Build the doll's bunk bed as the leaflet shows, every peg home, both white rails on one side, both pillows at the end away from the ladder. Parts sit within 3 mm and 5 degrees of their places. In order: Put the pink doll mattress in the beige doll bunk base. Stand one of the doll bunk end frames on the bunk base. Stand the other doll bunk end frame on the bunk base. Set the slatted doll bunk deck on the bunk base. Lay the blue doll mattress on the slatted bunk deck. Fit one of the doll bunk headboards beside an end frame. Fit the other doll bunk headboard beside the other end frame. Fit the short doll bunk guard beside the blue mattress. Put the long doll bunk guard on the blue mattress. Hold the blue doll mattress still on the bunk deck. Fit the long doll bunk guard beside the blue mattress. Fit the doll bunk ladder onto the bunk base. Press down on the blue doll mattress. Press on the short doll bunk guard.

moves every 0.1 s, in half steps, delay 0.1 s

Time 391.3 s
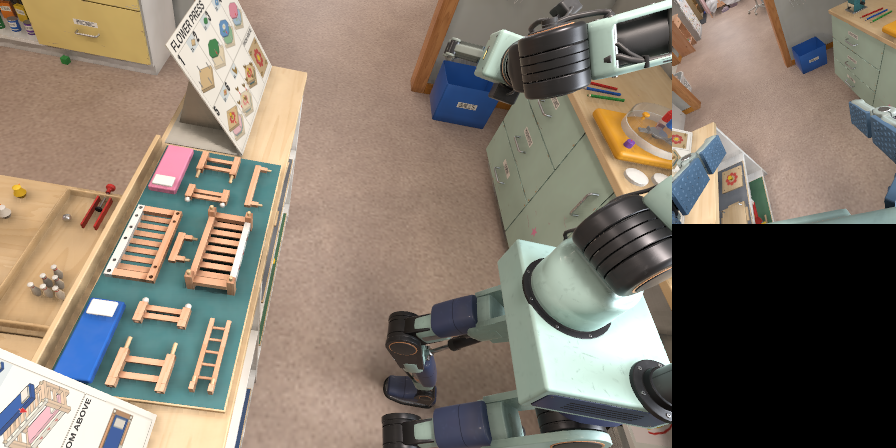C550 R584582411521550584596505473138e649511346

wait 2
R494500501
R488500504502498501500
R478500507502496504500
R470498509504496505500e477490487
R461500512503494507500e467488480
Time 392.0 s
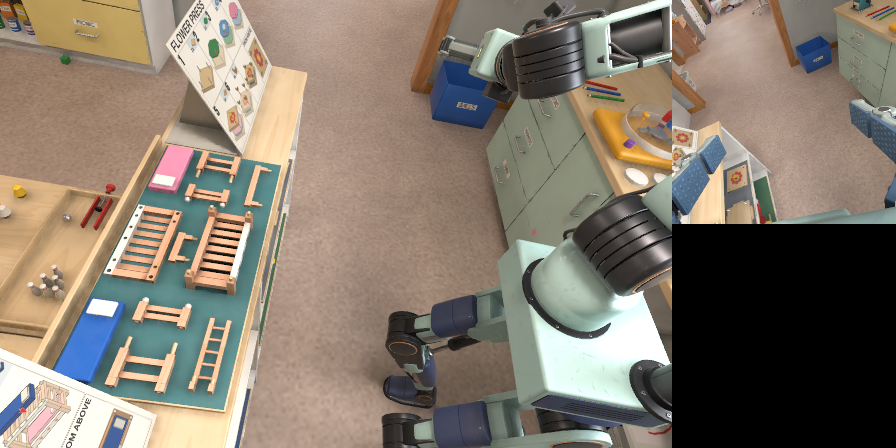C550 R580582412519549585596507475138e647510345

R452502513503492507500e463488480
R445502516504492508500e457488481
R437504518504490508500e451490479
R428508517504486505500e445490477
R421512514503482502500e441490477
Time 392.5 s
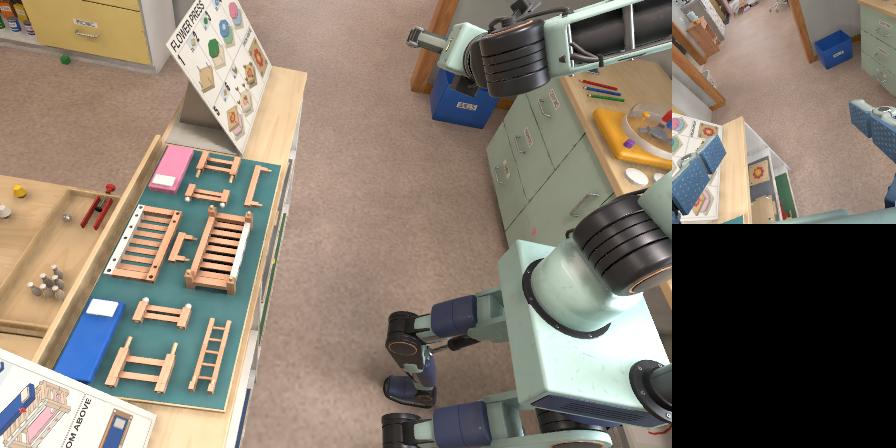C550 R565583416510547588597514482138e635506339

R415518508501476496500e436492476
R420524496498472489500e444496479
R432528486497472483500e457498485
R443530478496472481500e467502492
R449532475497472479500e472502495
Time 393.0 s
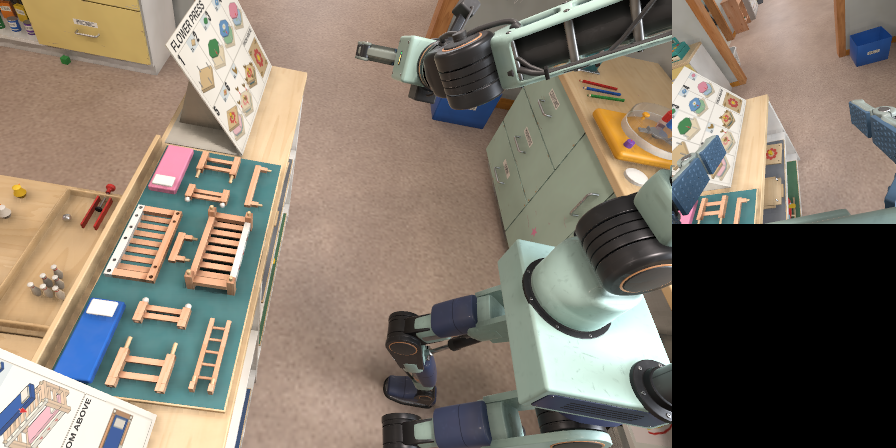C550 R544589415494547588600504504138e618505333

R451538472495472479500
R451544469493472478500
R450548466492470480500
R452552465490470479500e474504514
R455554462489470480500e477504523
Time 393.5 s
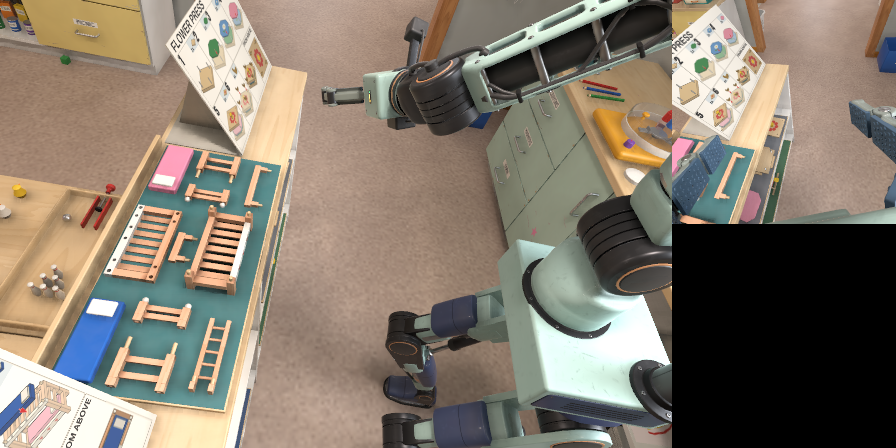C550 R531601407482554582594486530138e609505333

R449566453486466478500e474506528
R443572445483462479500e473506532
R452558446484466484500e484506530
R461546447483468489500e490504529
R461544444483468489500e493506532
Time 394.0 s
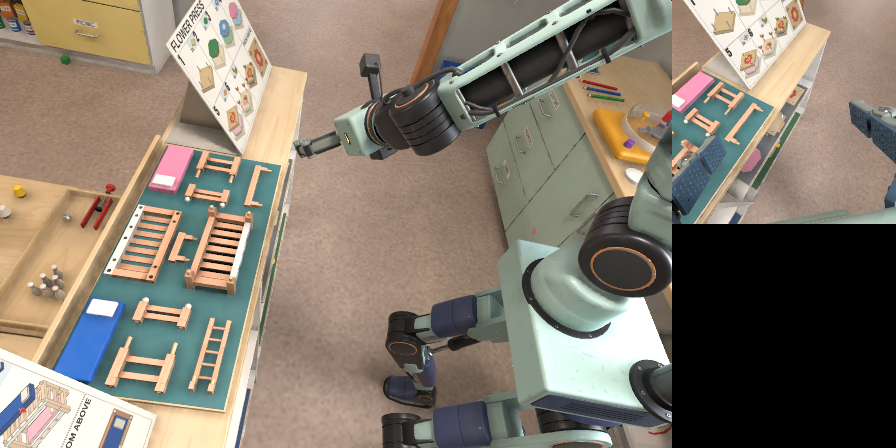C550 R519616395470568567578476558138e602507340

R459536446484468492500e496506534
R462528445483470496500e502506536
R467518446484472499500e506504533
R467512446487472501500e509506533
R467502449488472504500e512506532
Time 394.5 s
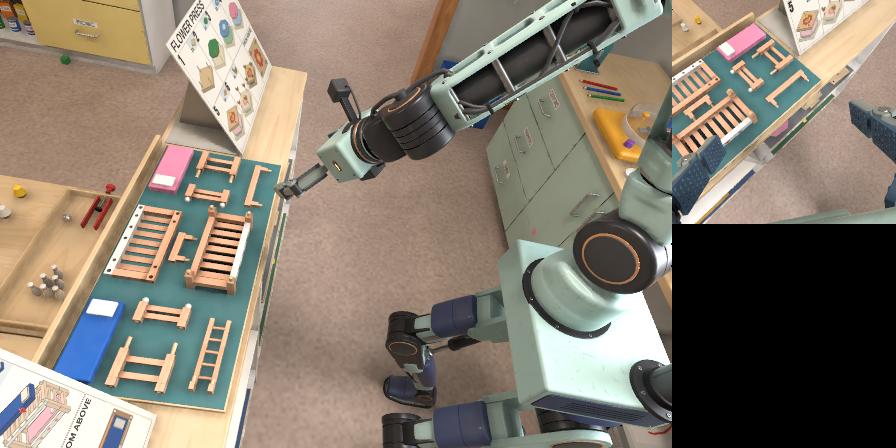C550 R509624380458578547557482580138e602509349

R469494450487474505500e517504531
R472488456488476507500e517504528
R472482456491478506500e518506527
R475478461493480507500e520506523
R478476465493482510500e520504521
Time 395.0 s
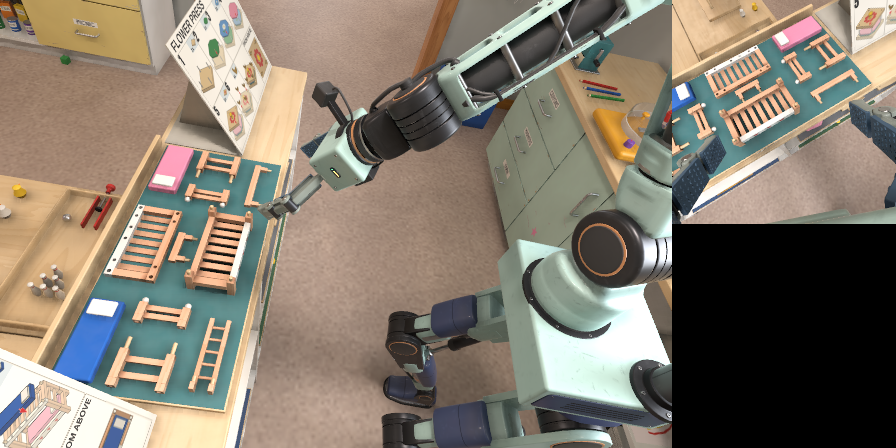C550 R500621366446579528537493593138e606510358

R480474472496484509500e518502520
R482474476496486509500e518504517
R486476481497488508500e517504511
R490480483497490505500e513502509
R492484487497492505500e510502507
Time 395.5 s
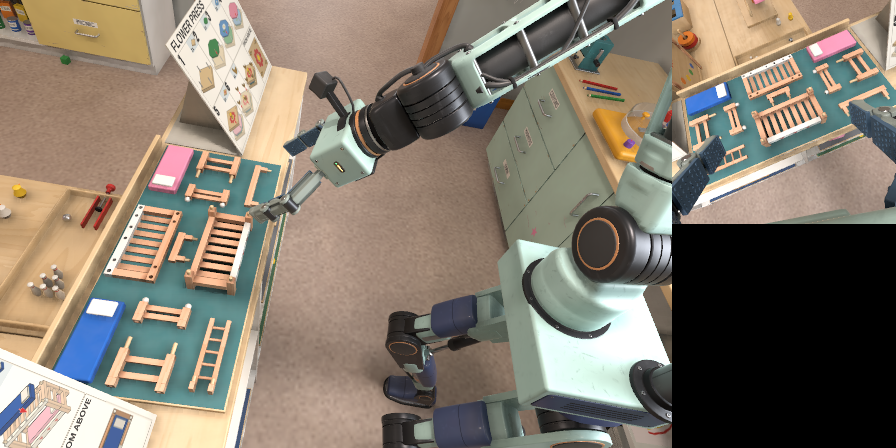C550 R496614359437576517524498597138e611511363

R494488491e508502506
R496492495501498503500e505500503
Re502500501
hold
hold
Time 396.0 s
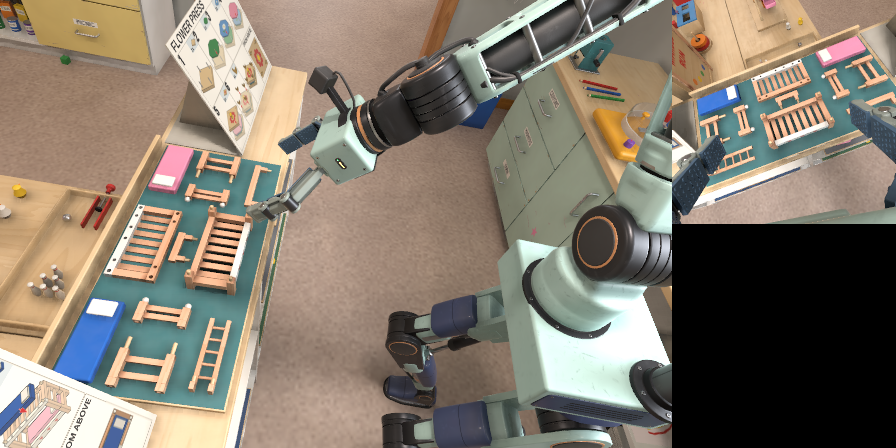C550 R495612358435574515521500598138e612512364

R500496500
R500486500e500484500
R500468500e500466500
R500456500e504458501
R502450501e506458502
R502452501e506460502
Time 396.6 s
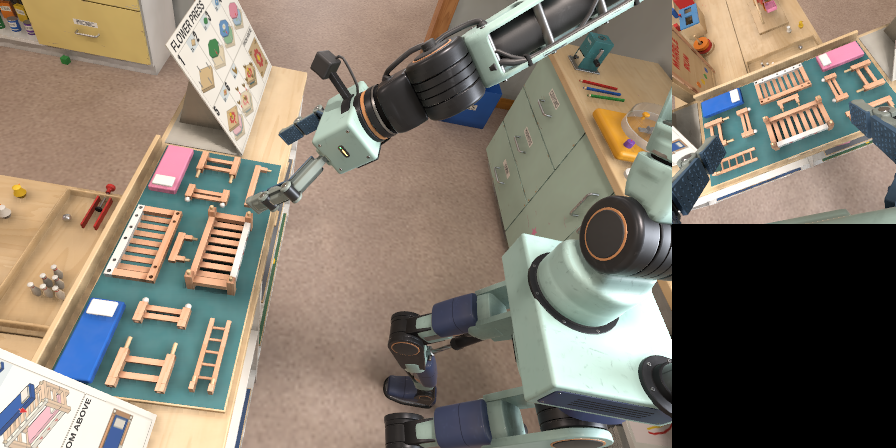C550 R495605358435574515521500598138e613506364

R500458500e502460501
R498468499e496462499
R500476500e491462496
Re494478498
R500500500
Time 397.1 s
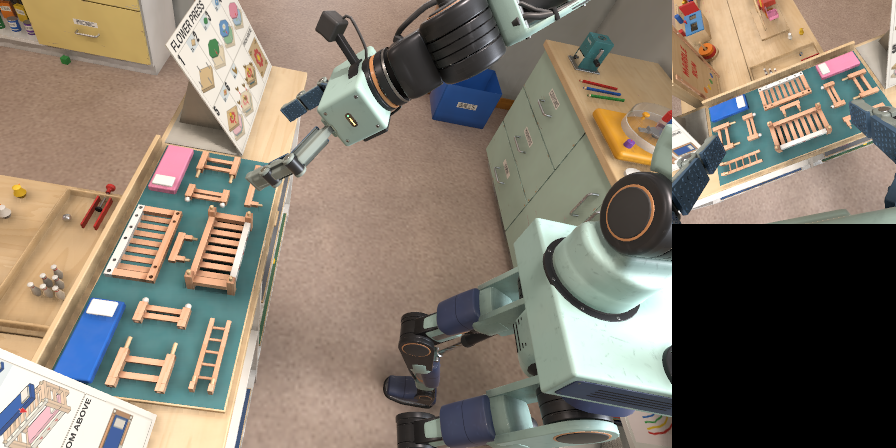C550 R495595358435574515522500598138e612495364

hold
hold
hold
B503500501
B513502503
B527504505
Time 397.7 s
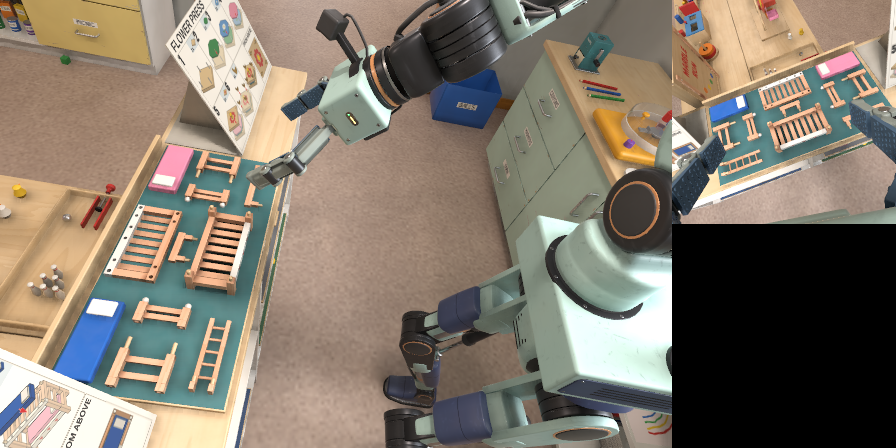C550 R495595358435574515521500598138e612494364

B541506508
B550507510
B553507511
B547506510
B536505508
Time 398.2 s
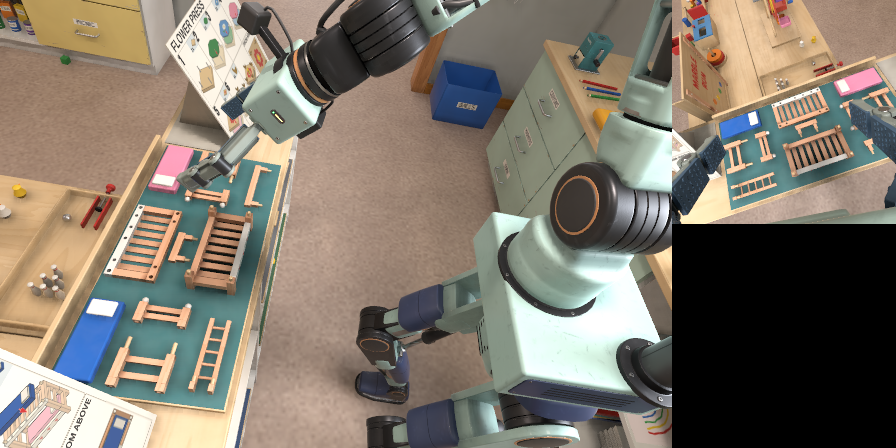C550 R471595353434574513518500598138e588494363

B522503504
hold
R504496501
hold
hold
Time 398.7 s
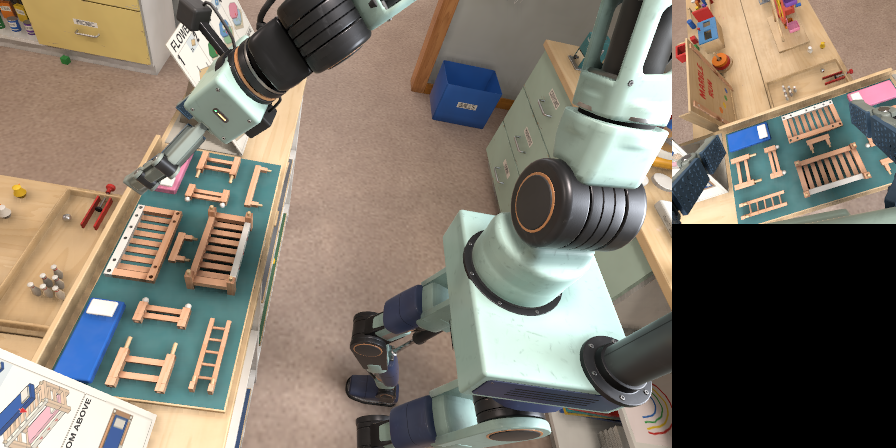C550 R460595351434574512517500599138e577494363

hold
hold
R497510508500506500460
R490522518502514501460
R484532528502522501460
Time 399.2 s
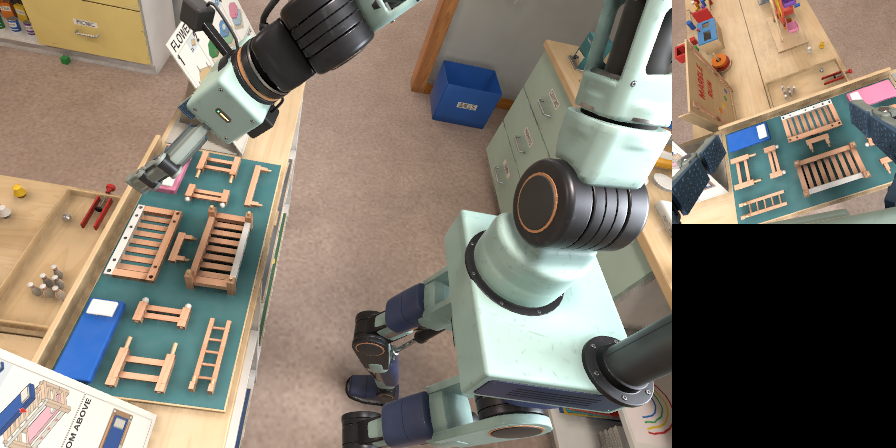C550 R460596352434574513519500598136e576494362

R482540536502530501460
R482548541503534502460
R481552543503536502460
R478552546503536502465
R477552547503536502500
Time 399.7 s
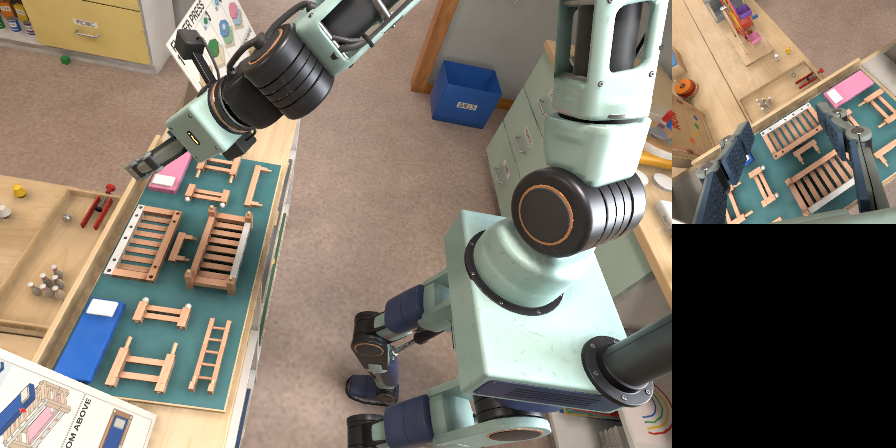C550 R455607361439573532545498589070e560501368

R478552546503538502500e422556526
R478552546503538502500e423560520
R480552544503536502500e429558512
R480552544503536502500e431560506
R478552546503538502500e433562503
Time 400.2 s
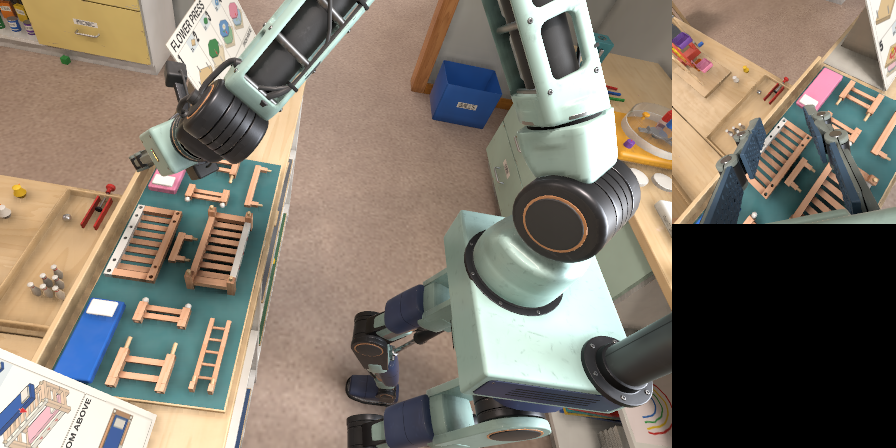C550 R449621374453570553573497568050e539516374

R480552547503536502500e437564501
R481552545503536502500e443564498
R480552544503536502500e444568493
R478550543502536504500e450570492
R480550544502536504500e453570490
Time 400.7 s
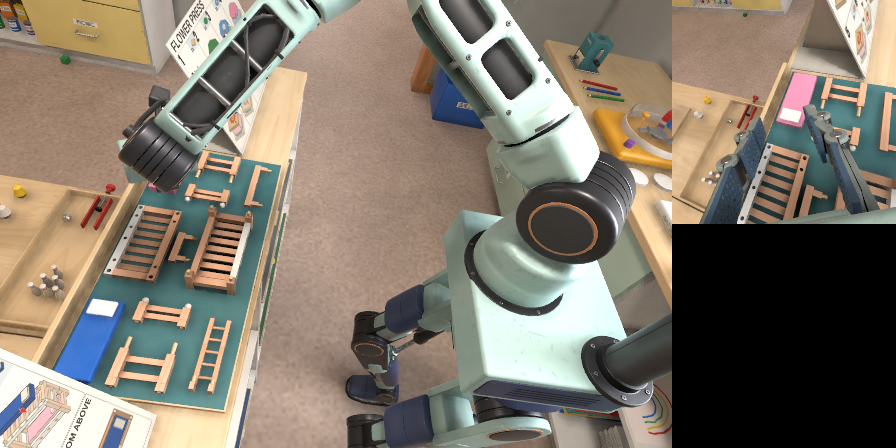C550 R443636386474568569592497539050e522534373

R478552546503536502500e455578488
R478550543505534503500
R482548541505532503500
R482542536502530504500
R485532529501522503500
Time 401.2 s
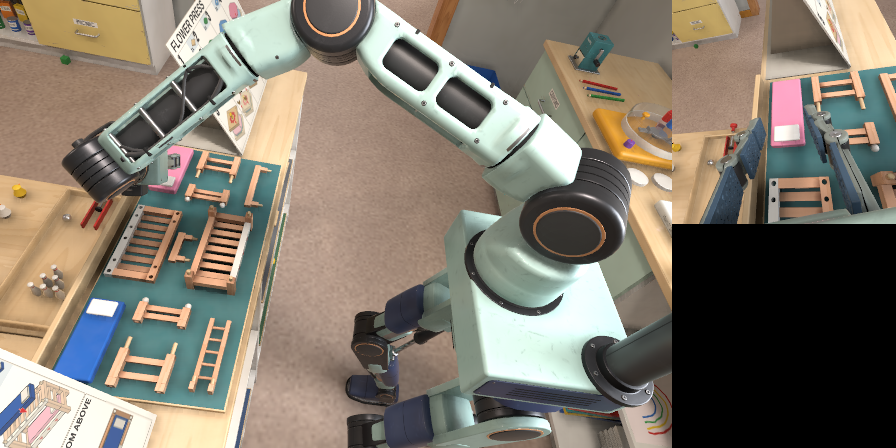C550 R438650398498565576600498505050e509556369

R490524522503516502500
R495514511502508501500
hold
hold
hold
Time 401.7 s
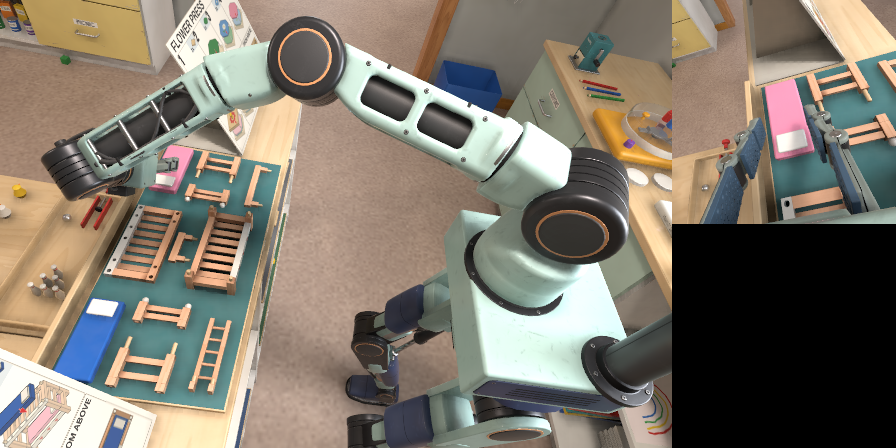C550 R435656403508565576600499491050e505567365

R499512502
R499526504
R499536504
R498538503
R499534502e497532501
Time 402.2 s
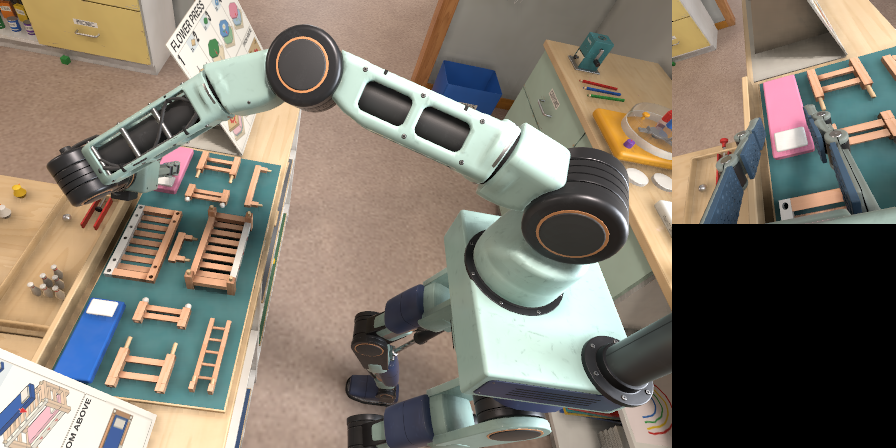C550 R435660404507565576600499491050e504570365

R500528500e501524503
R502522501
R498516499
R498510499
R500502500
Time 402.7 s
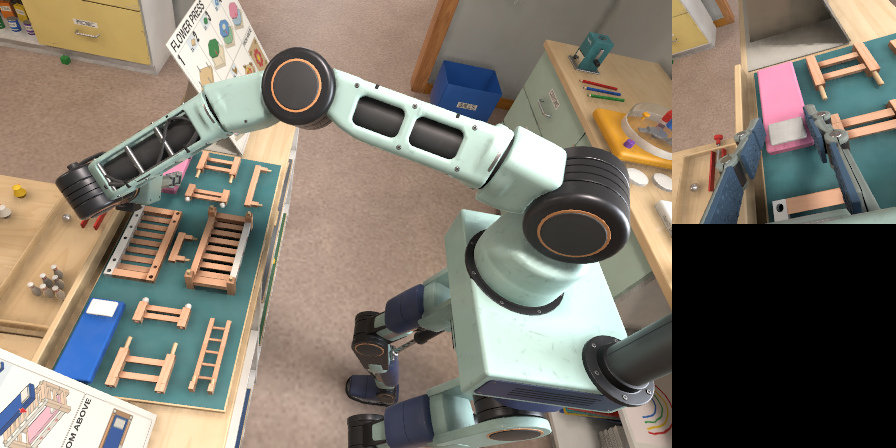C550 R435668404507565576600499491050e504576364

hold
R502500501500500500482
hold
R500500500
hold
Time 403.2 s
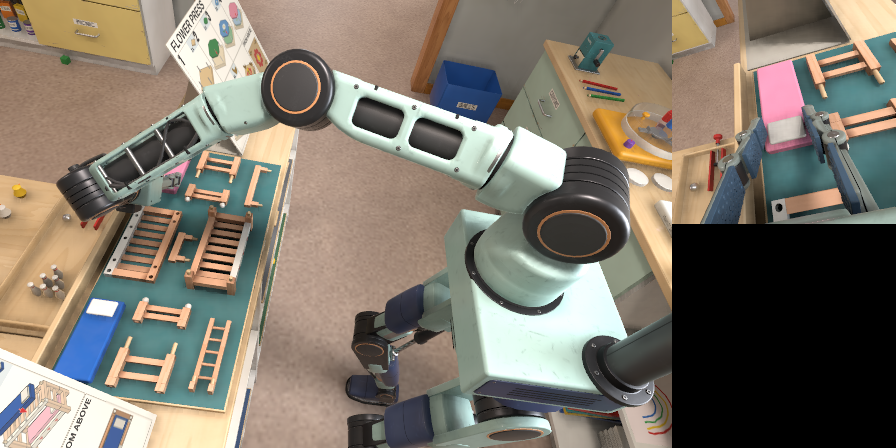C550 R435668404507564576600499491044e504576364

hold
hold
hold
hold
R500492500
R500482500
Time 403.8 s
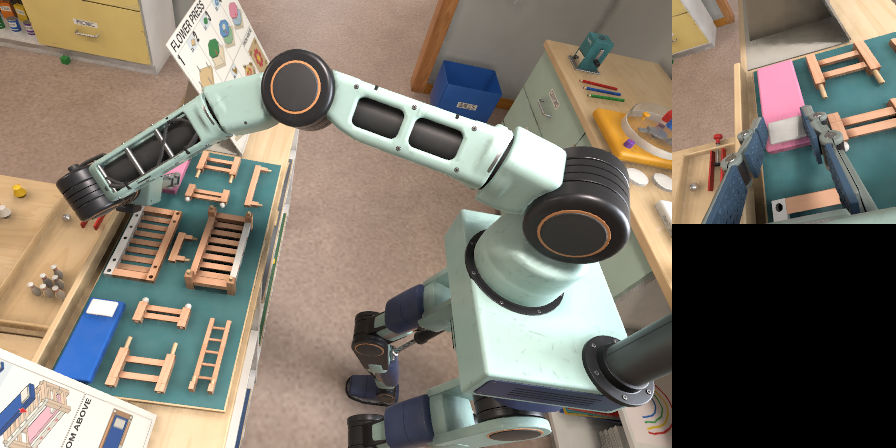C550 R435668404507565576600499491043e504576364

R502472501498502503500
R503466499497504505500
R504462498494508508500
R508464496491514513500
R512466496487520520500
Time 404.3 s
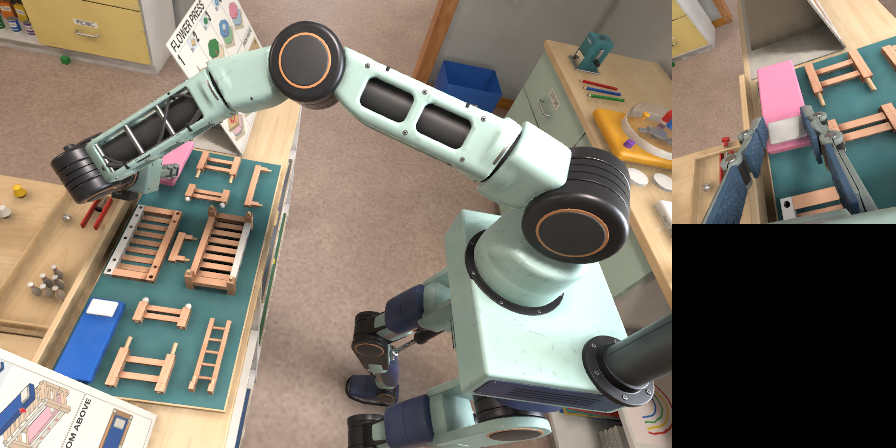C550 R436659403507567574599504487043e505569366

R514470497484522523500
R512472496484524523500e527468535
R515474496483526522500
R515474496484526520500
R515474496484526520500
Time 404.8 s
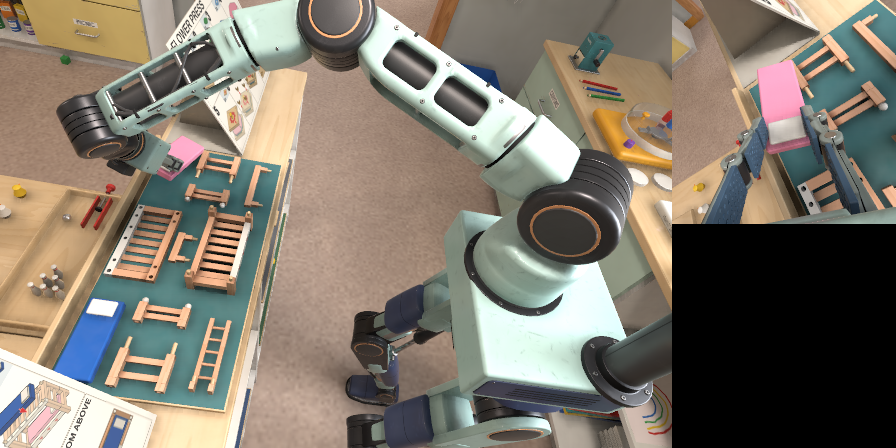C550 R440651402506579561591521464043e512558375

R514478493485526519500
R513478495483528518500
R513478495483528518500
R515478496483528518500e530482530
R515478496484530516500
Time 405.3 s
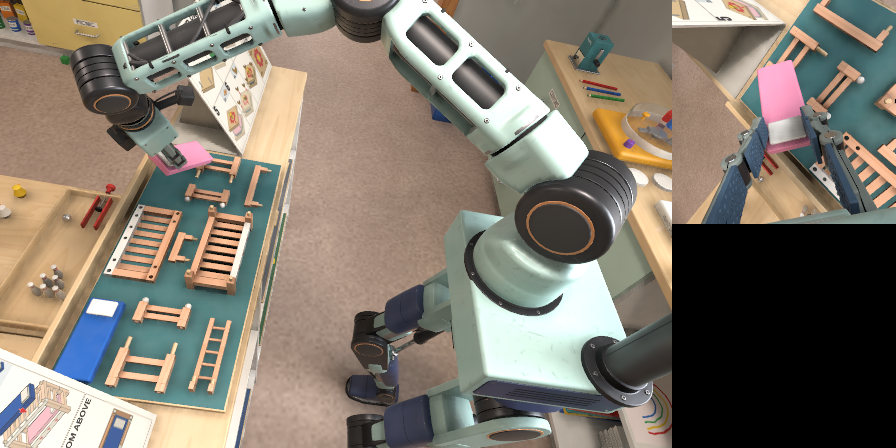C550 R443645400505588547573529439043e519550382

R515478496483530515500
R513480495483528515500
R515480496482530512500
R515480496482532512500
R513480495483530510500
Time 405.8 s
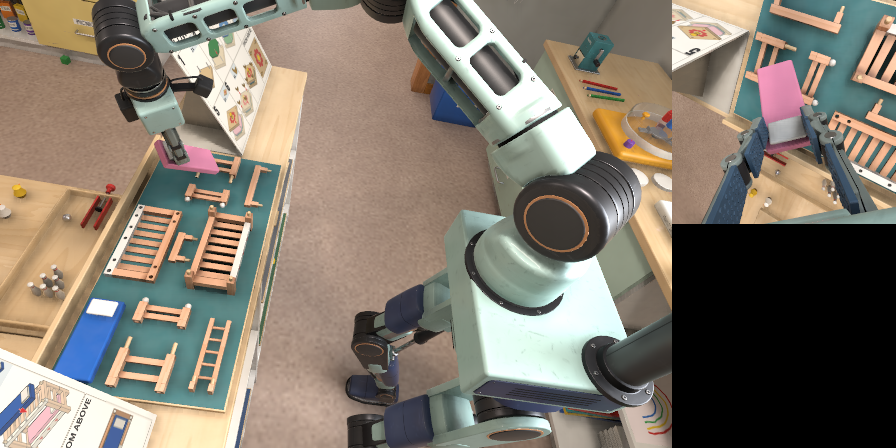C550 R448639399504595531548526416043e527545389

R514480493483530510500e526496522
R513480495482532509500
R515482496481532506500
R513482495481532506500
R514484493484532506500
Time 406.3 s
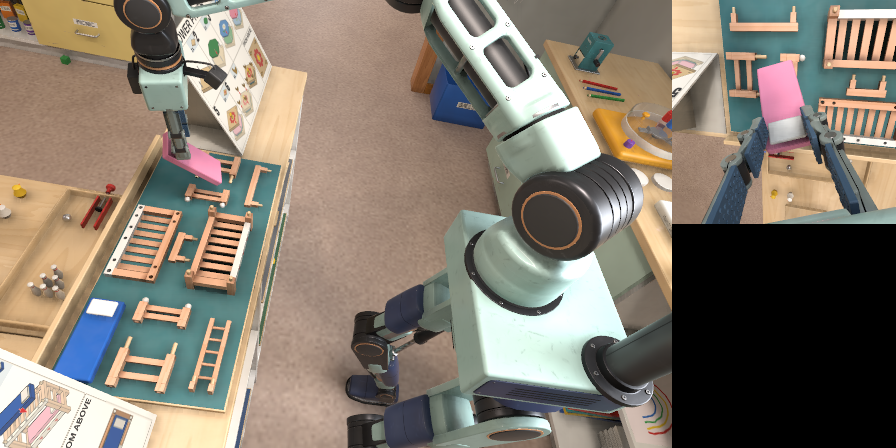C550 R451634397502599514519513403043e535543394

R514484493482532505500
R514486493482532502500
R514490493482532502500
R514492490483532500500e520506516
R514494490483532500500
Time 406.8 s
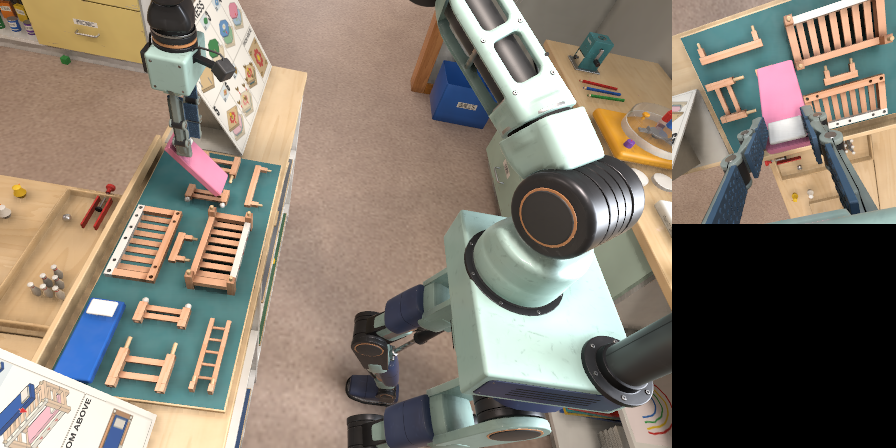C550 R455630395501600497487497401043e541541398

R514498490481532499500
R513498487479532498500
R513500487481532496500
R515502488482532495500
R514506490482532495500
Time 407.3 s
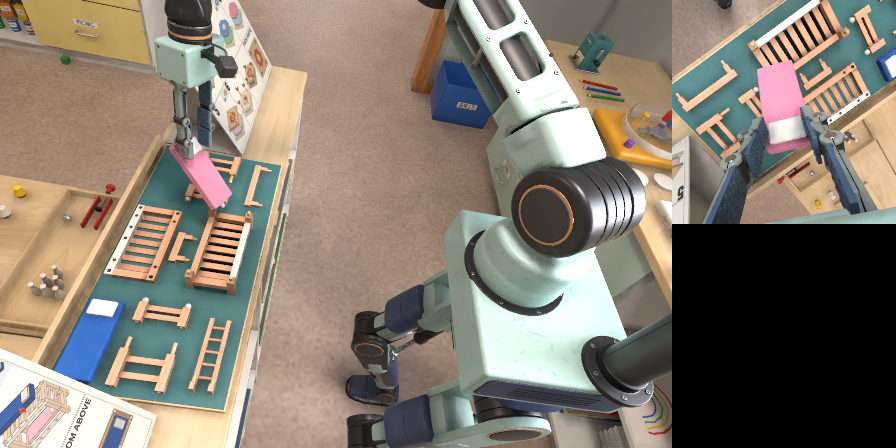C550 R459629392499598480458482411043e546543402

R513508487482532495500e515518517
R513510487481530492500
R513512487480530491500
R515514488481530489500
R515516488481530489500
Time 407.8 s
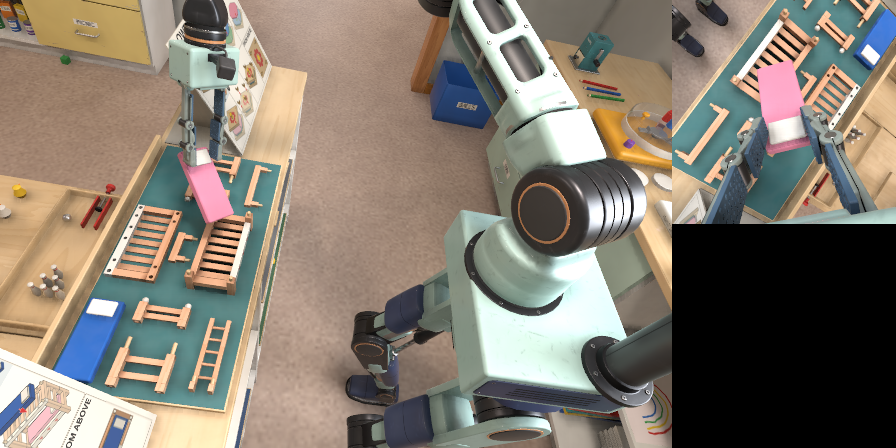C550 R463632388498593463432472432043e550547406

R513516487481528489500
R513518487482528488500
R513520487482528488500
R515522486480528487500
R513524487480528484500e513532513
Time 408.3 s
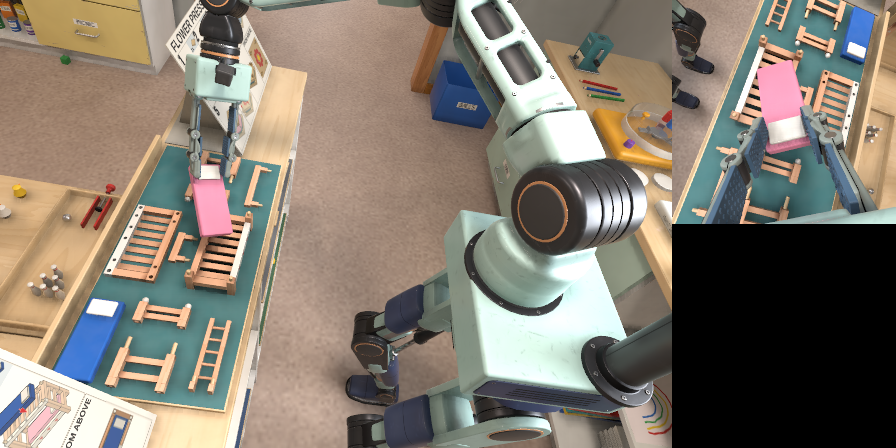C550 R467636385496585448413471459043e553552409

R515526488481528482500
R513528487481526482500
R515530486481524482500
R513532487481524482500
R513534487481524482500
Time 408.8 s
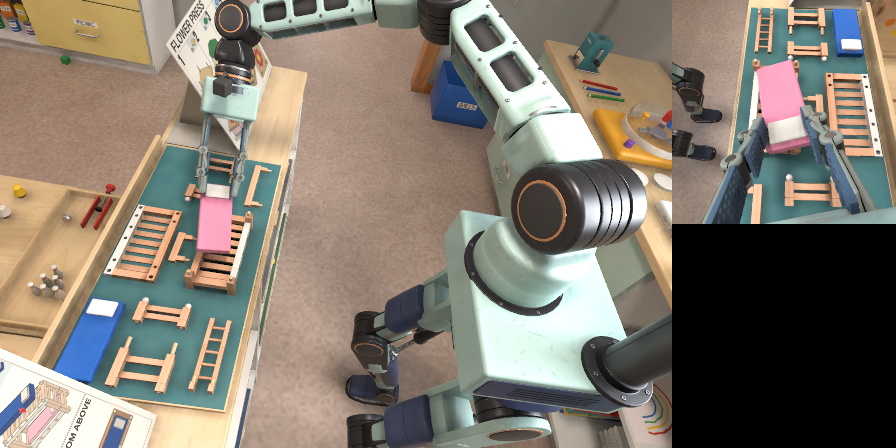C550 R471644381496575434402483487043e555560412

R513534487481522482500
R512534489484520482500
R510526492488514485500
R507518493491510489500
R502510497495506494500
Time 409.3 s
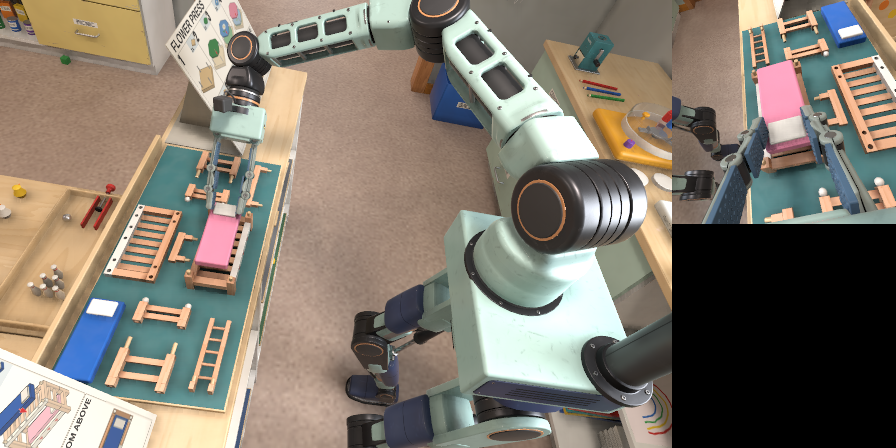C550 R474652379494565424400499506043e556569414

Re503512502
R500500500
hold
hold
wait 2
R501504498
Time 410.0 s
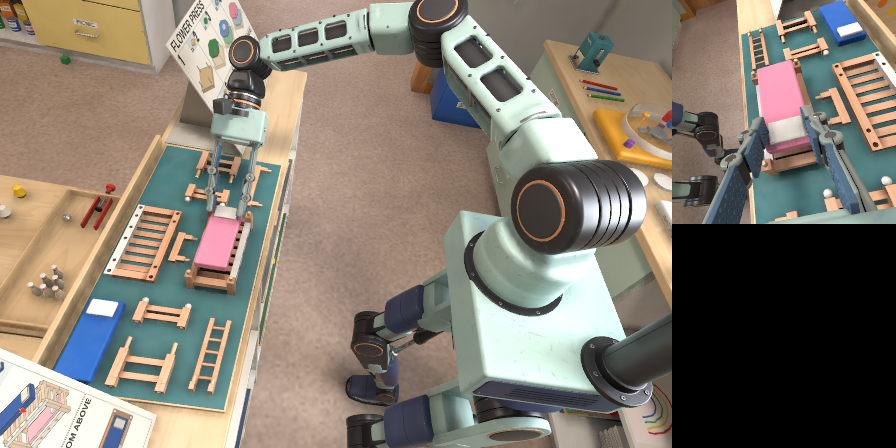C550 R474653378494564423400500508043e556571414

R501508498
R501510498497498501500
R500510500
R501512498
R501512498
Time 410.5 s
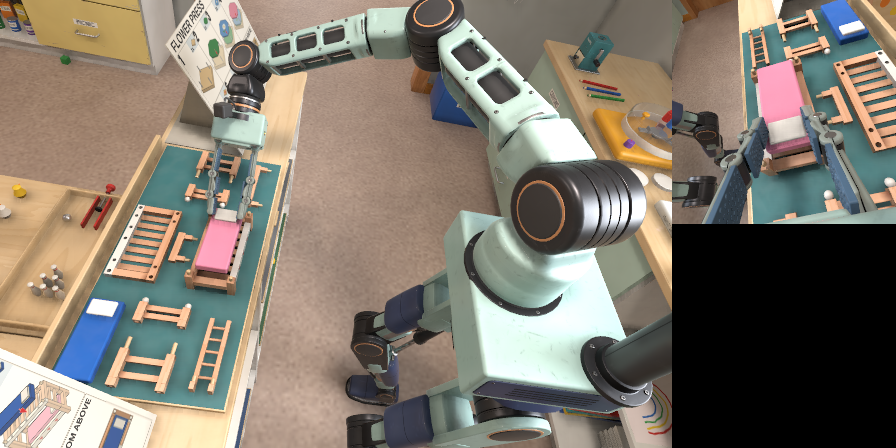C550 R474655378495563423400500507043e555573414

R500510500
R500510500
R500510500
R500510500
R500512500
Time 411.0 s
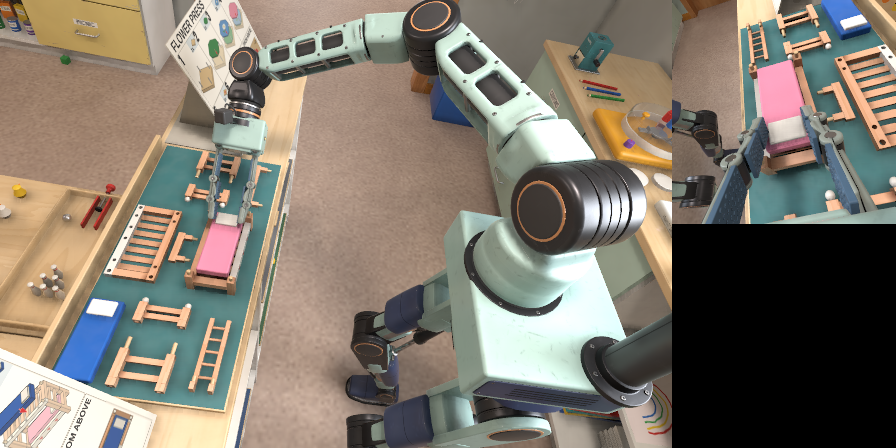C550 R474658378495563423400500507043e555575414

R500512500
R500512500
R500510500
R500508500
R500504500
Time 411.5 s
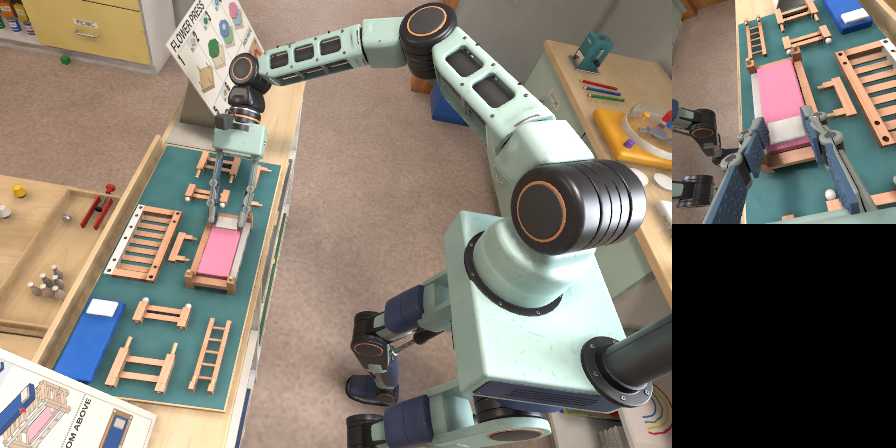C550 R474661378495563423400500507043e554577413

R500502500
hold
hold
R500502500500500500510
R500502500500500500509
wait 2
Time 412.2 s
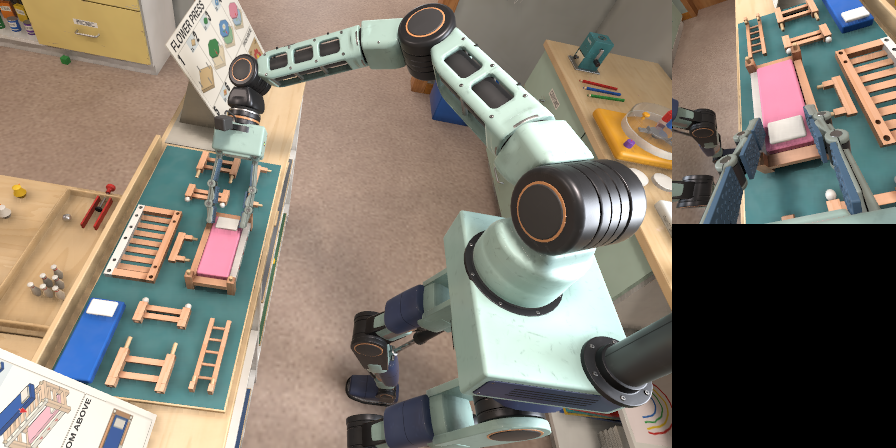C550 R474662378495563422400501507052e554577413

R499496502
R499490504
R501482506
R501476506
R497472498500500500540
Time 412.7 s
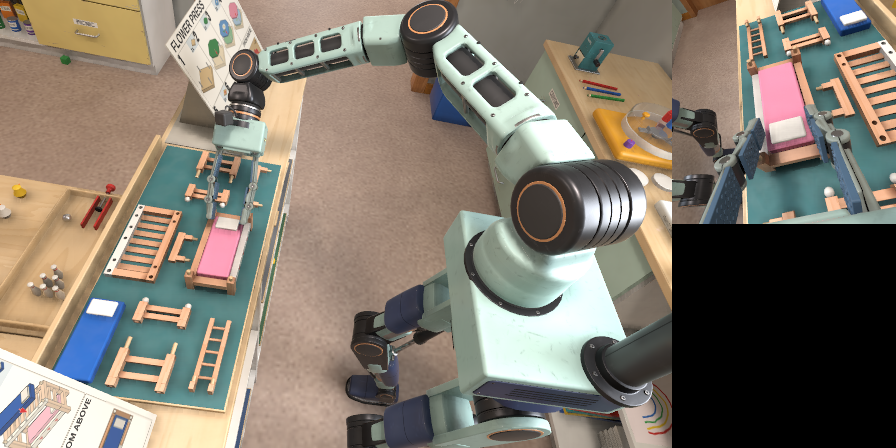C550 R474659379495563423400500507052e554576414

R491472482503500499540
R485476458503500499540e497478498
R477482434503500499540e493482496
R471490418504500501532
R468496408506500499500
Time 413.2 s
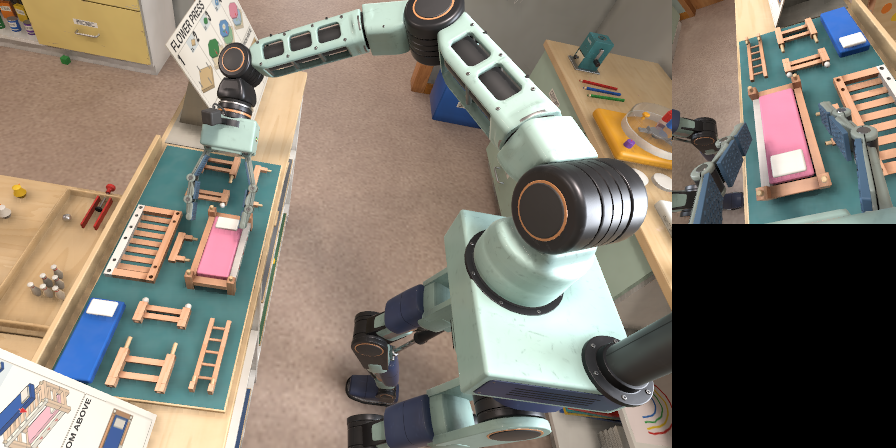C550 R470653368495565424400501507091e554570413

R469500407506500499500
R468502401504500501500e461484479
R467506403504502501500e460492477
R468510405504502501500e454488471
R469512404504500501500e446494466
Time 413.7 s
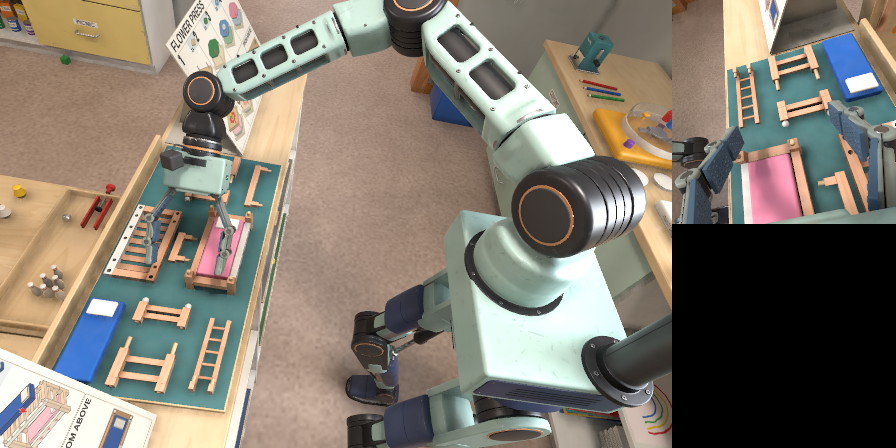C550 R462653341495569428400501507103e543565407

R469516404507500500500e444498462
R468516408
R471514415504502501500
R475512430504502501500
R482510444
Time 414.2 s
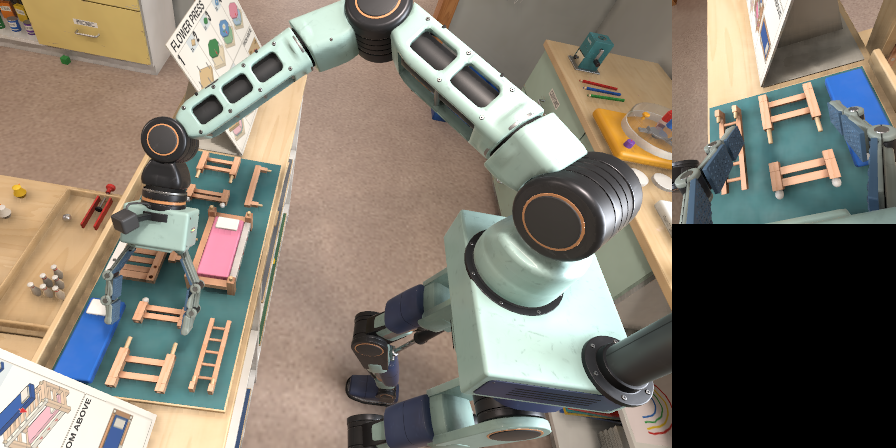C550 R454658316496573432400502507103e528563396

R488506468502500501500
R495502487
hold
hold
hold
hold
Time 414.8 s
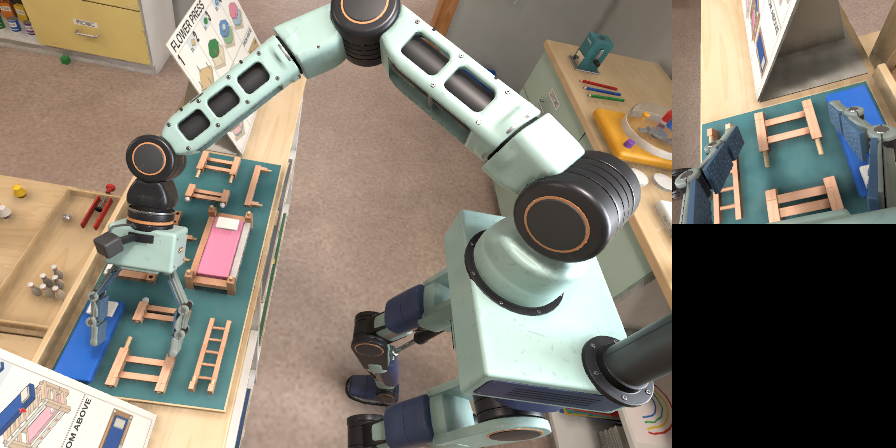C550 R452659310496574432400501507103e523563391

R502514497
R503528492
R502538489
R503542492e492530497
R502536497e497526501
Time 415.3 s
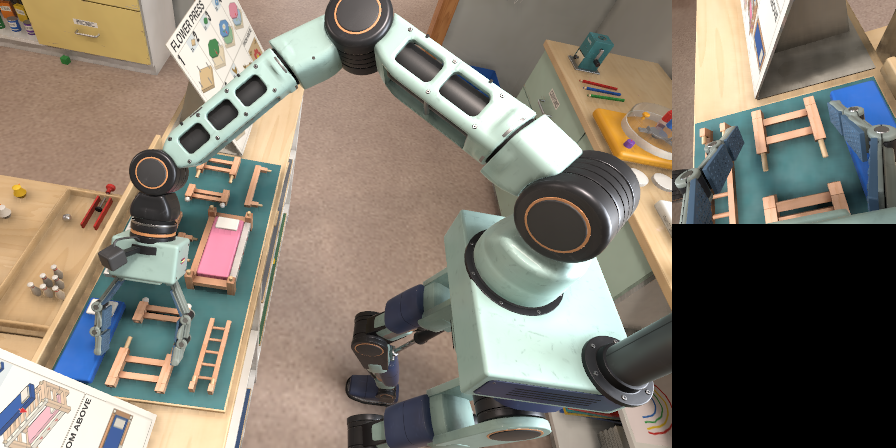C550 R452665308496573432400501507103e521566390

R501528498e497524501
R500522500
R500518500
hold
R500502500
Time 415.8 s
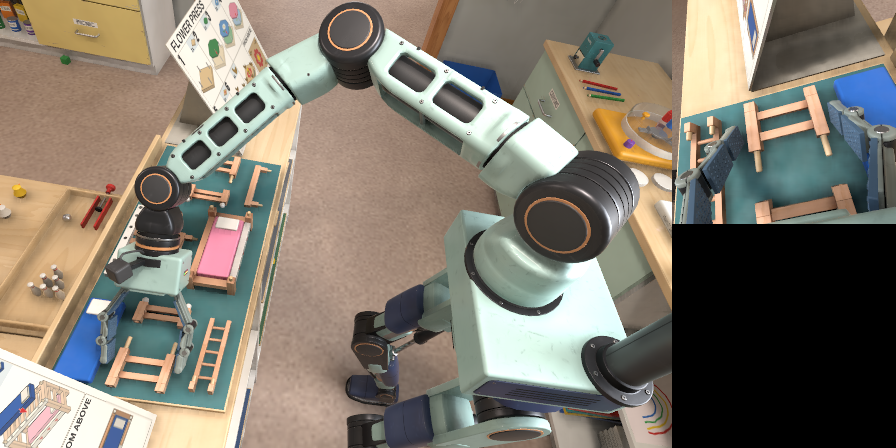C550 R452672308496573432400501507103e521572390

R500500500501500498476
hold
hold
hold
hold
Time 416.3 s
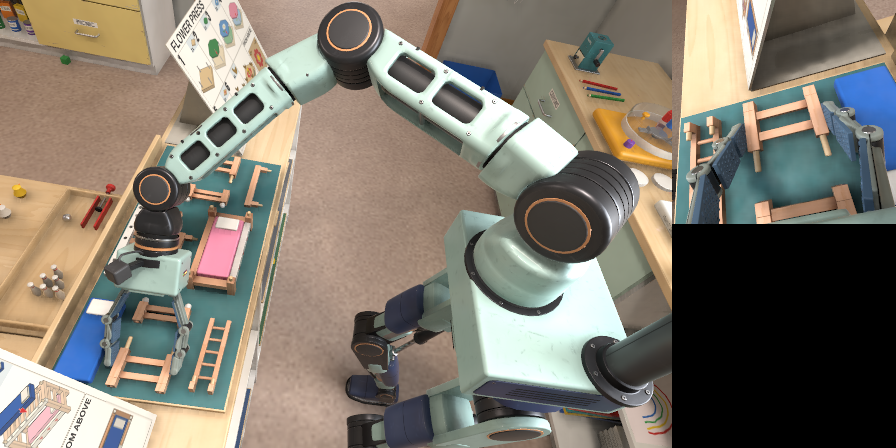C550 R452672308496574433400502507089e520572390

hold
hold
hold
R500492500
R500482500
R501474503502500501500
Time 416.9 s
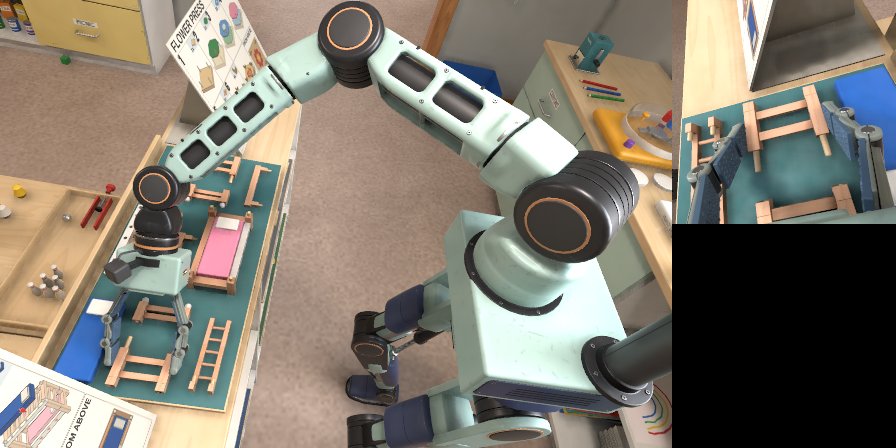C550 R452671308496574433400502508089e520572390

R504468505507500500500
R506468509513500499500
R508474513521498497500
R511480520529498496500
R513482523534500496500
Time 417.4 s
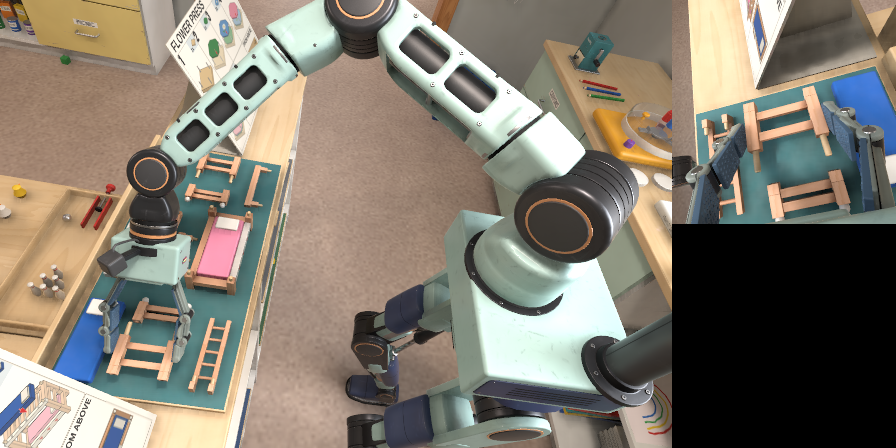C550 R454664311497582443400501507090e520558387

R515482525537500496500e491414438
R515484525537500496500
R514484526538500497500
R515482525538500497500
R515484525537500496500
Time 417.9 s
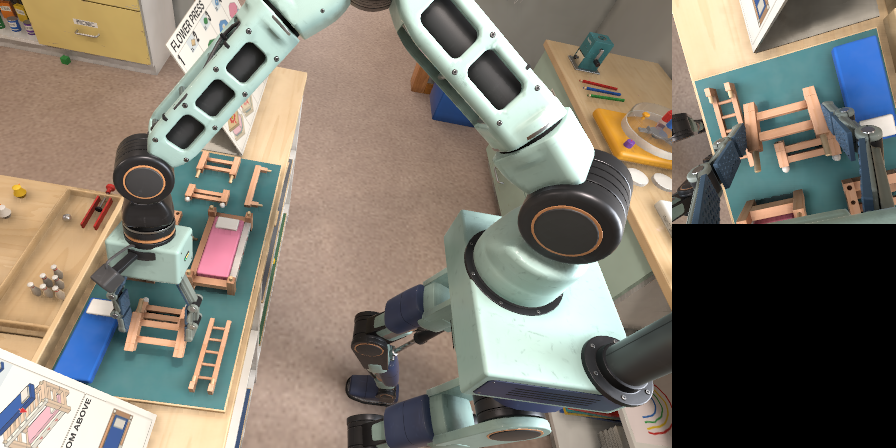C550 R458659318499597474400501508089e518536369

R515484525537500496500
R515484525538500497500e497464423
R516484526539498495500
R516486526539498495500
R515486525537500496500
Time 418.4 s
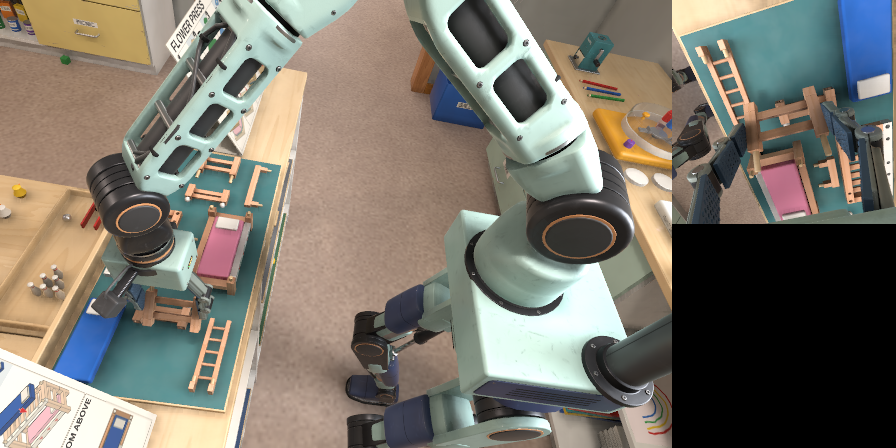C550 R462655325502600509400501508089e517524348

R516486526538500497500
R516486526538500497500
R515484525538500497500
R516486526538500497500e490512447
R518490527538500497500
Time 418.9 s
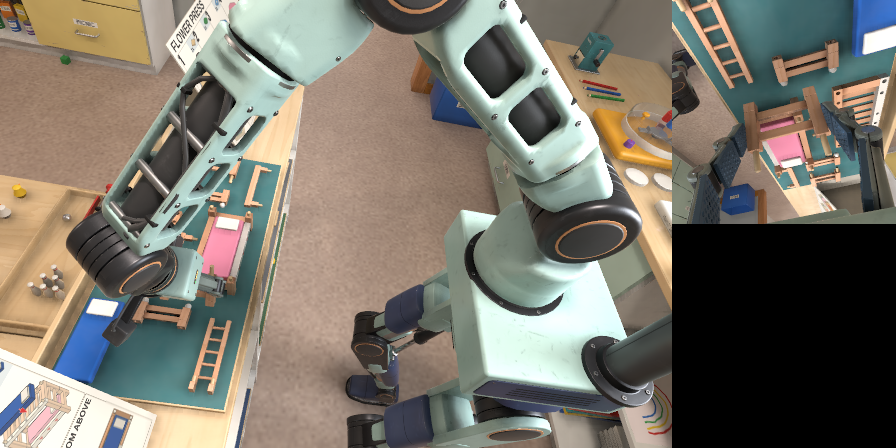C550 R466651332504590543400501508089e516522330

R517494528538500497500
R516498526535500495500
R516502526532500495500
R514504522526500498500
R509504516518500498500
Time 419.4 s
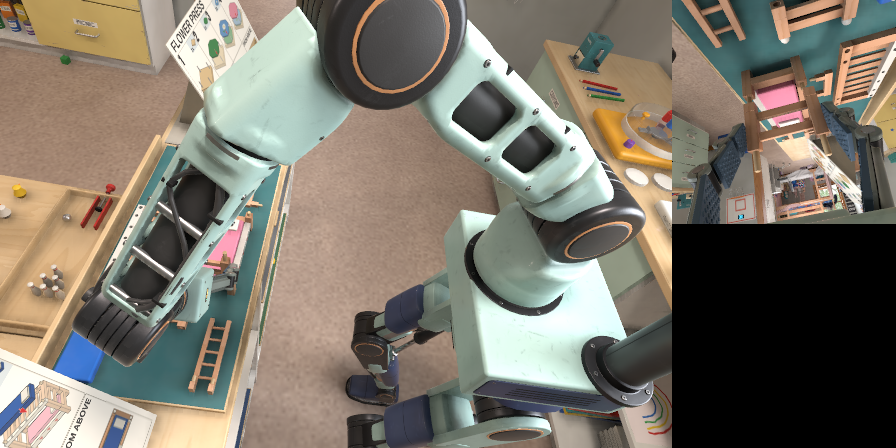C550 R471650340507571570400501509089e513528317

R506502509510500500500
hold
hold
hold
hold
R500504500496500499500
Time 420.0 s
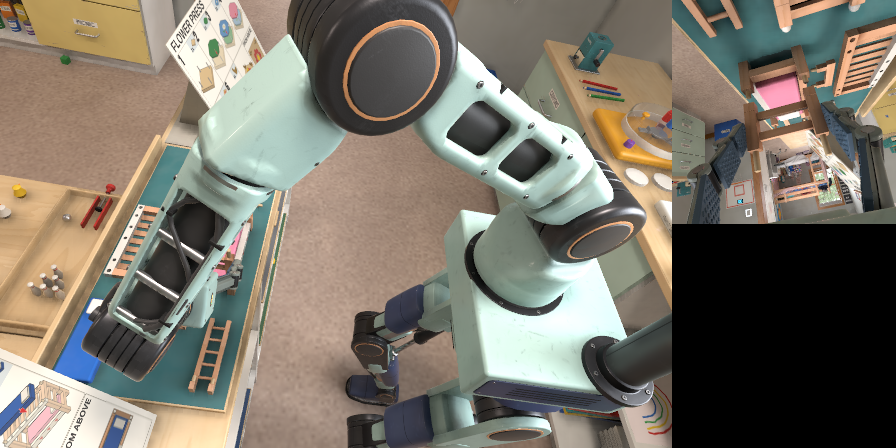C550 R472650341507567574400500509089e511531314

R500506500492500502500
R502508501492498502500
R502508501492498502500
R500510500
R500510500
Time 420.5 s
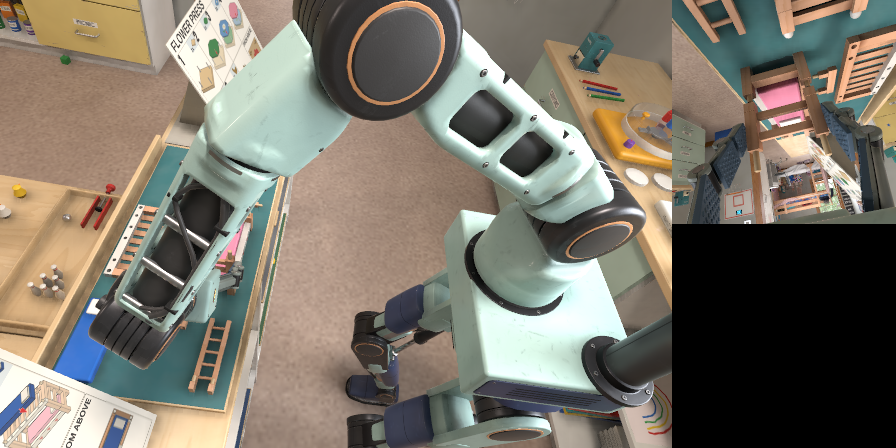C550 R472652342505571570400500508089e512529316

R500510500
R500510500
R500508500
R500506500
R500504500
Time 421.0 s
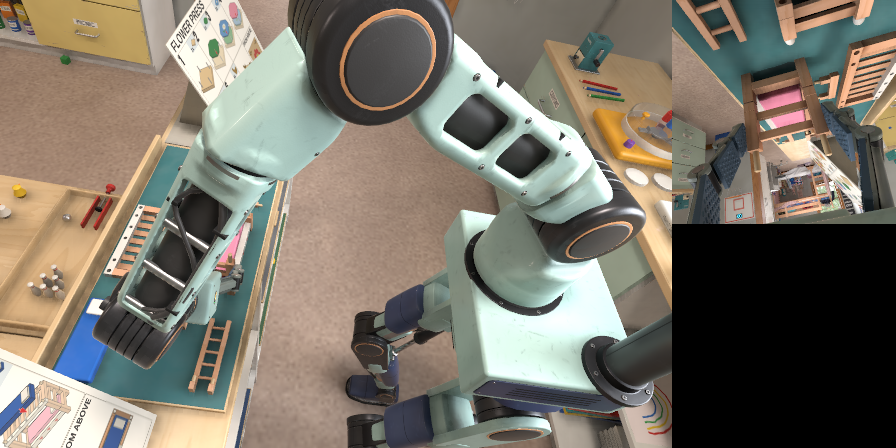C550 R472654342505572570400500508089e511531316

hold
hold
R500500500
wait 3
R500500500500500500510
R500500500500500500509
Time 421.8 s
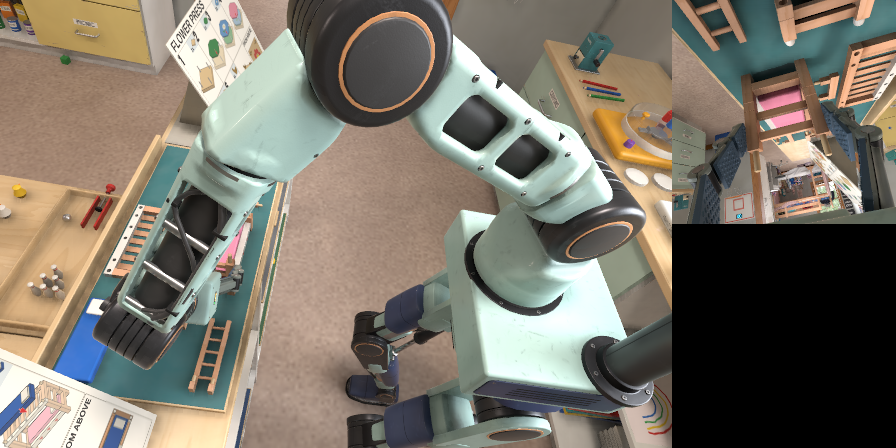C550 R472655342505572570400500508089e511531316

hold
hold
R500498500
R499494497
R501486496
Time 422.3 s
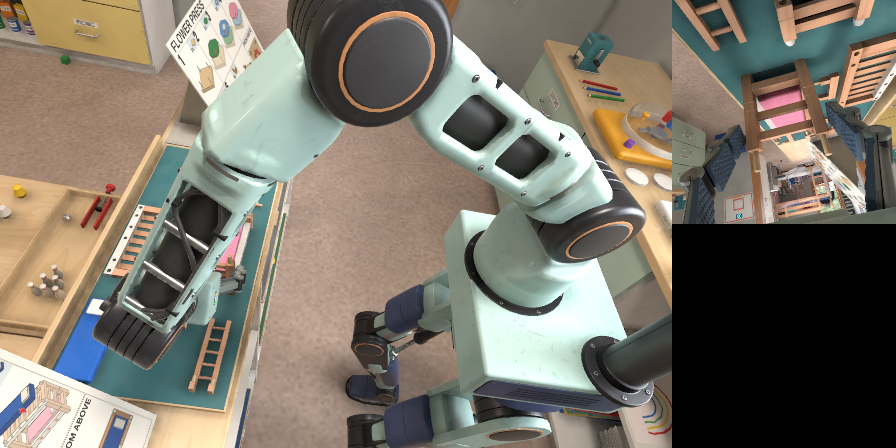C550 R472654342505572570400500508098e511531316

R501476491
R498466492
R498456496
R497452508501500498504
R496452527
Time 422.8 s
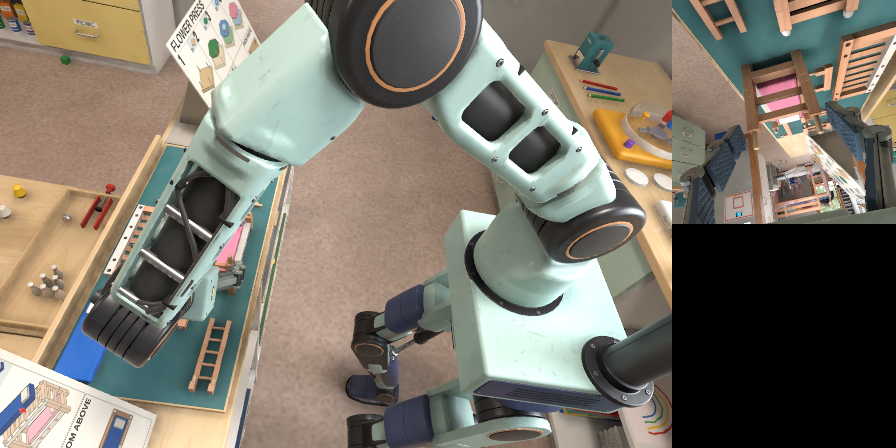C550 R472647340505572570400500508098e515526316

R493460549
R493480570500502500500e509484537
R490498585e498496542
R489514594e492506540
R489524594e487514537
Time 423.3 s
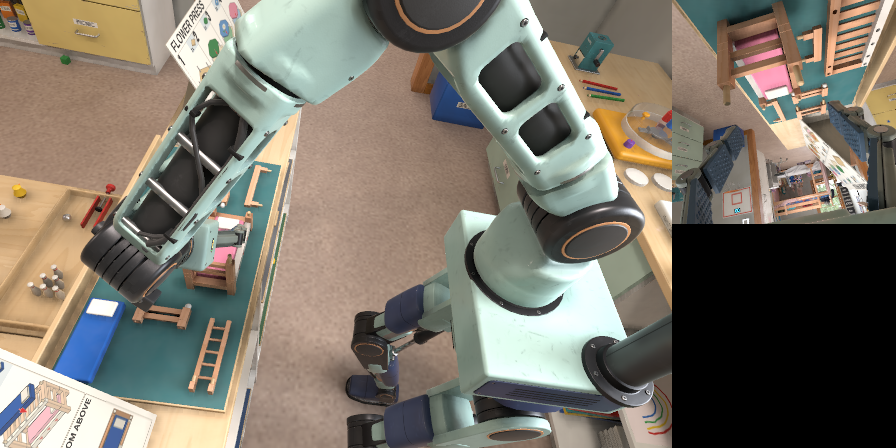C550 R470639355506572570400500508102e518520324

R490530597e483520539
R488532596502500501500e483524539
R487530593e483526539
R488530596e484528542
R488530596500498500500e485530543
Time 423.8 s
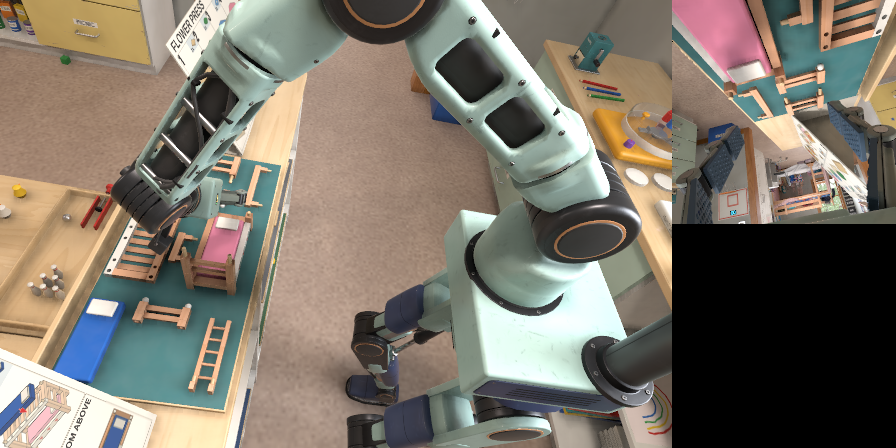C550 R467647381507571570400500509102e513526335

R489530594e485532543
R487530593e487534544
R489530591502500501500e488536543
R490528583e490536539
R489524573
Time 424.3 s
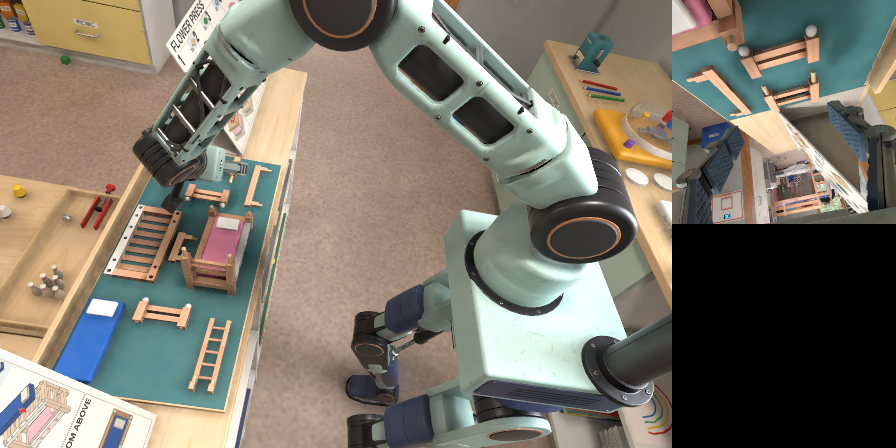C550 R463656407507571570400501509102e509535347

R492518558
R496512538
R498506518
hold
hold
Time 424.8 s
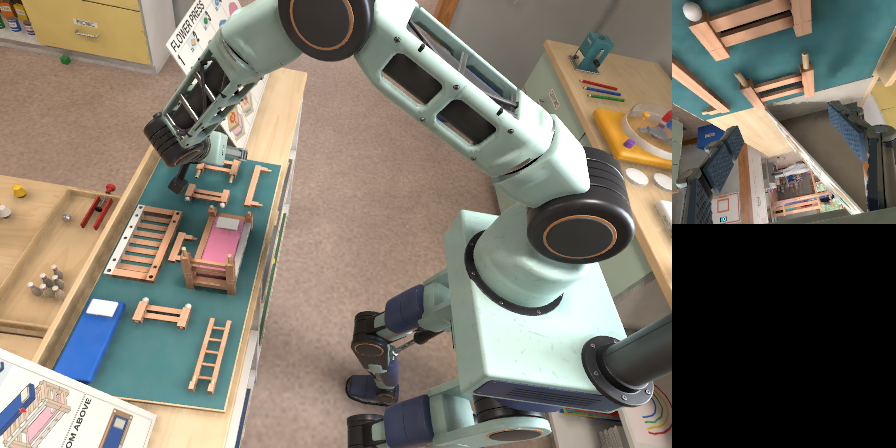C550 R461660421507571570400501509102e508542354

hold
hold
R499512502
R498526506
R499538509
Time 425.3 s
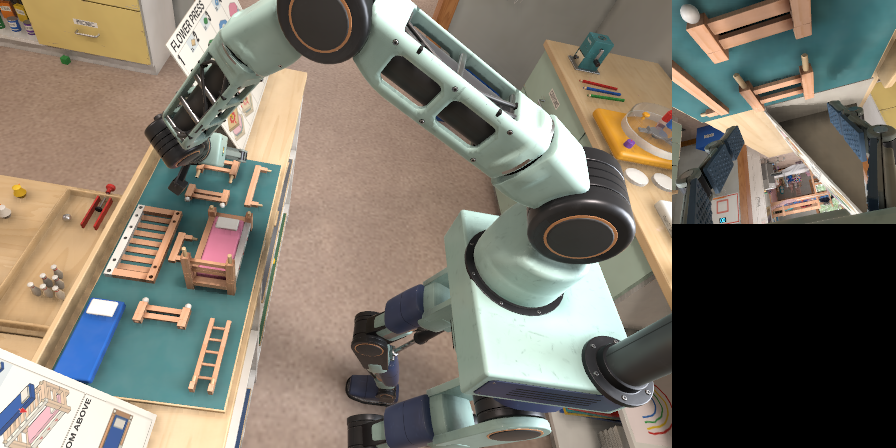C550 R461662421507571570400500509102e508542354

R500540507
R501534503
R500528500
R500524500
R500518500
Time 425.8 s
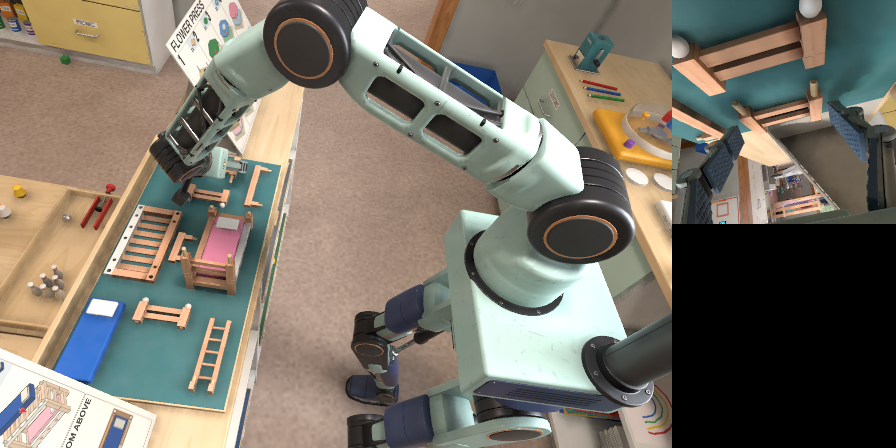C550 R461671422507571570400501509102e505550355

hold
R500502500
hold
R500500500500500500476
hold
hold
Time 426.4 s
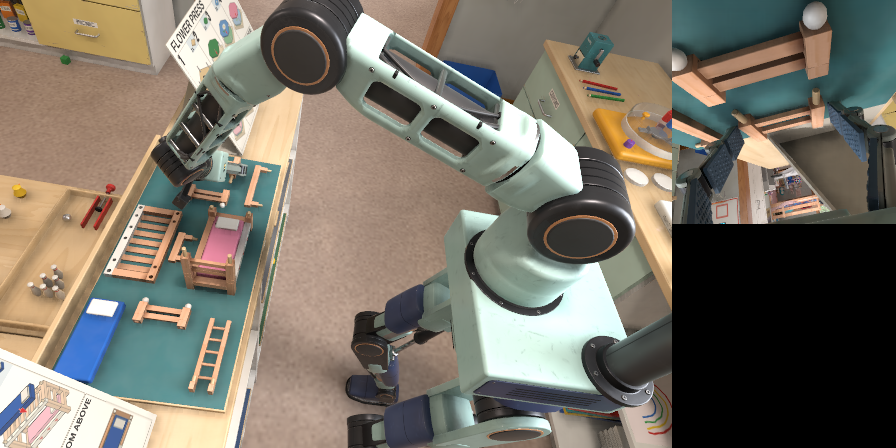C550 R461673422507571570400500509102e504552354

hold
hold
hold
hold
hold
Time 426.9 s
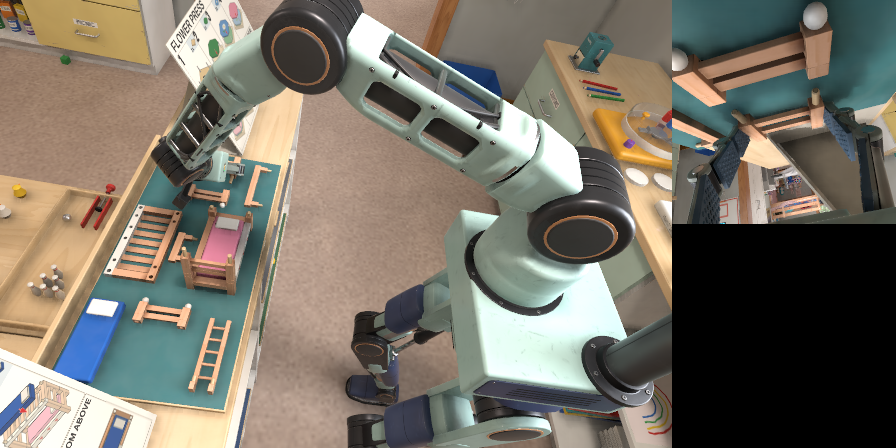C550 R461673422507571571400500509089e504552354

R500492500
R500482500e507486507
R500474500499498497500
R501470498499496494500
R502470494500490490500
R504476491500486486500
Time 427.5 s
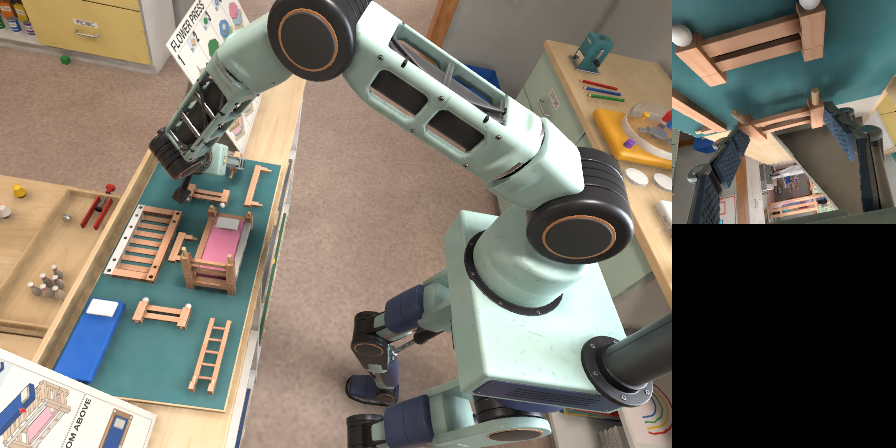C550 R461668422507571570400502507089e506548355

R503480488499480480500
R505484486498476474500
R505486486498476474500
R506488485498476474500
R506488485498474474500
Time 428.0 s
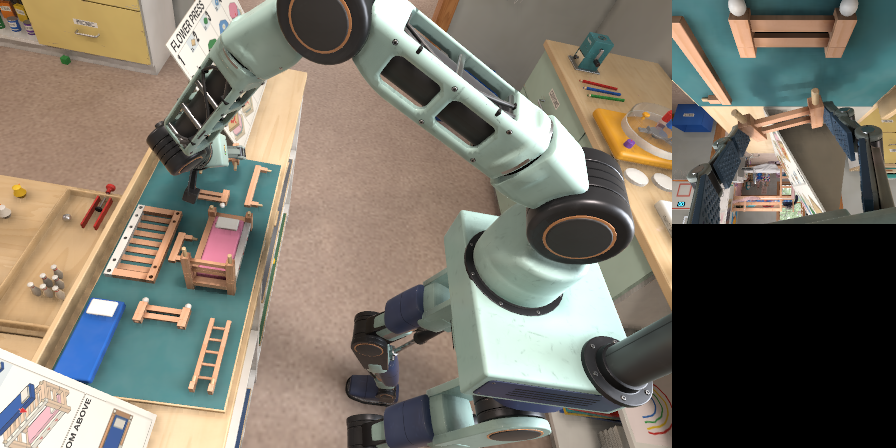C550 R462662419507571571403521488089e508542354

R507486486498474474500
R507488486496476473500
R505488486496476473500
R505488486498474474500
R507488486498476474500e508486503
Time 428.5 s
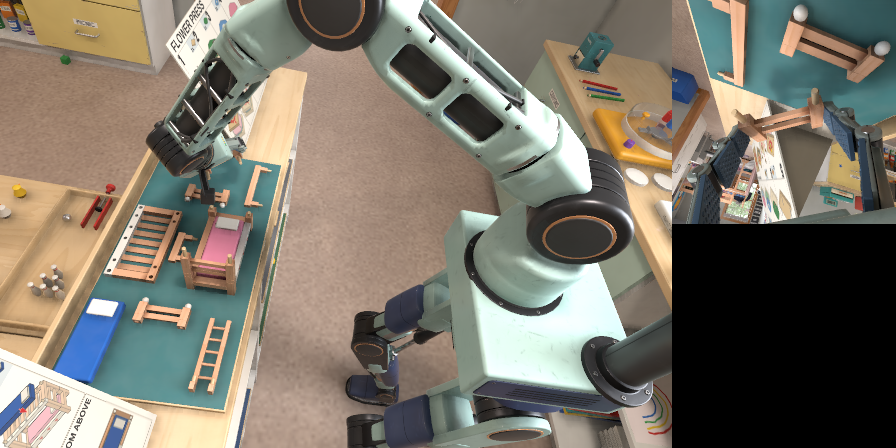C550 R464659415507571570418544464089e510538354

R506486485498474474500e508486506
R505488486498474474500
R506488485498474474500
R506488485499474473500
R506486485499476473500
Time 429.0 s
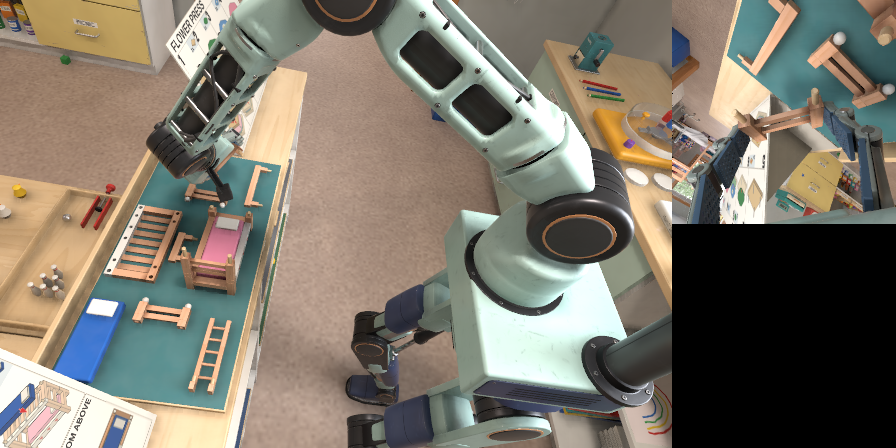C550 R466655411506571570442560445089e512534354

R506488485496476473500
R506488485496474473500
R507488486498474474500
R506488485498476474500
R506490485498476474500
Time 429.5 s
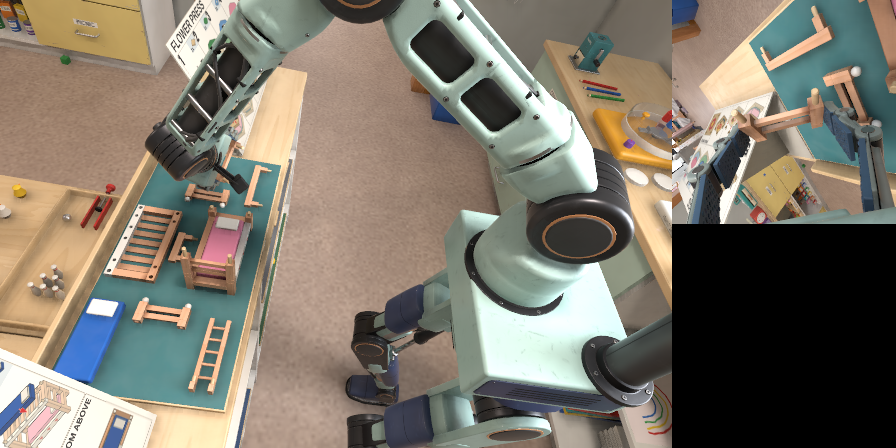C550 R467652406506571571474570433089e514531353

R506492485498474474500
R505490482498474474500
R504490483498474474500
R507492483497474472500
R507492483498474474500
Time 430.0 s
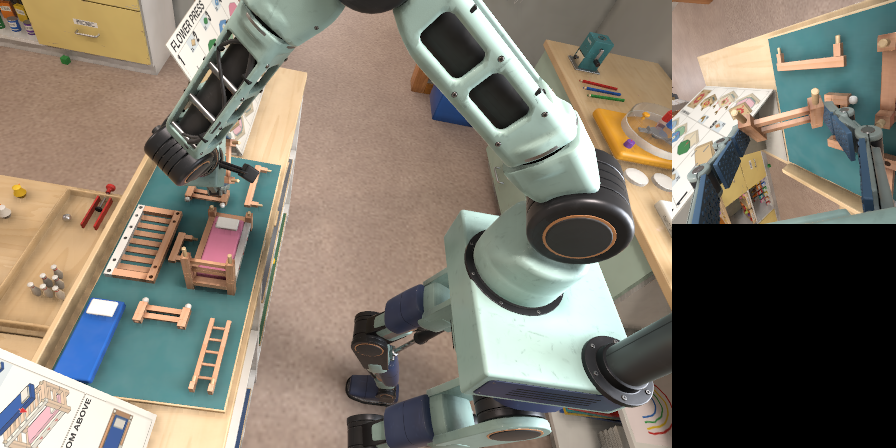C550 R469649402506570571509570429089e515528351

R505492482498476474500e507492504
R505492482498476474500
R506494485498474474500
R505492482498474474500
R505492482498474474500
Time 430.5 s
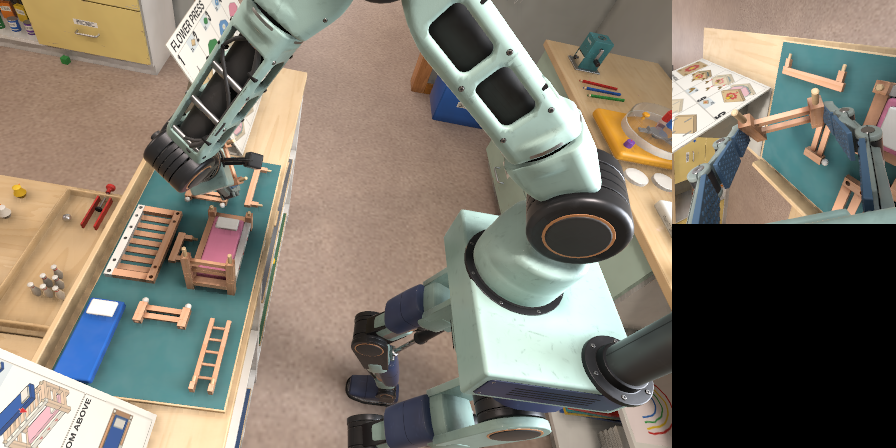C550 R470647397506570571543562434089e517526351

R505494482496474473500
R505496482498476474500
R505496482499474473500
R505496482498474474500
R506498480498474474500
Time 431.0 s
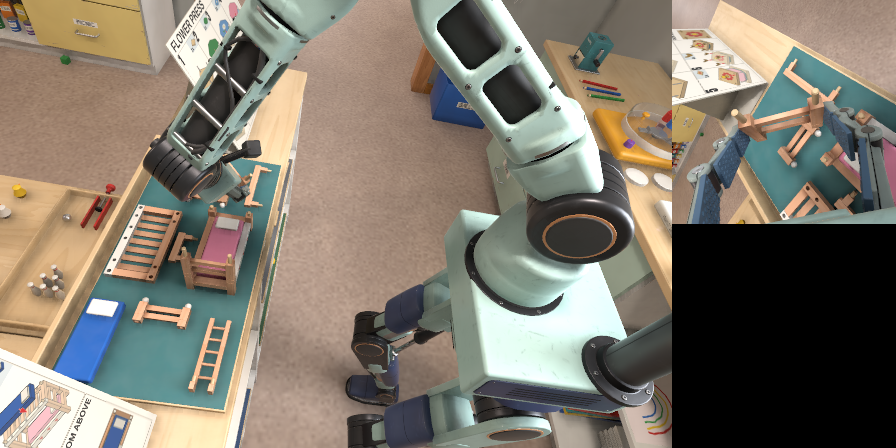C550 R472645392506570571572546448089e518524350

R505502479498474474500
R505504479498476474500
R505508479496476473500
R505510479496474473500
R505512479498474474500
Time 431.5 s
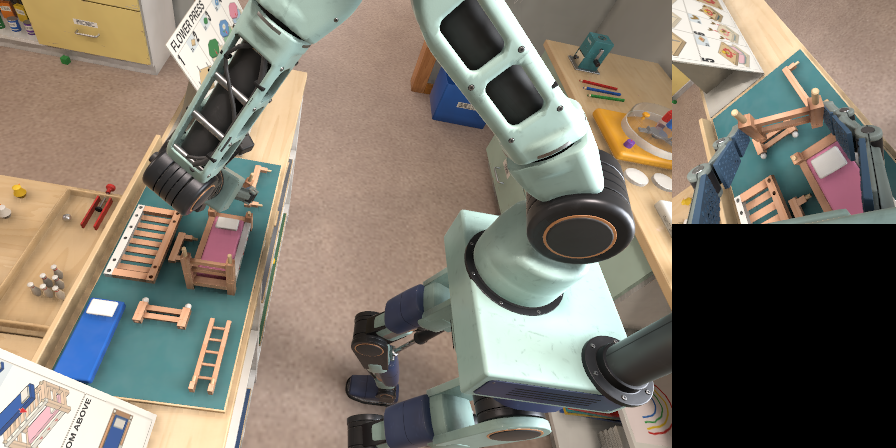C550 R473646386507571571592524467089e517524349

R506514477500476476500e492512502
R505516479499478477500
R505514486497482483500
R502510489498486489500
R502504494499494494500
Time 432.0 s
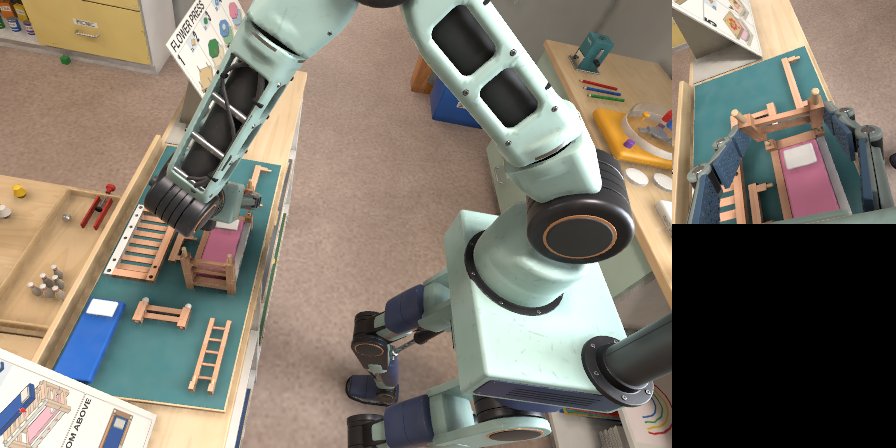C550 R475649381506571571599503488089e515526348

R499502497499498497500
hold
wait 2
R499502502
R499506502
R500508500501500498500
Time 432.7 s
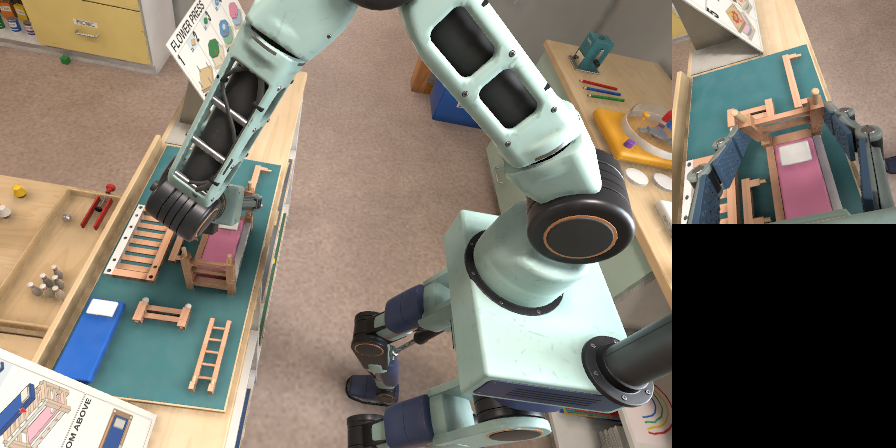C550 R475650380506571570600500492089e515527348

R500510500
R500512500
R500510500
R501510498
R500514500500500500500
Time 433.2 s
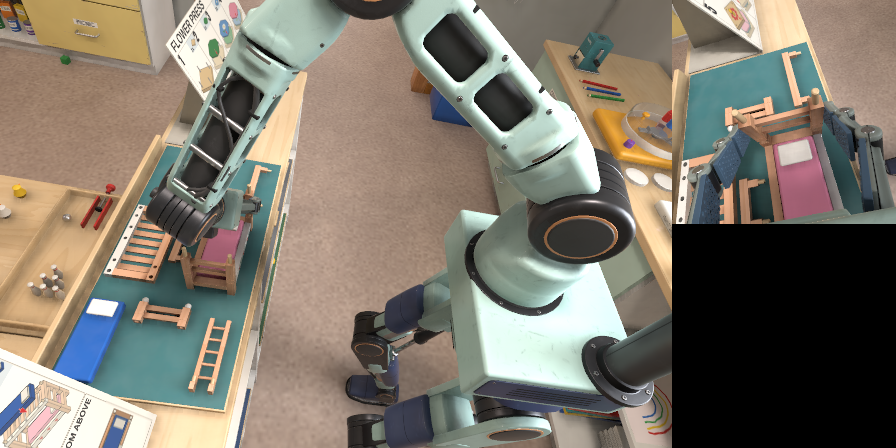C550 R475653380506570571600499492089e514529348

R499512502
R500506500
hold
hold
R500502500500500500510
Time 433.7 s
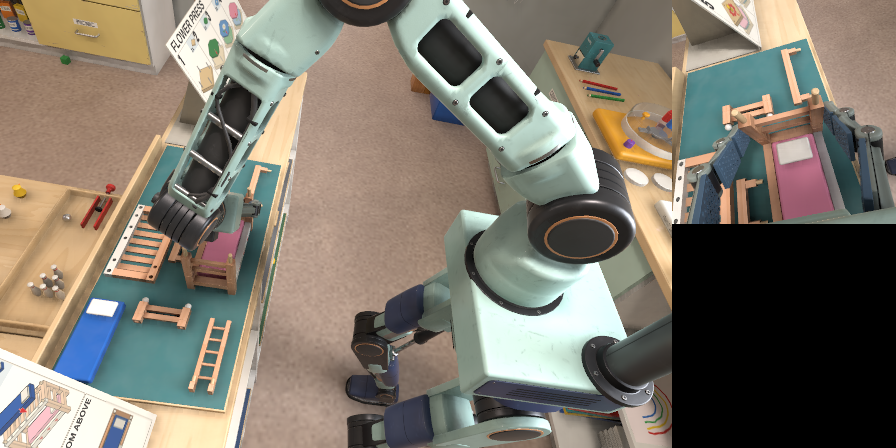C550 R475655380506570571600499492089e513530348

R500502500500500500509
hold
hold
R499496497
R499490497
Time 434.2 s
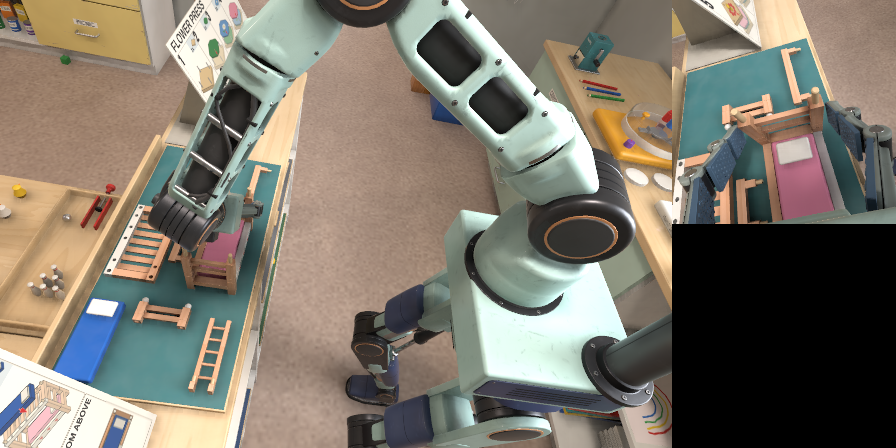C550 R475655380506570571600499492098e512531348

R499484494
R500480493
R493478488
R482478483
R467488480503500499500
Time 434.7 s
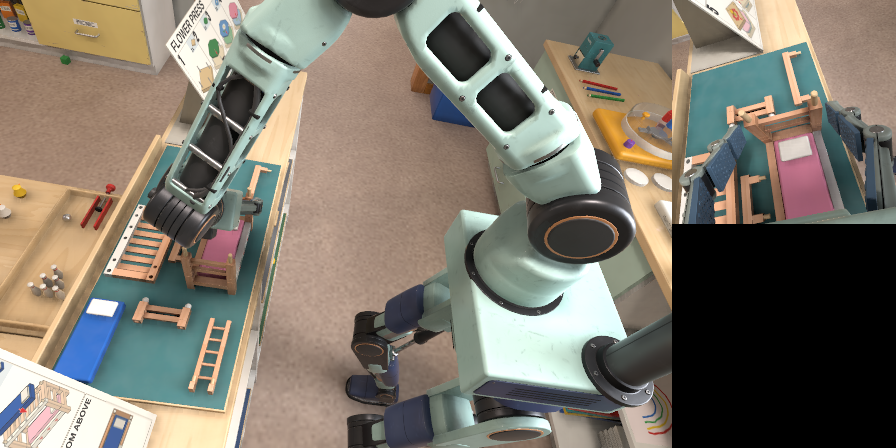C550 R474651378506570571600500492098e514528347

R453498480
R436510483506500499460
R424518487507500500460
R424526494507500500460e461570486
R430530500506500502460
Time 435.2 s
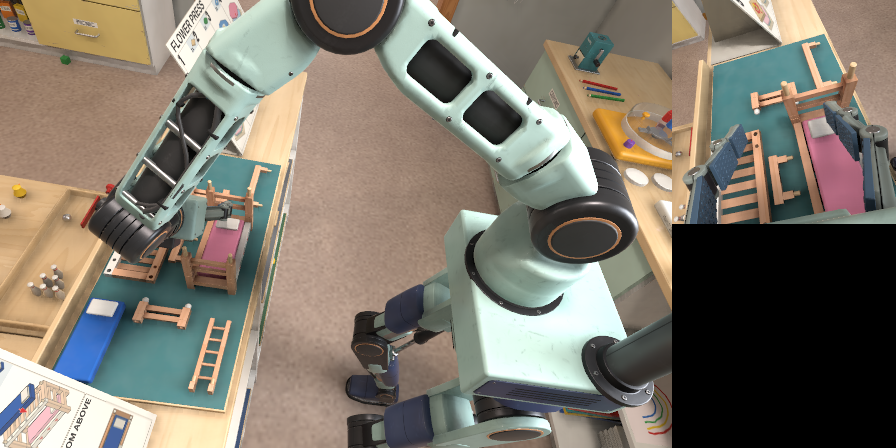C550 R460651373507568573600499491089e508536342

R445530506506498502460
R462526506504498501461
R477520506
hold
hold
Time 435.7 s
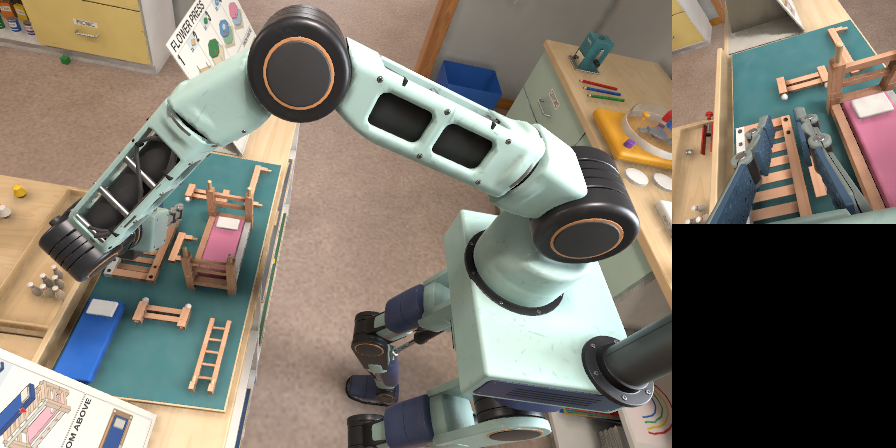C550 R447658374508564576600499490024e501552339

hold
hold
R499514504
R500528507
R502538508
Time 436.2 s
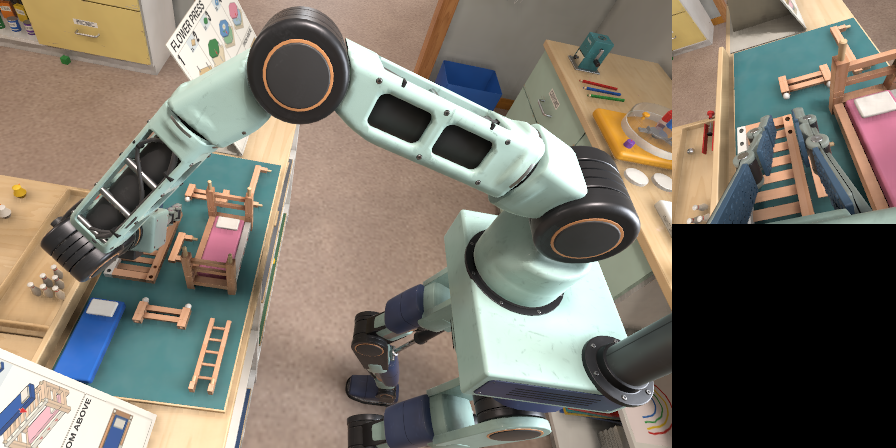C550 R446660374507565576600499491024e501552339

R503540507
R502536504
R500528500
R500522500
R500518500
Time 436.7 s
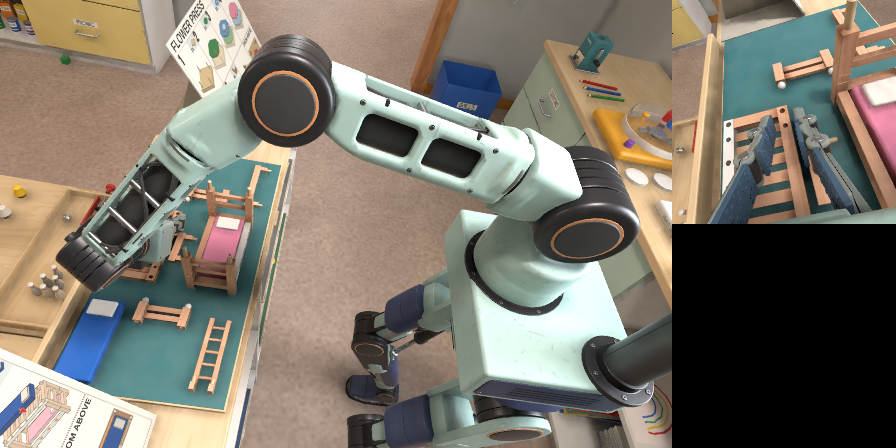C550 R447669376508564576600499491024e499560339

hold
R500502500
R500500500500500500476
hold
hold
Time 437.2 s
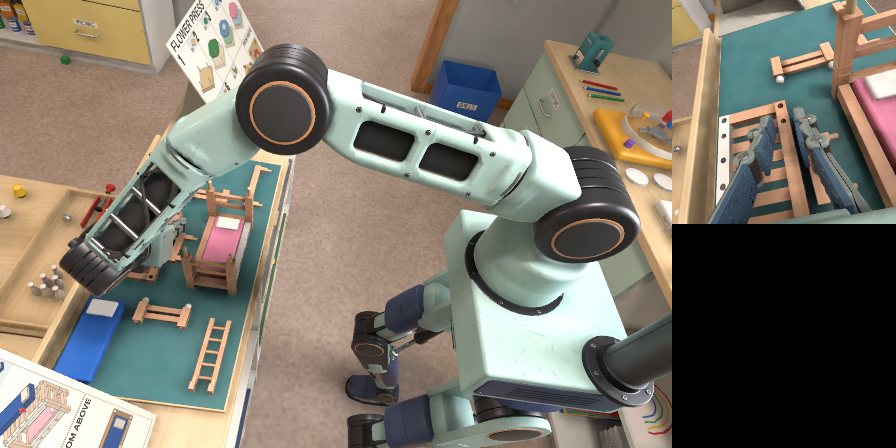C550 R447671376507564576600499491024e499561339

hold
hold
hold
hold
hold
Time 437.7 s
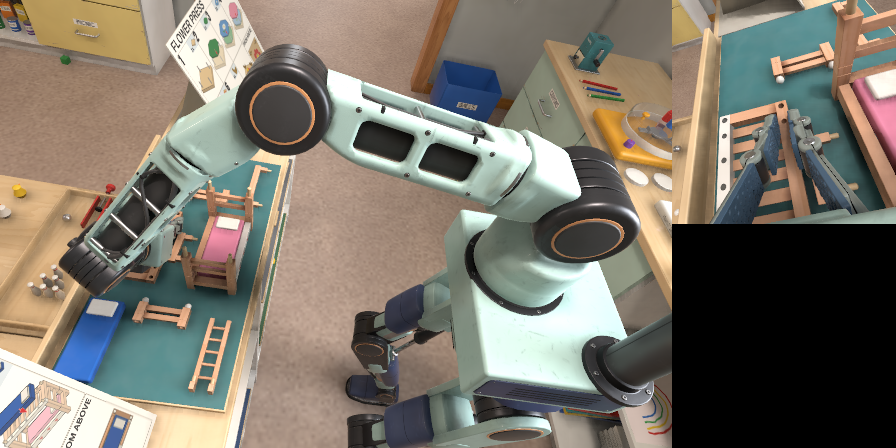C550 R447671376508564576600499491013e499562339

R500492500
R500482500
R500472500498502503500
R503468499497504505500e509470516
R502468497494508508500
R503472492491514513500
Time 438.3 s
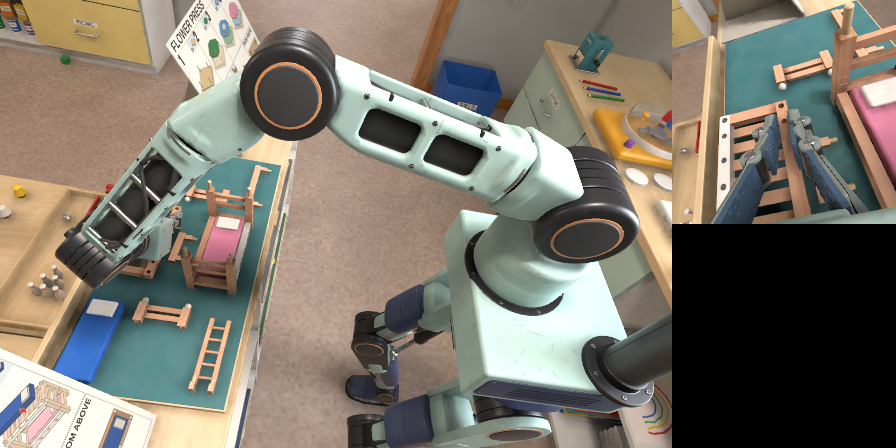C550 R447666376507566575599501490013e500556340

R504476491488518518500
R506480492485522521500
R504482491484524523500
R504484491483524522500
R502484489483526522500
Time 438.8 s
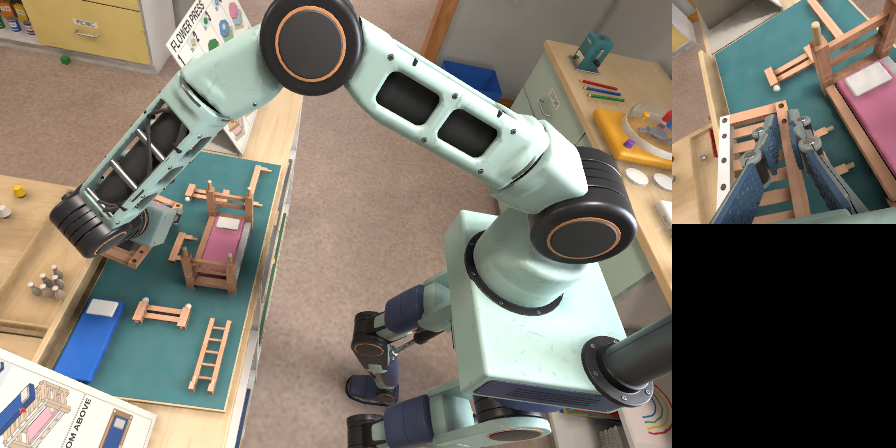C550 R448660374507575566595516472013e504546345

R503484492484528520500
R502486489482528519500
R502486489482526519500
R504484491483528518500
R504486491483528518500
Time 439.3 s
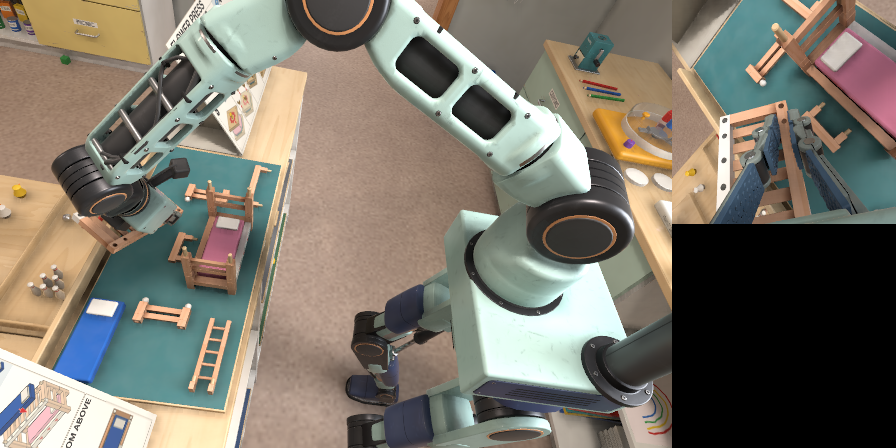C550 R449656371506586551580527446013e509538351

R502486489484530516500
R502486489483530515500
R501486491484530513500
R503486492484530513500e520486528
R504486491482530512500
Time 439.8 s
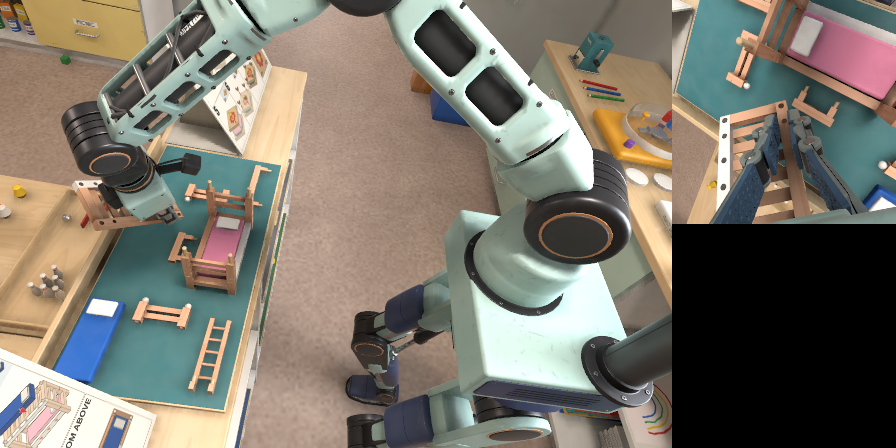C550 R449652368505593536557527422013e514532356

R504486491483530510500
R501486491483532510500
R502486489482532509500
R503486492481532506500
R501486491481532506500
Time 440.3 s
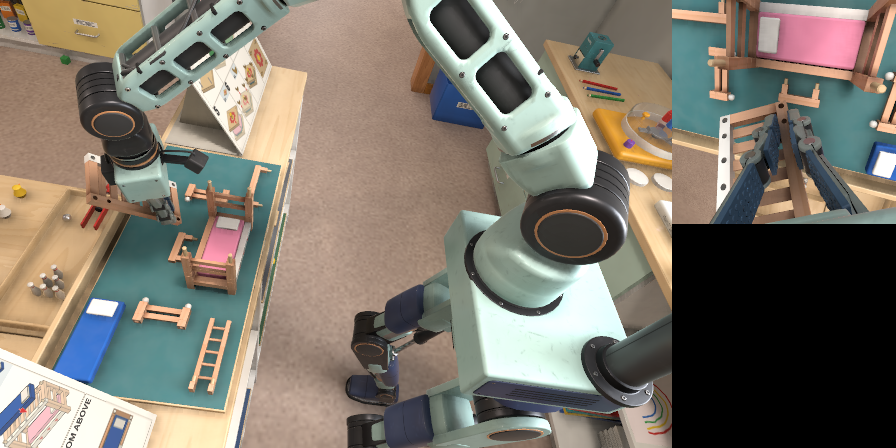C550 R450648365504598519528518406013e519529363

R502486489484532506500
R504486491484532506500
R504486491482532505500
R504486493482532502500
R504486493481532499500
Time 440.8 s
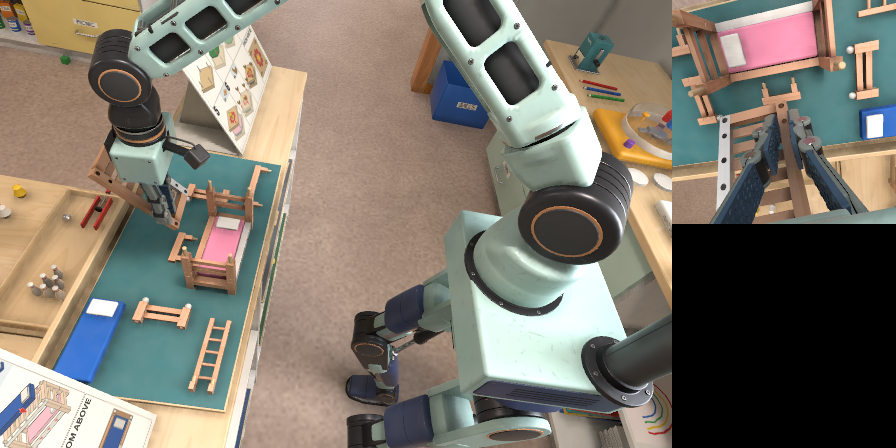C550 R451644362502600502497502400013e523527368

R504486493481532499500
R506488495481532499500
R506486495482532498500e518502527
R506486495482532498500
R506488495482532495500
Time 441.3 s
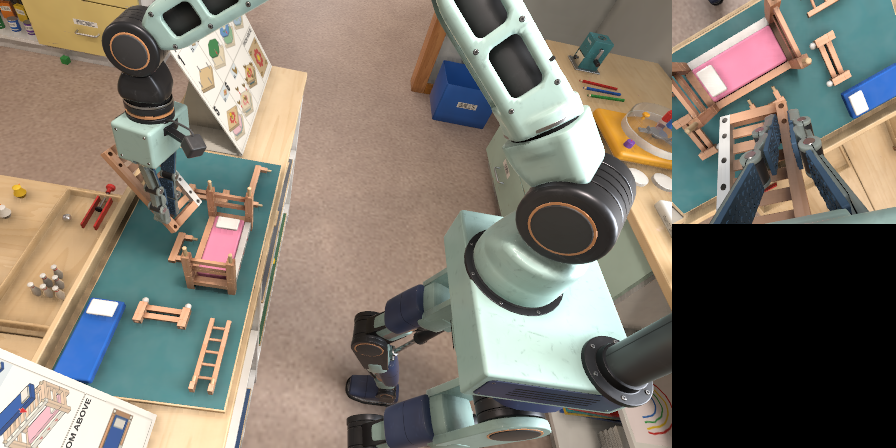C550 R452640360501599485466486407013e528527374

R508488496482532495500
R508488496480530494500
R509488497481530492500
R509488497482530490500
R508488498482530490500
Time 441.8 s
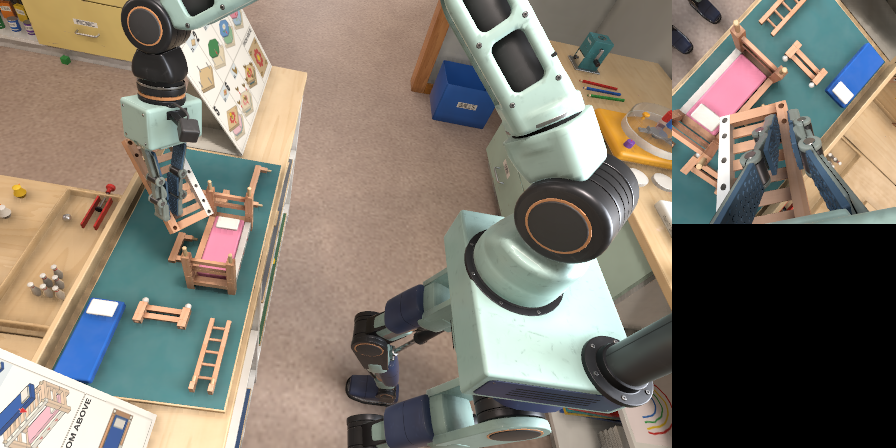C550 R454637359500595467439474425013e531527379

R510490500481530489500
R512490501481530489500
R510490500480530487500
R510492500480528487500
R510494500481526485500
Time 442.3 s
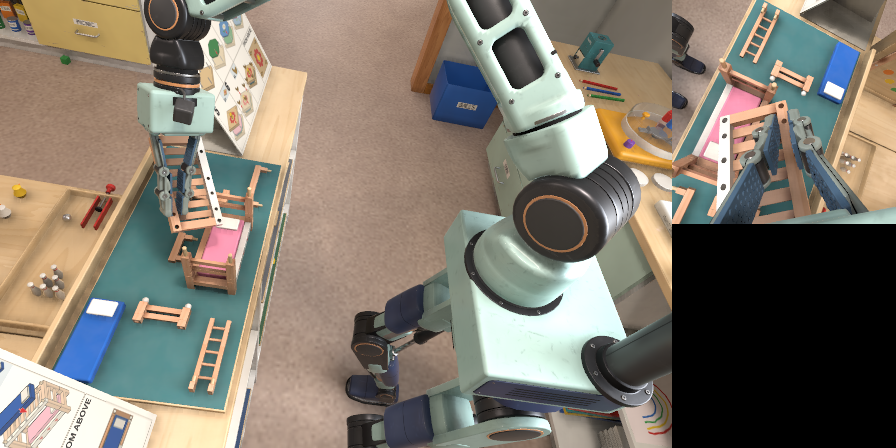C550 R457633359498587451418471451013e535529384

R513496499481526485500
R511496498480528484500
R511498495481526482500
R509502494482526480500e505520521
R510508492482524480500
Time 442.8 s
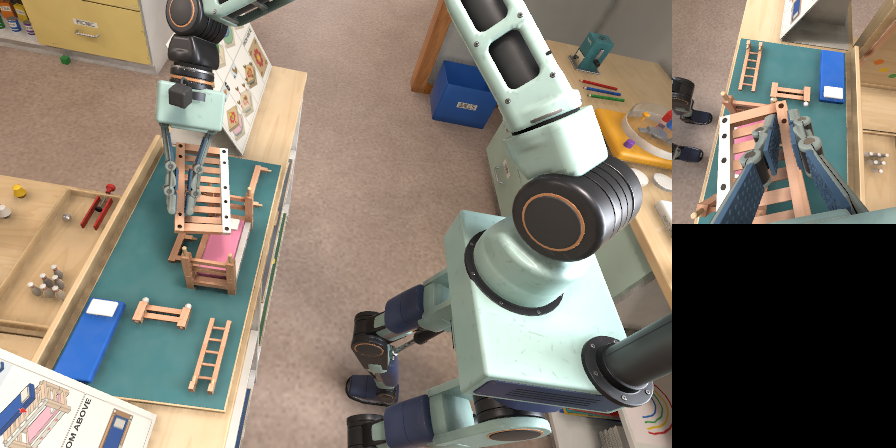C550 R460632358497578437405479479013e537532389

R511510491481522482500
R510514490481522482500
R508516488484520482500
R507514490486514485500
R504512493491510489500
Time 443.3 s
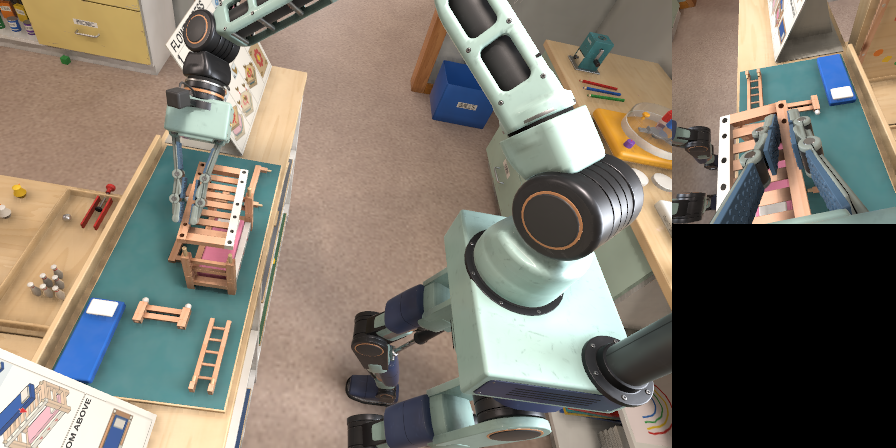C550 R462635356495566425400495502013e537539394

R502506497496506495500
hold
R500500500500500500500
hold
hold
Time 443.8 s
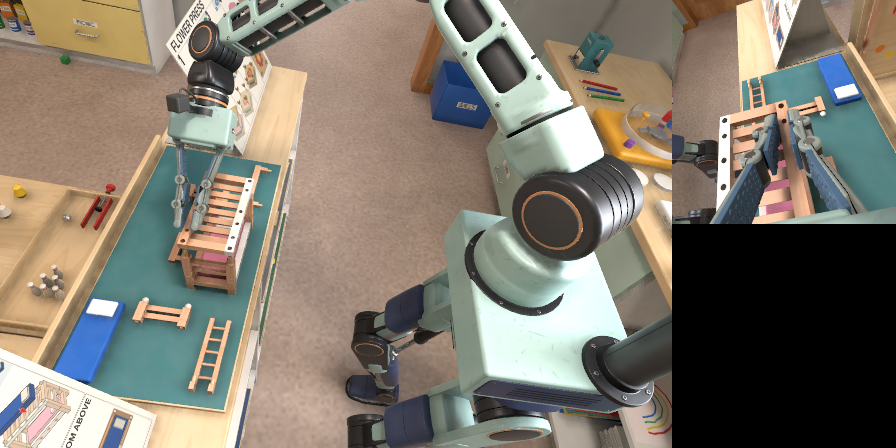C550 R463636355495563423400500507013e537541395

R501502498
R501506498
R500510500
R500510500
R500510500
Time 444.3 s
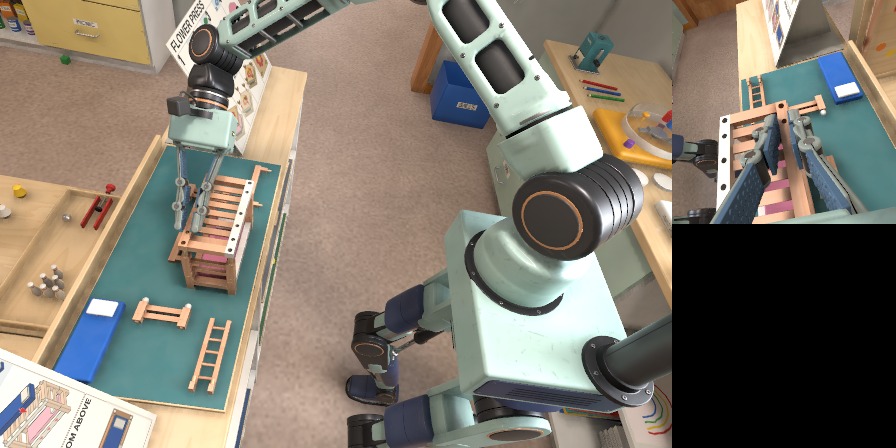C550 R463638354495563423400500507013e537542395

R500512500
R500512500
R500510500
R501510498
R501512498
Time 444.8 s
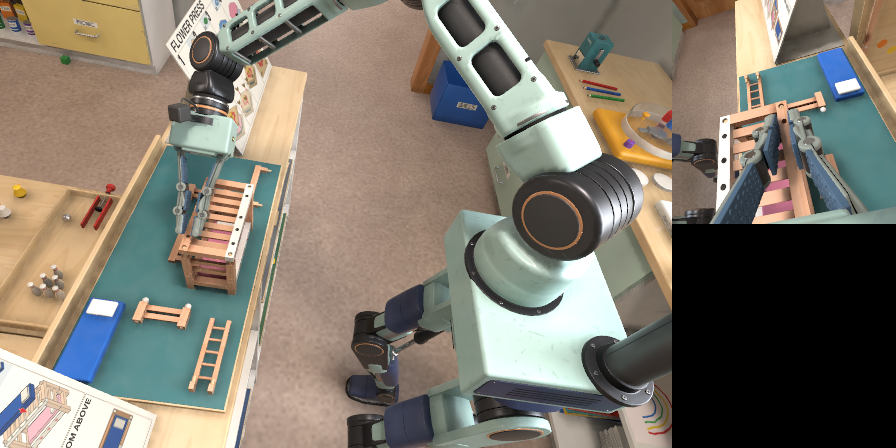C550 R463641355495563423400500507013e536544395

R500510500
R500510500
R500510500
R500508500
hold
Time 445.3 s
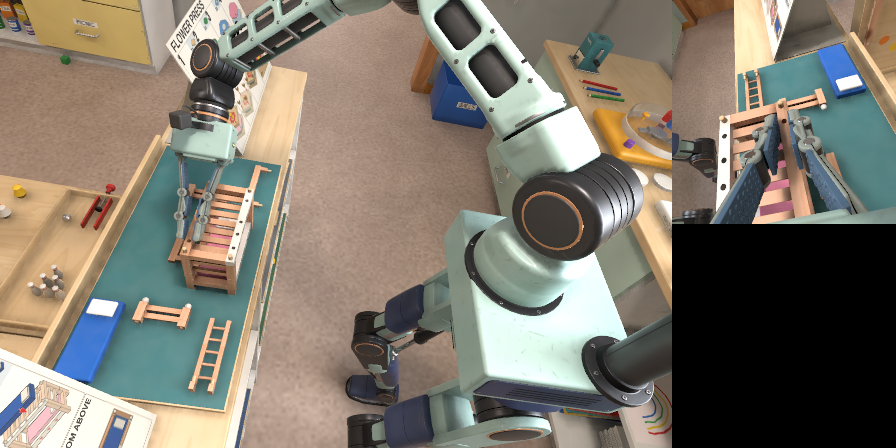C550 R463644354495563422400501507013e535546396

hold
R500502500502500501510
R500502500502500501509
hold
hold
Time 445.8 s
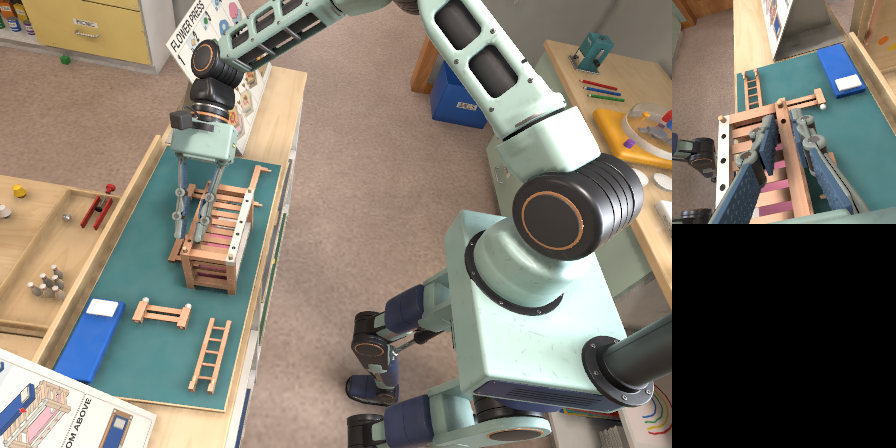C550 R463644354494563423400500507022e535546396

R502498501
R502492504
R500484507
R497476508
R488474507500500500530
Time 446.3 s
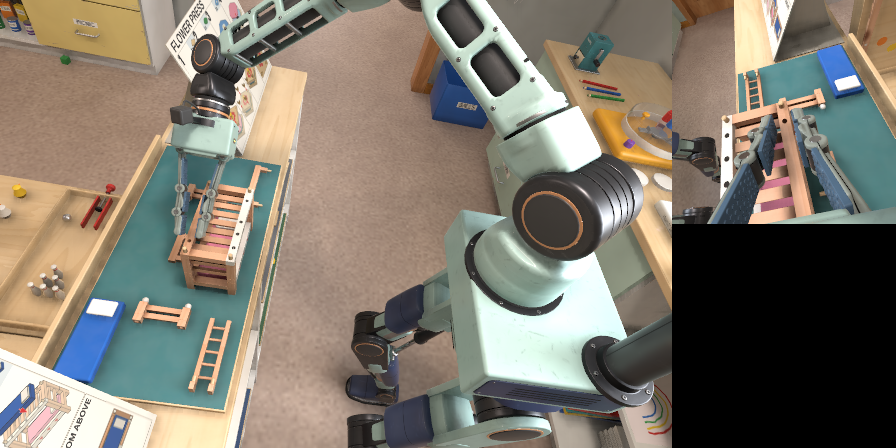C550 R463642355494563423400500507022e536544396

R476476503501500498500
R457486495504500498500
R442500482507500500500
R429514469510500500500
R427526458510500500500
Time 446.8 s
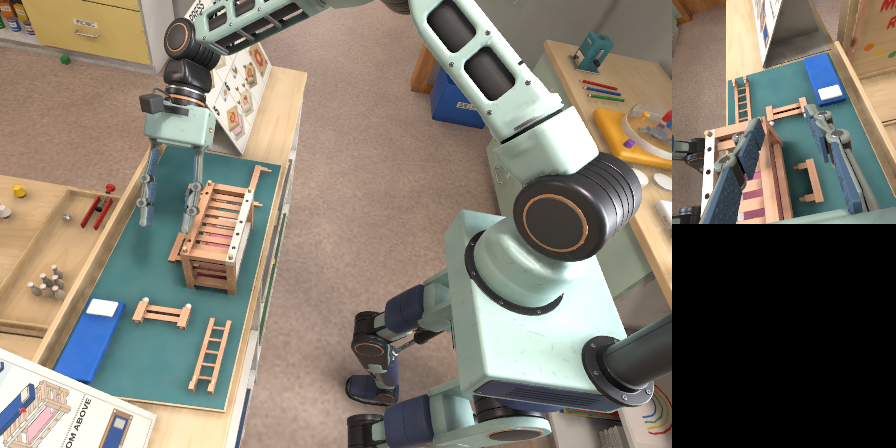C550 R452638353495566425400500507052e530545391

R428534449510500500500
R436542442510502500500
R442544439510502500500
R447542442509502501500e460534459
R456536451509502501500e469530464
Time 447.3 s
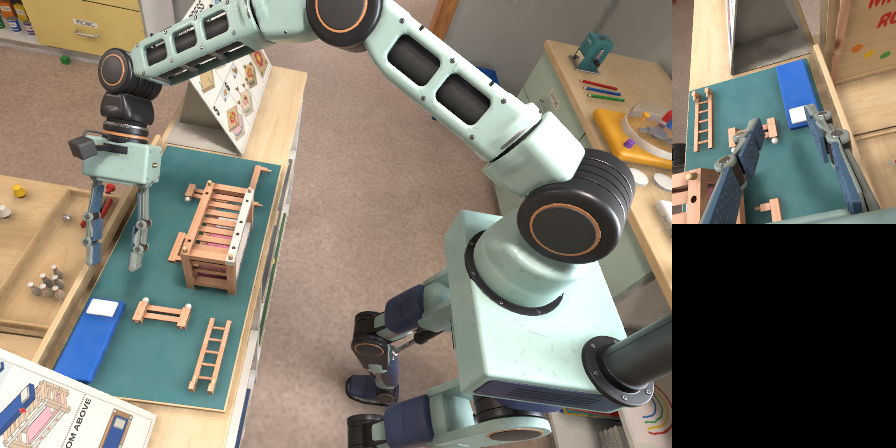C550 R435649338497573432400502507052e515554378

R467526463507502500500
R480514477
hold
R498502499
hold
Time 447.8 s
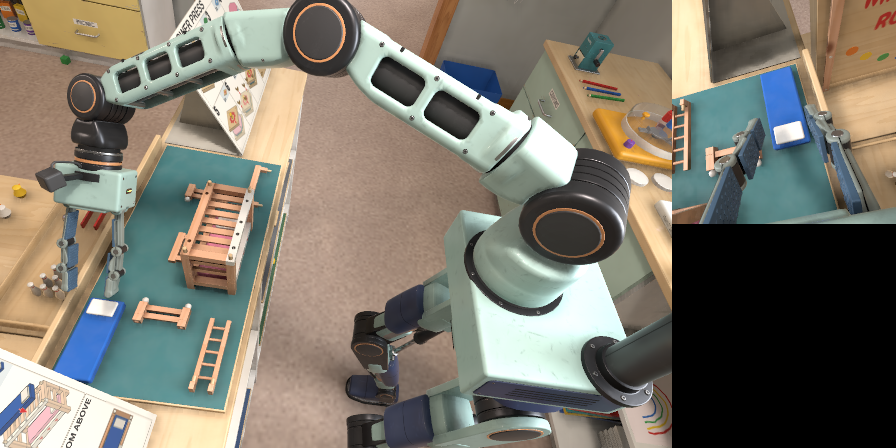C550 R429654331496576435400502508052e509560371

R500500500
R501506498
R503520495
R503534492
R504542491
R504540493
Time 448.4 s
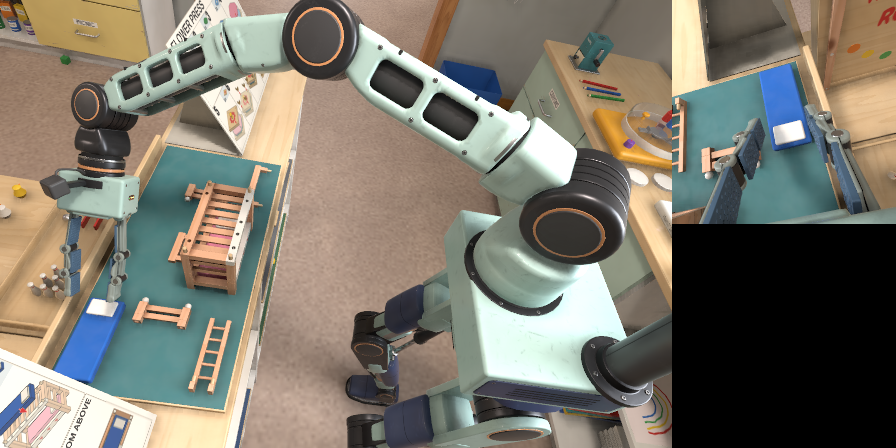C550 R429658330496575434400501508052e509562371

R503532495
R501526498
R500520500
R500514500
hold
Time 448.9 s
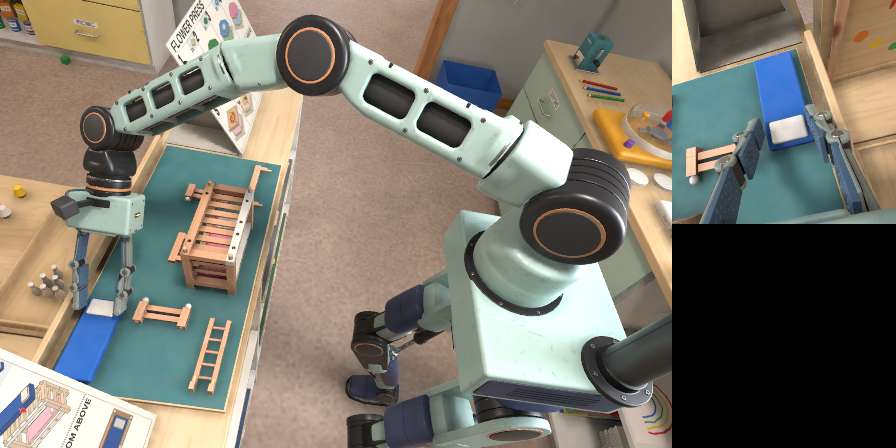C550 R430666329496575434400502508052e508568371

hold
R500498500500500500480
hold
hold
hold
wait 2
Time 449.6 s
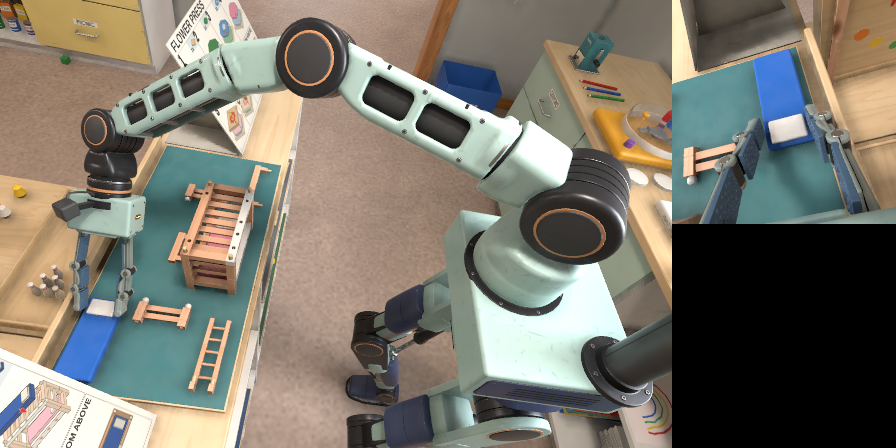C550 R430667329496575434400501508052e508568371

hold
hold
hold
hold
R500494500
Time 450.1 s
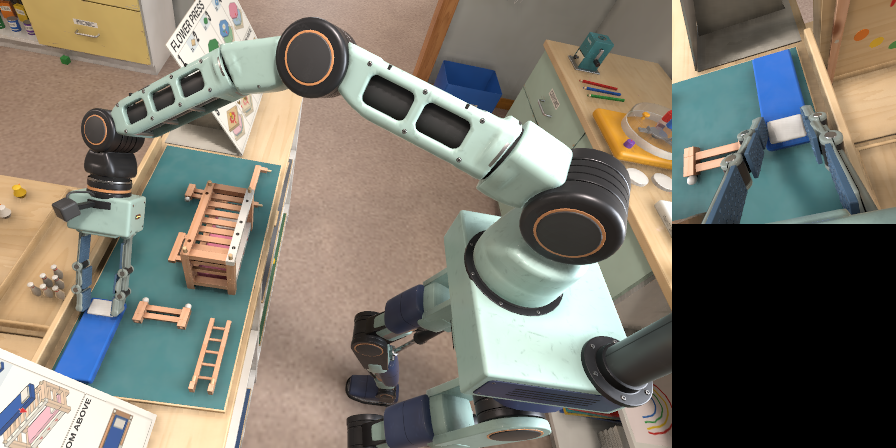C550 R430667329496575434400501508043e508568371

R500484500
R502472504
R506466509
R514458522
R522450535
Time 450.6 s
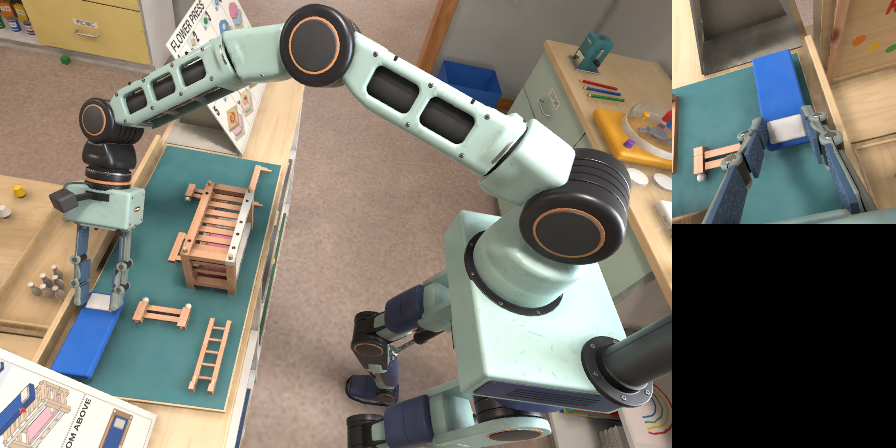C550 R430662330496576435400501508043e509563372

R532444549
R539442560500498500500
R543442565
R544442566e544456535
R546444568e545460533
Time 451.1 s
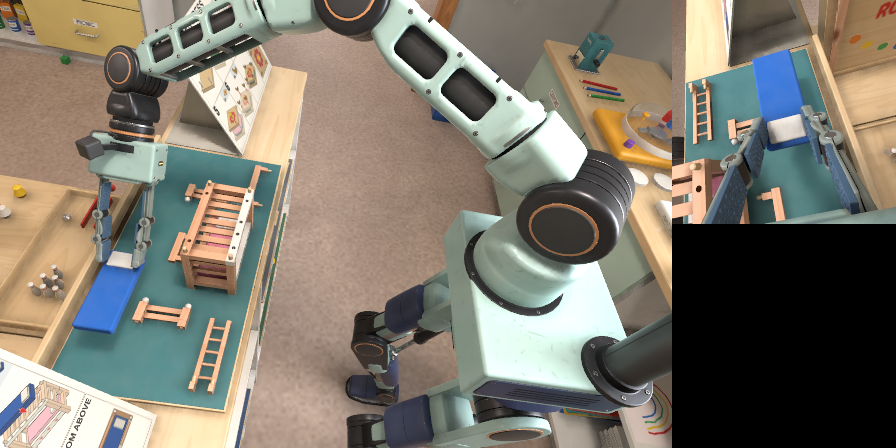C550 R439646344495576435400500508043e518549380

R550446568e546460529
R557452565
R561460563
R569476562
R575490561
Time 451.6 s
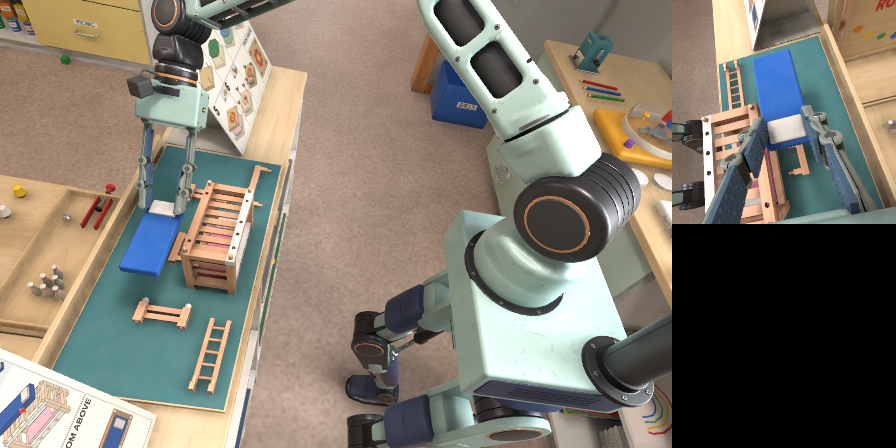C550 R453633362495576435400500507043e531537388

R572500551
R564508544
R553512536
R539510524
R523506513
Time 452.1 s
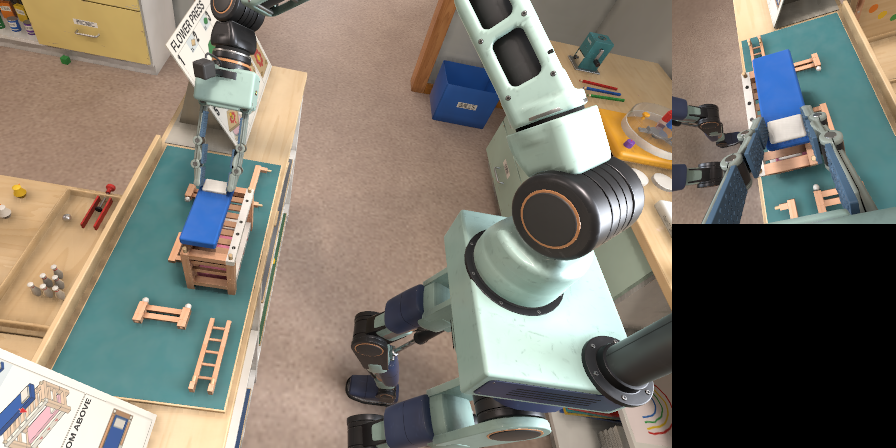C550 R471633376495575434400500508043e543532394

hold
hold
hold
hold
R500502500
R498506499
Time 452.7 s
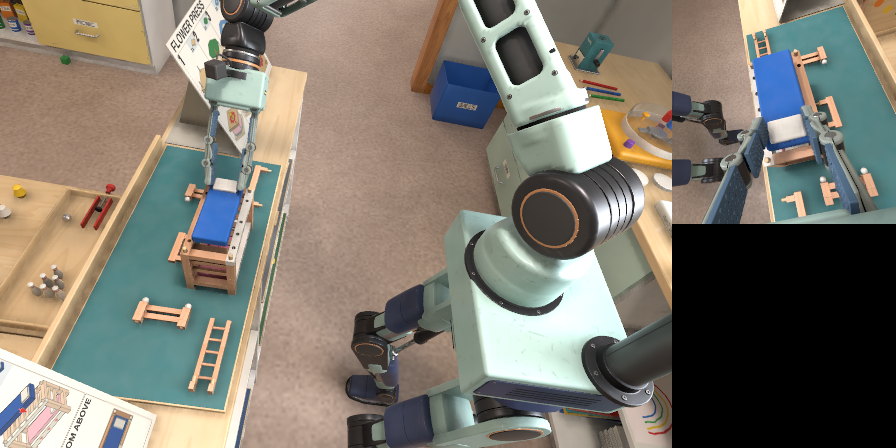C550 R474633377496575435400501507043e544532394

R498508499
R498510499
R500510500e501508506
R500510500e501508506
R500510500e499506504
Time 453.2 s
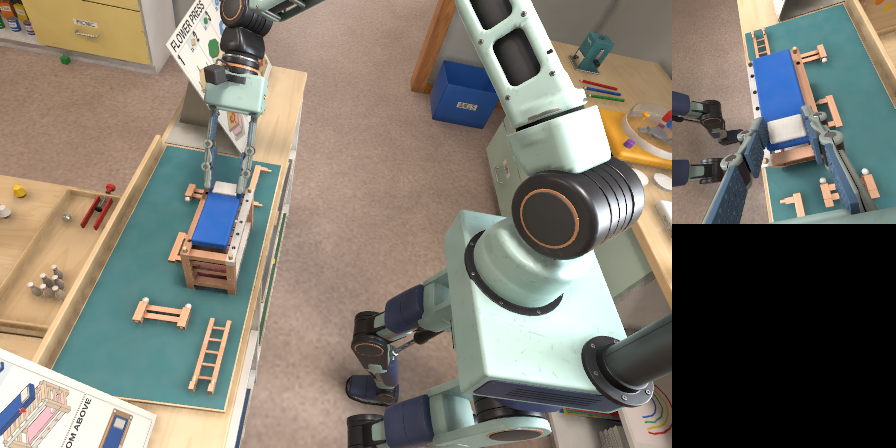C550 R474636377496575435400501507043e544533395

R498510499e498506503
R498510499
R500510500
R502508501
R500506500
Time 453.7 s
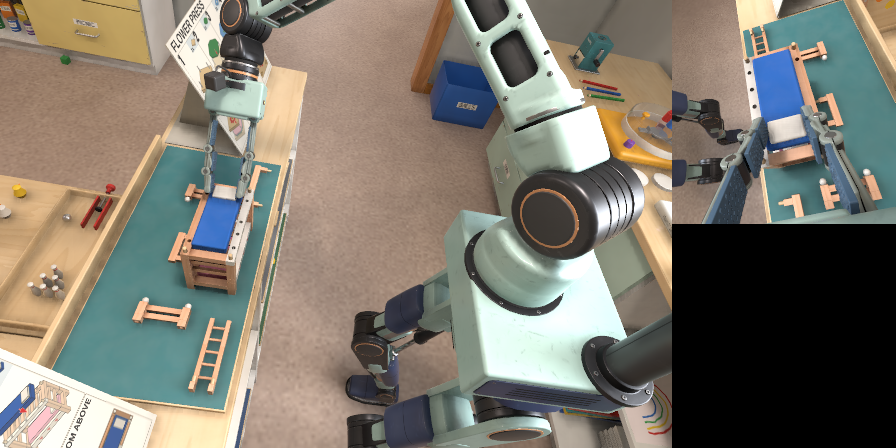C550 R474638377496575435400501507043e544535396

R500504500
hold
hold
hold
R500500500501498498510
R500500500501498498509
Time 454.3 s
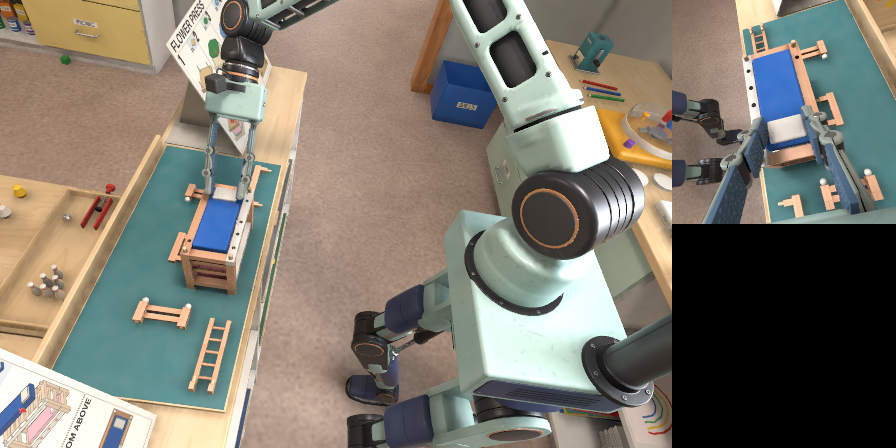C550 R474639377496575434400500507043e543535396

R500502500500500500500
hold
R500496500
R499488502
R501480506500500500483
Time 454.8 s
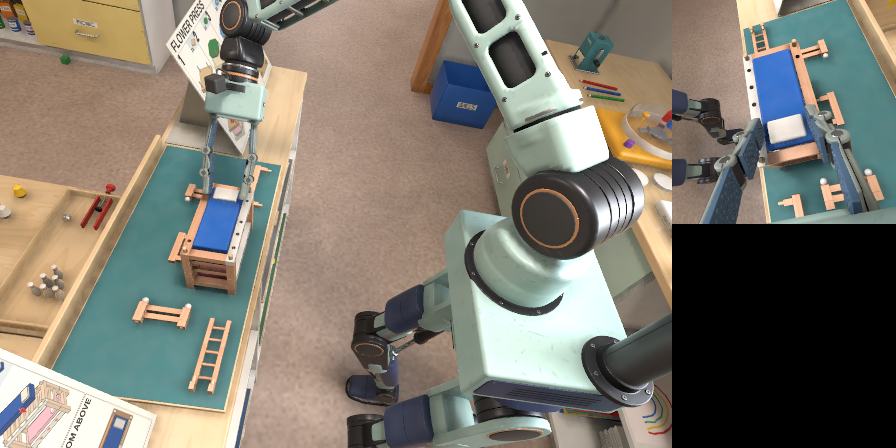C550 R474639377496575434400501507052e543535396

R502474508
R499474512500504500500
R497478515501510498500
R497486522501518498500
R494496527501524498500
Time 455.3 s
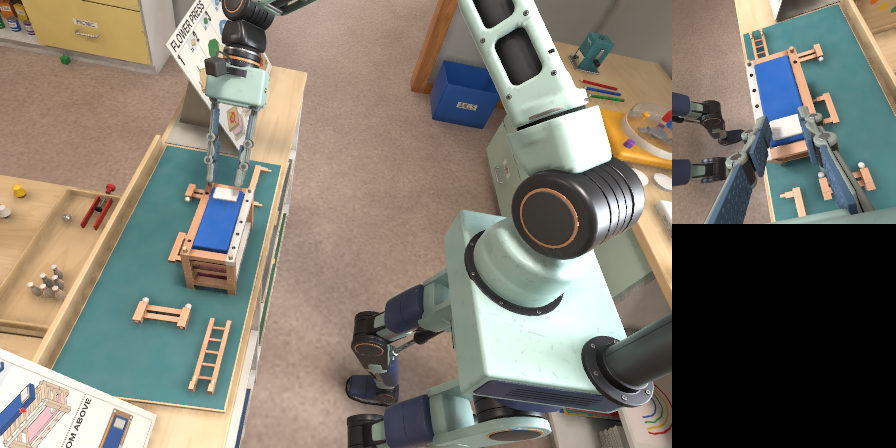C550 R474633380494576435401501510035e545532395

R493502529502530497500
R490508532504534498500
R492510533504534498500
R492510533502534497500
R490512532502536497500
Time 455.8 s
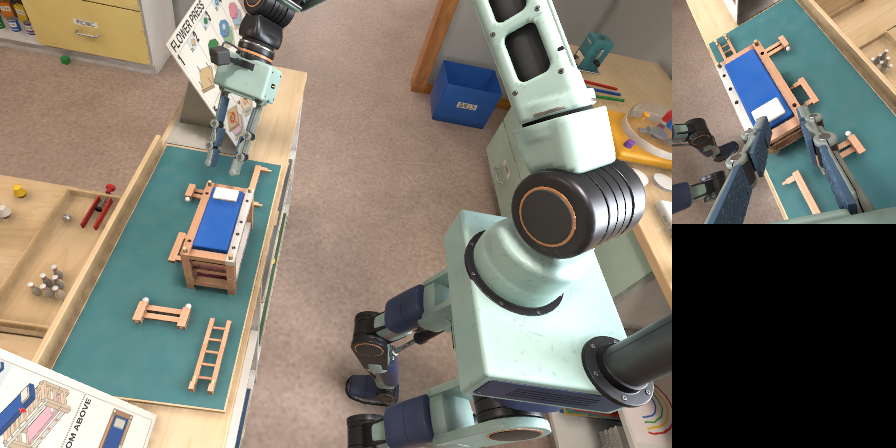C550 R471634388478578441407503538035e550528395

R490514532503536495500e516490501
R493514529503536495500
R491516528504536498500
R490518525504536498500
R490520522504534498500
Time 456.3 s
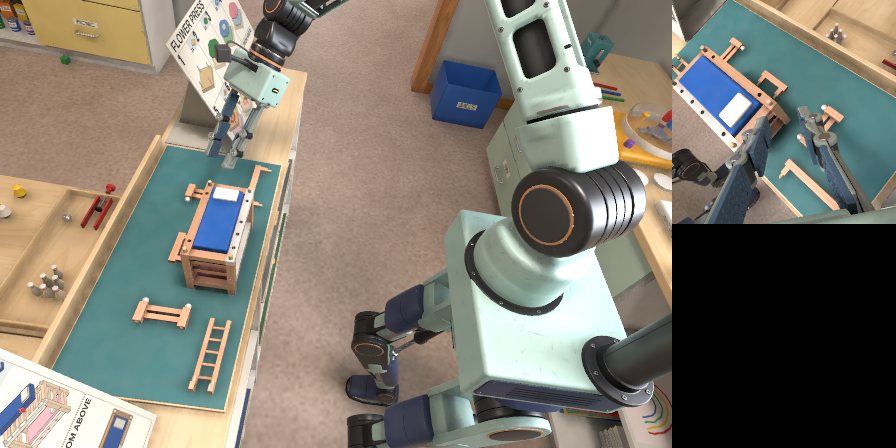C550 R469638396463580453426505567035e553526395

R490522518504534498500
R490526515503536495500
R489526512503536495500
R489526509504536498500
R488528507504536498500
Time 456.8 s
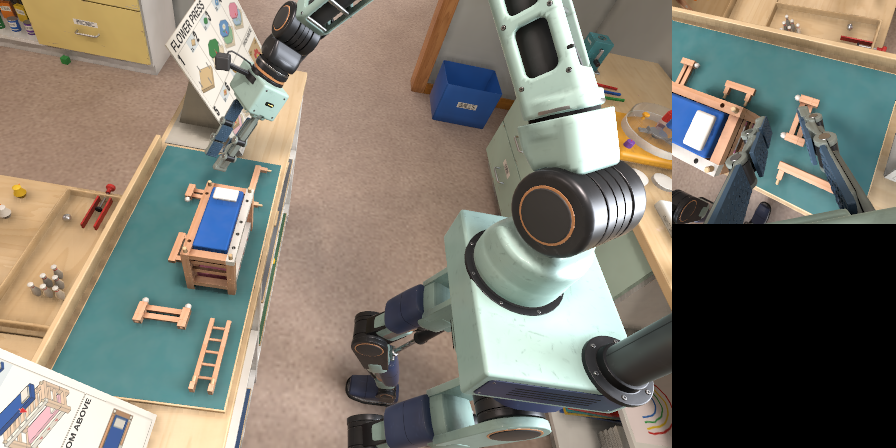C550 R466645401453583469453506588035e553524393

R488530504504536498500
R488530499503536495500
R489528498503536495500
R491526496504534498500
R492526494504530498500
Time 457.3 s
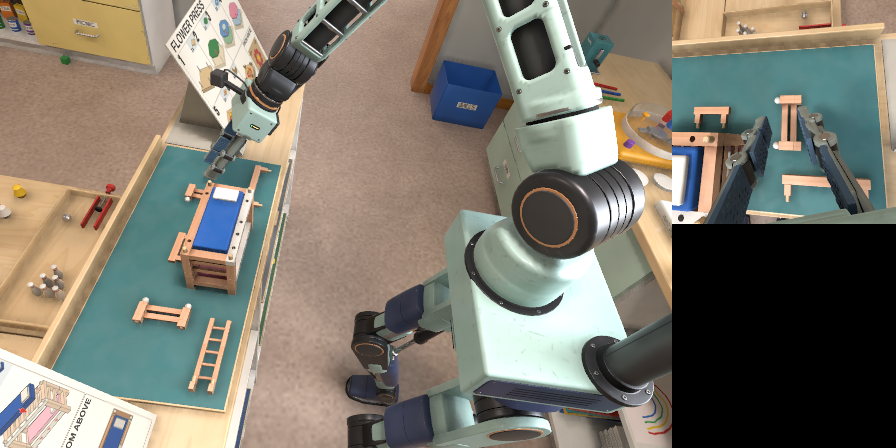C550 R462653402449585489485504599035e549523390

R492522494502526497500
R493516493501520498500
R497512493501512498500
hold
hold
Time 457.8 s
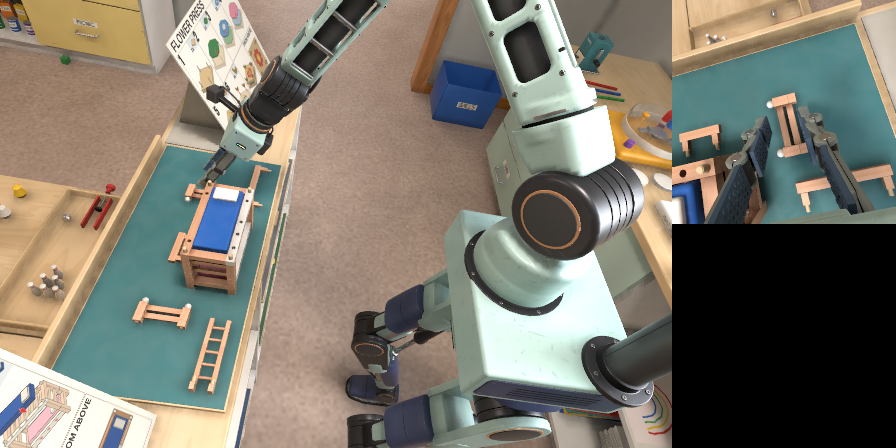C550 R461658400450587502507503600035e545525389

hold
R497514501502500501500
R496528499
R494540498
R494540498
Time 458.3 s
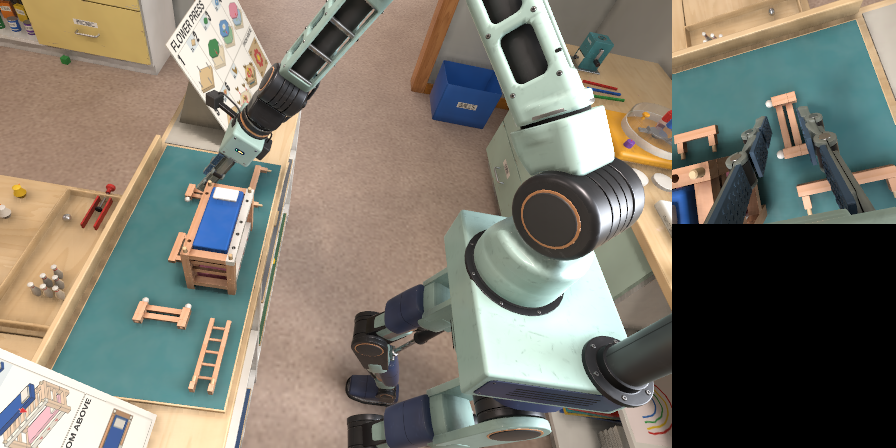C550 R460662400450587502508502600035e544528392

R496538499
R499530502
R500522500
R500516500
R500510500
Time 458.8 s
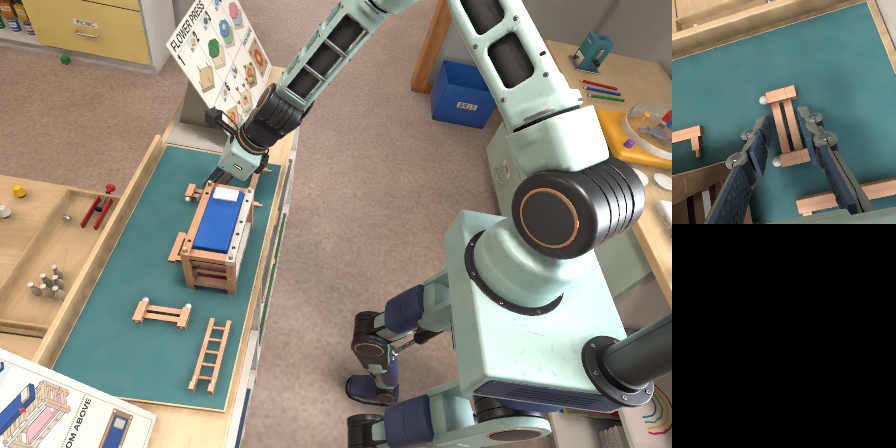C550 R459671400450587502508502600035e544537397

hold
R500500500
R500500500500500500490
R500500500500500500490
R500500500500500500480
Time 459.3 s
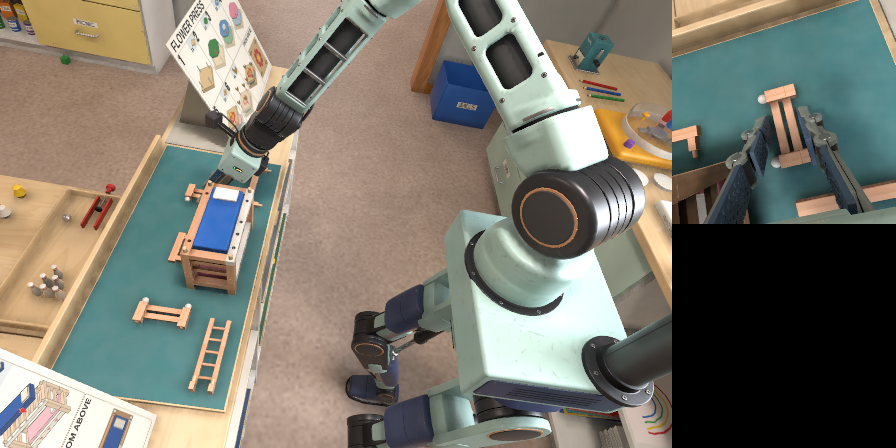C550 R459672400450586502508502600033e544538398

hold
hold
hold
hold
hold
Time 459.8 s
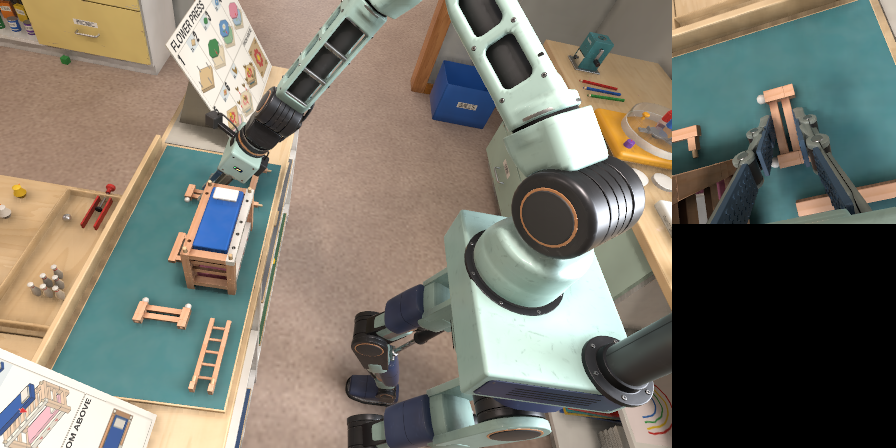C550 R459672400450586502508502600024e544538398

R500492500
R500482500
R500472500497500501500
R503468499493500500500
R507468500486500500500
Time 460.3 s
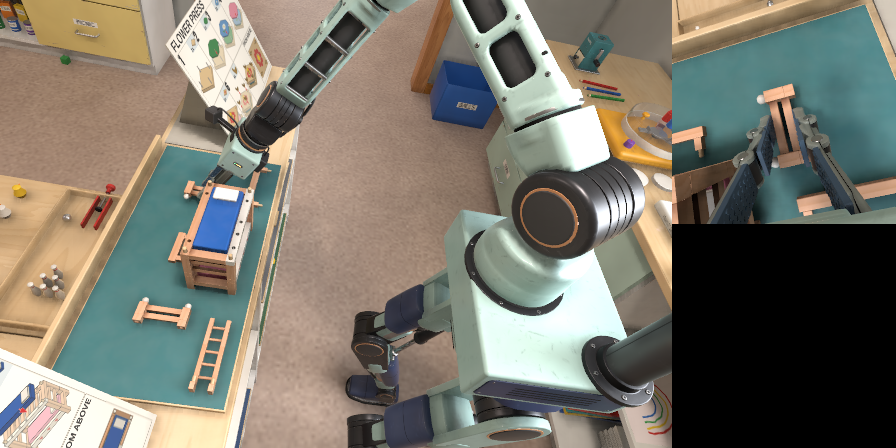C550 R459668400449586502508503600024e544535397

R508468498478500500500
R512470501472500503500
R512472501466500504500e519500511
R514474500463498504500
R514476500463498504500
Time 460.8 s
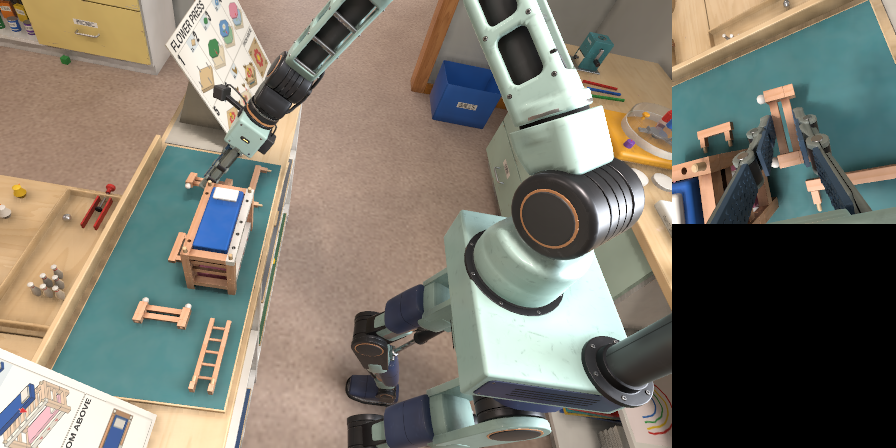C550 R462659400448584483508525597024e547530394

R513476499464500502500
R513474499463500501500
R514472497462500503500
R514474497462500503500
R512474496462500503500
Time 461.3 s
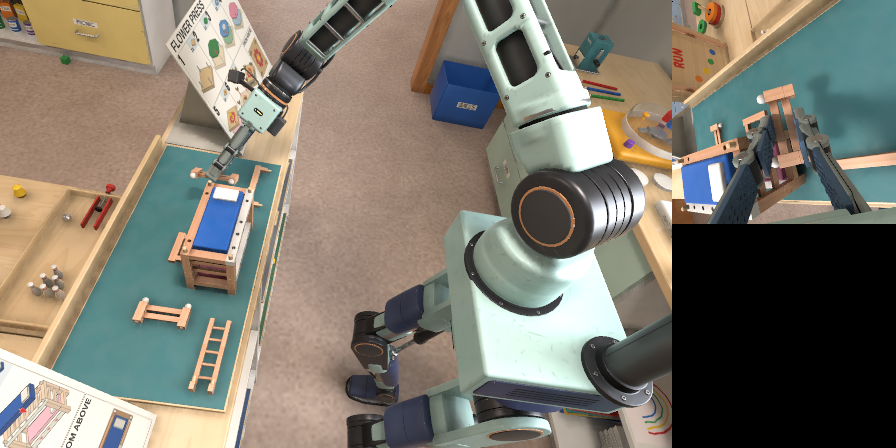C550 R465652399447572455506556582024e550534399

R512474496462500503500
R513474495462500506500
R513474492462500506500
R511474491463500504500
R511474488462500503500
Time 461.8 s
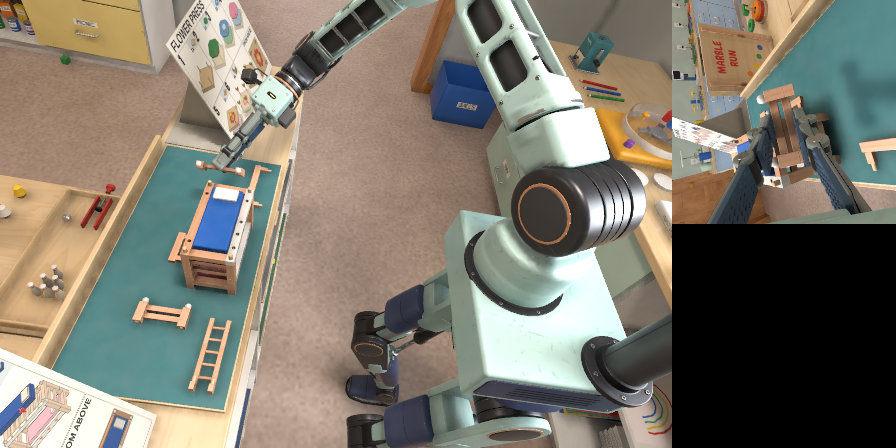C550 R469644398445550433504582558024e554545407

R512476486462500503500
R511478483463500504500
R511482481463500504500e515550520
R513488477463500504500e515554520
R512496475464500502500e513554516
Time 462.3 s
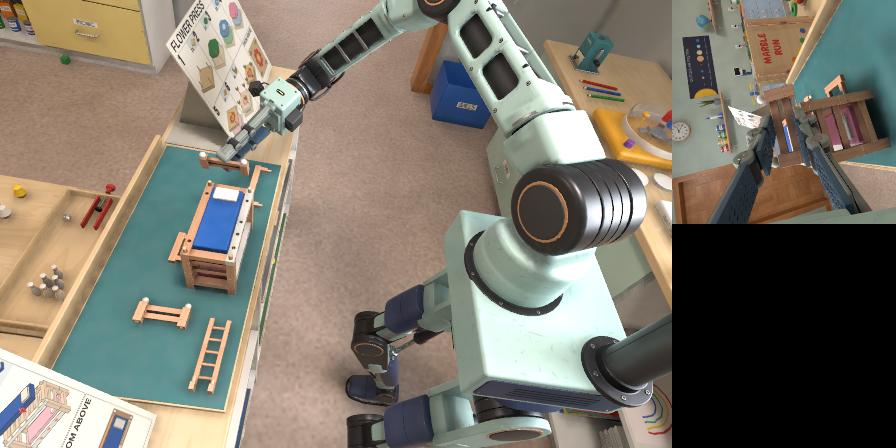C550 R472637395444522420501597526024e557557412

R511502473467500502500e509550511
R507504476474500502500
R506506480482500502500
R505504489492500502500
hold
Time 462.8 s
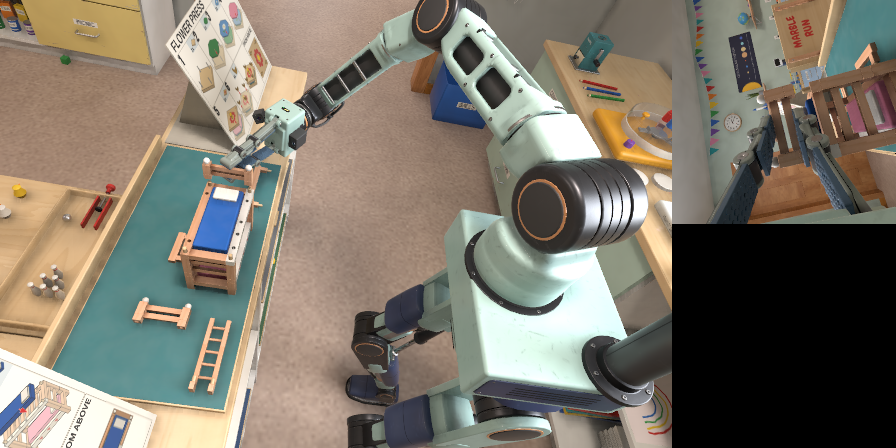C550 R475637389444499417499600499024e559569415

hold
hold
hold
R500504500
R500506500
R500508500
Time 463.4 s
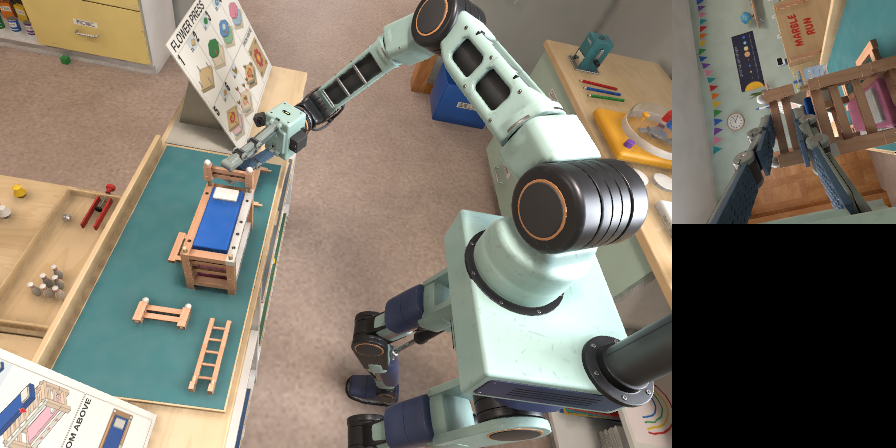C550 R476638388444498417499600498024e559570415

R500510500
R500510500
R500508500
R500506500
R500504500
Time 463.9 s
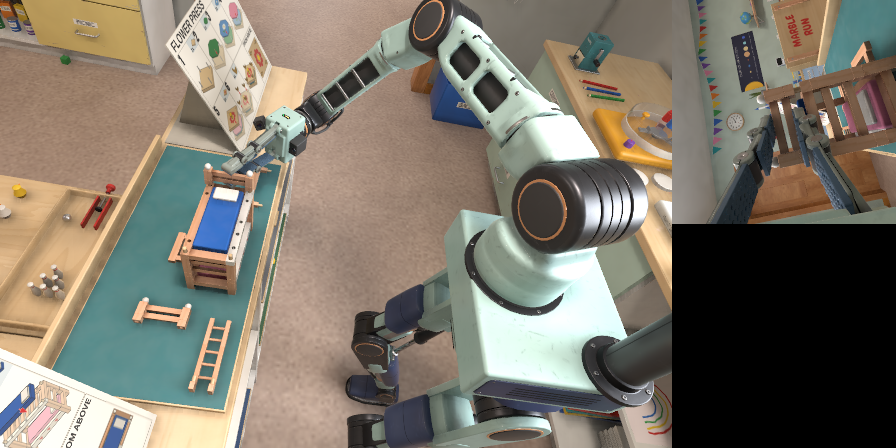C550 R476640388444498417499600498024e559572415

R500502500
hold
hold
R500498500500500500510
R500496500500500500506
hold
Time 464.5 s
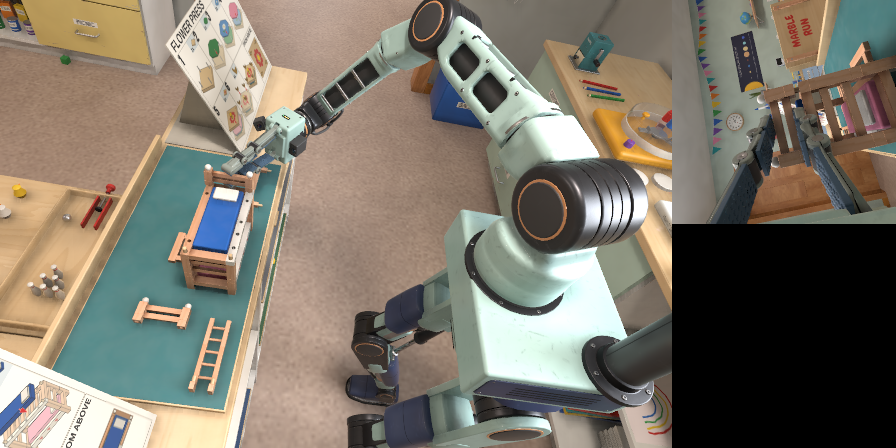C550 R476640388444498417499600499029e559572415

hold
R502500508
R504500515
R507500522
R507498529500500500505
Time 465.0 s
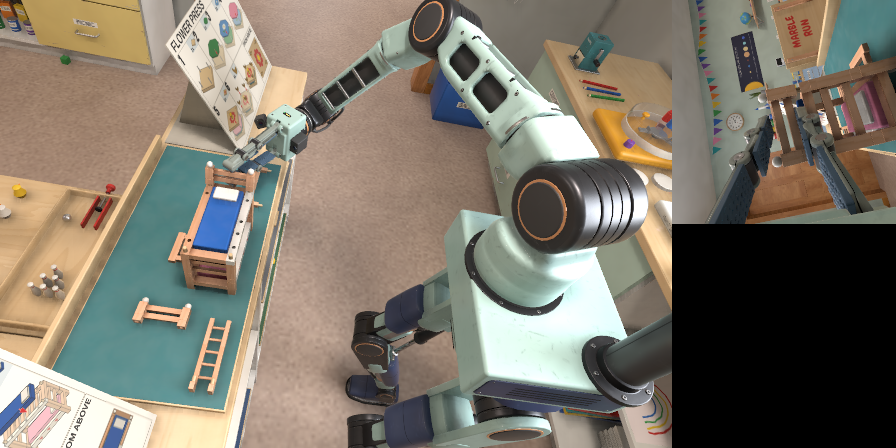C550 R476640390444498417499600498030e559572415

R504490529504500501500
R501478523510500500500
R494462513518500498500
R487450501526500498500
R479444485533500498500
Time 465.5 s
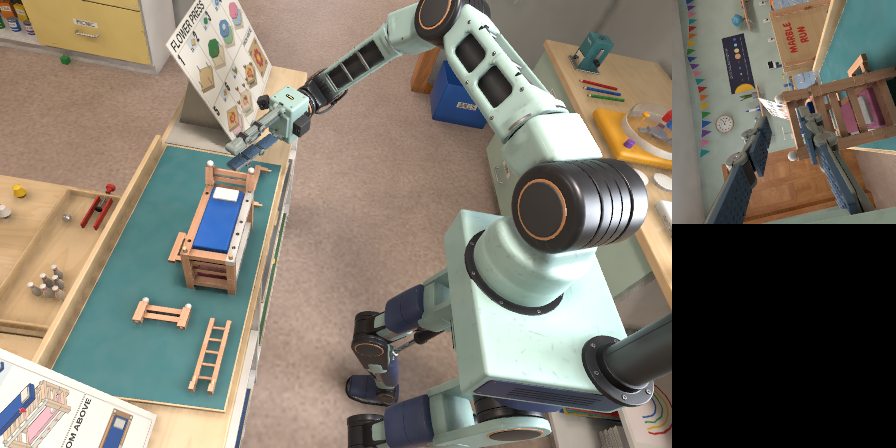C550 R476634396444507418500600509035e560567415

R476448471534500496500
R472458459534498496500
R473470448536498498500
R472484438538500497500
R474498432537500496500e493422447
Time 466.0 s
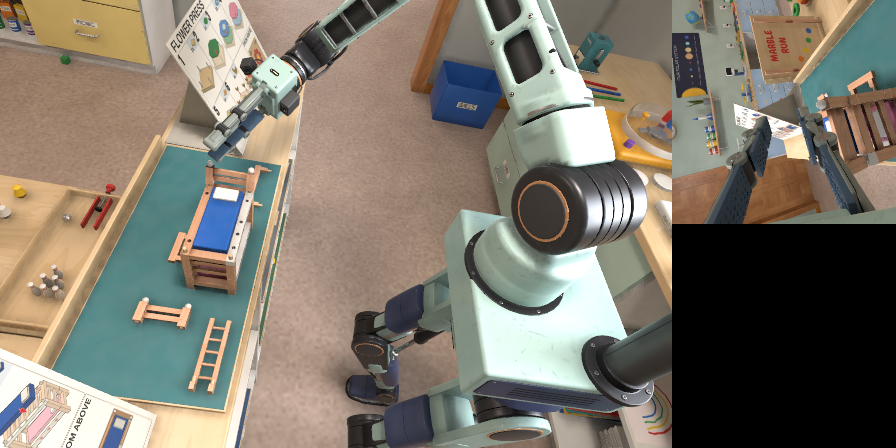C550 R469623385445535425502591541035e558537405

R471510429534500496500
R470520426536500498500
R471524425537498496500
R471528425537500496500
R470530426536500498500
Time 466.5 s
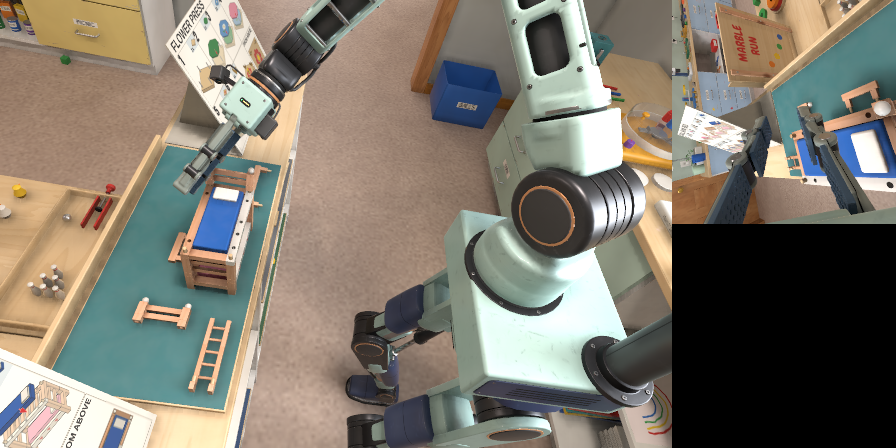C550 R461628364446560441505572569035e554519390

R471532425536500498500
R471532425537500496500
R473534429537502496500
R475538430537502496500
R482540434536500498500
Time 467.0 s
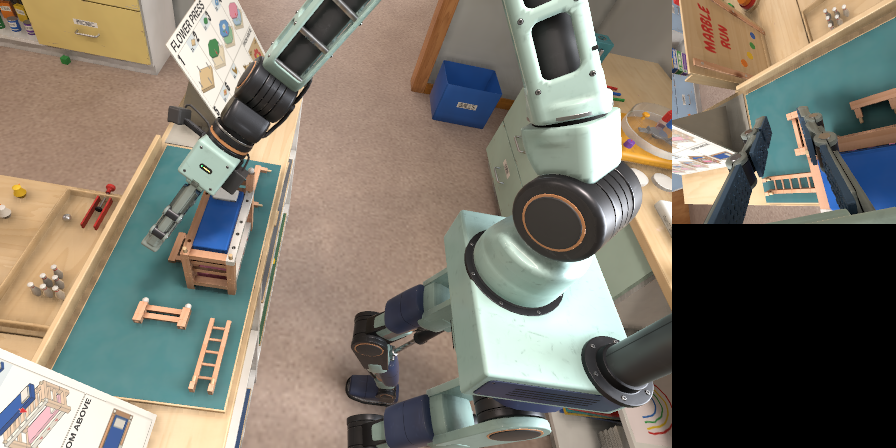C550 R454637343448578465507545589035e545513377

R491548438536500498500e455538506
R499550451536502498500e446542497
R505554460533500498500e443544488
R512554475530500499500e445542482
R516548487526500498500e452538482
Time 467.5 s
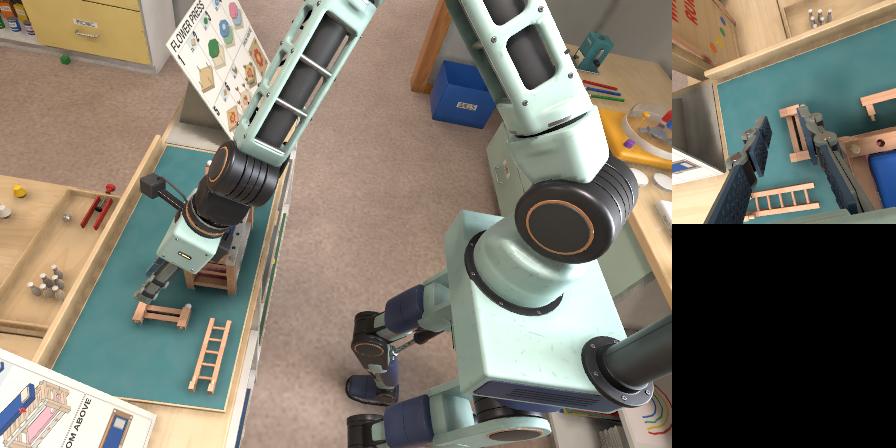C550 R453652329450586492507513599035e531523374

R515536496517500500500e467528485
R509522501510500500500e482516490
Re493504496
R500500500
hold
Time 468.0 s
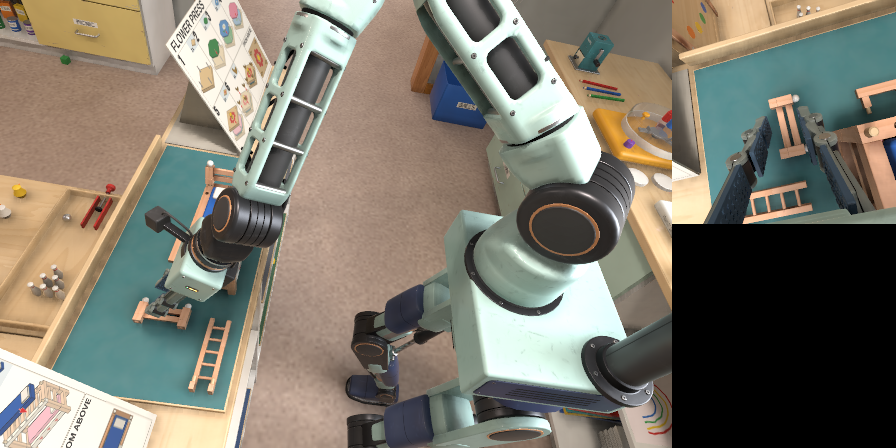C550 R456658328451587503507501600035e524529371

R500502500
R497516501
R496530499
R494538498
R497540498498500499500
R498534499
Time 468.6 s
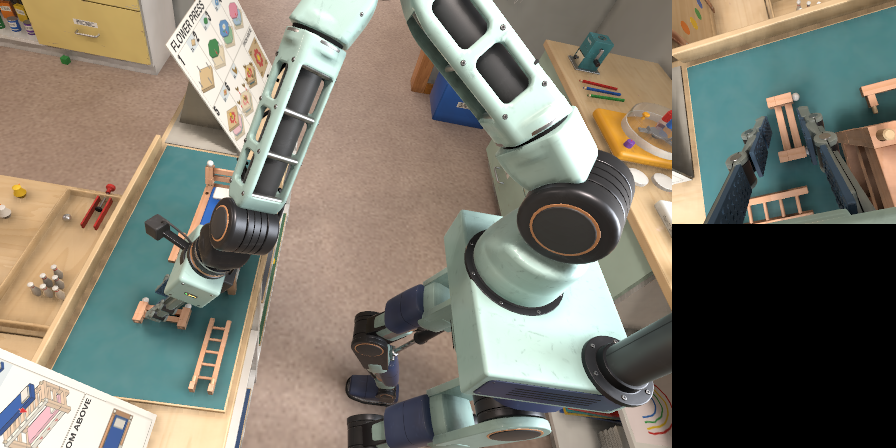C550 R455664328451587503507501600035e520534372

R500528500
R500524500
R500518500
R500508500
R500502500
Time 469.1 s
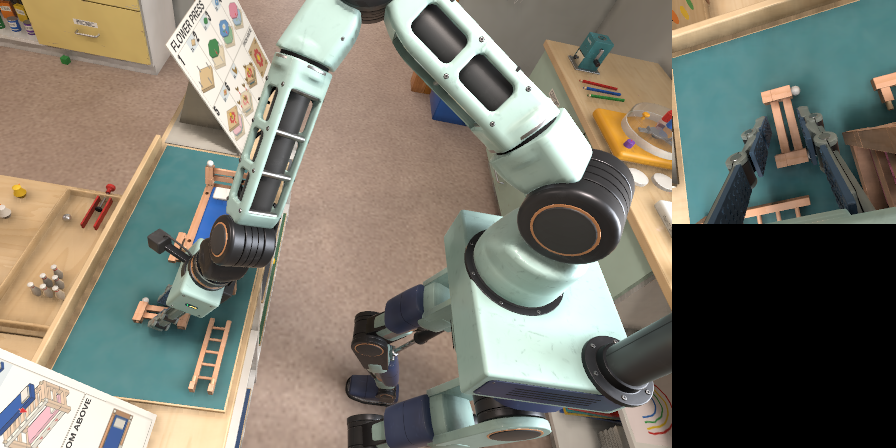C550 R455672328451587502508502600035e517541373

hold
R500500500500500500478
hold
hold
hold
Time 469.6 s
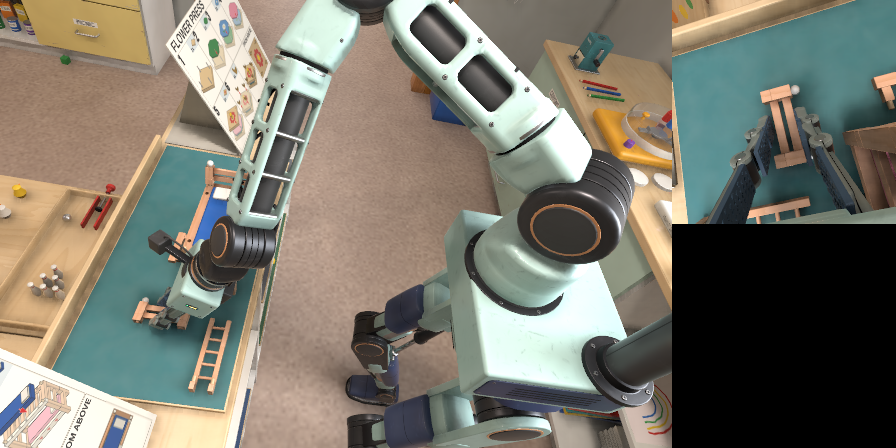C550 R455672328451587502508502600025e517542374

hold
hold
hold
hold
R500492500
R500482500
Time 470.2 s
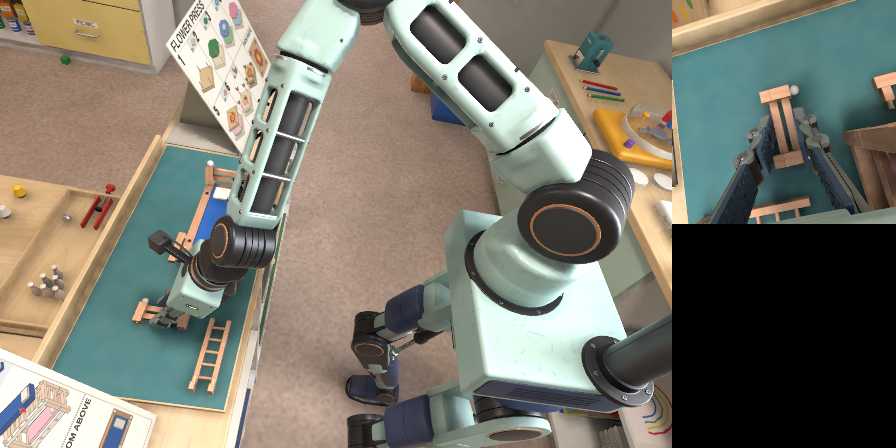C550 R455672328451587502508502600024e517542374

R502472501503500499500
R502468501507500500500
R506466499513500499500
R508466498521500497500
R509470501530500499500
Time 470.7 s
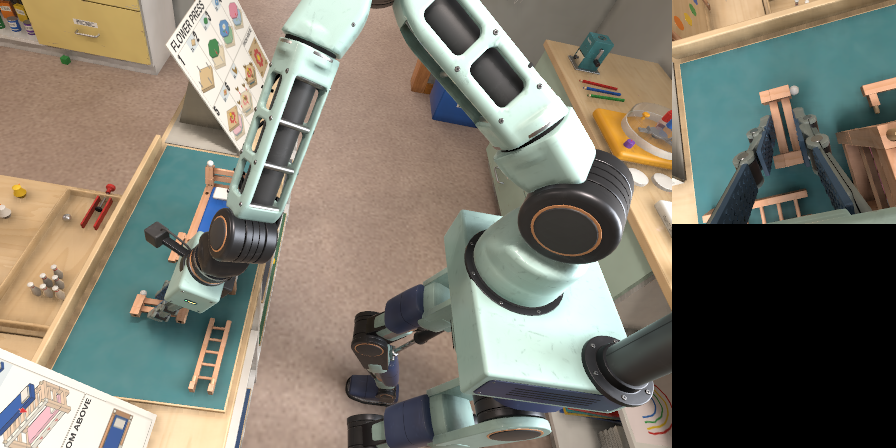C550 R455665328451587506507497600024e519534369

R512474501536502498500
R513474502537502496500
R513472502539500495500
R514472500539500495500
R512474501538502497500
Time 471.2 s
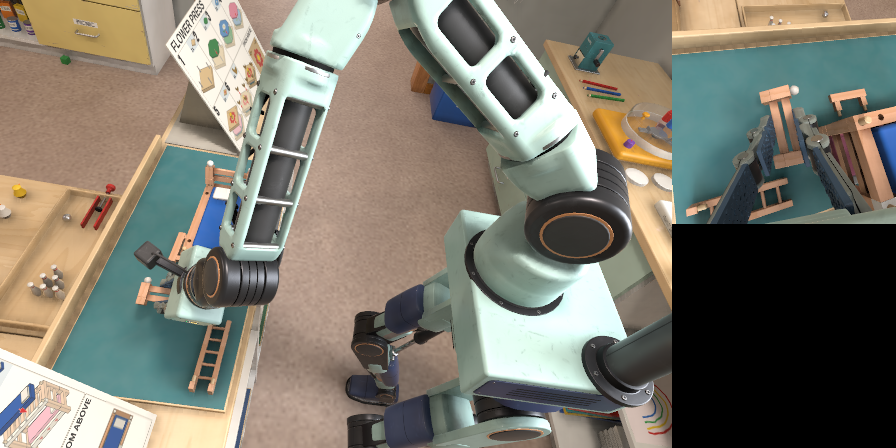C550 R459657328453582533506466594024e515528350

R512474501538502497500e480512440
R514474500538500497500e481516443
R513474502537500499500
R515474503538500497500
R514474505538500497500
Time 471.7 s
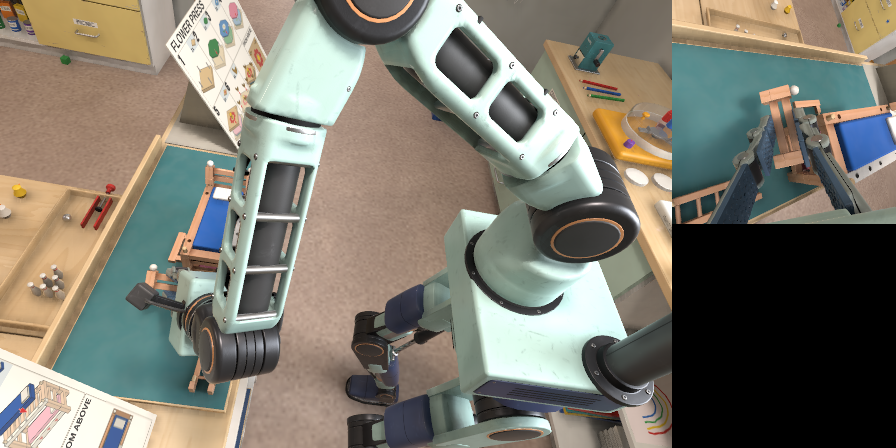C550 R463650329455567560505435576024e510530334

R514474505537500496500
R514474507538500497500
R516476508537502499500
R515478510537502499500
R515478513538500497500
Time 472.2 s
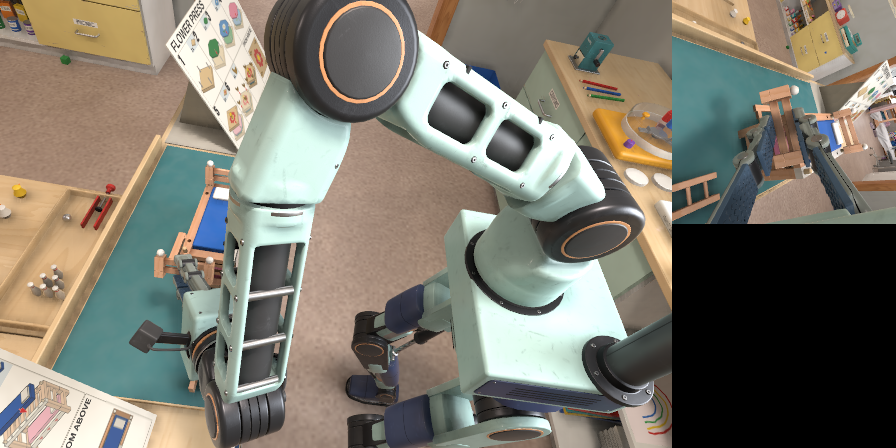C550 R467643331457543579503413549024e507537319

R516482516538500497500
R515488520536500498500e498534446
R516496523534500496500e505536433
R516498523531500497500e506538438
R514504522526500498500e503538453
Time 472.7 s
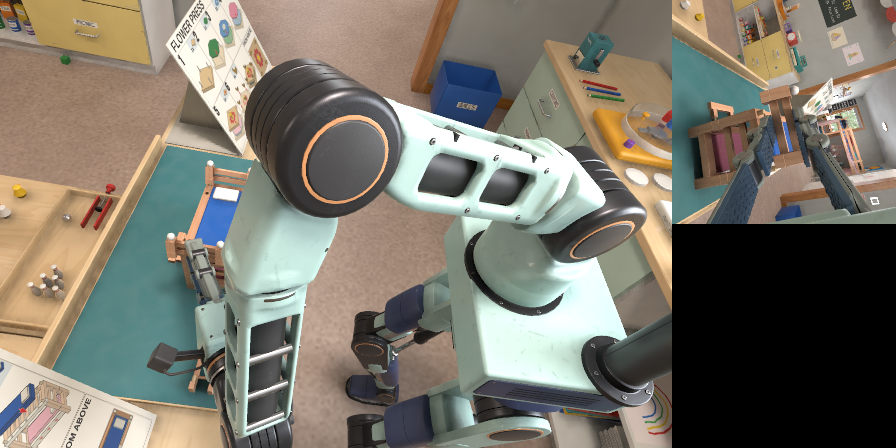C550 R471639336457514589500401516024e506547305

R509506518518500498500e500530471
Re500516486
R501500503
R500500500500500500500
hold
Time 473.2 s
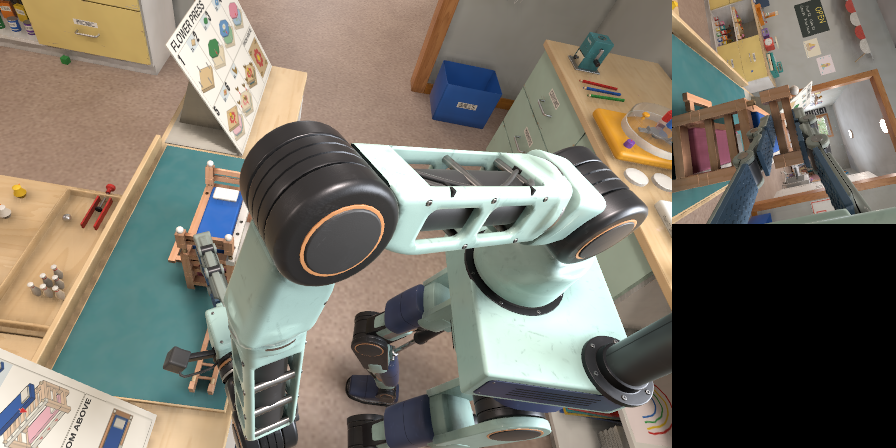C550 R473640340458502591499400502024e506553297

hold
R500502500e503502492
R502506501e506502485
R503508499e506502485
R503510499e506504485
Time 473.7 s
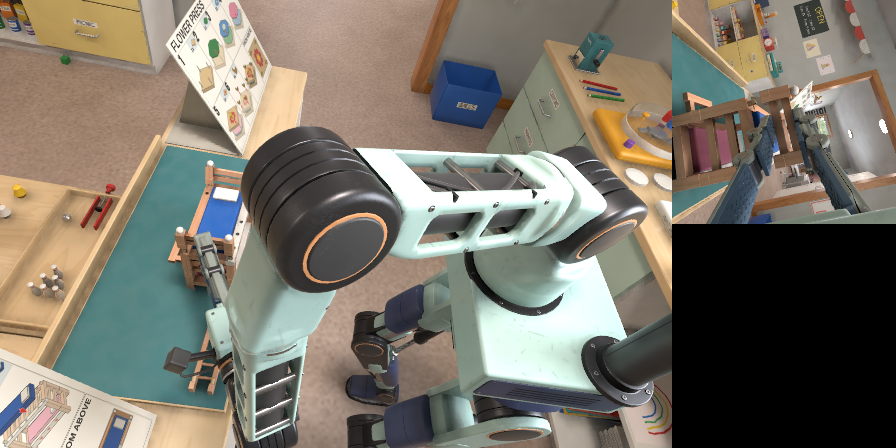C550 R473640341457502590499400501024e507553296

R500510500e503506488
R500508500
R500508500
R500506500
R500504500
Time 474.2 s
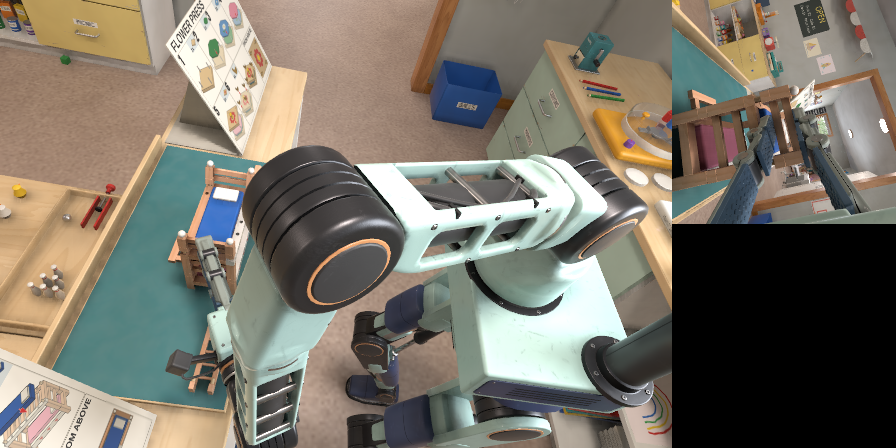C550 R473643341458502591499400501024e508555293

hold
hold
hold
R500498500500500500510
R500496500500500500506
hold
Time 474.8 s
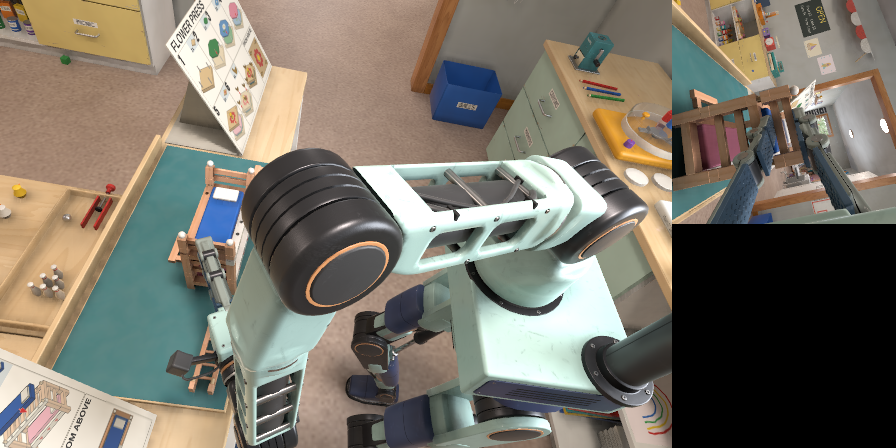C550 R473643341457502591499400502025e508556293

hold
R500500493
R501498484
R502498475
R501498470500500500532
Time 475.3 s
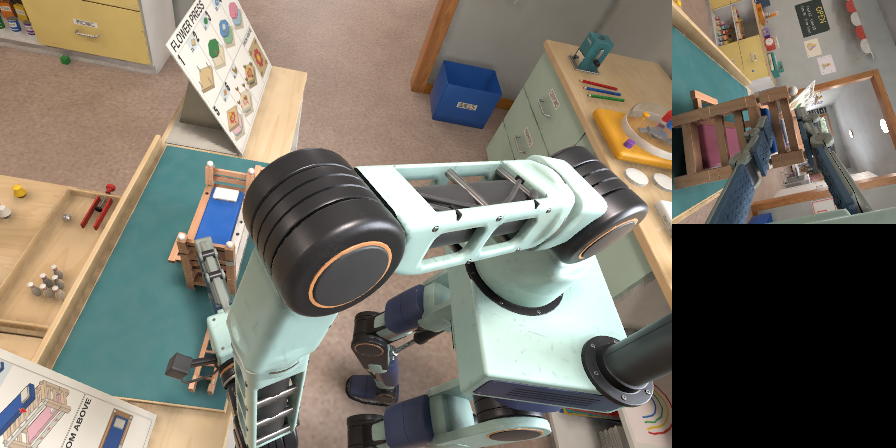C550 R473643339457502590499400502030e508555292

R499496470497496498500
R491492474492492494500
R481490485487488491500
R472488498482484488500
R465486505479480485500
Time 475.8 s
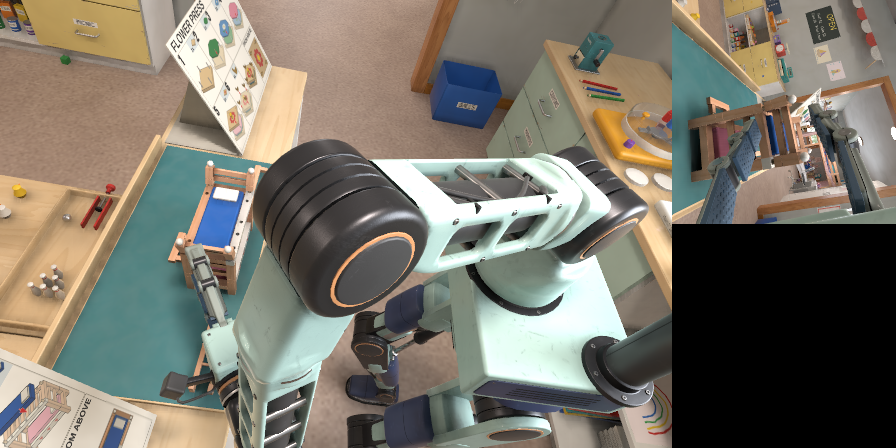C550 R472641332453509588495400507062e510550291

R463486509477478484500
R464486510478478483500
R462486513476478481500
R463490516475478483500
R464492517475478483500
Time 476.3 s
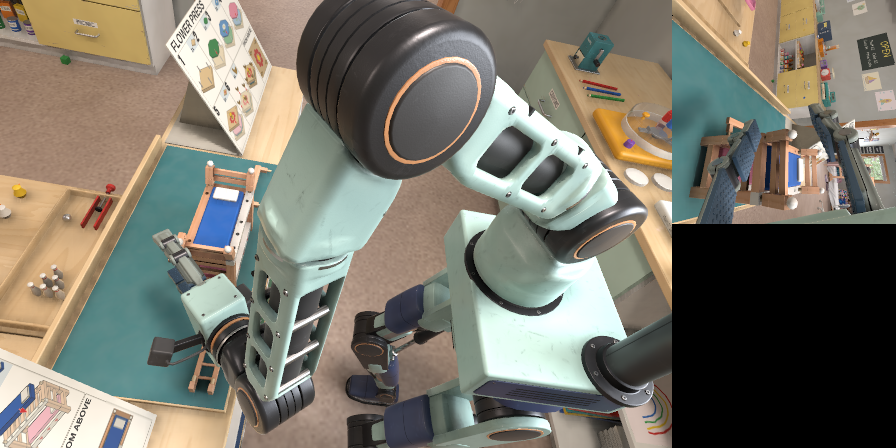C550 R461637334440535572476406525062e515529305

R466492518476478481500
R467492521476478481500
R465492522475478483500
R467494524475478483500
R468494522475478483500
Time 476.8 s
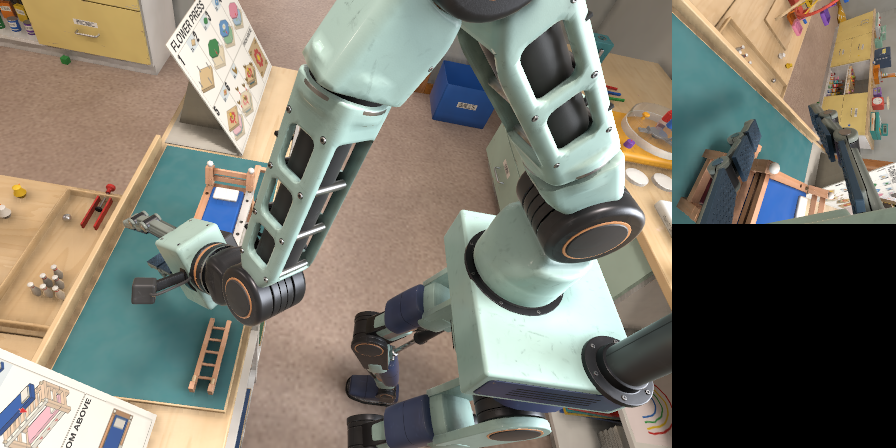C550 R452635339435559548455419538062e525513323

R470494523475478483500
R471498524475476483500
R473500525475476483500
R478504526476478481500
R482508526476478481500
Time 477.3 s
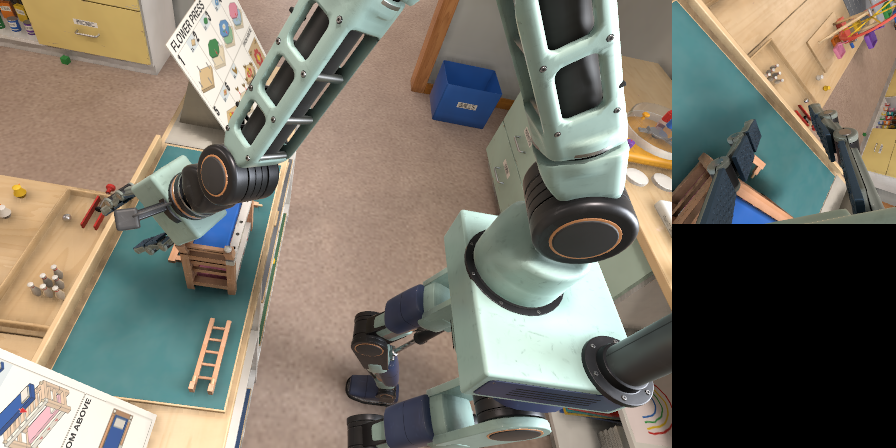C550 R443634345439577518435437543062e533506339

R485514529475478483500
R490520529475478483500
R494526530475476483500
R499530530475478483500
R500534532475478483500
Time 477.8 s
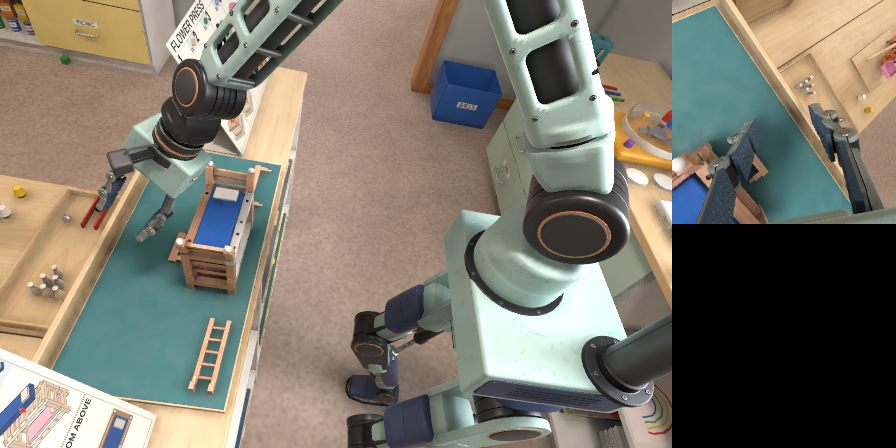C550 R440638352452587488417459538062e531511355

R503538528475478483500
R507540529475478483500
R509538530477478484500
R511540530477478484500
R514540526475478483500
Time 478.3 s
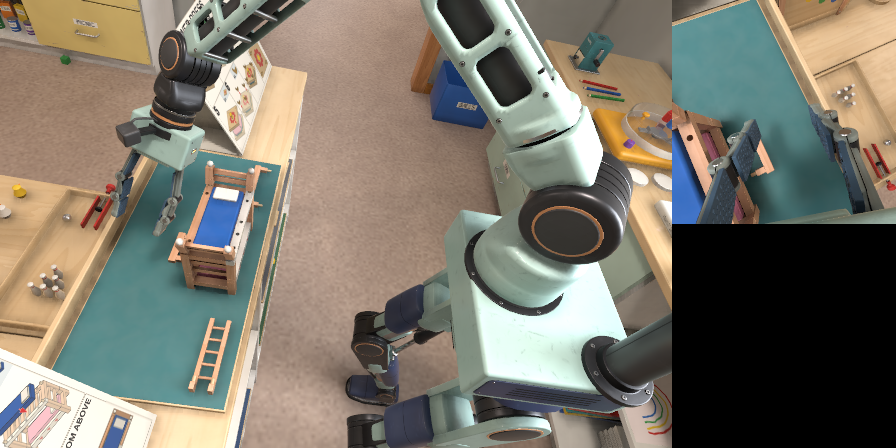C550 R441647361472587459405481526062e524528370

R518538524477480484500
R520536521480482487500
R517528514483486489500
R515520510488490492500
R508512506493494496500
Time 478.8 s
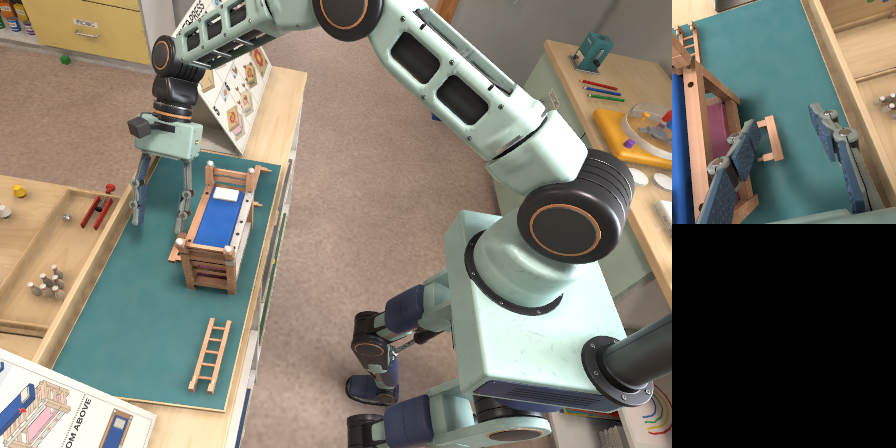C550 R445657367493579439401499510062e517552380

hold
hold
hold
R499514497
R499528494
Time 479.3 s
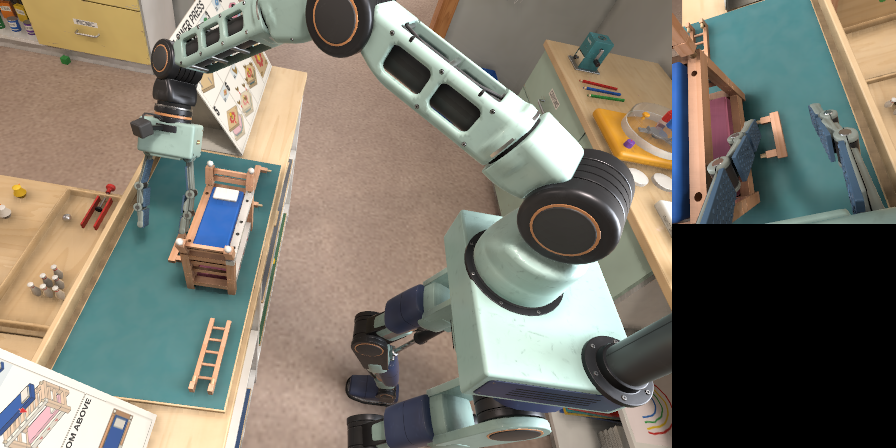C550 R446658368496577437400501507062e516556380

R500538493
R500540493
R499536494
R499530497
R500522500
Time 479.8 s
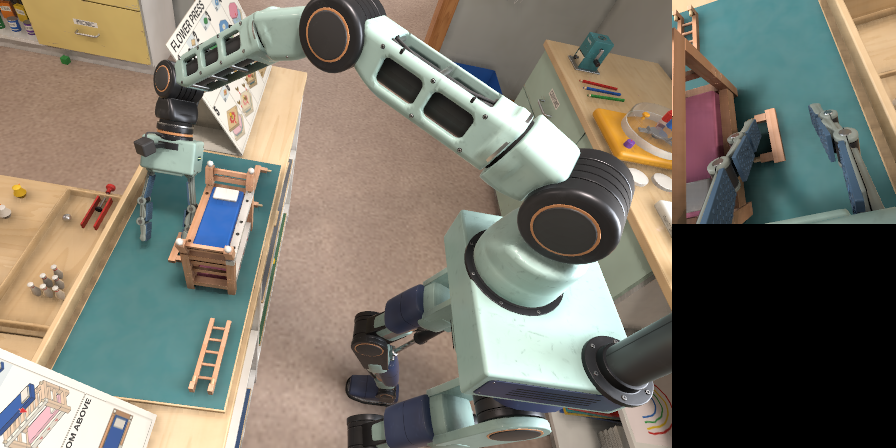C550 R446667366496577437400501507062e514563380

R500518500
hold
hold
R500500500502500501460
R500500500500500500460
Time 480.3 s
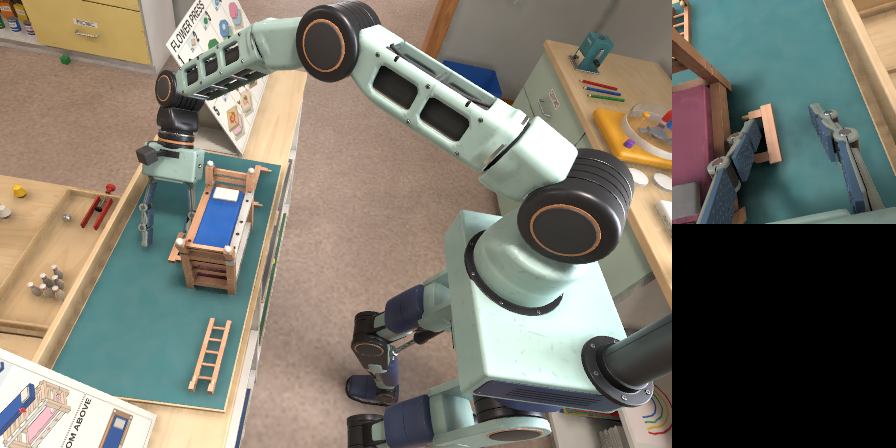C550 R446671366496577437400501508062e514566381

R500500500500500500460
R500500500500500500460
R500500500500500500490
R500500500500500500472
hold
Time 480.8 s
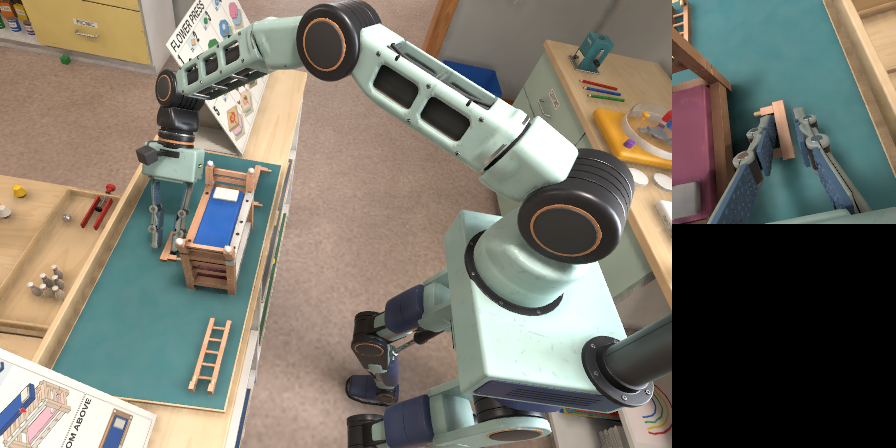C550 R446671366496578437400500508027e514565381

hold
hold
hold
hold
hold
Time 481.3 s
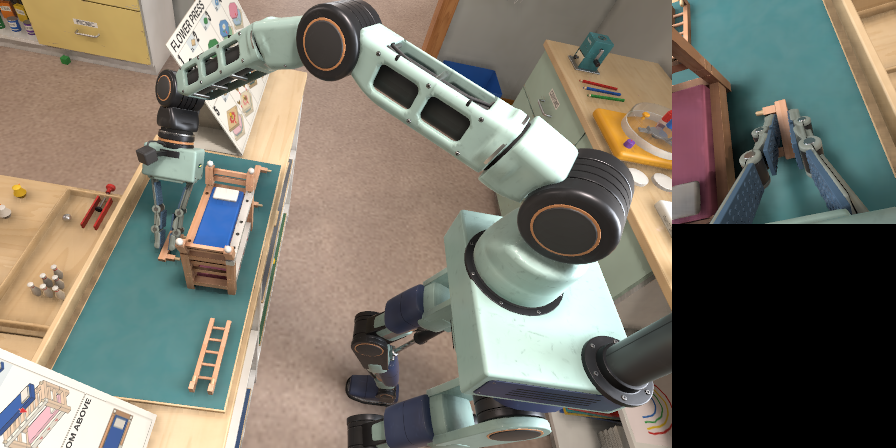C550 R446671366496578437400500508013e514565381

hold
hold
R500492500
R500482500
R499468502501500503500
R499456502500500507500
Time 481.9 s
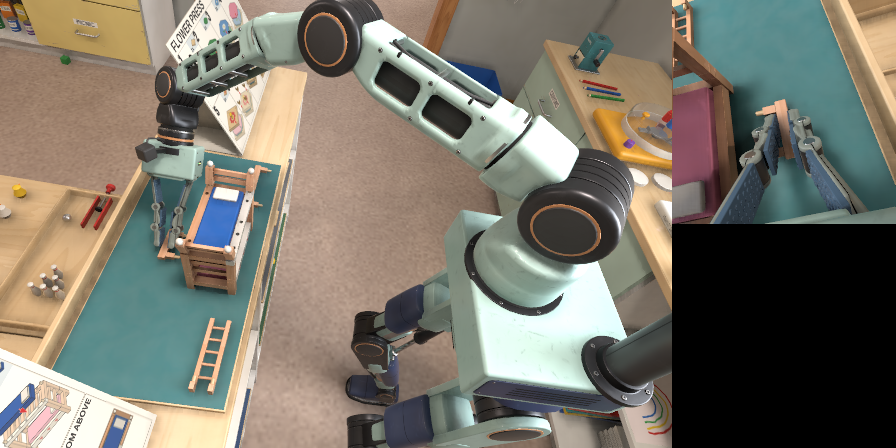C550 R446669366495578437400500508013e514564380

R498444503501500513500
R497436505501500520500
R502432504503500528500
R509434501502500533500
R517440500502498536500
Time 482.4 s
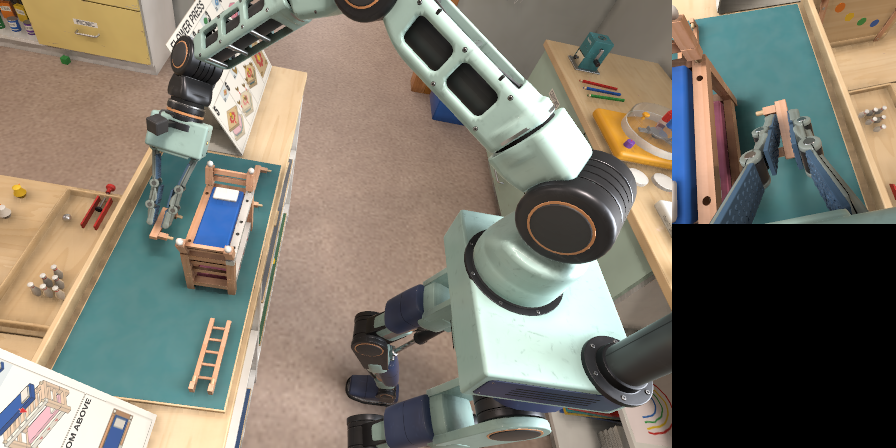C550 R446652367480576439402480508013e522546383

R520446499502498536500
R526450498502500536500
R529454496501500534500
R534458499501500537500
R538460501501498537500
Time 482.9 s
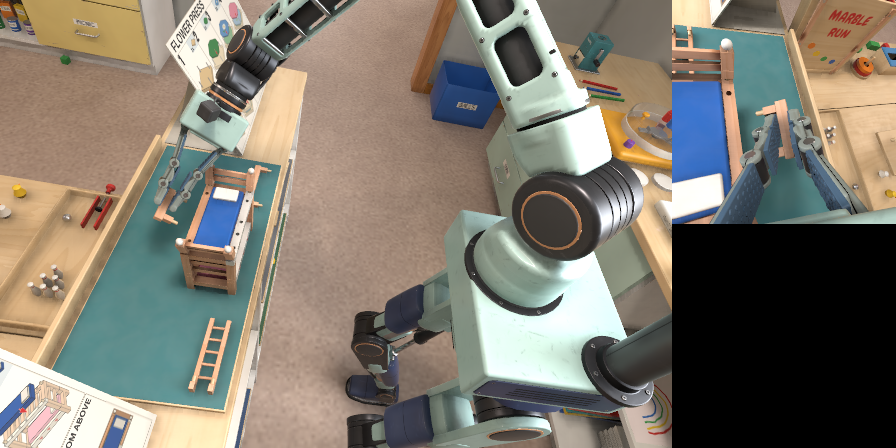C550 R452638366454567441415448507013e542530391

R541464504501498537500
R544470503501498537500
R548476501501498537500
R549482502501498537500
R554490503501500537500
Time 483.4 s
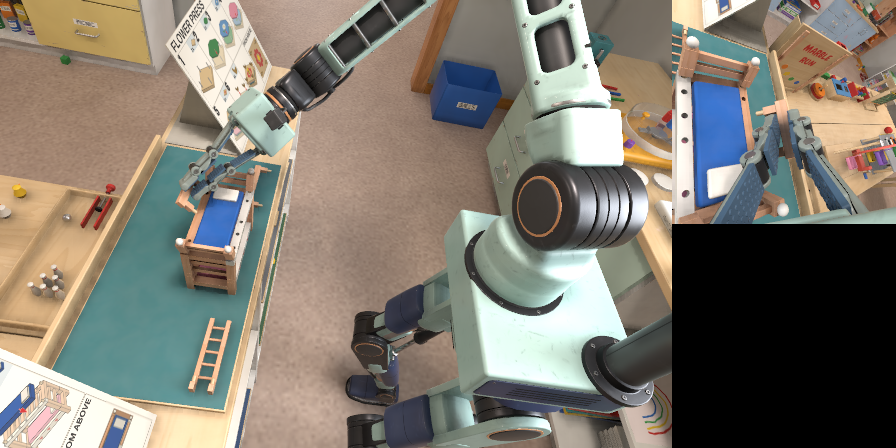C550 R464629367434548443438422505013e568530404

R555494504501500537500
R555498504501498537500
R555504504501498537500
R551512503503498538500
R547518505504500537500
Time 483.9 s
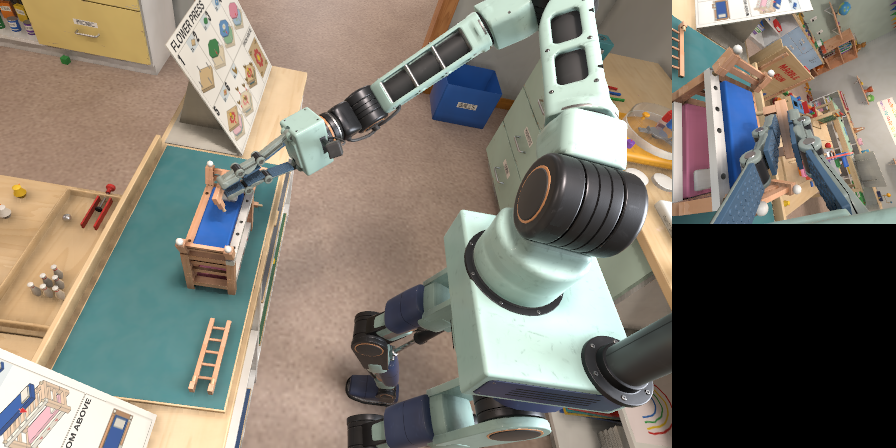C550 R480629369420523444470405504013e598551415

R537526506502498533500
R527532506501498530500
R515530506502500526500
R509524504502500518500
R504516501
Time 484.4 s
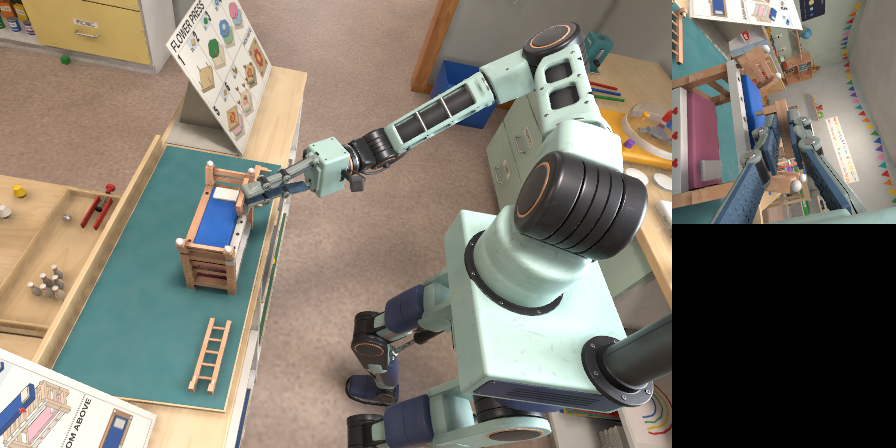C550 R488635371417500444499400502013e612576416

hold
R500500500
hold
hold
R500502500
R500506500502500501500
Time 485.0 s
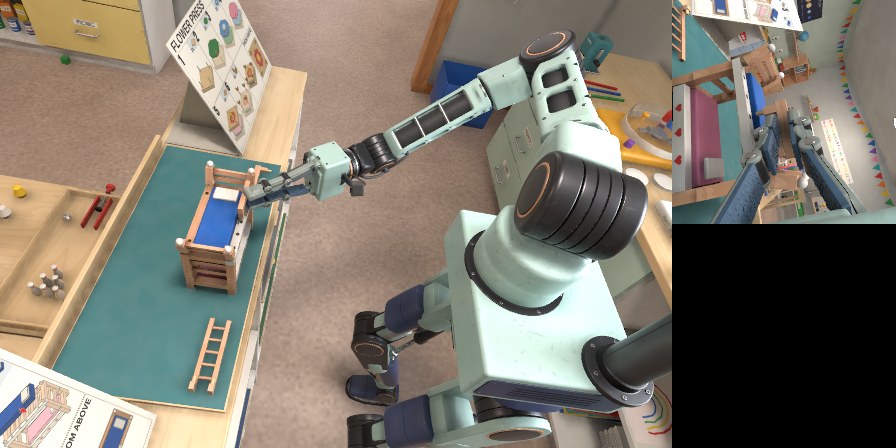C550 R488637372417499444501400501013e612579416

R500508500
R499510502
R499510502
R500510500
R500510500
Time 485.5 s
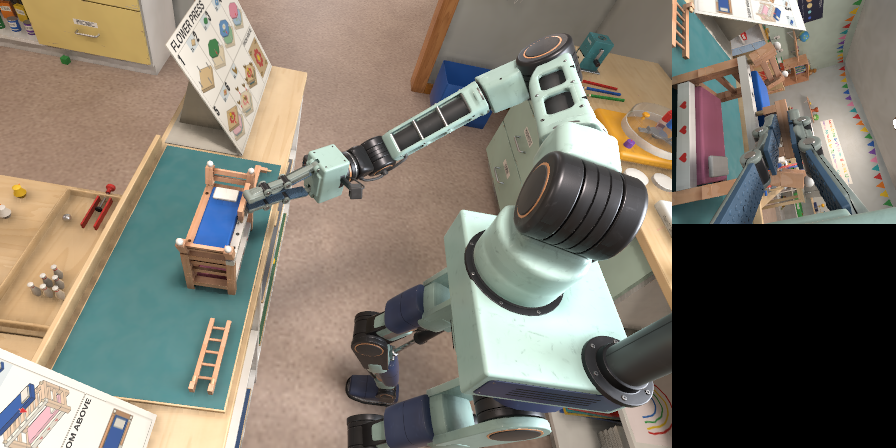C550 R488639372417498444501400501013e611581416

R500510500
R500508500
R500506500
R500504500
hold
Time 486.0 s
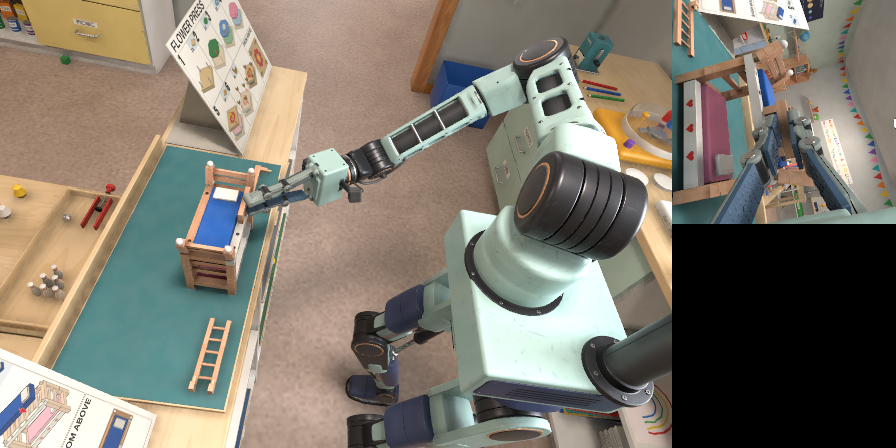C550 R488641372417498444501400501013e611583416

hold
R500500500500500500510
hold
R500500500500500500506
hold
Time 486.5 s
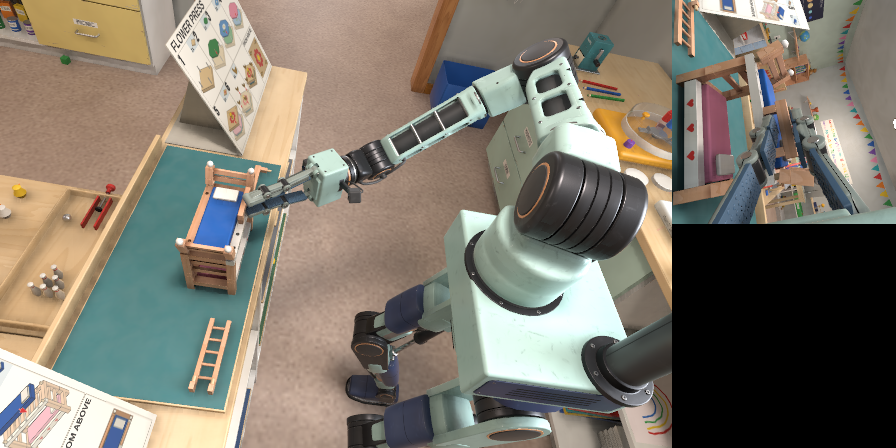C550 R488641372417498444502400501023e611583416

R504500501
R511498502
R519498504
R527500504
R529502507499500497505
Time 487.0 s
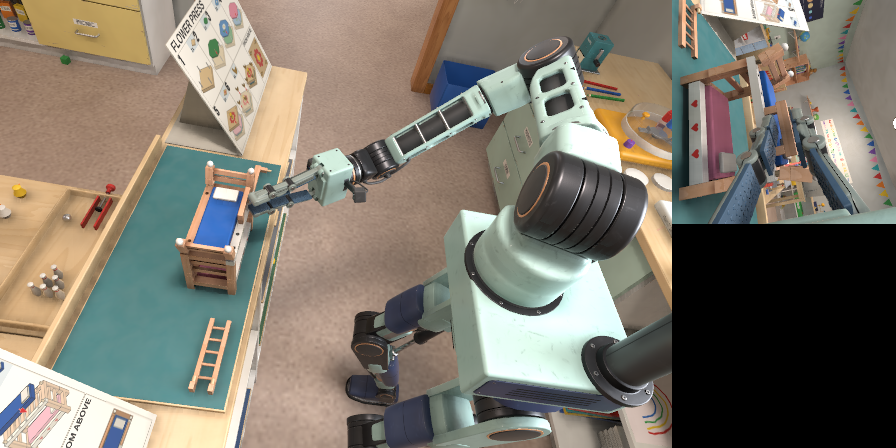C550 R491641372417499444501400501019e613582416

R529502515498500492500
R524506521498500484500
R518510527499500477500
R512512532497500472500
R507512536496498466500
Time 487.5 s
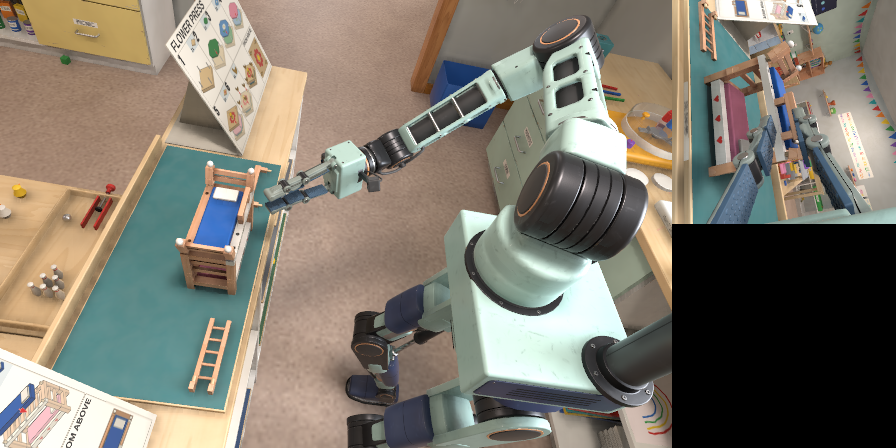C550 R497643378417509444487401502024e615572415

R503514538498500464500
R499514538498500464500
R497514537496500463500
R493512539498500464500
R490512537498500464500
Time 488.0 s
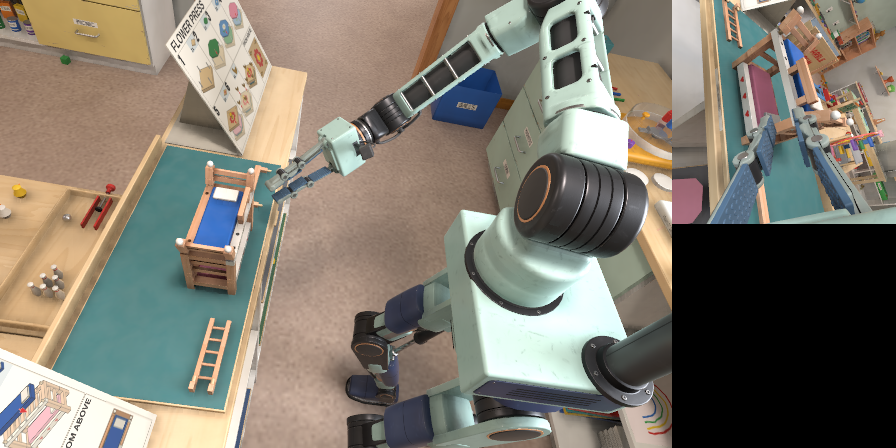C550 R497647388426535443455411505024e601552415

R486514534498500464500
R482514534498500464500
R482512534498500464500
R482512534499500463500
R480512533499500463500
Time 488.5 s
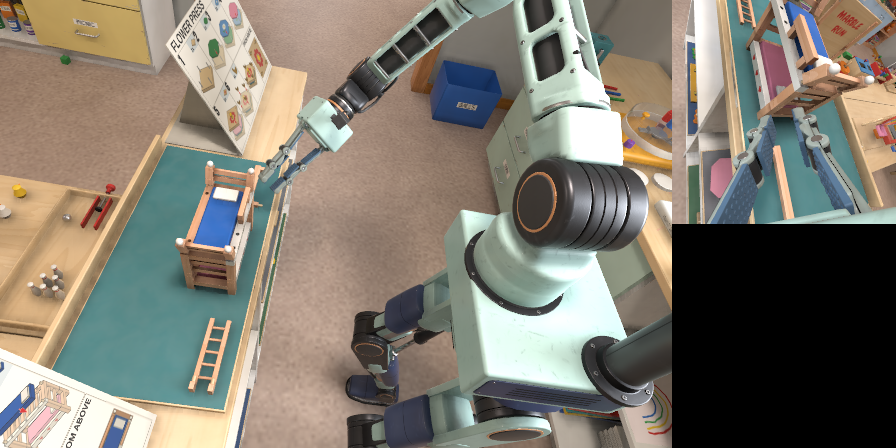C550 R493650397441556441428431507024e580540411

R480514533498500464500
R480514533498502464500
R480514533498502464500
R479512531499500463500
R480512530499500463500
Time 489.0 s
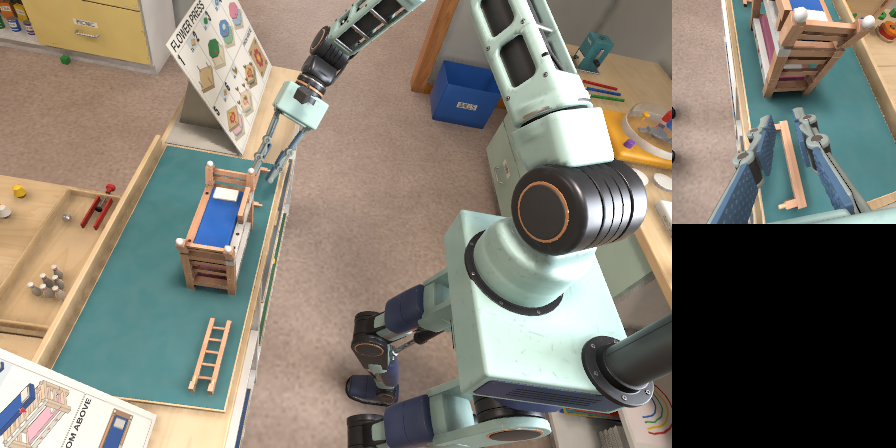C550 R488654406464571439409460508024e558540406

R480514530498500464500
R481514531496500466500
R484512528498500467500
R485510521499500473500
R489508517499500480500
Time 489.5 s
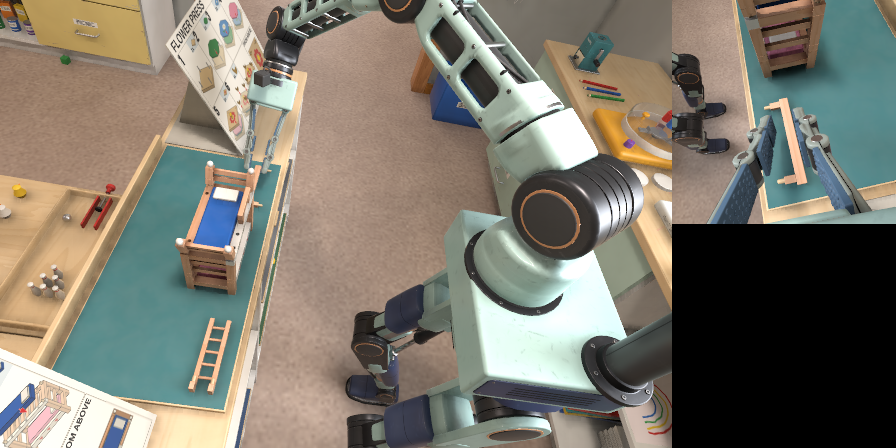C550 R483657414489577437401492508024e540553402

R494506513499500487500
hold
hold
hold
hold
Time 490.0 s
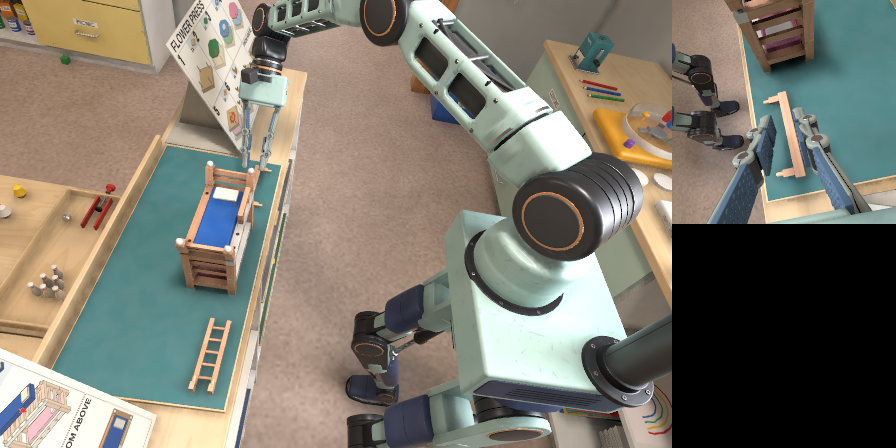C550 R482658416495577437400500507024e535561401

R499514497
R499528494
R498538492
R498542492
R499538494
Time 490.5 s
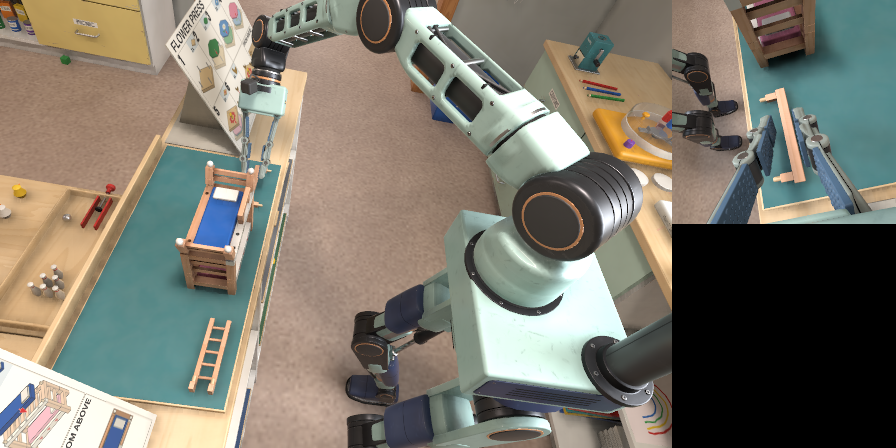C550 R482665414495577437400500507024e535564402

R501530498
R500522500
R500518500
hold
hold
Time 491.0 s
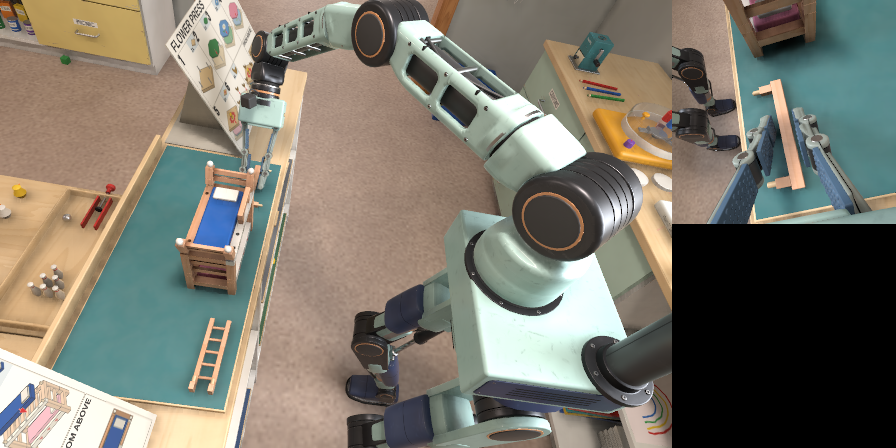C550 R482671414495577437400500507024e534570402

R500502500500500500490
R500502500500500500490
R500502500500500500477
R500500500
hold
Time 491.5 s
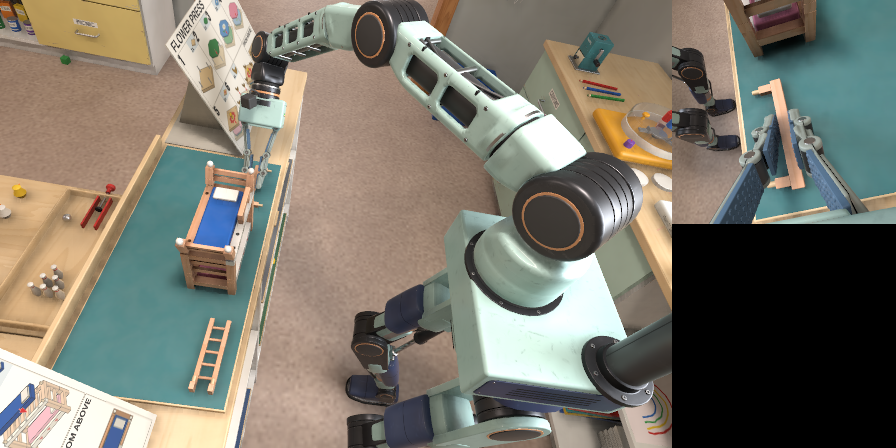C550 R482672414495577437400500508013e534571402

hold
hold
hold
R500492500
R500482500
R500472500500498500500
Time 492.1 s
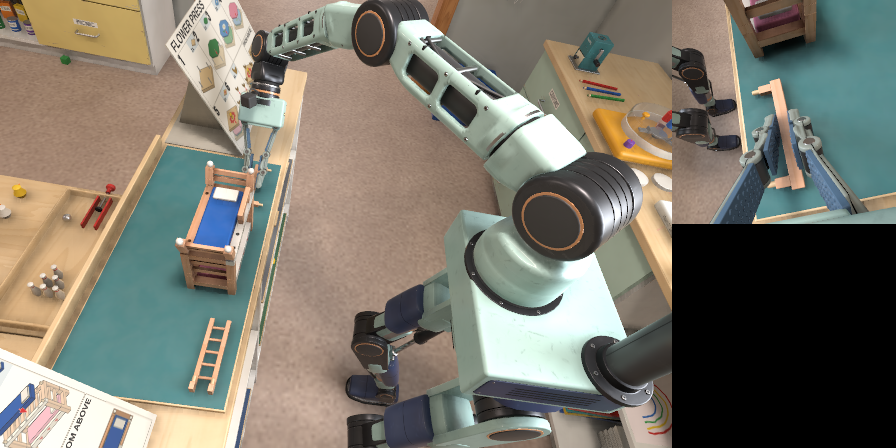C550 R482670414495577437400500507013e534570402

R501466496500496500500
R502460489500488500500
R502452487500480500500
R504450481499472497500
R504450476499468497500
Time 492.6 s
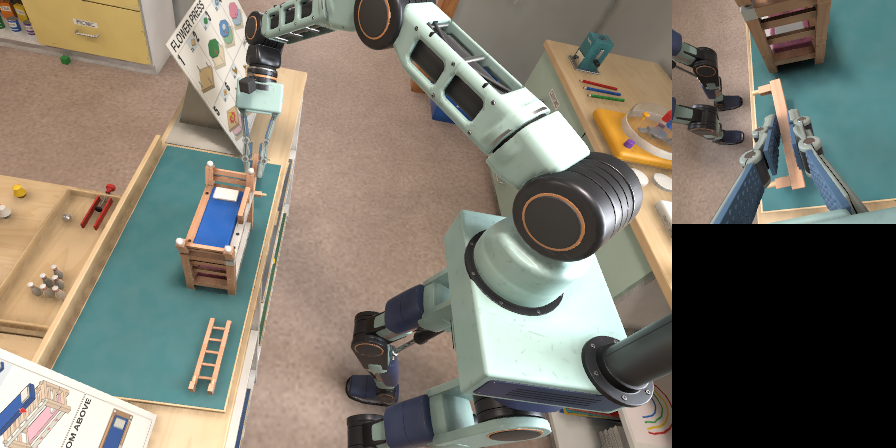C550 R482660412502578437400499496013e533562400

R505450475500464500500
R505450475500464500500
R504448473498464499500
R505450472498464499500
R503448471498464499500
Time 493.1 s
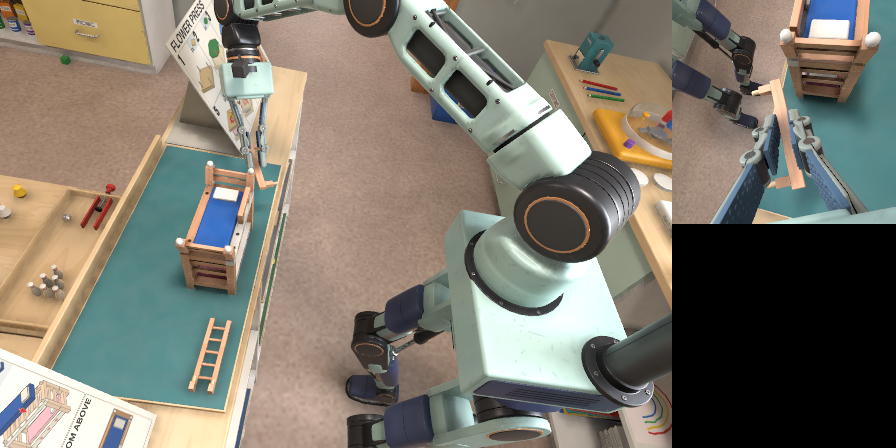C550 R484646405522578441407499464013e528555394

R503450471501464498500
R500452468501464498500
R498454467498464499500
R496458466498464499500
R496462463498464499500
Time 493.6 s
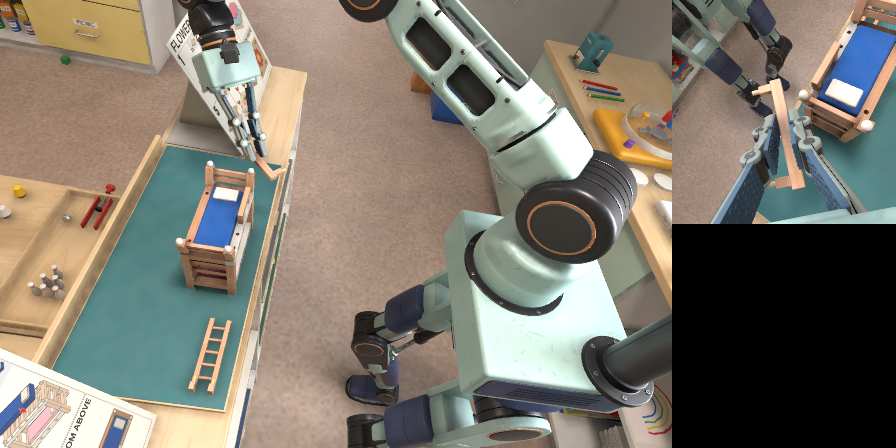C550 R484632396541578453425499434013e523546384

R492468458500466500500
R489476452500464500500
R489484449500464500500
R488490446500464500500e483484464
R485496444500464500500
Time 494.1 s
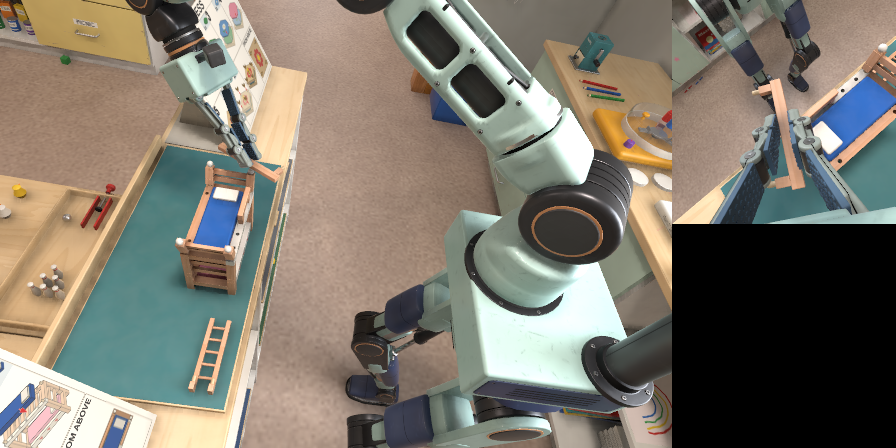C550 R482626383554578469451499413013e519538373

R485504444500464500500
R485508444500466500500
R487512445500466500500
R487518445500466500500
R487524445500466500500
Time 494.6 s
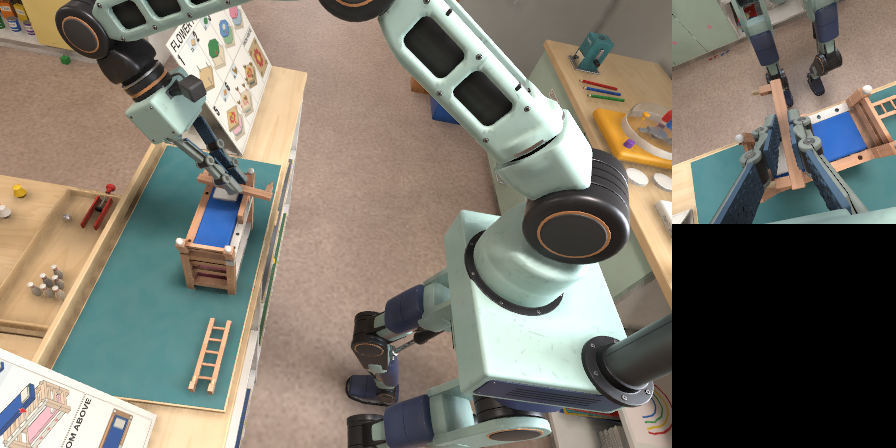C550 R478628368562578489483499401013e514536362

R490528447500466500500
R491528453500470500500
R494522467500478500500
R495516475499484502500
R497508486499490502500
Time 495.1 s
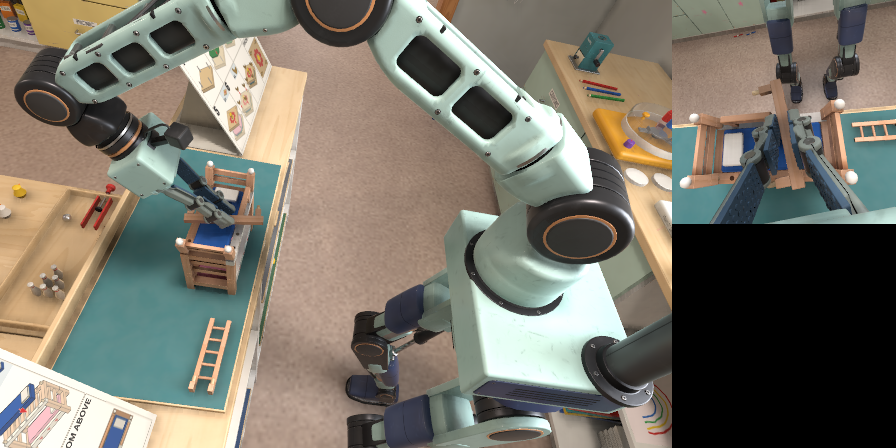C550 R476634356562578506511499401013e510537351

hold
hold
hold
R500502500
R500506500
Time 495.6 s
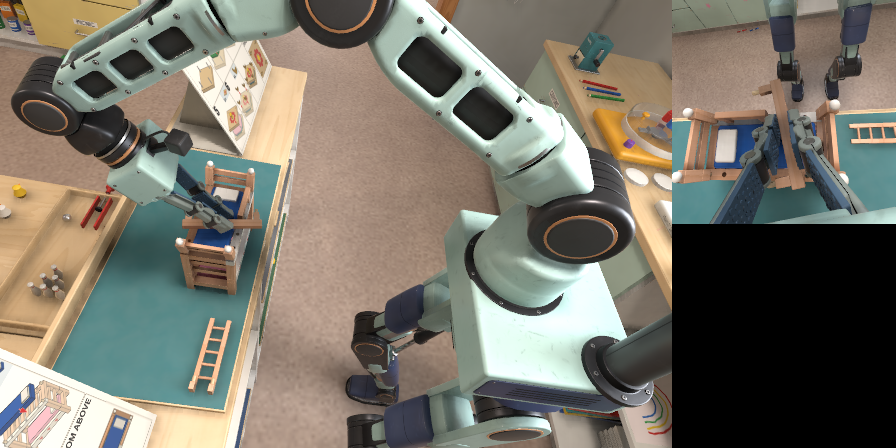C550 R476635355562578508513499401013e509537350

R502508501
R503510499
R503510499
R501510498
R500510500
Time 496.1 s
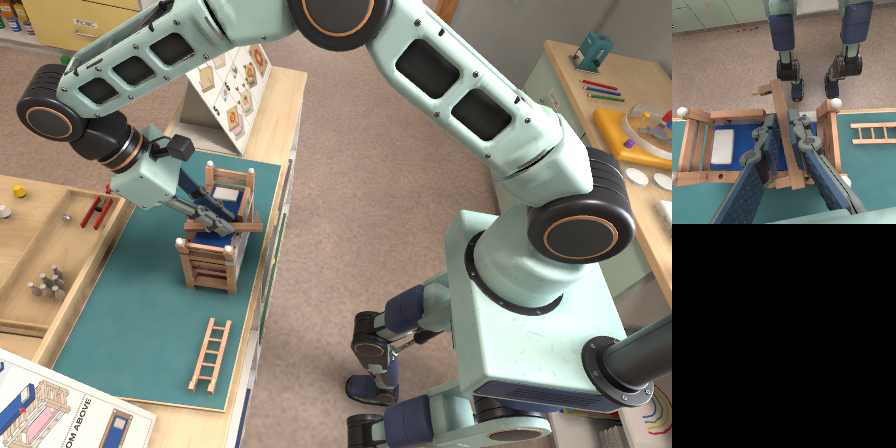C550 R476637355562578508513499401013e509538350

R500512500
R500510500
R500508500
R500506500
hold
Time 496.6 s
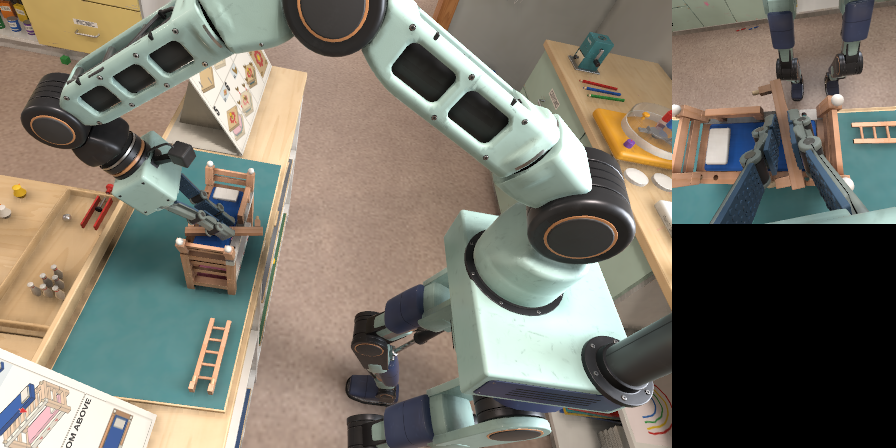C550 R477640355562578508513499401013e508539350

hold
R500500500499500502510
R500500500500500500509
R500500500500500500500
hold
R500498500
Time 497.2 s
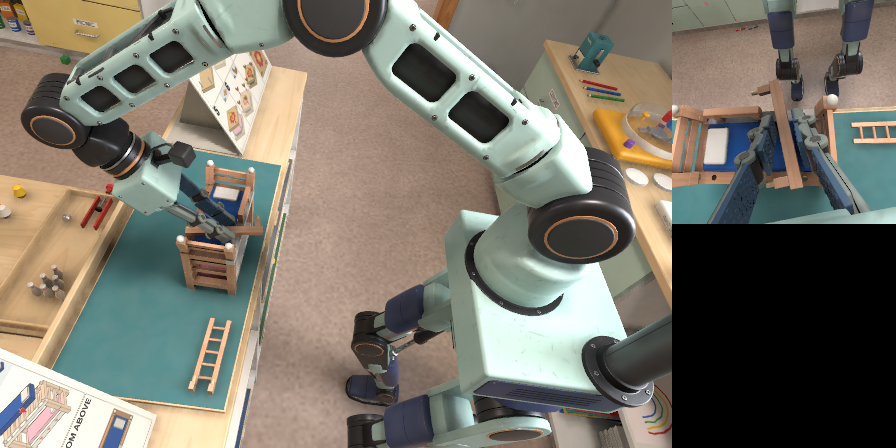C550 R476640354562578507513499401022e508539350

R497492501
R496480499
R493472500
R496468499504498501500
R500470500509496501500
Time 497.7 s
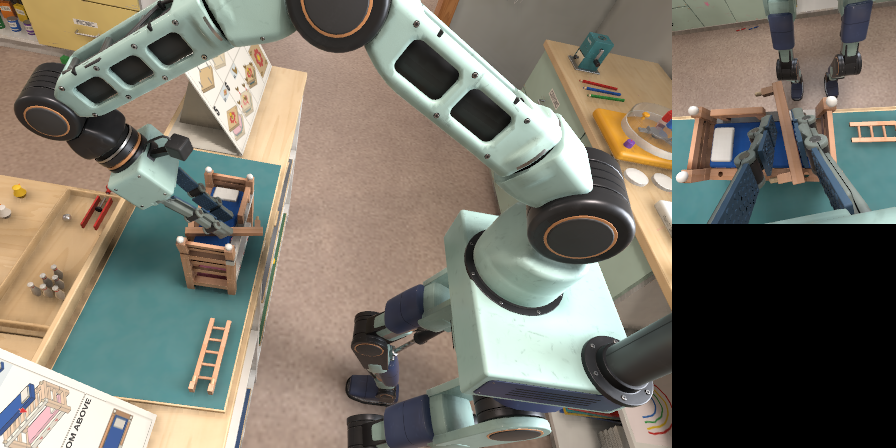C550 R475636355562578507513499401022e509538350

R507474500516492501500
R516480501524488504500
R522484500528486505500
R524486497530484506500
R523490494532484507500e519464457
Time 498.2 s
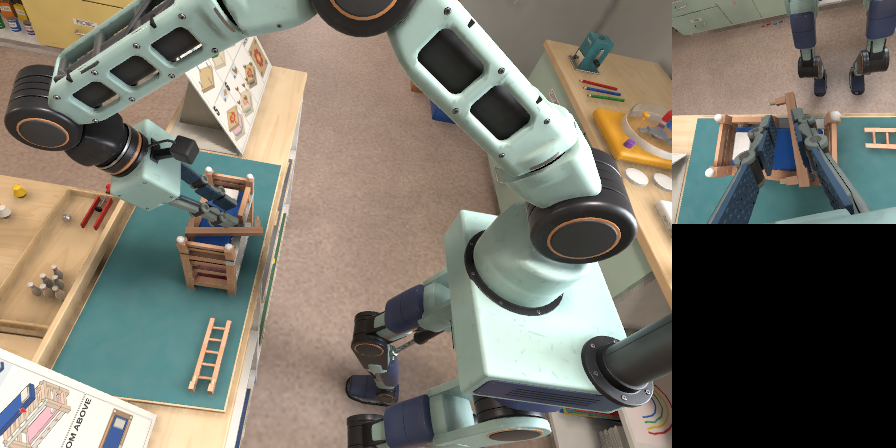C550 R478630355558577526522516404022e512529342

R524494492532484510500
R523496491531482511500
R522498489529484510500
R521500487529484510500
R518504488530484513500
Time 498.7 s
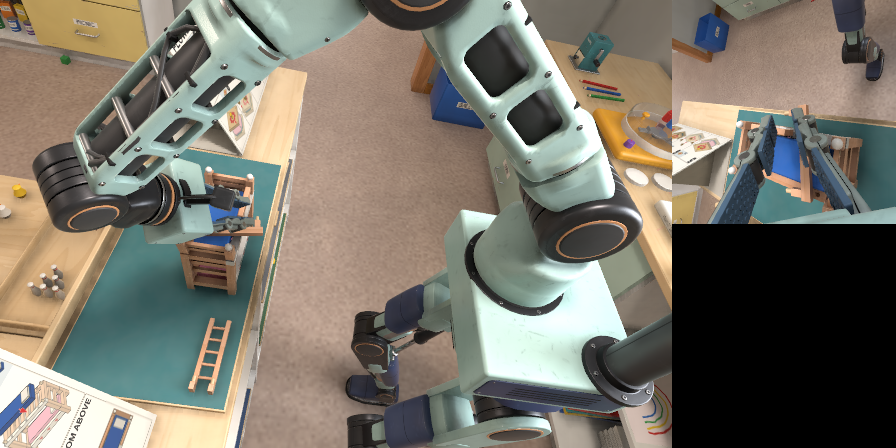C550 R485628353544570557533546418022e518520329

R519506486530484513500
R516510487529484515500
R512514486529484515500
R511514488528484516500
R509516487526484518500
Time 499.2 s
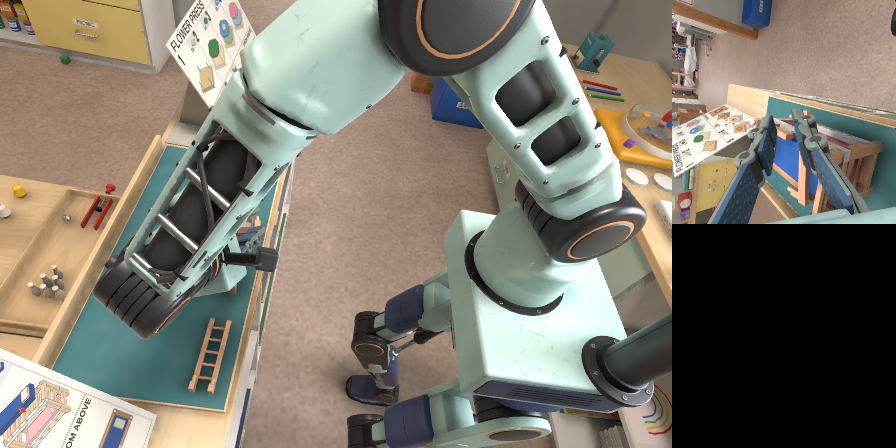C550 R490631350524555580536572440022e519520314

R508518488526484518500
R506518487526484518500
R508520488525484520500
R507520490524484521500
R506520492524482521500
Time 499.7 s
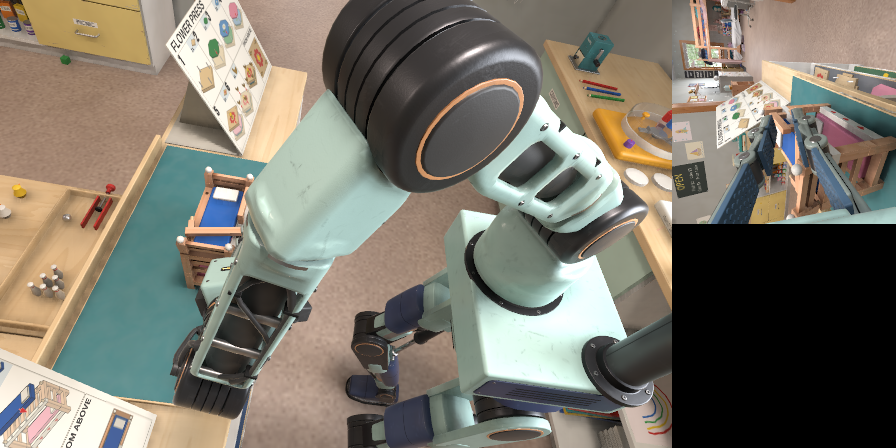C550 R492635347502535594528590466022e518529297

R504522491524482521500e495560443
R503520492521484522500
R502522494520484523500
R502518494519486522500
R501516496516488518500
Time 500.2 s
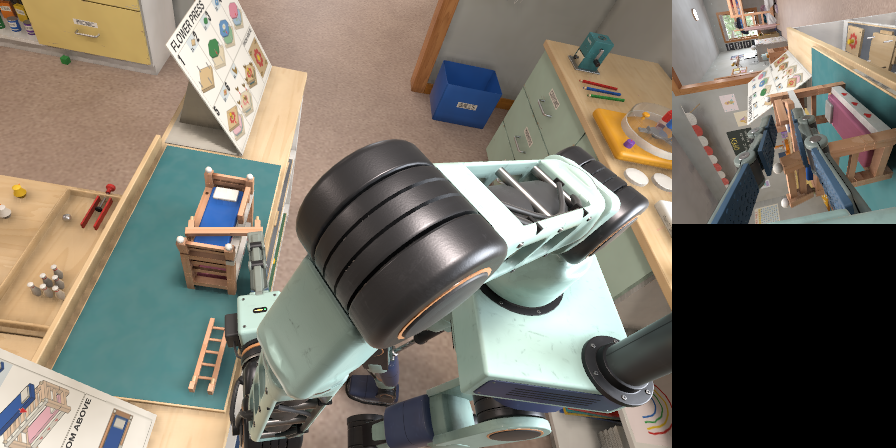C550 R493641345481511598511599491022e517546282

R498512496512490515500
R498508496506494509500
R499504497502496504500
R500500500
hold
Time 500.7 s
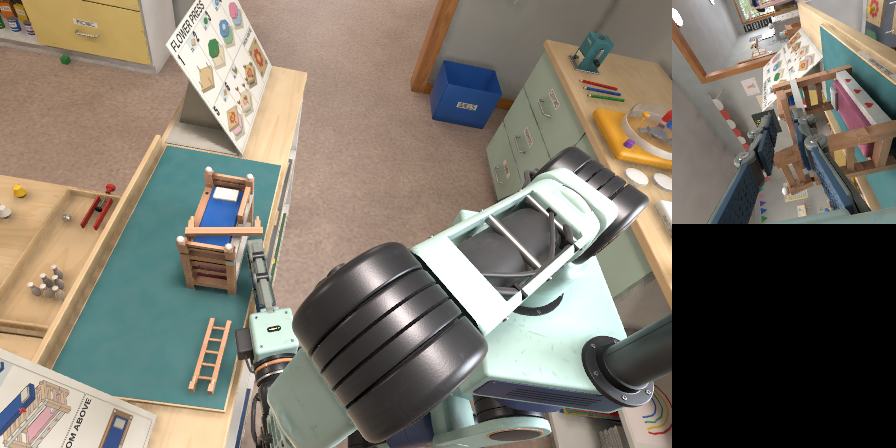C550 R492644344473499596499600501022e519557274

hold
R498504511
R495506521500502500500
R494504527
R493502529
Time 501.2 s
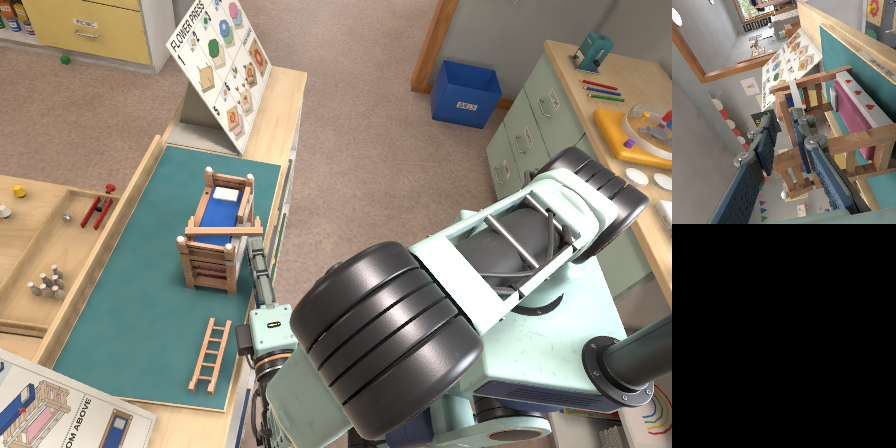C550 R492644346473499596500600501022e518557275

R494502527
R494502523
R496500517
R497500512
hold
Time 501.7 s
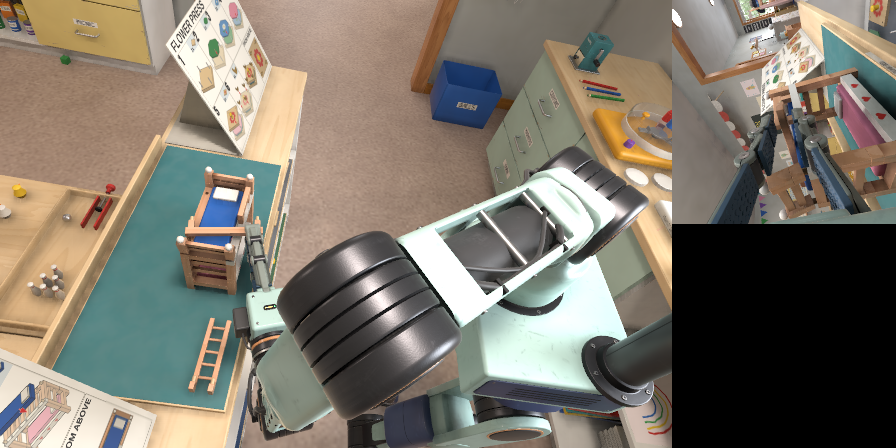C550 R490645353474499596499600501022e516558278

R499500502
R500500500500500500478
hold
hold
hold
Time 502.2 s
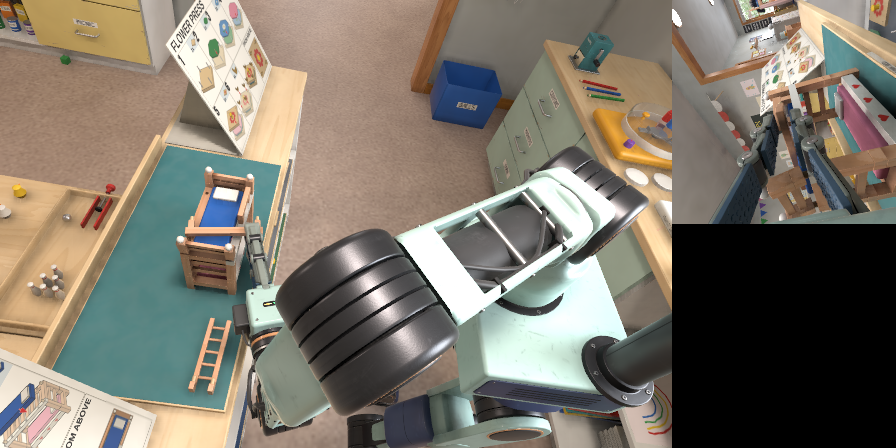C550 R490645354474499596499600501012e516558278

hold
hold
hold
hold
R500492500
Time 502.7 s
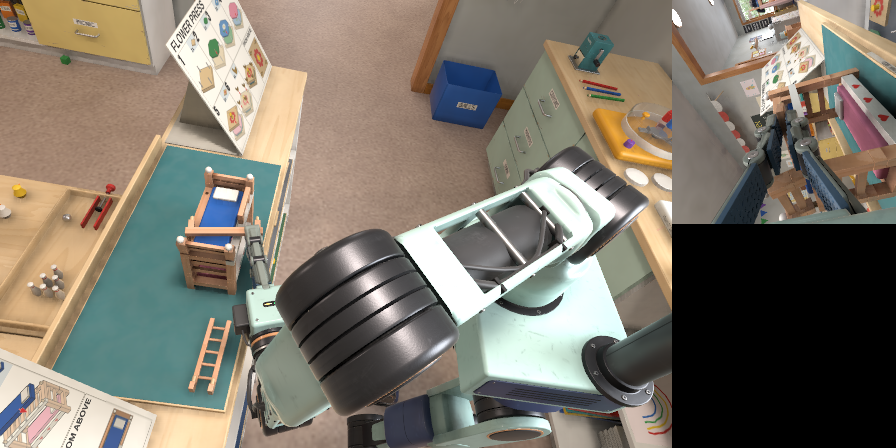C550 R490645354474499596499600501008e516558278

R500482500
R500474500499502502500
R502468501498504503500
R503466502494508508500
R505468503489512512500
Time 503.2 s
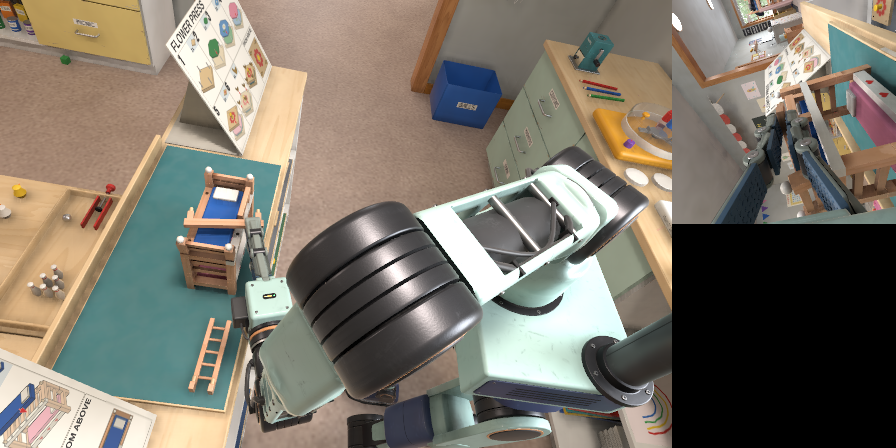C550 R490639354475501597498600499008e517552279

R505472506485518514500
R505476506482522516500
R503478507480522518500
R498478506479522520500
R495480504481522521500
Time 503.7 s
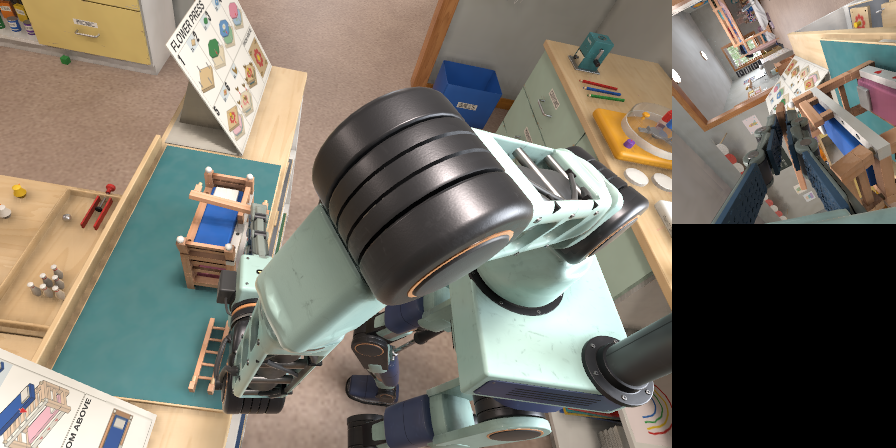C550 R491632355492514599481597484008e518538286

R492484504481522521500
R489486502480520518500
R484488502479522520500
R481492499479522520500
R481492499480522518500e504472541
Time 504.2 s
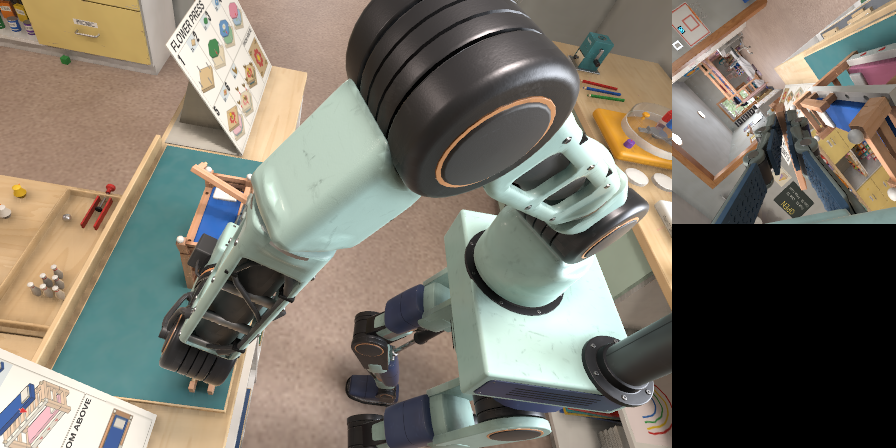C550 R488628356508534594458587473008e521526296

R481494499480520518500
R478494497479522520500
R476496496479522520500
R478496497479522520500
R478496497479520520500
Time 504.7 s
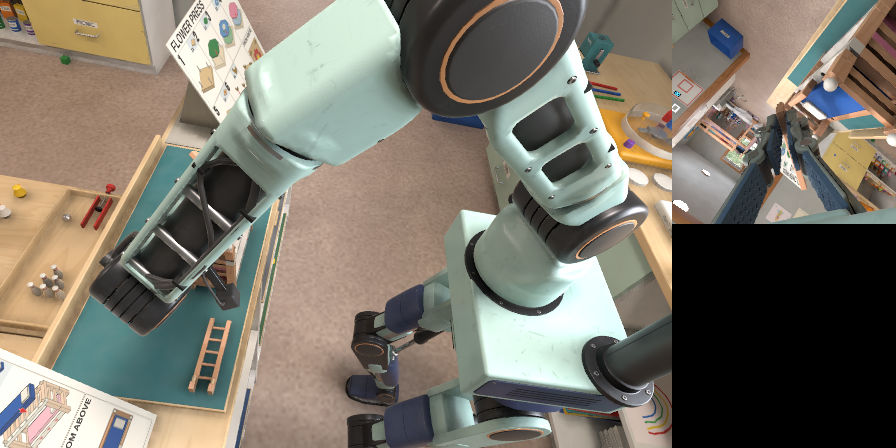C550 R483626355519554582437571468008e522520306

R478496497479520520500
R478496497479522520500
R476498496479522520500
R476498496479522520500
R478498497479522520500
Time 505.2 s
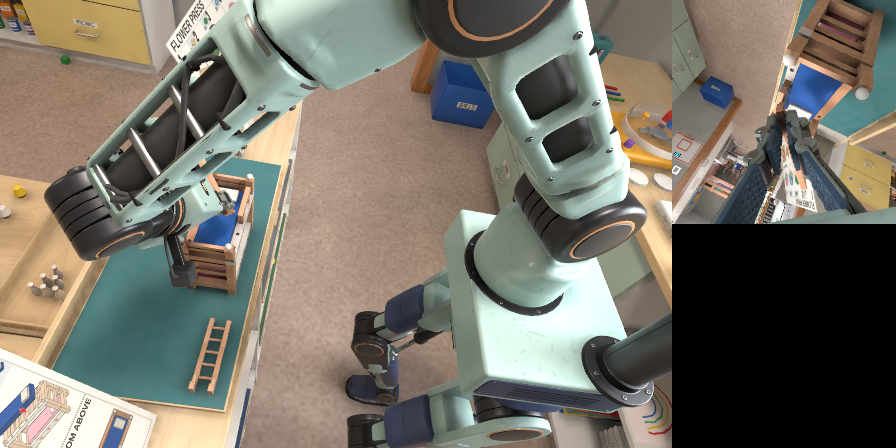C550 R476625353523572565419552471008e524515315

R476498496479522520500
R476498496479522520500
R478500497479522520500
R478500497478522521500
R478504497479522520500
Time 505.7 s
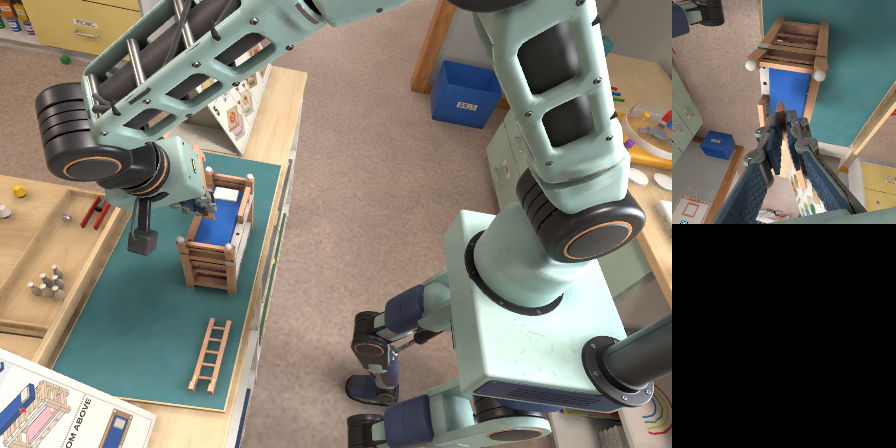C550 R470625352520587545406530482008e526512323

R479508498479520520500
R480514501479522520500
R484520502479522520500
R488526504479520520500
R491528503482518519500
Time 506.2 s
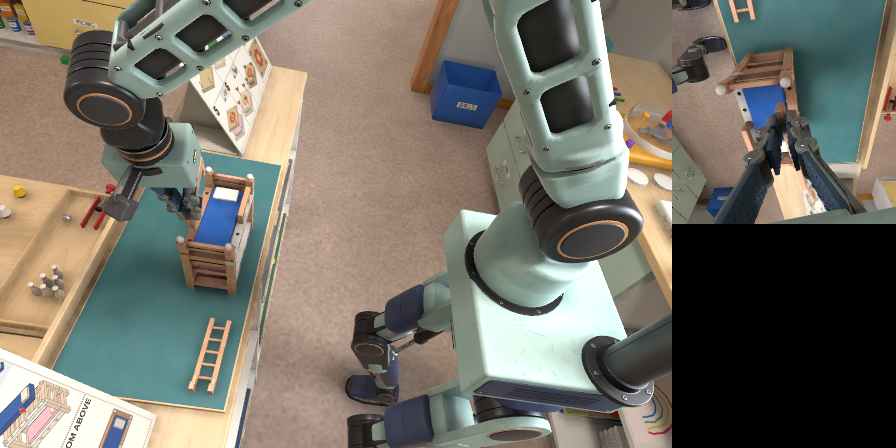C550 R465629352510597523401510498008e528509330

R495526504485514514500
R498520503490510508500
R499512502495506504500
hold
hold
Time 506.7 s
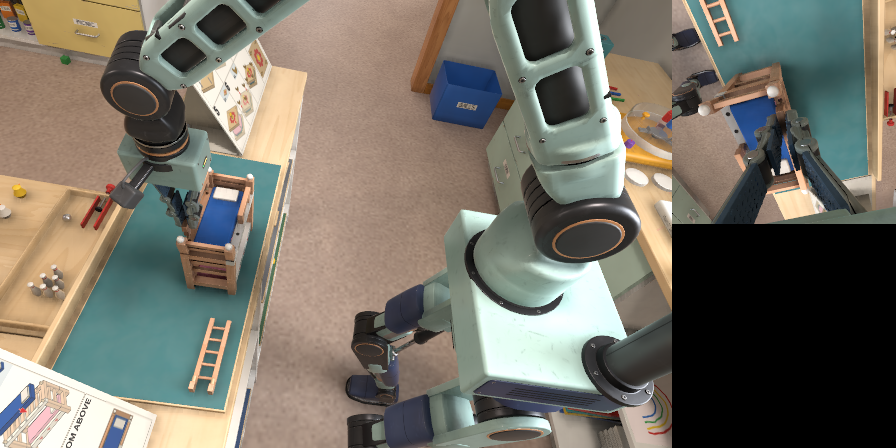C550 R463635352503599513400501508008e529509336

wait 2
R500502500
R501506498
R503510499499498502500
R503510499
R500510500
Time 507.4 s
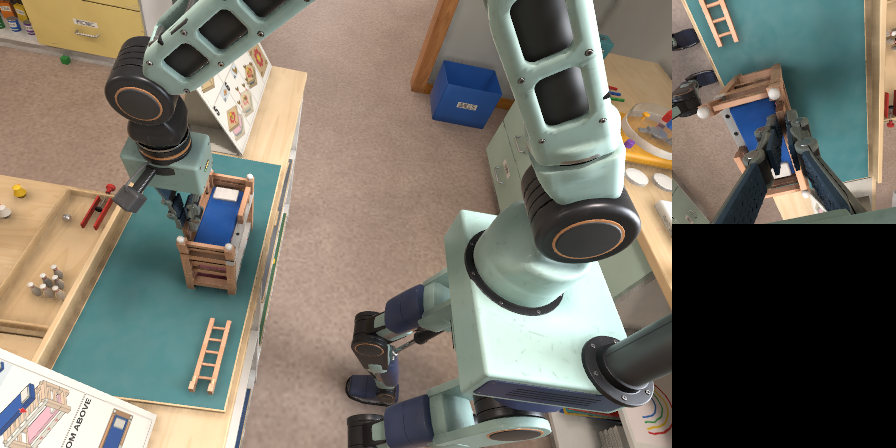C550 R464636352502599513400501507008e529509336

R500512500
R500510500
R500510500
R500508500
R500508500
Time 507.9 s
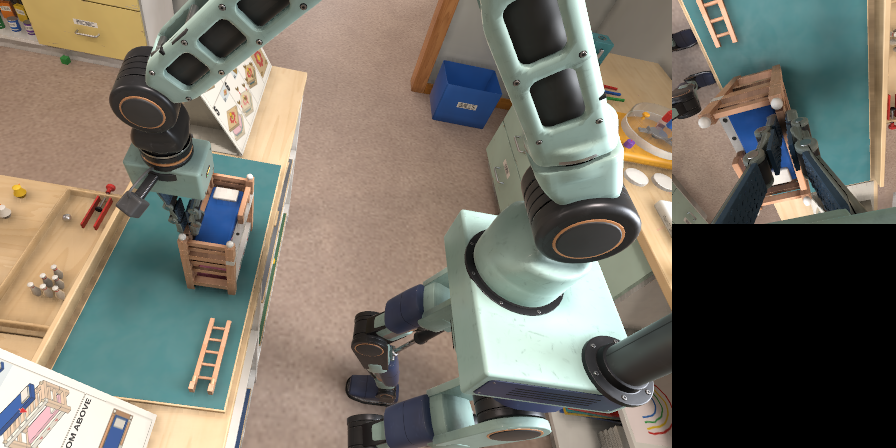C550 R464639352502599513400501507008e527510336

hold
hold
R500500500500500500510
R500502500500500500508
hold
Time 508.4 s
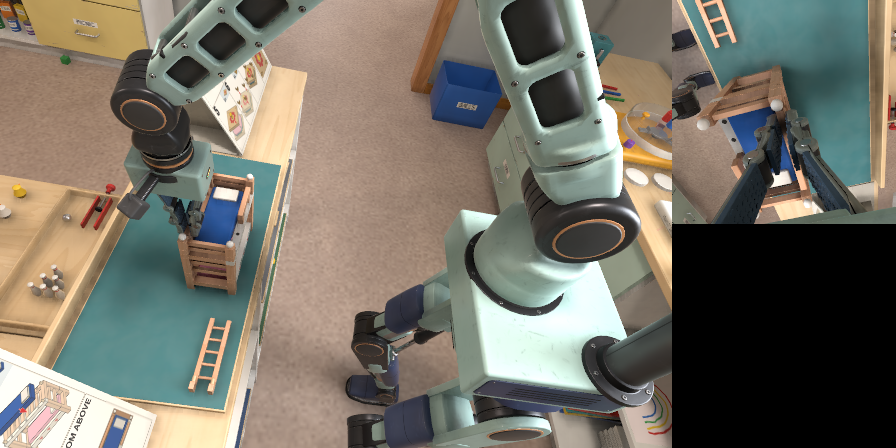C550 R464639352502599513400501507010e527511336

R500500500
R500498500
R500492500
R499484497
R499476497
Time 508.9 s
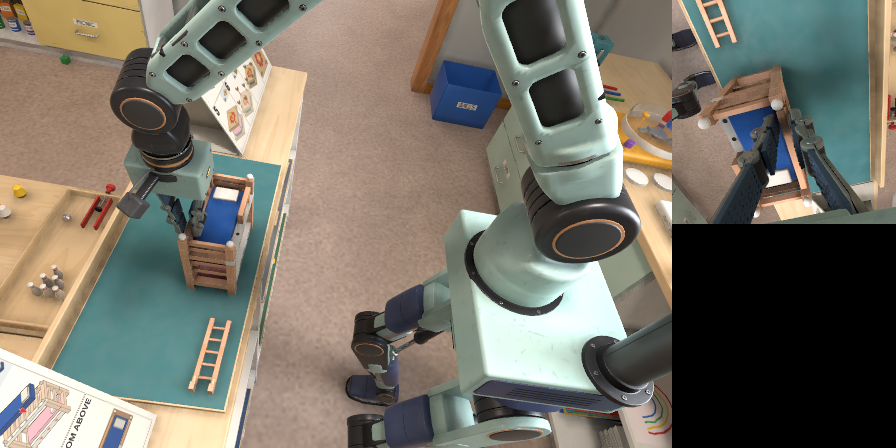C550 R464639352502599513400501507016e527510336

R501468496501500498500
R502462487506500499500
R505464472508500498500
R511472452513500499500
R515486435520500499500e512492447
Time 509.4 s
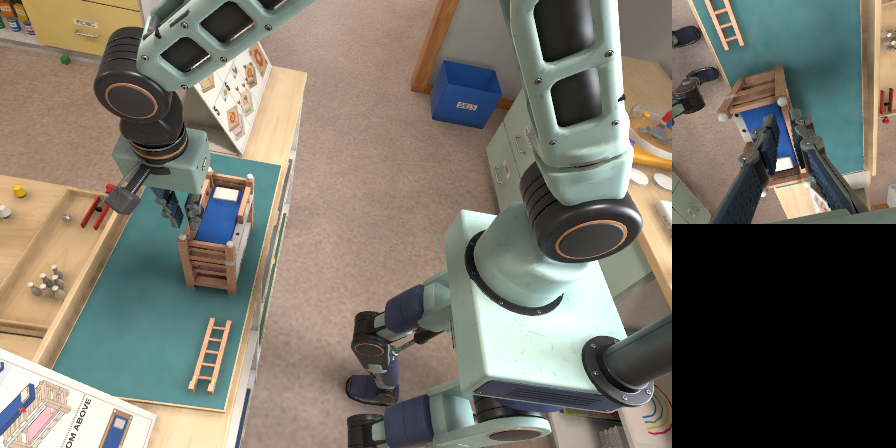C550 R465629348502598517400501507016e532507332

R519508419526500498500
R522528411527500496500
R522544414527502496500
R522554414526502498500
R523558416526500498500
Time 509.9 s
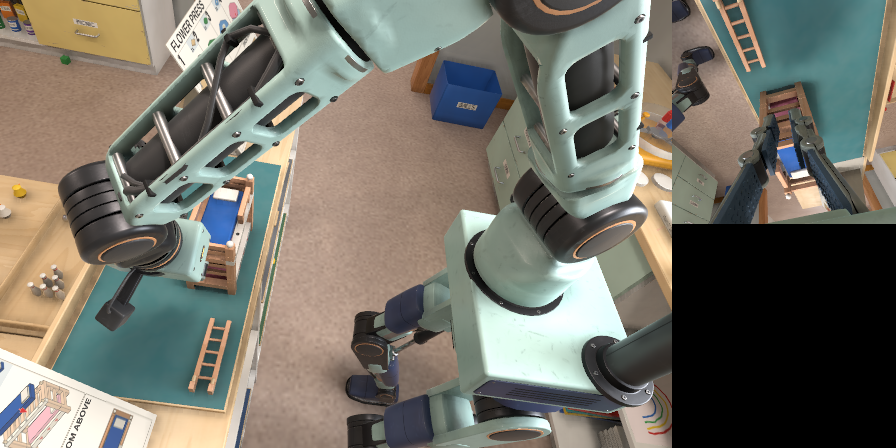C550 R471635326504591540400501508016e531509313

R523558416526500498500
R523560416526500498500
R523560416526500498500
R523556424524500497500
R521550430521500497500
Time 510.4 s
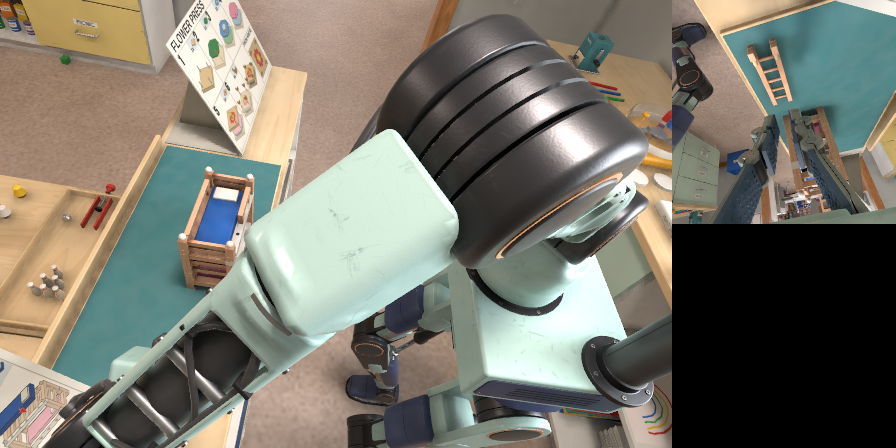C550 R477651303506578562400501509016e525528287

R515540445517500500500
R511528462512500501500e498548467
R506516480
hold
hold
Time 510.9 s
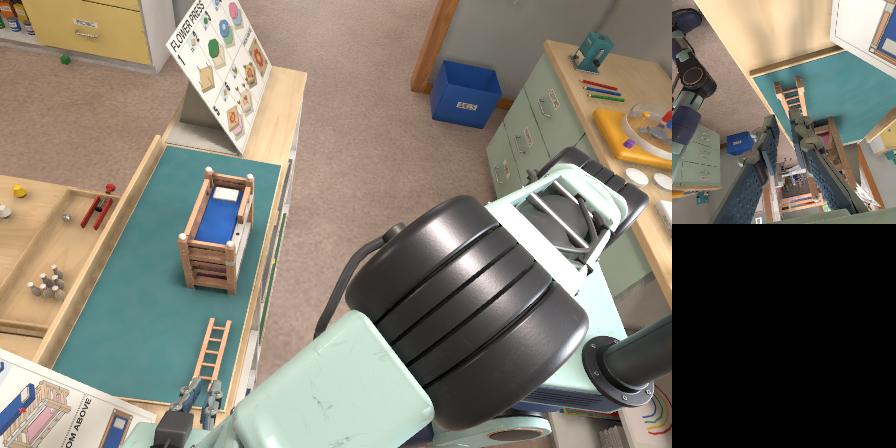C550 R481659292507570571400501509016e525544274

hold
R501514503
R501528506
R502536508
R502538508
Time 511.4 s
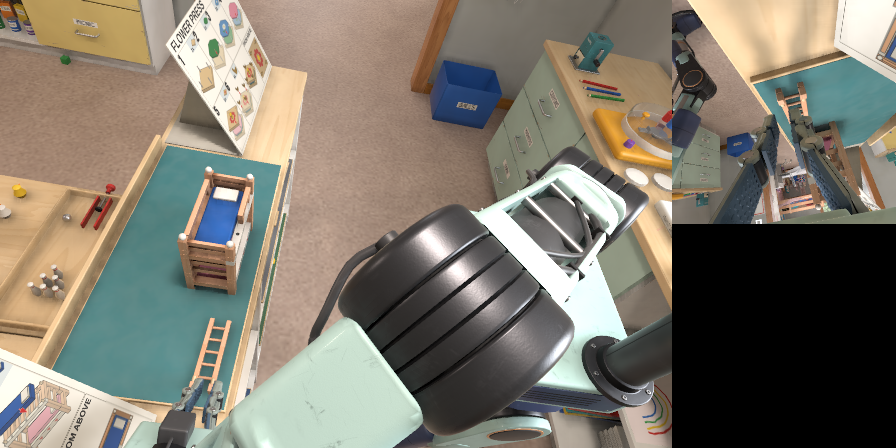C550 R481663293507570571400501509016e524546273

R501536506
R499530502
R500522500
R500516500
R500510500
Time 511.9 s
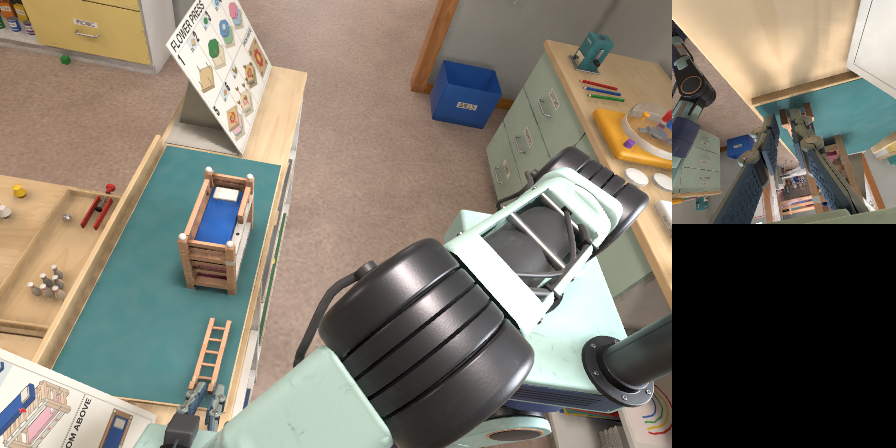C550 R481671294507570571400501509016e522552272

hold
hold
R500500500500498500484
hold
hold
hold
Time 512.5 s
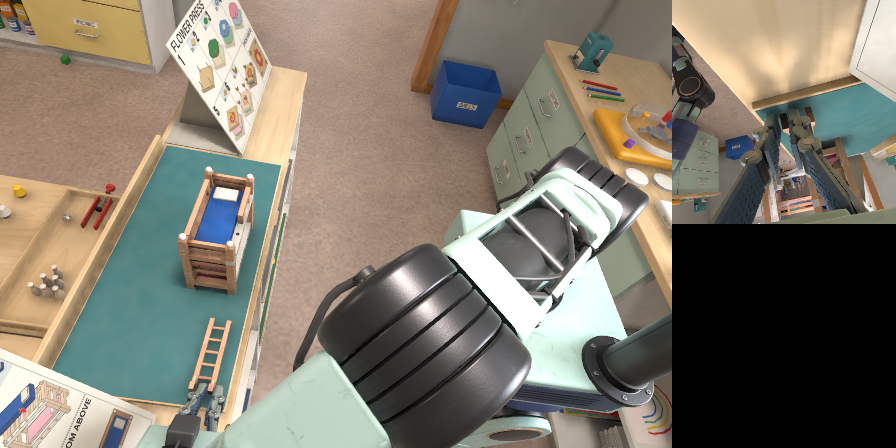C550 R481672294506570571400501508008e522553272

hold
hold
hold
hold
R500490500
R500482500
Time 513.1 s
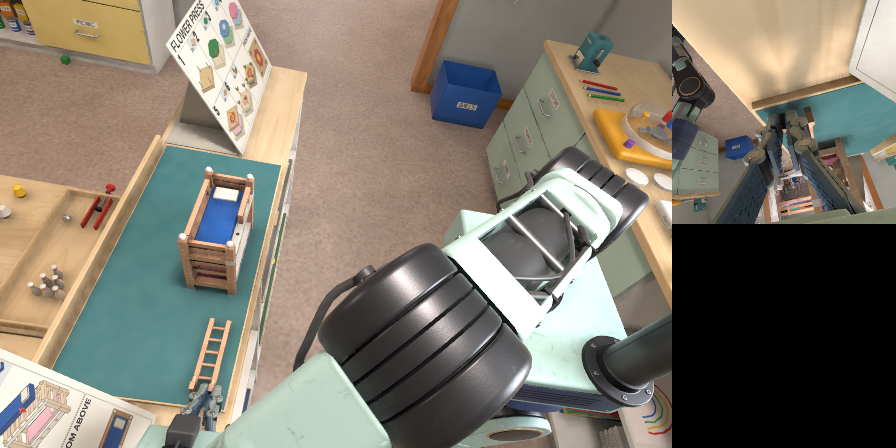C550 R481672294506570571400501508007e522553272

R502474501499500497500
R504470505499500494500
R506468509495496489500
R508468513492492483500
R512470518490490476500
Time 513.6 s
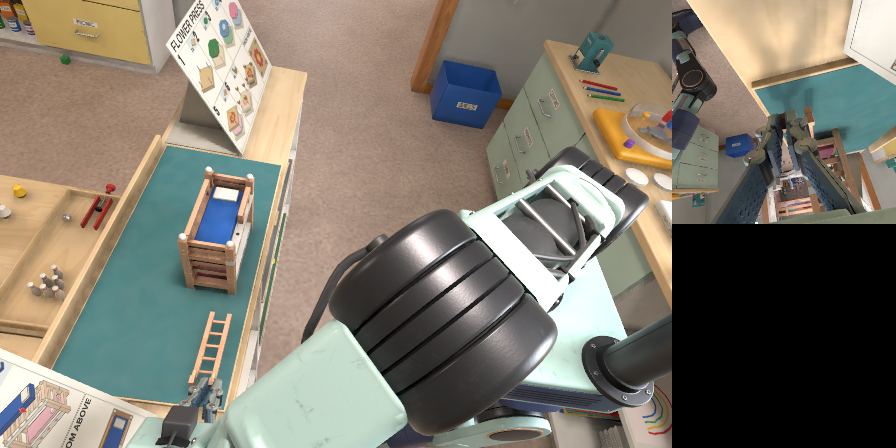C550 R482665295508572569400505506007e523546275

R514474522488490472500
R514476522486488471500
R516478523484486470500e482470555
R516478523484486470500
R515476525483486472500
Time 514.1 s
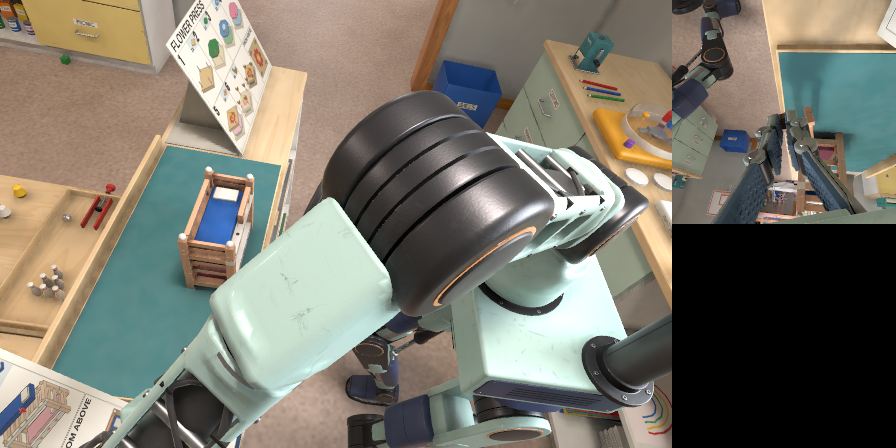C550 R485658301519577561405530493007e519536287

R515476525481486470500
R516478523480486472500
R515478525479486474500
R515476525481486475500
R514476526480484477500
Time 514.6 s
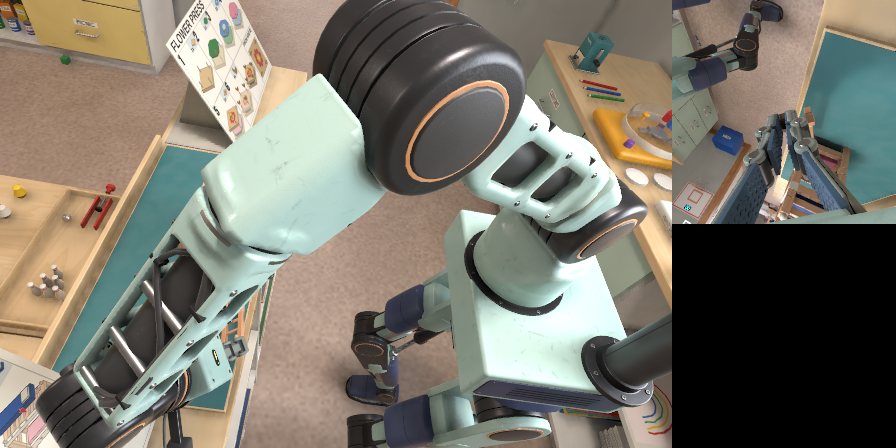C550 R490651307532580550418550472007e517529301

R514478526478484475500
R513478531478486475500
R512478532477486477500
R510478536476484479500
R509478540475484480500
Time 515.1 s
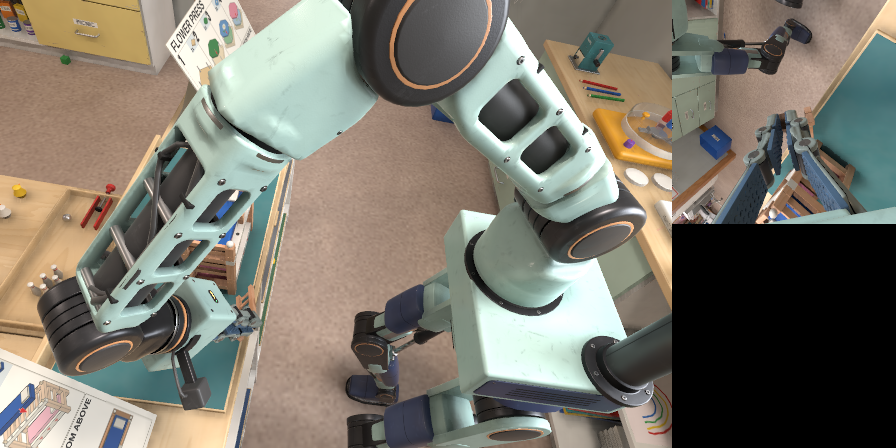C550 R493645315544581538436558449007e516524315

R507480543475484480500
R504482544475486480500
R503484546474486482500
R505486547474484482500
R505486547472484484500e498508559
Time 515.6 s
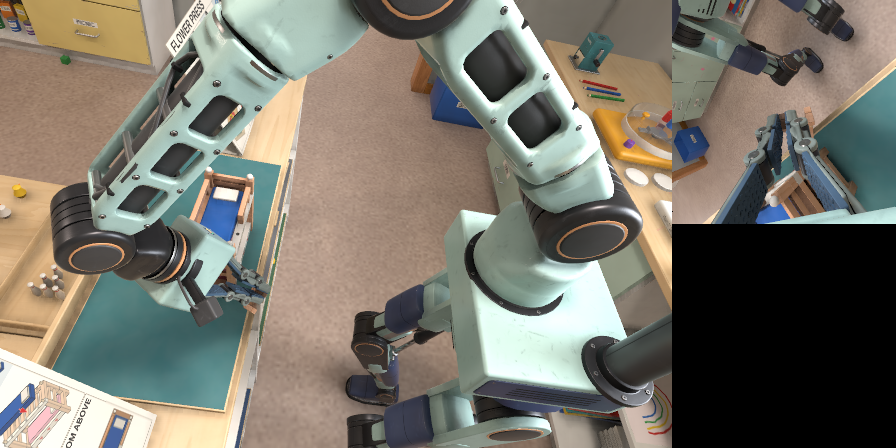C550 R494639327554580525456552427007e516522330

R503488548472484484500
R501490549471486485500
R501492549470486487500
R500492550470486487500
R498492549470486487500
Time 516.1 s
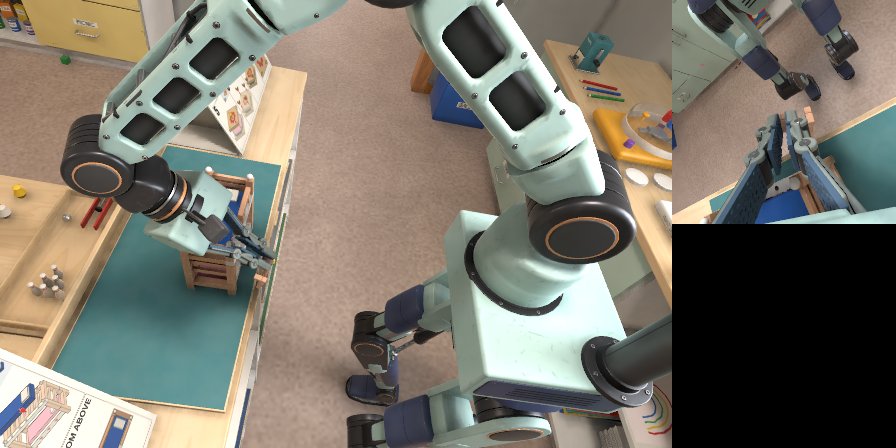C550 R495636340563577511474534410007e516524345

R495496547469486489500
R491498545468486490500
R486500541472488491500
R481504535478490493500
R477508523486492495500
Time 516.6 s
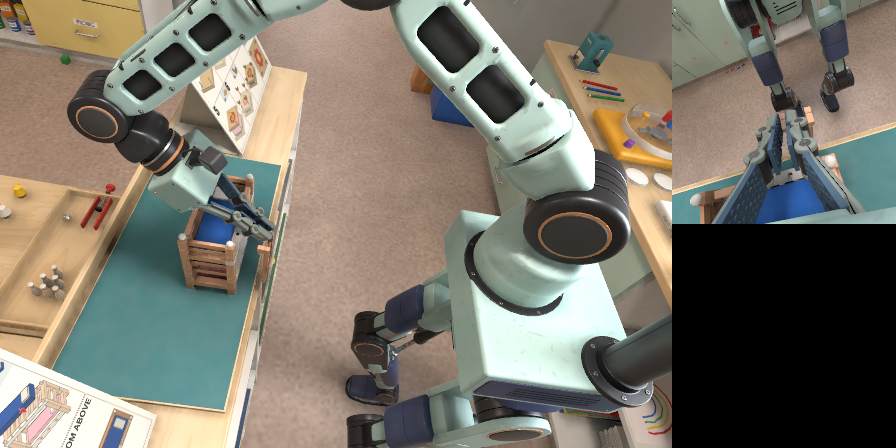C550 R492635352570572497488507401007e515533358

R473508515491496499500
R470508509
R473510504
R478508500
R483506500
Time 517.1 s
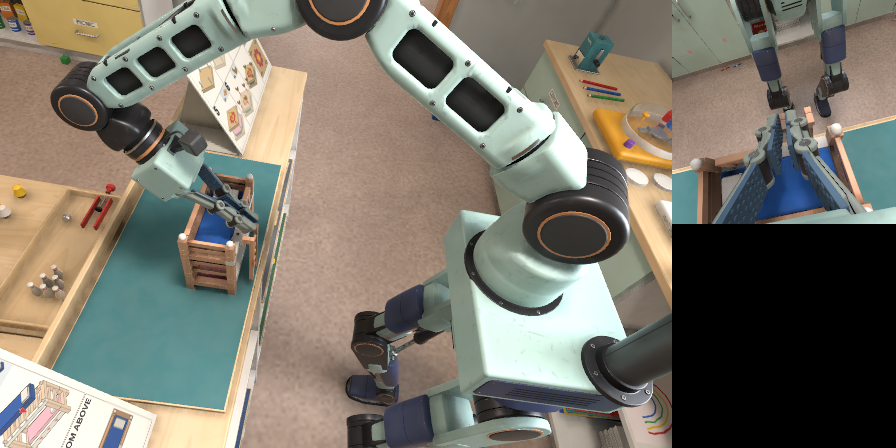C550 R485637356571570493492499400007e510542360

hold
hold
hold
R497500501
R496502502
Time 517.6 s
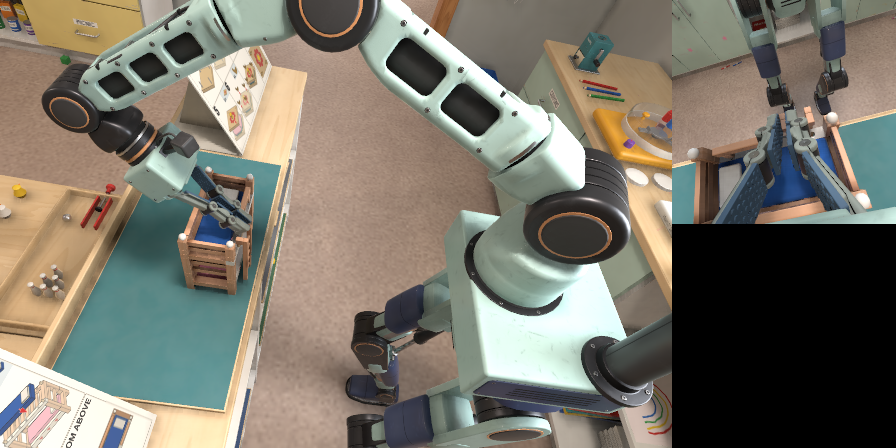C550 R483638356571570494492499400007e509544360

R494504501
R493504500500498500500
R493506500
R494506501
R494506501
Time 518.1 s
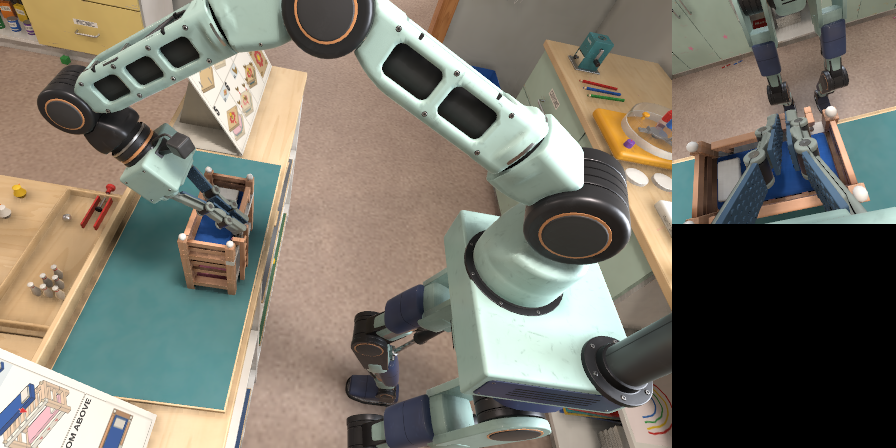C550 R481639357571570494492499400007e508546359

R497508501
R500510500
R500510500
R500510500
R500508500
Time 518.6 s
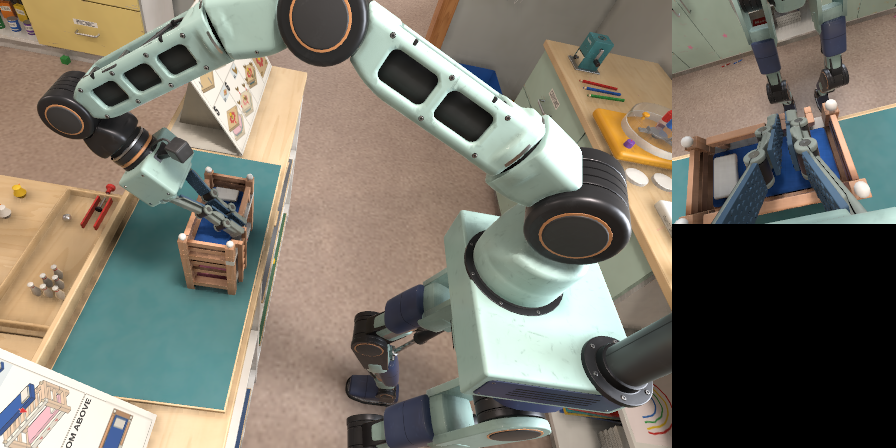C550 R481641357571570494492499400007e507548359

hold
R500502500
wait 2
R499502502498500499510
R499502502498500499506
hold
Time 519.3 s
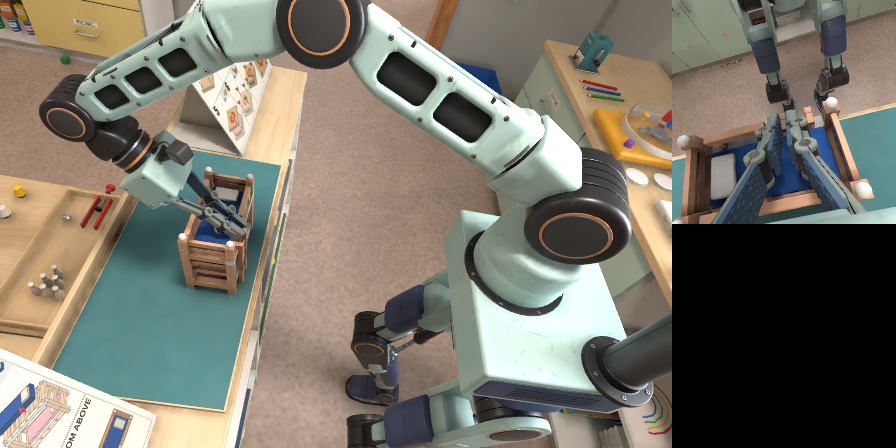C550 R481642357572570494492499400007e507550359

hold
R500500500
R497494501
R494486501
R494478501
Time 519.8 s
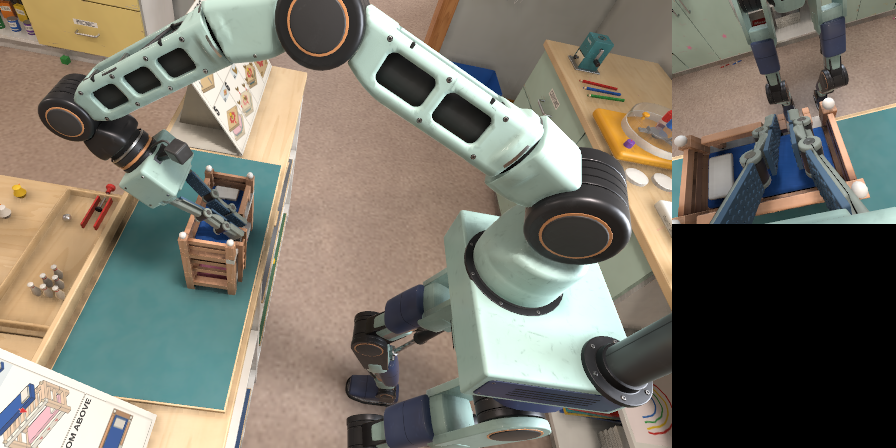C550 R480641357572569494492499400013e507549359

R492472502501500503500
R487462501501500506500
R484450502502500508500e514468505
R482438502501500513500
R482434502500500517540
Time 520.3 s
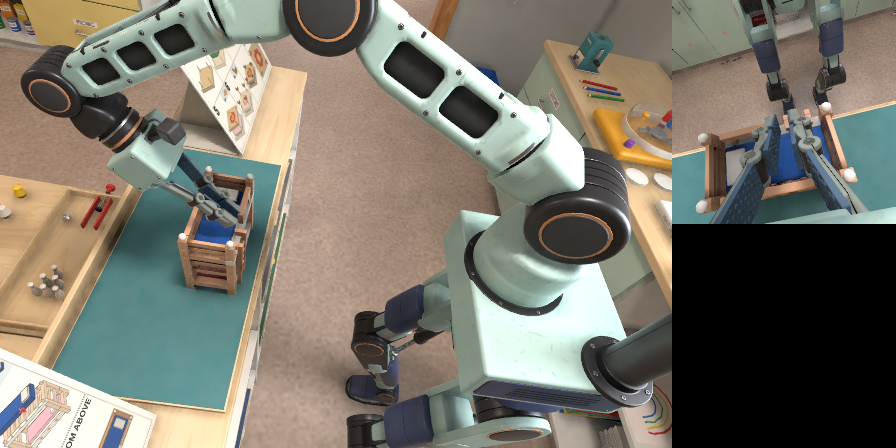C550 R477632357569572494493499400013e509544359

R482434502502500518540
R483442500502500516540
R486456500501500513540
R492472502502500508540
R497486501499500504540
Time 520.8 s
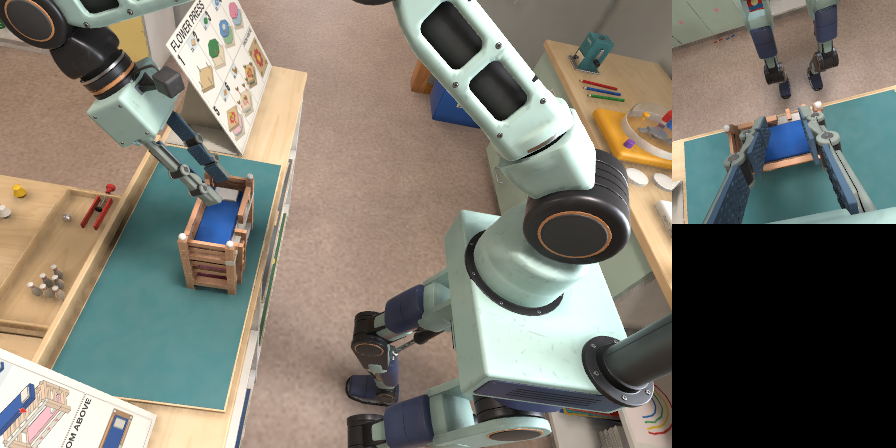C550 R473616357557582495493499400046e516530358

R500498500500500500540
R499502502500500500540
R500502500500500500540
R500500500500500500536
hold
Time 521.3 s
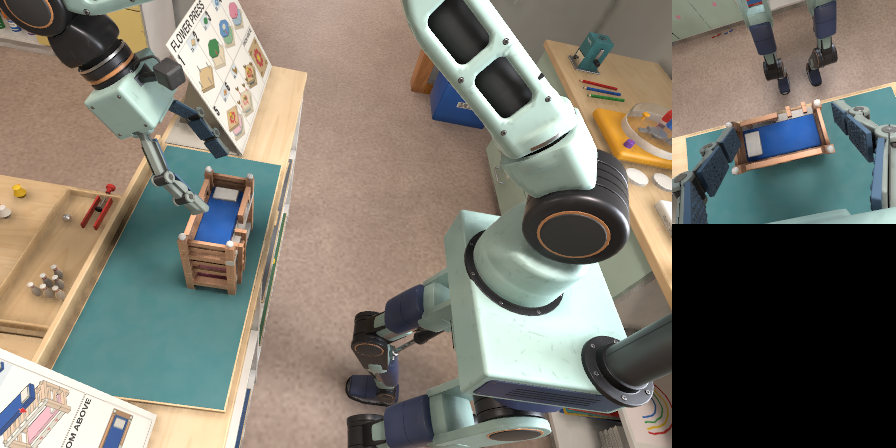C550 R472615357555583495493499400117e517528358

hold
hold
hold
hold
hold
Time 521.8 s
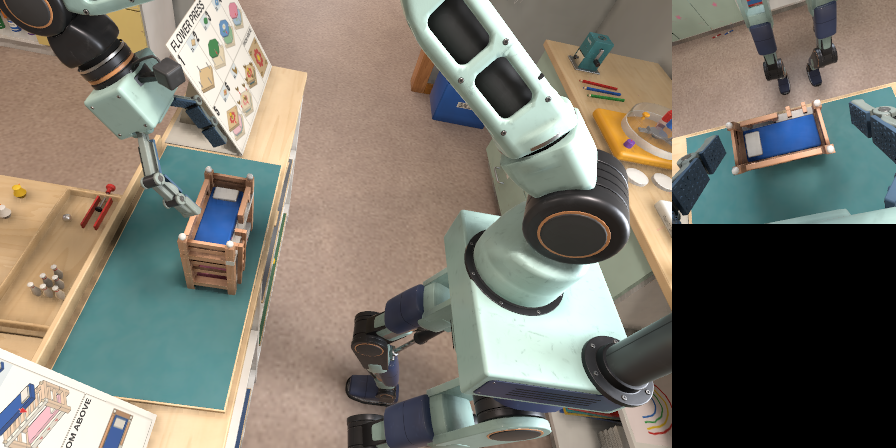C550 R472614357555583495493499400138e517529358

hold
hold
hold
hold
hold
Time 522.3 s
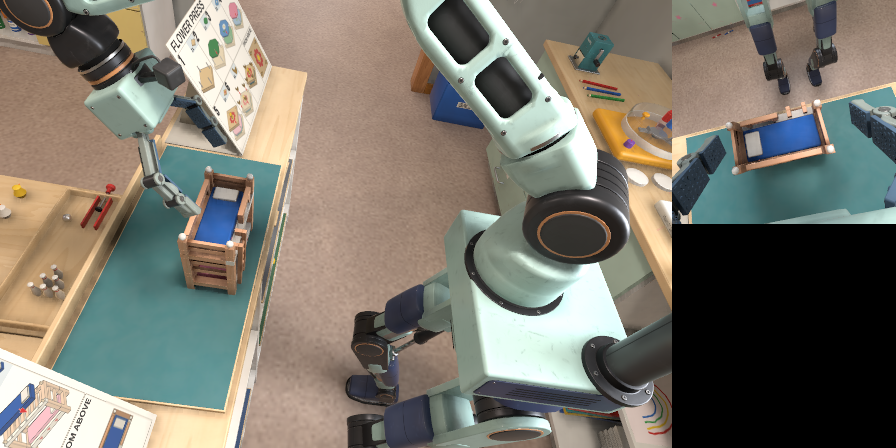C550 R472614357555583495493499400138e517529358

done
